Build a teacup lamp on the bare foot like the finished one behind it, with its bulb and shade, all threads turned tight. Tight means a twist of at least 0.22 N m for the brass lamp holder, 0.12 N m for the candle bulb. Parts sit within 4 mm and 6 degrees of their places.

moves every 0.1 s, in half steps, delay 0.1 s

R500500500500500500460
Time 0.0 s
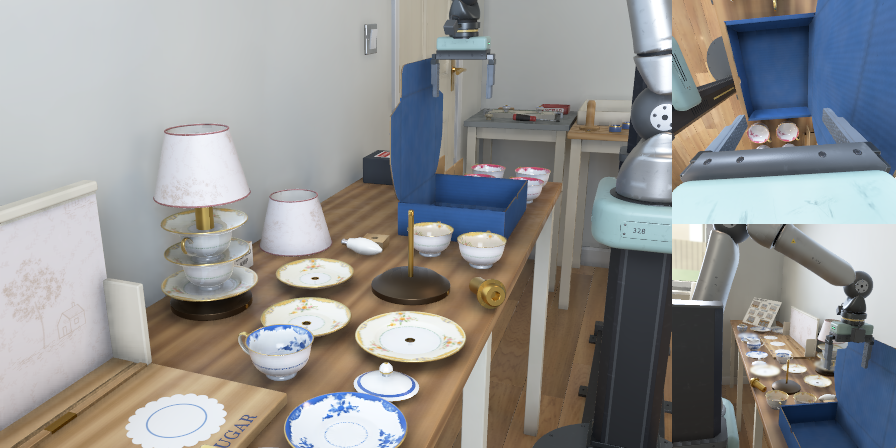C518 R573556636500600500408500540110e638465582

R495504485500500500460
R488510462501500502460
R480518435503500503484
R471524415504500505500
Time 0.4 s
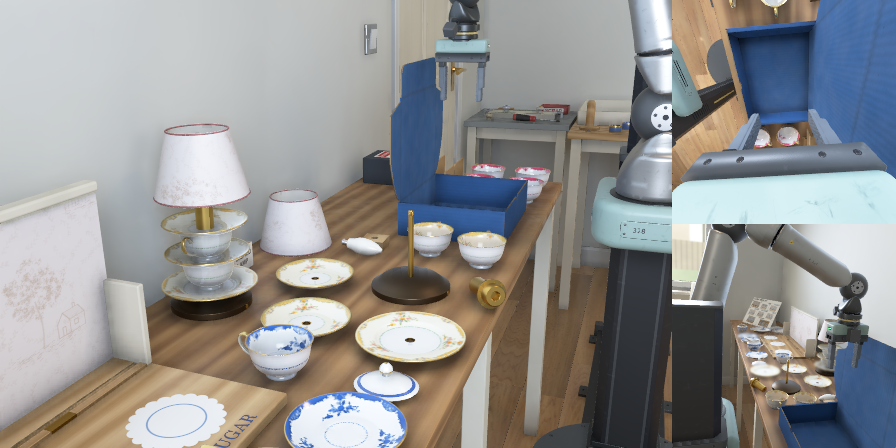C518 R571558628499600501409498540062e640464580

R467528401502500508500
R469528399502502508500
R468528397504502505500
R466530397504500505500
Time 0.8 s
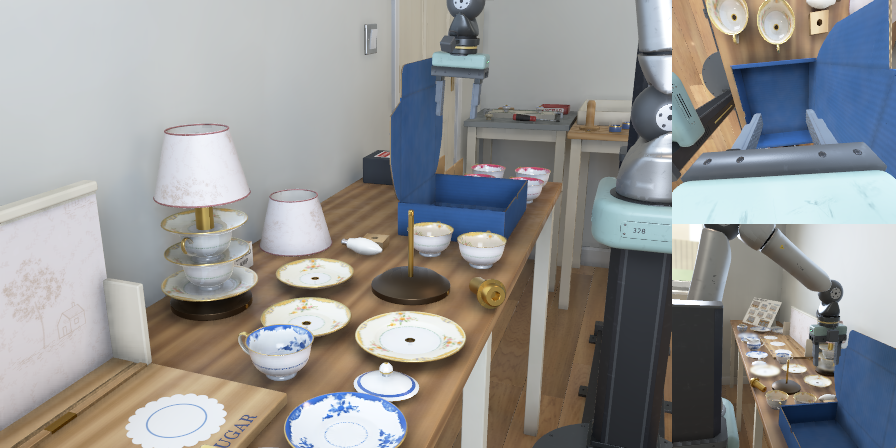C518 R564565606494600504409493541062e642464576

R466530397502500508500
R469528399502500508500
R470528398504502507500
R470530398505502509500
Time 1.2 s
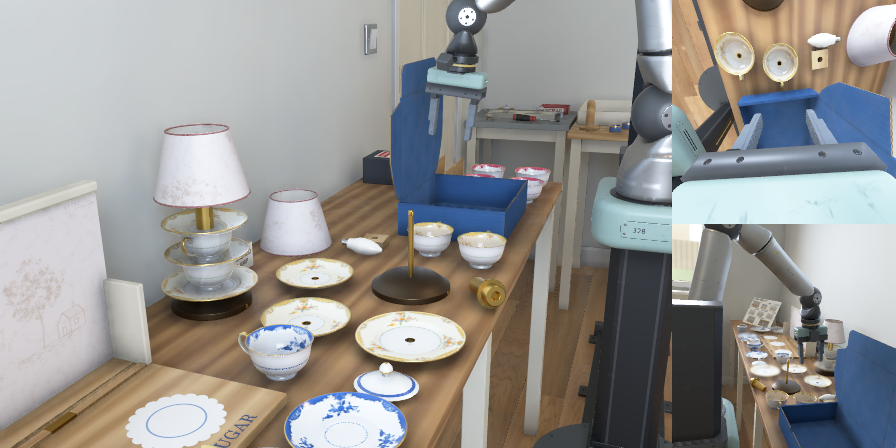C518 R557571583489599507410487541062e640464572

R472528398506500513500
R474528397507500515500
R476528396507502515500
R479528398509504516500
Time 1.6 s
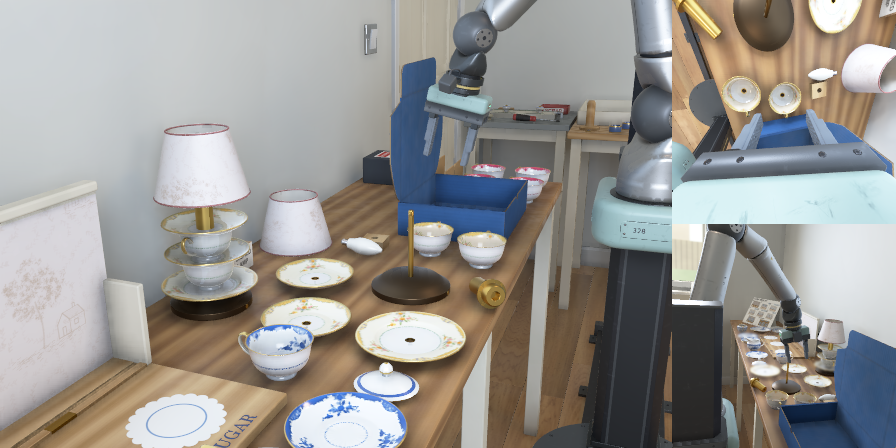C518 R552578560479597512412476541062e634465567

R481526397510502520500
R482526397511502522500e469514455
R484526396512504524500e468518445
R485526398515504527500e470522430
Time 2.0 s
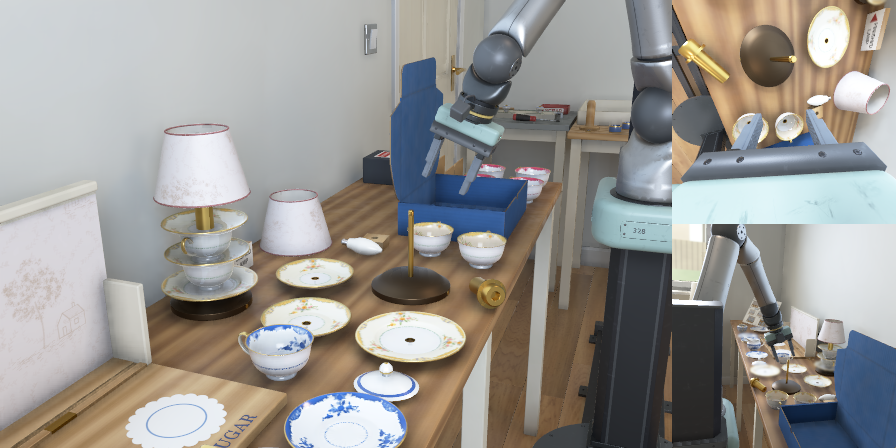C518 R548583540466592520417461540062e629467559

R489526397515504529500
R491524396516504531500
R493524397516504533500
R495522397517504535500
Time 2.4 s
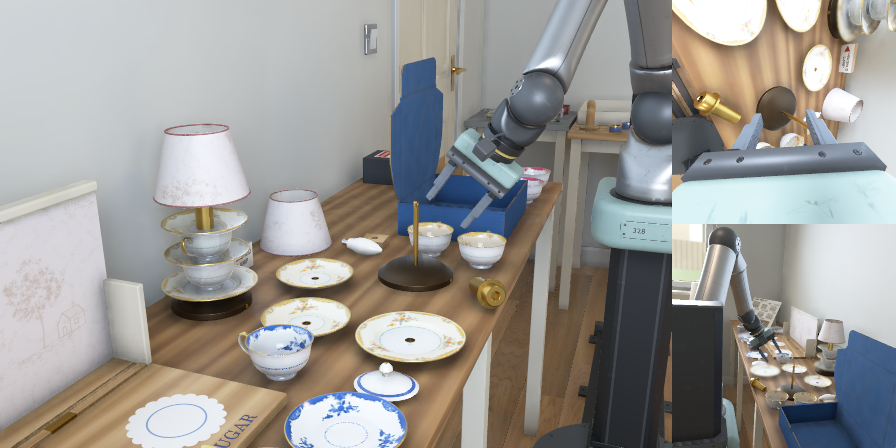C518 R546589514445577533431436535062e622476535

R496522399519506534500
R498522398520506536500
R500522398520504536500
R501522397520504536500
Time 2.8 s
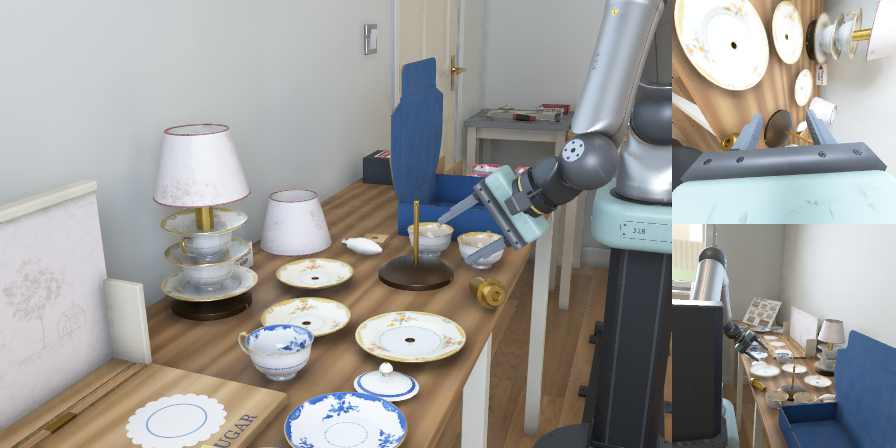C518 R546593494431557544450418528062e622488517

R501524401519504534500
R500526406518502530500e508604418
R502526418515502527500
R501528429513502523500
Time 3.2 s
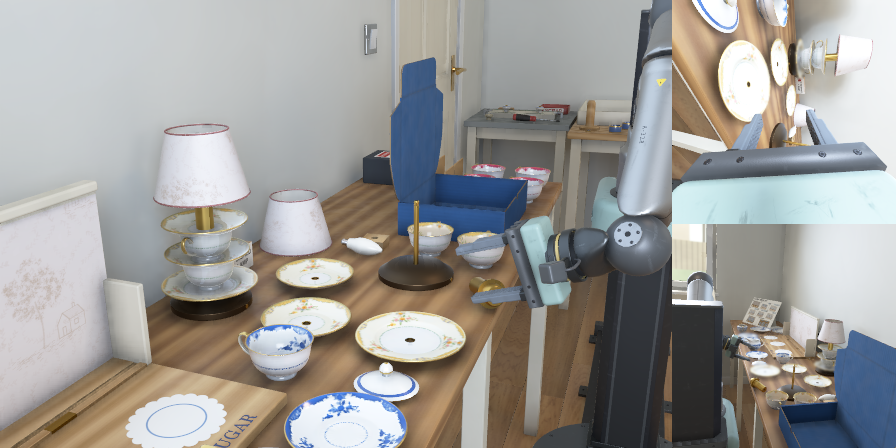C518 R546599472421532552472405517062e624510495

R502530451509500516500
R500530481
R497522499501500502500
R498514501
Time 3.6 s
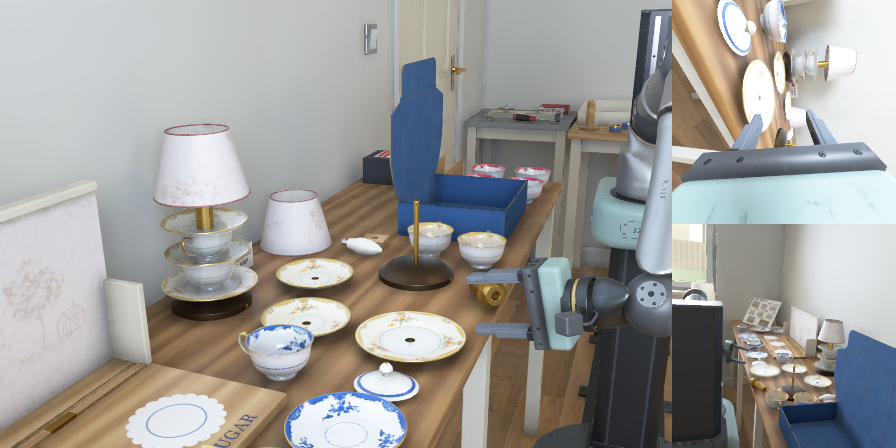C518 R547605464419522555482402512062e626528486

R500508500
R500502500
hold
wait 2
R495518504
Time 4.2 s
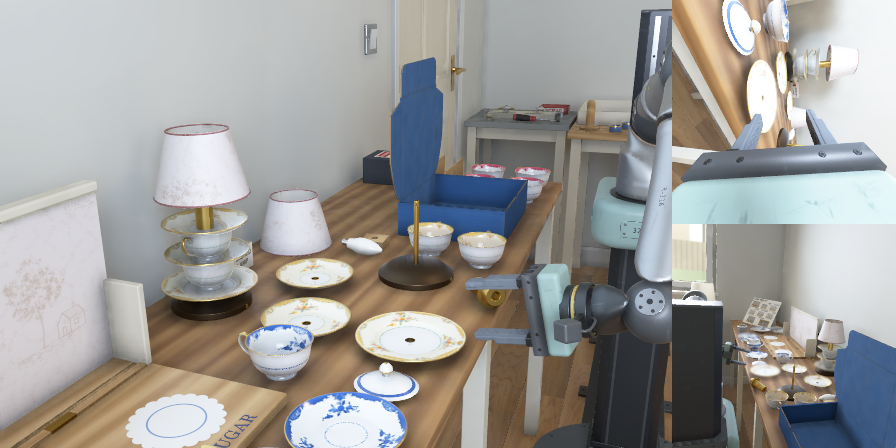C518 R547607464419522554482402512062e626528486

R490536509
R485544513
R484542515
R479530515
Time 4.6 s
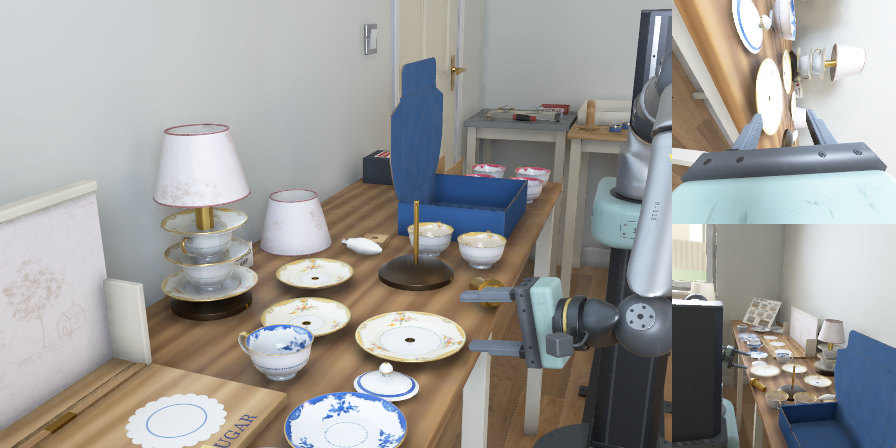C518 R544614466419521555482402512062e624535485

R478512515
R478504515
R481502514
R487502510
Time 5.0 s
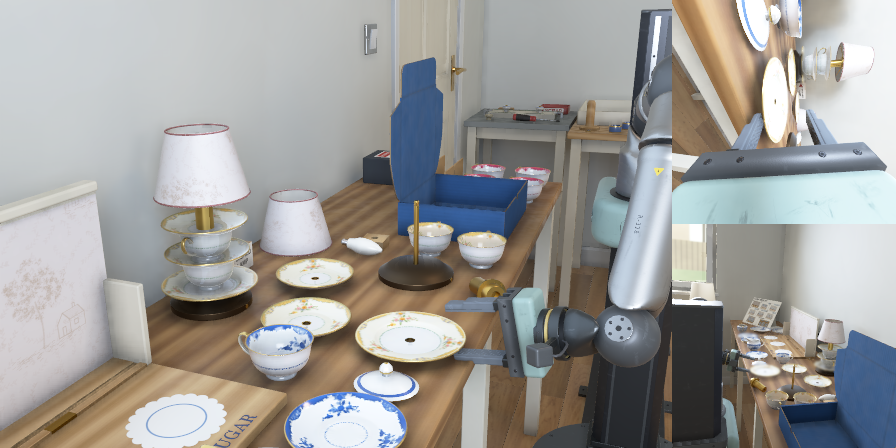C518 R540617469419522554482402512062e622536485

R490500507
hold
R497502503
R499502503500500500460
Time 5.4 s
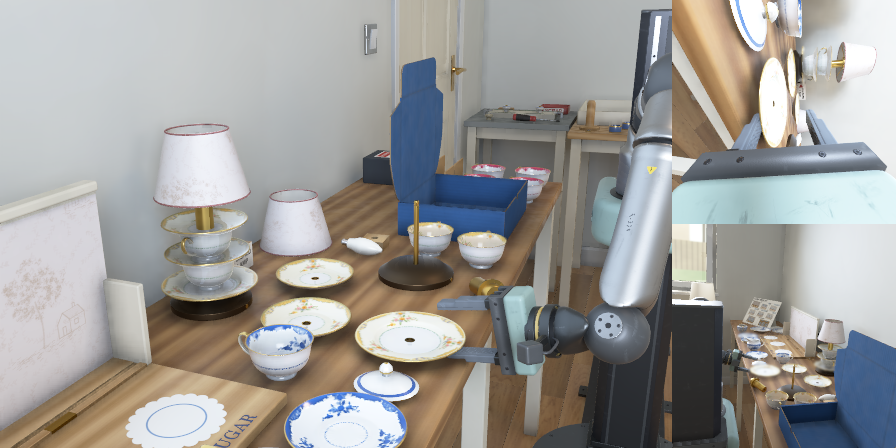C518 R538617470419522554482402512062e621535486

R499502503500500500460
R500500500500500500460
R502498499500500500478
hold
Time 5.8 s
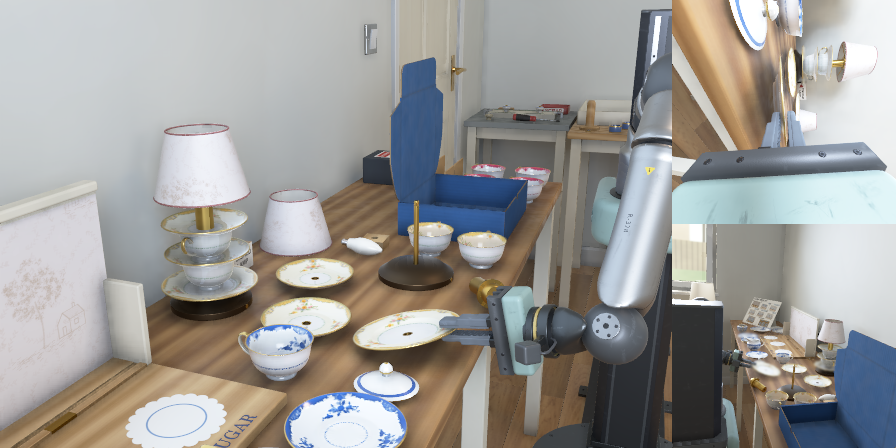C518 R538617471419522554482402512007e620535486

hold
hold
hold
R500478500e495484506
R499456504501502502500
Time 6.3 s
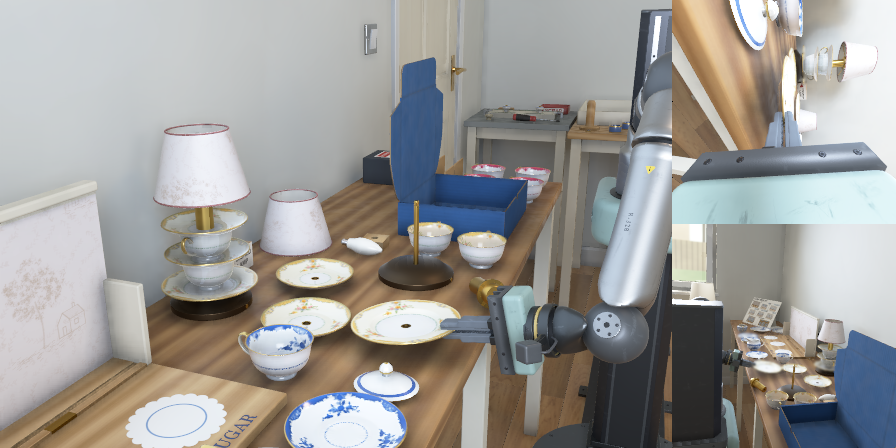C518 R538617470419522554481403512003e621535486

R500442521501508502500
R502440541503516501500
R501434565503526503500
R502430581505534503500
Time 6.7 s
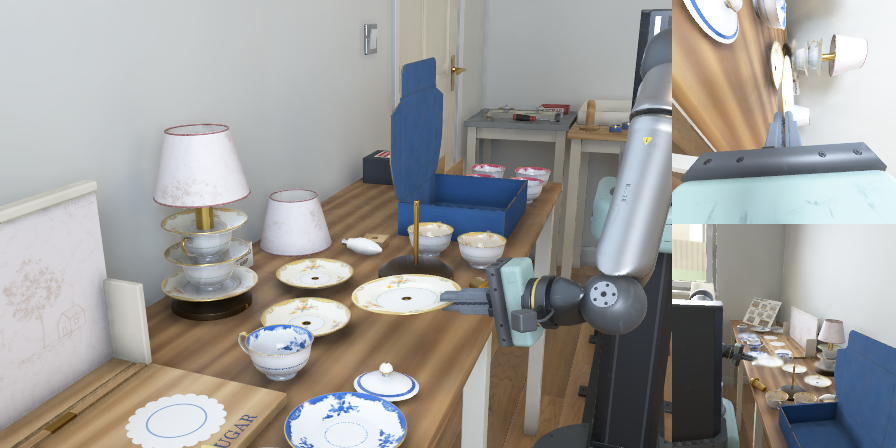C518 R538604477424522561483402513003e620523490

R503430589505538503500
R504434595506540505500
R506442599506540505500e475466535
R505448603505540503500
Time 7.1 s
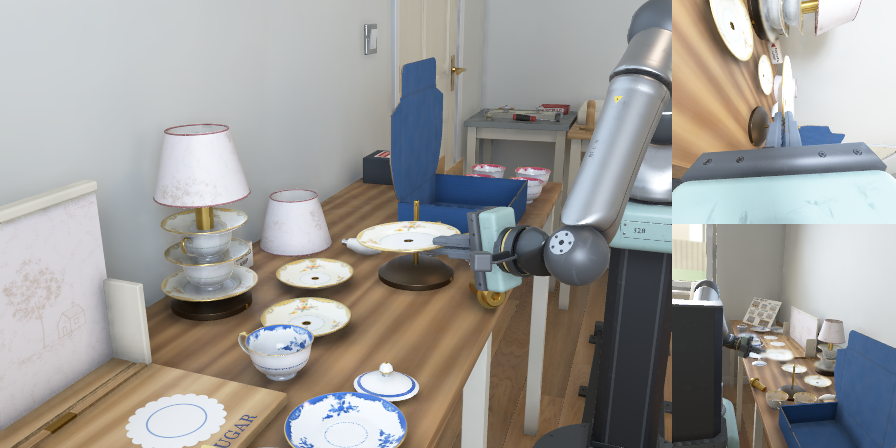C518 R539591494441518579488402514003e617516495

R504456606505540503500
R505466605505538503500
R505480597503534503500
R507494582503530503500
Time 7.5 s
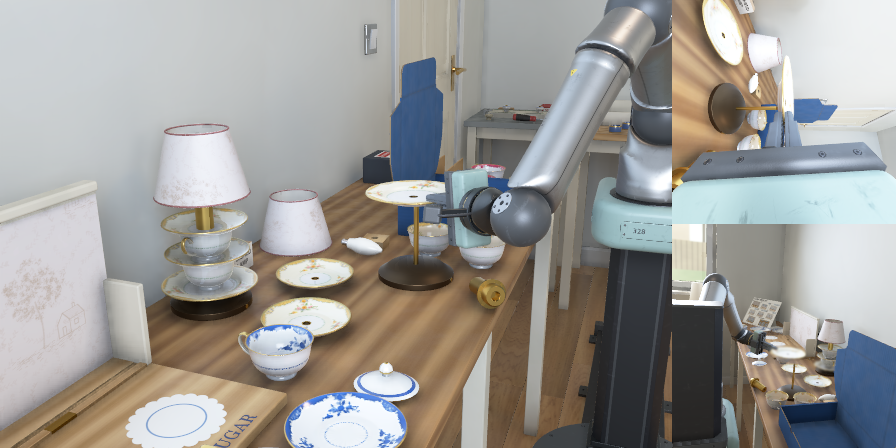C518 R540581520470515594495401514003e609509504

R504508547503518501500
R501520516
R499518503
R500510500502500499500
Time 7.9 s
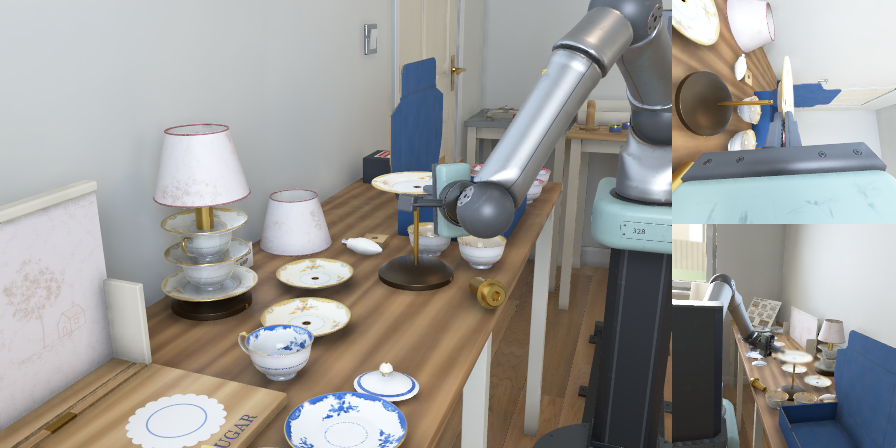C518 R540582529481514597497401514003e606511505

R500504500
hold
hold
hold
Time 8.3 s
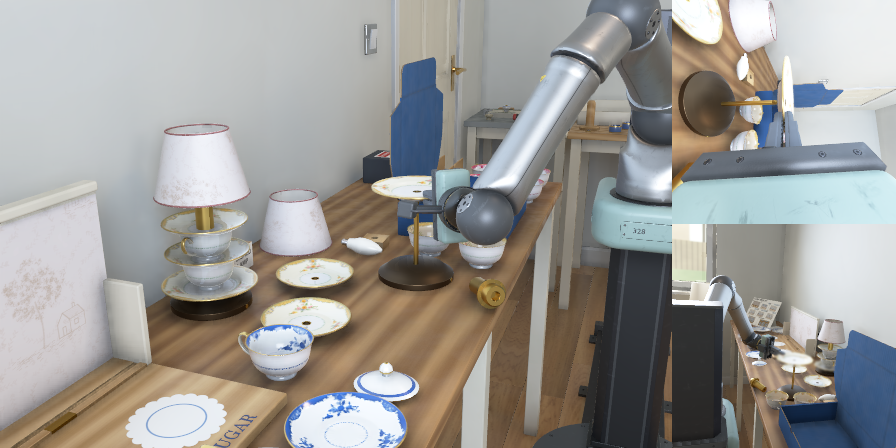C518 R540584529481514597497401514003e606512505

R501508502
R501518504503500501500
R499522504
R501524502
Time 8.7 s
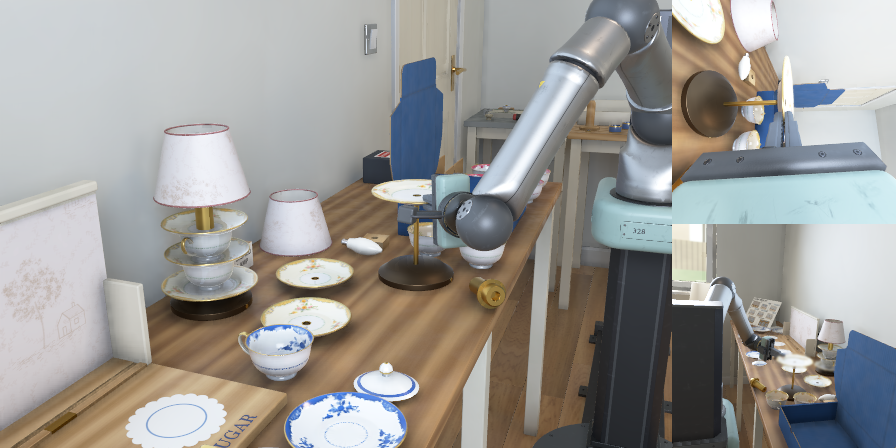C518 R540587530481513597498401513003e605514504

R500540500500500500500e485522498
R500556500497500499500e480532496
R500568500496500499500
R500574500496500499500
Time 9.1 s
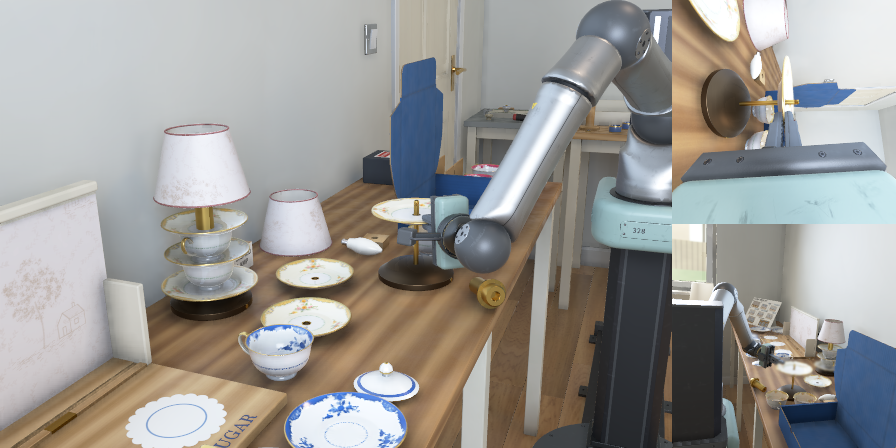C518 R540599530481515597497401515003e602521503

R500574500497500499500
R500566500497500499500
R500548500
R500530500498500501500
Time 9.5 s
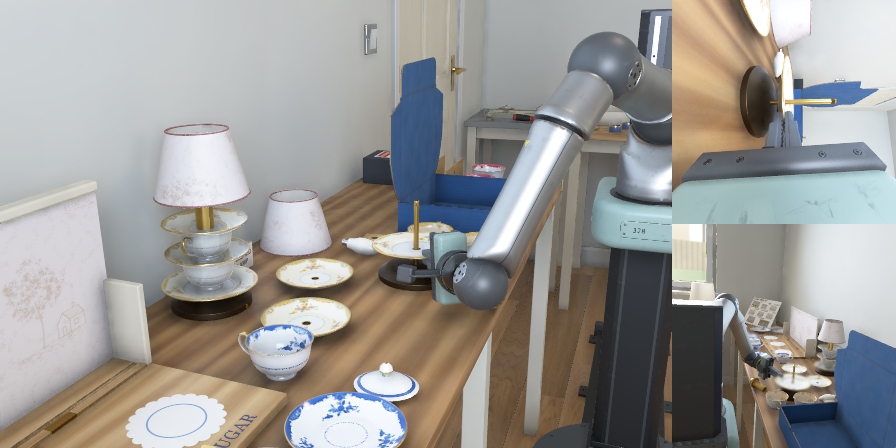C518 R540612530481518597496402517003e599529501

R501516502
R500508500
hold
hold
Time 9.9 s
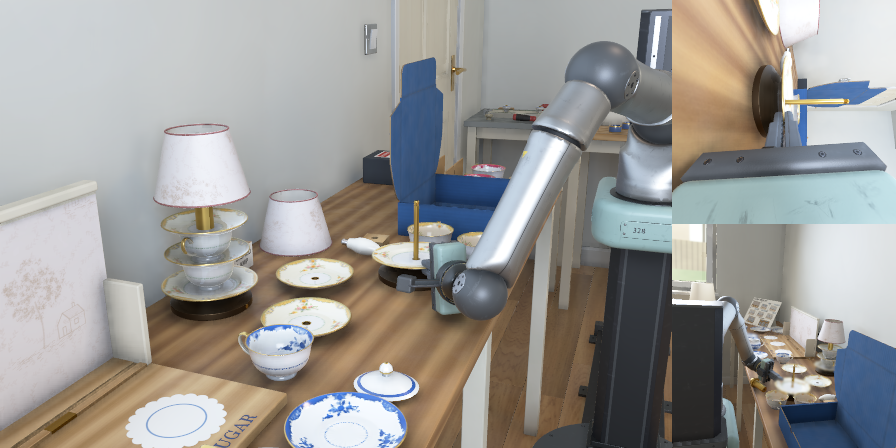C518 R540616530481519596496402518003e598533500

hold
R500498500500500500517
hold
hold
hold
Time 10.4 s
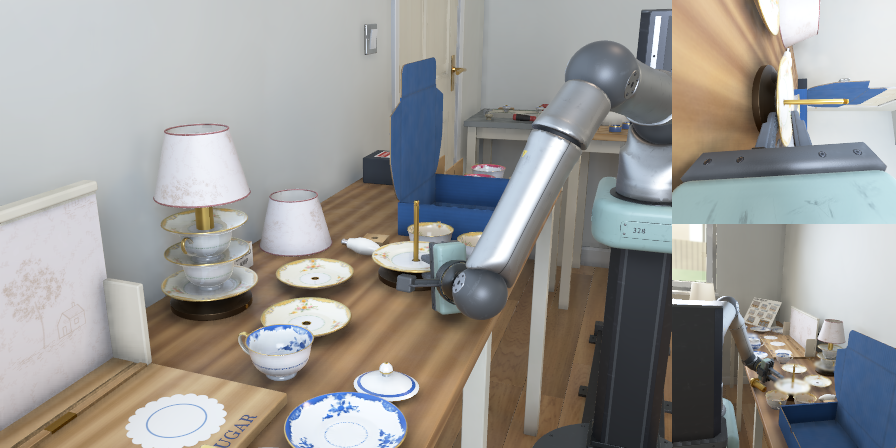C518 R540616530481519596496402518020e598532500

R503500489
R507500469
R510494459496500499500
R513478462487500498500
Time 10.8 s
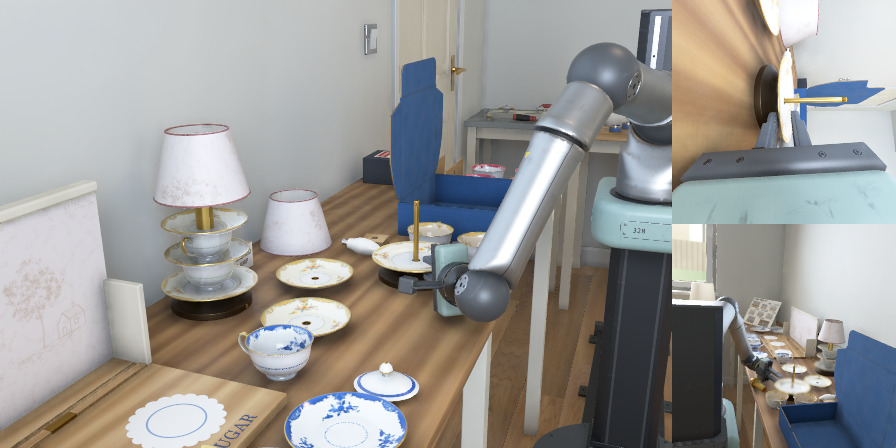C518 R541616525481519596496402519020e600533499

R514456479471500494540
R519432500456500493540e515364560
R524424522446502489540
R528430535440502489540
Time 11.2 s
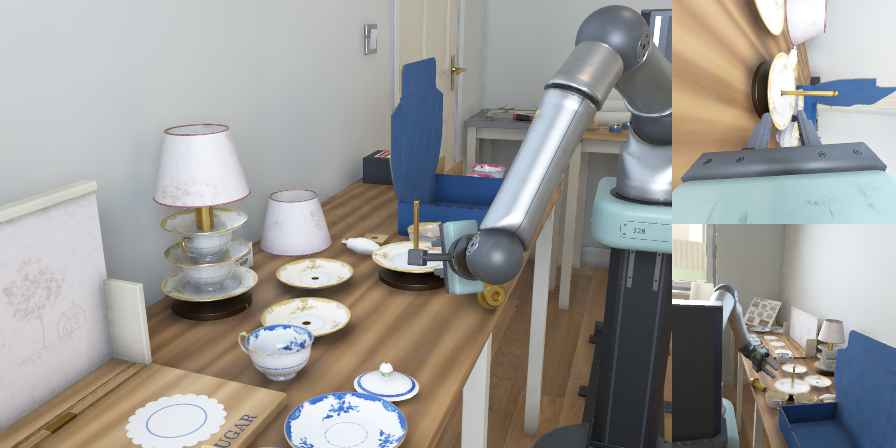C518 R544606522482539590493408538052e602516505

R535448546438500490540
R543468558438500488517
R549488569438502488500
R553504576440502487500
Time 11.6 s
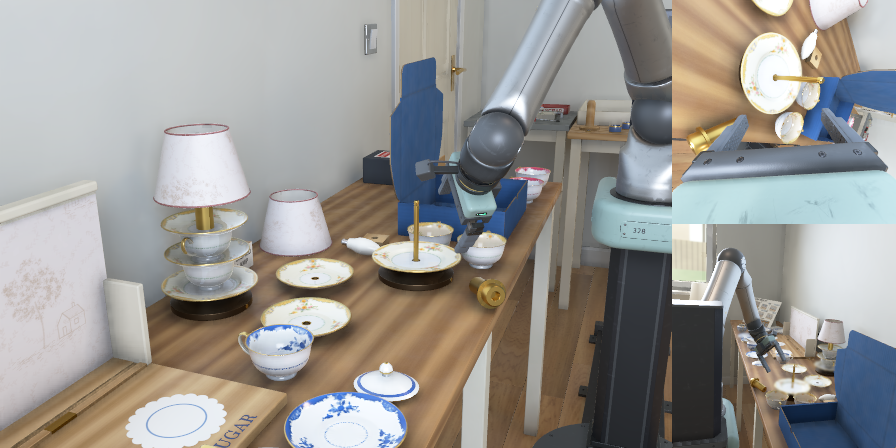C518 R553595534488580558485441579106e613480538

R555516577440500487500
R555522577442500489500
R549526571449502491500
R541532558458502492500
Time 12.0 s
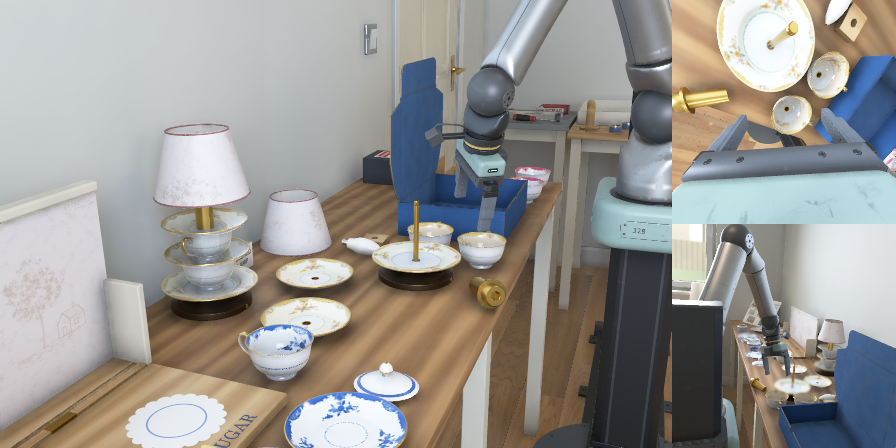C518 R565598552497598518482482597106e621470562

R526534538471500494500
R510532518
R501526504497500499500
R500516500
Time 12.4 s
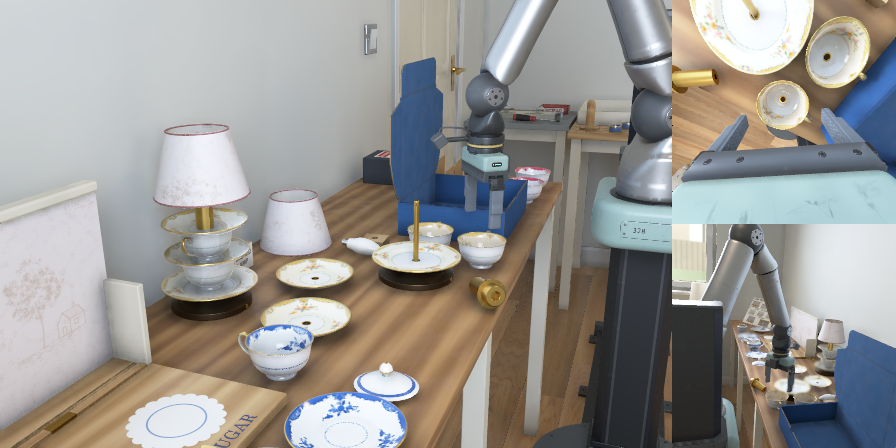C518 R570605558500600500482500598106e617471568

hold
R500502500
hold
hold
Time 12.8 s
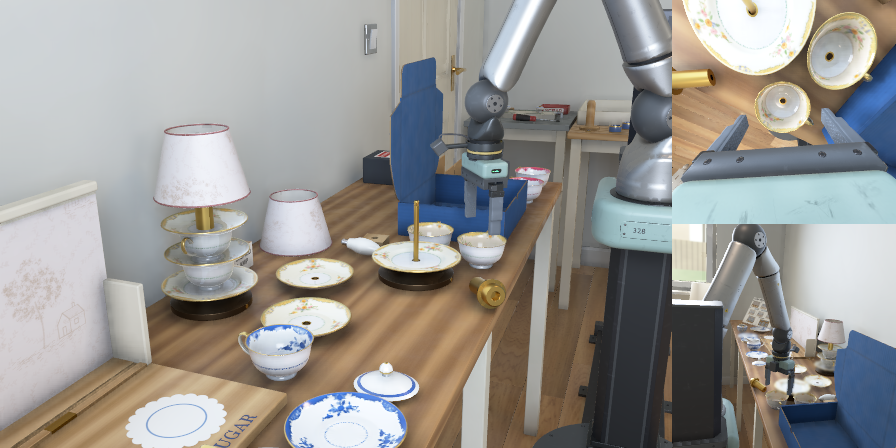C518 R570607559500600500482500598106e617471568

hold
R499514498
R501528497
R501536497
R501538497
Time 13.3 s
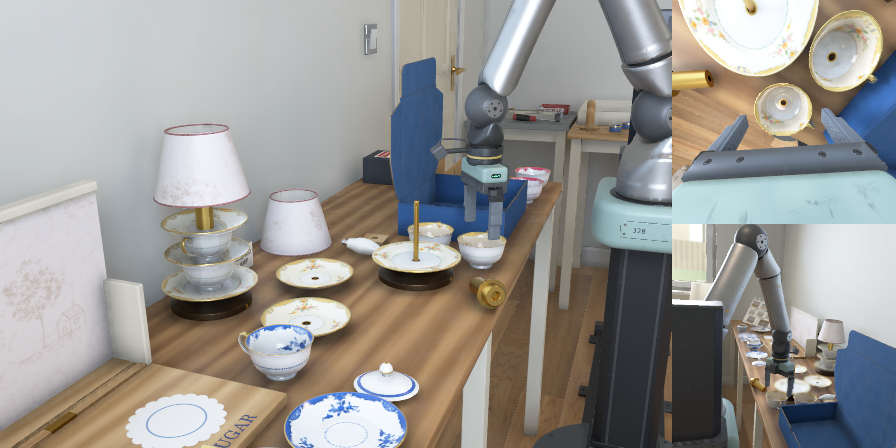C518 R570611558500600500482500598106e612474567

R501530497
R500518500
R500510500
R500506500
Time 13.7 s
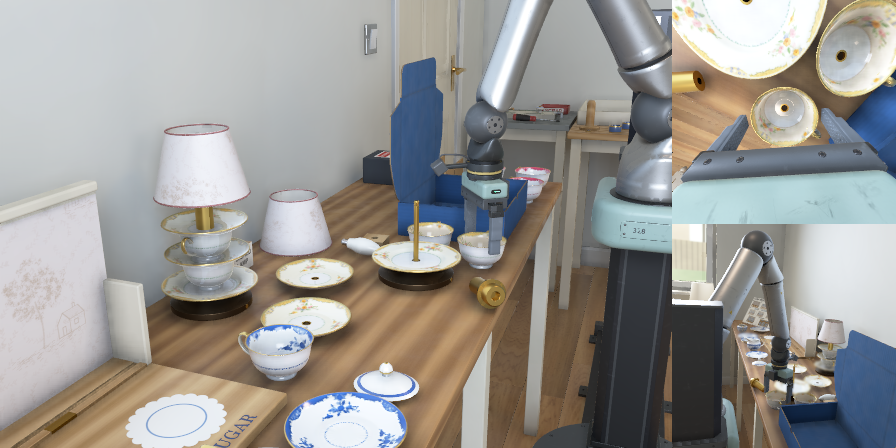C518 R570617558500600500482500598106e608476566

hold
hold
R500500500500500500460
R499500498500500500460
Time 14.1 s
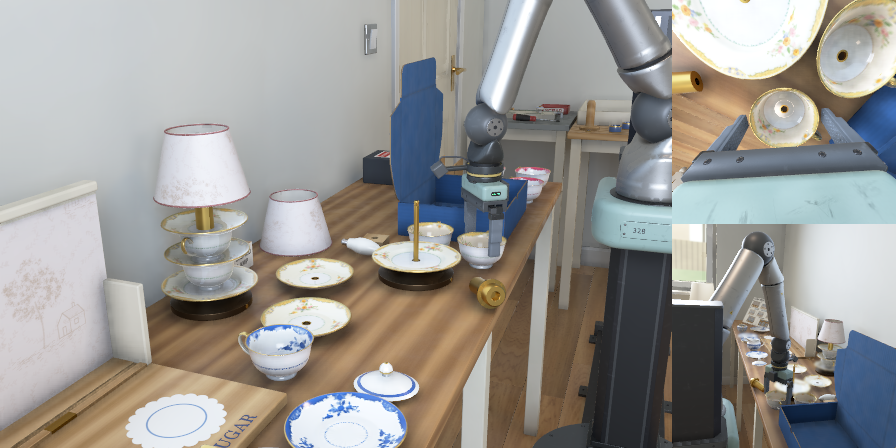C518 R570617558500600500482500598105e607477566

R500500500500500500460
R500500500500500500490
R500500500500500500490
R500500500500500500490
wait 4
R500480500
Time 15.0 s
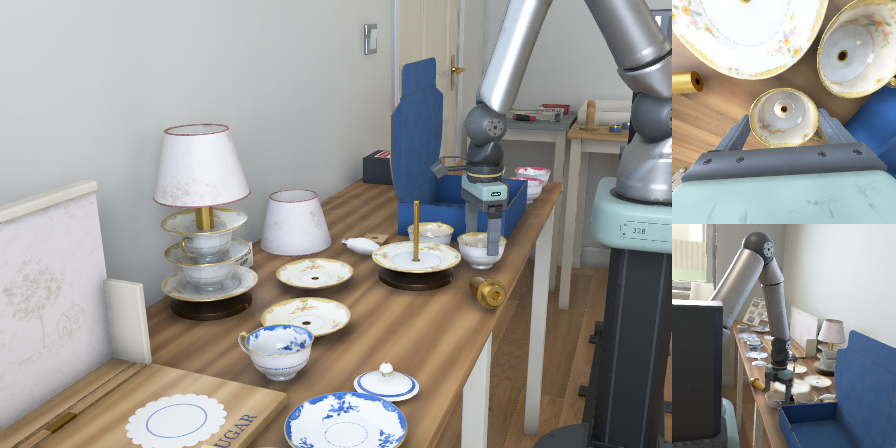C518 R570617558500600500482500598094e607477566

R497460499
R490446495
R476440491500502500500
R462432487
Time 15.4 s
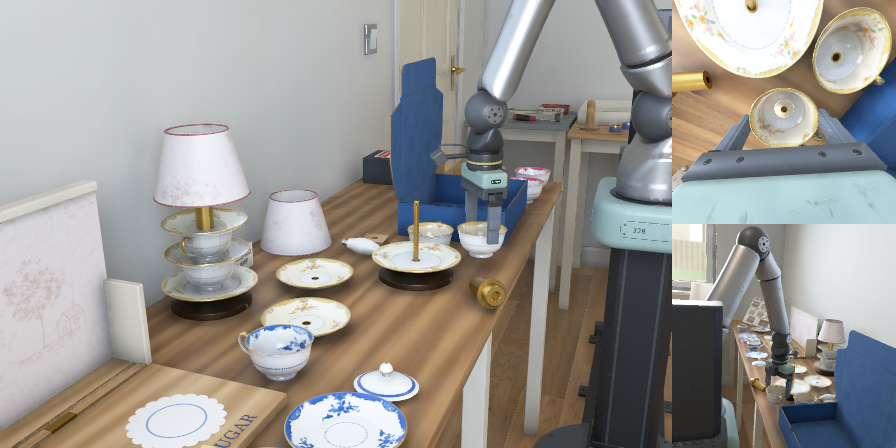C518 R568608557500600500482500598094e616472567

R455426483500504500500
R448422481
R443418480500504500500e514494506
R439418479500506500500
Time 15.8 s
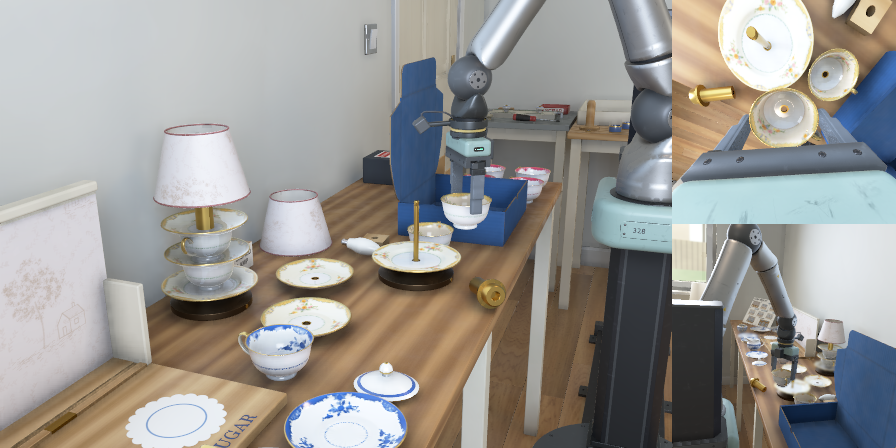C518 R558591553500600500484500599094e621469567

R437422478500506500500
R438430475500504500500
R441444479500504500500
R450474482
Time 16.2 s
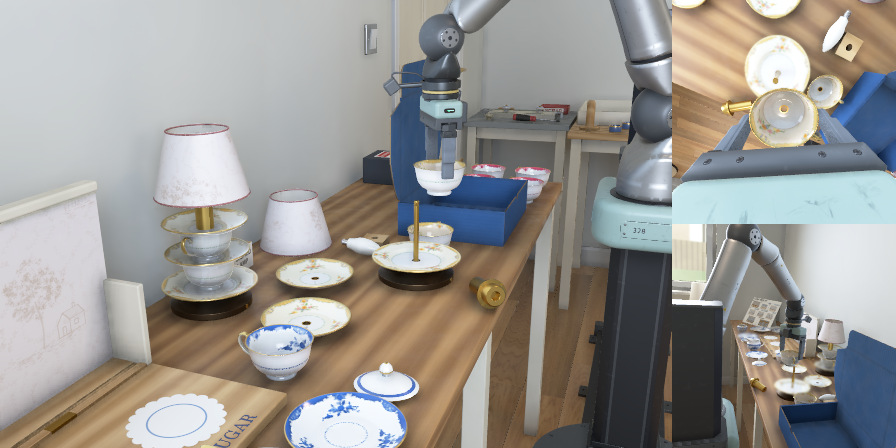C518 R546576548500600500488500599094e620470567

R459504483498502501500
R476522491
R491526499
R500518500
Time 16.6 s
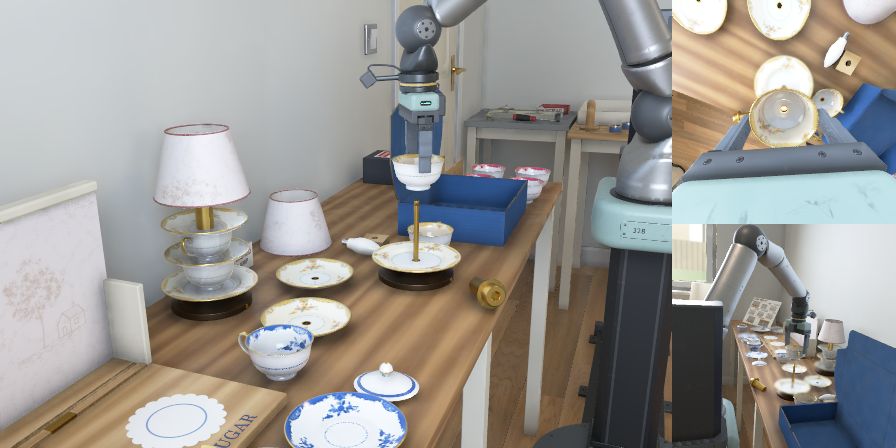C518 R537576545500600500490501599094e613473565

R500510500
hold
hold
hold
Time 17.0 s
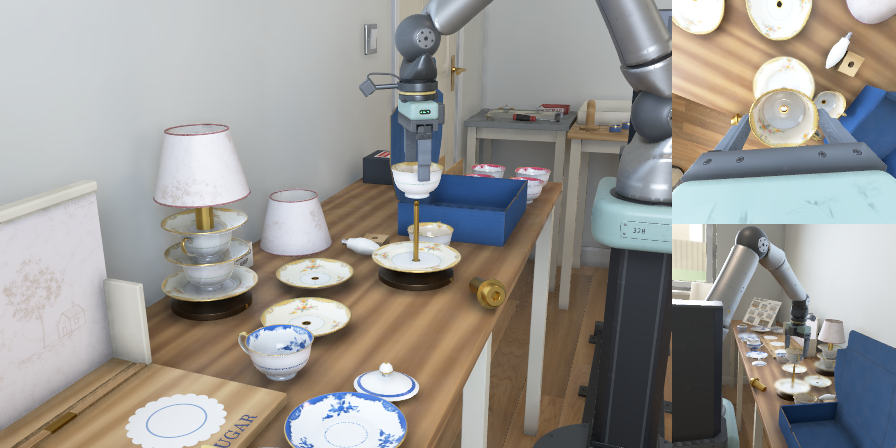C518 R537578545500600500490501599094e613474565

R500510500502500499500
R499520498
R499522498
R500524500
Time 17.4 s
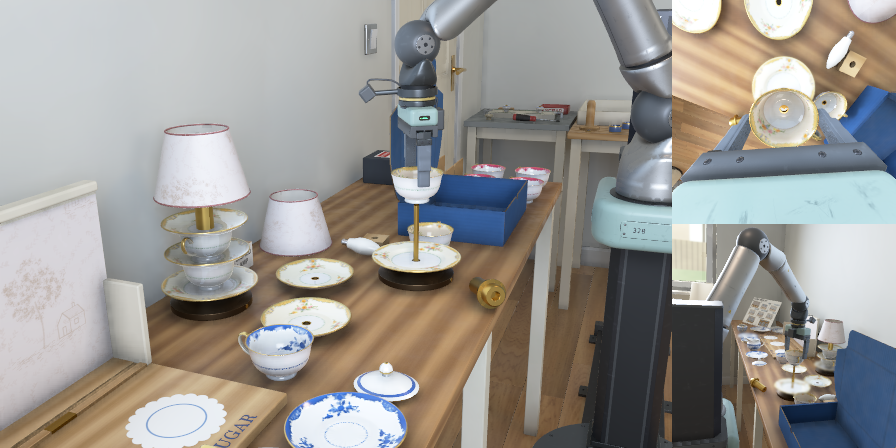C518 R537581545501600500490500599094e611475564

R500540500
R500558500
R500568500
R500570500
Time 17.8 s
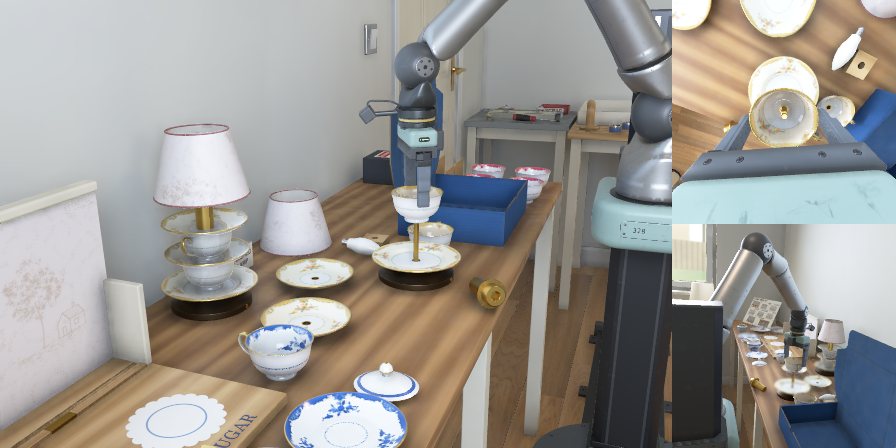C518 R537593545501600500490500599094e605478563

R500570500
R501564502
R501546502
R500528500
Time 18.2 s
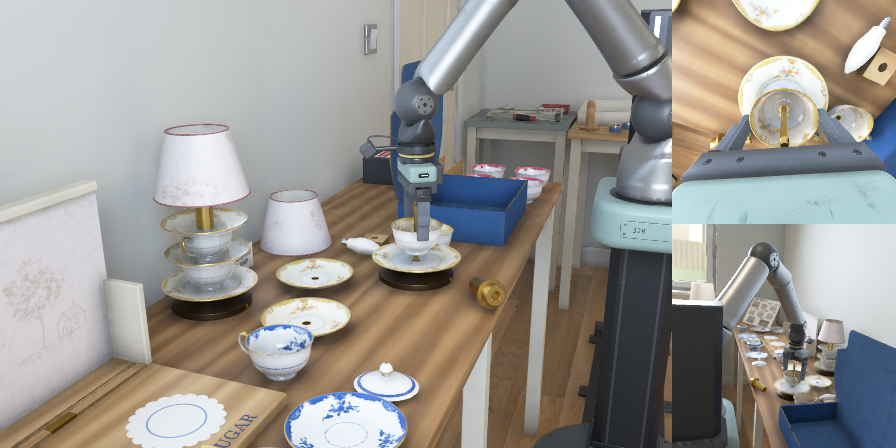C518 R537607545500600500490500599094e598484562

R502514499
R500508500
hold
hold
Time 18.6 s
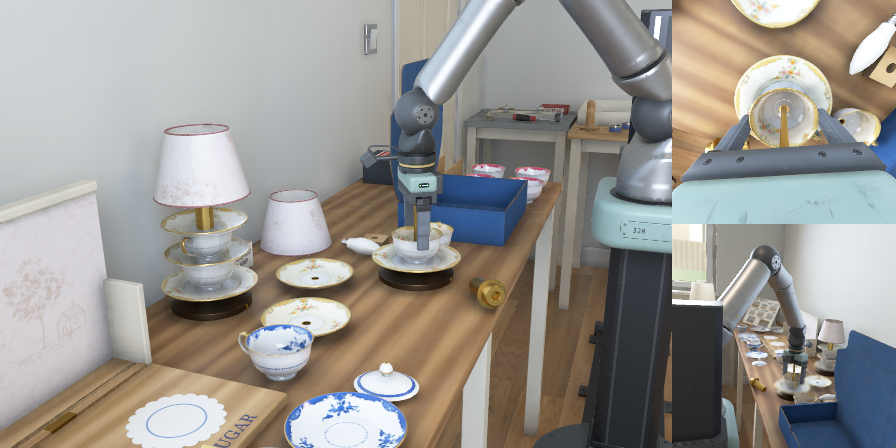C518 R537609545500600500490500599094e597485561

R500502500502500499512
hold
hold
hold
R500488500
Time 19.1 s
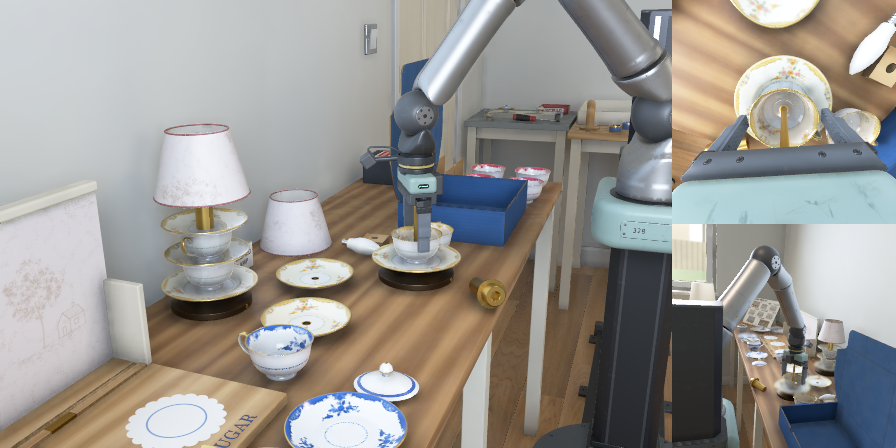C518 R537609545501600501490499599106e596485561

R500470500
R489460497505498503500e515488502
R469466493514494506500
R442476489528488510460
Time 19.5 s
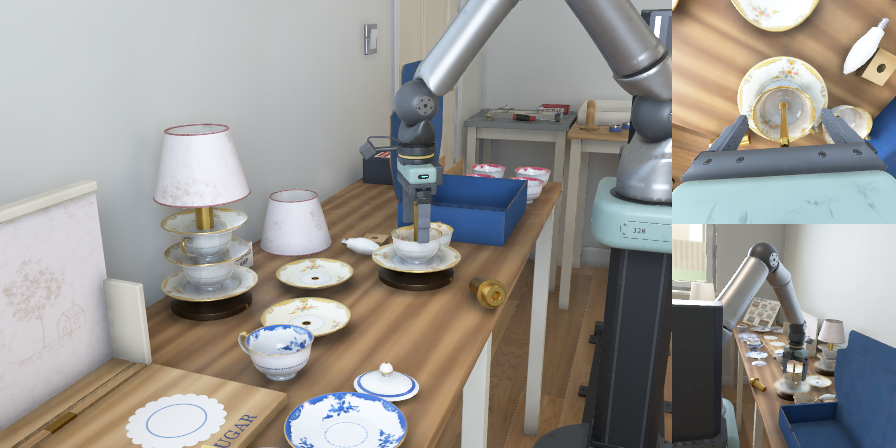C518 R536604545500600503489497599106e599483561

R419486483542482514460
R403492478552476517460
R394496476555474523460
R397498473558474524461
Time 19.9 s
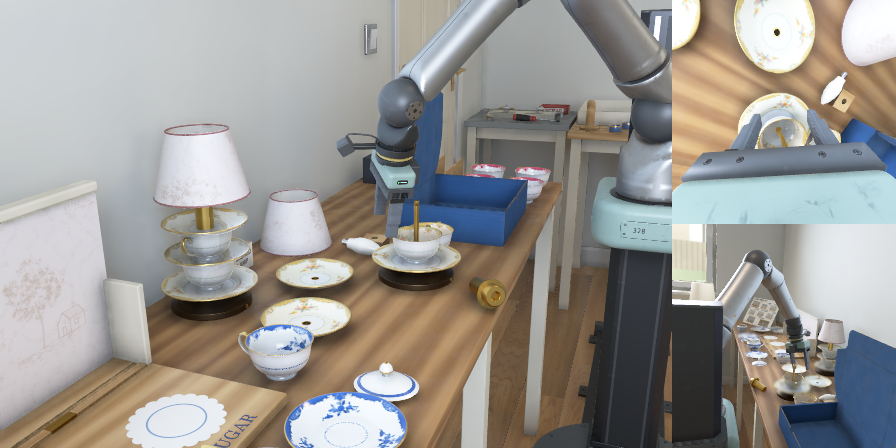C518 R517600540485593534477463590052e594493541

R406500468560474523500
R431506461557474522500
R465512454553474521500
R496522453548476521500
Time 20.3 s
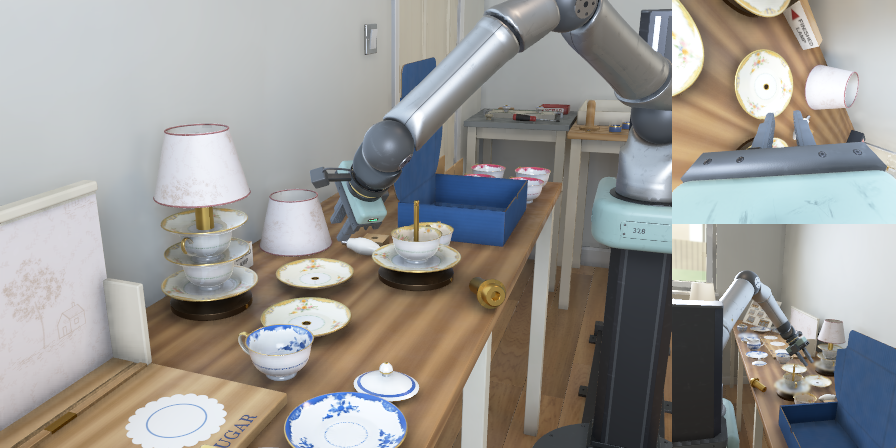C518 R500600534465571561471429565027e591507524

R519538454543480516500
R523544466531486511500
R512540486
R504530499
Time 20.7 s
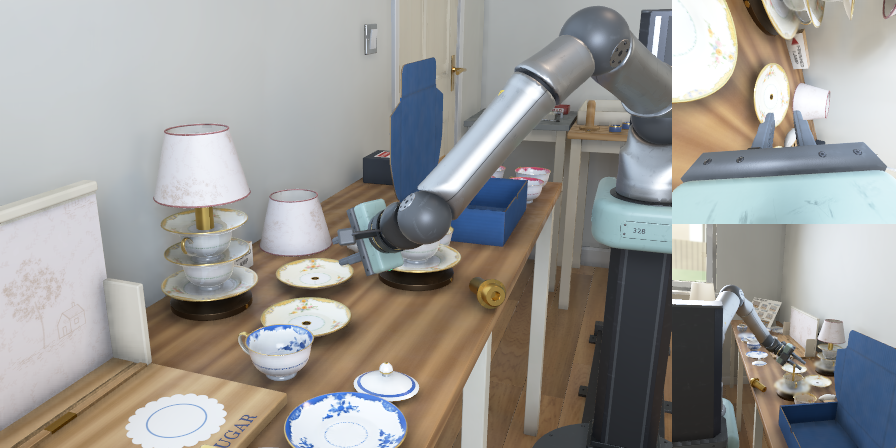C518 R503608524447543573474410535027e598524505

R500518500
R500508500500500500500
R500502500
hold
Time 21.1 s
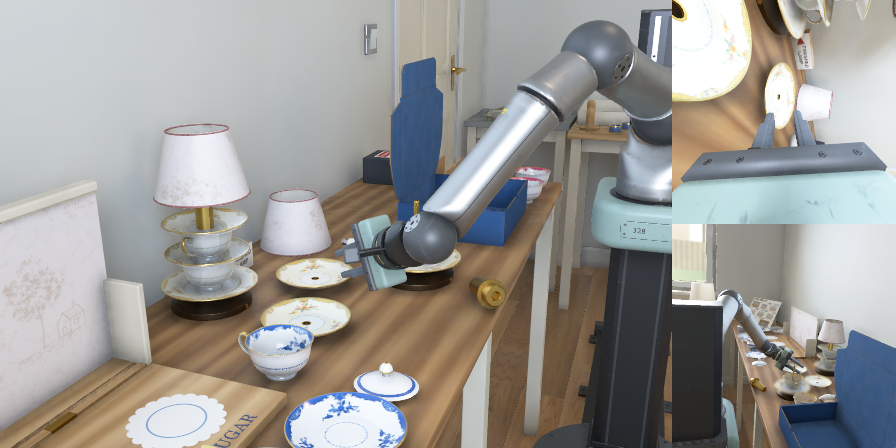C518 R503611524447543573475410535027e597525504

hold
hold
R497518505
R494536508e484524503
R492544513
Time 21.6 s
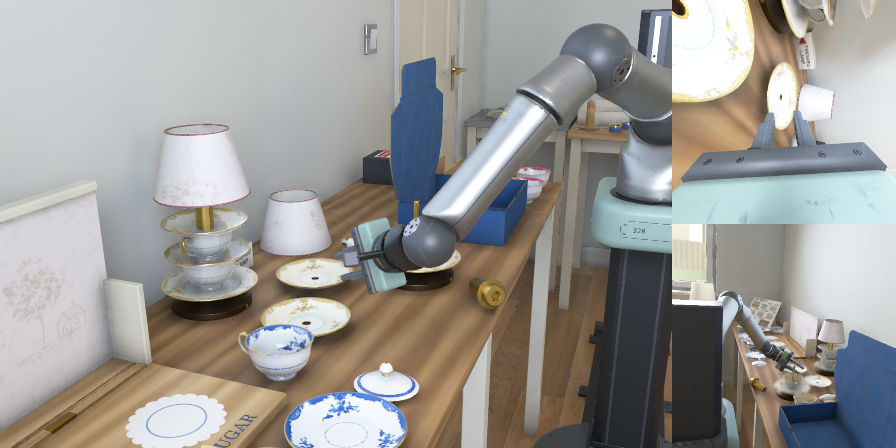C518 R502615525447543573474410535027e595528504

R488538516
R488526521
R484512522
R485504519
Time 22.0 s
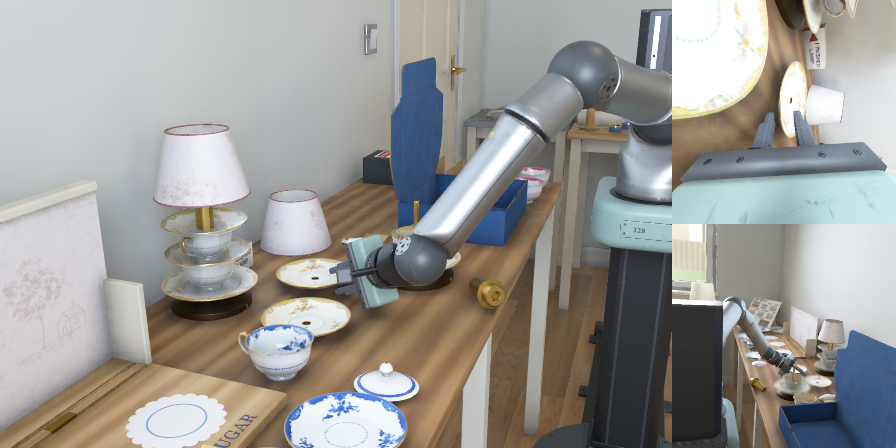C518 R500621529447543573475410535027e593532505

R486500517
R492500513
R496500508
R499500503
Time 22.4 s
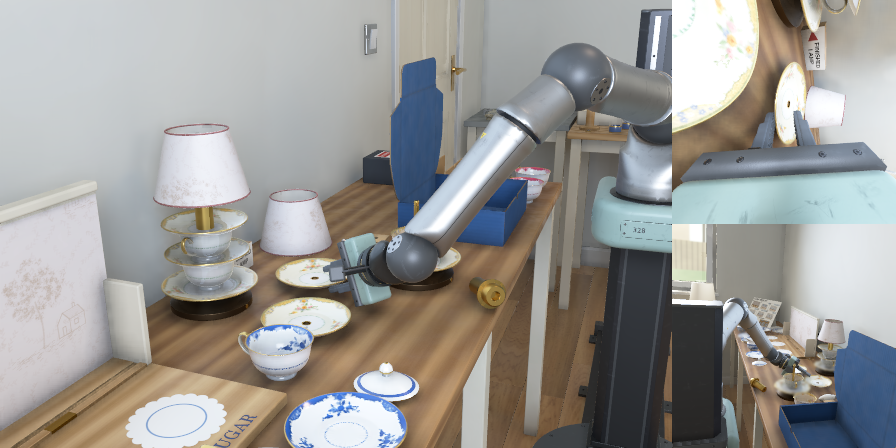C518 R497621532447543573474410535027e591533507

hold
R498500501500500500473
hold
hold
hold
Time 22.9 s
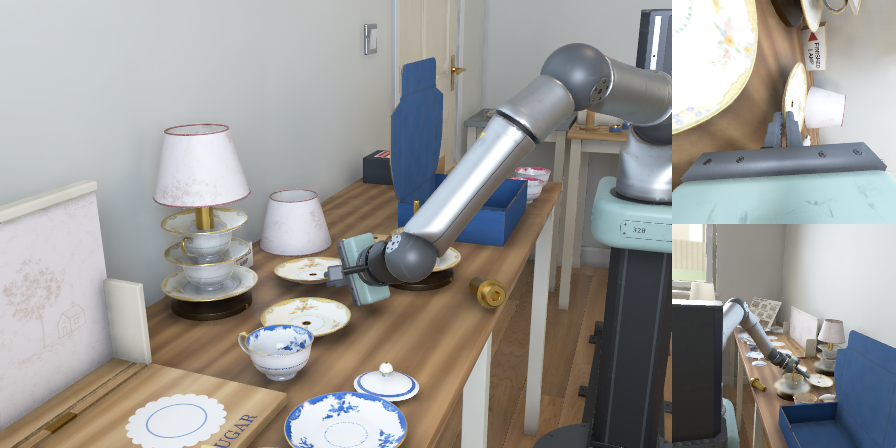C518 R497622532447543573474410535004e591533507

hold
hold
R502476499
R502452499500502500500
R509434501500510500500
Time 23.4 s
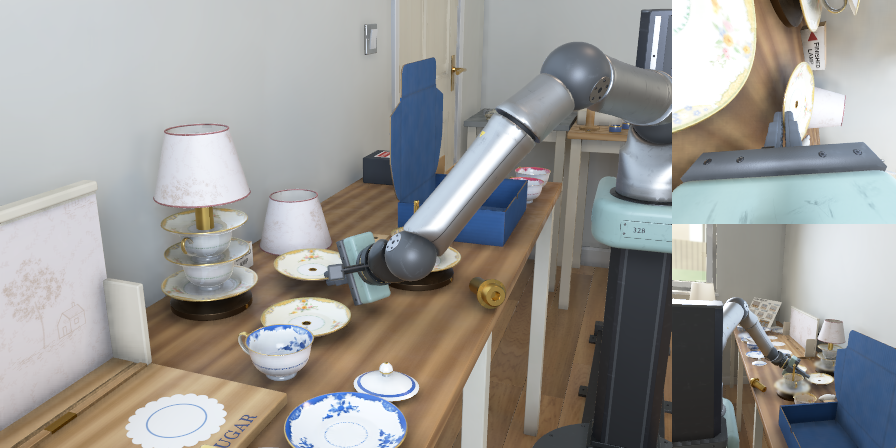C518 R497618532447543573474410535004e592529507

R518426503500518500500
R532412501498528501500
R546404500498538501500
R565410499497542499500
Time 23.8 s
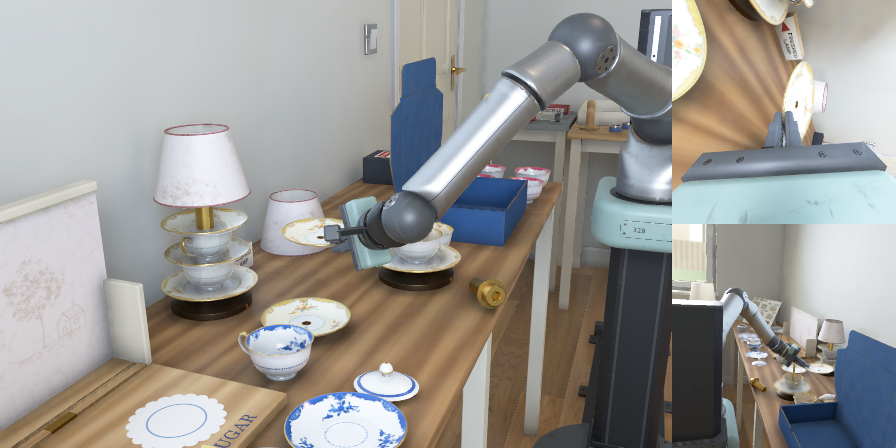C518 R502600533460545580481411540004e594519510

R583424497497544499500
R597436497497544499500
R603450495497544499500e522460510
R597466495499540498500
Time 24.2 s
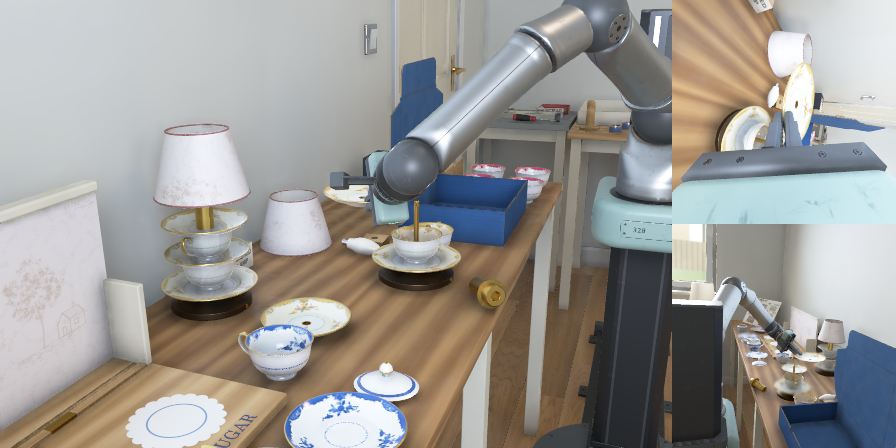C518 R521585532488548587494412547004e600509513

R582480495499532498500
R551502497500520500500
R521518500
R504520501
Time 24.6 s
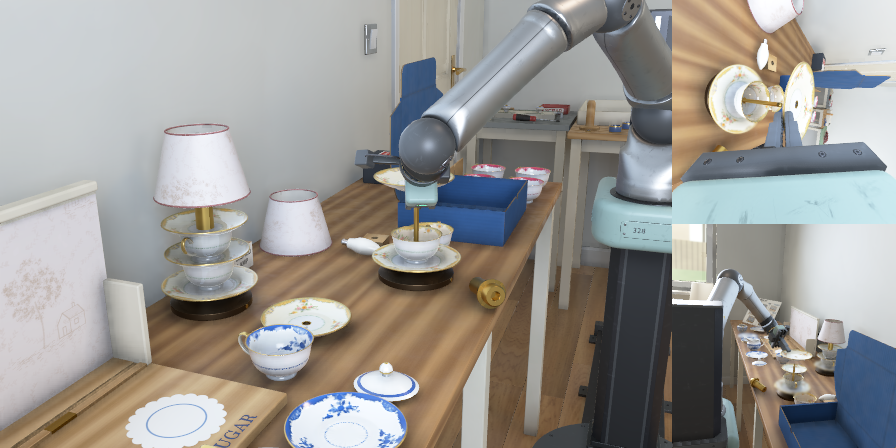C518 R536582532505549587503413548004e602506513

R500512500
hold
hold
hold
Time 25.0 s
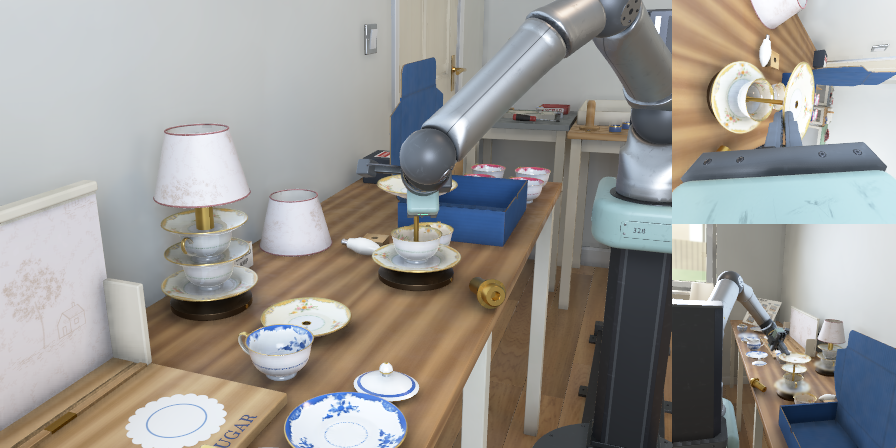C518 R536584532506548587503413548004e602507512

R500508500
R499518498501500497500
R499522498
R498522501
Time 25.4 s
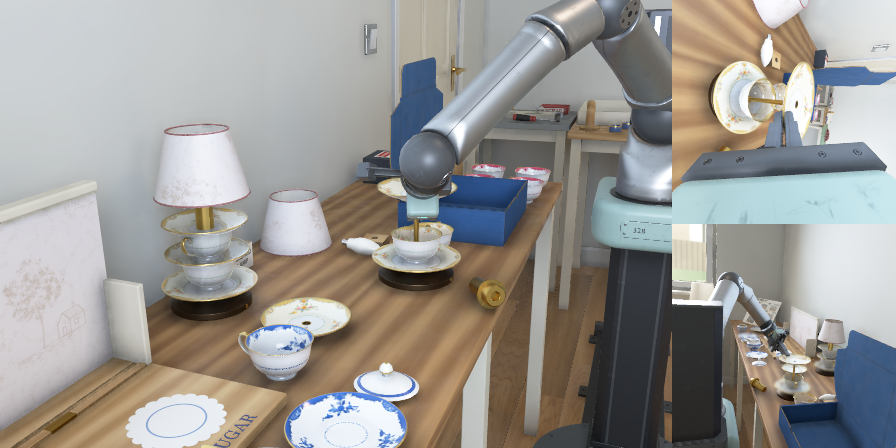C518 R536587531506548587502412548004e600509511

R501532502
R500548500
R500556500
R500554500
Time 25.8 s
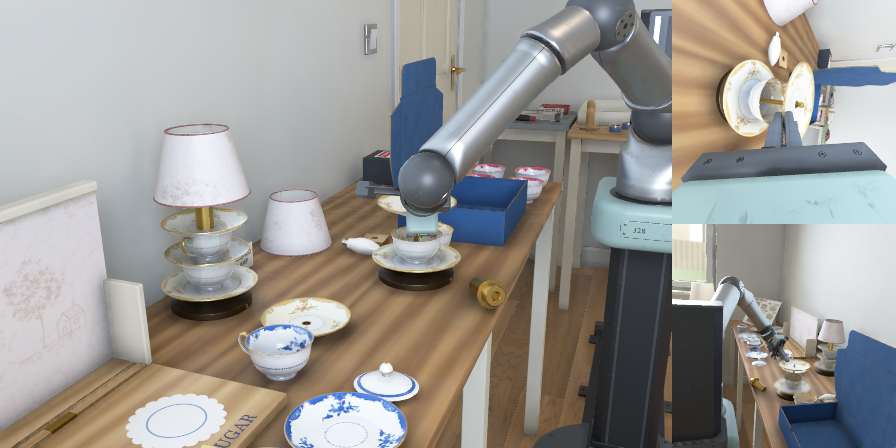C518 R536594531506548587502412548004e599513510

R500540500
R500524500
R500512500
R500508500
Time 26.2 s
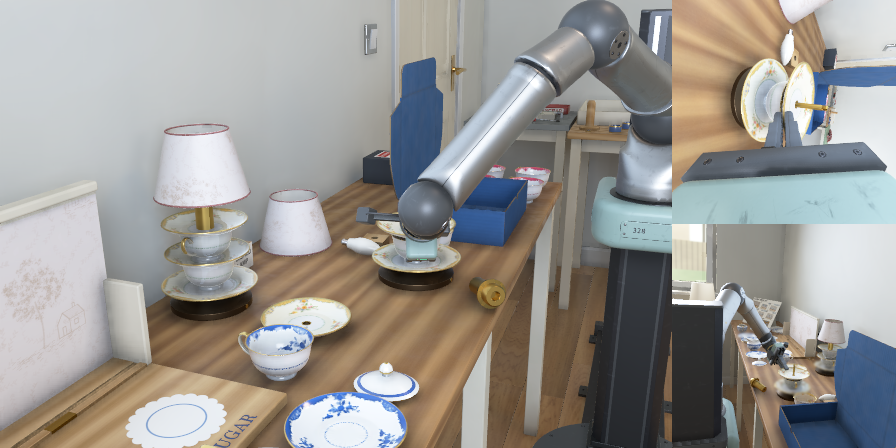C518 R536603532506548588502412548004e597518508

hold
hold
hold
R500500500500500500510
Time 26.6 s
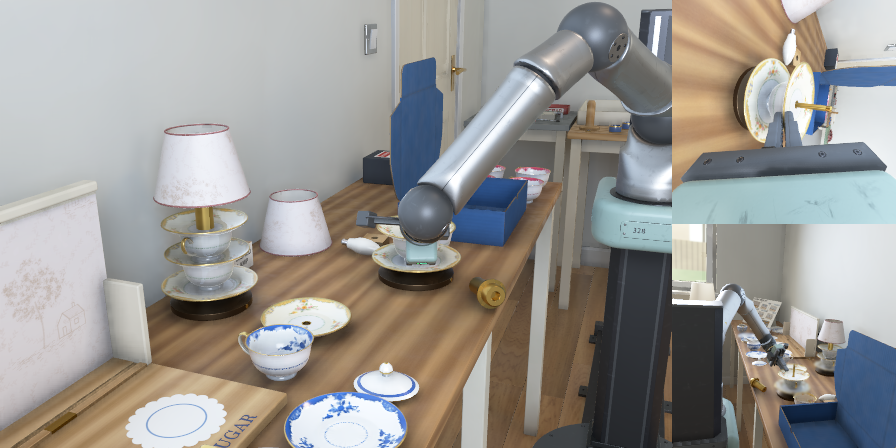C518 R536604532506548587502412548004e597519508

hold
hold
hold
R499494490
R498486473
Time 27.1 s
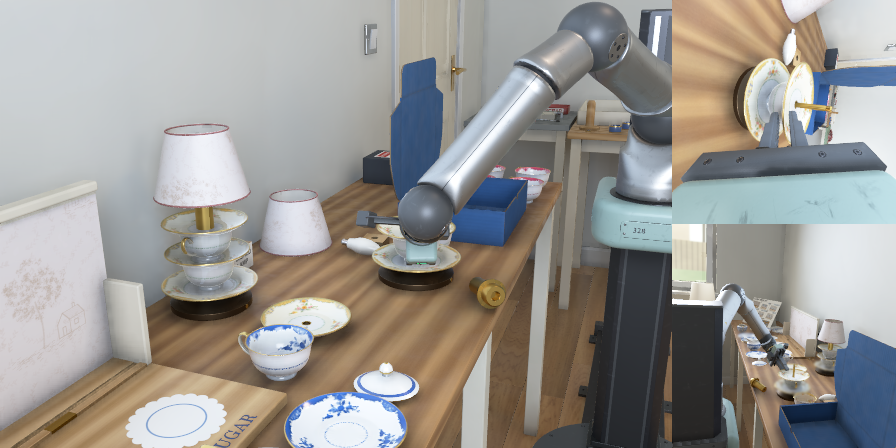C518 R536604531506548587502412548014e597519508

R497476470497504503500
R494466481494512508500
R494456506490522514540
R491450532482536522540
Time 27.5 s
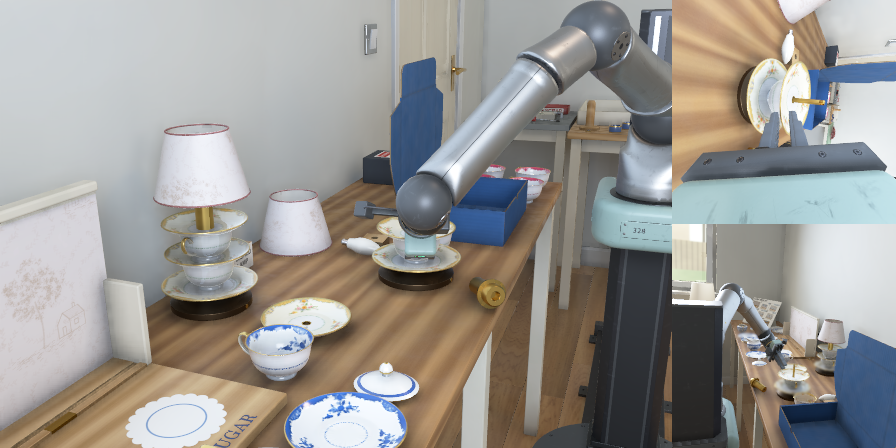C518 R535599526508550586507414550014e597518508

R488442556477546528540
R488442569474550531540
R492450576473556536536
R498460580470560539500e507426584
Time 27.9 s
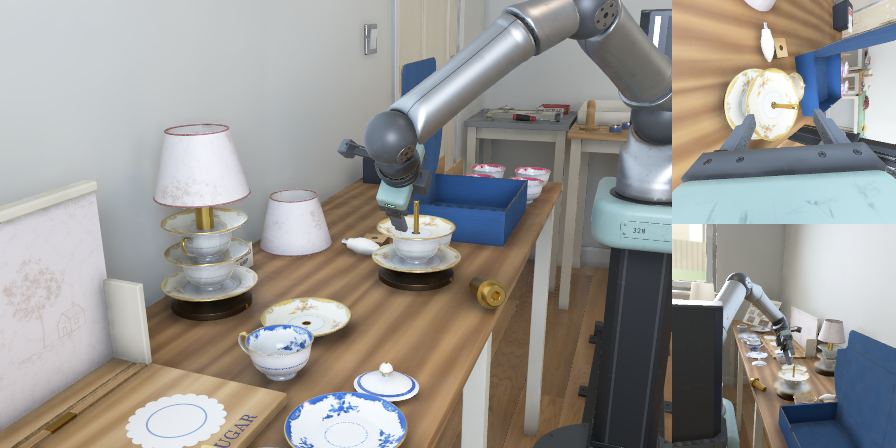C518 R532586539523569568546430555105e596502524

R507478584468562539500
R522498585466566540500
R533522578469564541500
R541540571470560539500
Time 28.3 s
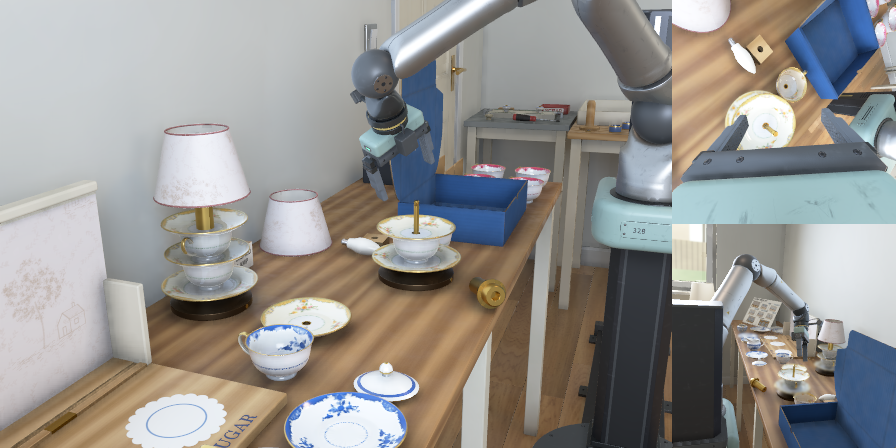C518 R535583558525590535586463535106e602486541

R545554564471556534500
R546560561475552533500
R541560552480544529500
R534556542482534522500
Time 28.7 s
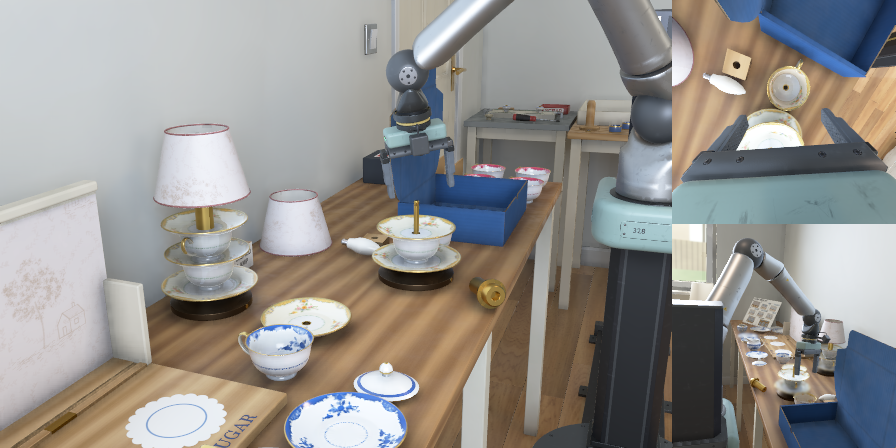C518 R545595572508599508600492500106e608478553

R519550528488522514500
R508540512495510506500
R503526501
R499514498
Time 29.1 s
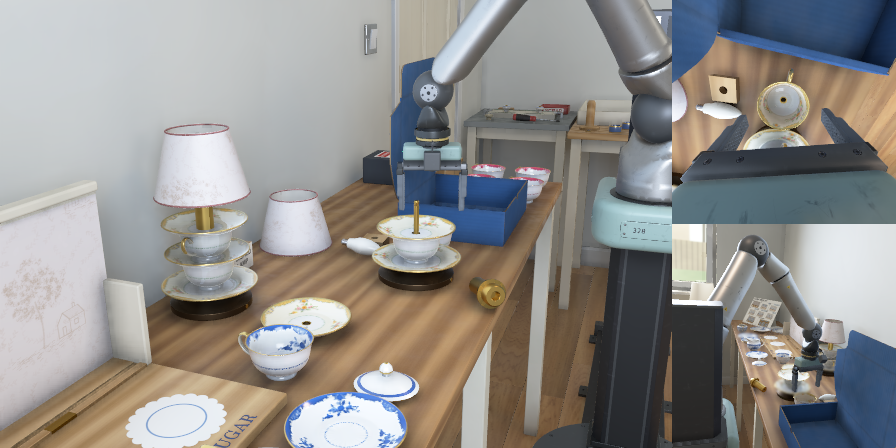C518 R548605577500600500599500486106e605479557

R499506498
hold
hold
hold
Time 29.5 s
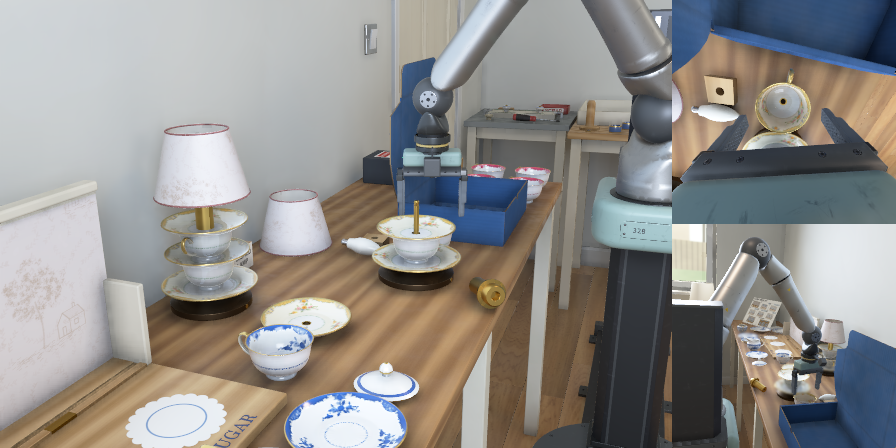C518 R548607577500600500599500486106e604480557

R497516499
R497530497
R497538497
R499538498
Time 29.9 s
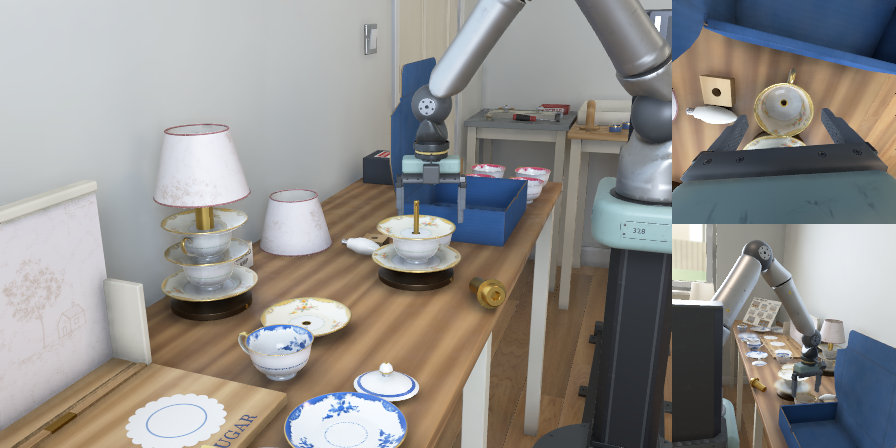C518 R548612576500600500599500486106e600482557

R498530501
R500518500
R500510500
R500506500
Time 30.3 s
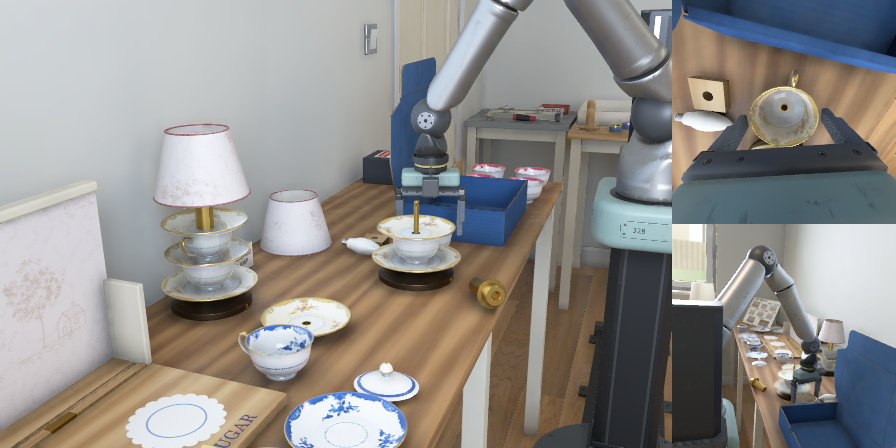C518 R548617576500600500599500486106e597485557

R500504500
hold
R500500500500500500460
R500500500500500500460
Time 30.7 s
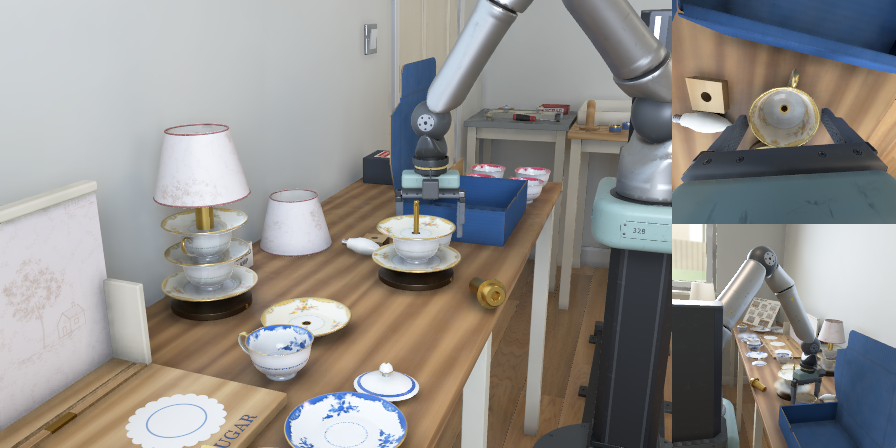C518 R548617576500600500599500486099e597485557

R500500500500500500460
R500500500500500500490
R500500500500500500490
R500500500500500500490
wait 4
R503478503500498500500
R506454506500494500500
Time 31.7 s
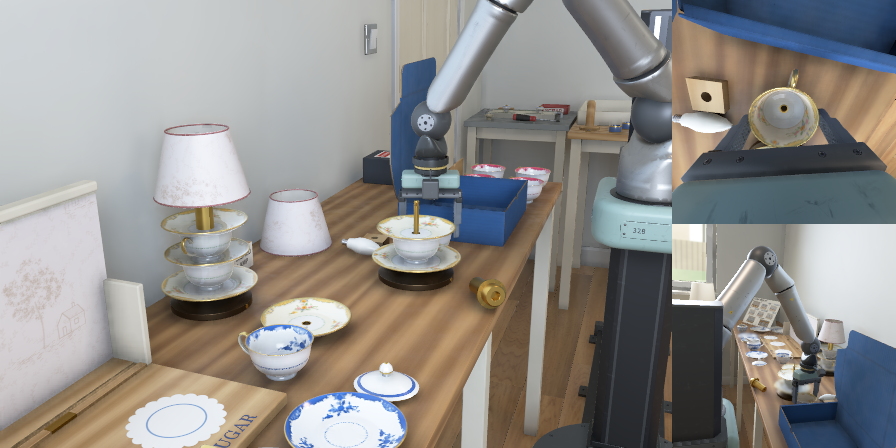C518 R548616576500600500599500487093e598484557

R515444502500476500500
R524444497500454500500
R534446489500430500500
R541446485500412500500
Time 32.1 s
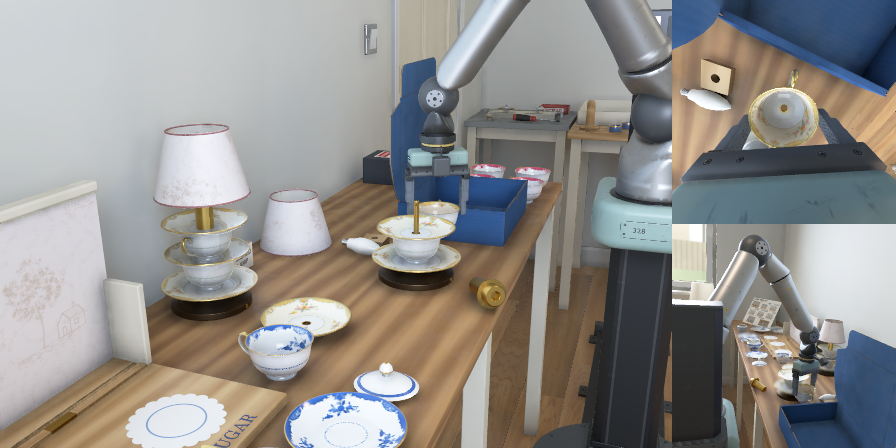C518 R552605576500600500599500513093e606478559

R535450479499404498500
R524452476499402498500
R508456470500400500500
R493458464500400500500
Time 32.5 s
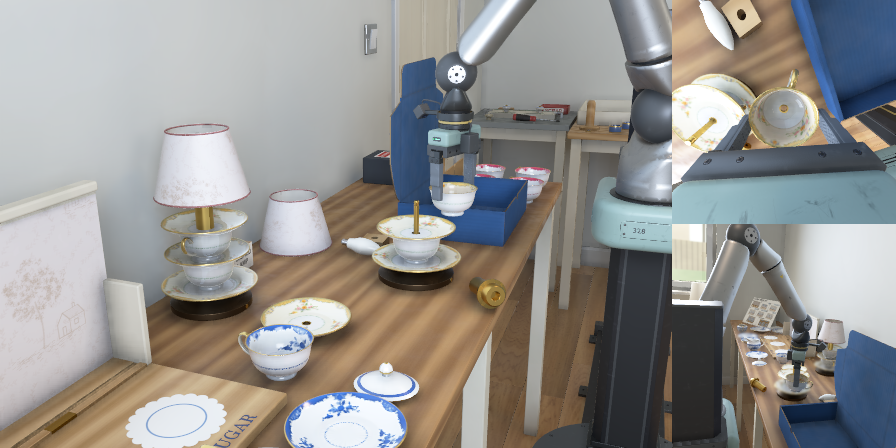C518 R559593570500600500557500582093e622469565

R475460460499400498500
R462462457499400498500
R457464455500400500500
R456464453498400501500
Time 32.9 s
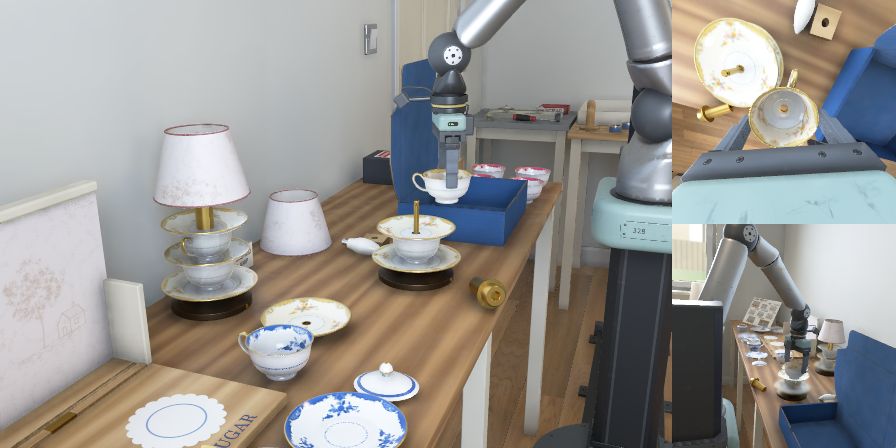C518 R552584561501600500483500599093e622469565

R456464453500400500500e485506507
R457464455500402500500
R459466456498404501500
R460472460498410501500
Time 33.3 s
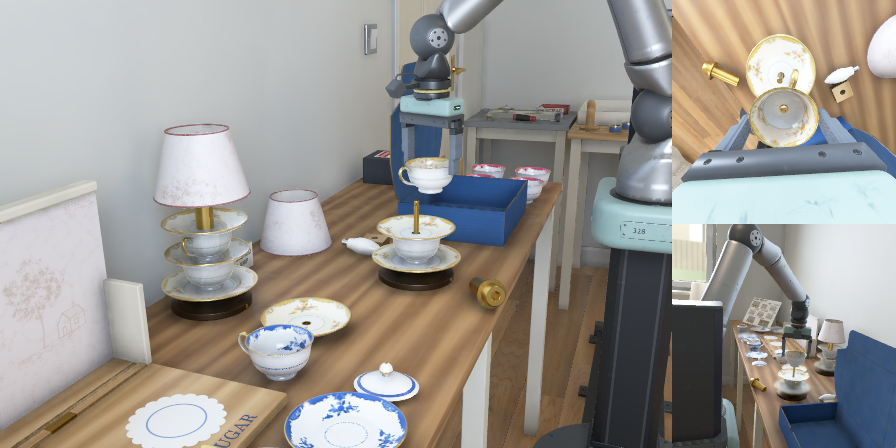C518 R542576551501600500420500560093e618471566

R467484468500428500500
R478496476501448502500
R490510487501472502500
R494518495498490501500
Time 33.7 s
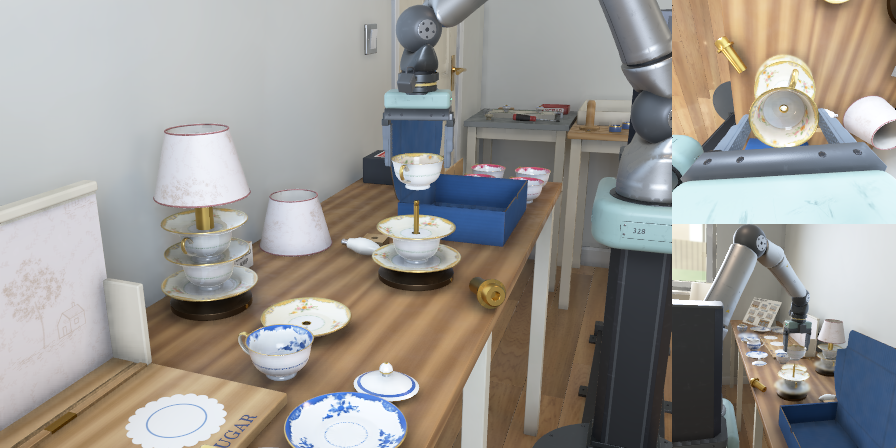C518 R537575545500600501403500522093e614473565

R497518499
R500510500500500500500
hold
hold
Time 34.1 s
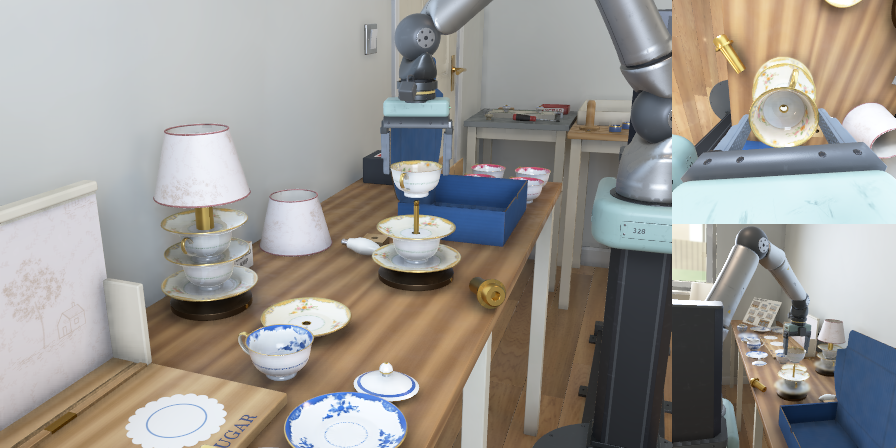C518 R537578545500600500402500521093e612474565

hold
R501510502
R503518501
R503520501
R502520499
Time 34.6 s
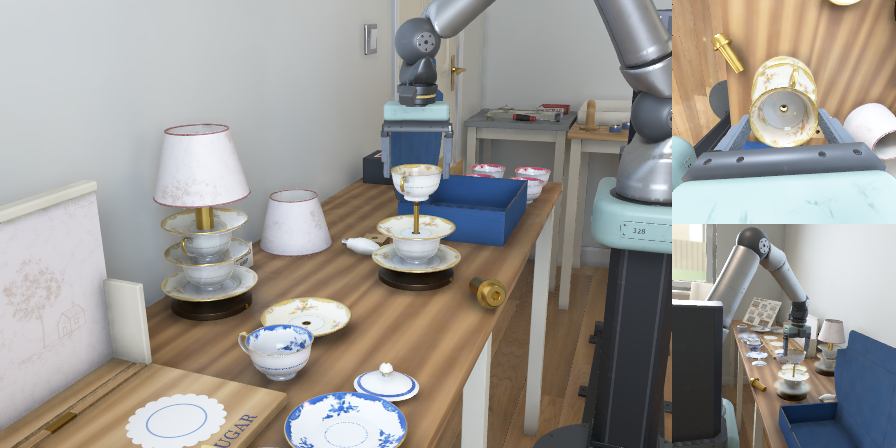C518 R537580545500600500402500521093e612474565

R500530500
R500540500
R500548500
R500550500
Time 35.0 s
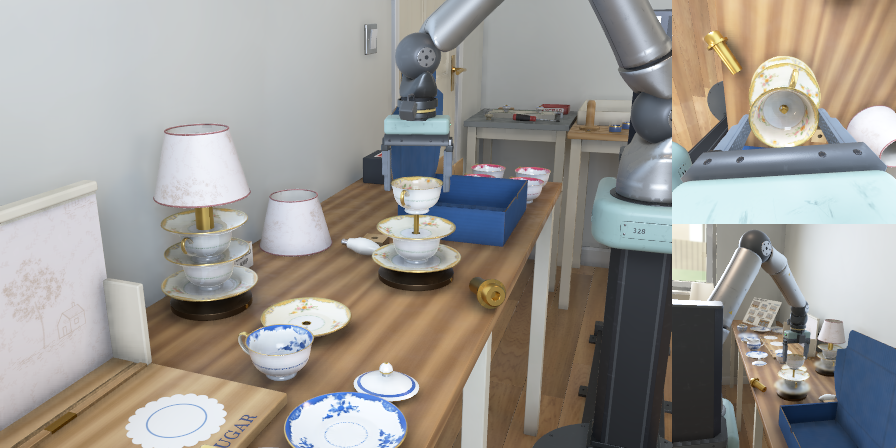C518 R537588545500600500402500521093e607477564

R500538500
R500522500
R500512500
R500508500
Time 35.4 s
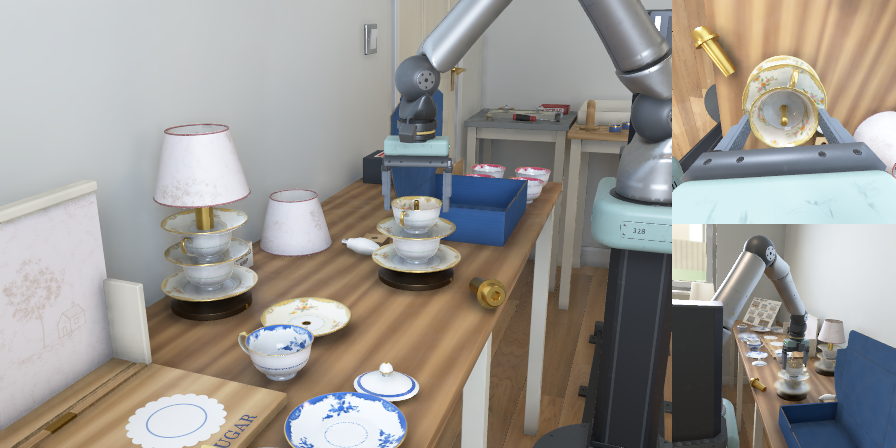C518 R537595545500600500402500521093e604479564

hold
hold
R500502500500500500513
hold
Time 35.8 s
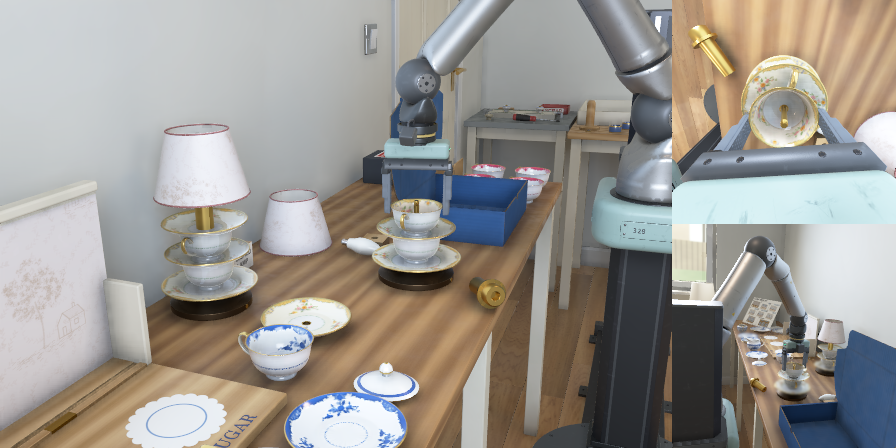C518 R537596545500600500402500521093e604479564

hold
hold
R500496500
R500480500
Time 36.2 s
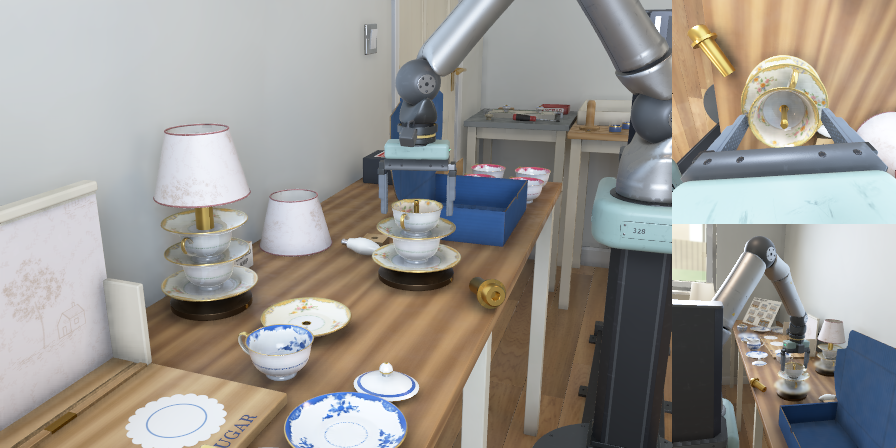C518 R537596545500600500402500521106e604479564

R499462496501500502500
R493454485502500506500
R484454469502500514460
R474452451505500524460
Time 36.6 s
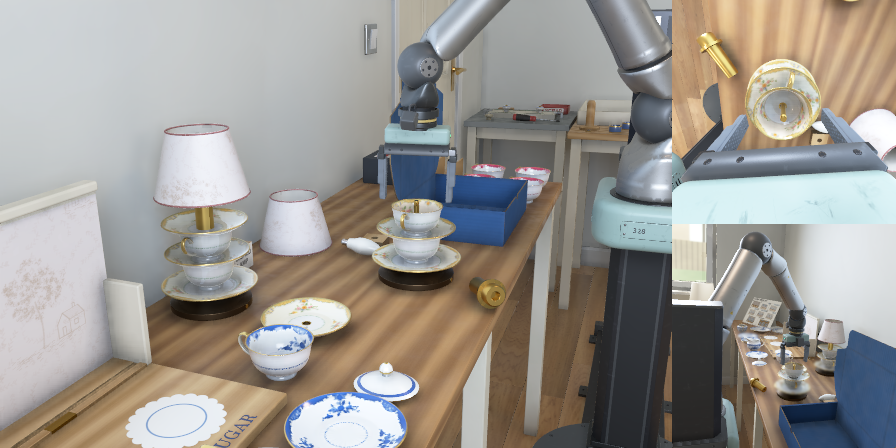C518 R535587542494600501402494521103e609476563

R465452435508500531460
R459460421509500537460
R453470416511502543464
R452492412512502546500
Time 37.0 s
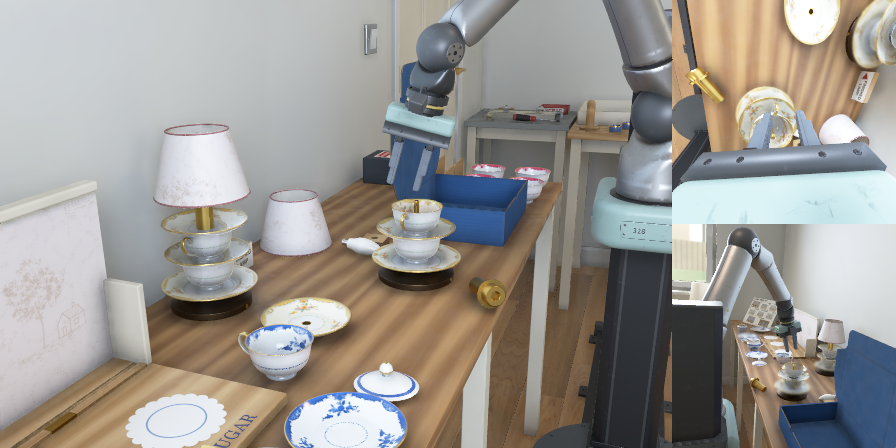C518 R527578525467594508408466521027e615474552

R454514414513502548500
R456536419510500547500
R460552425510500547500e514558362
R465564433512502545500
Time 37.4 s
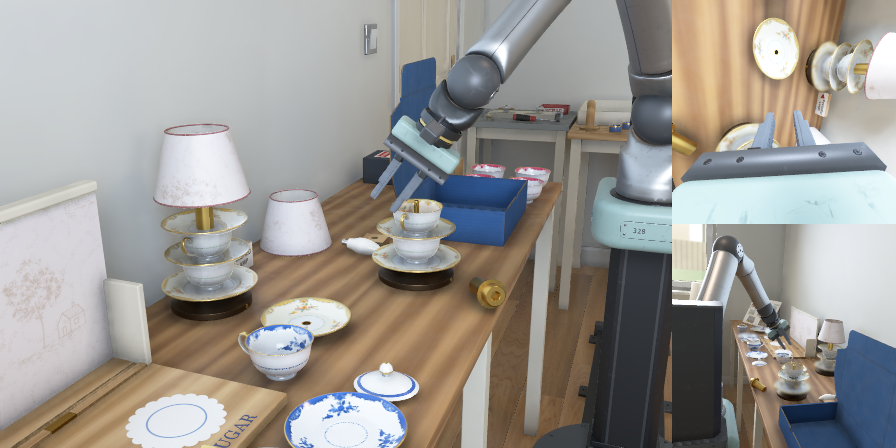C518 R517584507437576515426435517027e618482528

R468568439511500541500
R470570442510500539500
R473570446510502539500
R478566455508500533500
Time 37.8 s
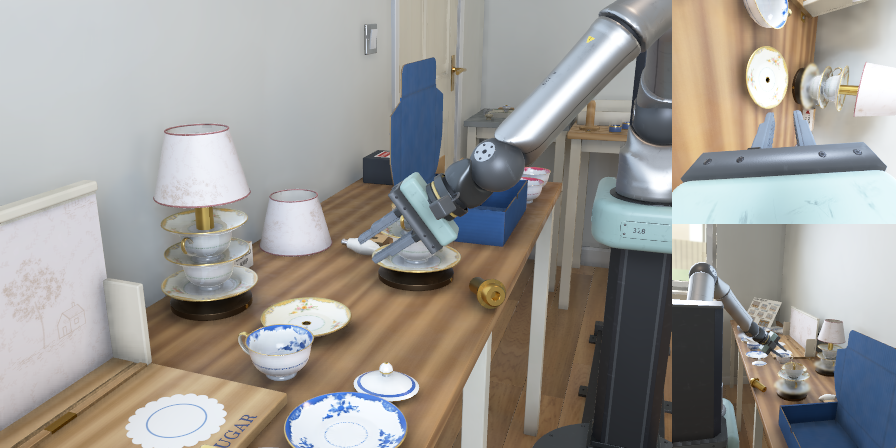C518 R511600494418553520448415513027e627510494

R484558469505500524500
R490546487504500513500
R497534497
R501520502
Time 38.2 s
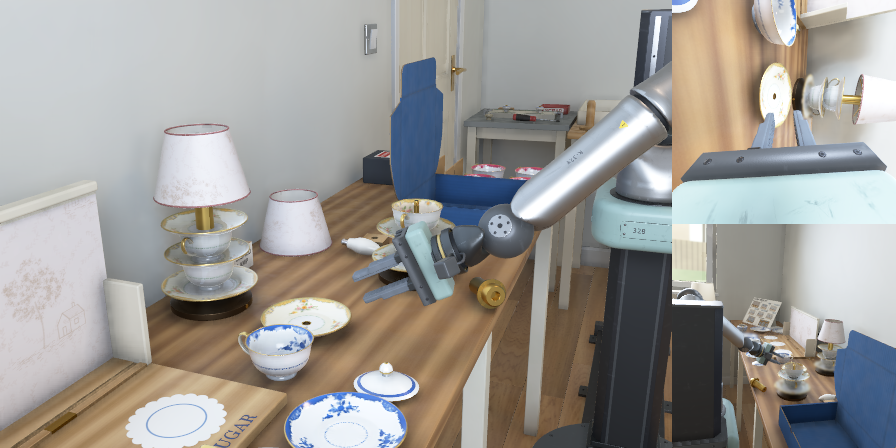C518 R509610489412543521458410510027e631529484

R501512502
hold
hold
hold
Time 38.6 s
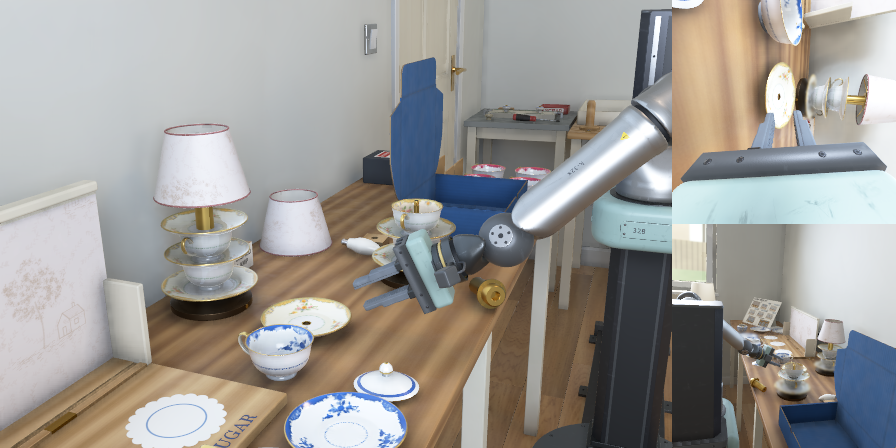C518 R509611489412543521458410510027e631530483

R494518502
R489536504
R483544505
R478540505
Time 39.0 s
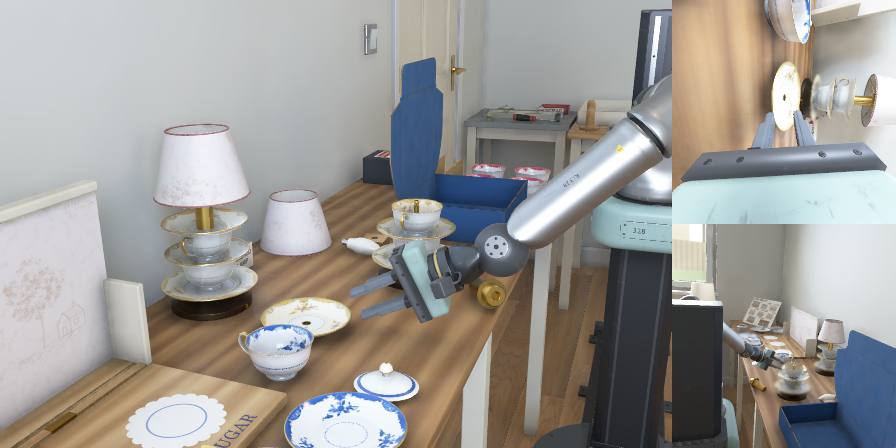C518 R506618490412543521458410510027e629536482

R476526505
R475512506
R475502506
R478500505
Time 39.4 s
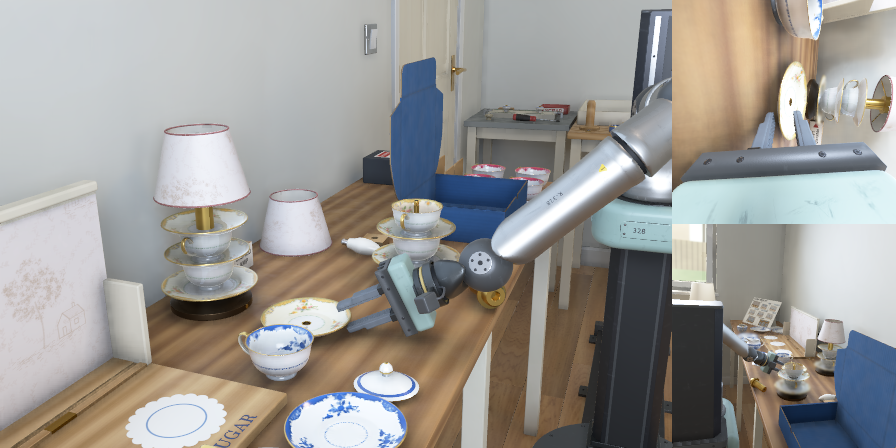C518 R502621491412543521458410510027e625540483

R486500502
R492500500
hold
R499500503
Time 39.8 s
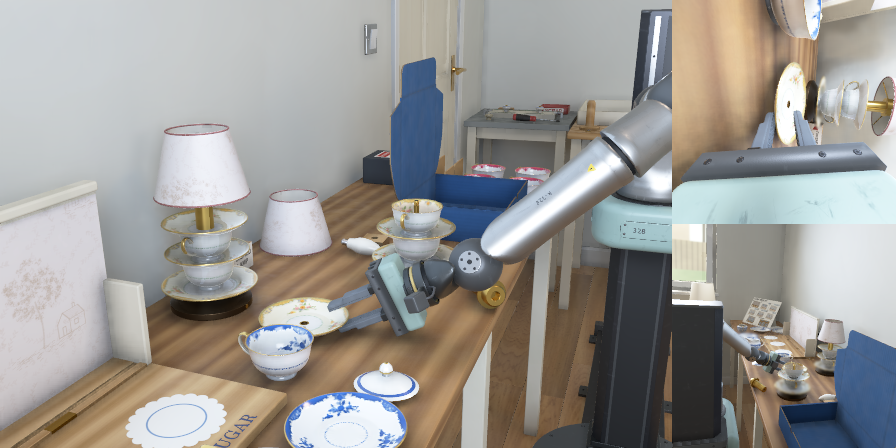C518 R499621492412543521458410510027e622541484

R500500500500500500473
R500500500
hold
hold
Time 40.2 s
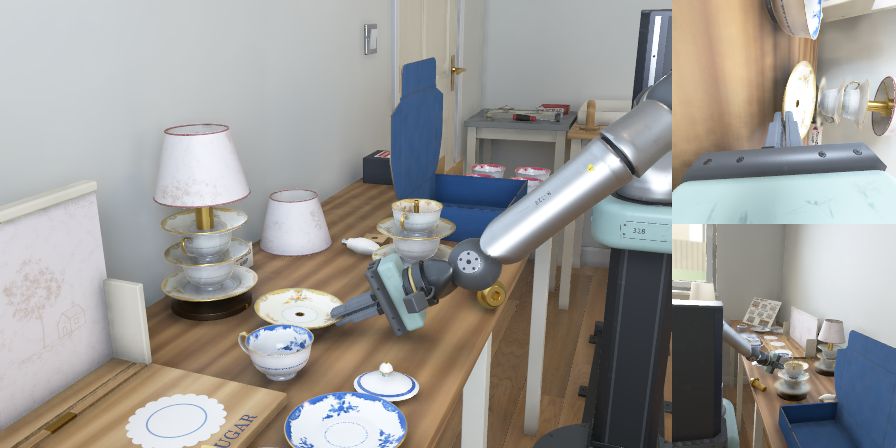C518 R499621492412543521458410510004e622541484

hold
hold
R500480500
R503458501500502500500
R511446509500508500500
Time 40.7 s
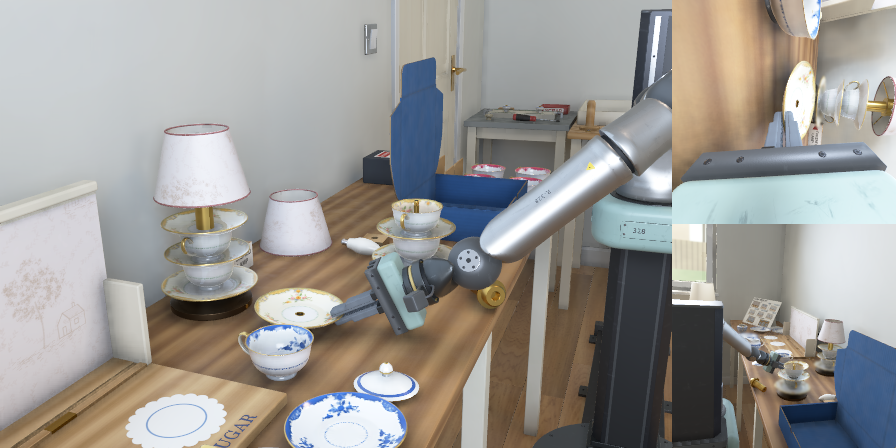C518 R499620492412543521458410510004e622539484

R519442521500514500500
R531434532498522501500
R542426539498530501500
R548422548499534498500
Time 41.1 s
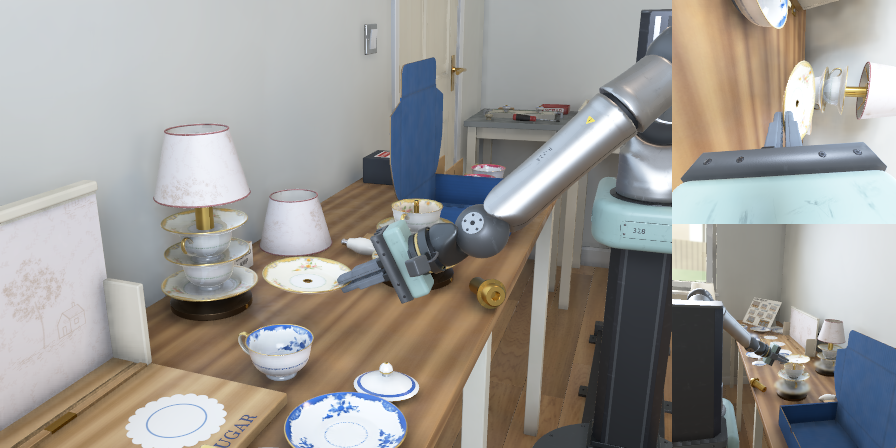C518 R504605497416544532459410517004e622519491

R552422553499536498500
R557428556499538498500
R564434558499540498500
R568442563499540498500
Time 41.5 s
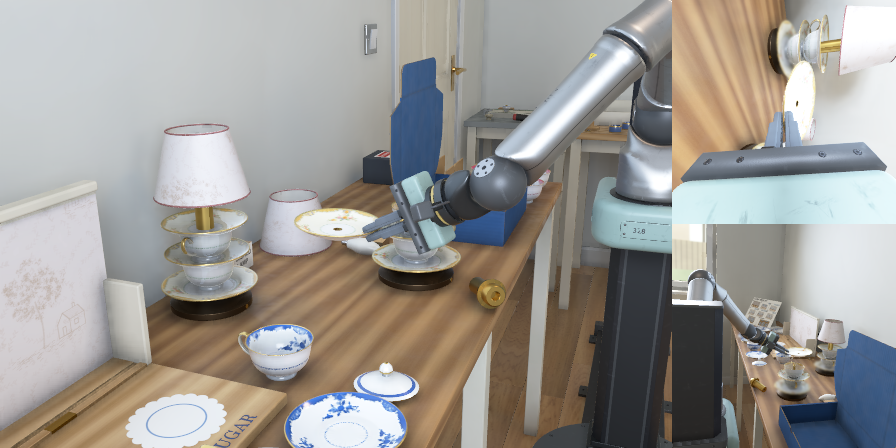C518 R515590507427546551463411527004e624506498

R575452567499540498500
R578468570500540500500
R580484569500540500500
R572498562499534498500
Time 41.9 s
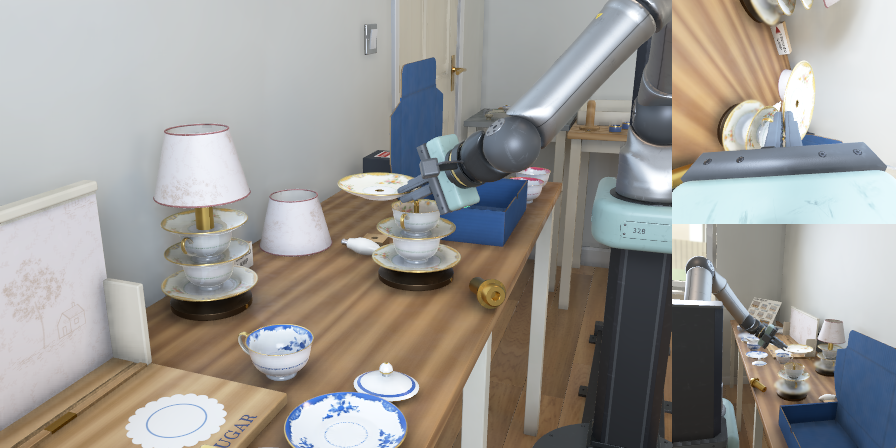C518 R533580524449547571473412539004e630494505

R557510549499526498500
R532518530500516500500
R512522511e490510495
R501518502
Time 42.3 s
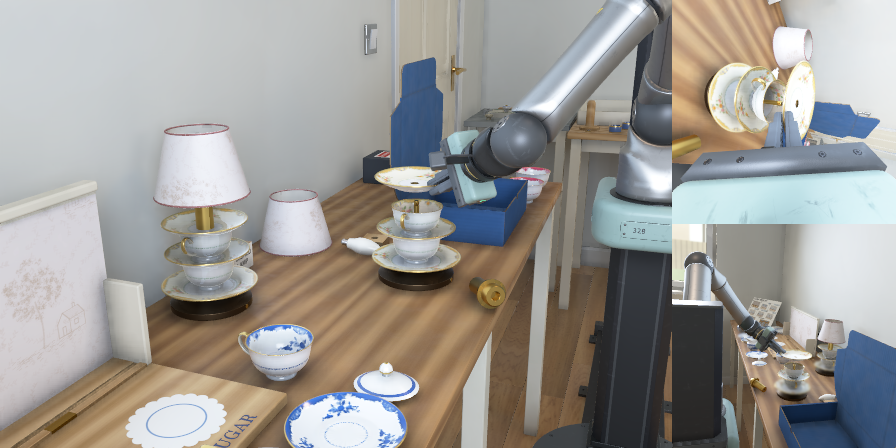C518 R543582533461549578479413544004e629493506

R498510501
hold
hold
hold
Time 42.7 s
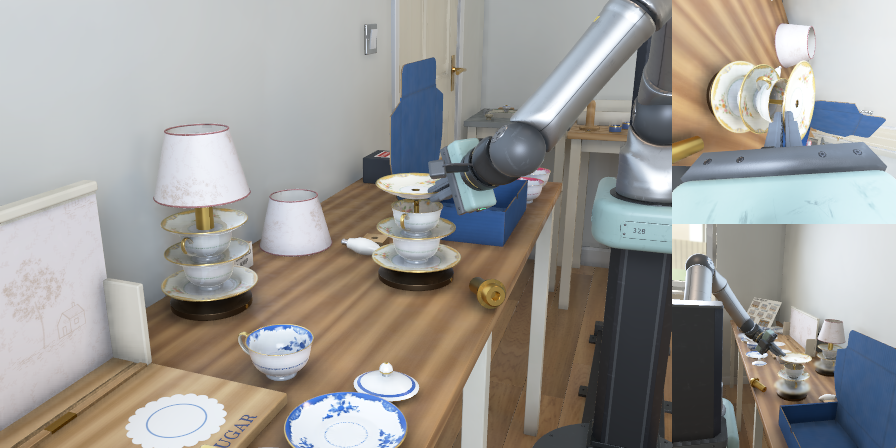C518 R543584533461549578479413544004e629494506

R501508497
R503516495499500498500
R503518495
R500518500
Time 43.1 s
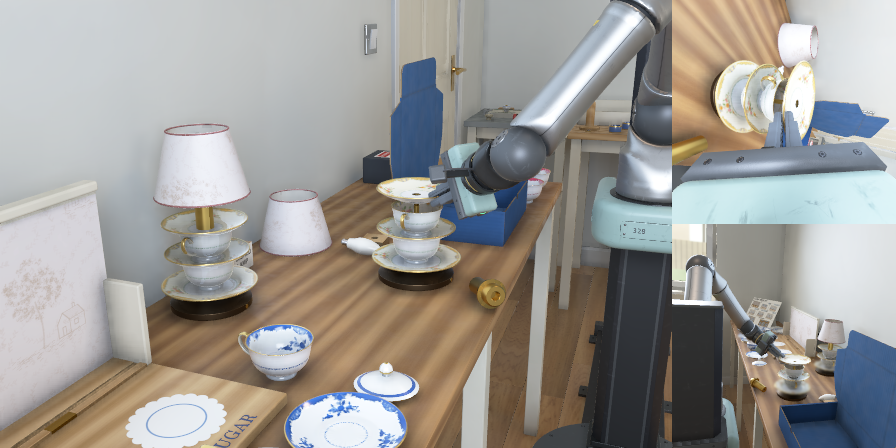C518 R543587532462549578478413544004e628496505

R500518500
R500516500
R500510500
R500506500
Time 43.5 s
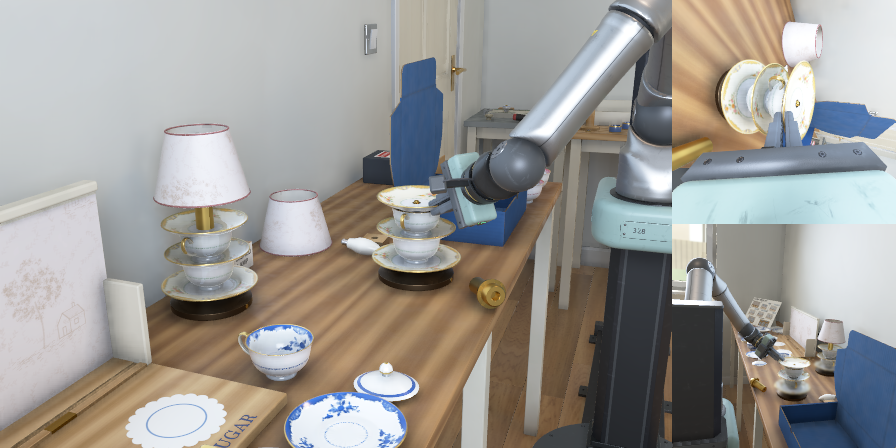C518 R543591532462549578478413544004e627498503

hold
hold
hold
R500500500500500500510
hold
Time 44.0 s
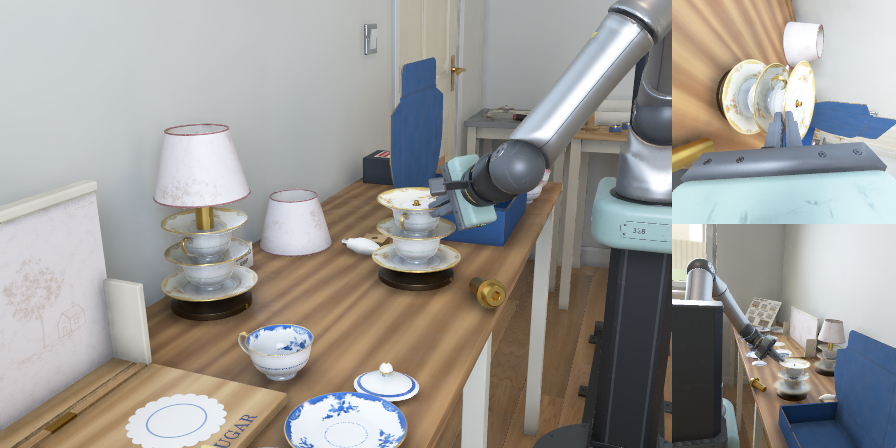C518 R543591532462549578478413544007e627498503

hold
hold
R504494492
R510486478
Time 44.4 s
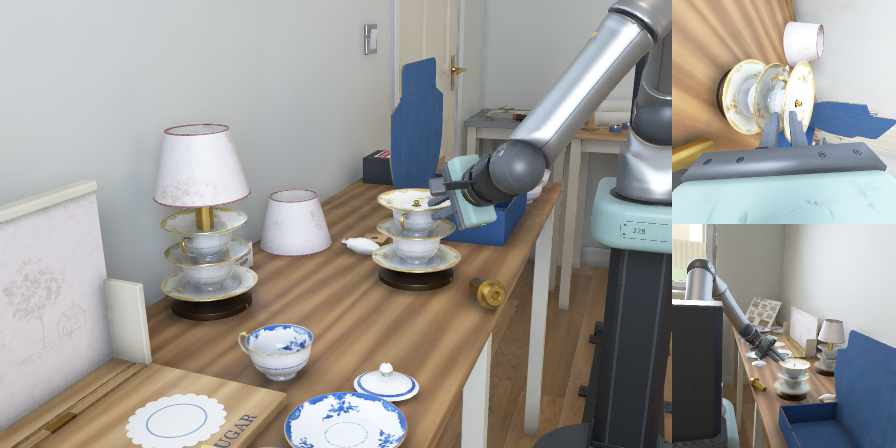C518 R544591532462549578478413544014e628498503

R517482467499496496500
R520488464498490488500
R523500466496480474536
R524514469494468460500
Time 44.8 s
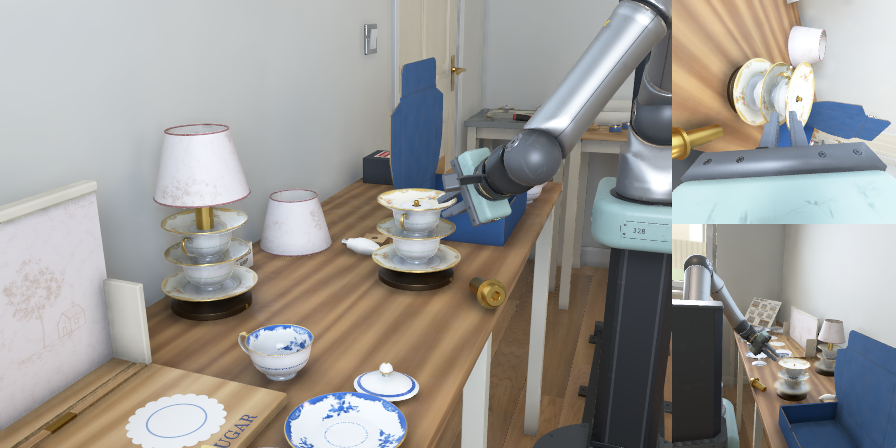C518 R547588525461553575469415543014e630495504

R528524475492458446500
R531534478492450435500
R531538480491446432500
R534540481491446430500
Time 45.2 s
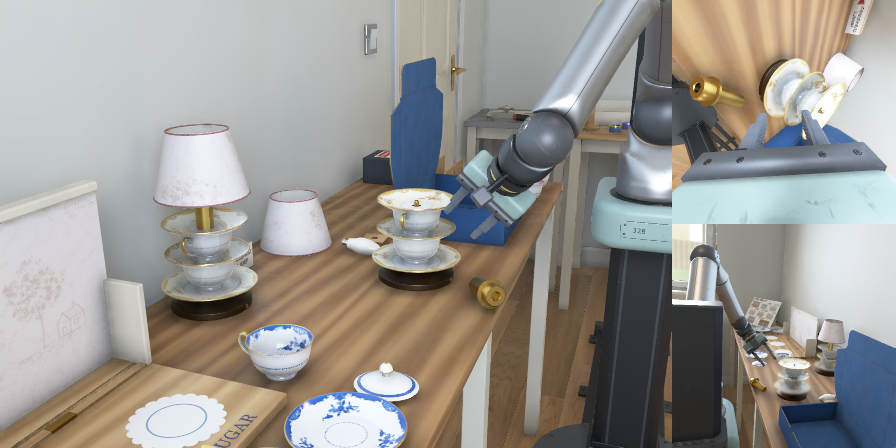C518 R555595519467575557420446525050e626485518

R532540482489448432500
R531540484491452438500
R526540488492460448500
R520540492494470462500
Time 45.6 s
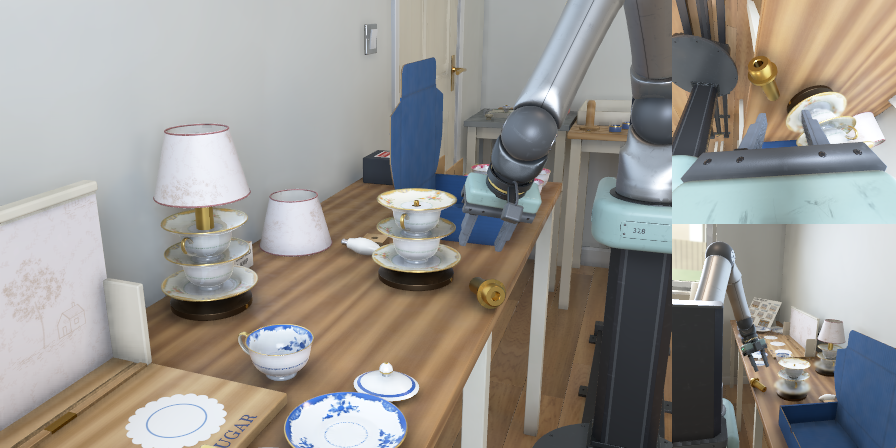C518 R561603516486588545401486497050e619483525

R511536495497482476500
R506530498
R503522501
R500512500
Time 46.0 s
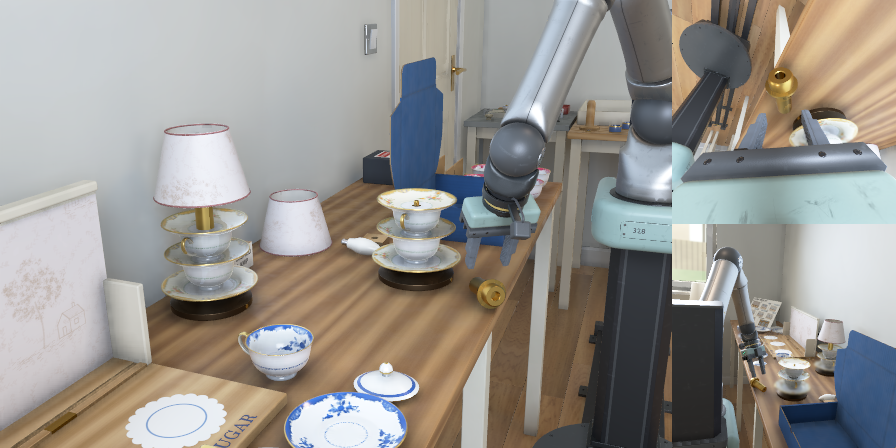C518 R563610515494591542401500485050e612487526

R500506500
hold
hold
hold
R499518504
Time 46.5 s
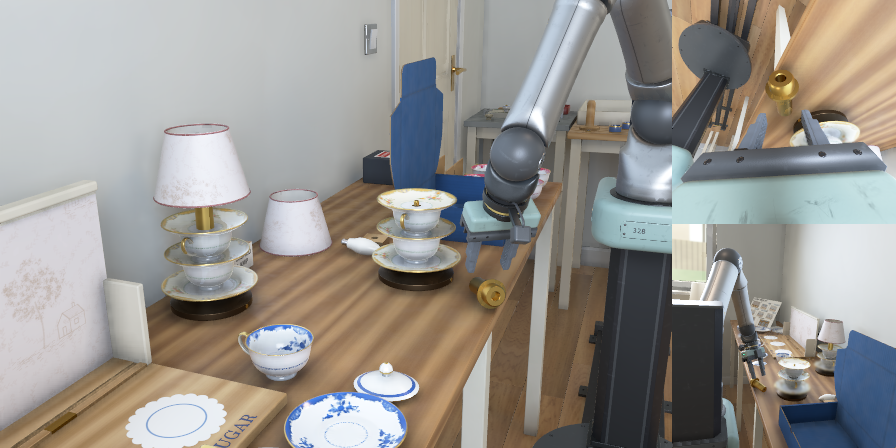C518 R563611515494591542401500486050e611488525

R499536509
R497544509
R499544511
R499538509
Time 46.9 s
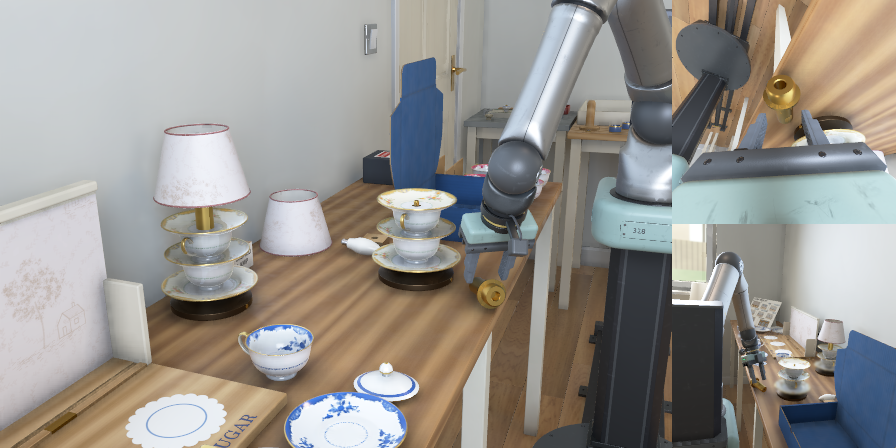C518 R563619517494590542401500486050e608493522

R498528507
R499516504
R501510502
hold
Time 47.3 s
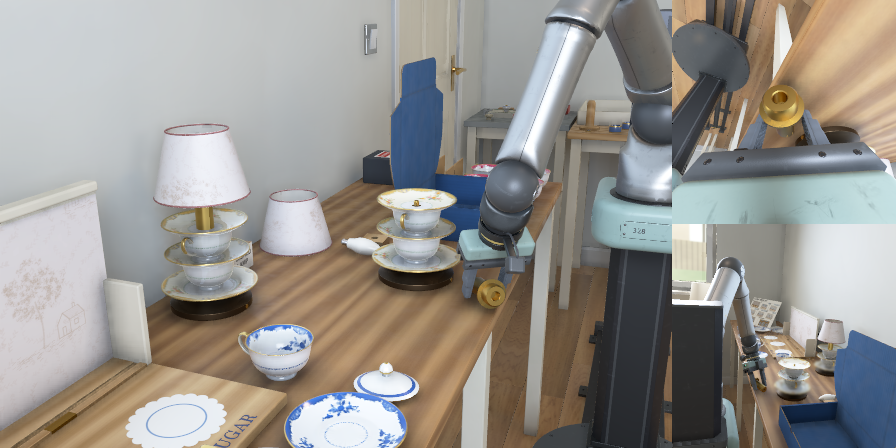C518 R562624518494591542401500486050e606495521

hold
R500498500500498500460
R500500500500498500460
R500500500500500500460
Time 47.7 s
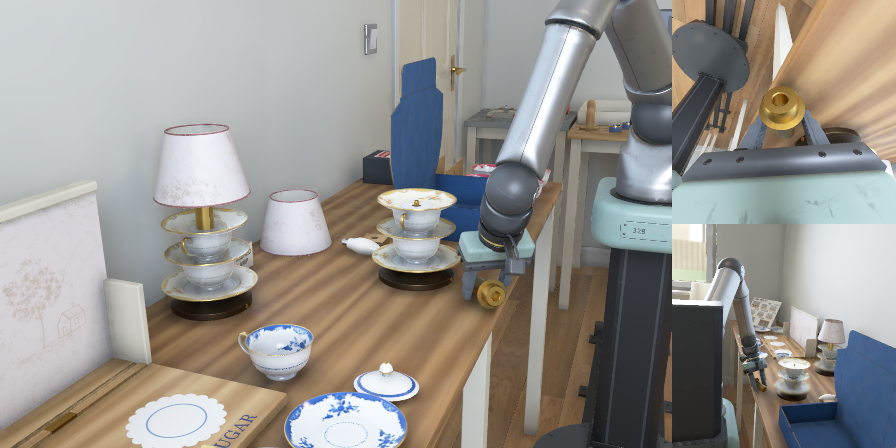C518 R563625518494591542401500485029e606495521

hold
hold
hold
R500478500
R498454501497498499500
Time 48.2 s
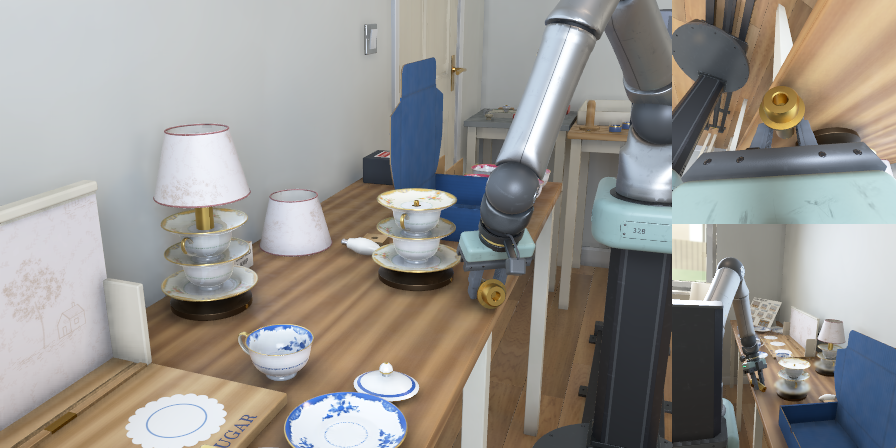C518 R562623518494590542401500485029e607494521

R498440501488494495500
R496432501479490488500
R493418504467484481500
R491406505457480476500
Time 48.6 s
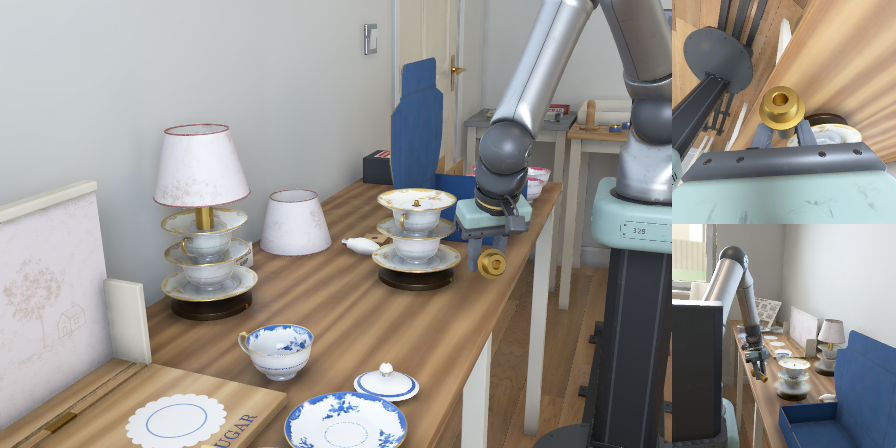C518 R562608518499596527403506477029e609482537

R490400507451476471500
R488400508446474469500
R481408514446474469500
R474420525444474469500
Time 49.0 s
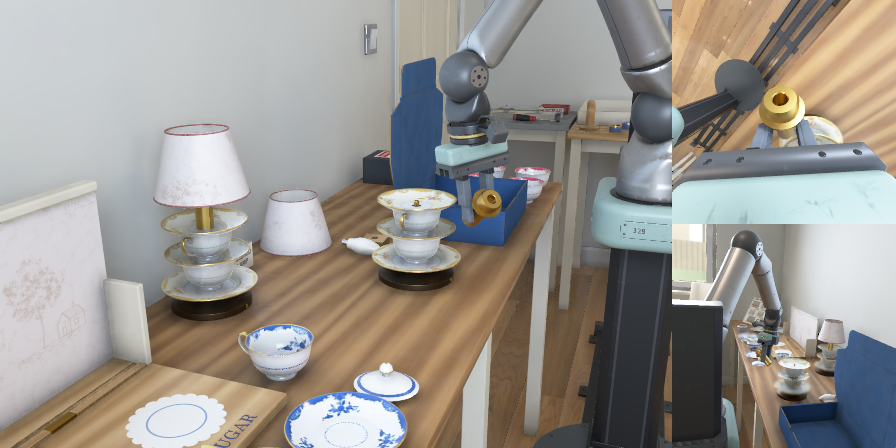C518 R559586521519598492412514455029e611475561

R464442538444472469500
R451460553444474469500
R442476564446474469500
R440488569447474470500
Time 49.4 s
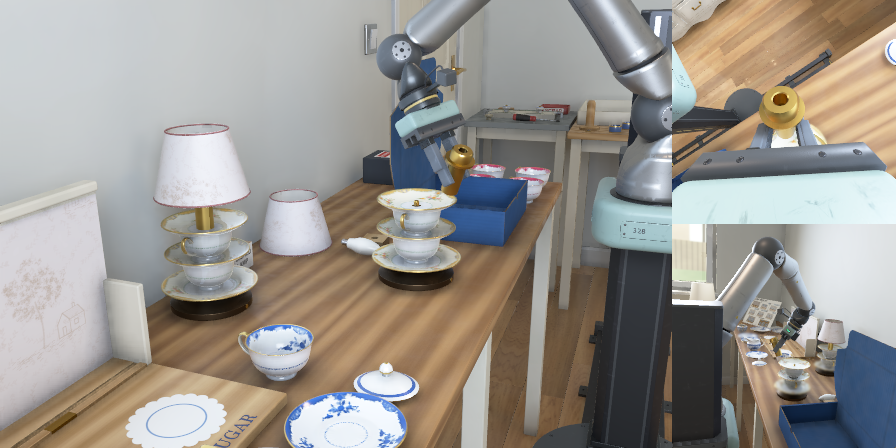C518 R549576532546580461426510433029e597484577

R445500565452478473500
R455508556461482476500
R475520533477488486500
R491528511
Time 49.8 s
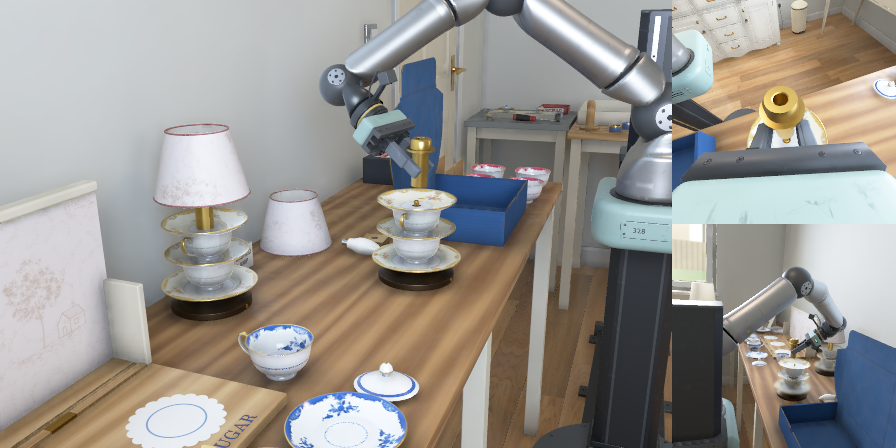C518 R539578543563558449437500422029e581503588

R500522500
R500512500
hold
hold
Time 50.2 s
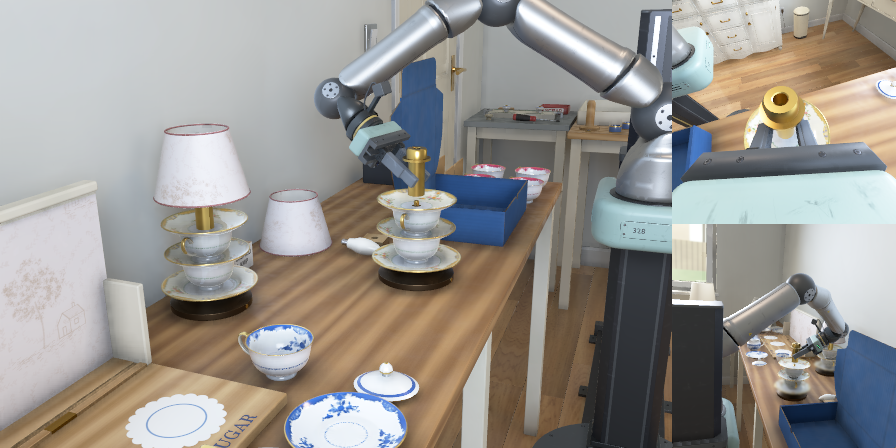C518 R539581543564558449438500422029e580504588

hold
R500508500
R500516500
R500516500
R502512499
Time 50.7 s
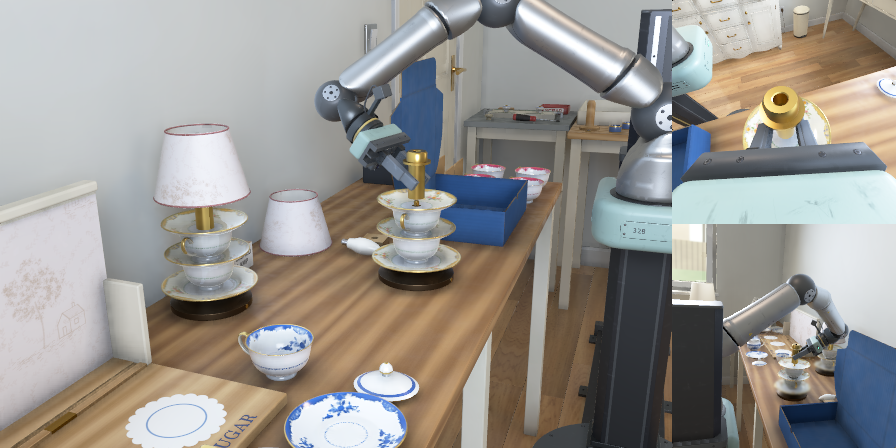C518 R539583543564558449437500422029e579506588

R502508499
R500504500
hold
hold
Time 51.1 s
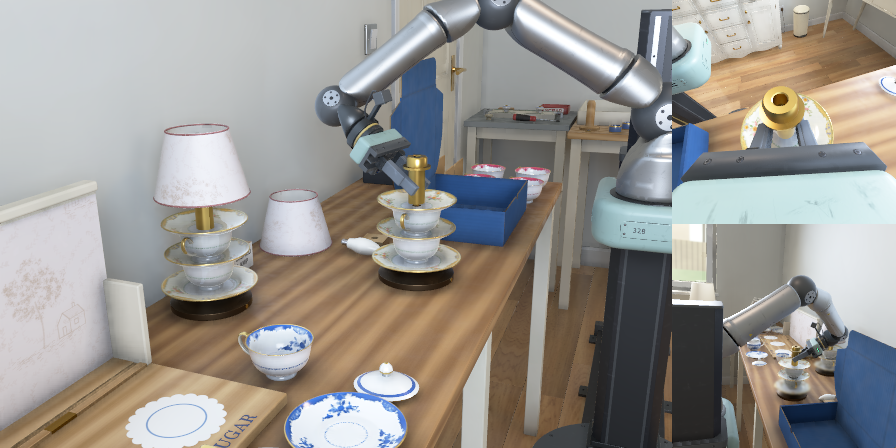C518 R539584543564558449437500422029e579506588

R500502500500500500540
R500502500500500500540
R500502500500500500540
R500500500500500500515
hold
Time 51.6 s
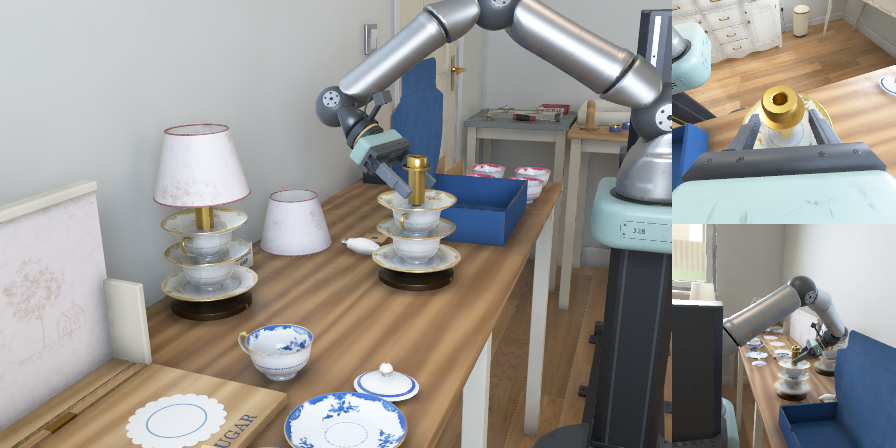C518 R539585543564558449437500422076e579506588

hold
R496490501
R492474507
R492460509505494511496
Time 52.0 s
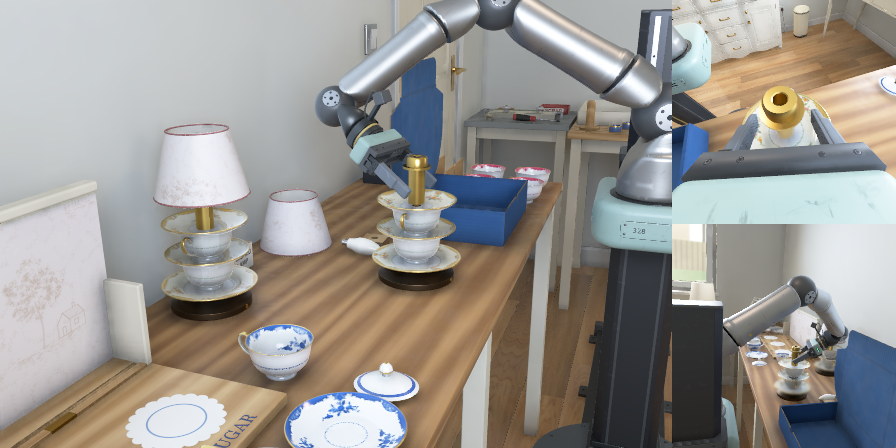C518 R539584544564558449437500422076e579506588

R494452508513486527500
R497456503520476544500
R499470503527468559500
R501484502531464566500
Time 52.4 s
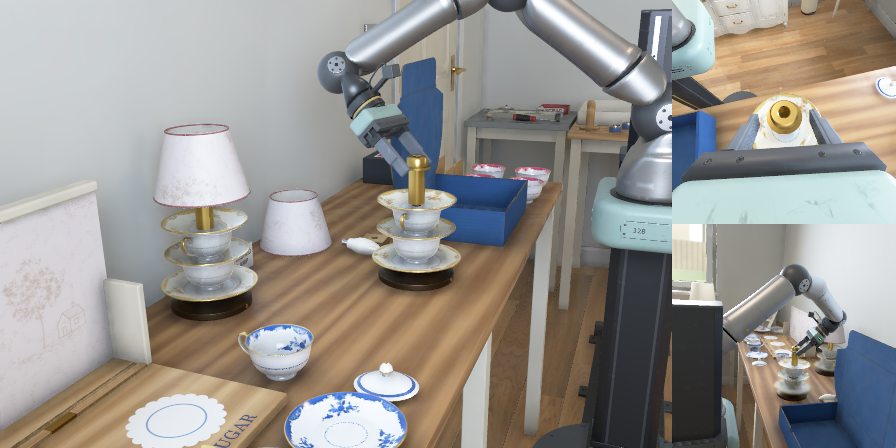C518 R537574545552578464449495414072e590490582

R502494499533464567500
R498502501530468562500
R497504499524474551500
R497508499516482537500
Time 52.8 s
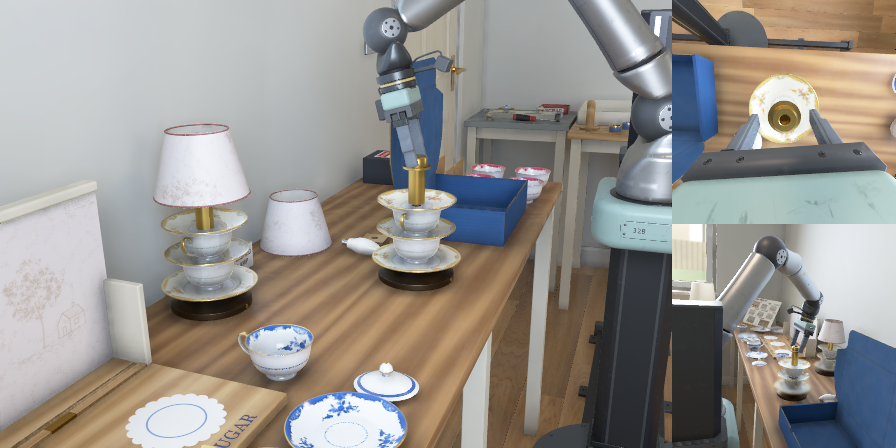C518 R537573545513599494476497403072e609476574

R497514499508490520500
R499514503504496507485
R500510500
R502506499
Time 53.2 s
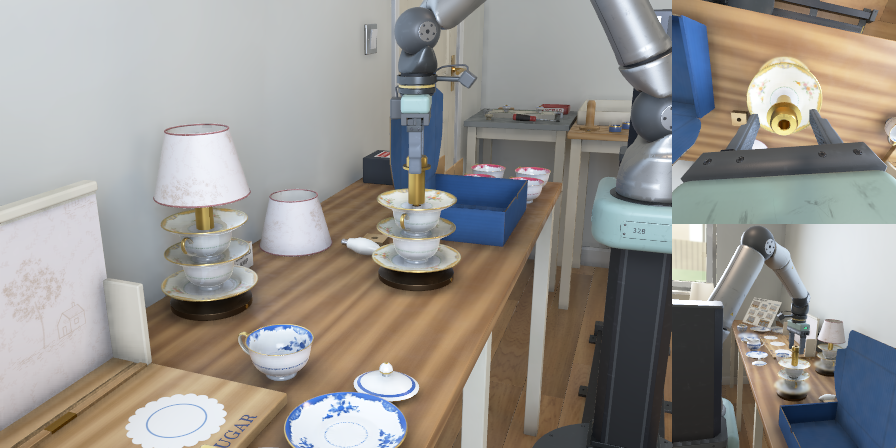C518 R537576545500600500483500401057e612474572

R500504500500500500500
hold
hold
hold
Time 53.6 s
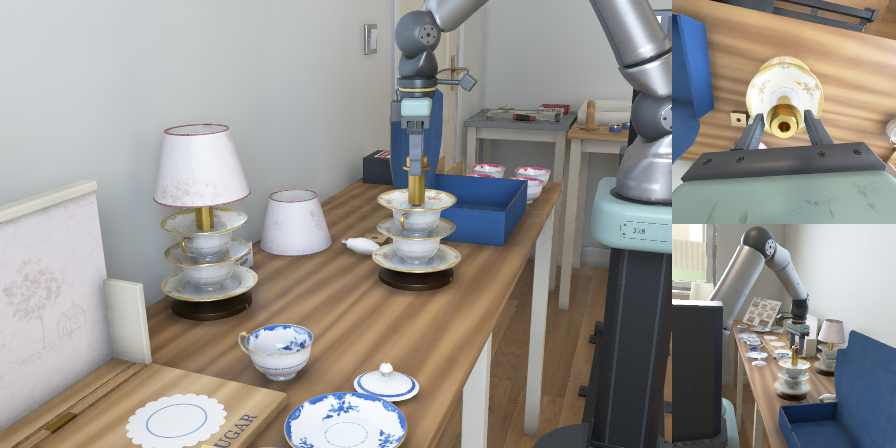C518 R537576545500600500483500401057e611474572

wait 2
R500500500500546500493
R500500500500594500500
R500500500500608500493
R500500500500608500493
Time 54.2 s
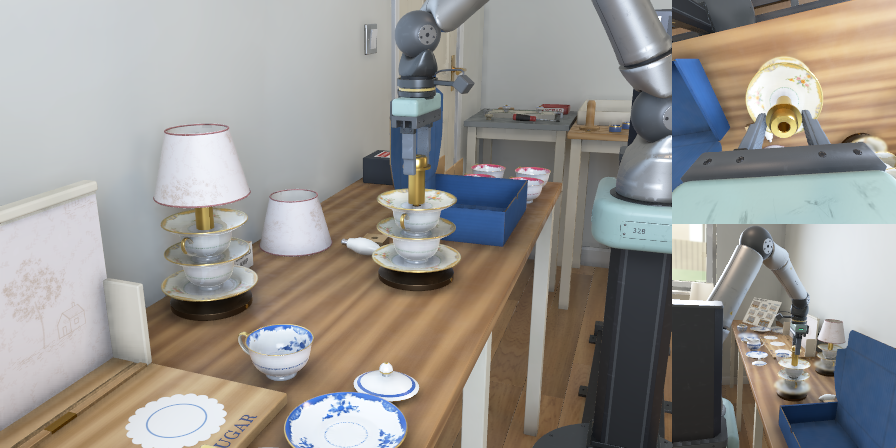C518 R537576545500600500433500425050e612474569

R500500500500610500500
R500500500500610500500
R500500500502608499500
R500500500502608499500
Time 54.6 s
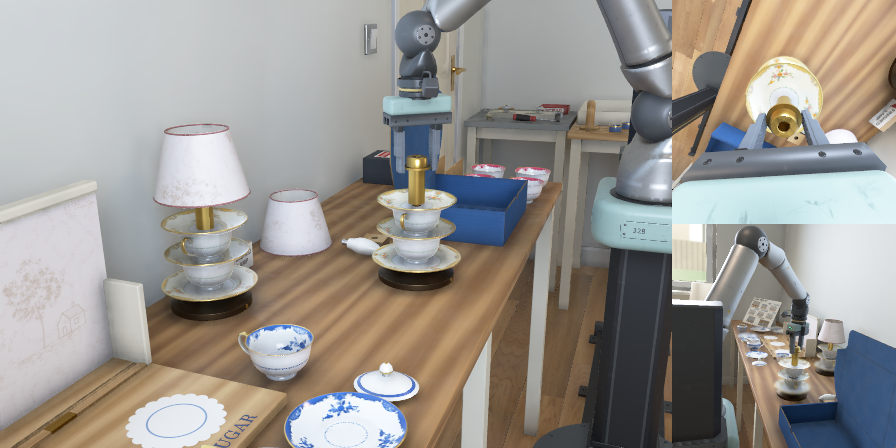C518 R537576545500600500401500489050e613473566

R500500500500610500500
R499500498500610500500
R499500498500608500500
R498500501500608500500
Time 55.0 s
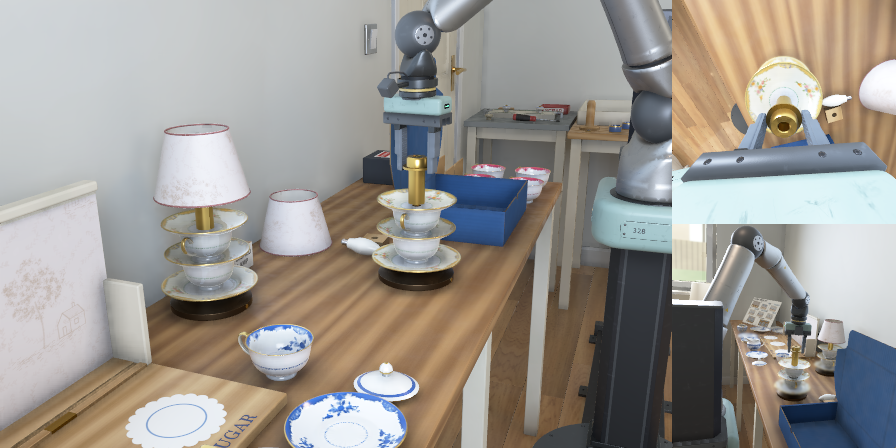C518 R537576545500600500433500574050e614473560

R498500501500610500500e503500489
R498500501500610500500
R498500501501610502500
R498500501501608502500
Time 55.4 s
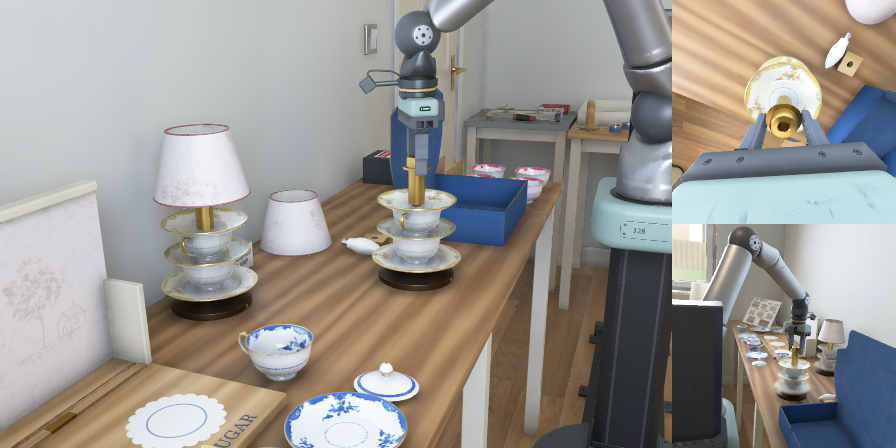C518 R537576545500600500500500600050e615473558

R498500501500610500500
R498500501500610500500
R498500501502608499500
R498500501502608499500
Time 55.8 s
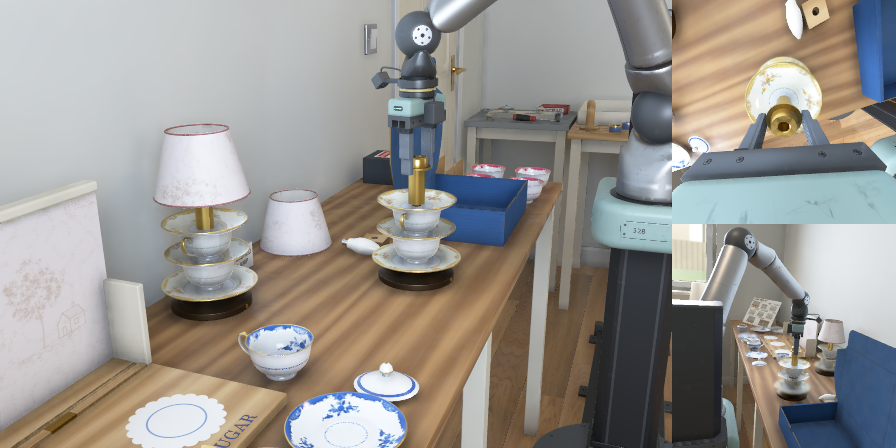C518 R537576545500600500581500559050e616474552

R498500501500610500500
R499500503500610500500
R499500503500610500500
R499500503502610499500
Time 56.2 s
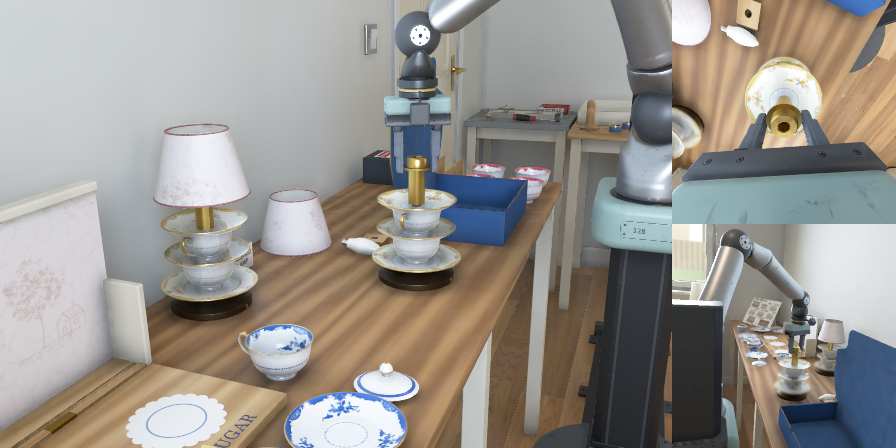C518 R537576545500600499599500490050e616475548

R501500502502608499500e504504478
R501500502501600502500
R501500502501564502500
hold
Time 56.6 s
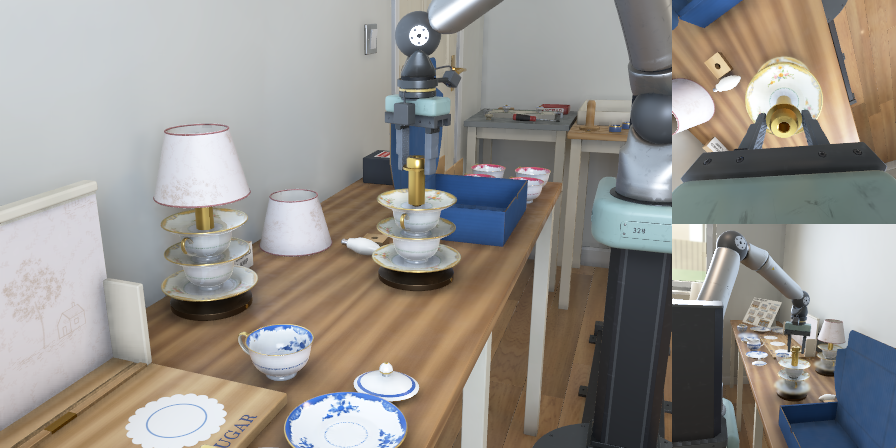C518 R537577545500600499563500422050e617476542

hold
hold
R501500502502454499510
R501500502502406499507
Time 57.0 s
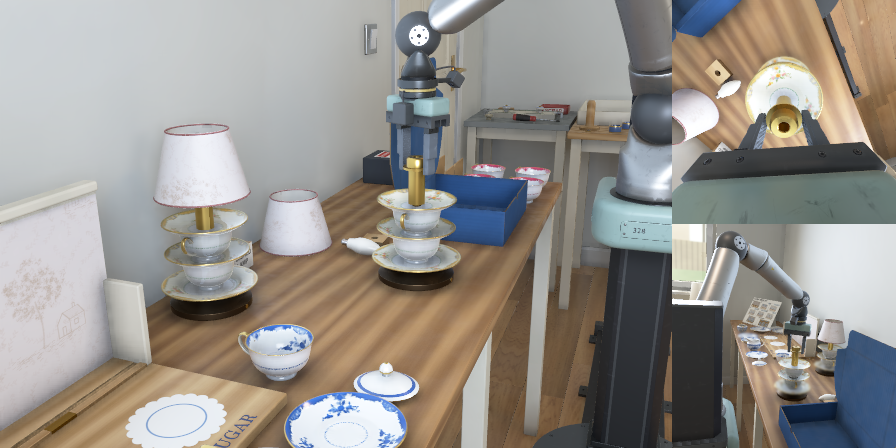C518 R537577545500600500572500430050e617476543

R501500502500390500500
R499500498500390500500
R499500498500392500500
R500500500500392500500
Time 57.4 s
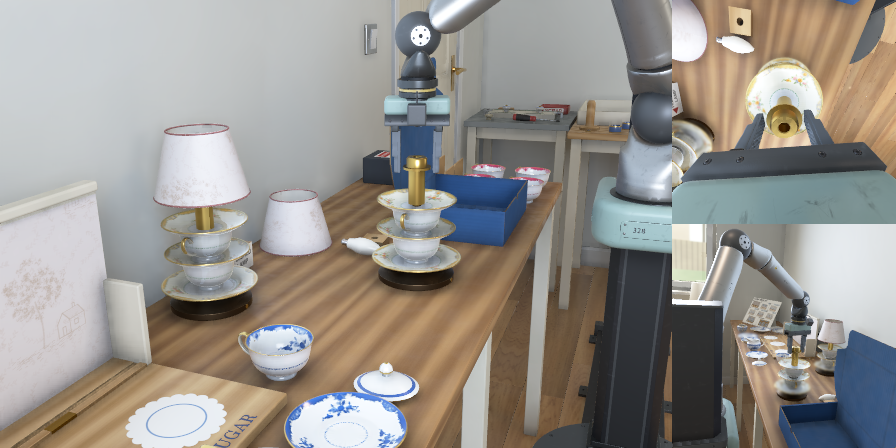C518 R537577545500600500600500507057e616474548

R500500500500390500500
R500500500500390500500
R500500500500392500500
R500500500499392498500
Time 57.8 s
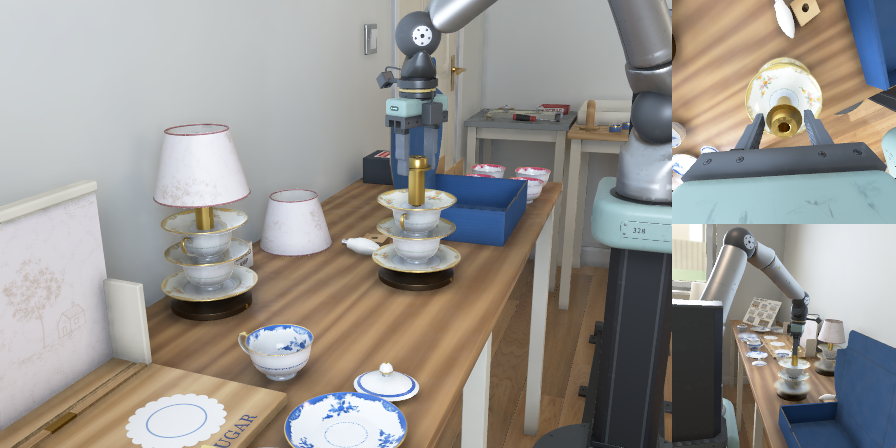C518 R537577545500600500562500579057e616474553

R500500500499390498500
R500500500500390500500
R502500499500392500500
R500500500500392500500
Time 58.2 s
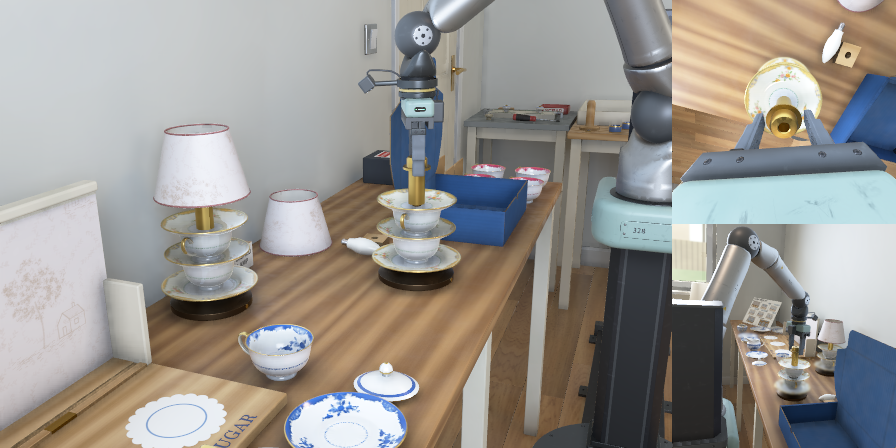C518 R537577545500600500483500598057e615473557

R498500501500390500500
R500500500500390500500
R500500500500392500500
R500500500500392500500
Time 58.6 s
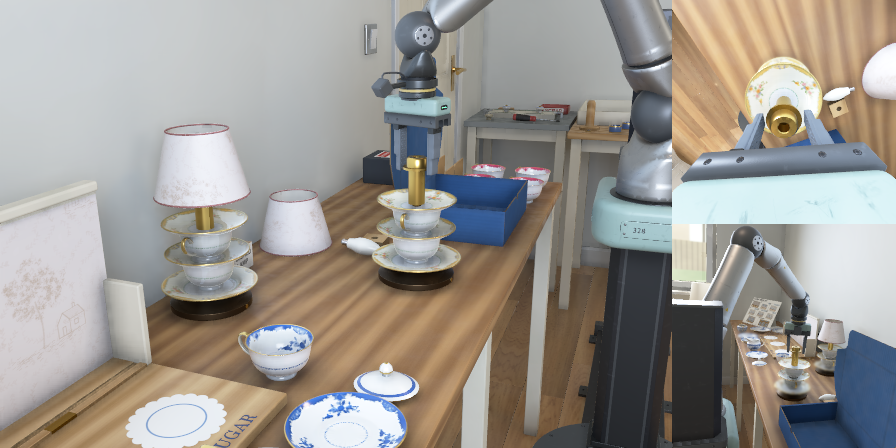C518 R537577545500600500415500553057e614473561

R500500500500390500500
R500500500500390500500e496502526
R500500500500392500500
R500500500500392500500
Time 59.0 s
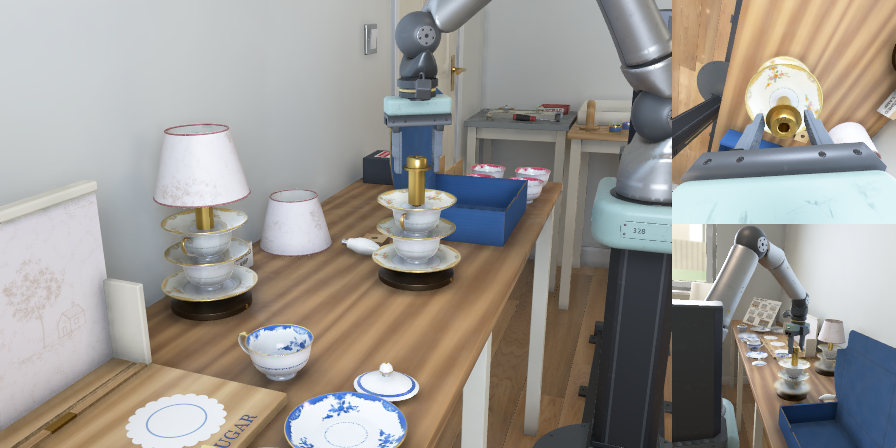C518 R537576545500600500404500472057e613474566

R502500499500392500500
R500500500500406500493
R500500500500484500500
R500500500500566500493
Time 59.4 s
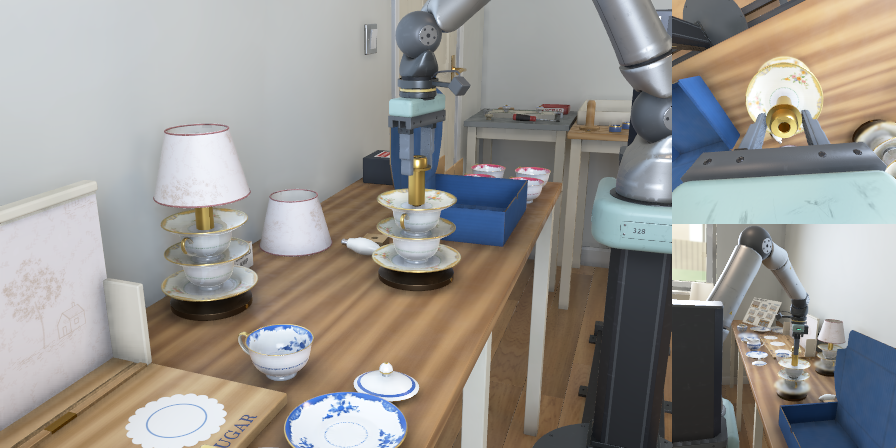C518 R537577545500600500431500427050e612474569

R500500500500602500500
R500500500500610500500
R500500500500610500500
R500500500500610500500
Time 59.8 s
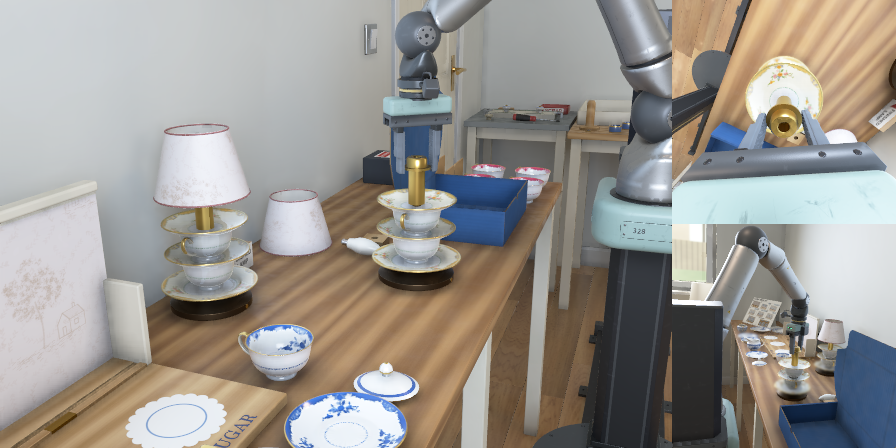C518 R537577545500600500400500499050e613473565

R500500500500610500500
R500500500500608500500
R500500500500608500500
R500500500500610500500
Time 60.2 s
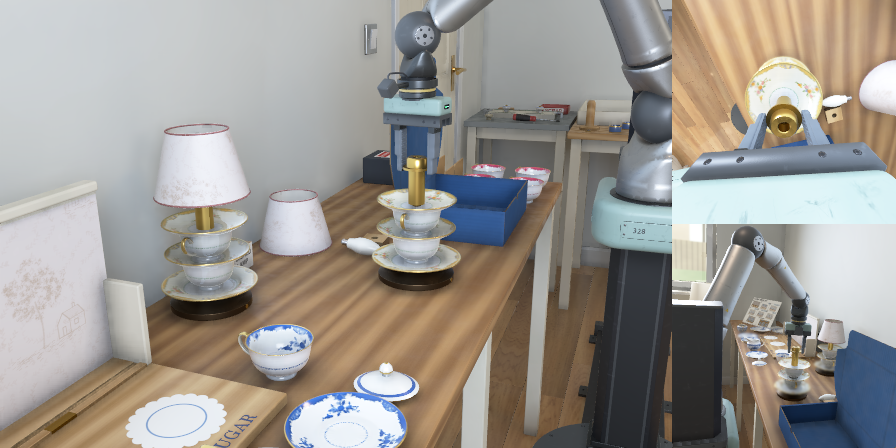C518 R537577545500600500433500574050e614473560

R500500500500610500500
R500500500500610500500
R500500500500610500500
R500500500500608500500
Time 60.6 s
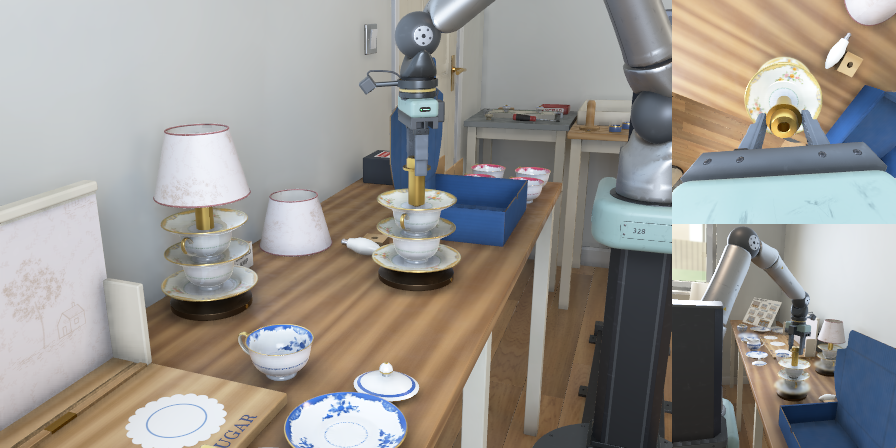C518 R537577545500600500500500600050e615474557

R500500500500608500500e502500487
R500500500500610500500
R500500500500610500500
R500500500502608499500
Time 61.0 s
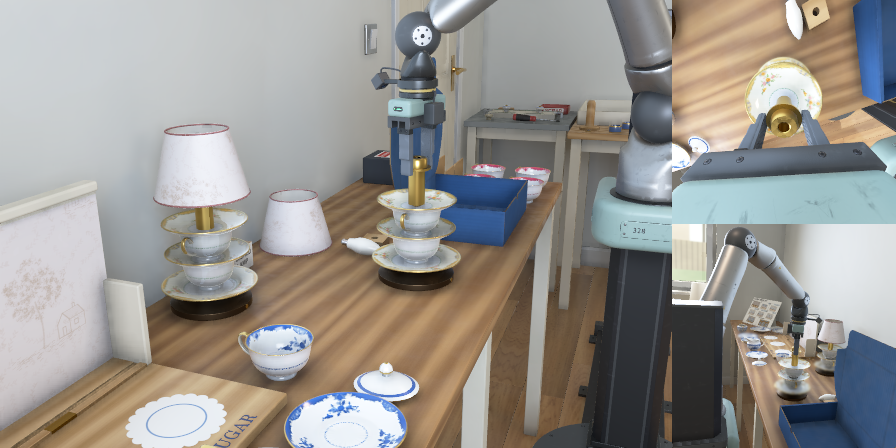C518 R537577545500600499574500567050e615474553

R500500500502608499500
R500500500500610500500
R500500500500610500500
R500500500500608500500
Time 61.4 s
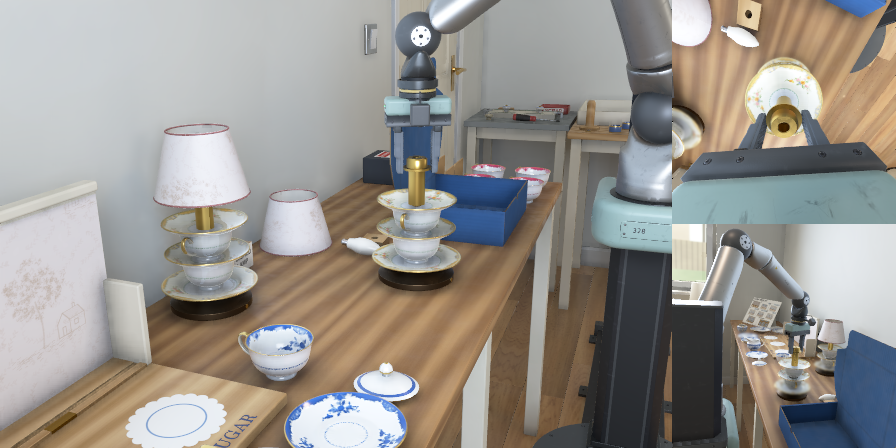C518 R537577545500600500598500479050e617475546

R500500500500608500500
R500500500500610500500
R500500500500610500500
R500500500500602500500e501508477
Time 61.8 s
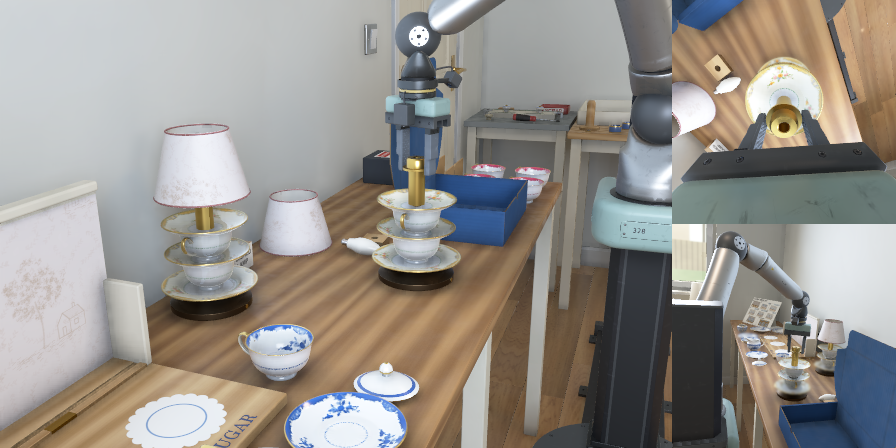C518 R537577545500600500550500414050e617477540

R500500500500562500500
R500500500500520500500
hold
hold
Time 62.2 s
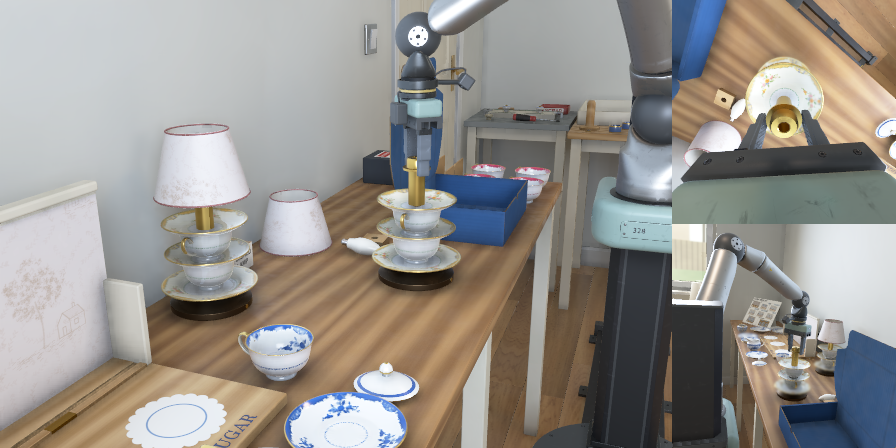C518 R537577545500600500525500403050e617477538

R500500500500454500510
R500500500500408500507
R500500500500392500500
R500500500500390500500
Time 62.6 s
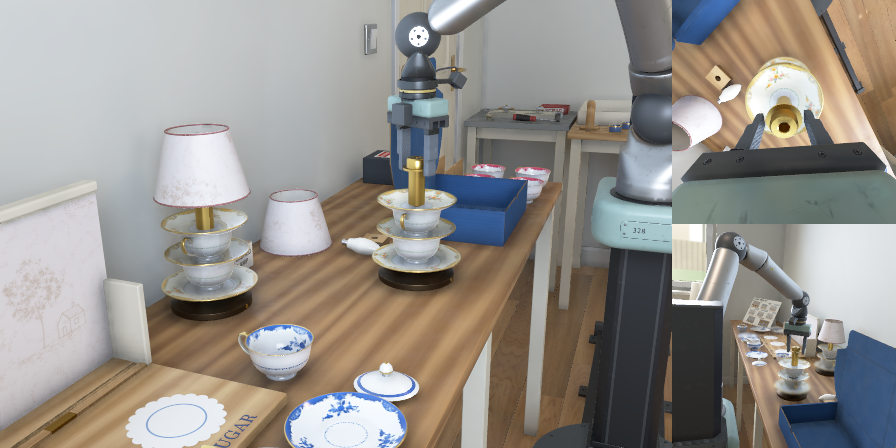C518 R537577545500600500572500430057e617476543

R500500500500390500500
R500500500500392500500
R500500500500392500500
R500500500500390500500
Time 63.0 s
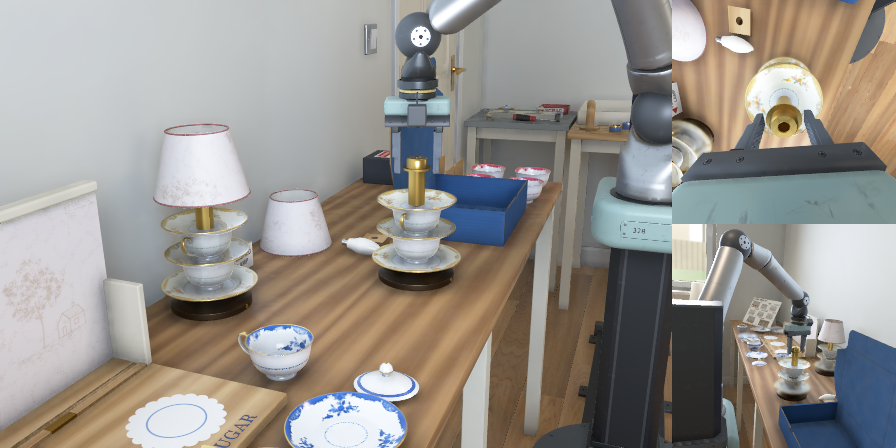C518 R537577545500600500600500507057e616475548

R500500500500390500500
R500500500500392500500
R500500500500392500500
R500500500499392498500
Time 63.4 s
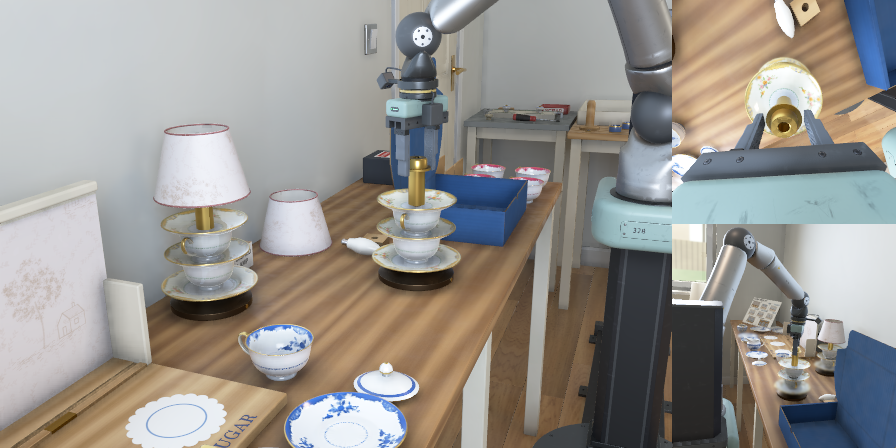C518 R537577545500600500569500572057e616474552

R500500500499390498500
R500500500500390500500
R500498500500392500500
R500500500500392500500
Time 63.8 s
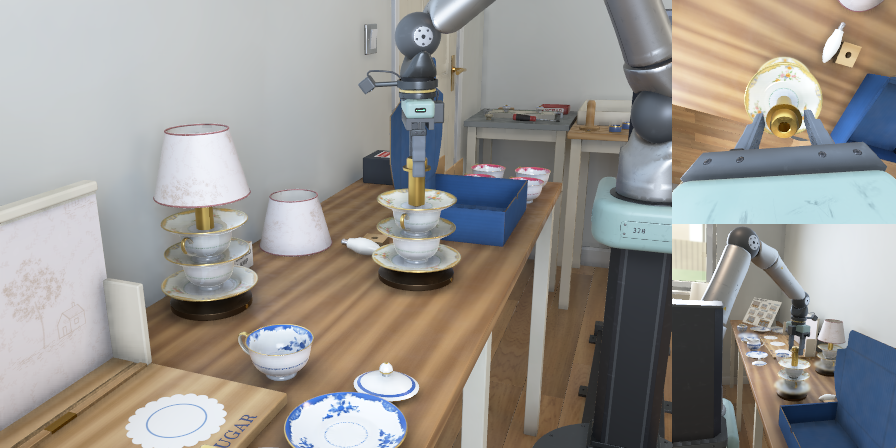C518 R537577545500600500483500598057e615473557

R500500500500390500500
R500500500500392500500
R500500500500392500500
R500500500500390500500e494500527
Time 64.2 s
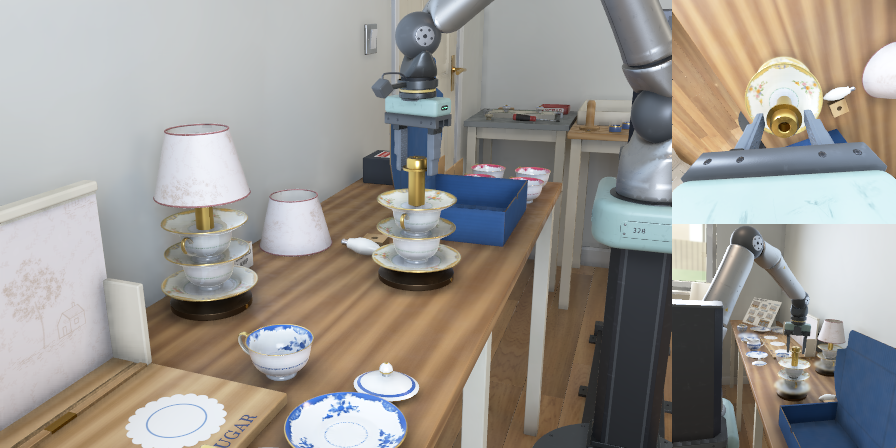C518 R537577545500600500421500562057e614473560

R500500500500390500500
R499500503500392500500
R500500500500392500500
R500500500500392500500
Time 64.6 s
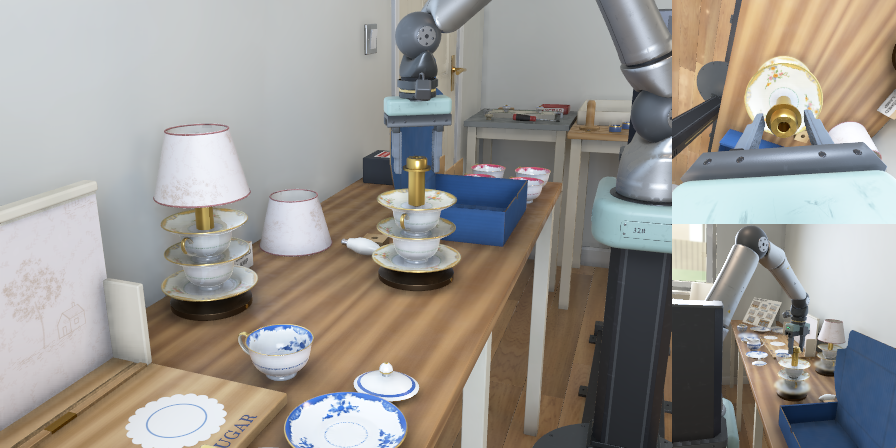C518 R537577545500600500404500472057e613473566

R500502500499390498500
R500500500500406500493
R500500500500484500500
R500500500500566500493
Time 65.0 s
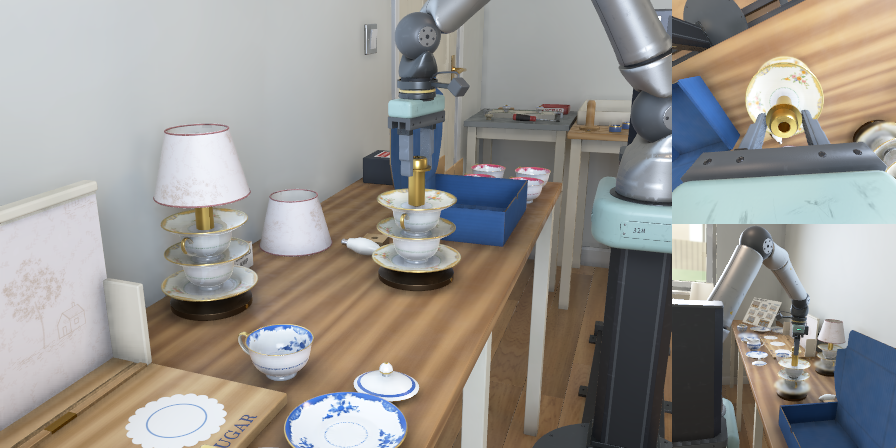C518 R537577545500600500431500427050e612474569

R500500500500602500500
R500500500500610500500
R500500500500610500504
R500500500500610500500
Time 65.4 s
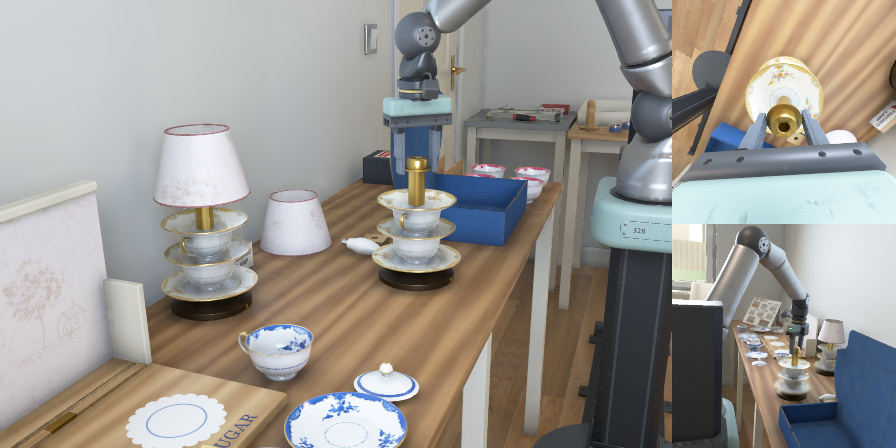C518 R537577545500600500400500499050e613473565

R500500500500610500500
R500500500502610499500
R500500500502608499500
R500500500500608500500
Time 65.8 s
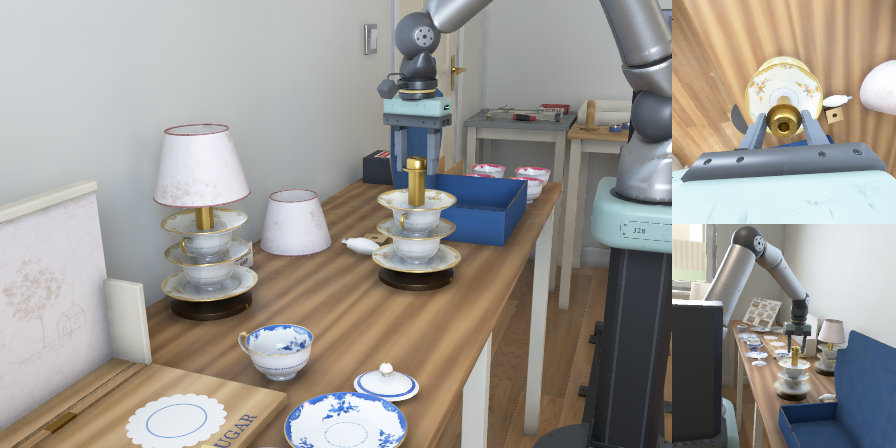C518 R537577545501600500433500574050e614473560

R500500500501610502500
R500500500500610500500
R500500500500610500500
R500500500500608500500e502502487
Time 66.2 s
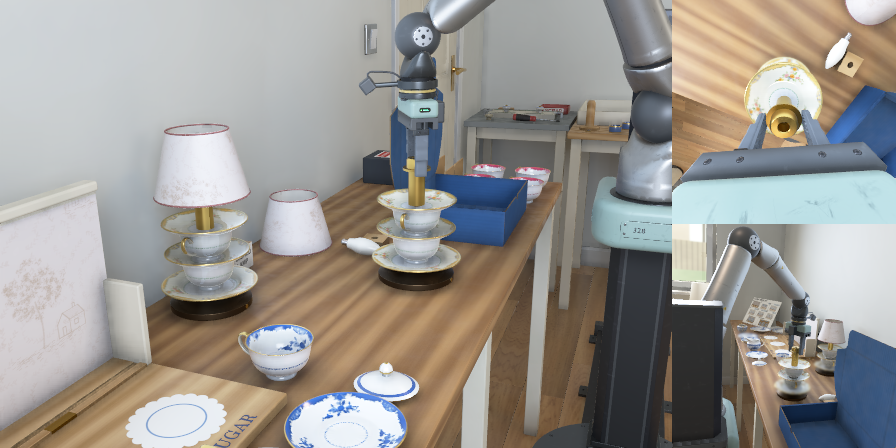C518 R537577545500600500510500599050e615473556

R500500500500608500500
R500500500502610499500
R500500500502610499500
R500500500500610500500
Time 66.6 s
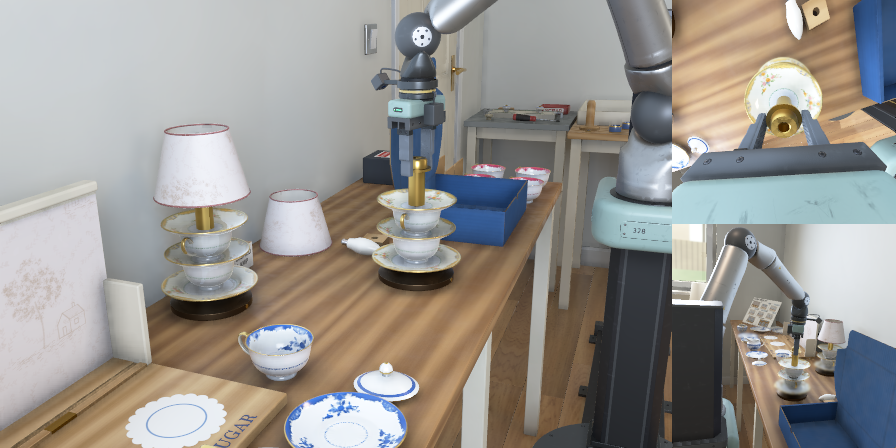C518 R537577545500600500574500567050e615474553

R500500500500610500500
R500500500500608500500
R500500500500608500500
R500500500500610500500
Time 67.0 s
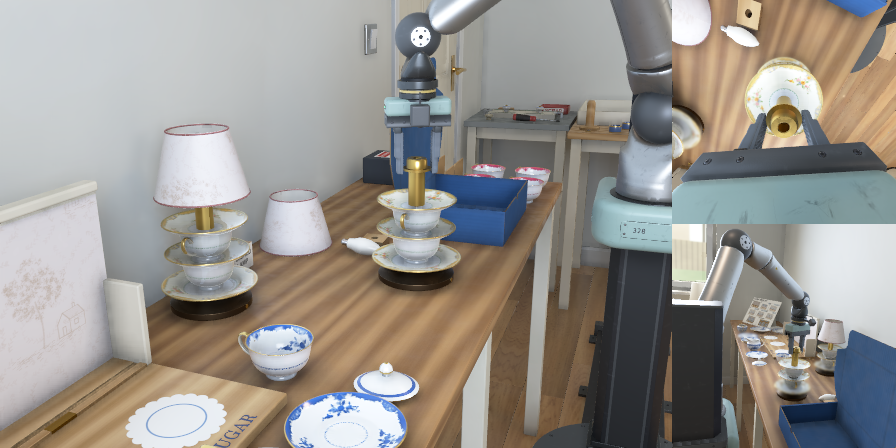C518 R537577545500600499598500480050e616475546

R500500500502610499500
R500500500502610499500
R500500500500608500500e503508476
R500500500500600500500
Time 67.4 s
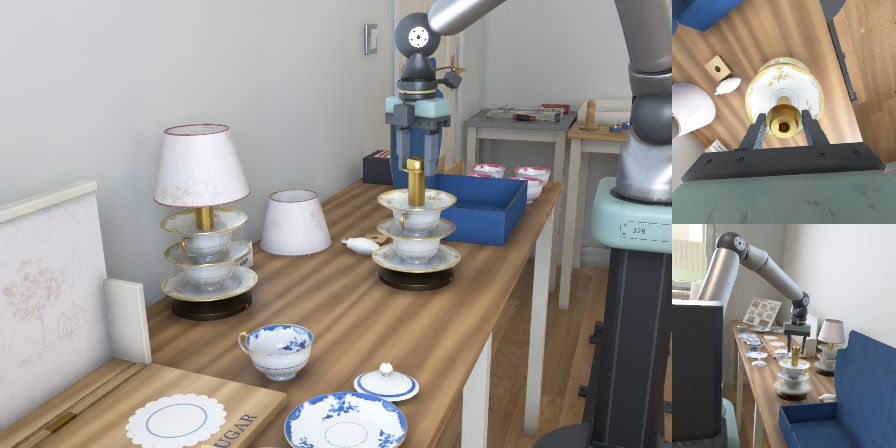C518 R537577545500600500550500414050e617477540

R500500500500562500500
R500500500500522500500
hold
hold
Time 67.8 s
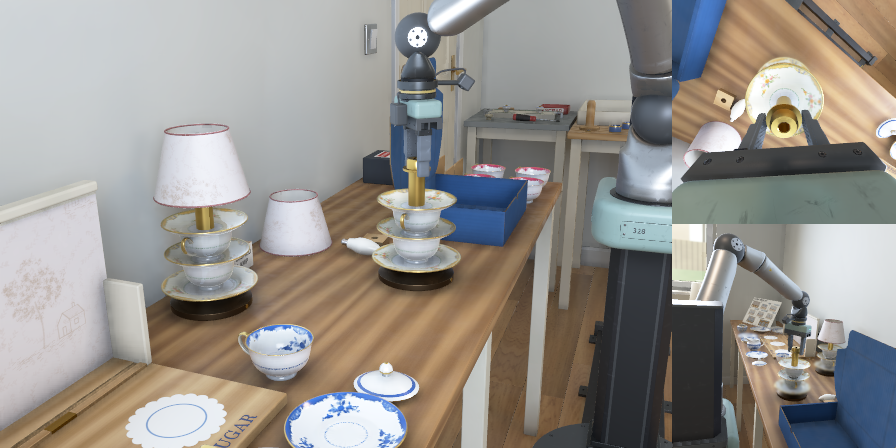C518 R537577545500600500524500403050e617478538

R500500500500454500510
R500500500500406500507
R500500500500392500500
R500500500500392500500
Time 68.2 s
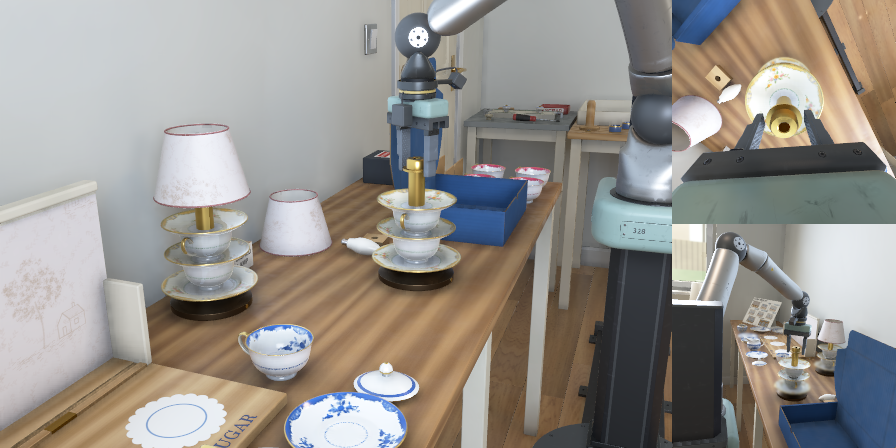C518 R537577545500600500572500430057e617476542

R500500500500390500500
R500500500500390500500
R499500498500392500500
R500500500500392500500
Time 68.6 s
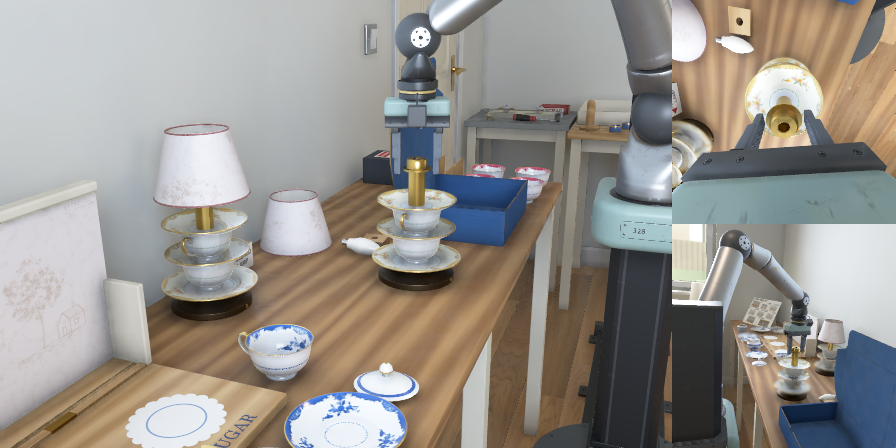C518 R537577545500600500600500507057e616475548

R500500500499390498500
R500500500499390498500
R500500500498392501500
R500500500498392501500
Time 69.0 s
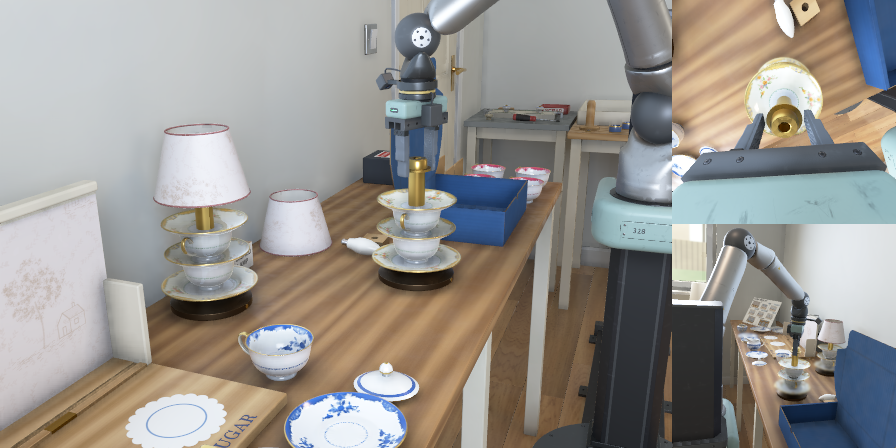C518 R537577545500600500561500579057e615474553

R500500500500392500500
R500500500502390499500
R500500500500390500500
R500500500500392500500
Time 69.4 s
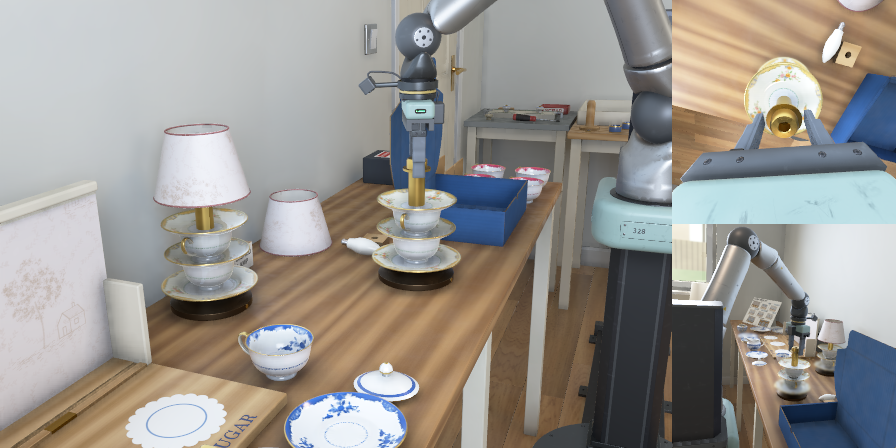C518 R537577545500600500482500598057e615474557

R500500500500392500500e494498527
R500500500499390498500
R499500503500390500500
R500500500500392500500
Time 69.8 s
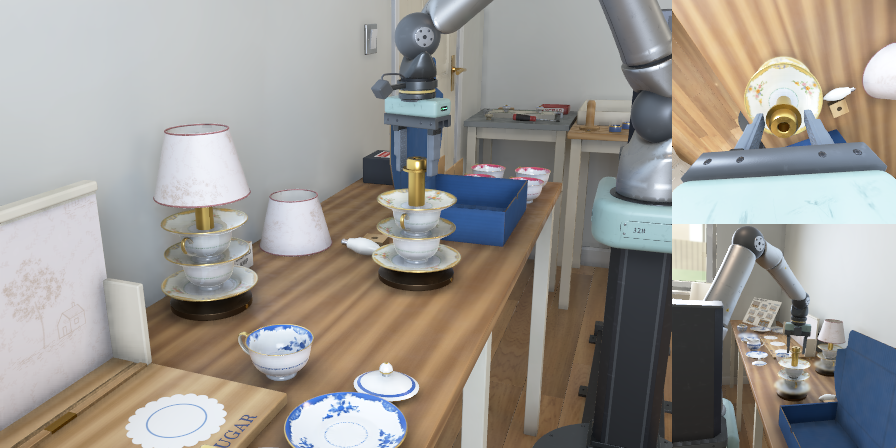C518 R537577545500600500421500561057e613473561

R502500499500392500500
R500500500500392500500
R500500500500390500500
R500500500500390500500
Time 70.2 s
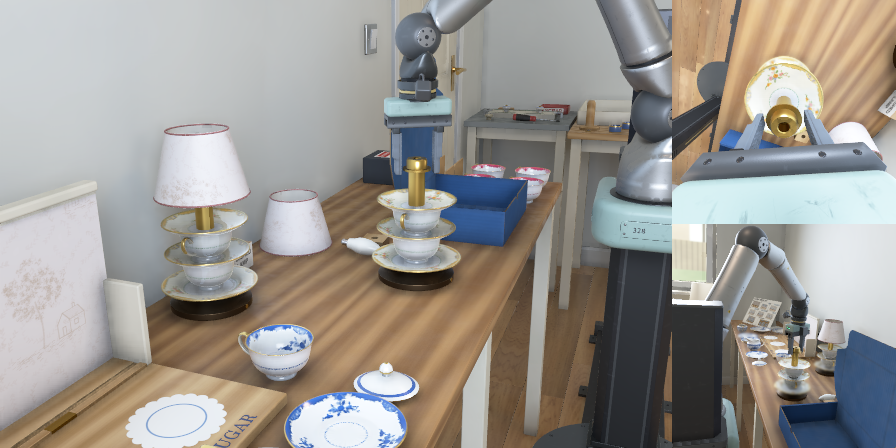C518 R537577545500600500404500472057e612473566

R500500500500392500500
R500500500500406500493
R500500500500484500500
R500500500500566500493
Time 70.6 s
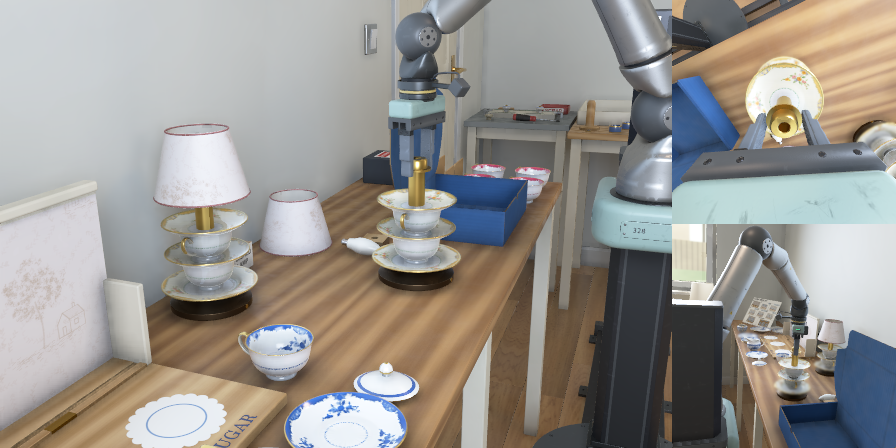C518 R537577545500600500431500427050e612474569

R500500500500604500500
R500500500500610500500
R500500500500610500500
R500500500500610500500
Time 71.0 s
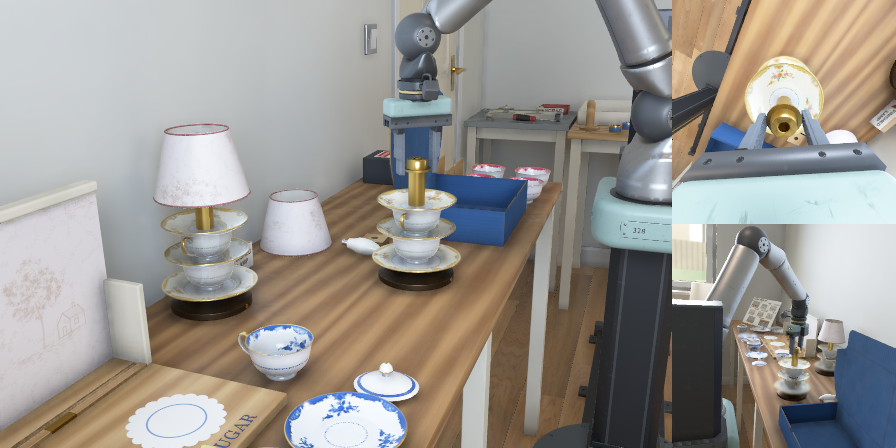C518 R537577545500600500400500500050e613473565

R500500500500608500500
R500500500500608500500
R500500500500610500500
R500500500500610500500
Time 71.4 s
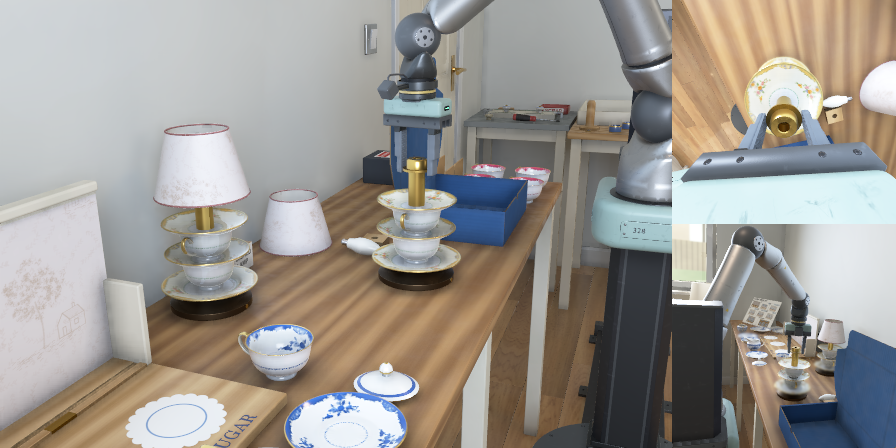C518 R537577545500600500425500567050e614473561

R500500500502608499500
R500500500502608499500e502502487
R500500500500610500500
R500500500501610502500
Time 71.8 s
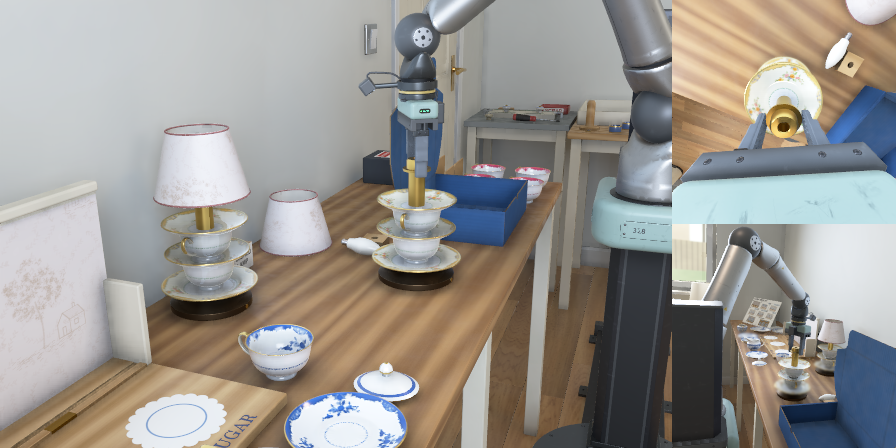C518 R537577545500600500510500599050e614474557

R500500500500608500500
R500500500500608500500
R500500500500610500500
R500500500502610499500
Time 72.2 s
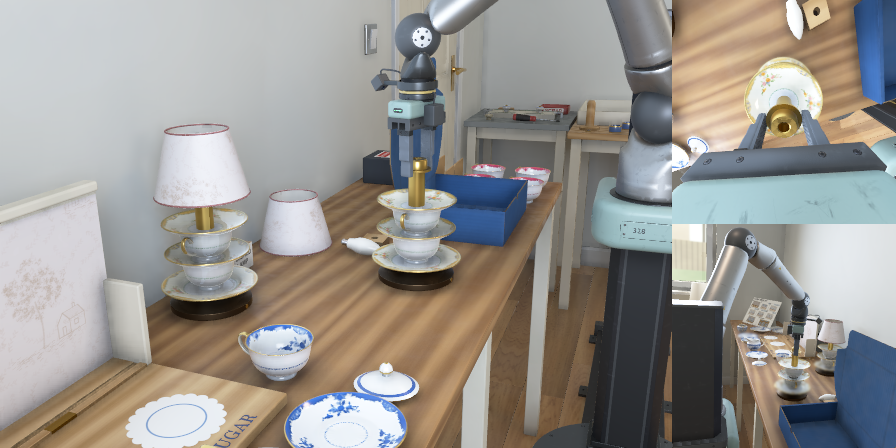C518 R537577545500600500581500559050e615474552

R500500500502608499500
R500500500500610500500
R500500500500610500500
R500500500500608500500
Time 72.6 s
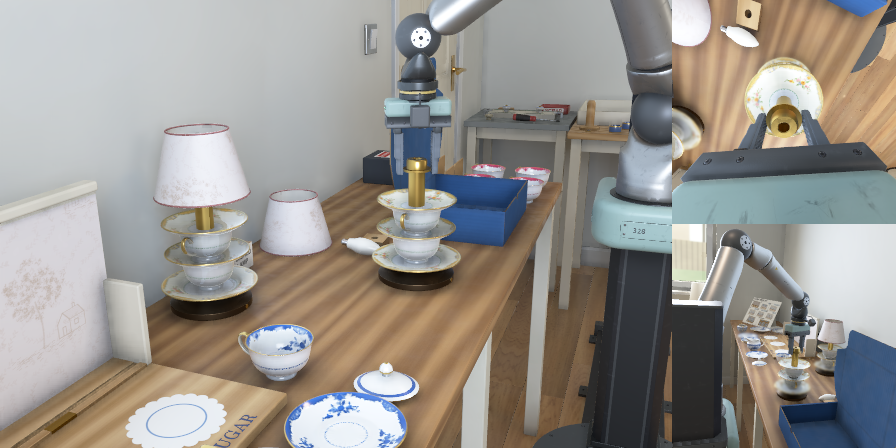C518 R537577545500600500598500479050e616475546

R500500500500608500500
R500500500500610500500
R500500500500610500500e501508475
R500500500500602500500
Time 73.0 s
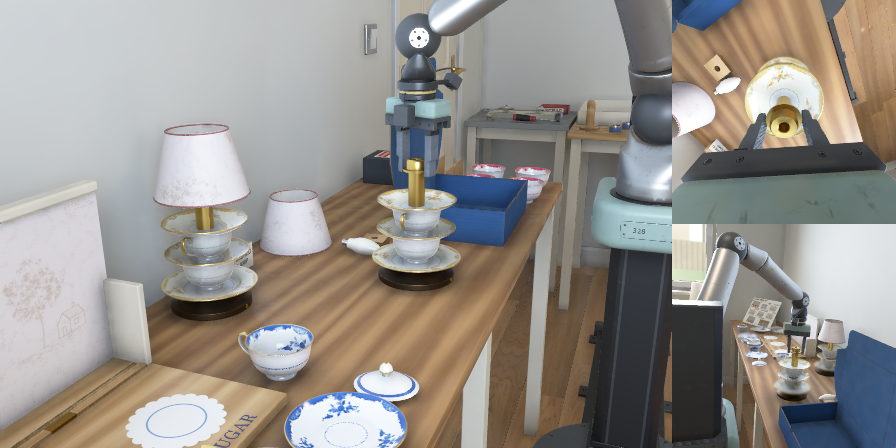C518 R537577545500600500559500419050e617476542

R500500500500562500500
R500500500500520500500
hold
hold
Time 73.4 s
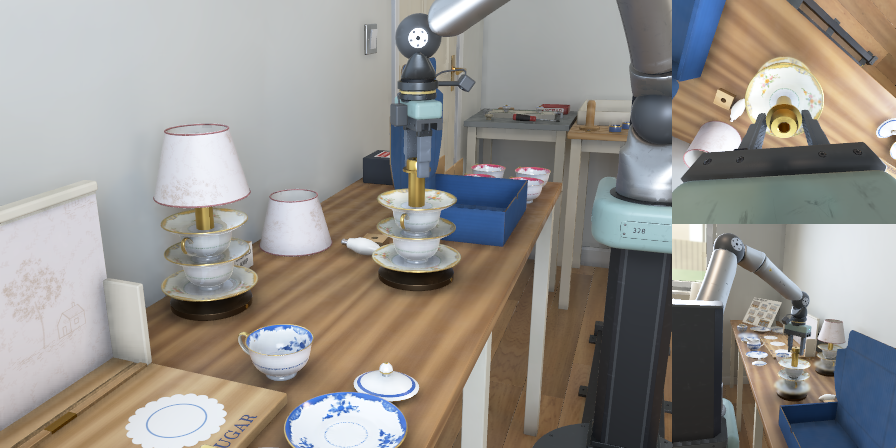C518 R537577545500600500525500403050e617477538

R500500500500454500510
R500500500500408500507
R500500500500392500500
R500500500500390500500
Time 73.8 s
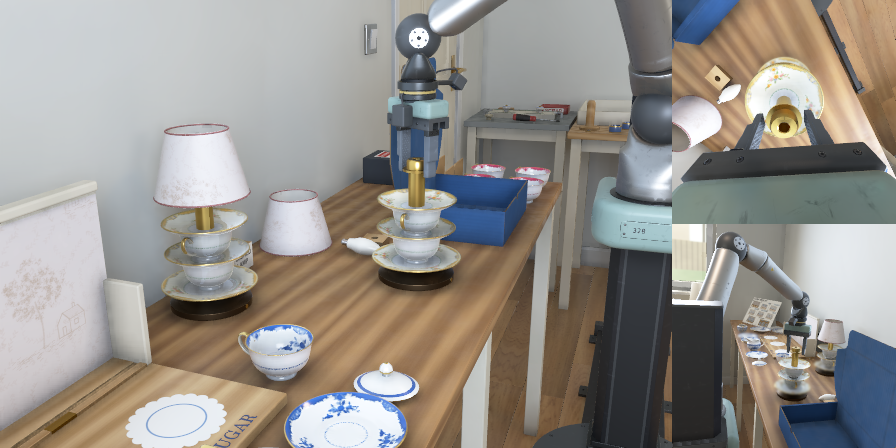C518 R537578545500600500572500430057e617476543

R500500500500390500500
R500500500500392500500
R500500500500392500500
R500500500500390500500
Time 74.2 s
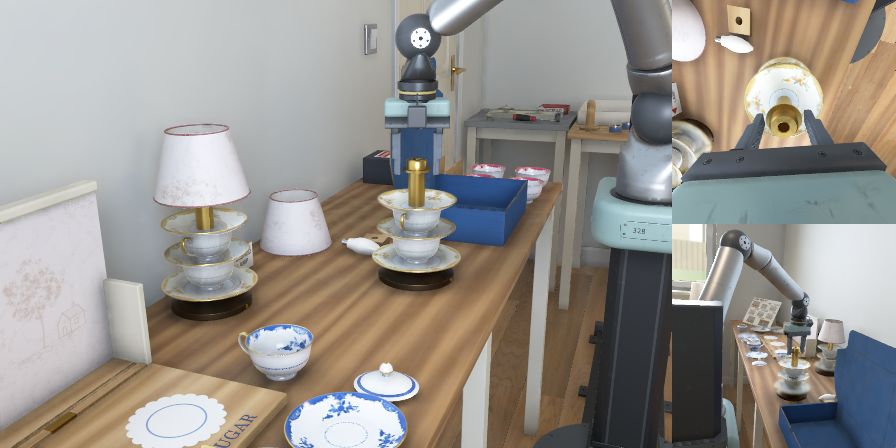C518 R537577545500600500600500497057e616475547

R500500500500390500500
R500500500500392500500
R500500500500392500500
R500500500499392498500
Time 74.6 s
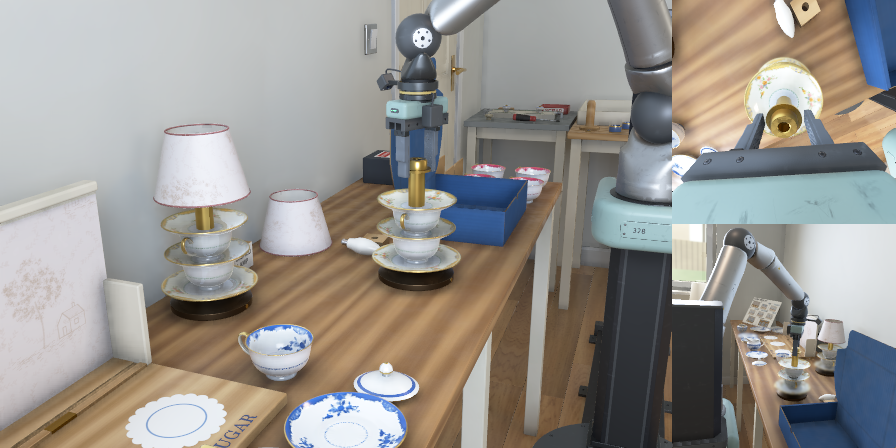C518 R537578545500600500561500579057e615474553

R500500500499390498500
R500500500500390500500
R500500500500392500500
R500500500500392500500
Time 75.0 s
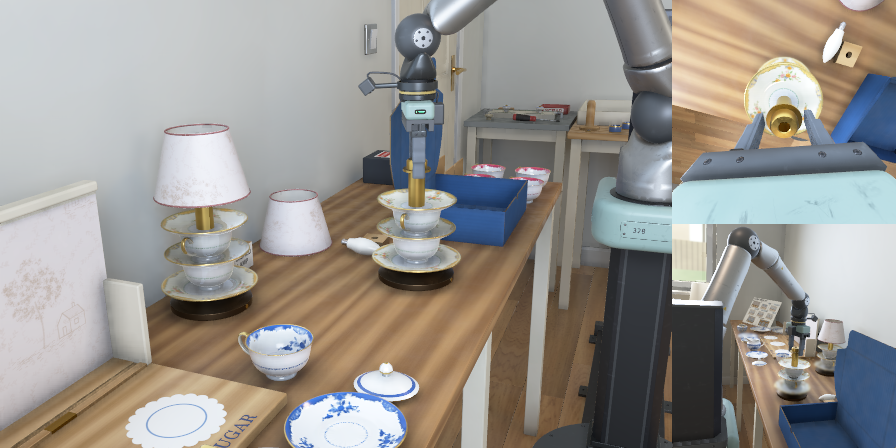C518 R537577545500600500483500598057e614474557

R498500501500390500500
R500500500500390500500e496500526
R500500500500392500500
R501500502500392500500
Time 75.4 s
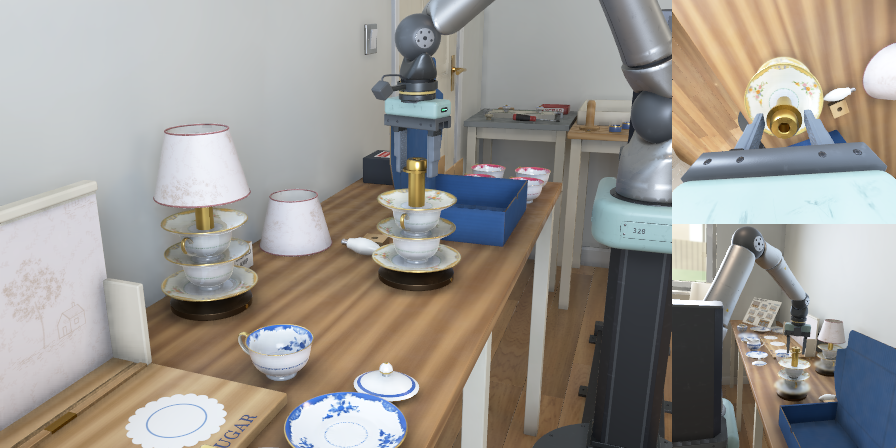C518 R537577545500600500415500553057e613474562

R500500500500390500500
R500500500500390500500
R500500500500392500500
R500500500500392500500
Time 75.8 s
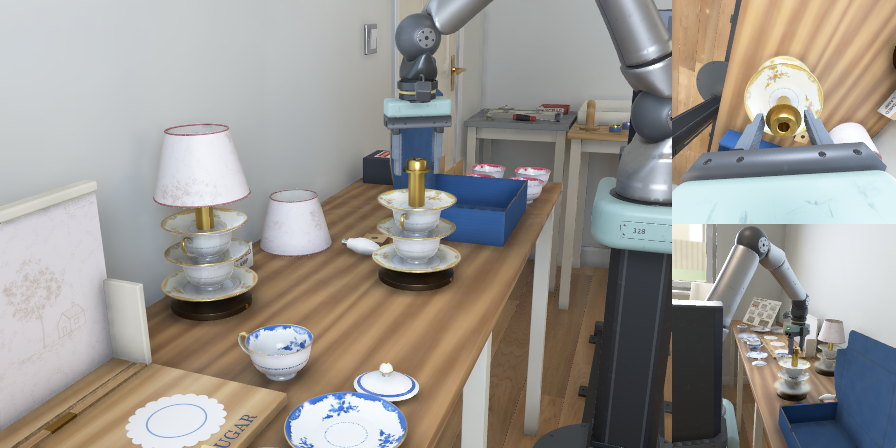C518 R537577545500600500404500472057e612474566

R500500500500392500500
R500500500500406500493
R500500500500484500500
R500500500500566500493
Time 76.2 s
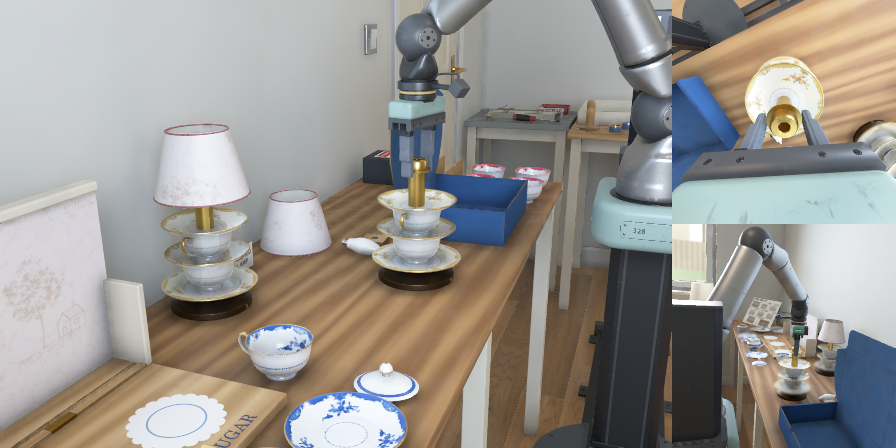C518 R537577545500600500431500427050e612474569

R500500500500602500500
R500500500500610500500
R500500500500610500500
R500500500500610500500
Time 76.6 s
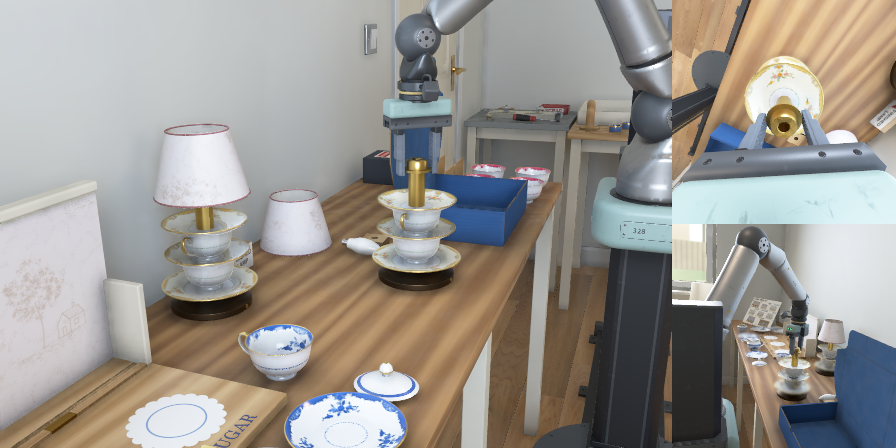C518 R537578545500600500401500489050e613474566

R500500500500610500500
R500500500500608500500
R500500500500608500500
R500500500500610500500
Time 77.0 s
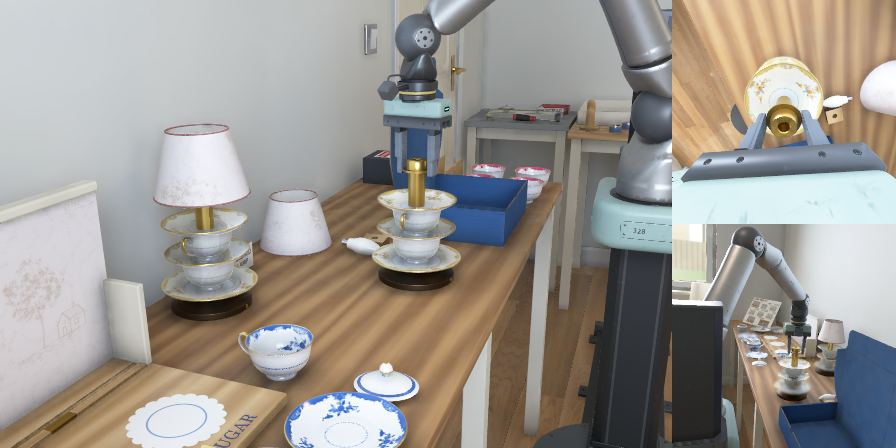C518 R537578545500600500433500574050e614474560

R500500500500610500500e500500487
R500500500500608500500
R500500500500608500500
R500500500500610500500
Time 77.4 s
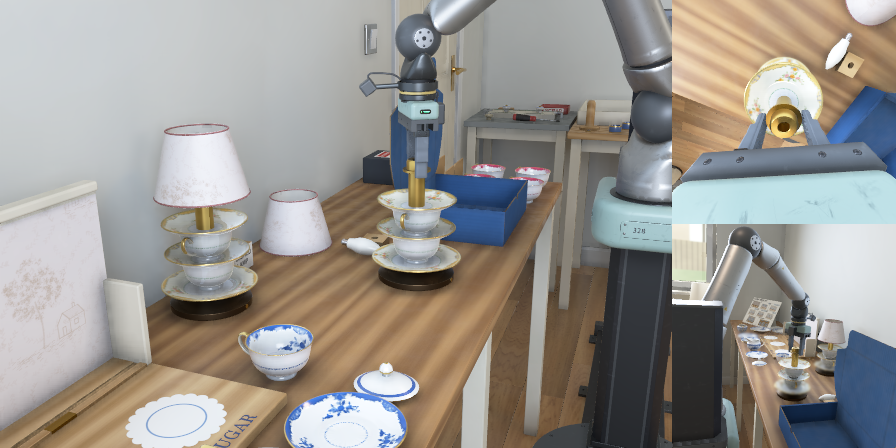C518 R537578545500600500499500600050e614473558

R500500500500610500500
R500500500500610500500
R500500500500610500500
R500500500500610500500
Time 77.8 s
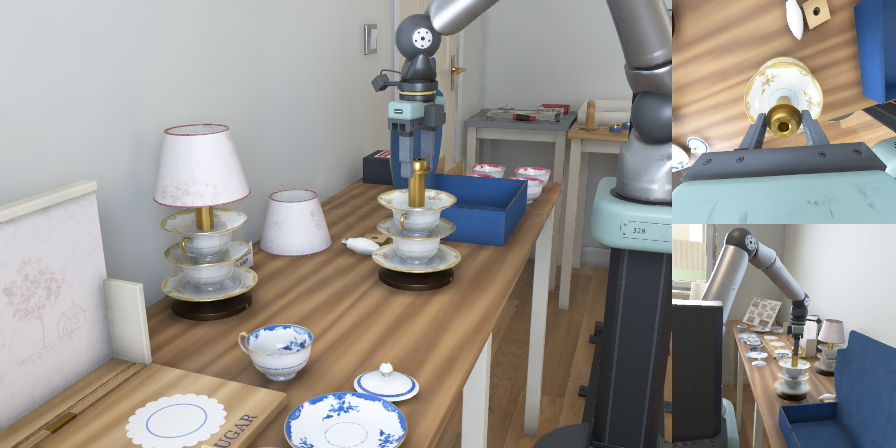C518 R537578545500600500581500559050e615474552

R500500500500610500504
R500500500500610500500
R500500500500612500500
R499500503502612499500
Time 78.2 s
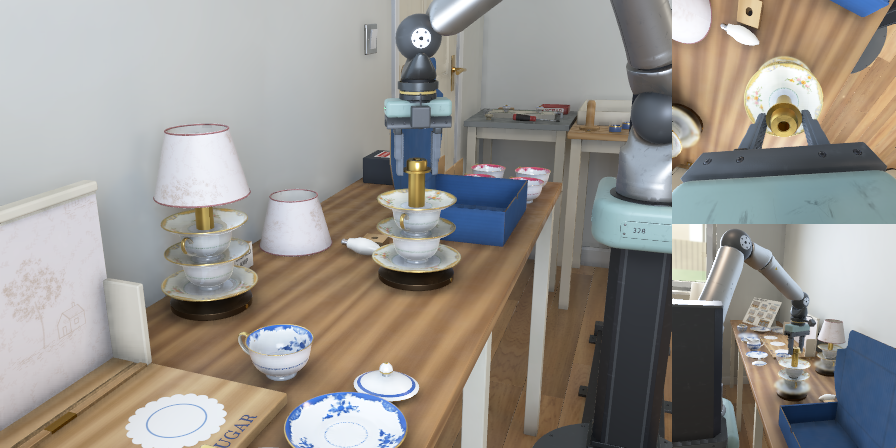C518 R537578545500600499600500491049e616475548

R500500500502610499500
R500500500500608500500e502506479
R500502500500596500500
R500502500500578500500
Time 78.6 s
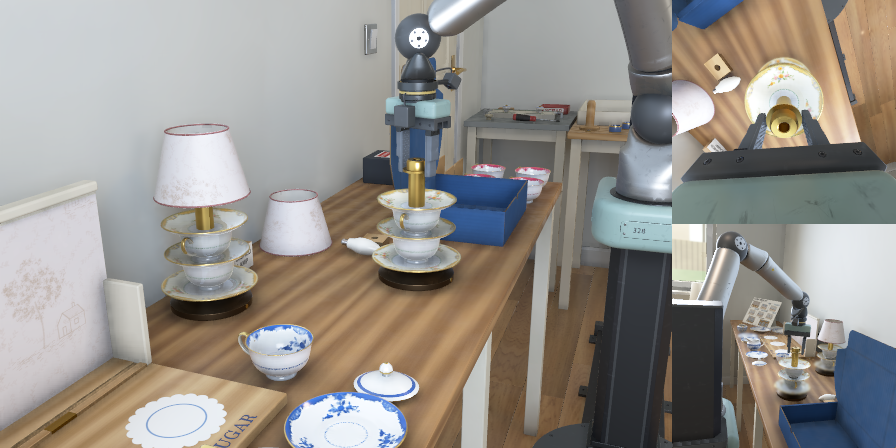C518 R537578545500600500555500417050e617477541

R497500499501556502500
R500500500500538500500
R500500500500522500500
R500500500500512500500
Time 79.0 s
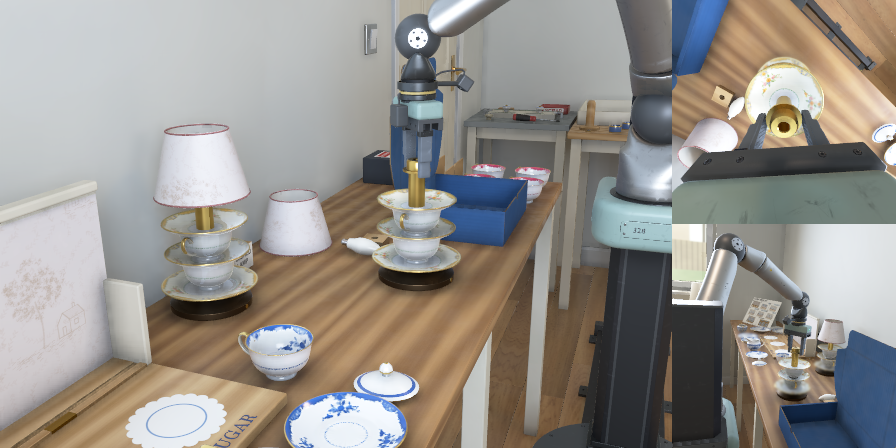C518 R537578545500600500527500404049e617477538

R500500500500506500504
hold
hold
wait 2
R500500500500516500500
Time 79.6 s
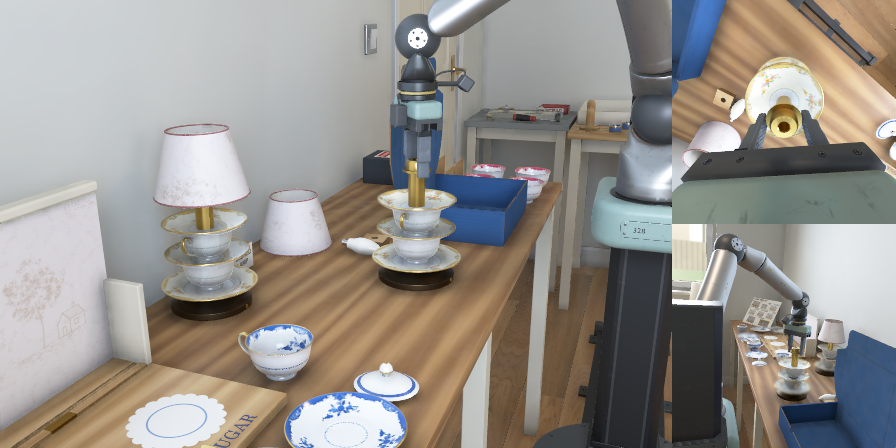C518 R537578545500600500525500403049e617478538

R500500500500528500500
R500500500500526500500
R500500500500518500500
R500500500500512500504
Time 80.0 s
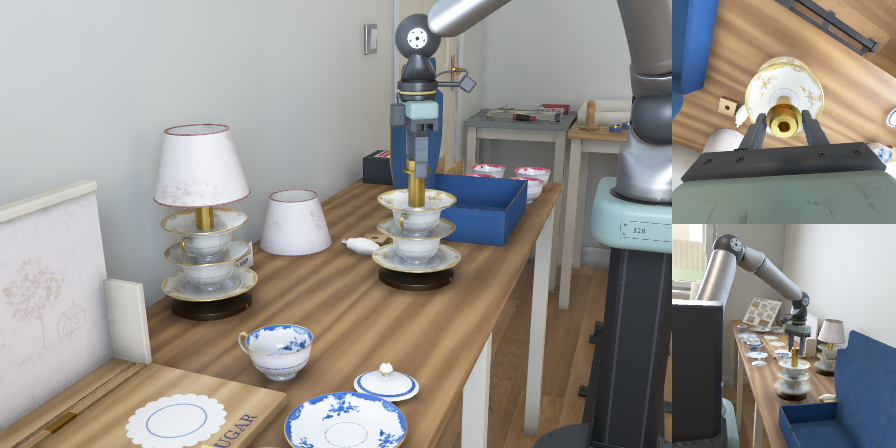C518 R537578545500600500509500400050e617478537

R500500500500508500500
hold
hold
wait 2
R502502499500516500500e501510477
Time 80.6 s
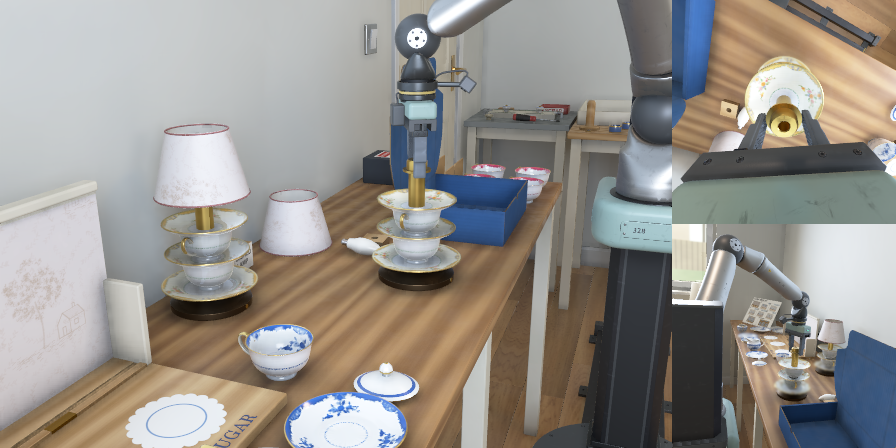C518 R537578545500600500506500400050e617478536

R502502499500528500500e503516461
R500500500502526499500
R500500500502518499500e501514477
R500500500500510500500
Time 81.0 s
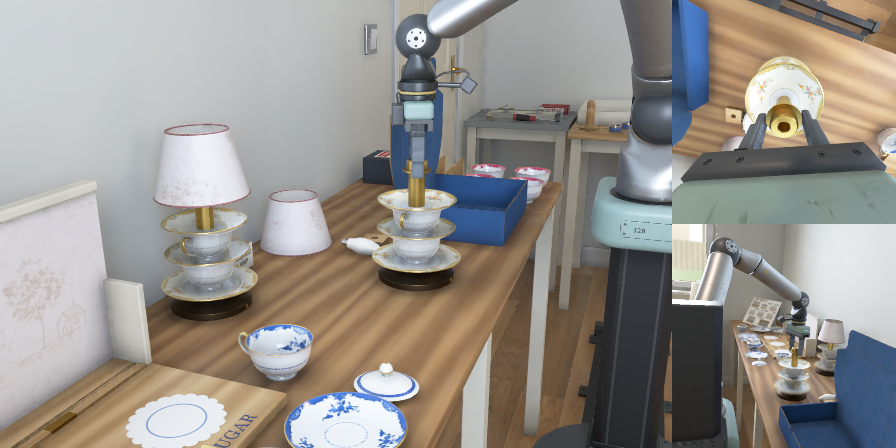C518 R537578545500600500490500400049e618481530

R500500500500506500500e500508485
Re500506487
R500500500500502500504
hold
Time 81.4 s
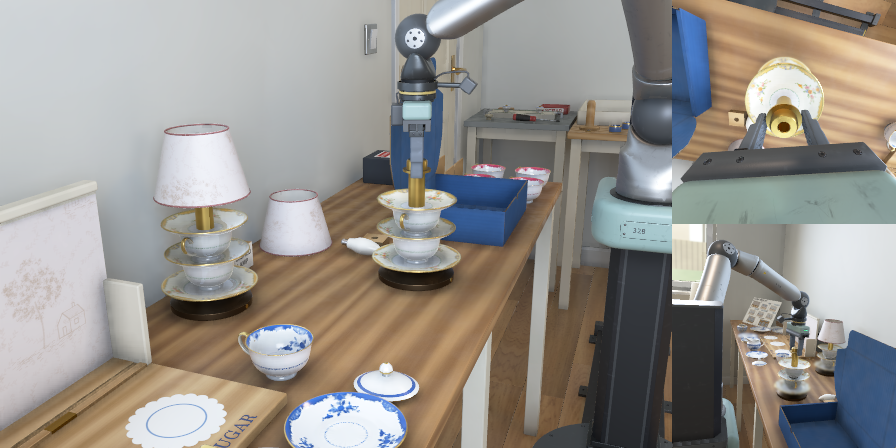C518 R537578545500600500487500401049e618482528

hold
R500500500500500500500
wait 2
R500500500500454500510e499500498
R500500500500408500508
R500502500500392500500
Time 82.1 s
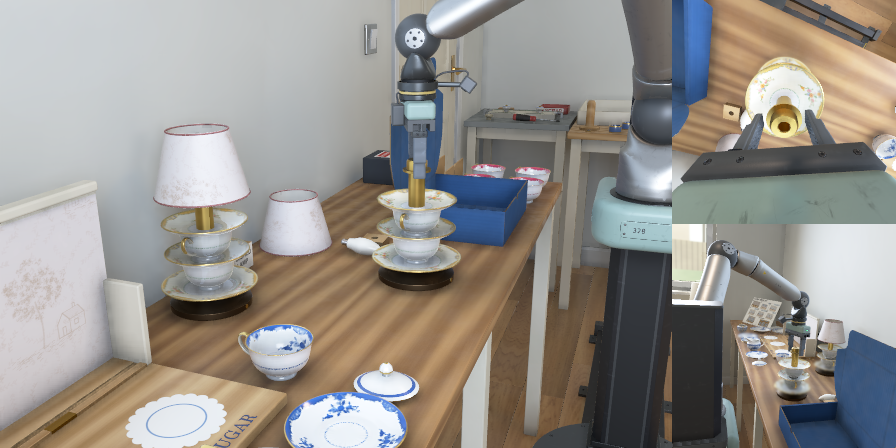C518 R537578545500600500521500402057e618481529

R498500501500390500500
R500500500500390500500
R500500500500392500500
R500498500500392500500
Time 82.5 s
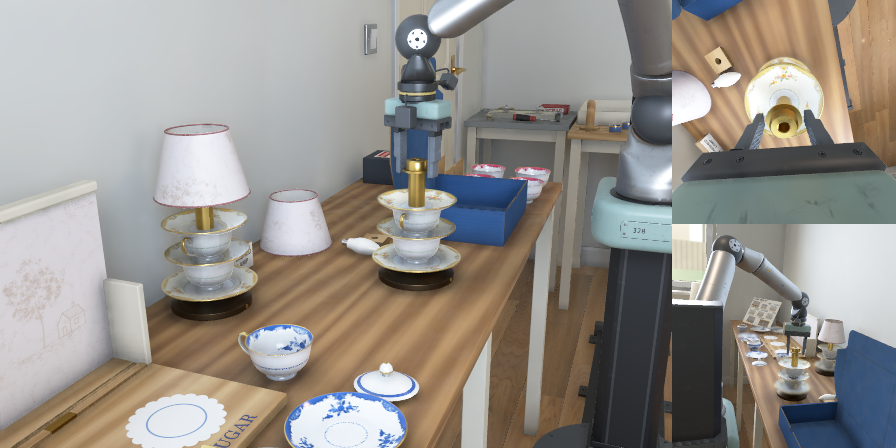C518 R537578545500600500581500442057e617479535

R499500498499390498500
R500500500499390498500
R500500500498392501500
R500500500498392501500
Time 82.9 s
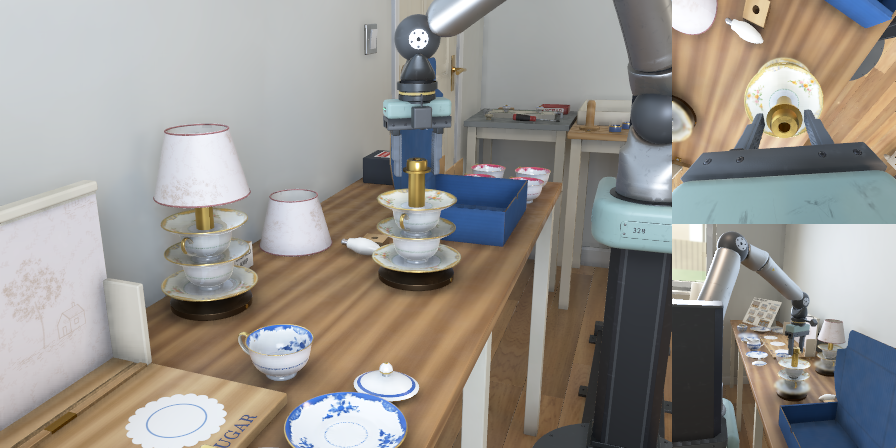C518 R537578545500600500598500521057e616476542

R500500500500406500493
R500500500500484500500
R500500500500566500500
R499500498500604500493
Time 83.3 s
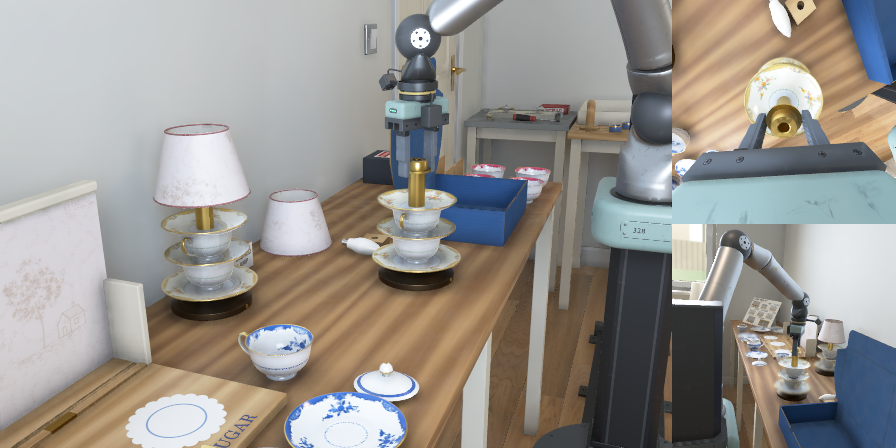C518 R537578545500600500589500545050e616475545

R500500500500610500500
R499500498500610500500
R500500500500612500500e503508476
R500500500500610500500
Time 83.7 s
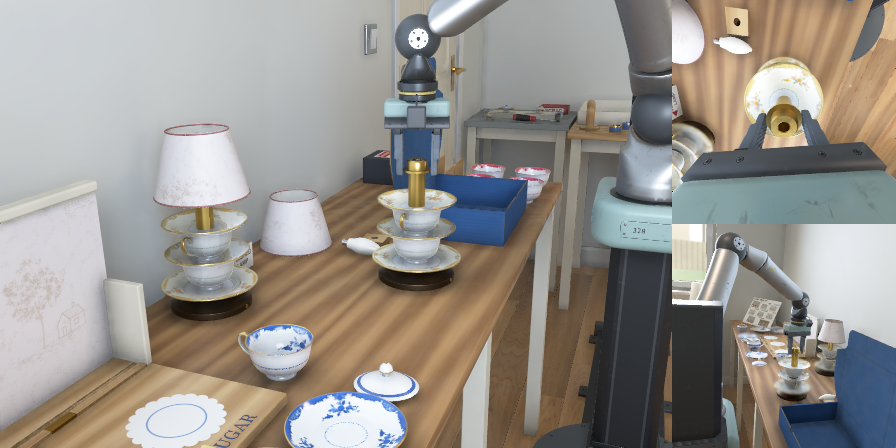C518 R537578545500600500596500474050e617477540

R500500500500610500500
R500502500500612500504
R501502502500610500500
R500502500502596499500
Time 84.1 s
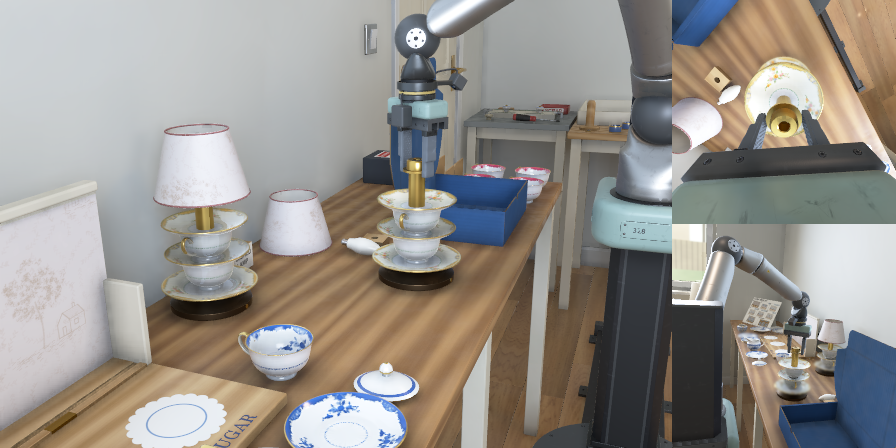C518 R537578545500600499536499407050e617480532

R500502500502578499500
R500502500503556501500e503516468
R502500499501536502500e501520464
R500500500500522500500
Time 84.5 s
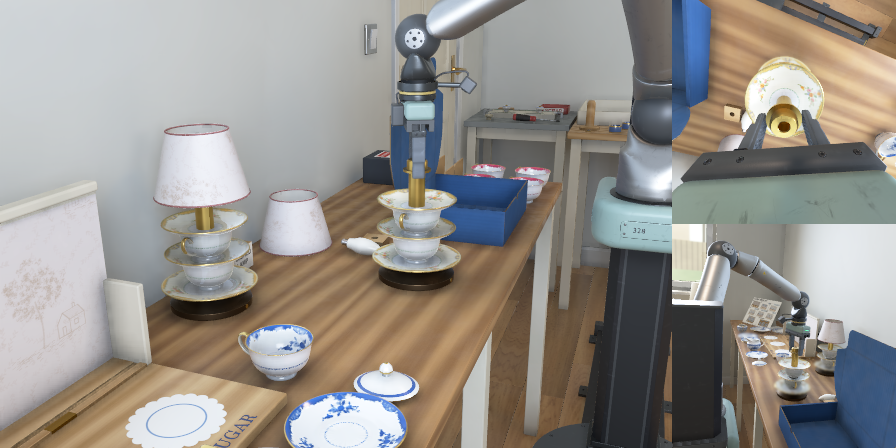C518 R537578545500600500495500400050e618483527

R500500500500514500500e498514480
hold
hold
R500502500500514500500e498514482
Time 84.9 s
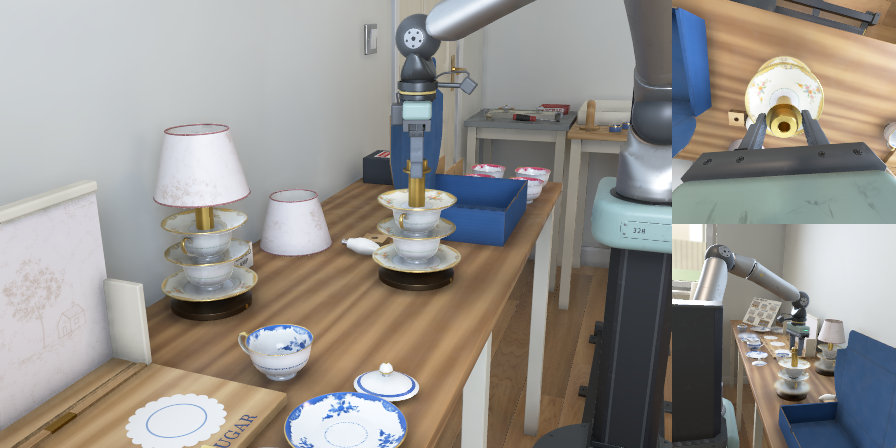C518 R537578545500600500487500401049e618485522

R500500500500528500500e498526465
R500502500502526499500e496530461
R500502500500518500500e498530465
R500502500500512500500e498526473
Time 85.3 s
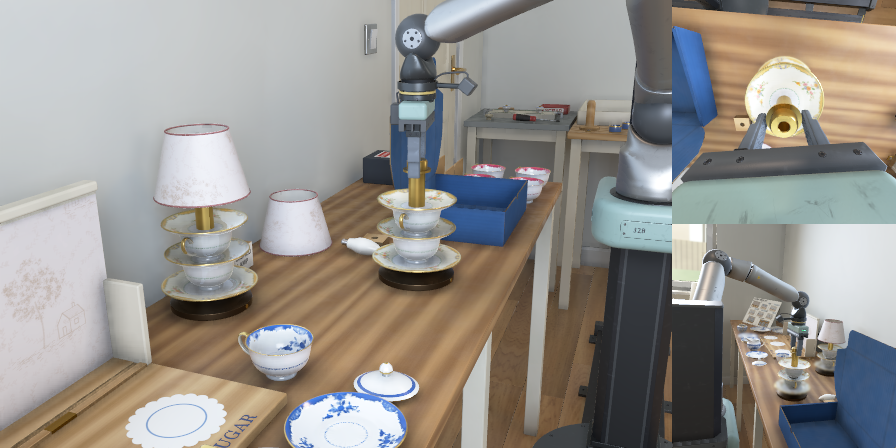C518 R537578545500600500471500404050e618491515

hold
R499500498500504500500
hold
hold
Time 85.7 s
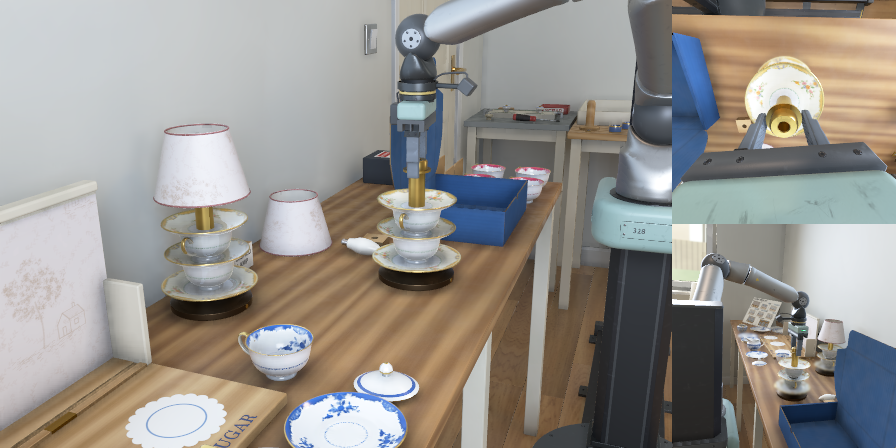C518 R537578545500600500468500405049e618493513

R500500500500454500510e499490511
R500500500500408500508
R500500500500392500500
R500500500500392500500
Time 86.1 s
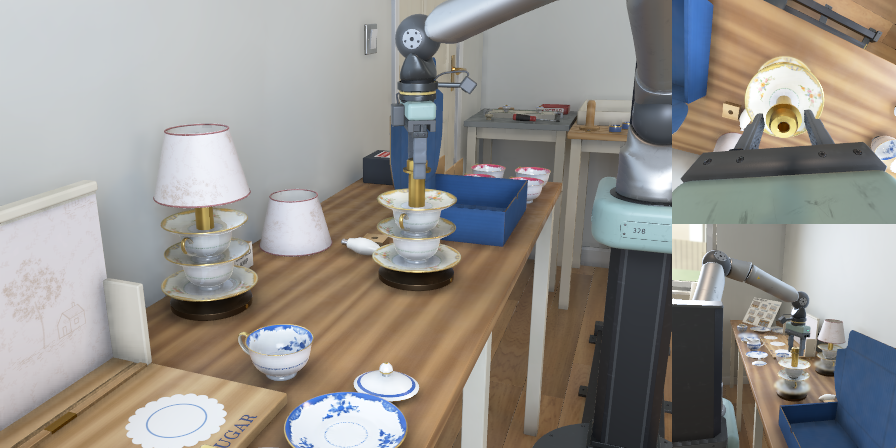C518 R537578545500600500523500403057e618488519

R500500500500392500500
R500500500499392498500
R500500500499390498500
R500500500500390500500
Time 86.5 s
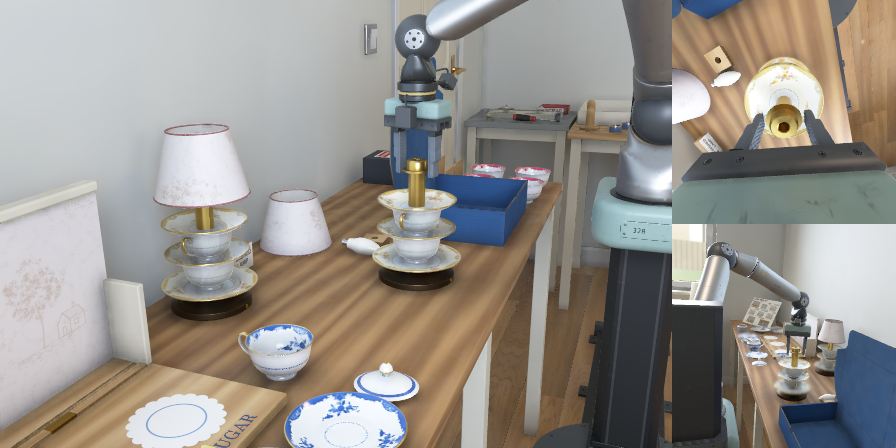C518 R537578545500600500588500452057e618482528

R502500499500392500500
R500500500500392500500
R500500500500392500500
R500498500500392500500
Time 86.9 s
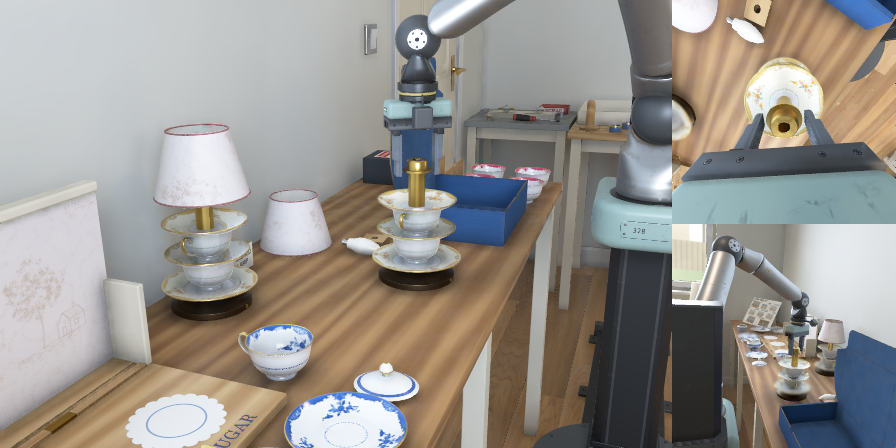C518 R537578545500600500597500523057e617479535

R500500500499390498500
R498500501499392498500
R500500500500392500500
R500500500498390501500
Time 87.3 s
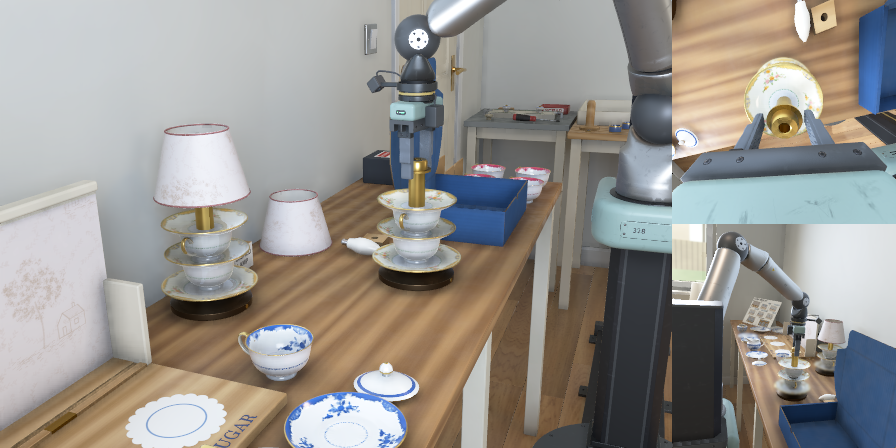C518 R537578545500600500549500587057e616476542

R500500500499390498500
R500500500500392500500
R502500499500392500500
R501500502500392500500
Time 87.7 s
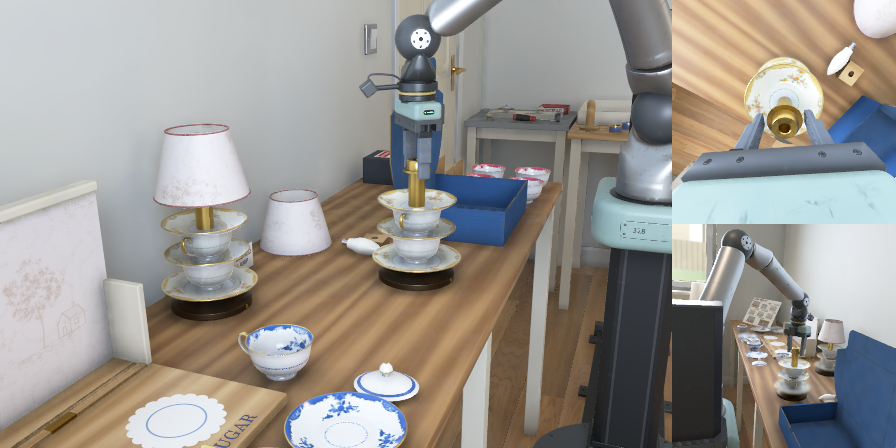C518 R537578545500600500458500591057e616474550

R498500501500392500500
R500500500500390500500
R500500500500390500500
R500500500500392500500
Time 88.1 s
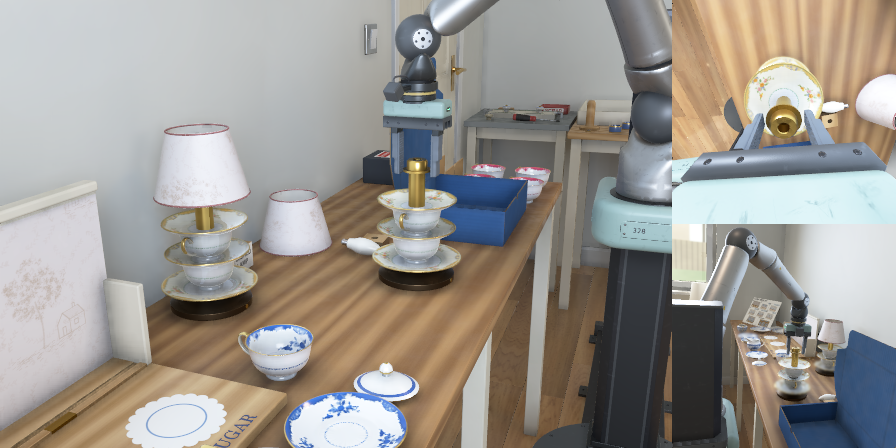C518 R537578545500600500408500539057e615474554

R500500500500392500500
R500500500500406500493
R500500500500484500500
R500500500500566500493
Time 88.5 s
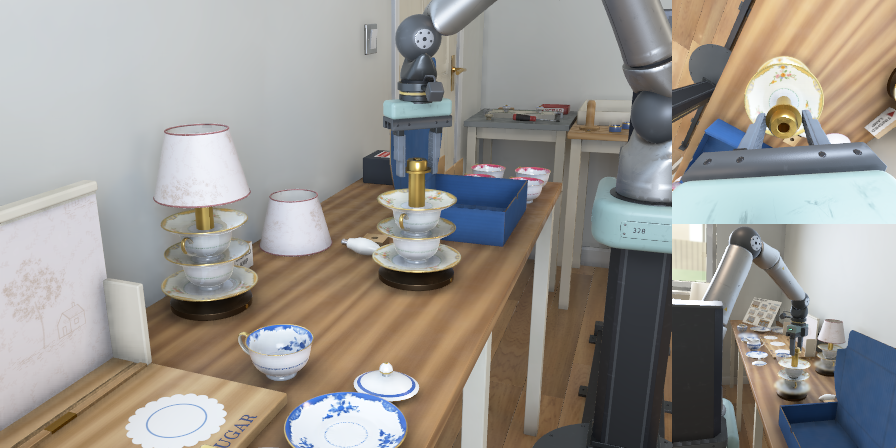C518 R537578545500600500404500471051e614474558

R499500498500602500500
R499500498500612500493
R500500500500612500500e503504470
R498502501500612500504
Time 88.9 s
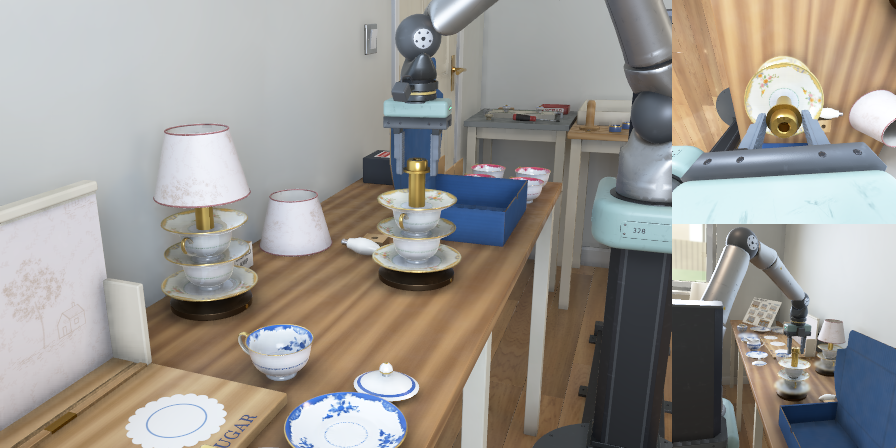C518 R537578545500600500410500544050e615474555

R498502501500612500500
R498502501501612502500
R500500500500612500500
R500500500500612500500
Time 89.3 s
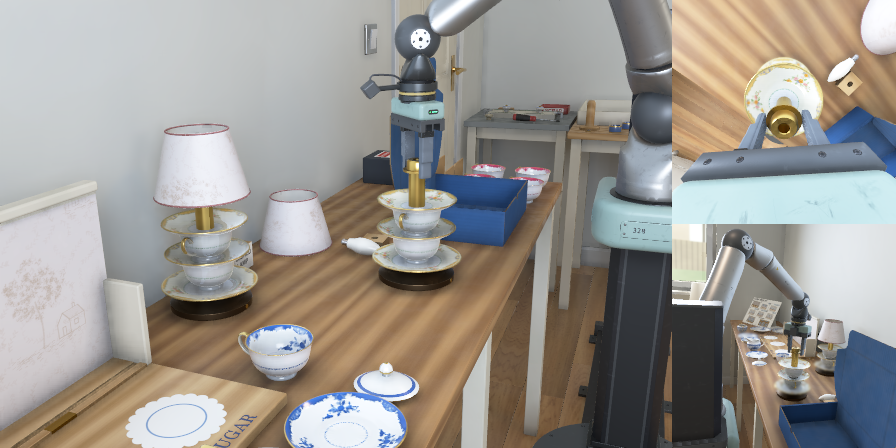C518 R537578545500600500483500599049e616475547

R500500500500610500500
R502500499502610499500
R502500499500610500500
R501502497500612500500
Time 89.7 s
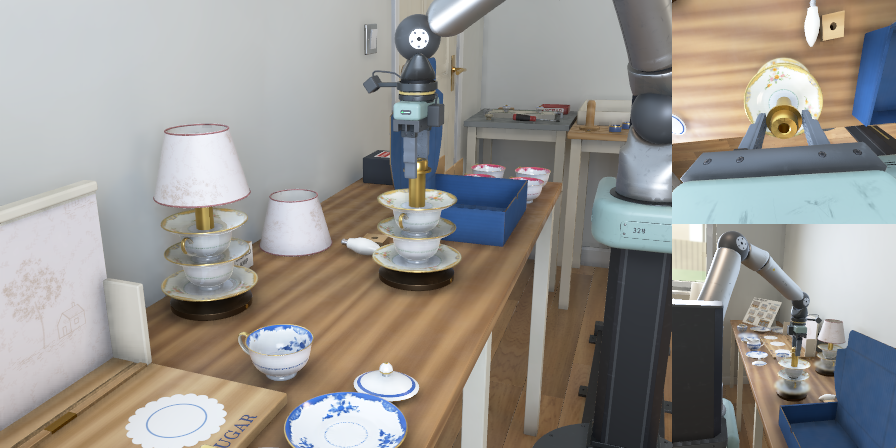C518 R537578545500600500562500579050e617476542

R499502498500612500500
R499500498500612500500
R499500496500610500500
R499500496501610502500
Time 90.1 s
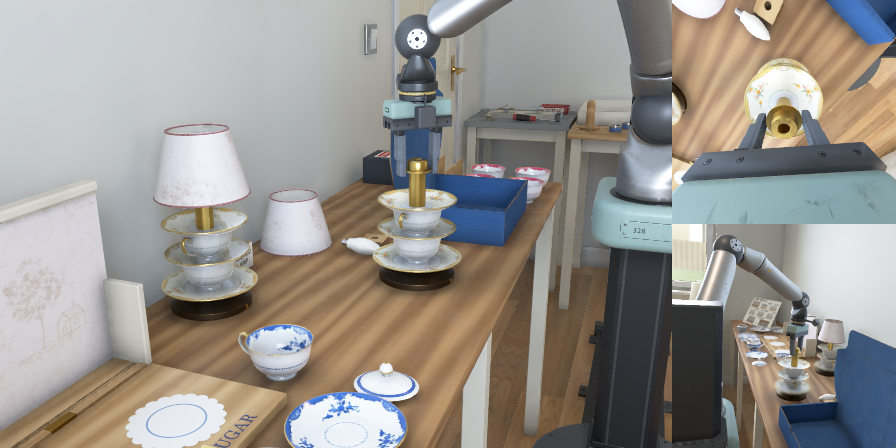C518 R537578545501600500600499506049e617479534

R497502497501610502500
R497502499500612500500e500524454
R496502501501612502500
R496502501501612502500
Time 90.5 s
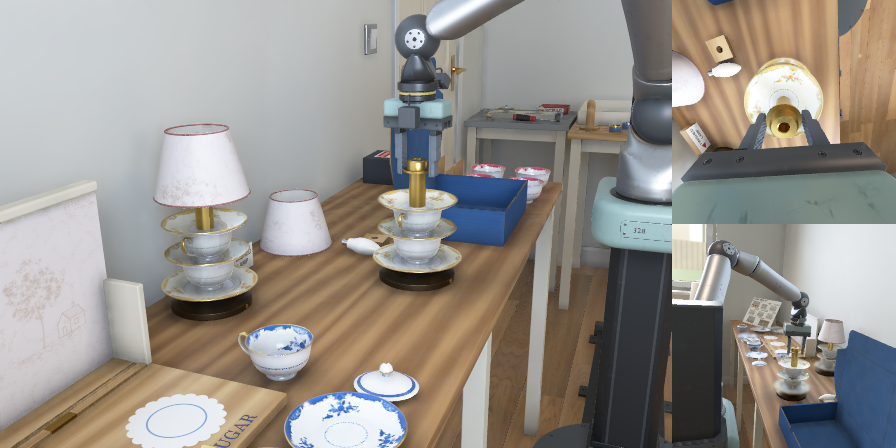C518 R537578545500600500572499430050e618484525

R499502503501610502500
R499500503501608502500
R499500503502596499500
R501502502502578499500
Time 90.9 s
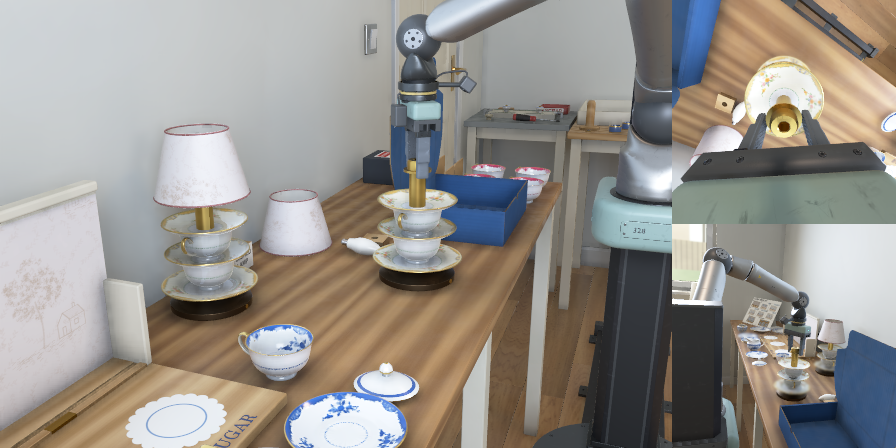C518 R537578545500600500501500400049e618490517

R501502502500556500500
R501502502500536500500e496528472
R500502500502522499500
R500502500502514499500e498522480
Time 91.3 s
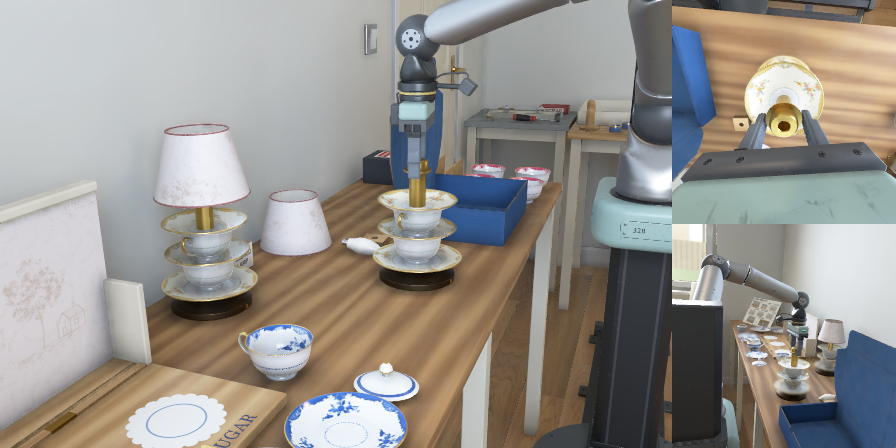C518 R537578545499600500470500405049e618495511

hold
hold
hold
hold
R500500500500454500510
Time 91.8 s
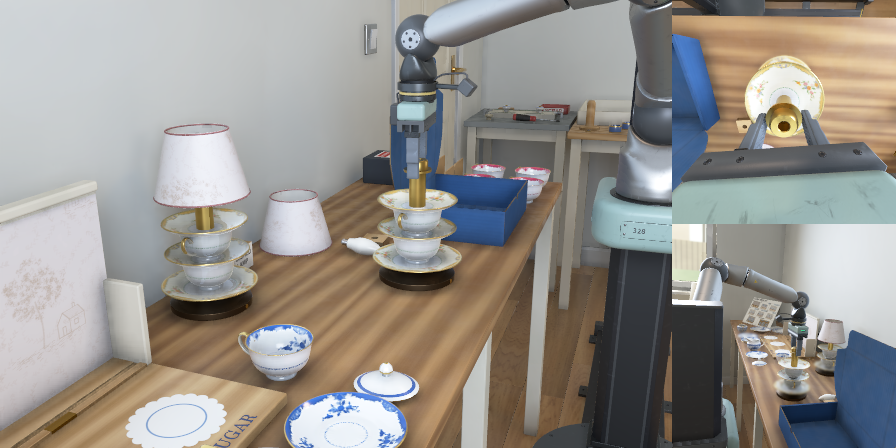C518 R537578545500600500468500405049e617496510

R500500500500406500508
R501500502499390498500
R500500500499392498500e501468537
R500500500500392500500
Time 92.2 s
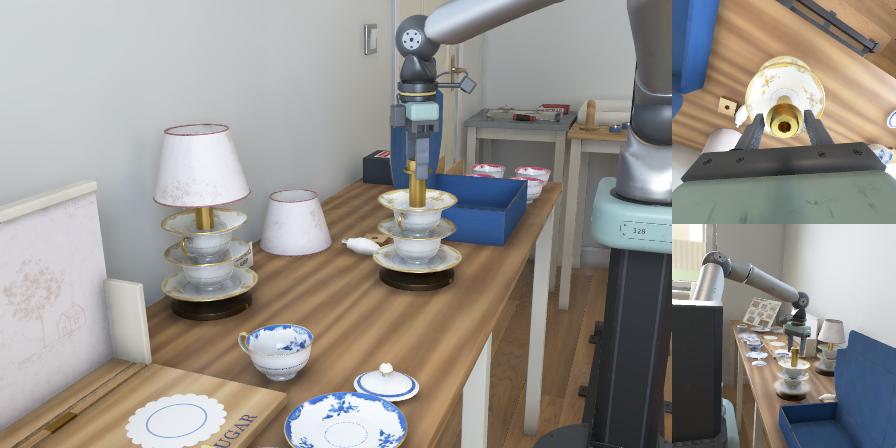C518 R537578545500600500523500403057e618490516

R500500500500390500500
R500500500500390500500
R500500500498390501500
R500500500498392501500
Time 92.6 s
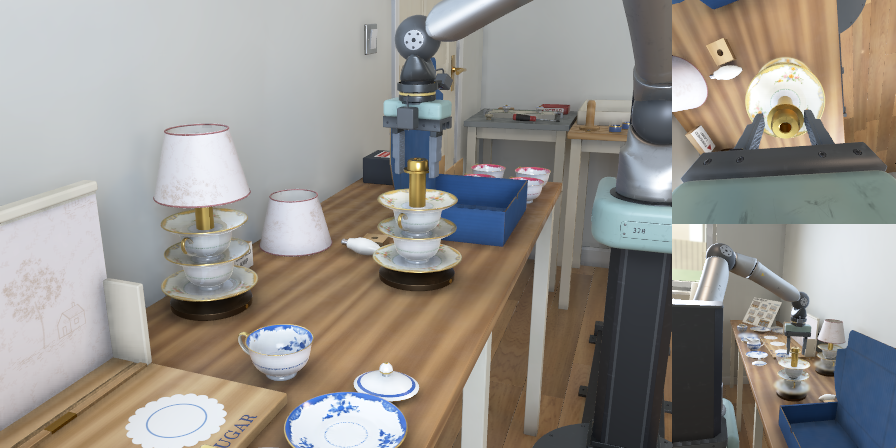C518 R537578545500600500592500461057e618482528

R500500500500392500500
R500500500502392499500
R500498500500392500500
R500498500499390498500
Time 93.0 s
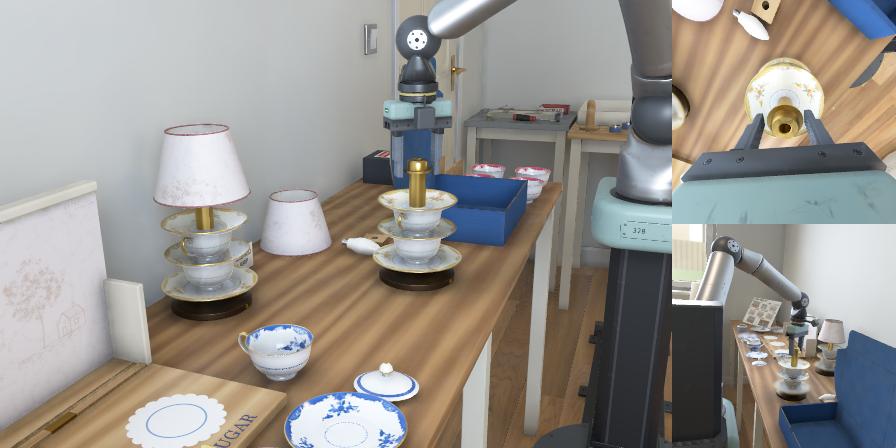C518 R537578545500600500591500542057e617478537

R500500500499390498500
R500500500500392500500
R500500500500392500500
R500500500500392500500
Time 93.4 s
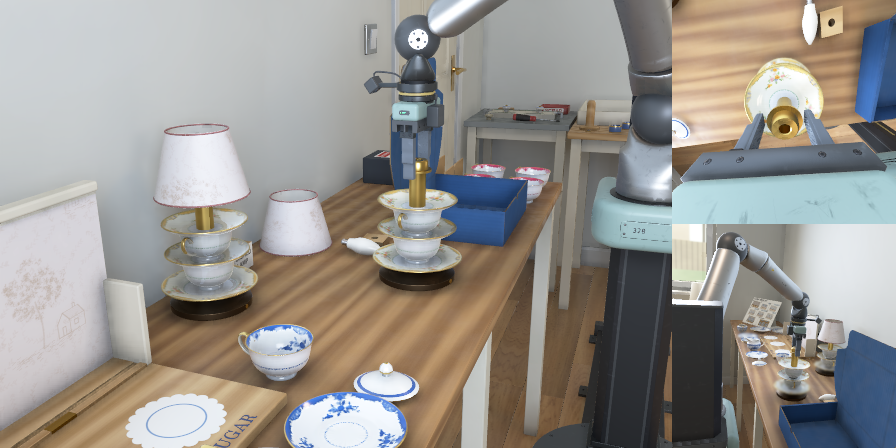C518 R537578545500600500529500596057e616476544

R500500500500392500500e498496520
R500500500499390498500
R500500500499390498500
R500500500500392500500
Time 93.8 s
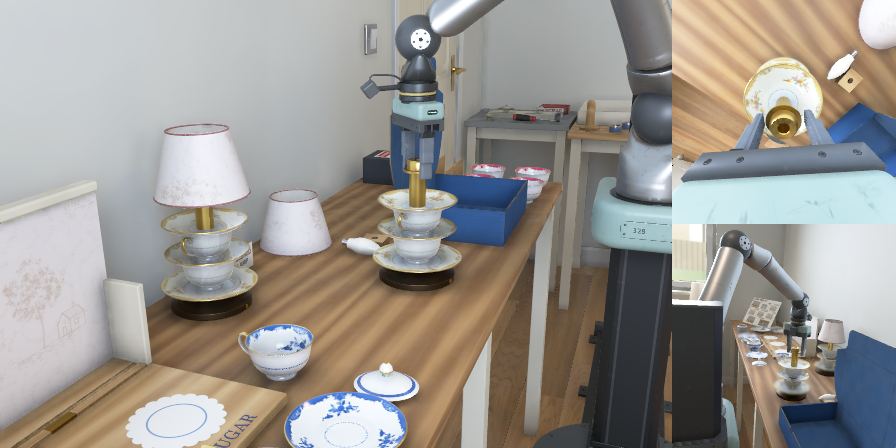C518 R537578545500600500457500590057e616475547

R502500499500392500500
R500500500500390500500
R498500501498390501500
R500500500500392500500
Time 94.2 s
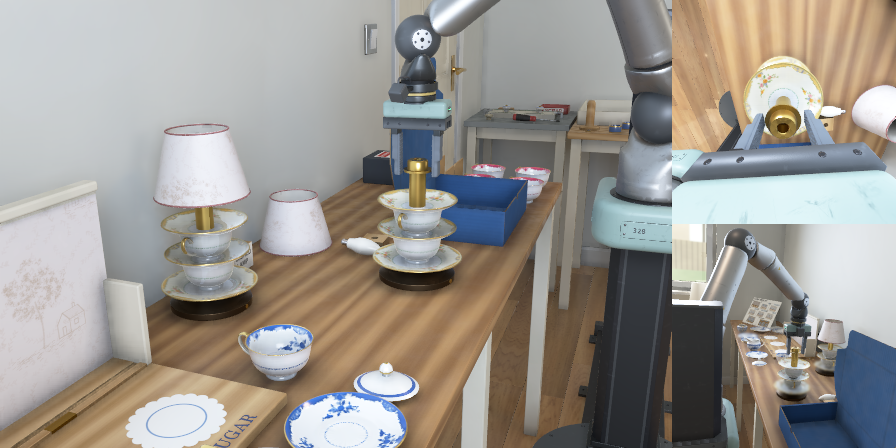C518 R537578545500600500404500529057e615474553

R500500500500408500493
R500500500500484500500
R500500500500566500493
R499500498500604500500
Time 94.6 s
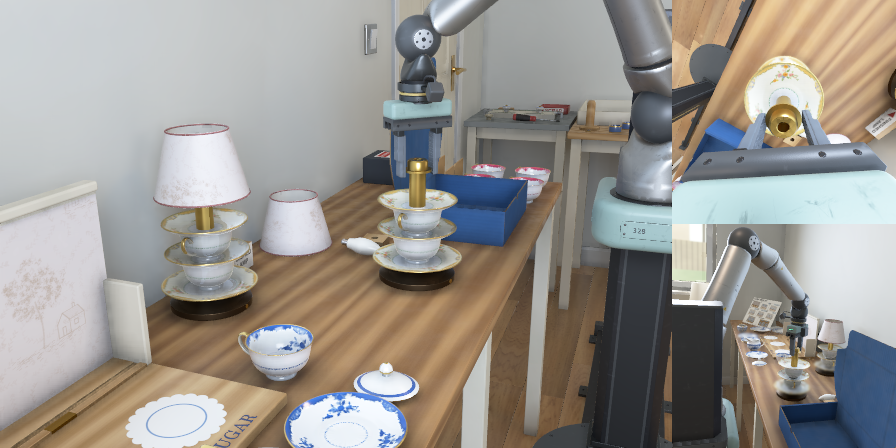C518 R537578545500600500401500484050e615474555

R497500497500612500493
R496500499501612502500
R496502499501614502500
R496502499501614502504
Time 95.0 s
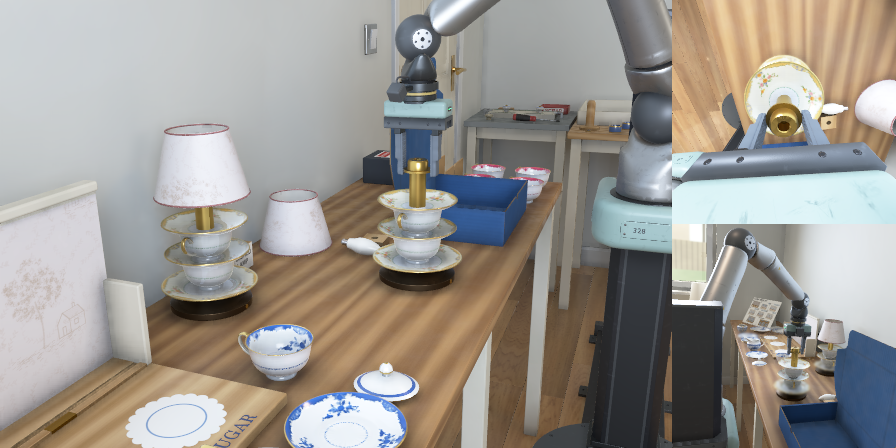C518 R538578545501600500415500552050e615474552

R496502501501614502500
R497502503501616502500e504506467
R499500503500614500500
R497500503500614500500
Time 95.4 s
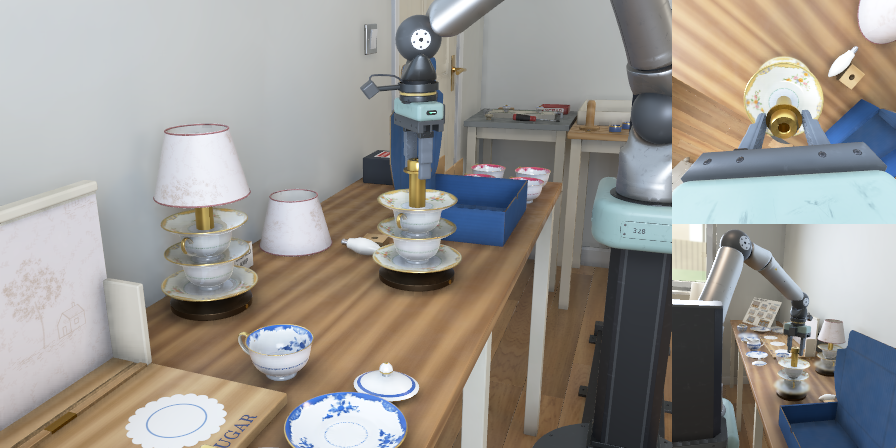C518 R537578545500600500493500600050e616476544

R499500503500614500504
R499500503502612499504
R499500503502612499500
R501502502503614501500
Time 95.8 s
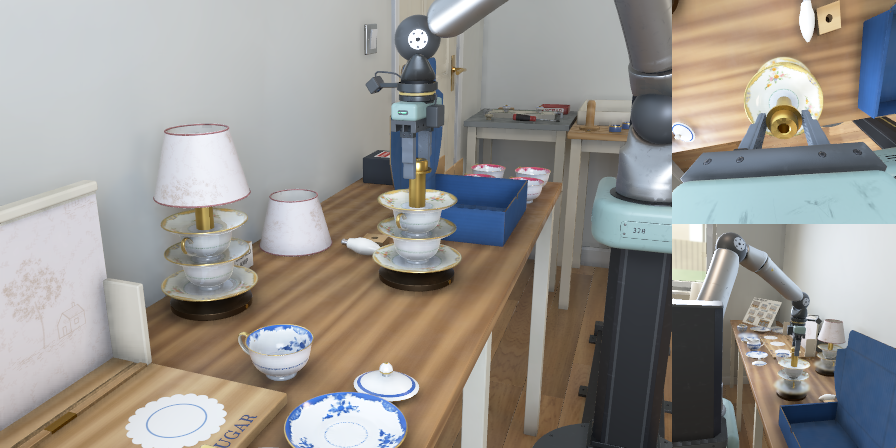C518 R537578545500600499569500572050e617478538

R500502500503612501500
R500502500500610500500
R498500501500612500500e501522456
R498502501500612500500
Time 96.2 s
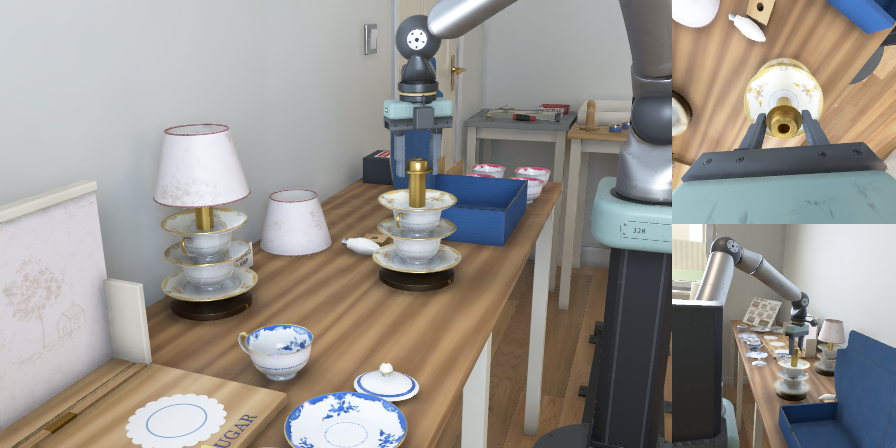C518 R537578545500600500600500496050e618481529

R497502499501610502500
R496500501501610502500
R496500501501612502500
R496500501501612502500
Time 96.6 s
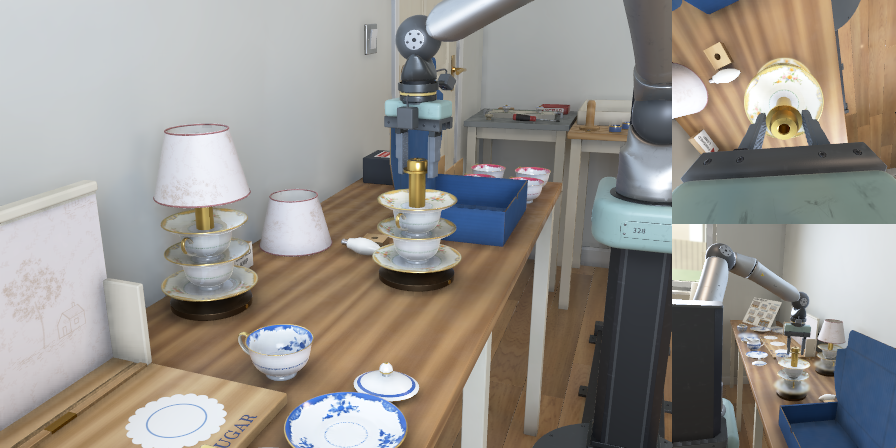C518 R537578545500600500564499423050e618487520

R497502503501608502500
R499502503502596499500e495538458
R499500503502578499500
R499500503502556499500
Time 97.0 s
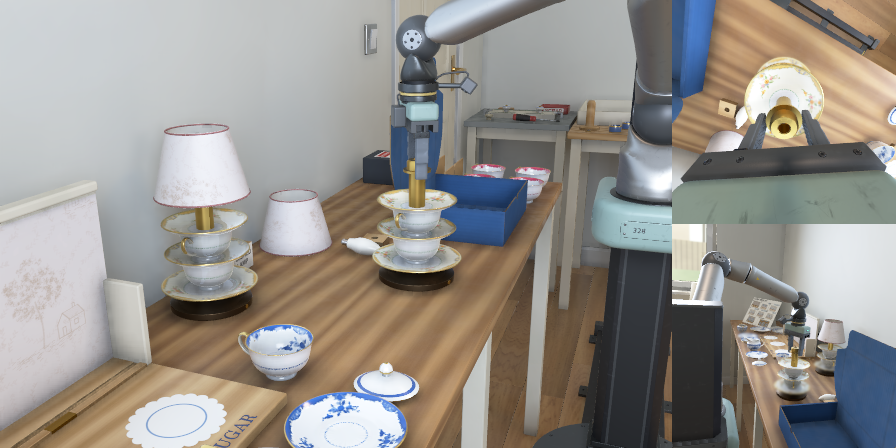C518 R537578544500600499501499400050e618492514

R499502504500536500504
R499502504500522500500
R501502504502514499504
R501500502502508499500
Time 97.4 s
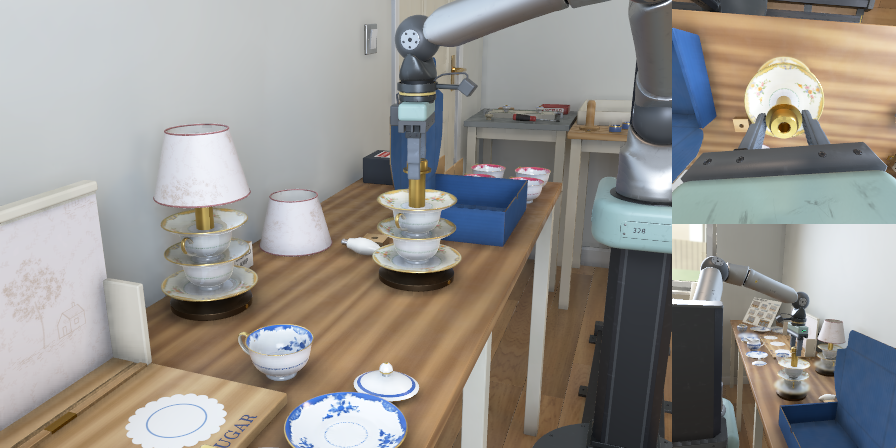C518 R537578545500600500470500405050e617496510

hold
hold
hold
hold
R501500502500454500510
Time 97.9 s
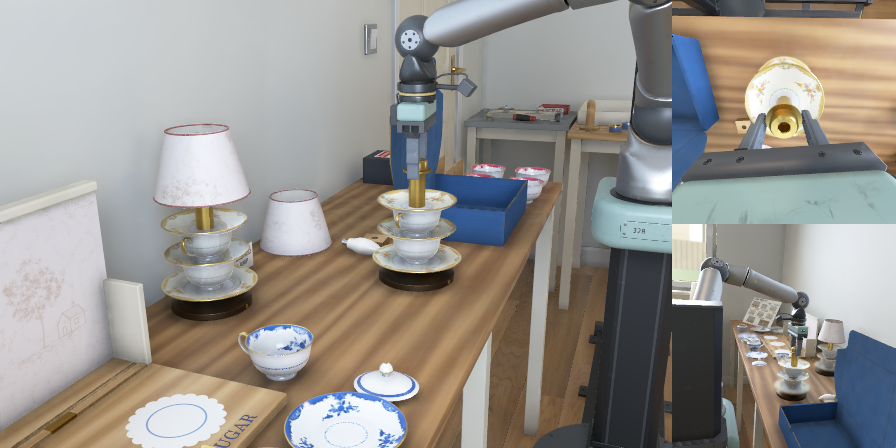C518 R537578545500600500468500405050e617496510

R501500502500408500507
R500500500500392500500
R499500498500398500500
R499498498500438500500
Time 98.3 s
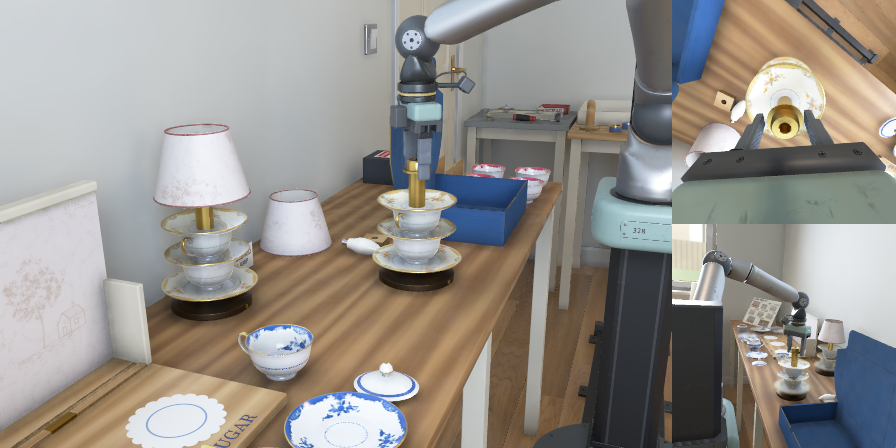C518 R537578545500600500541500409057e618488518

R500498500500480500500
hold
hold
R500500500500500500460
R499500498500500500460
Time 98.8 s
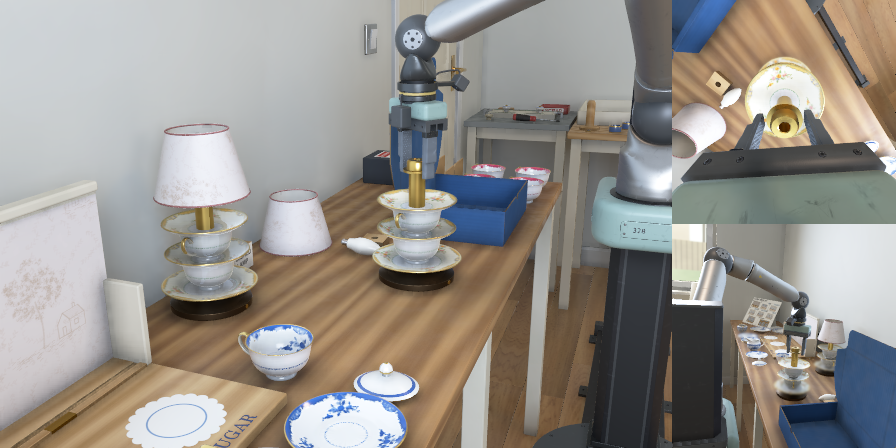C518 R537578545500600500549500413057e618488519

R500500500500500500460
R498500501500500500490
R498500501500502500490
R498500501500508500490
R498500501500516500500e501508489
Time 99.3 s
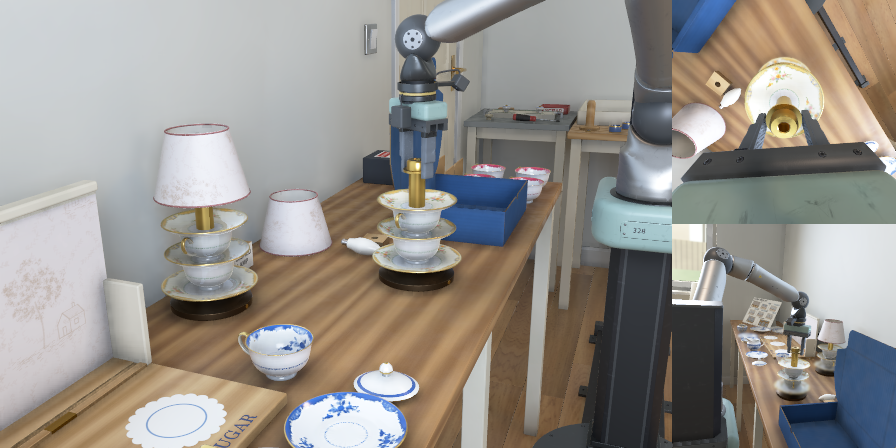C518 R537578544500600500548500412049e618488519

R500500500500518500500
R500500500501518502500
R501500502500516500500
R500500500500512500500
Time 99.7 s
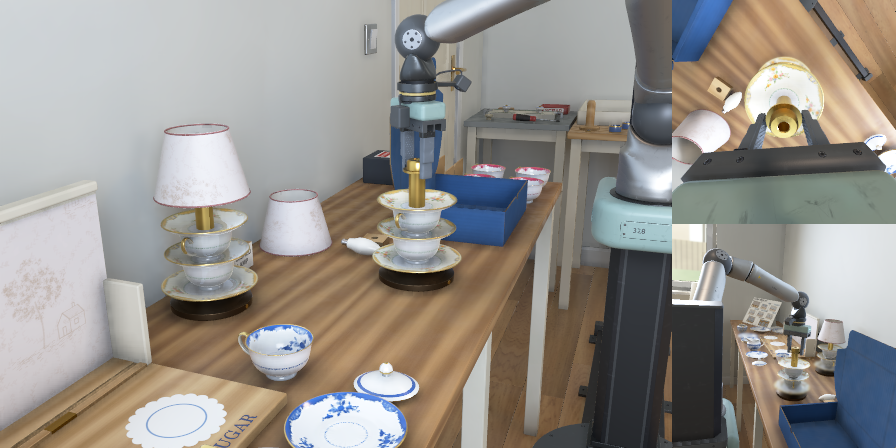C518 R537578544500600500538500408050e618489517

R500500500500510500500
R500500500500508500500
hold
hold
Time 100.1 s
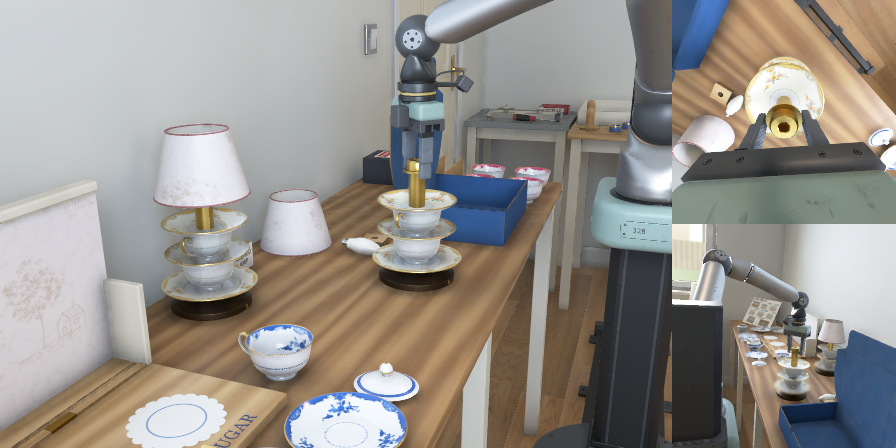C518 R537578544500600500534500406049e618489517

R500500500500502500517
hold
hold
hold
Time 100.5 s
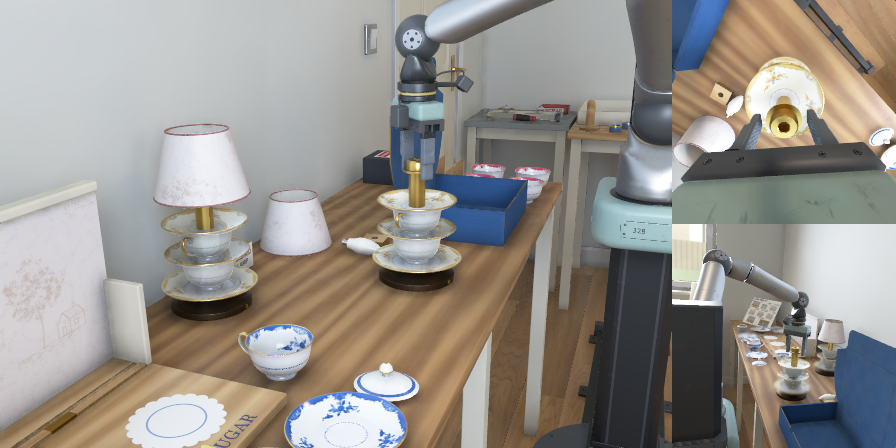C518 R537578544500600500533500406066e618489517

R500490500
R500470500
R497458503500492500500
R492460509499476498500
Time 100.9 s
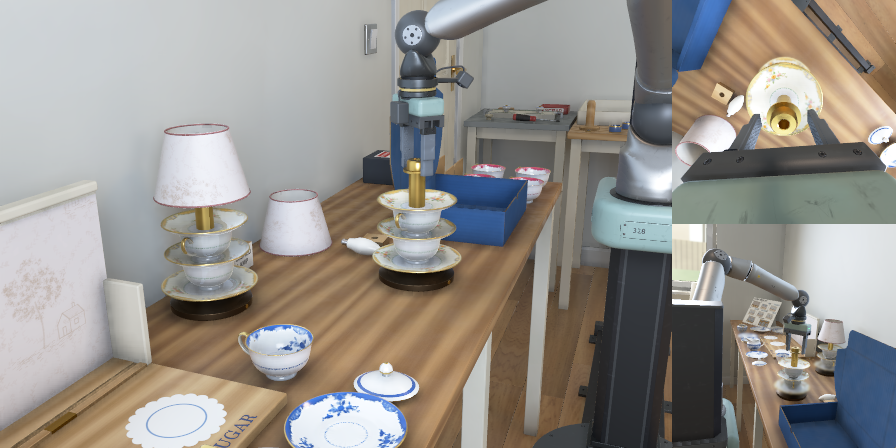C518 R537575544500600500533500406066e619489518

R488468514501456496500
R484474522501436496500
R481478525500422494500
R477482528502412493500
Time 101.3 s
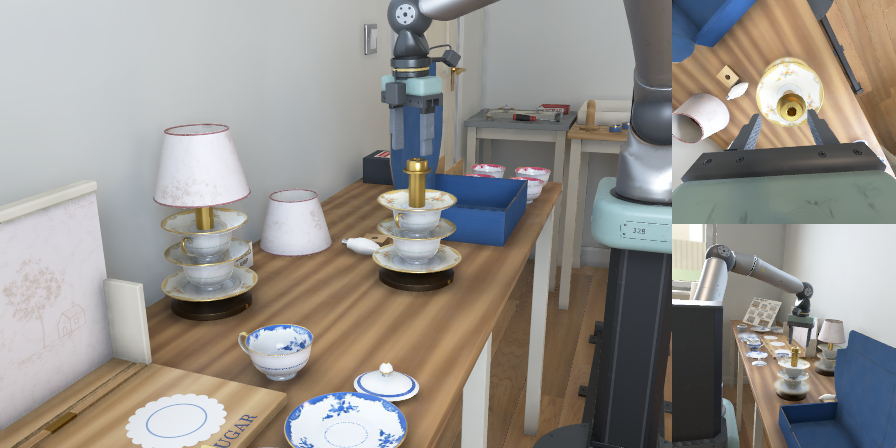C518 R534567548503600501567499426066e616484526

R475486527502404493476
R475488527502402493500
R475492529501404491500
R479496527499404490500e475502527
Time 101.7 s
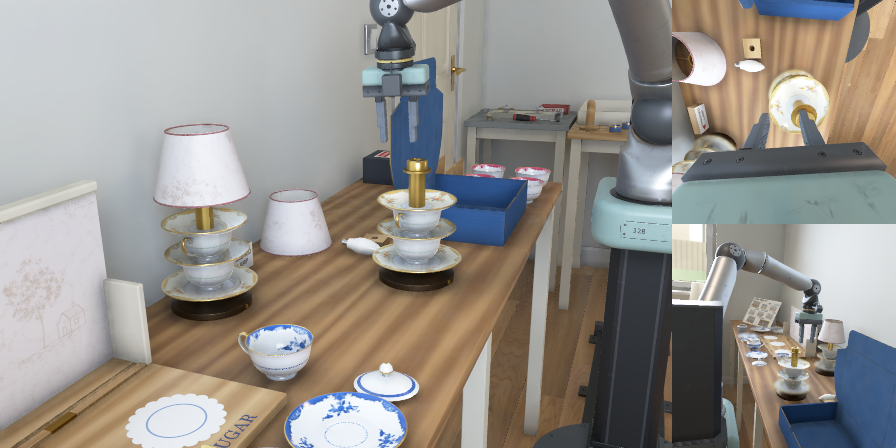C518 R529564553505600505598496481042e612483532

R481502525499404490500
R480510523499404490500
R481516520498404488500
R485524519498404486500
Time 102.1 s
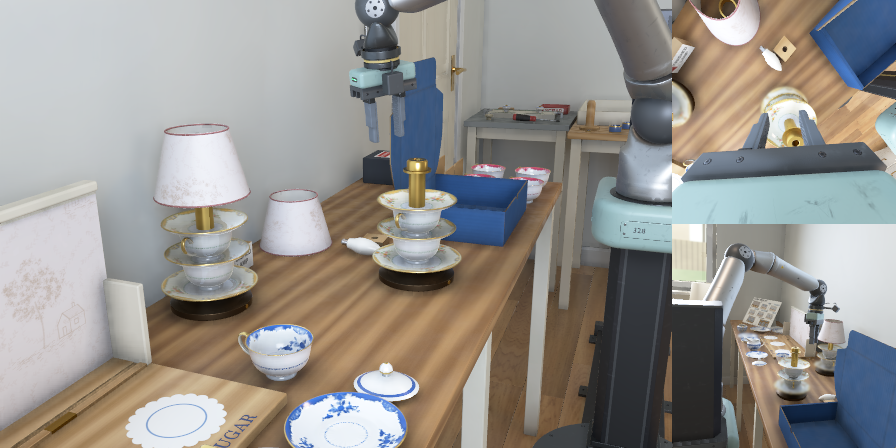C518 R524565560508599511580488559042e605484540

R486530517497404484500
R488534514497404484500
R490538514497404482500
R490538514497404482500
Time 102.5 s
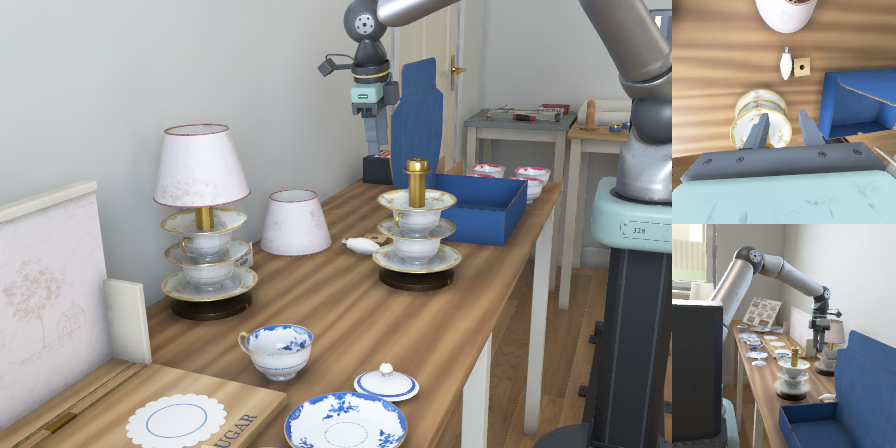C518 R521572563510598515517483597042e600486544

R488538514494404481500
R490538514493406479500
R490538514495406478500
R490536514495406476500
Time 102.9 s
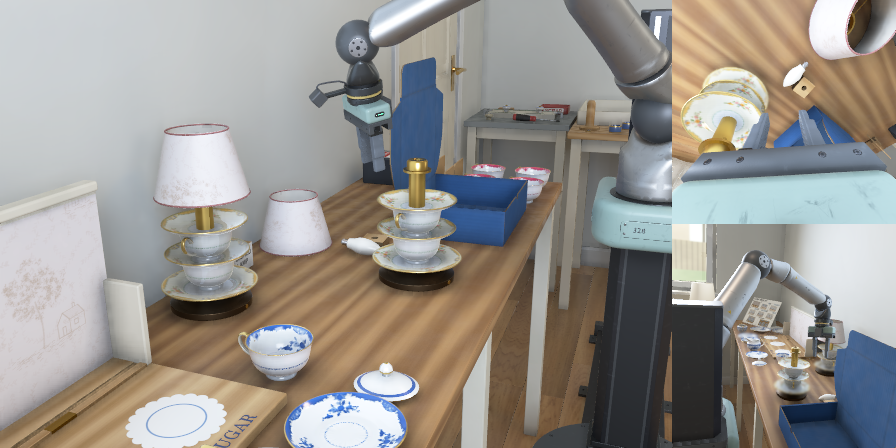C518 R518580566512597520446490583042e594490549

R490536514492406475500
R490538516492406475500
R490538514492408473500
R490536514490408474500
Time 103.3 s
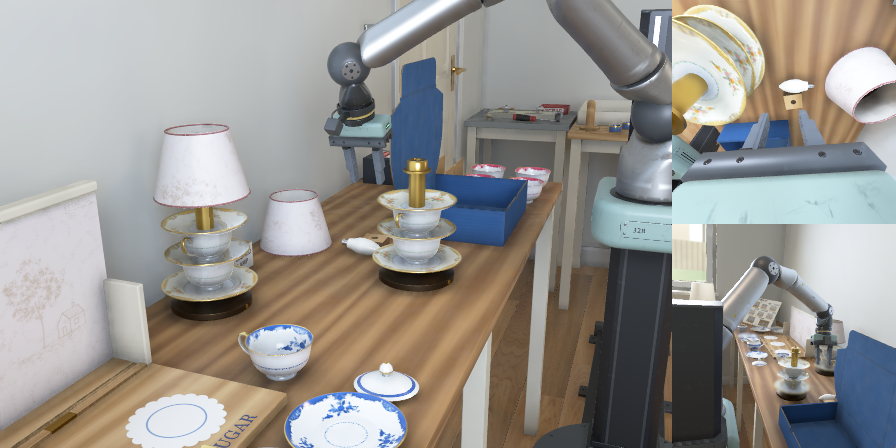C518 R516588569515596525404508526042e588494554

R488538514489408472500
R490536514491408471500
R490538514490410469500e478528515
R490538514489414472500
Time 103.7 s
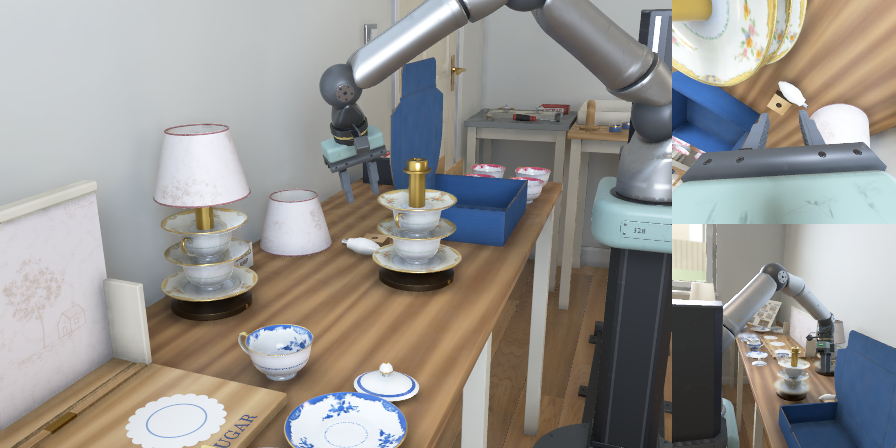C518 R513597572517594529414529458042e582500559

R491540511490426476500
R493540511494442481500
R495538506496462489500
R499534503498484494500
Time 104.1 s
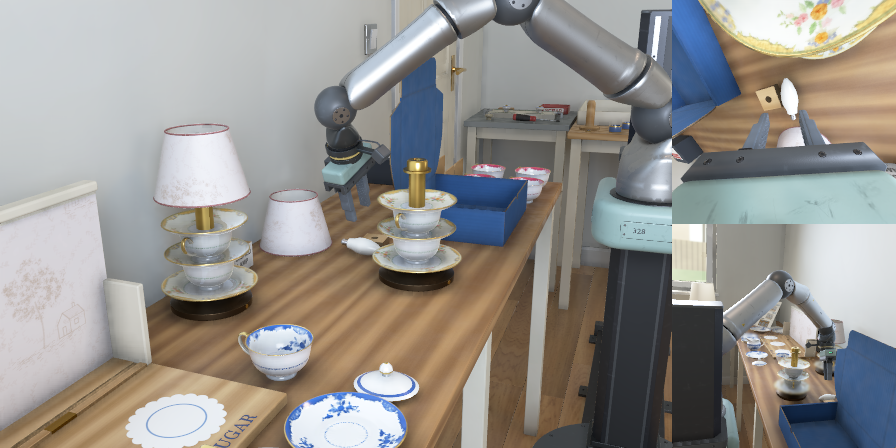C518 R512604575517593533449537422042e579504561

R500526500
R499516498
R500508500
hold
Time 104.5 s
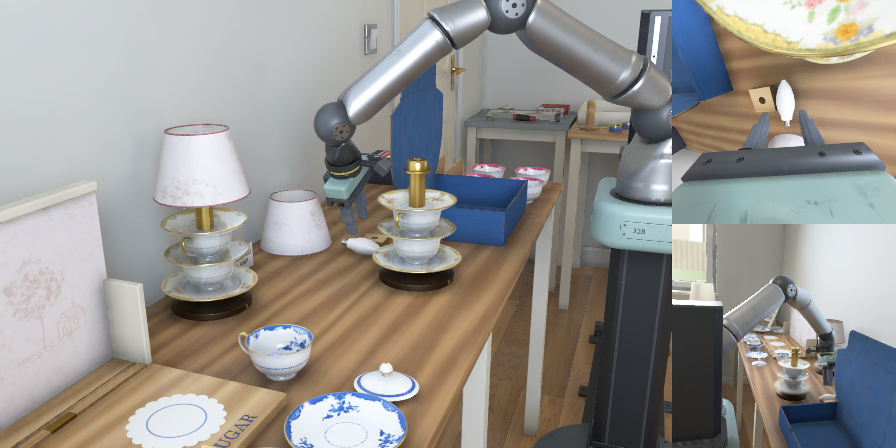C518 R511610575517593533456537419042e577507562

hold
hold
R501516504
R505536509
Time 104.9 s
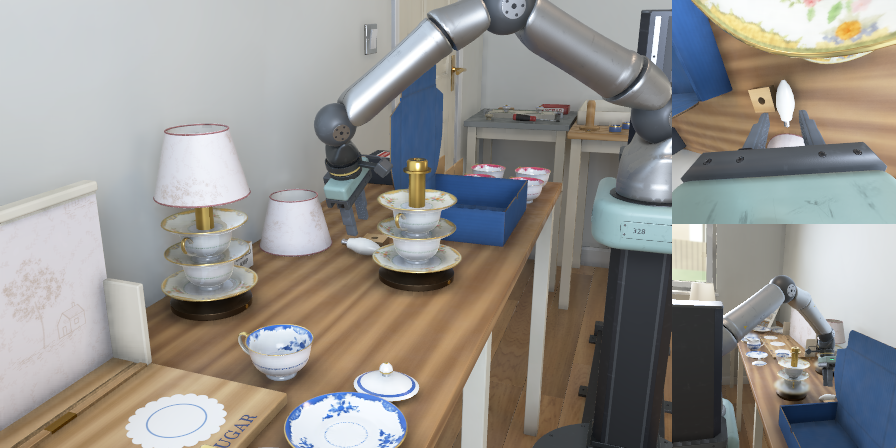C518 R512612575517593533455537419042e577508562

R506544513
R507542515
R506534513
R505526509
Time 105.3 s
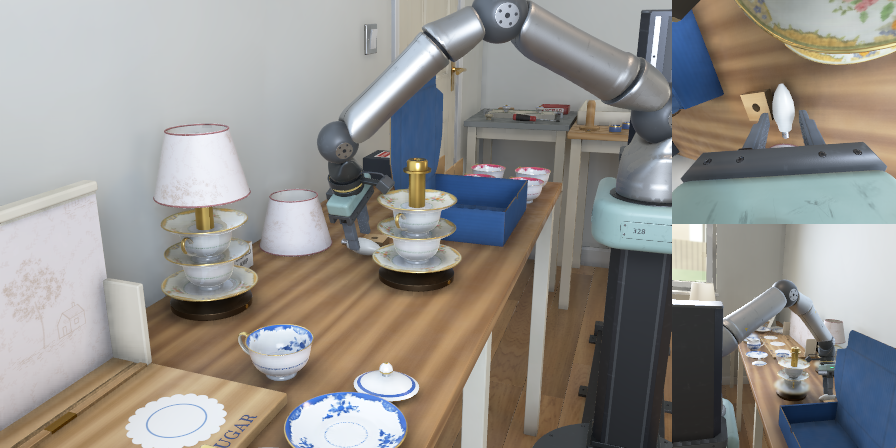C518 R513621578518593533455537419042e574511563

R504516505
R503510503500500500492
R501506502
R501504502500500500492
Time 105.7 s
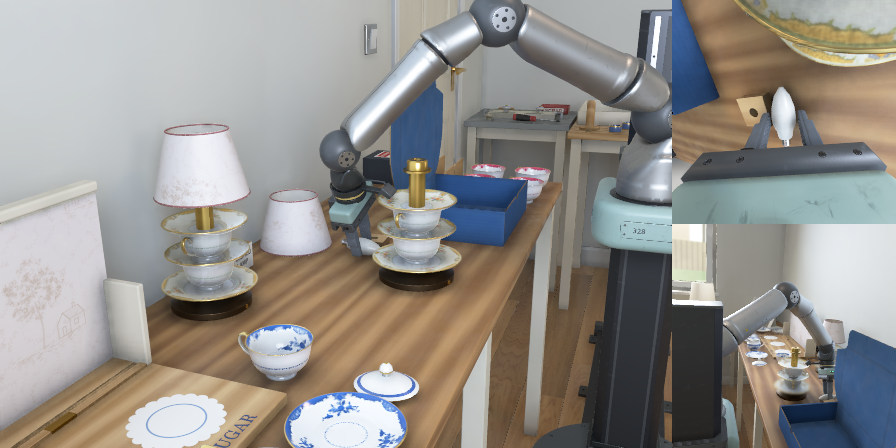C518 R514624579517593533455537419035e574513563

R501502502500500500492
hold
R500502500500500500492
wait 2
R500480500
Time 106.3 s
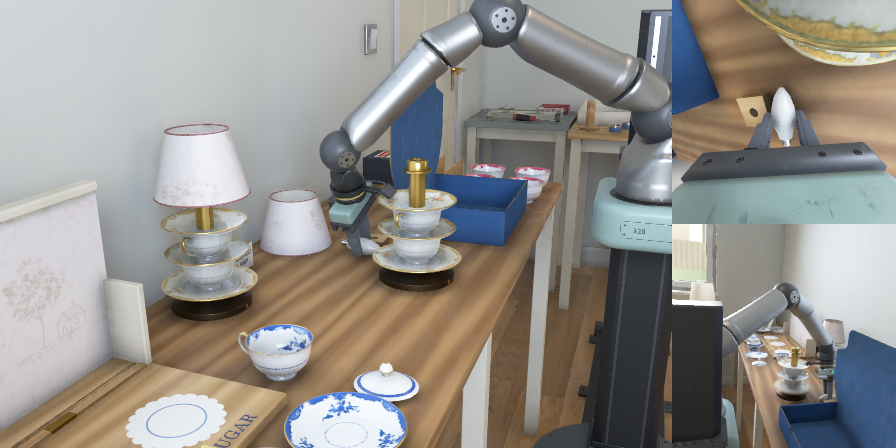C518 R514624579517593533455538419033e574513563

R500458500498502501500
R501440497491506499500
R503434495484512497500
R502428493478516496500
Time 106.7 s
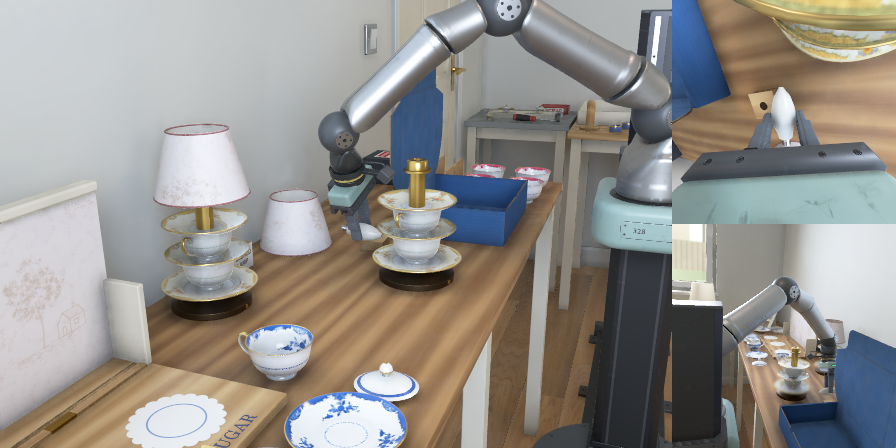C518 R514614579519594529453534419033e576508565

R502424493474520498500
R501412491469524495500
R501400489462528493500
R501394489458530494500
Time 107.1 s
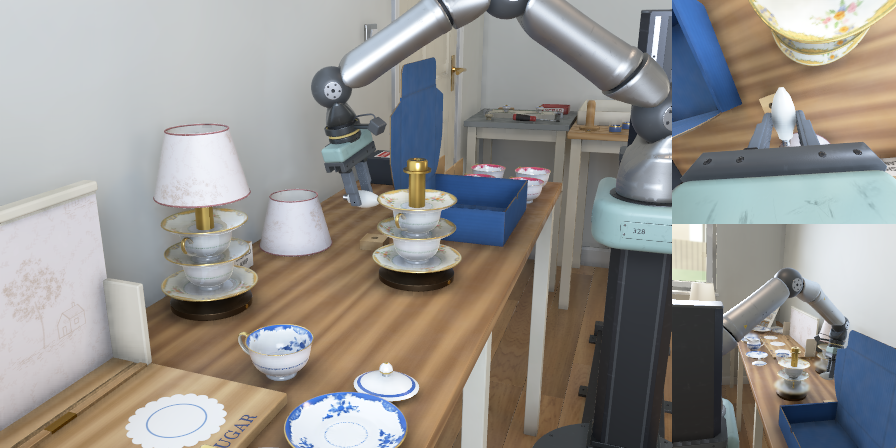C518 R514592577525597500438516423033e582499577

R501390489458532494500
R500390485458532492500
R500390485456532493500
R503390482454534493500
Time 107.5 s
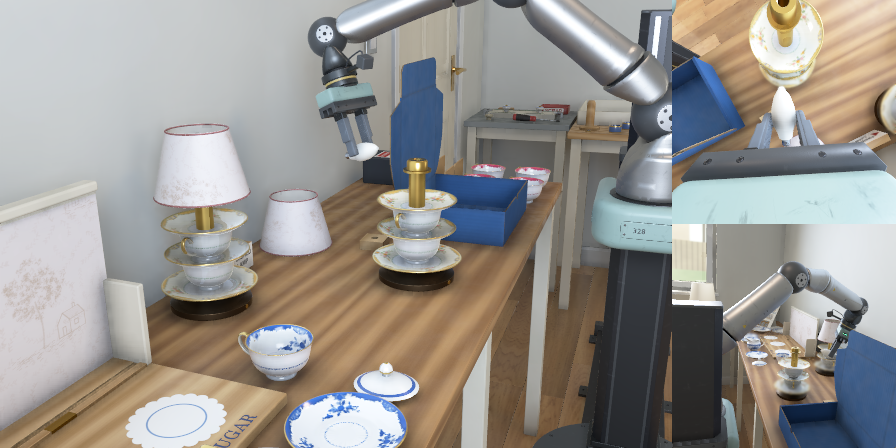C518 R514568574525590463422497438033e587495587

R508388479454536493500
R513392473451536492500
R517400466450536493500
R526410456451536492500
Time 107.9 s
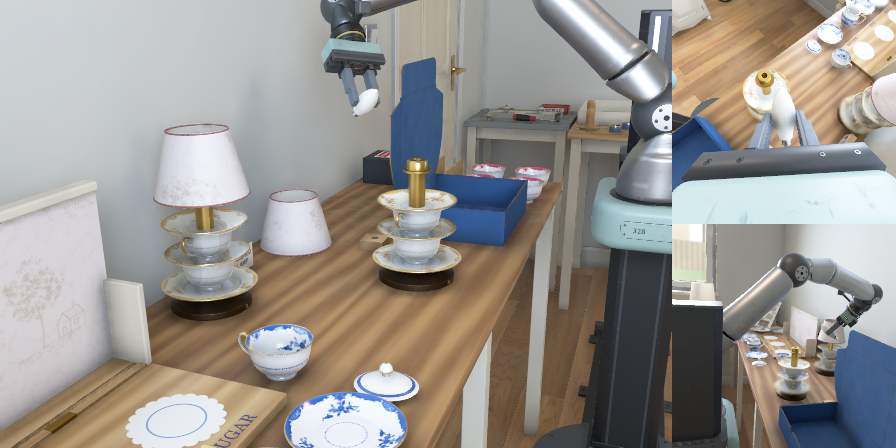C518 R517544568514568429408484466033e596488595

R540424446451536492500
R553450435452536494500
R562474428454536493500
R563498426454534493500
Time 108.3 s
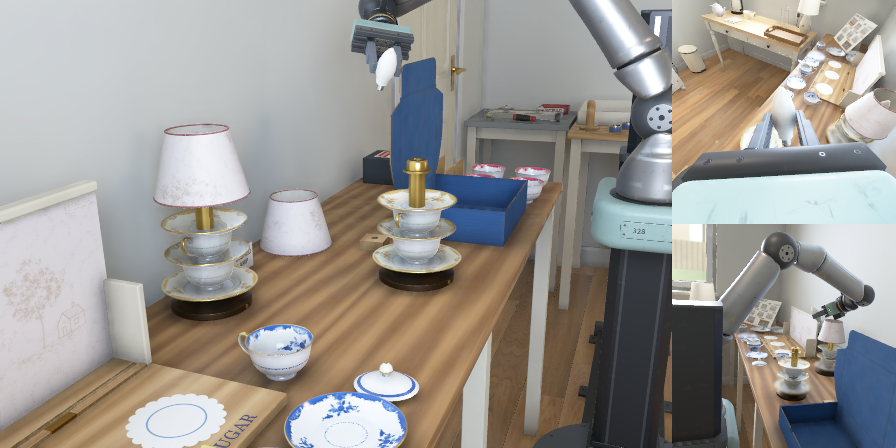C518 R528532554494538408402483499033e614476594

R555520435454534493500
R538546455454534493500
R519568475456534493500
R503582491462528493500
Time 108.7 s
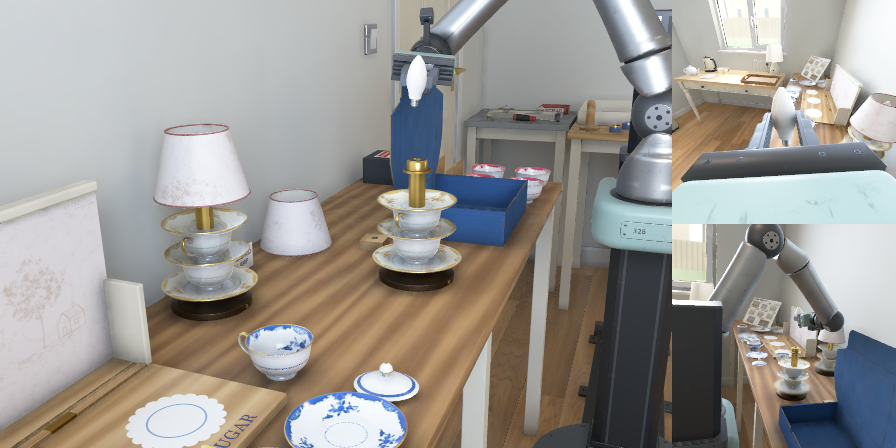C518 R537541544470505405405493529033e618474594

R497582499472522496500
R498562501483514499500
R500540500
R500524500499500498500
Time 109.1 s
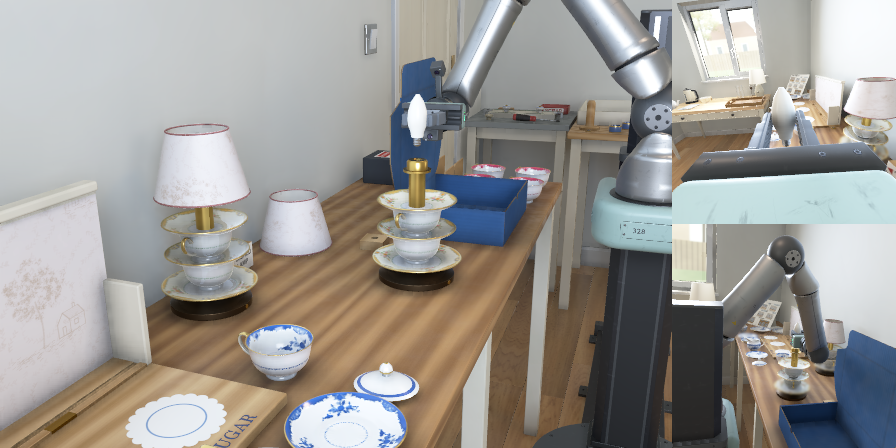C518 R537554543460492409409500540033e609482601

R500512500
R500504500
hold
hold
R503508501
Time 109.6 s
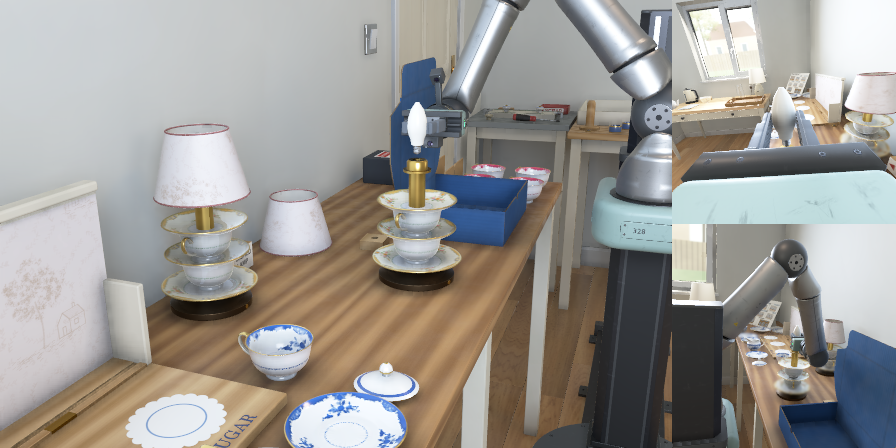C518 R536557544460492409408500540033e606484602

R503516501499500503500
R500518500
R500516500
R500512500
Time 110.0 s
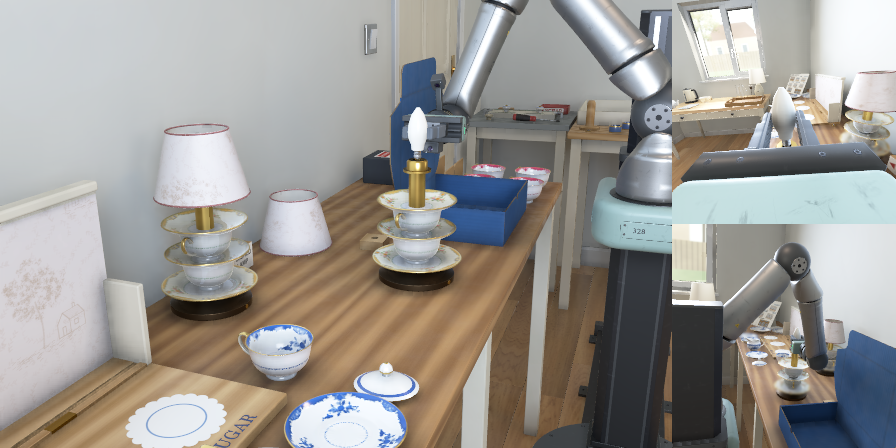C518 R537560544460491409408500540033e603486604

R500508500
hold
hold
R500500500500500500540
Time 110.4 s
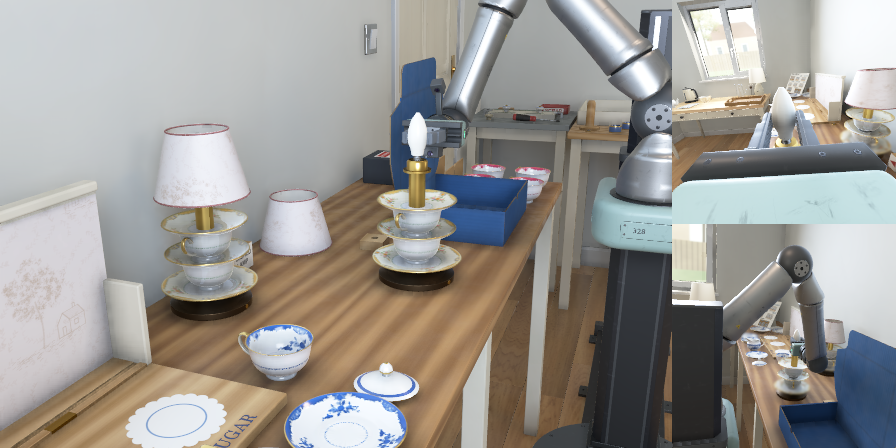C518 R537561544460491409408500540033e603487604

R500500500500500500540
R500500500500500500539
hold
R501498502
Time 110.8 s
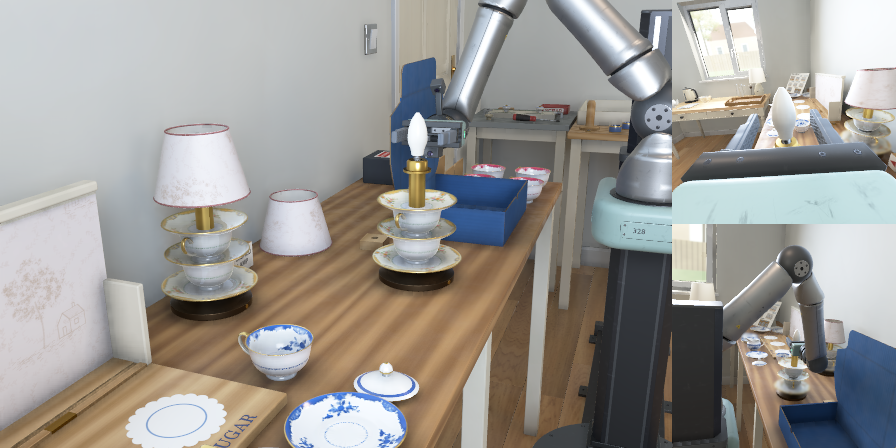C518 R537561544460491409409500540076e603487604

R504486507503498501500
R507470510509494503496
R507450502522482510500
R503442491537470518500
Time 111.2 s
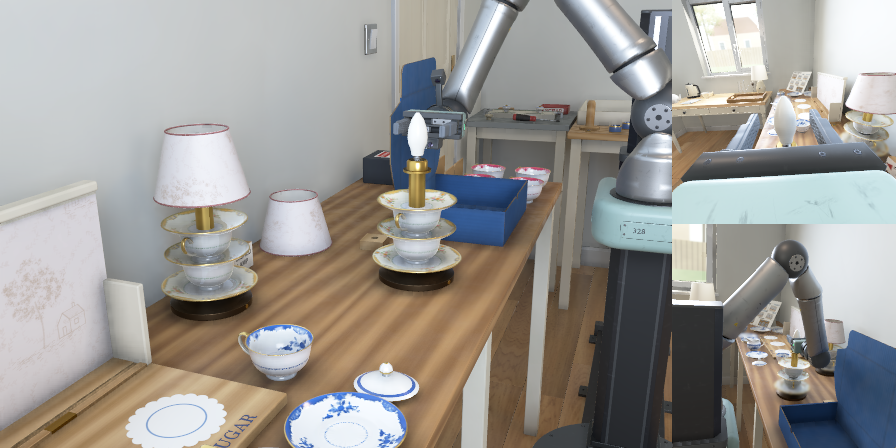C518 R538555545466498406406493534072e608481601

R502450485549462522500
R503464484556456526500
R505486488562450531500
R504508492567446534500
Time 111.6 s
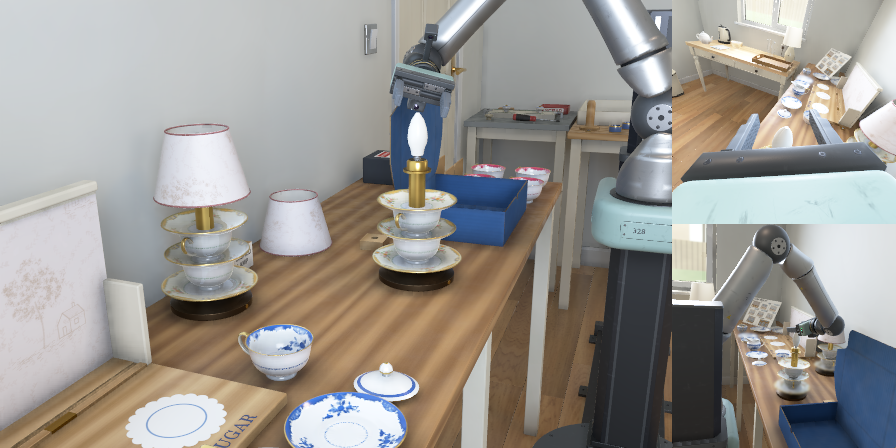C518 R539547542495534406406467493072e615475590

R502522499569446533500
R501528502569446533500
R500532506571446534500
R499534509571446534500
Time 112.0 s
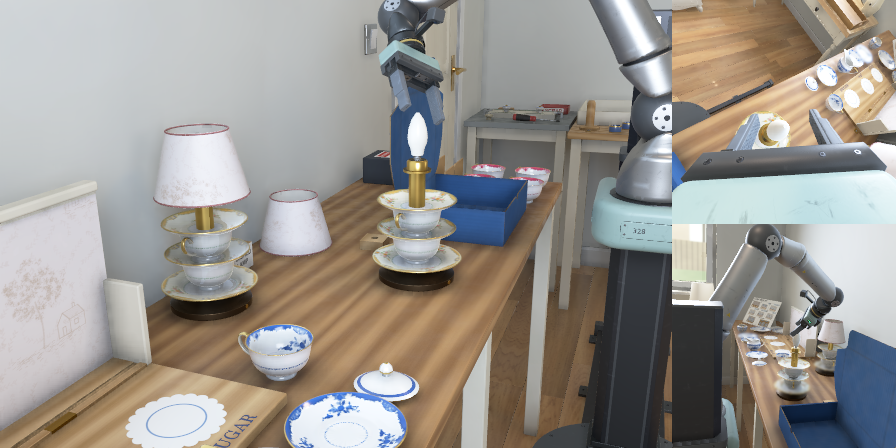C518 R539553542513578439431463438072e615473581

R497532509569446533500
R495532510564450530500
R494528508554458527500
R495522506542466520500
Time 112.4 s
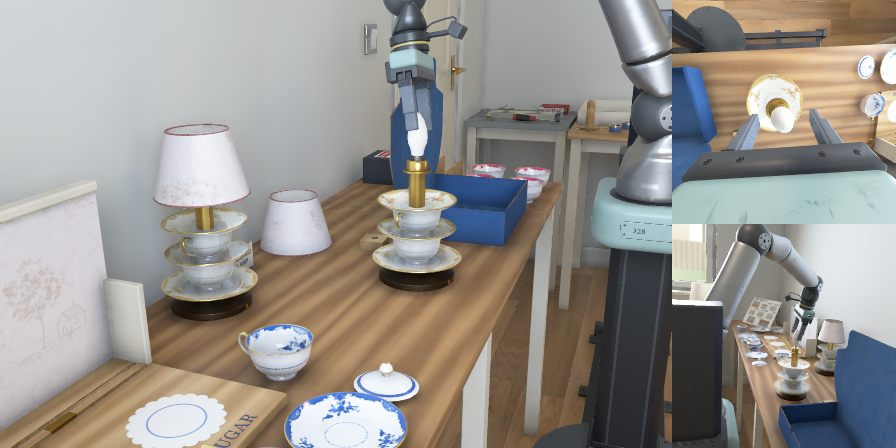C518 R538559544505599486467489406072e617471571

R497520505527480513500
R499520503514490506492
R499516503
R501510502
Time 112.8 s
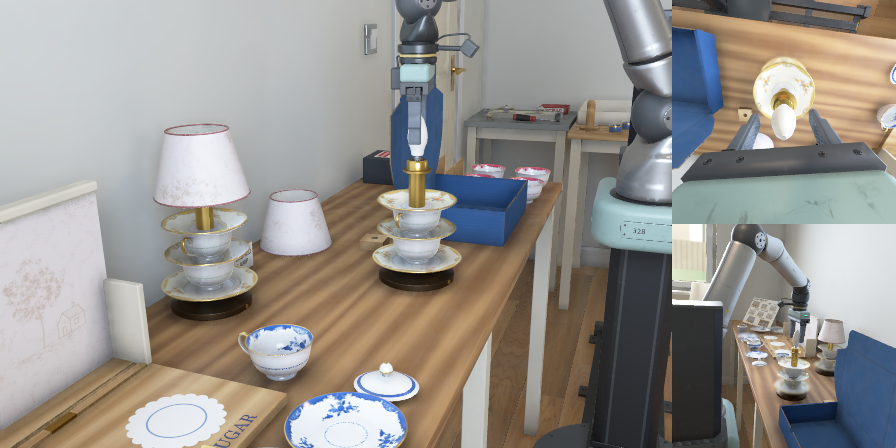C518 R537563544500600500478500403063e618471569

R501506502500500500492
R502502499
R500500500500500500492
hold
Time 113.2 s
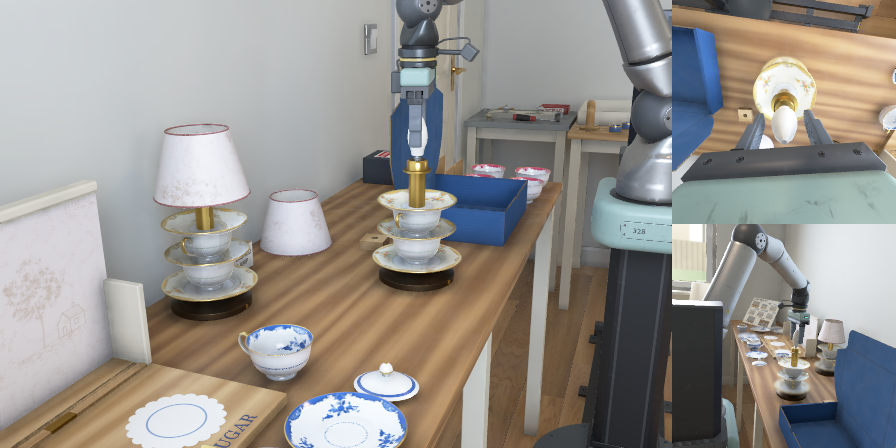C518 R537564545500600500478500403048e618471569

R500500500500502500494
hold
hold
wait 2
R502500499500506500492
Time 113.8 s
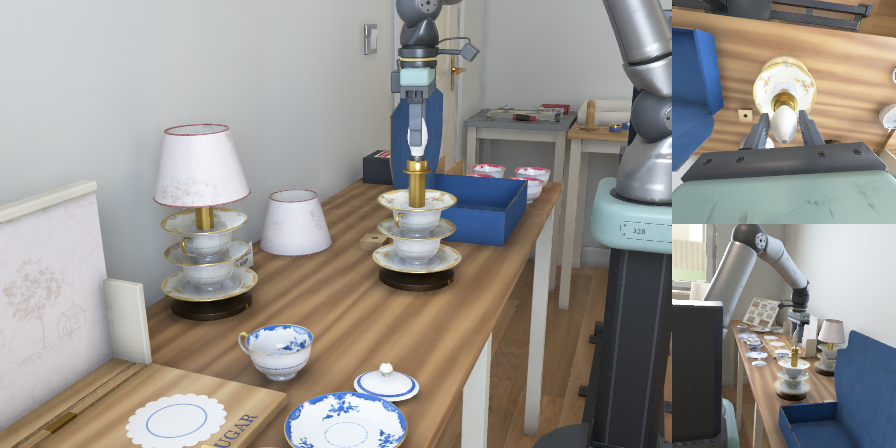C518 R537564545500600500477500403042e618471569

R502500499500546500500
R500500500500588500492
R500500500500606500500
R500500500500608500500
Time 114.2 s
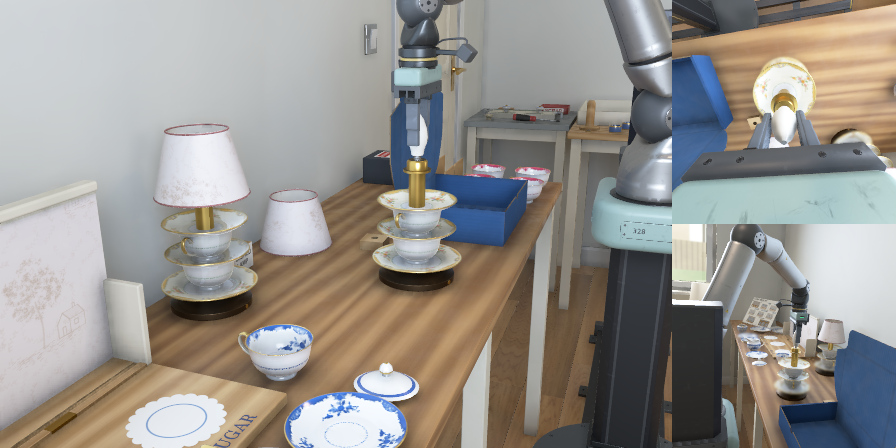C518 R537564544500600500437500422033e618471566

R500500500500610500500
R500500500500610500492
R500500500500608500500
R501500502500608500500
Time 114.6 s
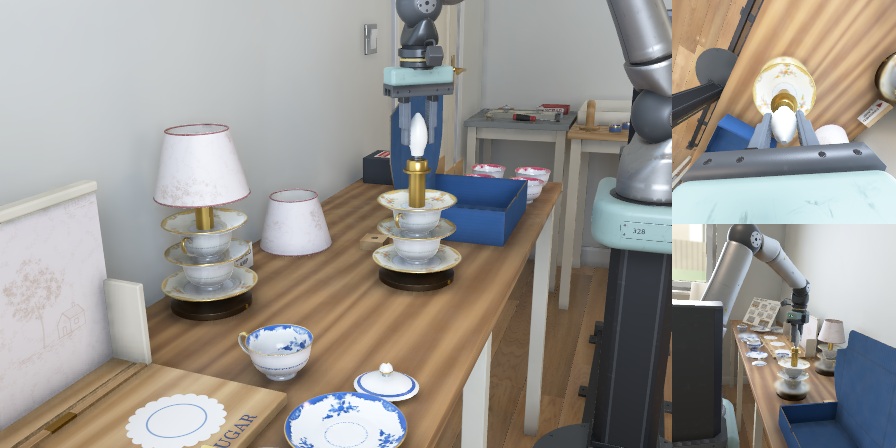C518 R537564544500600500400500495033e619471563

R501500502500610500500
R501500502500610500500
R501500502500610500500
R503500501500610500500
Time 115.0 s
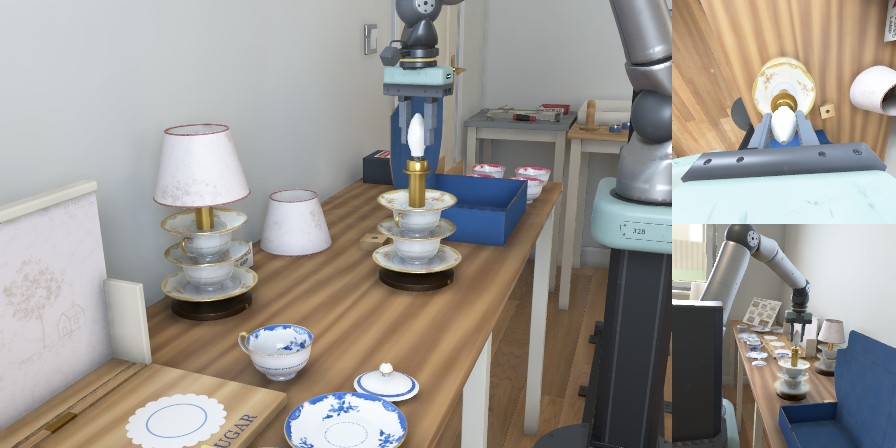C518 R537564544500600500429500571033e619471560

R502500499502608499500
R502500499502608499500
R502500499500610500500e500500494
R502500499500610500500
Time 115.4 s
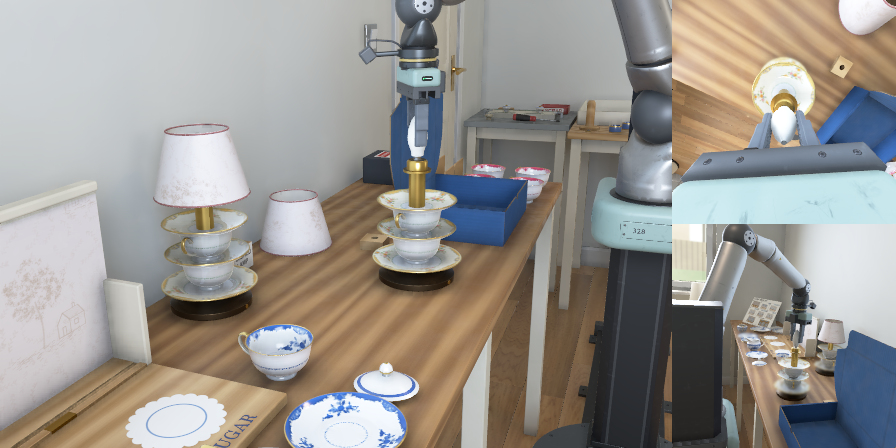C518 R537564544500600500495500600033e620471557

R502500499500610500500
R502500499500608500500
R502500499500608500500
R502500499500610500500
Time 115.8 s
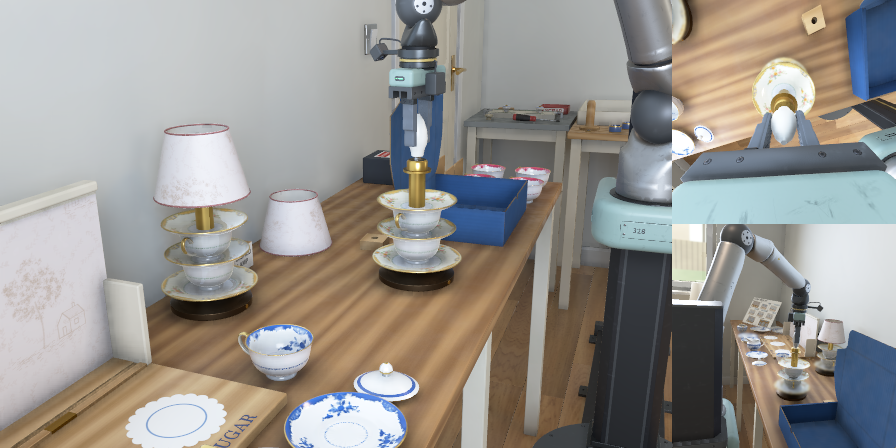C518 R537564545500600500578500563033e621471554

R502500499500610500500
R502500499500608500500
R501500497500608500500
R499500498500610500500
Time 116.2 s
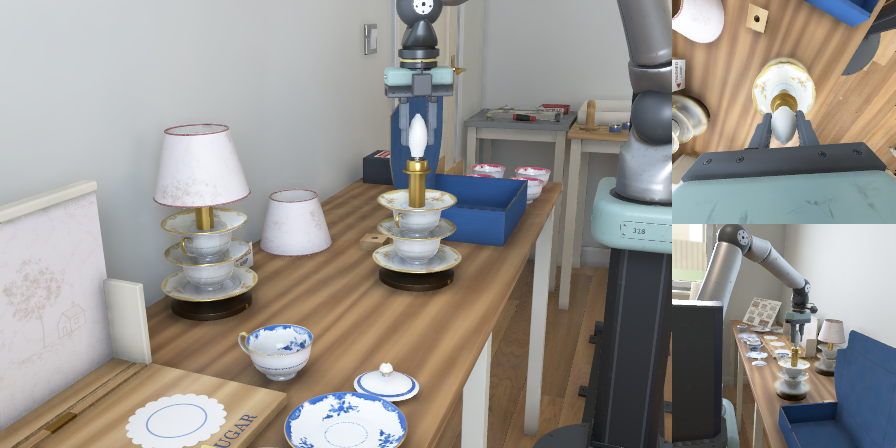C518 R537564545500600500599500485033e621472550

R499500498500610500500
R499500498500602500500
R500500500500562500500
R500500500500522500500
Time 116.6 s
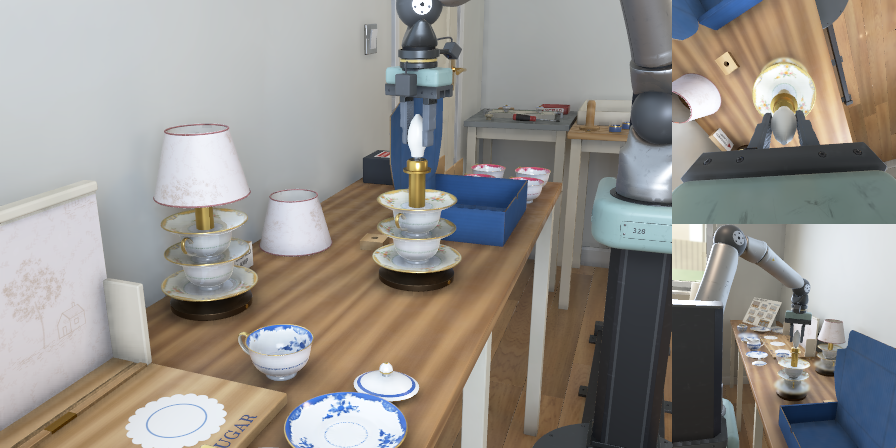C518 R537564545500600500560500420033e622473546

hold
hold
R499500498500452500510
R499500498500406500509
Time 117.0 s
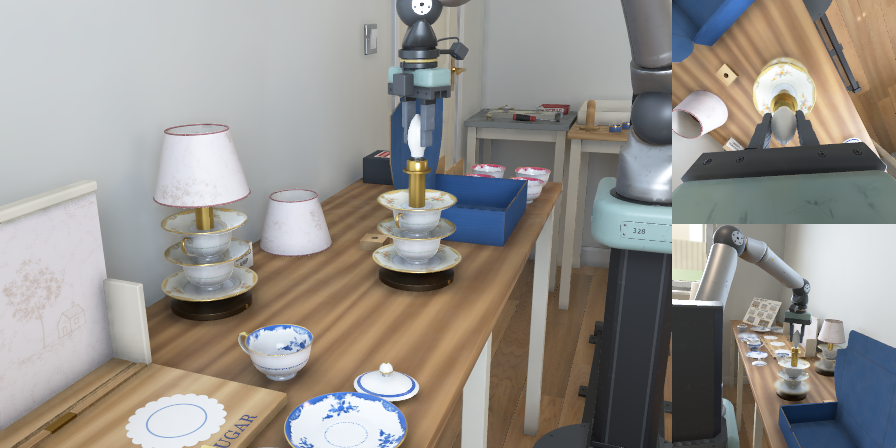C518 R537564545500600500557500418033e622473546

R500500500500392500500
R501500502500392500500
R500500500499392498500
R500500500499390498500
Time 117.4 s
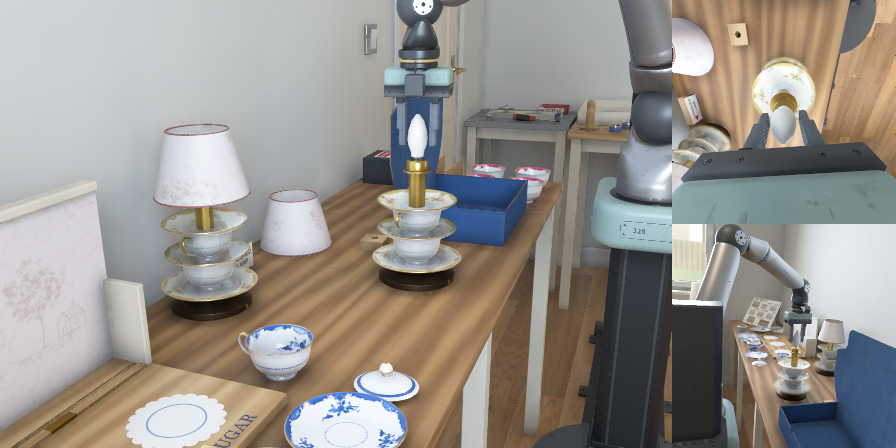C518 R537564544500600500598500480042e621472550

R500500500500390500500
R500500500500390500500
R500500500500392500500
R500500500500392500500
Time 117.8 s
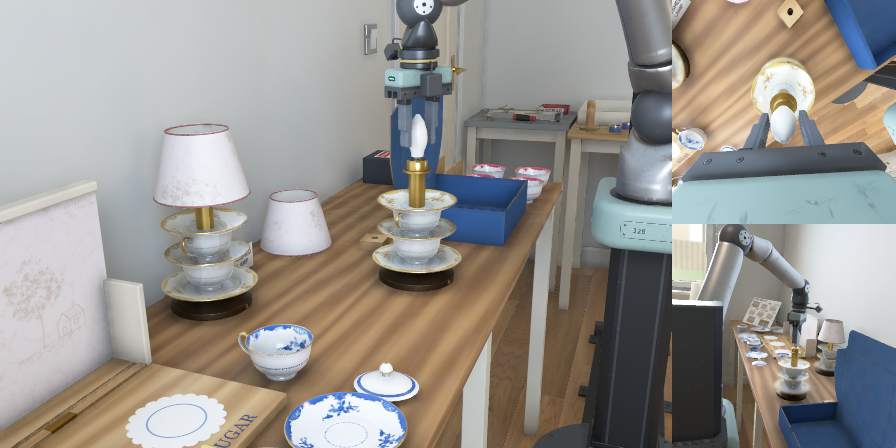C518 R537564544500600500573500568042e620471555

R500498500500390500500
R498500501500390500500
R500500500499392498500
R500500500499392498500
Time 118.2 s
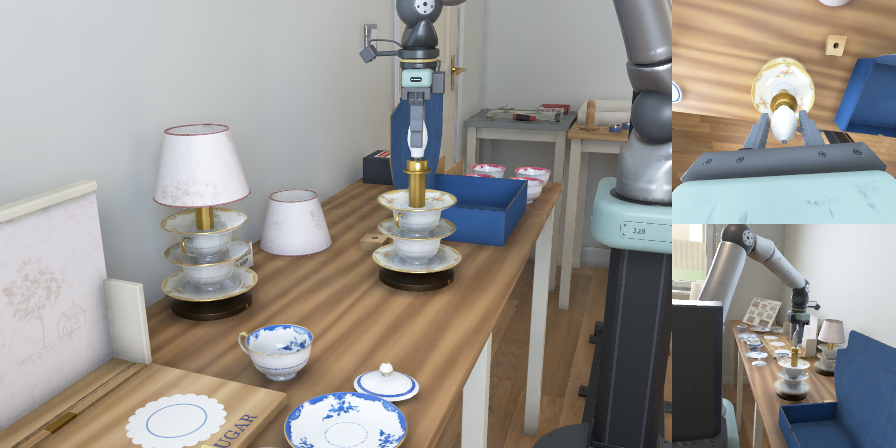C518 R537564544500600500499500600042e620471558

R500500500500390500500
R500500500500390500500
R500500500500392500500
R500502500500392500500e496498520
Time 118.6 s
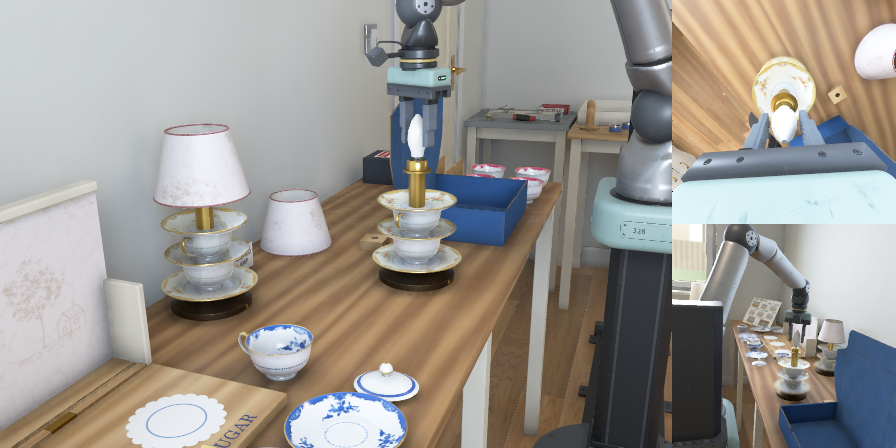C518 R537564544500600500425500566042e619471561

R500500500500390500500
R500500500500390500500
R500500500500390500500
R500500500500392500500
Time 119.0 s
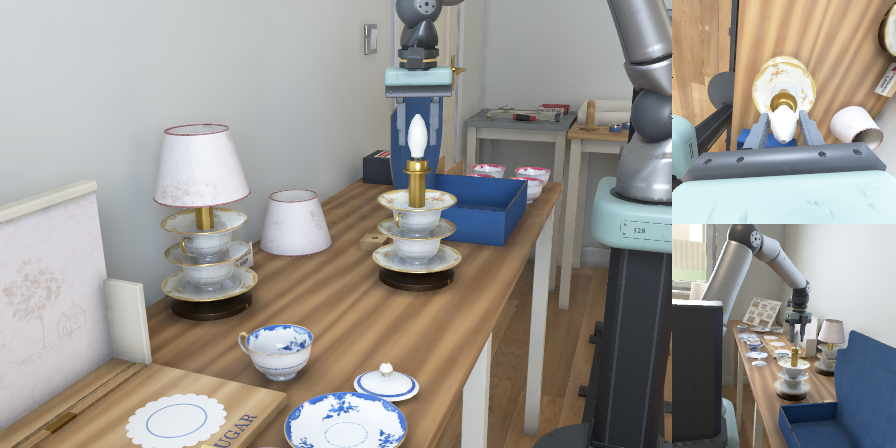C518 R537564544500600500401500488042e618471565

R500500500500392500500
R500500500500390500500
R500500500500390500500
R500500500500406500492
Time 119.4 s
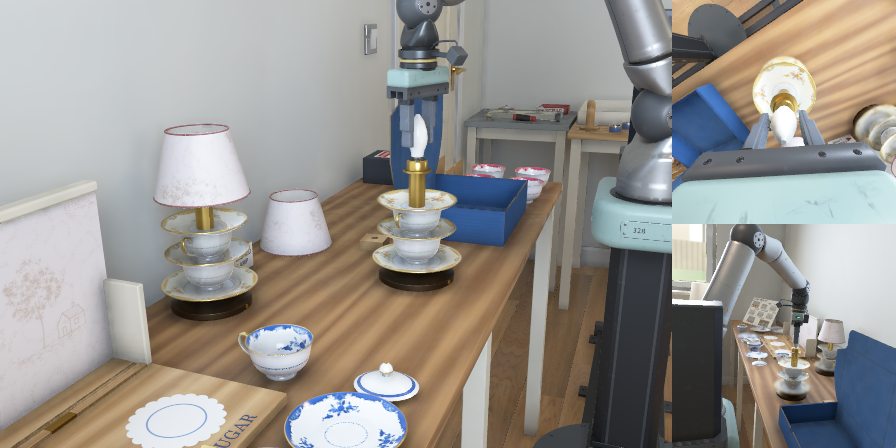C518 R537564544500600500442500418042e618471568

R500500500500484500500
R500500500500568500492
R500500500500604500500
R500500500500610500500
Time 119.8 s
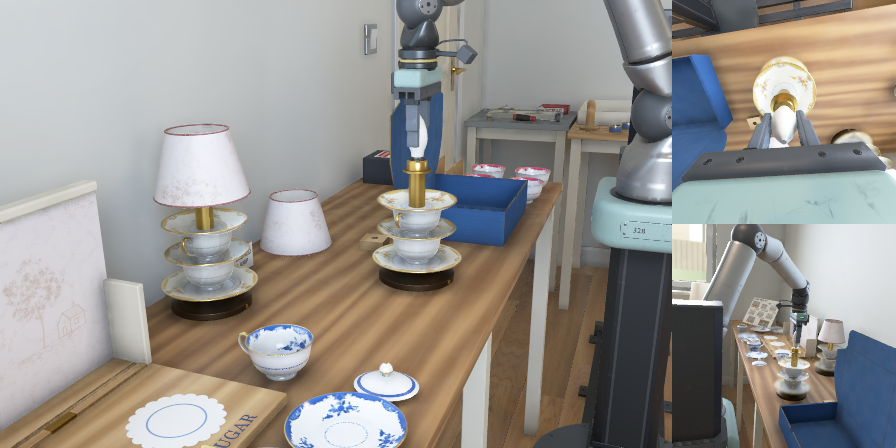C518 R537564545500600500437500422033e618471566

R500500500500610500500
R500500500500610500492
R500500500500608500500
R500500500500608500500
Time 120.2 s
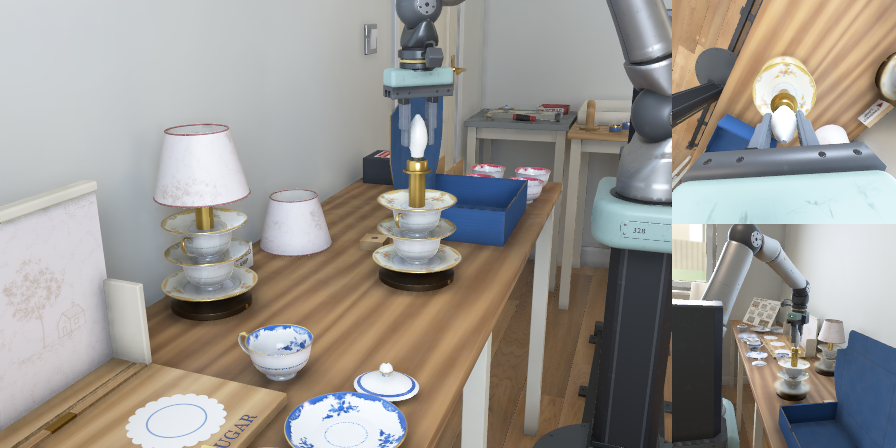C518 R537564544500600500400500495033e618471563

R500500500500610500500
R500500500500610500500
R500500500500608500500
R500500500500608500500e502500493
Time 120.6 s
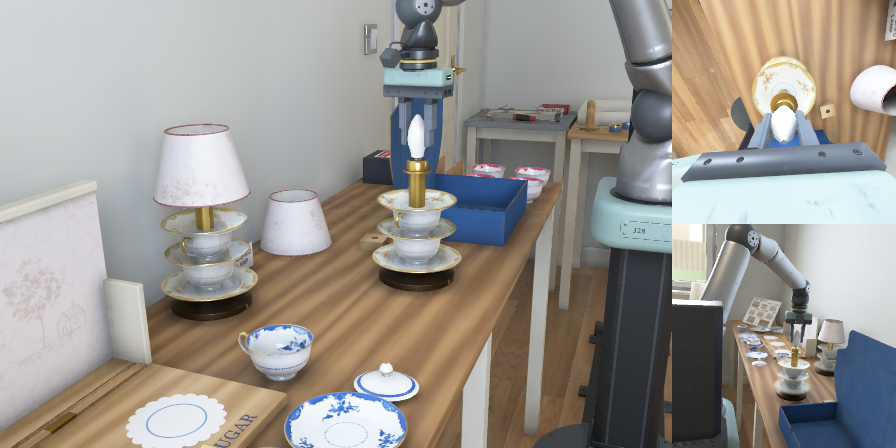C518 R537565544500600500429500571033e619471560

R500500500500610500500
R500500500500610500500
R500500500500610500500
R500500500500610500500
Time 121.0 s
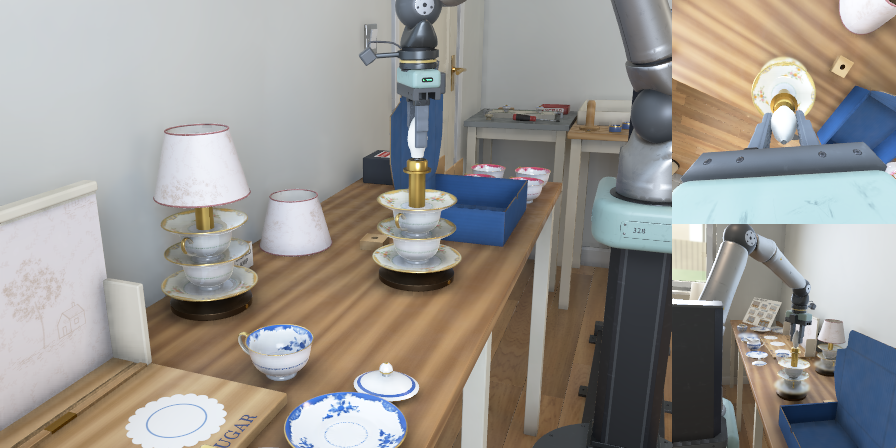C518 R537565544500600500505500600033e620471557

R500500500500608500500
R500500500500608500500
R500500500500610500500
R500500500500610500500
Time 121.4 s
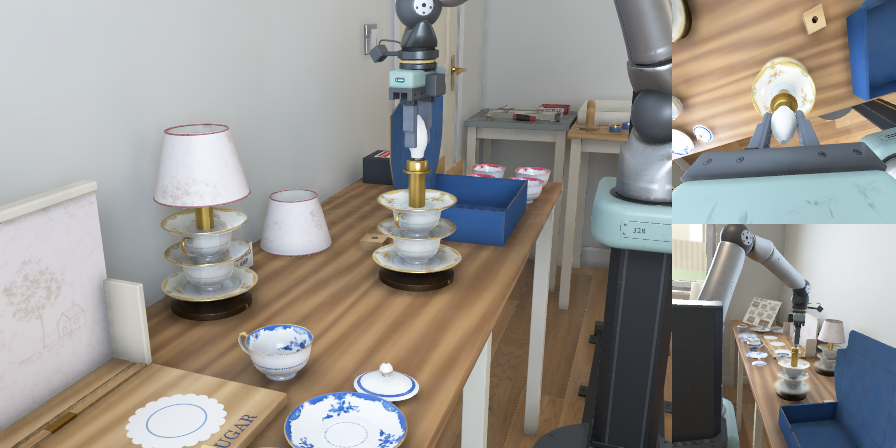C518 R537565545500600500571500571033e620471555

R500500500502610499500
R500500500500610500500
R500500500500608500500
R500500500500608500500
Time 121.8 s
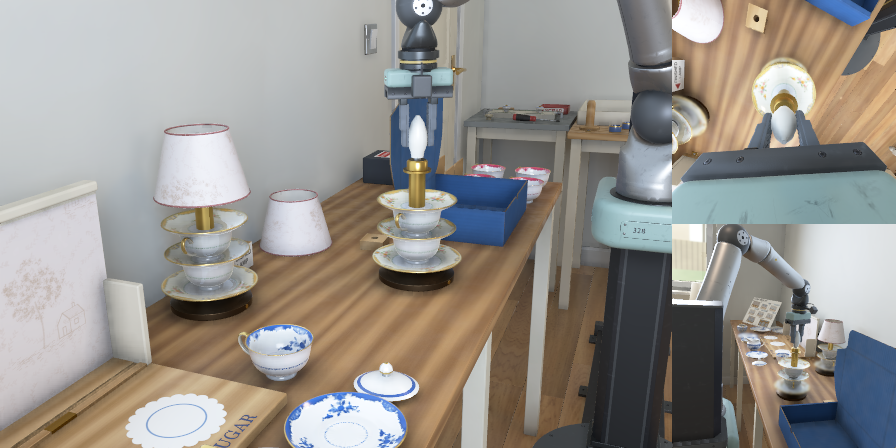C518 R537565545500600500599500484033e621472550

R500500500500610500500e502504485
R500500500500602500500
R500500500500562500500
R500500500500522500500
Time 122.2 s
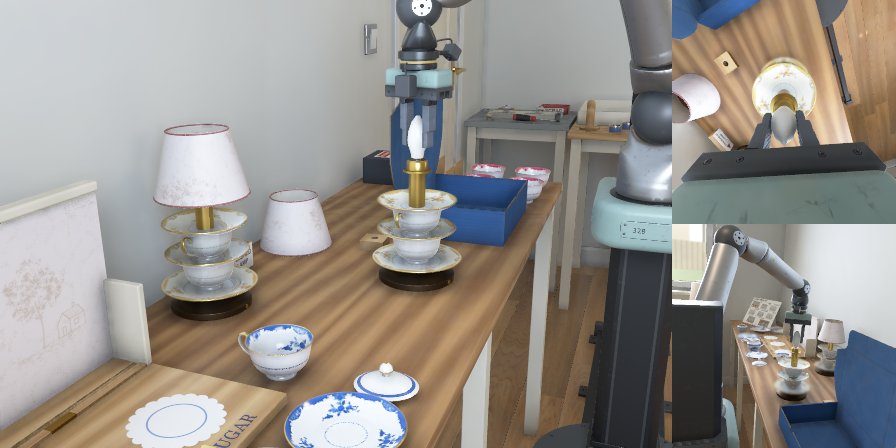C518 R537565545500600500565500424033e621473547

hold
hold
R500500500500452500510
R500500500500406500509
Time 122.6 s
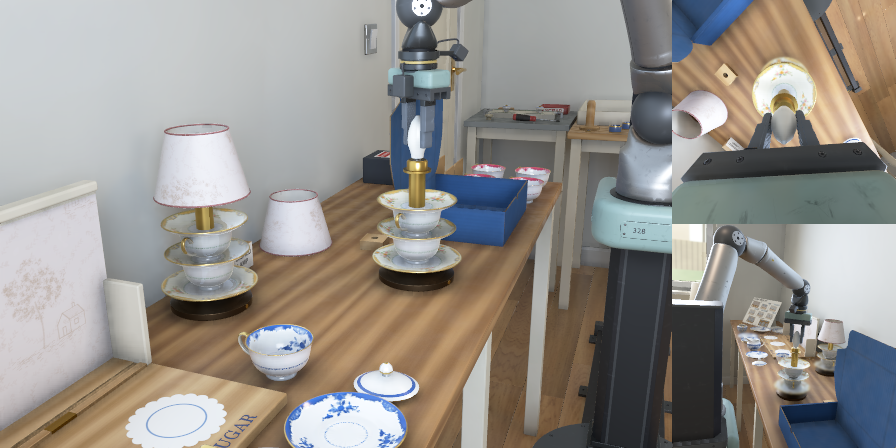C518 R537565545500600500557500418033e621473546

R500500500500392500500
R500500500500392500500
R500500500500390500500
R500500500500390500500
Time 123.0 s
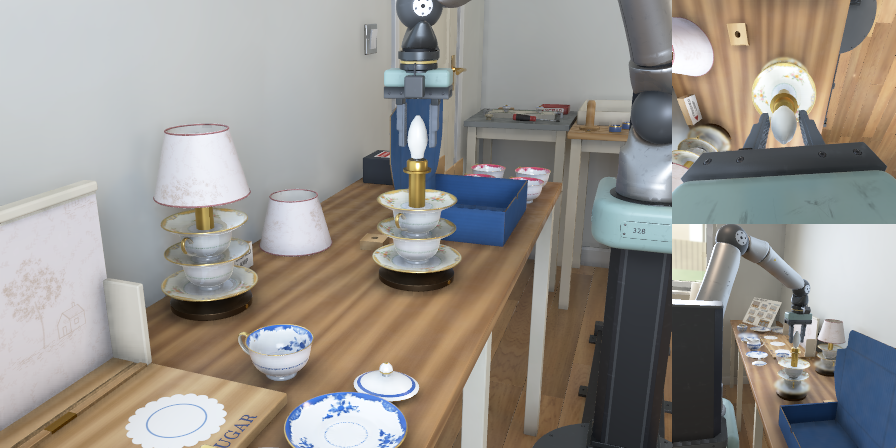C518 R537565544500600500600500491042e621472551

R500500500499392498500
R500500500500392500500
R500500500500390500500
R502500499500390500500
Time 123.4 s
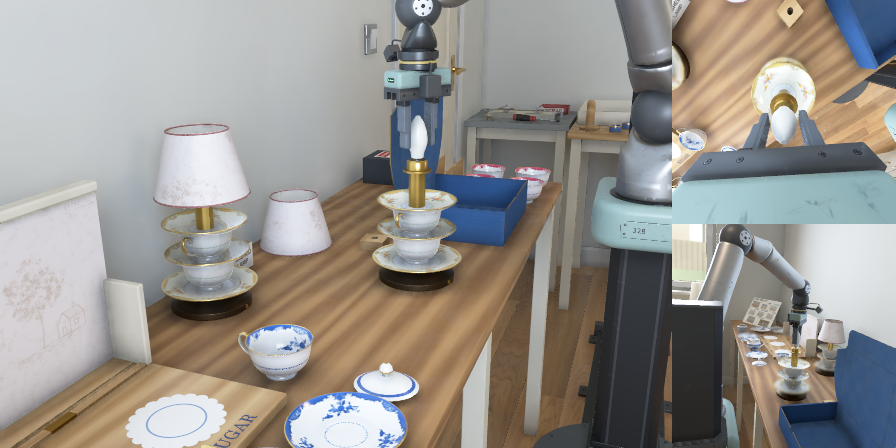C518 R537565544500600500580500559042e620471554

R500500500500390500500
R500500500500390500500
R500500500500392500500
R500500500500392500500
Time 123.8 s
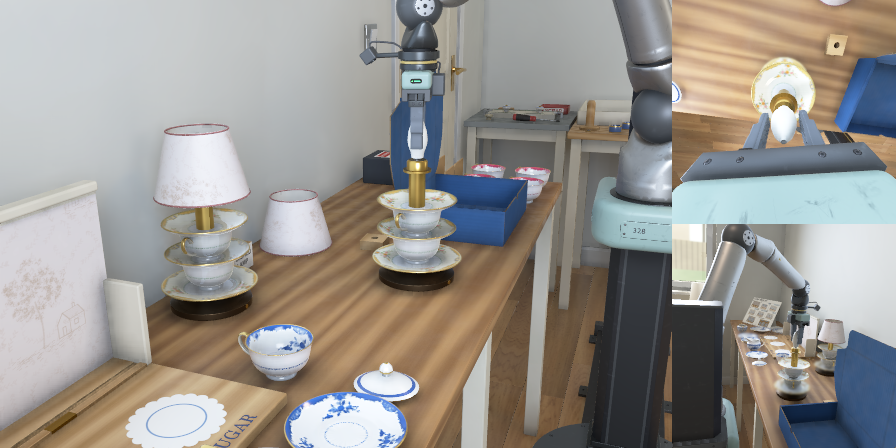C518 R537565544500600500499500600042e620471558

R500500500500390500500
R500500500500390500500
R500500500500392500500
R500500500500392500500
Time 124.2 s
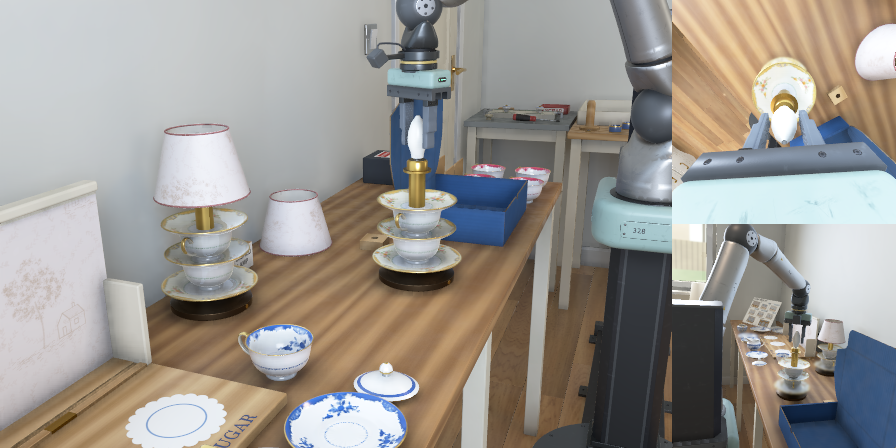C518 R537565544500600500432500573042e619471560

R500500500500390500500
R500500500502390499500e496500520
R500500500500392500500
R500500500500392500500
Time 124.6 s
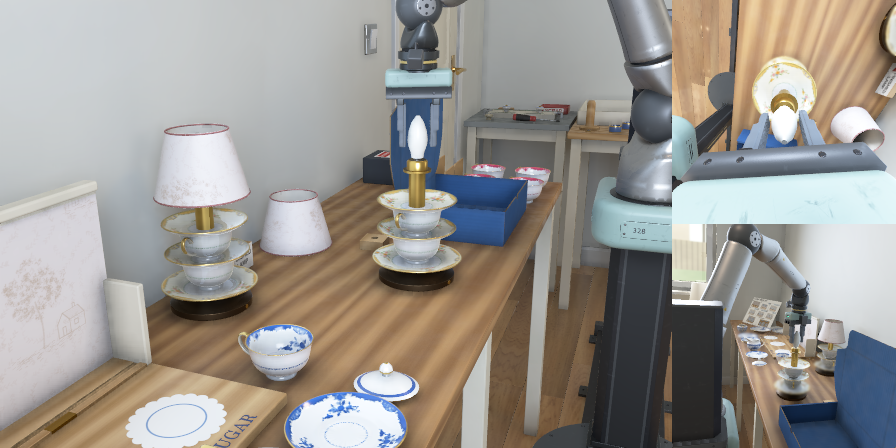C518 R537565544500600500401500488042e618471565

R500500500500390500500
R500500500500390500500
R500500500500392500500
R500500500500406500492
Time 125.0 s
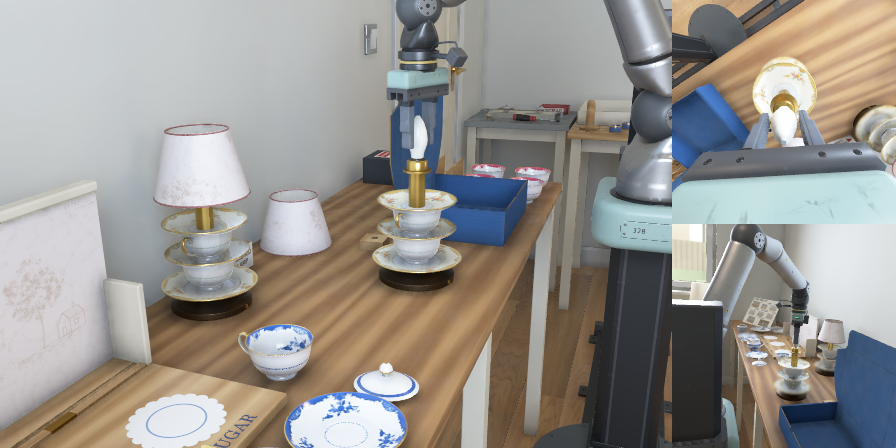C518 R537565545500600500434500425042e617471567

R500500500500484500500
R500500500500566500492
R500500500500602500492
R500500500500610500500
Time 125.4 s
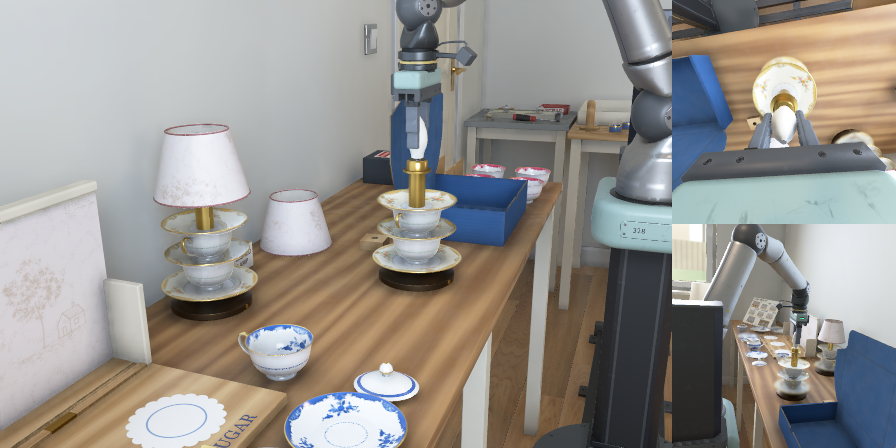C518 R537565545500600500437500422032e617471567

R500500500500610500500
R500500500500610500492
R500500500500610500500
R500500500500610500500
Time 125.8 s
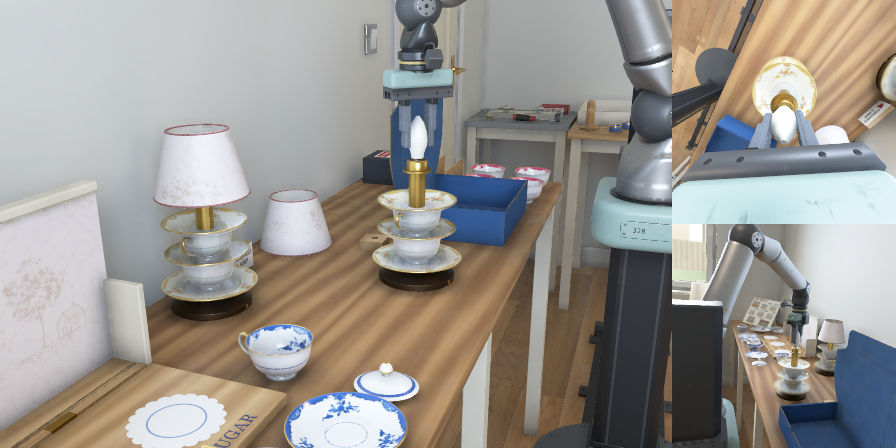C518 R537565544500600500400500495032e618471563

R500500500500608500500
R500500500500608500500
R500500500502610499500
R500500500502610499500
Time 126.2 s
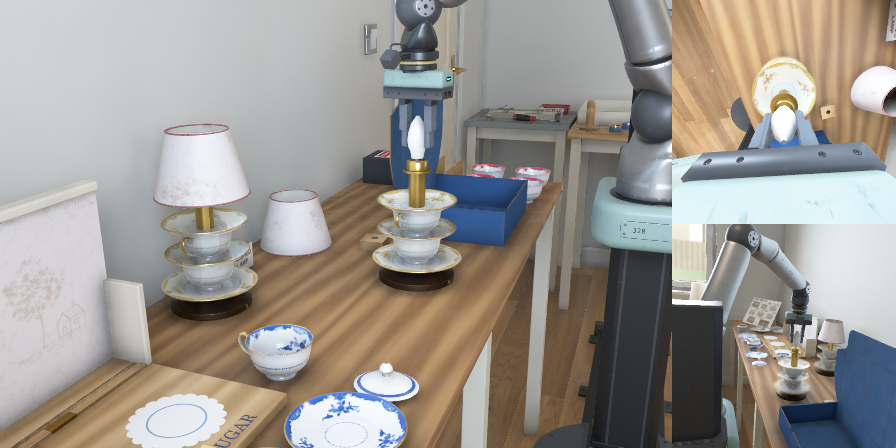C518 R537565544500600500422500563032e619471561

R500500500500608500500
R500500500501608502500
R500500500502610499500e501500491
R500500500500610500500
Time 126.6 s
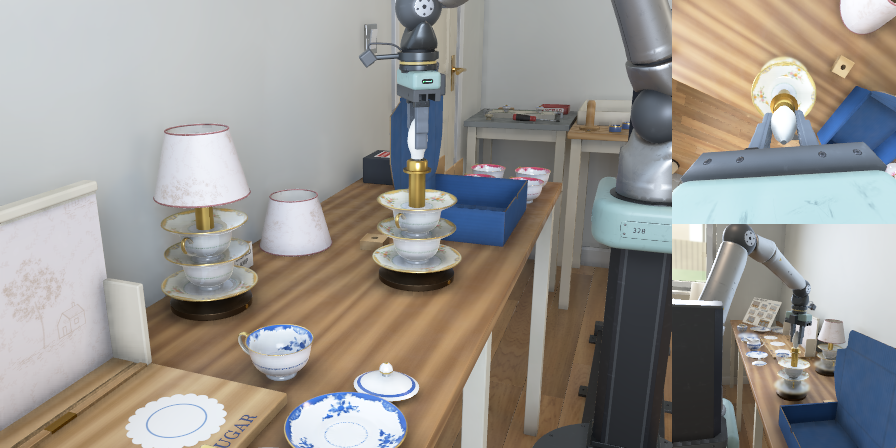C518 R537565544500600500505500600032e619471557

R500500500500608500500
R500500500502610499500
R500500500500610500500
R500500500500608500500
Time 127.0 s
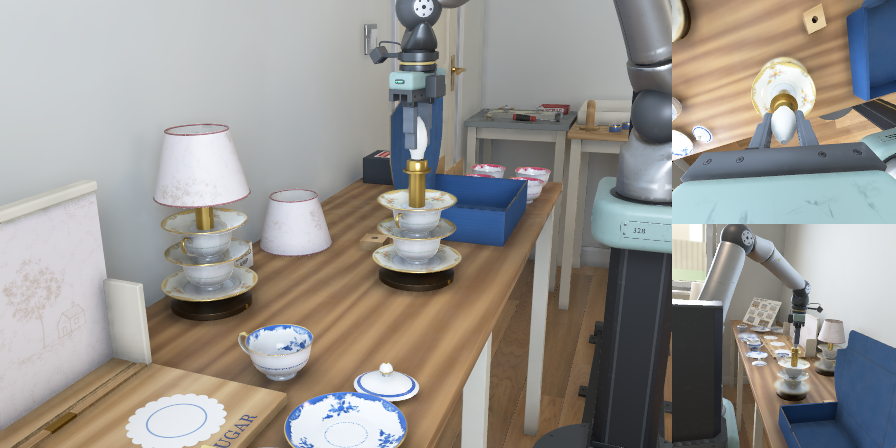C518 R537565545500600500578500563032e620471554

R500500500500608500500
R500500500500610500500
R500500500500610500500
R500500500500610500500
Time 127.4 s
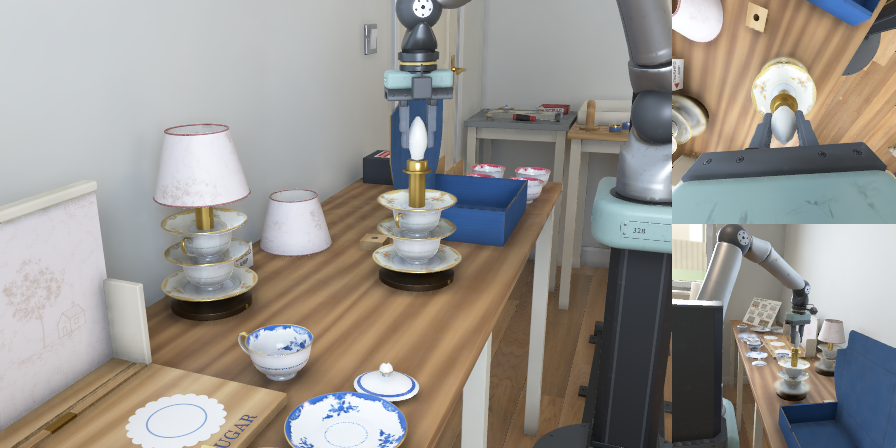C518 R537565545500600500599500484032e621472550

R500500500500610500500
R500500500500602500500
R500500500500562500500
R500500500500520500500
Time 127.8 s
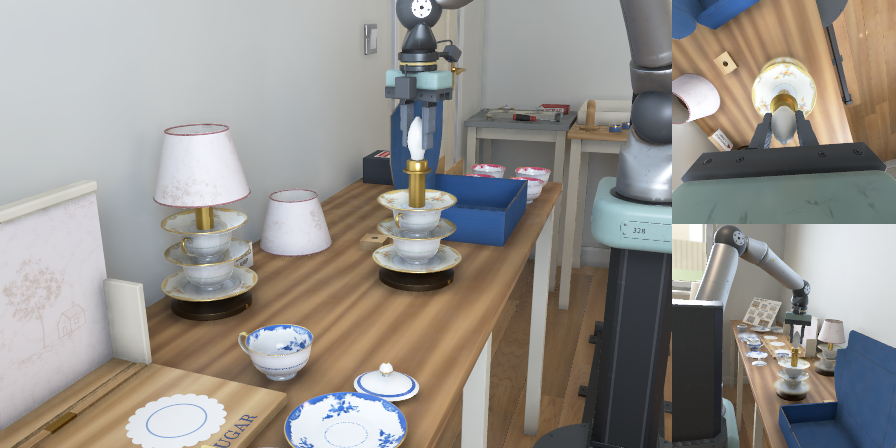C518 R537566545500600500564500423032e621473546

hold
R500500500500500500500
R500500500500492500510
R500500500500454500500
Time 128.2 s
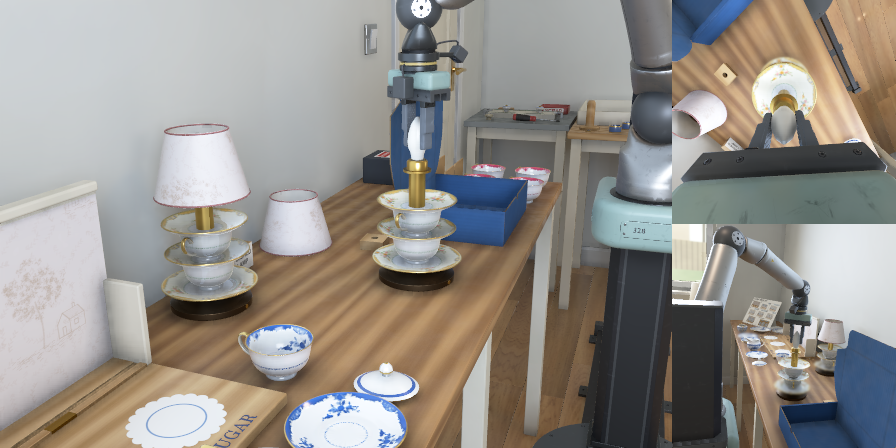C518 R537566545500600500558500418032e621473546

R500500500500412500500
R500500500500394500500
R500500500500392500500
R500500500500392500500
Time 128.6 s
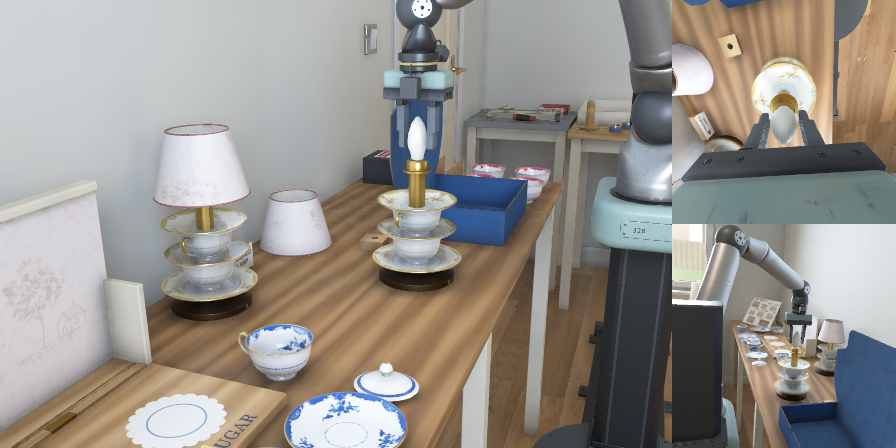C518 R537566544500600500595500470042e621472550

R500500500500390500500
R500500500500390500500
R502500499499390498500
R502500499499392498500
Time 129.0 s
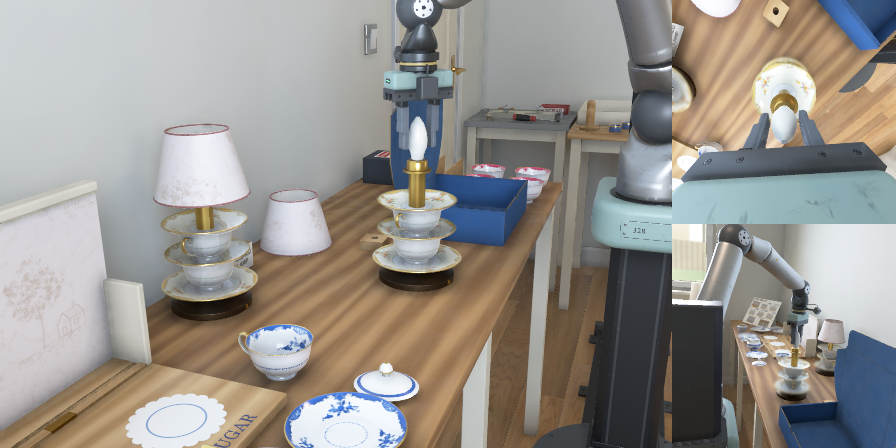C518 R537566544500600500586500551042e620472554

R500500500500392500500
R498500501500390500500
R500500500500390500500
R500500500500392500500
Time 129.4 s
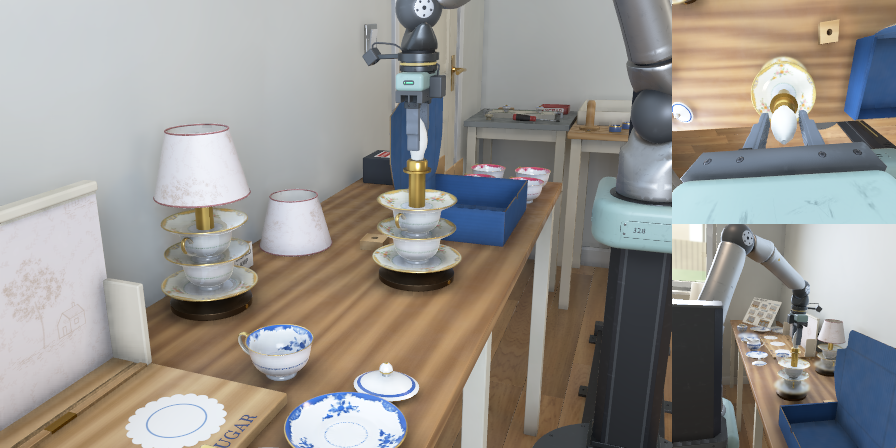C518 R537566544500600500519500598042e619471557

R500498500500392500500e496498522
R500500500500390500500
R501500502500390500500
R500500500500392500500
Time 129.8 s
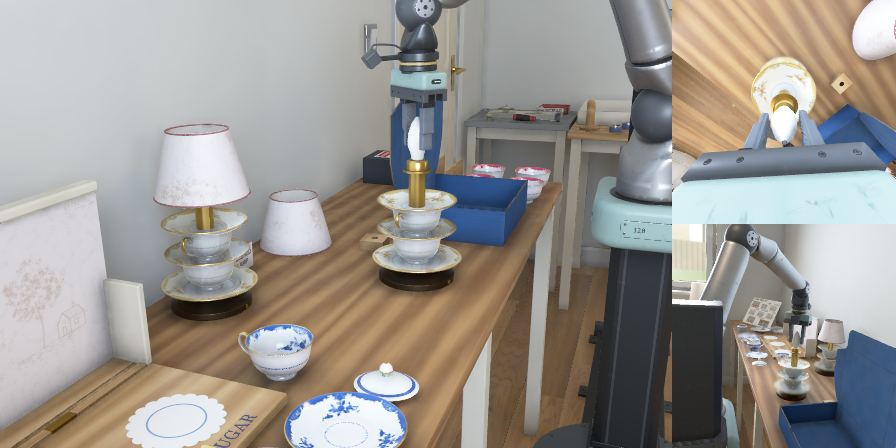C518 R537566545500600500440500580042e619471561

R500500500500392500500
R500500500500390500500
R500500500500390500500
R500500500500392500500
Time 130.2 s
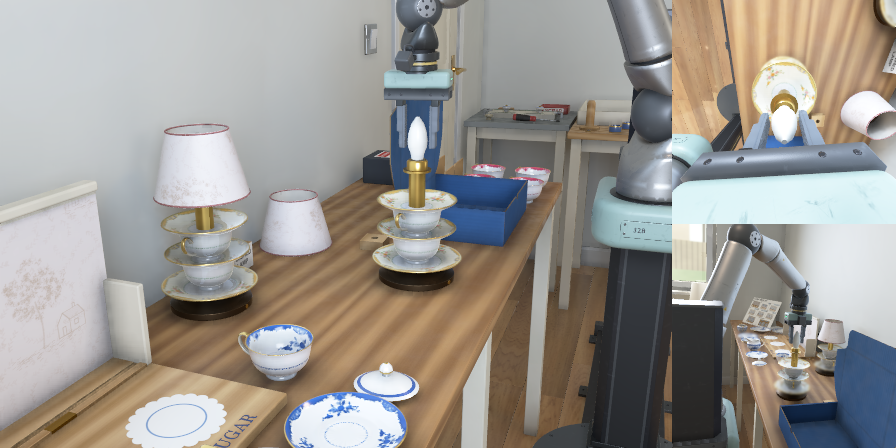C518 R537565544500600500400500509042e618471564

R500500500500392500500
R500500500500390500500
R500500500500406500492
R500500500500484500500
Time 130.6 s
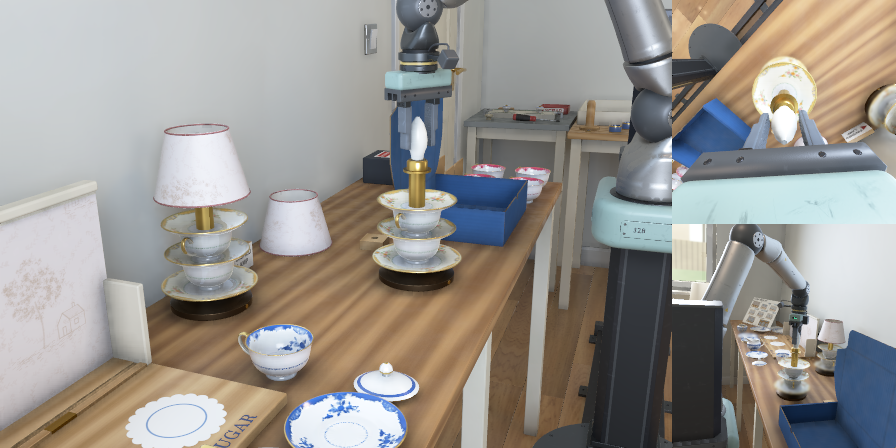C518 R537565544500600500426500433042e617471567

R500502500500566500492
R500502500500602500492
R500500500500610500500
R500500500500610500500
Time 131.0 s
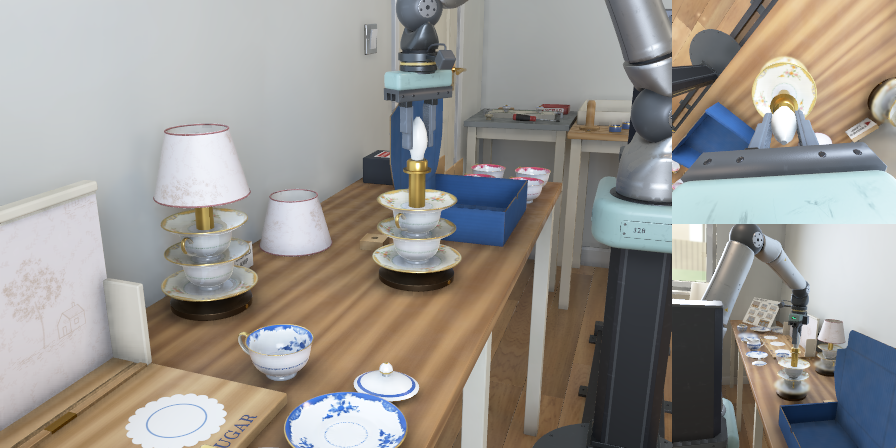C518 R537566544500600500404500474031e618471564

R500500500500610500492
R500500500500610500500
R500500500500610500500
R500500500500610500500
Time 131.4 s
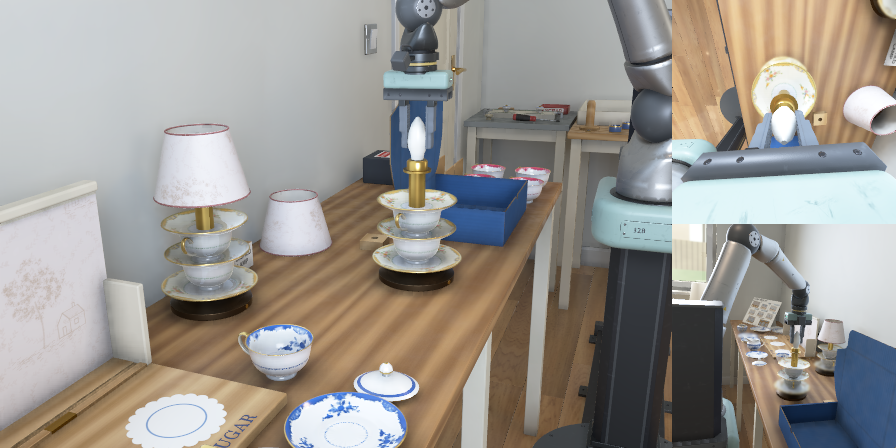C518 R537566544500600500411500545031e618471562

R500500500500608500500
R502500499500608500500e502502493
R502500499500610500500
R502500499500610500500
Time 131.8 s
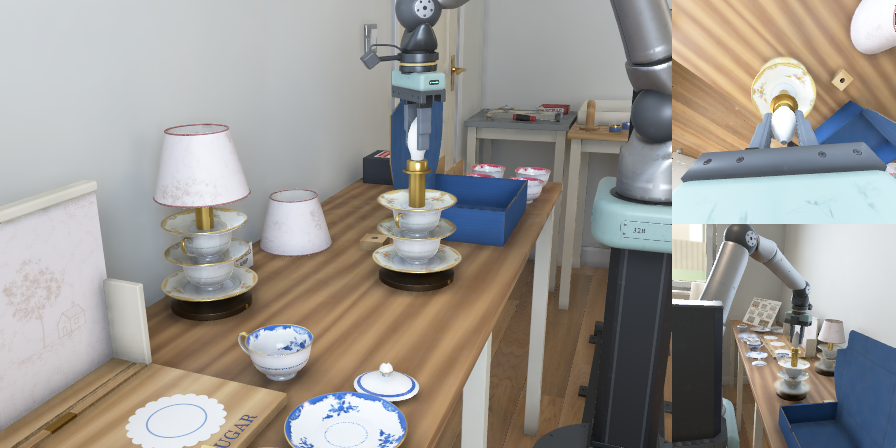C518 R537566544500600500484500599031e619471558

R502500499500610500500
R502500499500610500500
R502500499500608500500
R502500499500608500500
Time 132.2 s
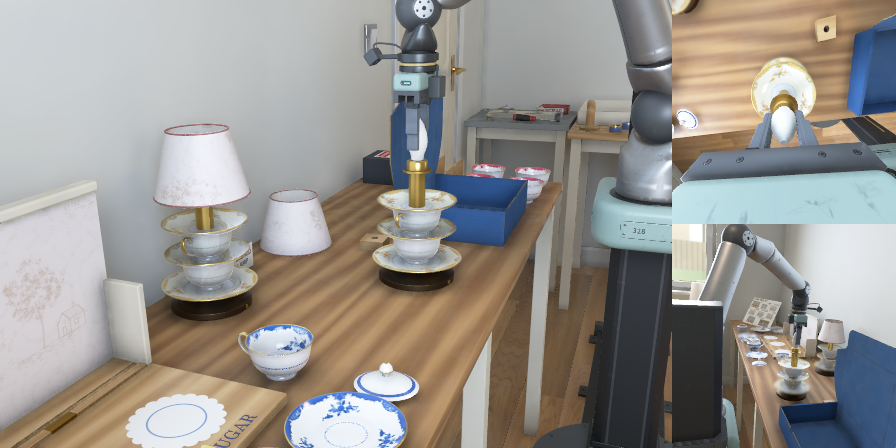C518 R537566545500600500563500578031e620472555

R502500499500610500500
R500500500500614500492
R500500500500614500500
R501500502500612500500
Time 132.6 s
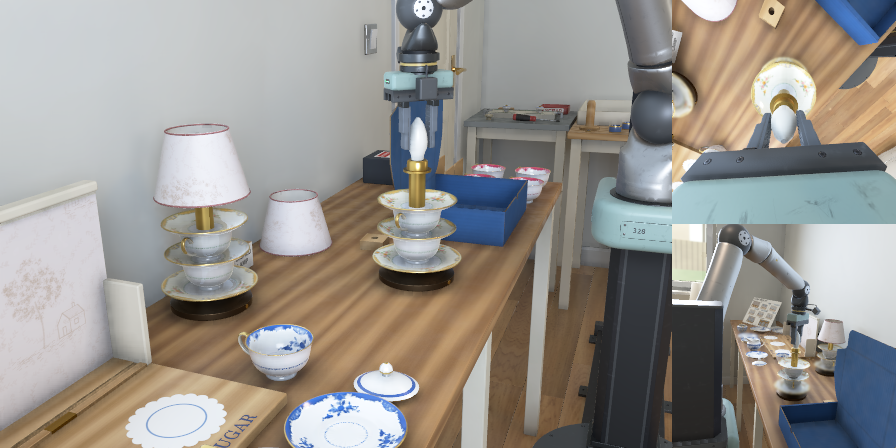C518 R537566544500600500600500506033e620472551

R501500502500608500500
R501500502500596500500
R500500500500578500500
R500502500500556500500
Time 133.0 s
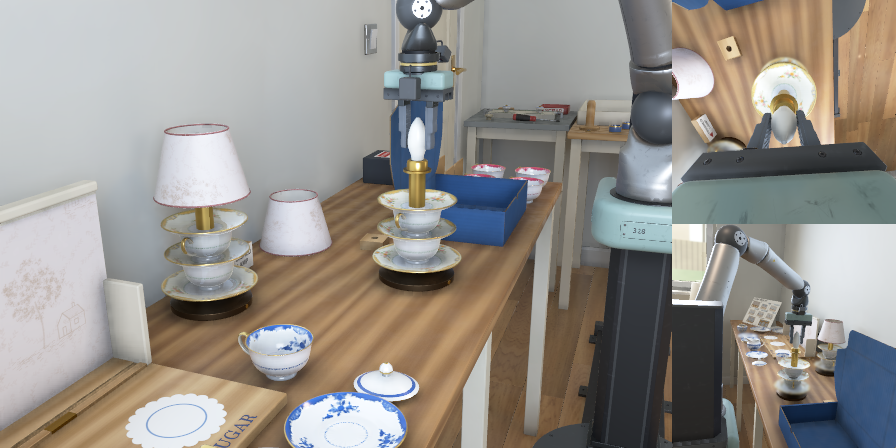C518 R537566545500600500577500436033e621473547

R499502498500536500500
R500502500502522499500
R500500500500514500492
R500500500500508500500
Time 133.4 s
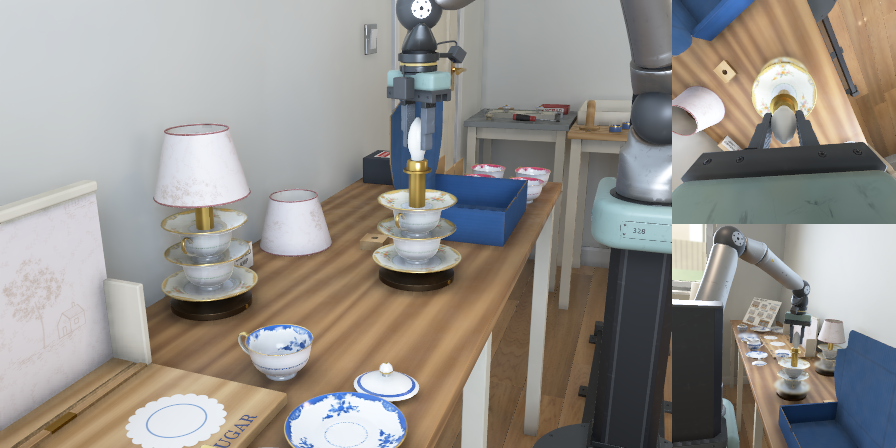C518 R537566544500600500559500419032e621473545

hold
hold
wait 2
R500500500500502500520
hold
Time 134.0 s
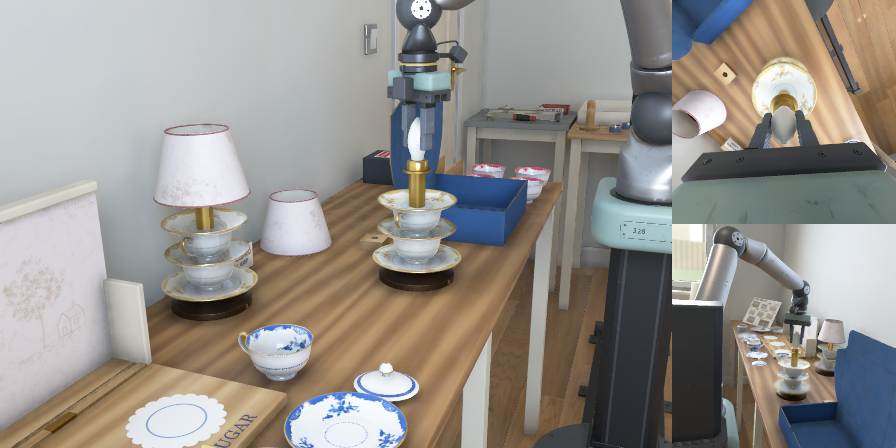C518 R537566545500600500558500419032e621473545

hold
hold
R500490500
R500468500
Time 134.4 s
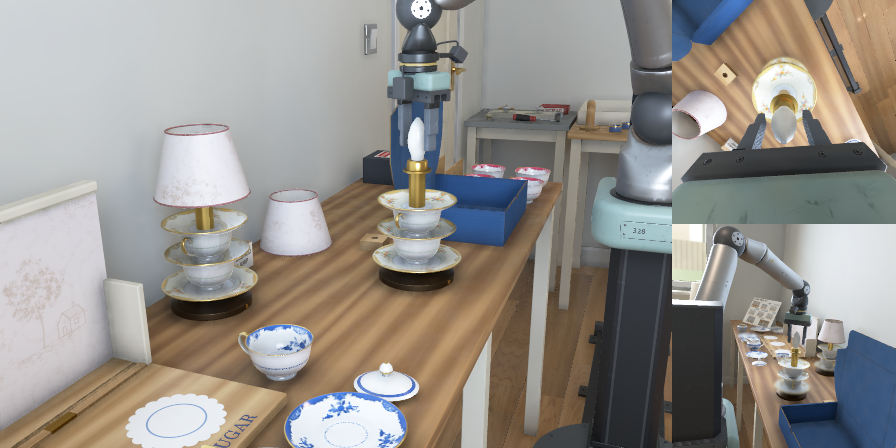C518 R537566545500600500557500418052e621473545

R497450499
R492442500
R469454501500500500540e485504505
R437478501500500500540
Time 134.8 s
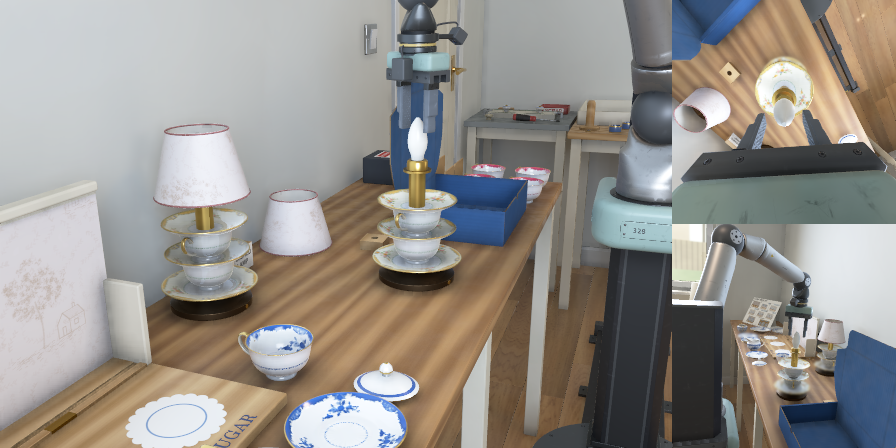C518 R536555544500600500557500418052e622472547

R416508507500500500540
R411530524500500500526
R414540546
R420544560500498500500
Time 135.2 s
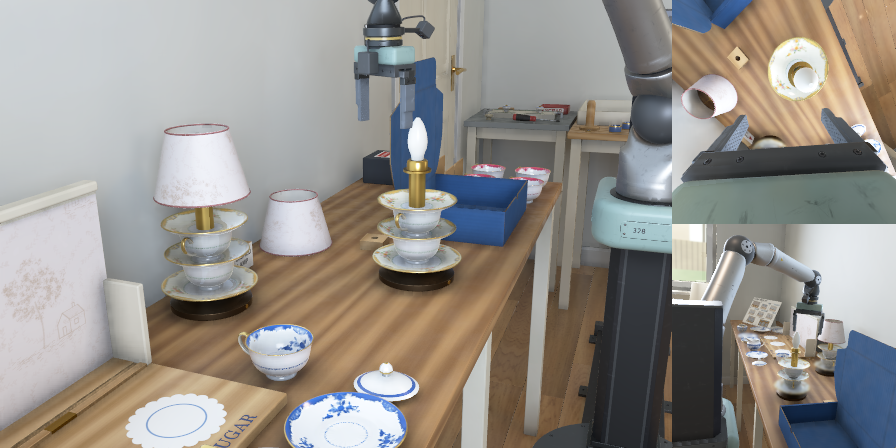C518 R518557548500600500557500418110e604483544

R430544570
R436544577
R439546580
R441544581
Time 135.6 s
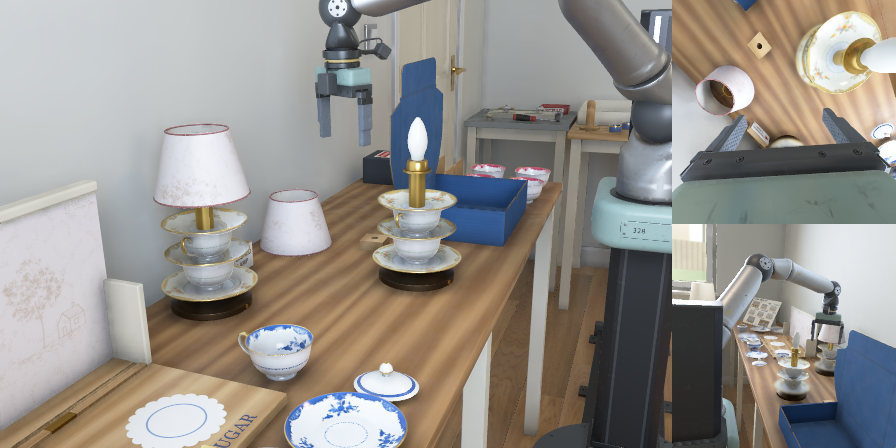C518 R502567564500600500558500419110e588495551

R442544583
R444544582
R445546580498498501500
R447546579
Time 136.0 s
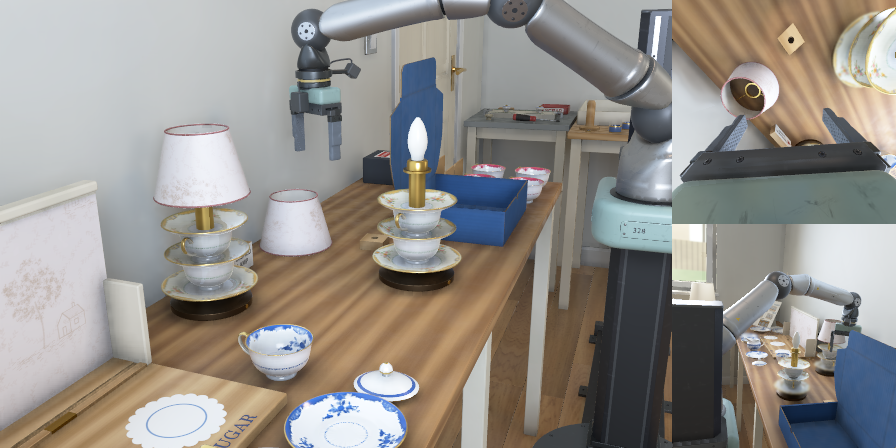C518 R489577582500600500558500419110e575511563

R451548572
R460546559501500502500
R473542540
R486536517
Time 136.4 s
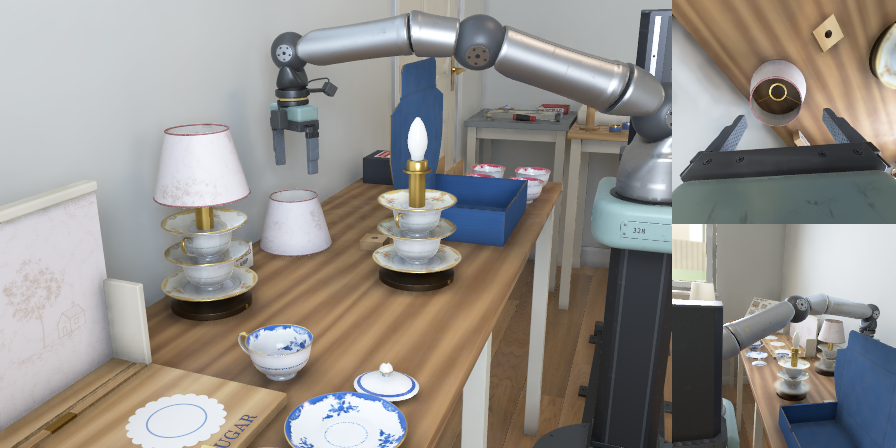C518 R480586595500600500559499419110e567525574

R497526503
R499514498
R500506500
hold
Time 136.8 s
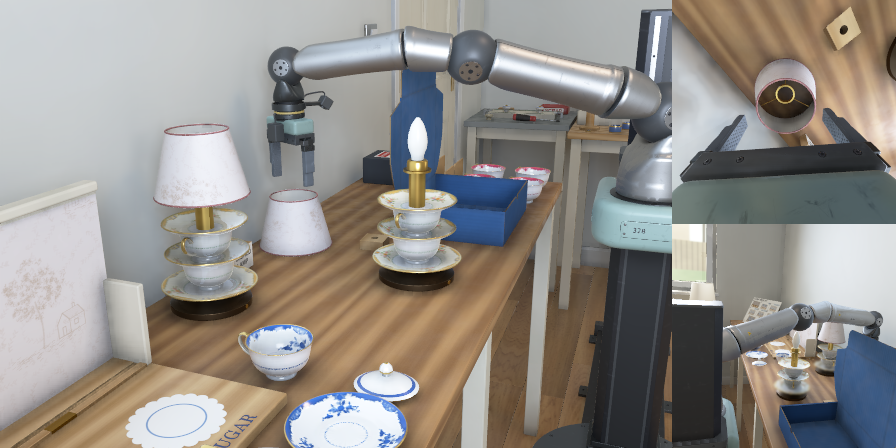C518 R478592597500600500559500419110e566530576

hold
hold
hold
R501518497
R503536495
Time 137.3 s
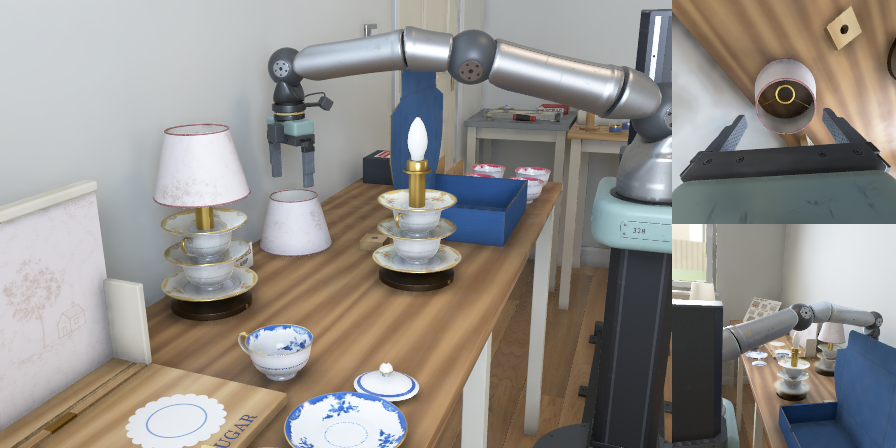C518 R478592597500600500559500419110e566530576

R503540495
R501530497
R499520498
R500512500
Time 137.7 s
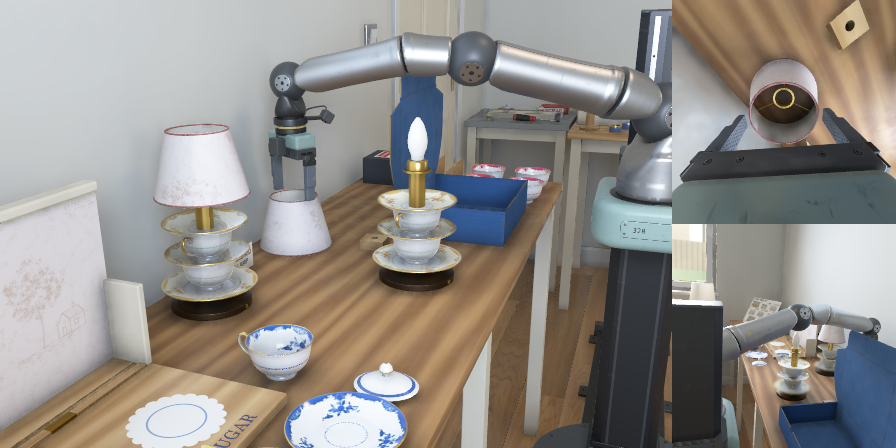C518 R479600596500600500559500419110e566531574

R500504500
hold
R500500500500500500496
hold
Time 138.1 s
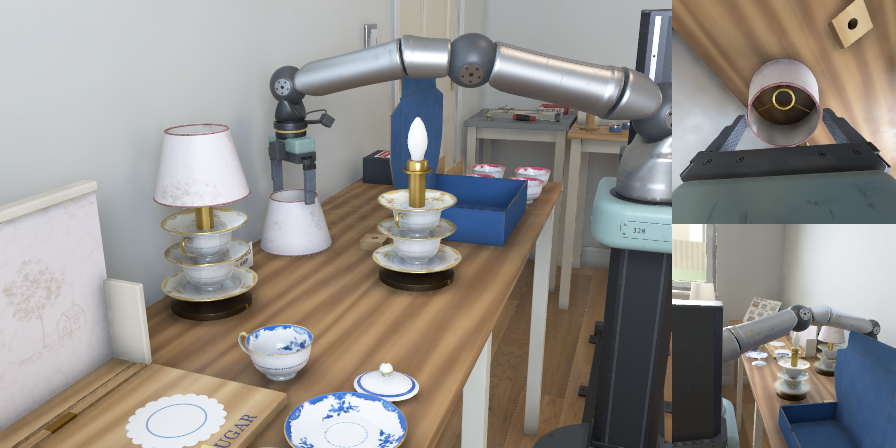C518 R479601596500600500559500419110e566531574

R500500500500500500496
hold
R500500500500500500496
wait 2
R500480500
R501458497
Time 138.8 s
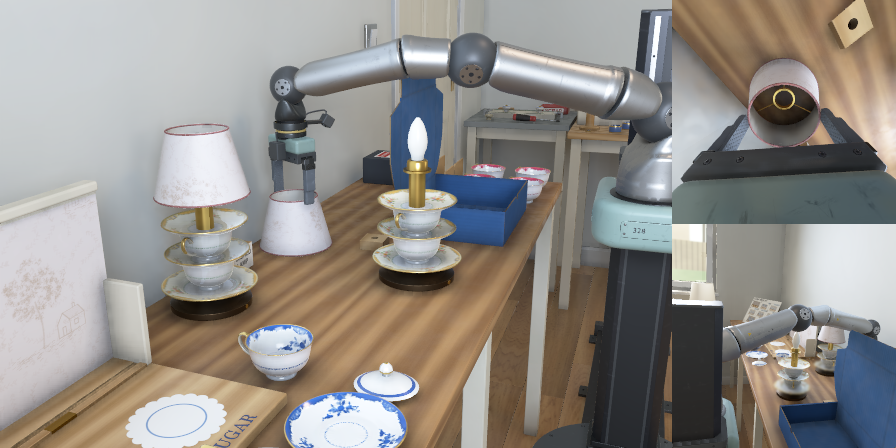C518 R479601596500600500559500419105e566531574

R508442493
R515436487
R519432481
R523430480
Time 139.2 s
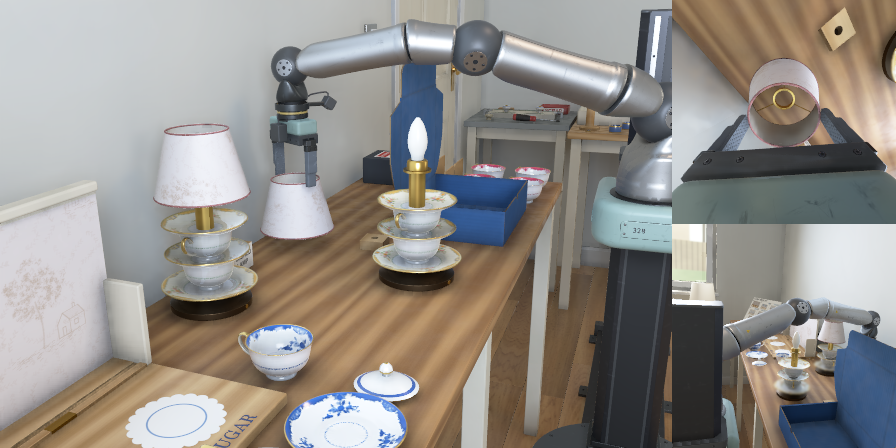C518 R480590595499600500559500419105e568524572

R530420474
R534408468
R535402466
R536404468
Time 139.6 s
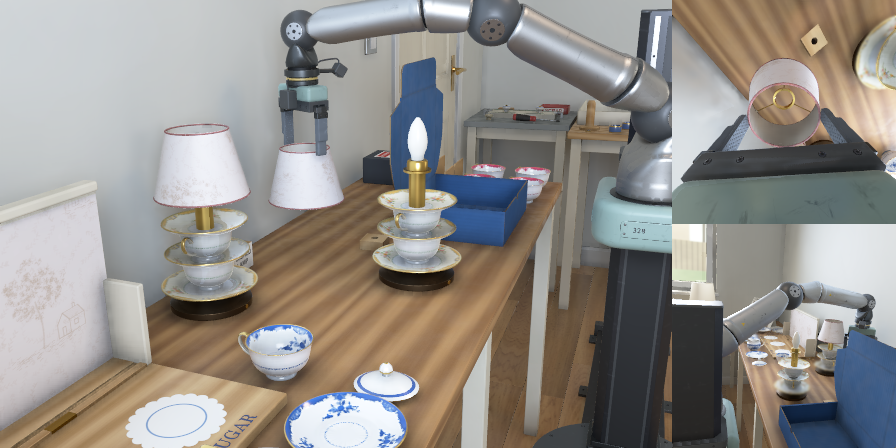C518 R488569588499600500559500419105e577507565

R536406468
R537406465
R541406464
R543408462
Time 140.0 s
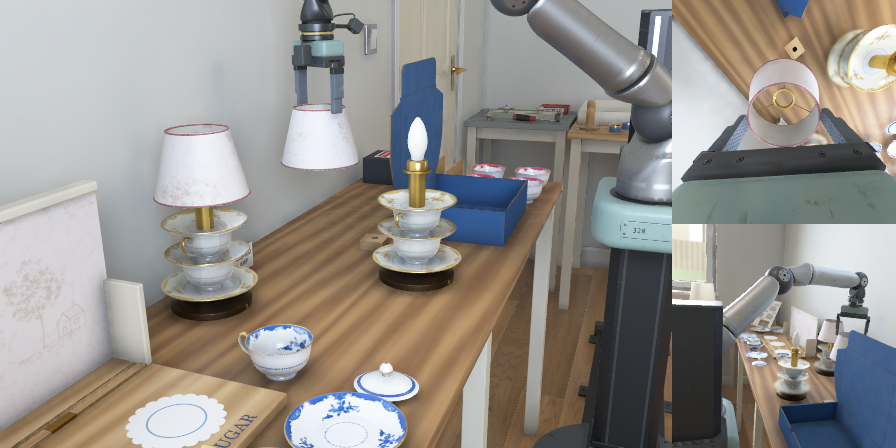C518 R496548581499600500559500419105e586495561

R546412459
R549416455
R554422450
R559432446
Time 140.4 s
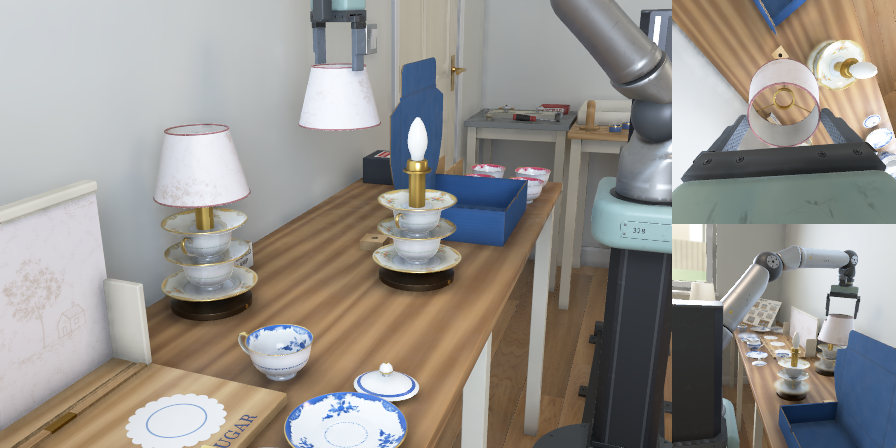C518 R507529571499600500559500419105e597485557

R567446439
R573460433
R577480430
R577498430
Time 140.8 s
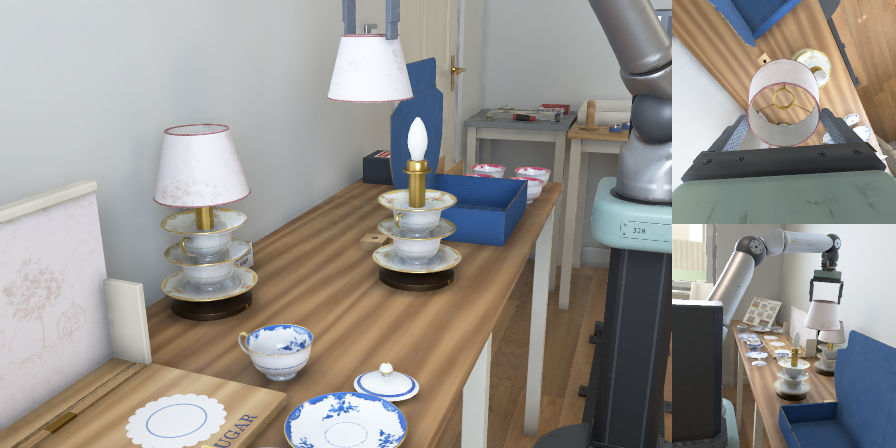C518 R522518558499600500559500419105e614475552

R570510436
R557516449
R533522471
R513524488
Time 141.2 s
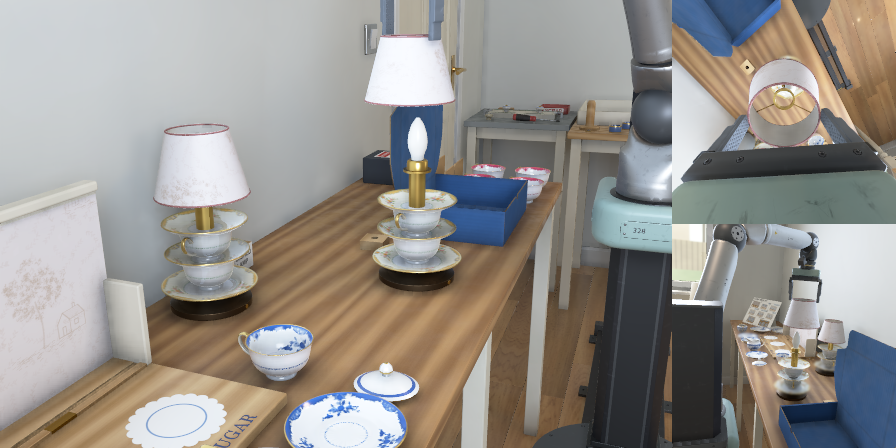C518 R535520546499600500559500419105e626470552

R501518497
R500510500
hold
hold
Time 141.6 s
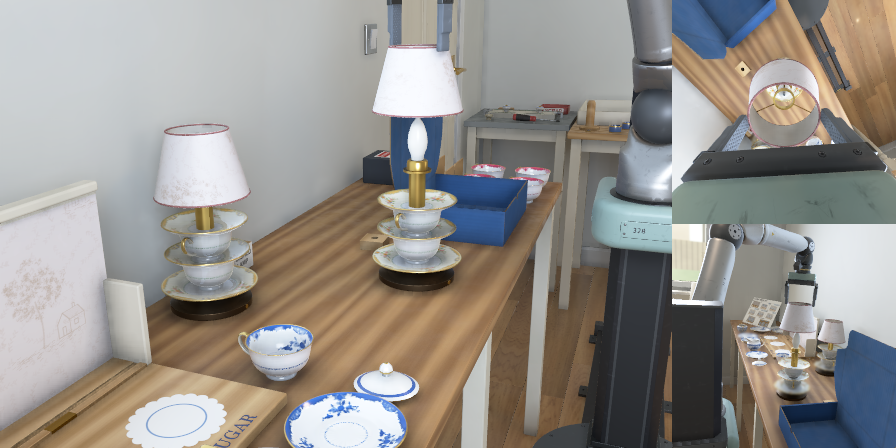C518 R537524545500600500559500419105e627469553

hold
R499516498502500499500
R499534498503500497500
R499544498
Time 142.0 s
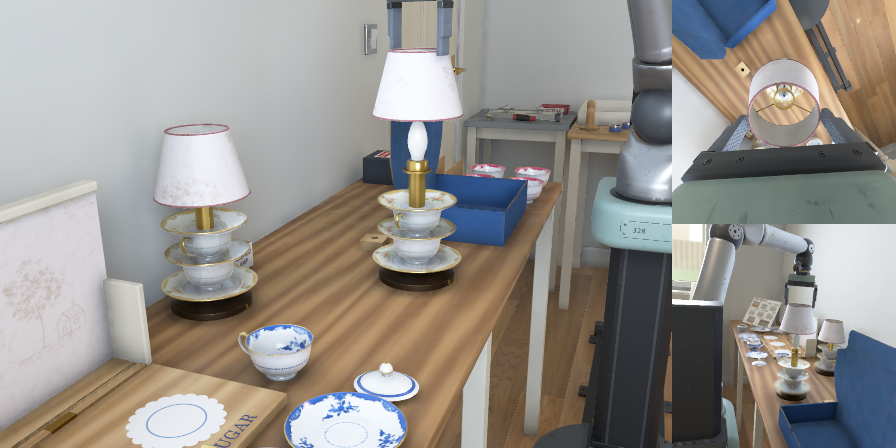C518 R537528544501600501559500419105e627469552

R500546500
R501548502
R500550500
R500550500
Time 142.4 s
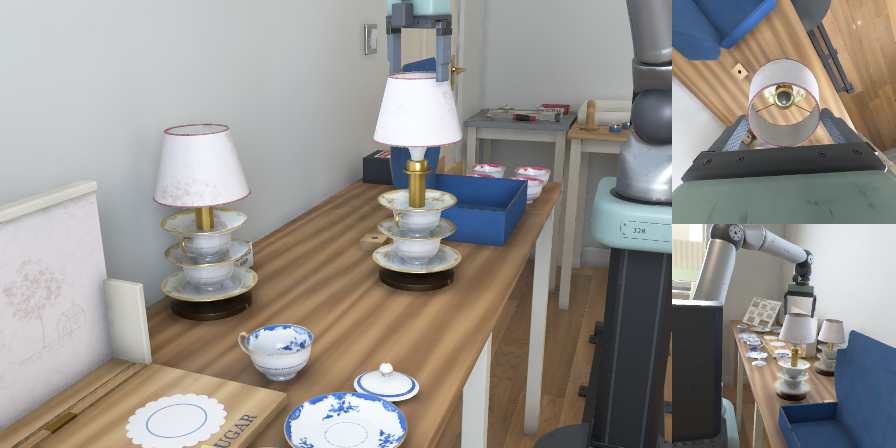C518 R537539544501600501559500419105e626470551

R500548500
R500544500
R500540500
R500530500
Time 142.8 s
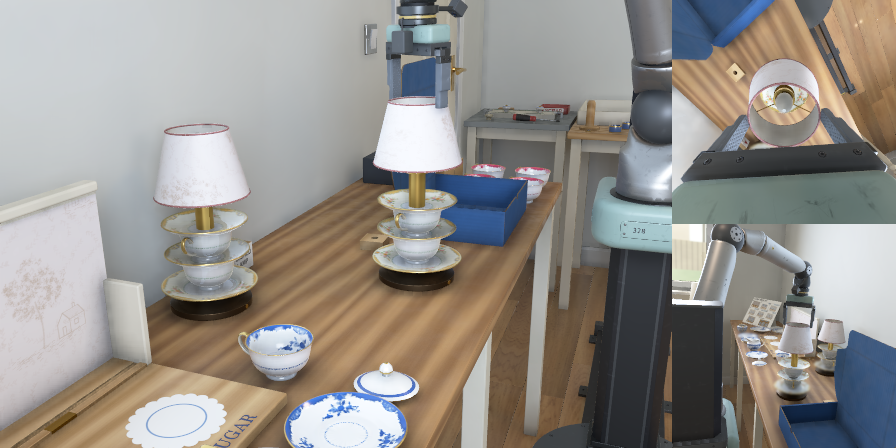C518 R537549544501600501559500419105e624471549

R500520500
R502512499
R500508500
hold
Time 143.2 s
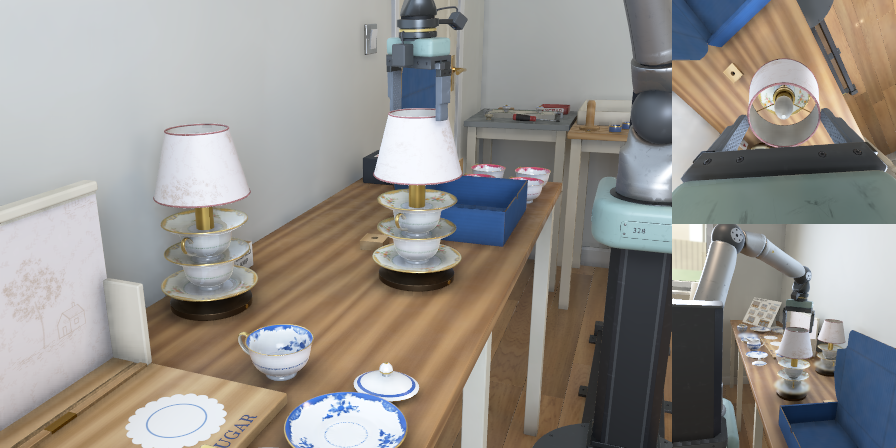C518 R537552544501600501559500419105e624471549

hold
hold
R500500500500500500510
hold
hold
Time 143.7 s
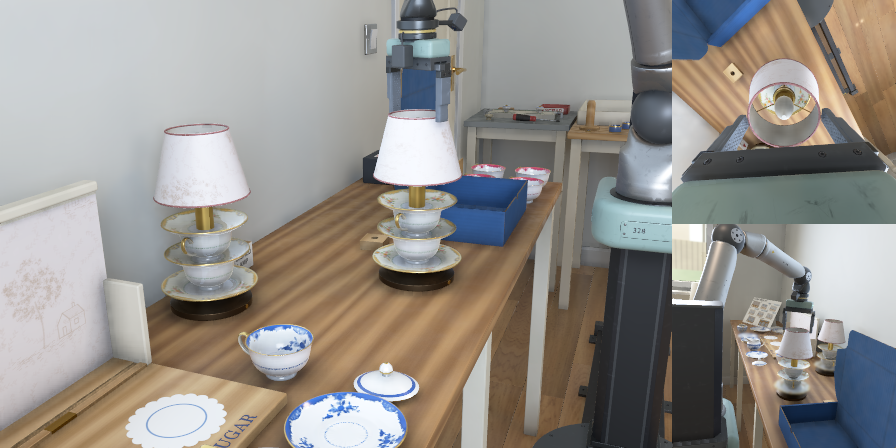C518 R537552544501600501559500419110e624471549

hold
R500490500
R500472500
R503454501
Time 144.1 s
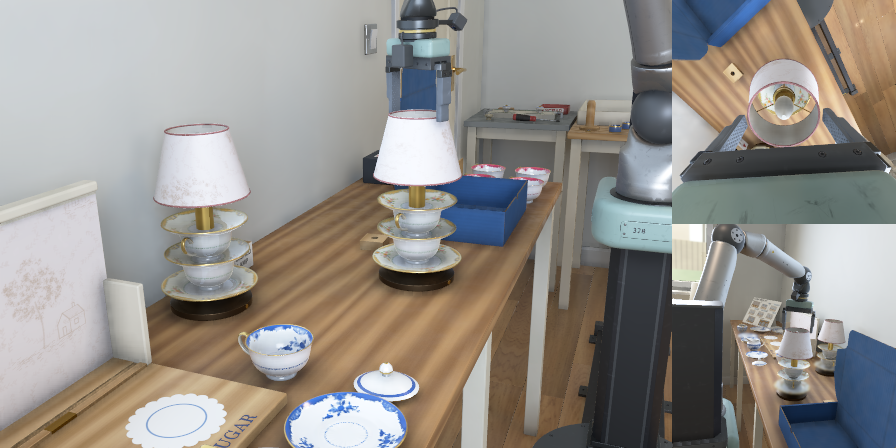C518 R537552544501600501559500419110e624471549

R507442502
R520440504
R541442510
R555448516
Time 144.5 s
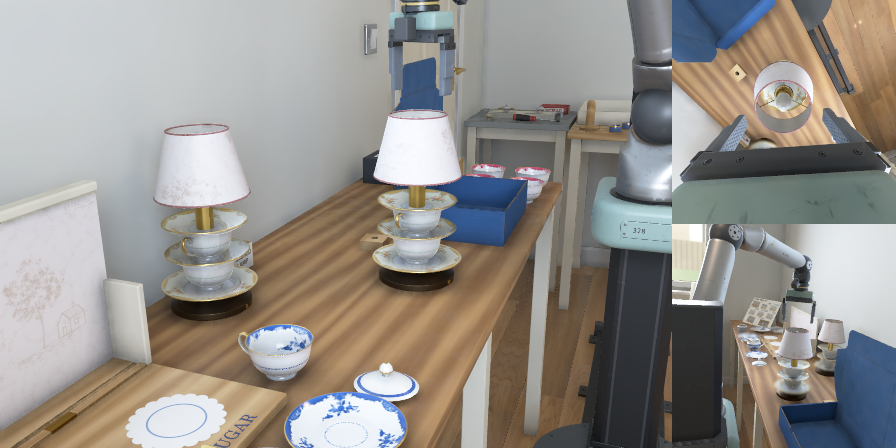C518 R540538545501600501559500419110e631468554

R560456517
R550470514
R534480508
R518490505
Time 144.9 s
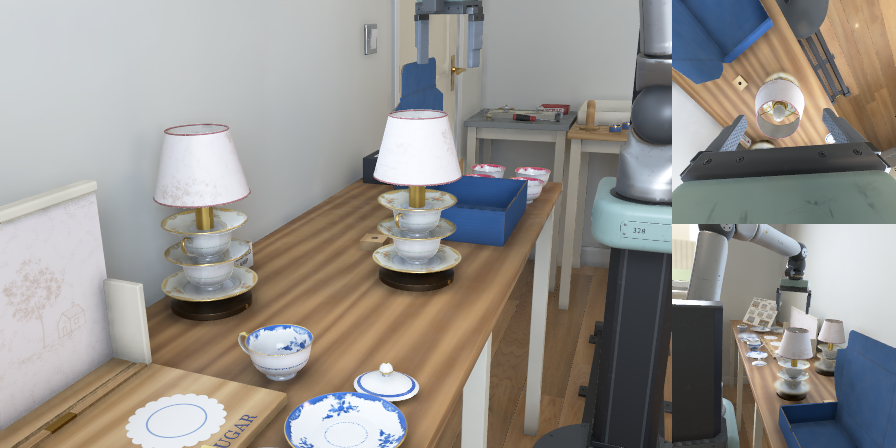C518 R551530549501600501559500419110e640464561

R509496501
R504498501
hold
hold
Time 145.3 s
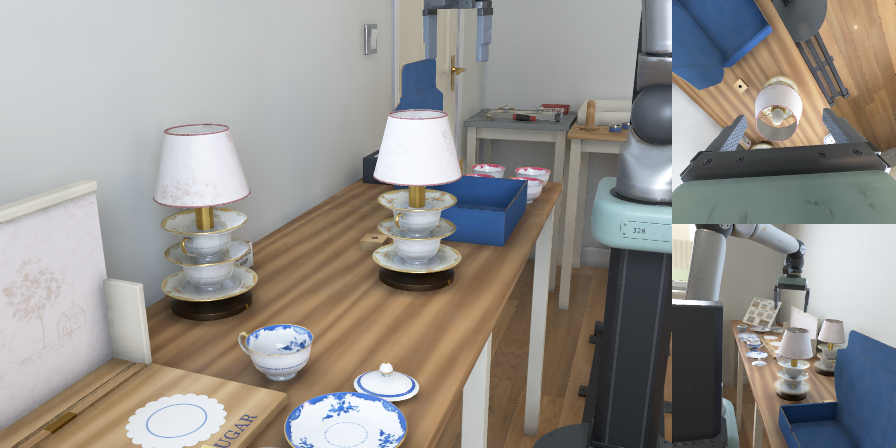C518 R554529549501600501559500419110e642464563

hold
hold
hold
hold
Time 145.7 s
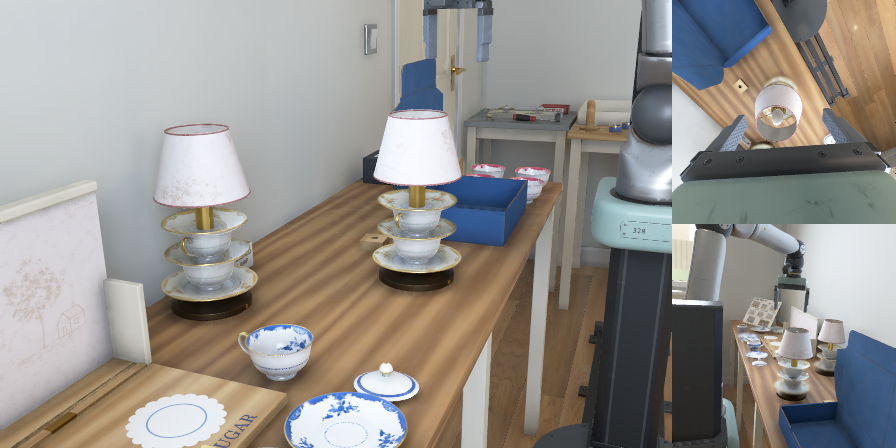C518 R554529549501600501559500419110e642464563

hold
hold
hold
hold
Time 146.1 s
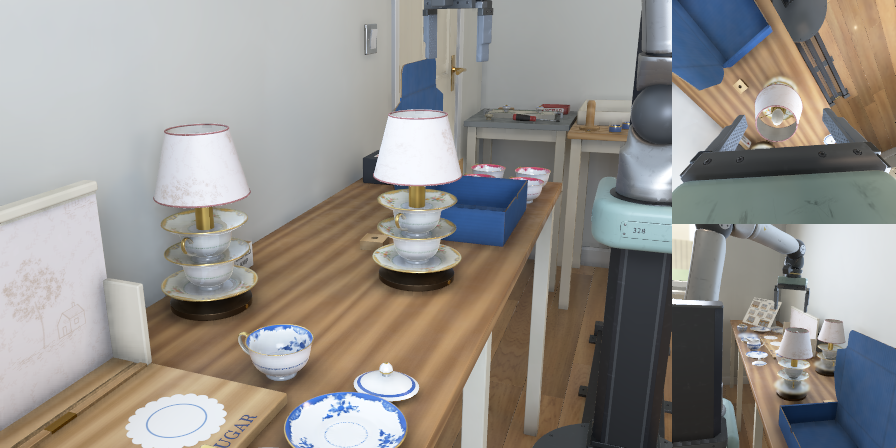C518 R554529549501600501559500419110e642464563

done
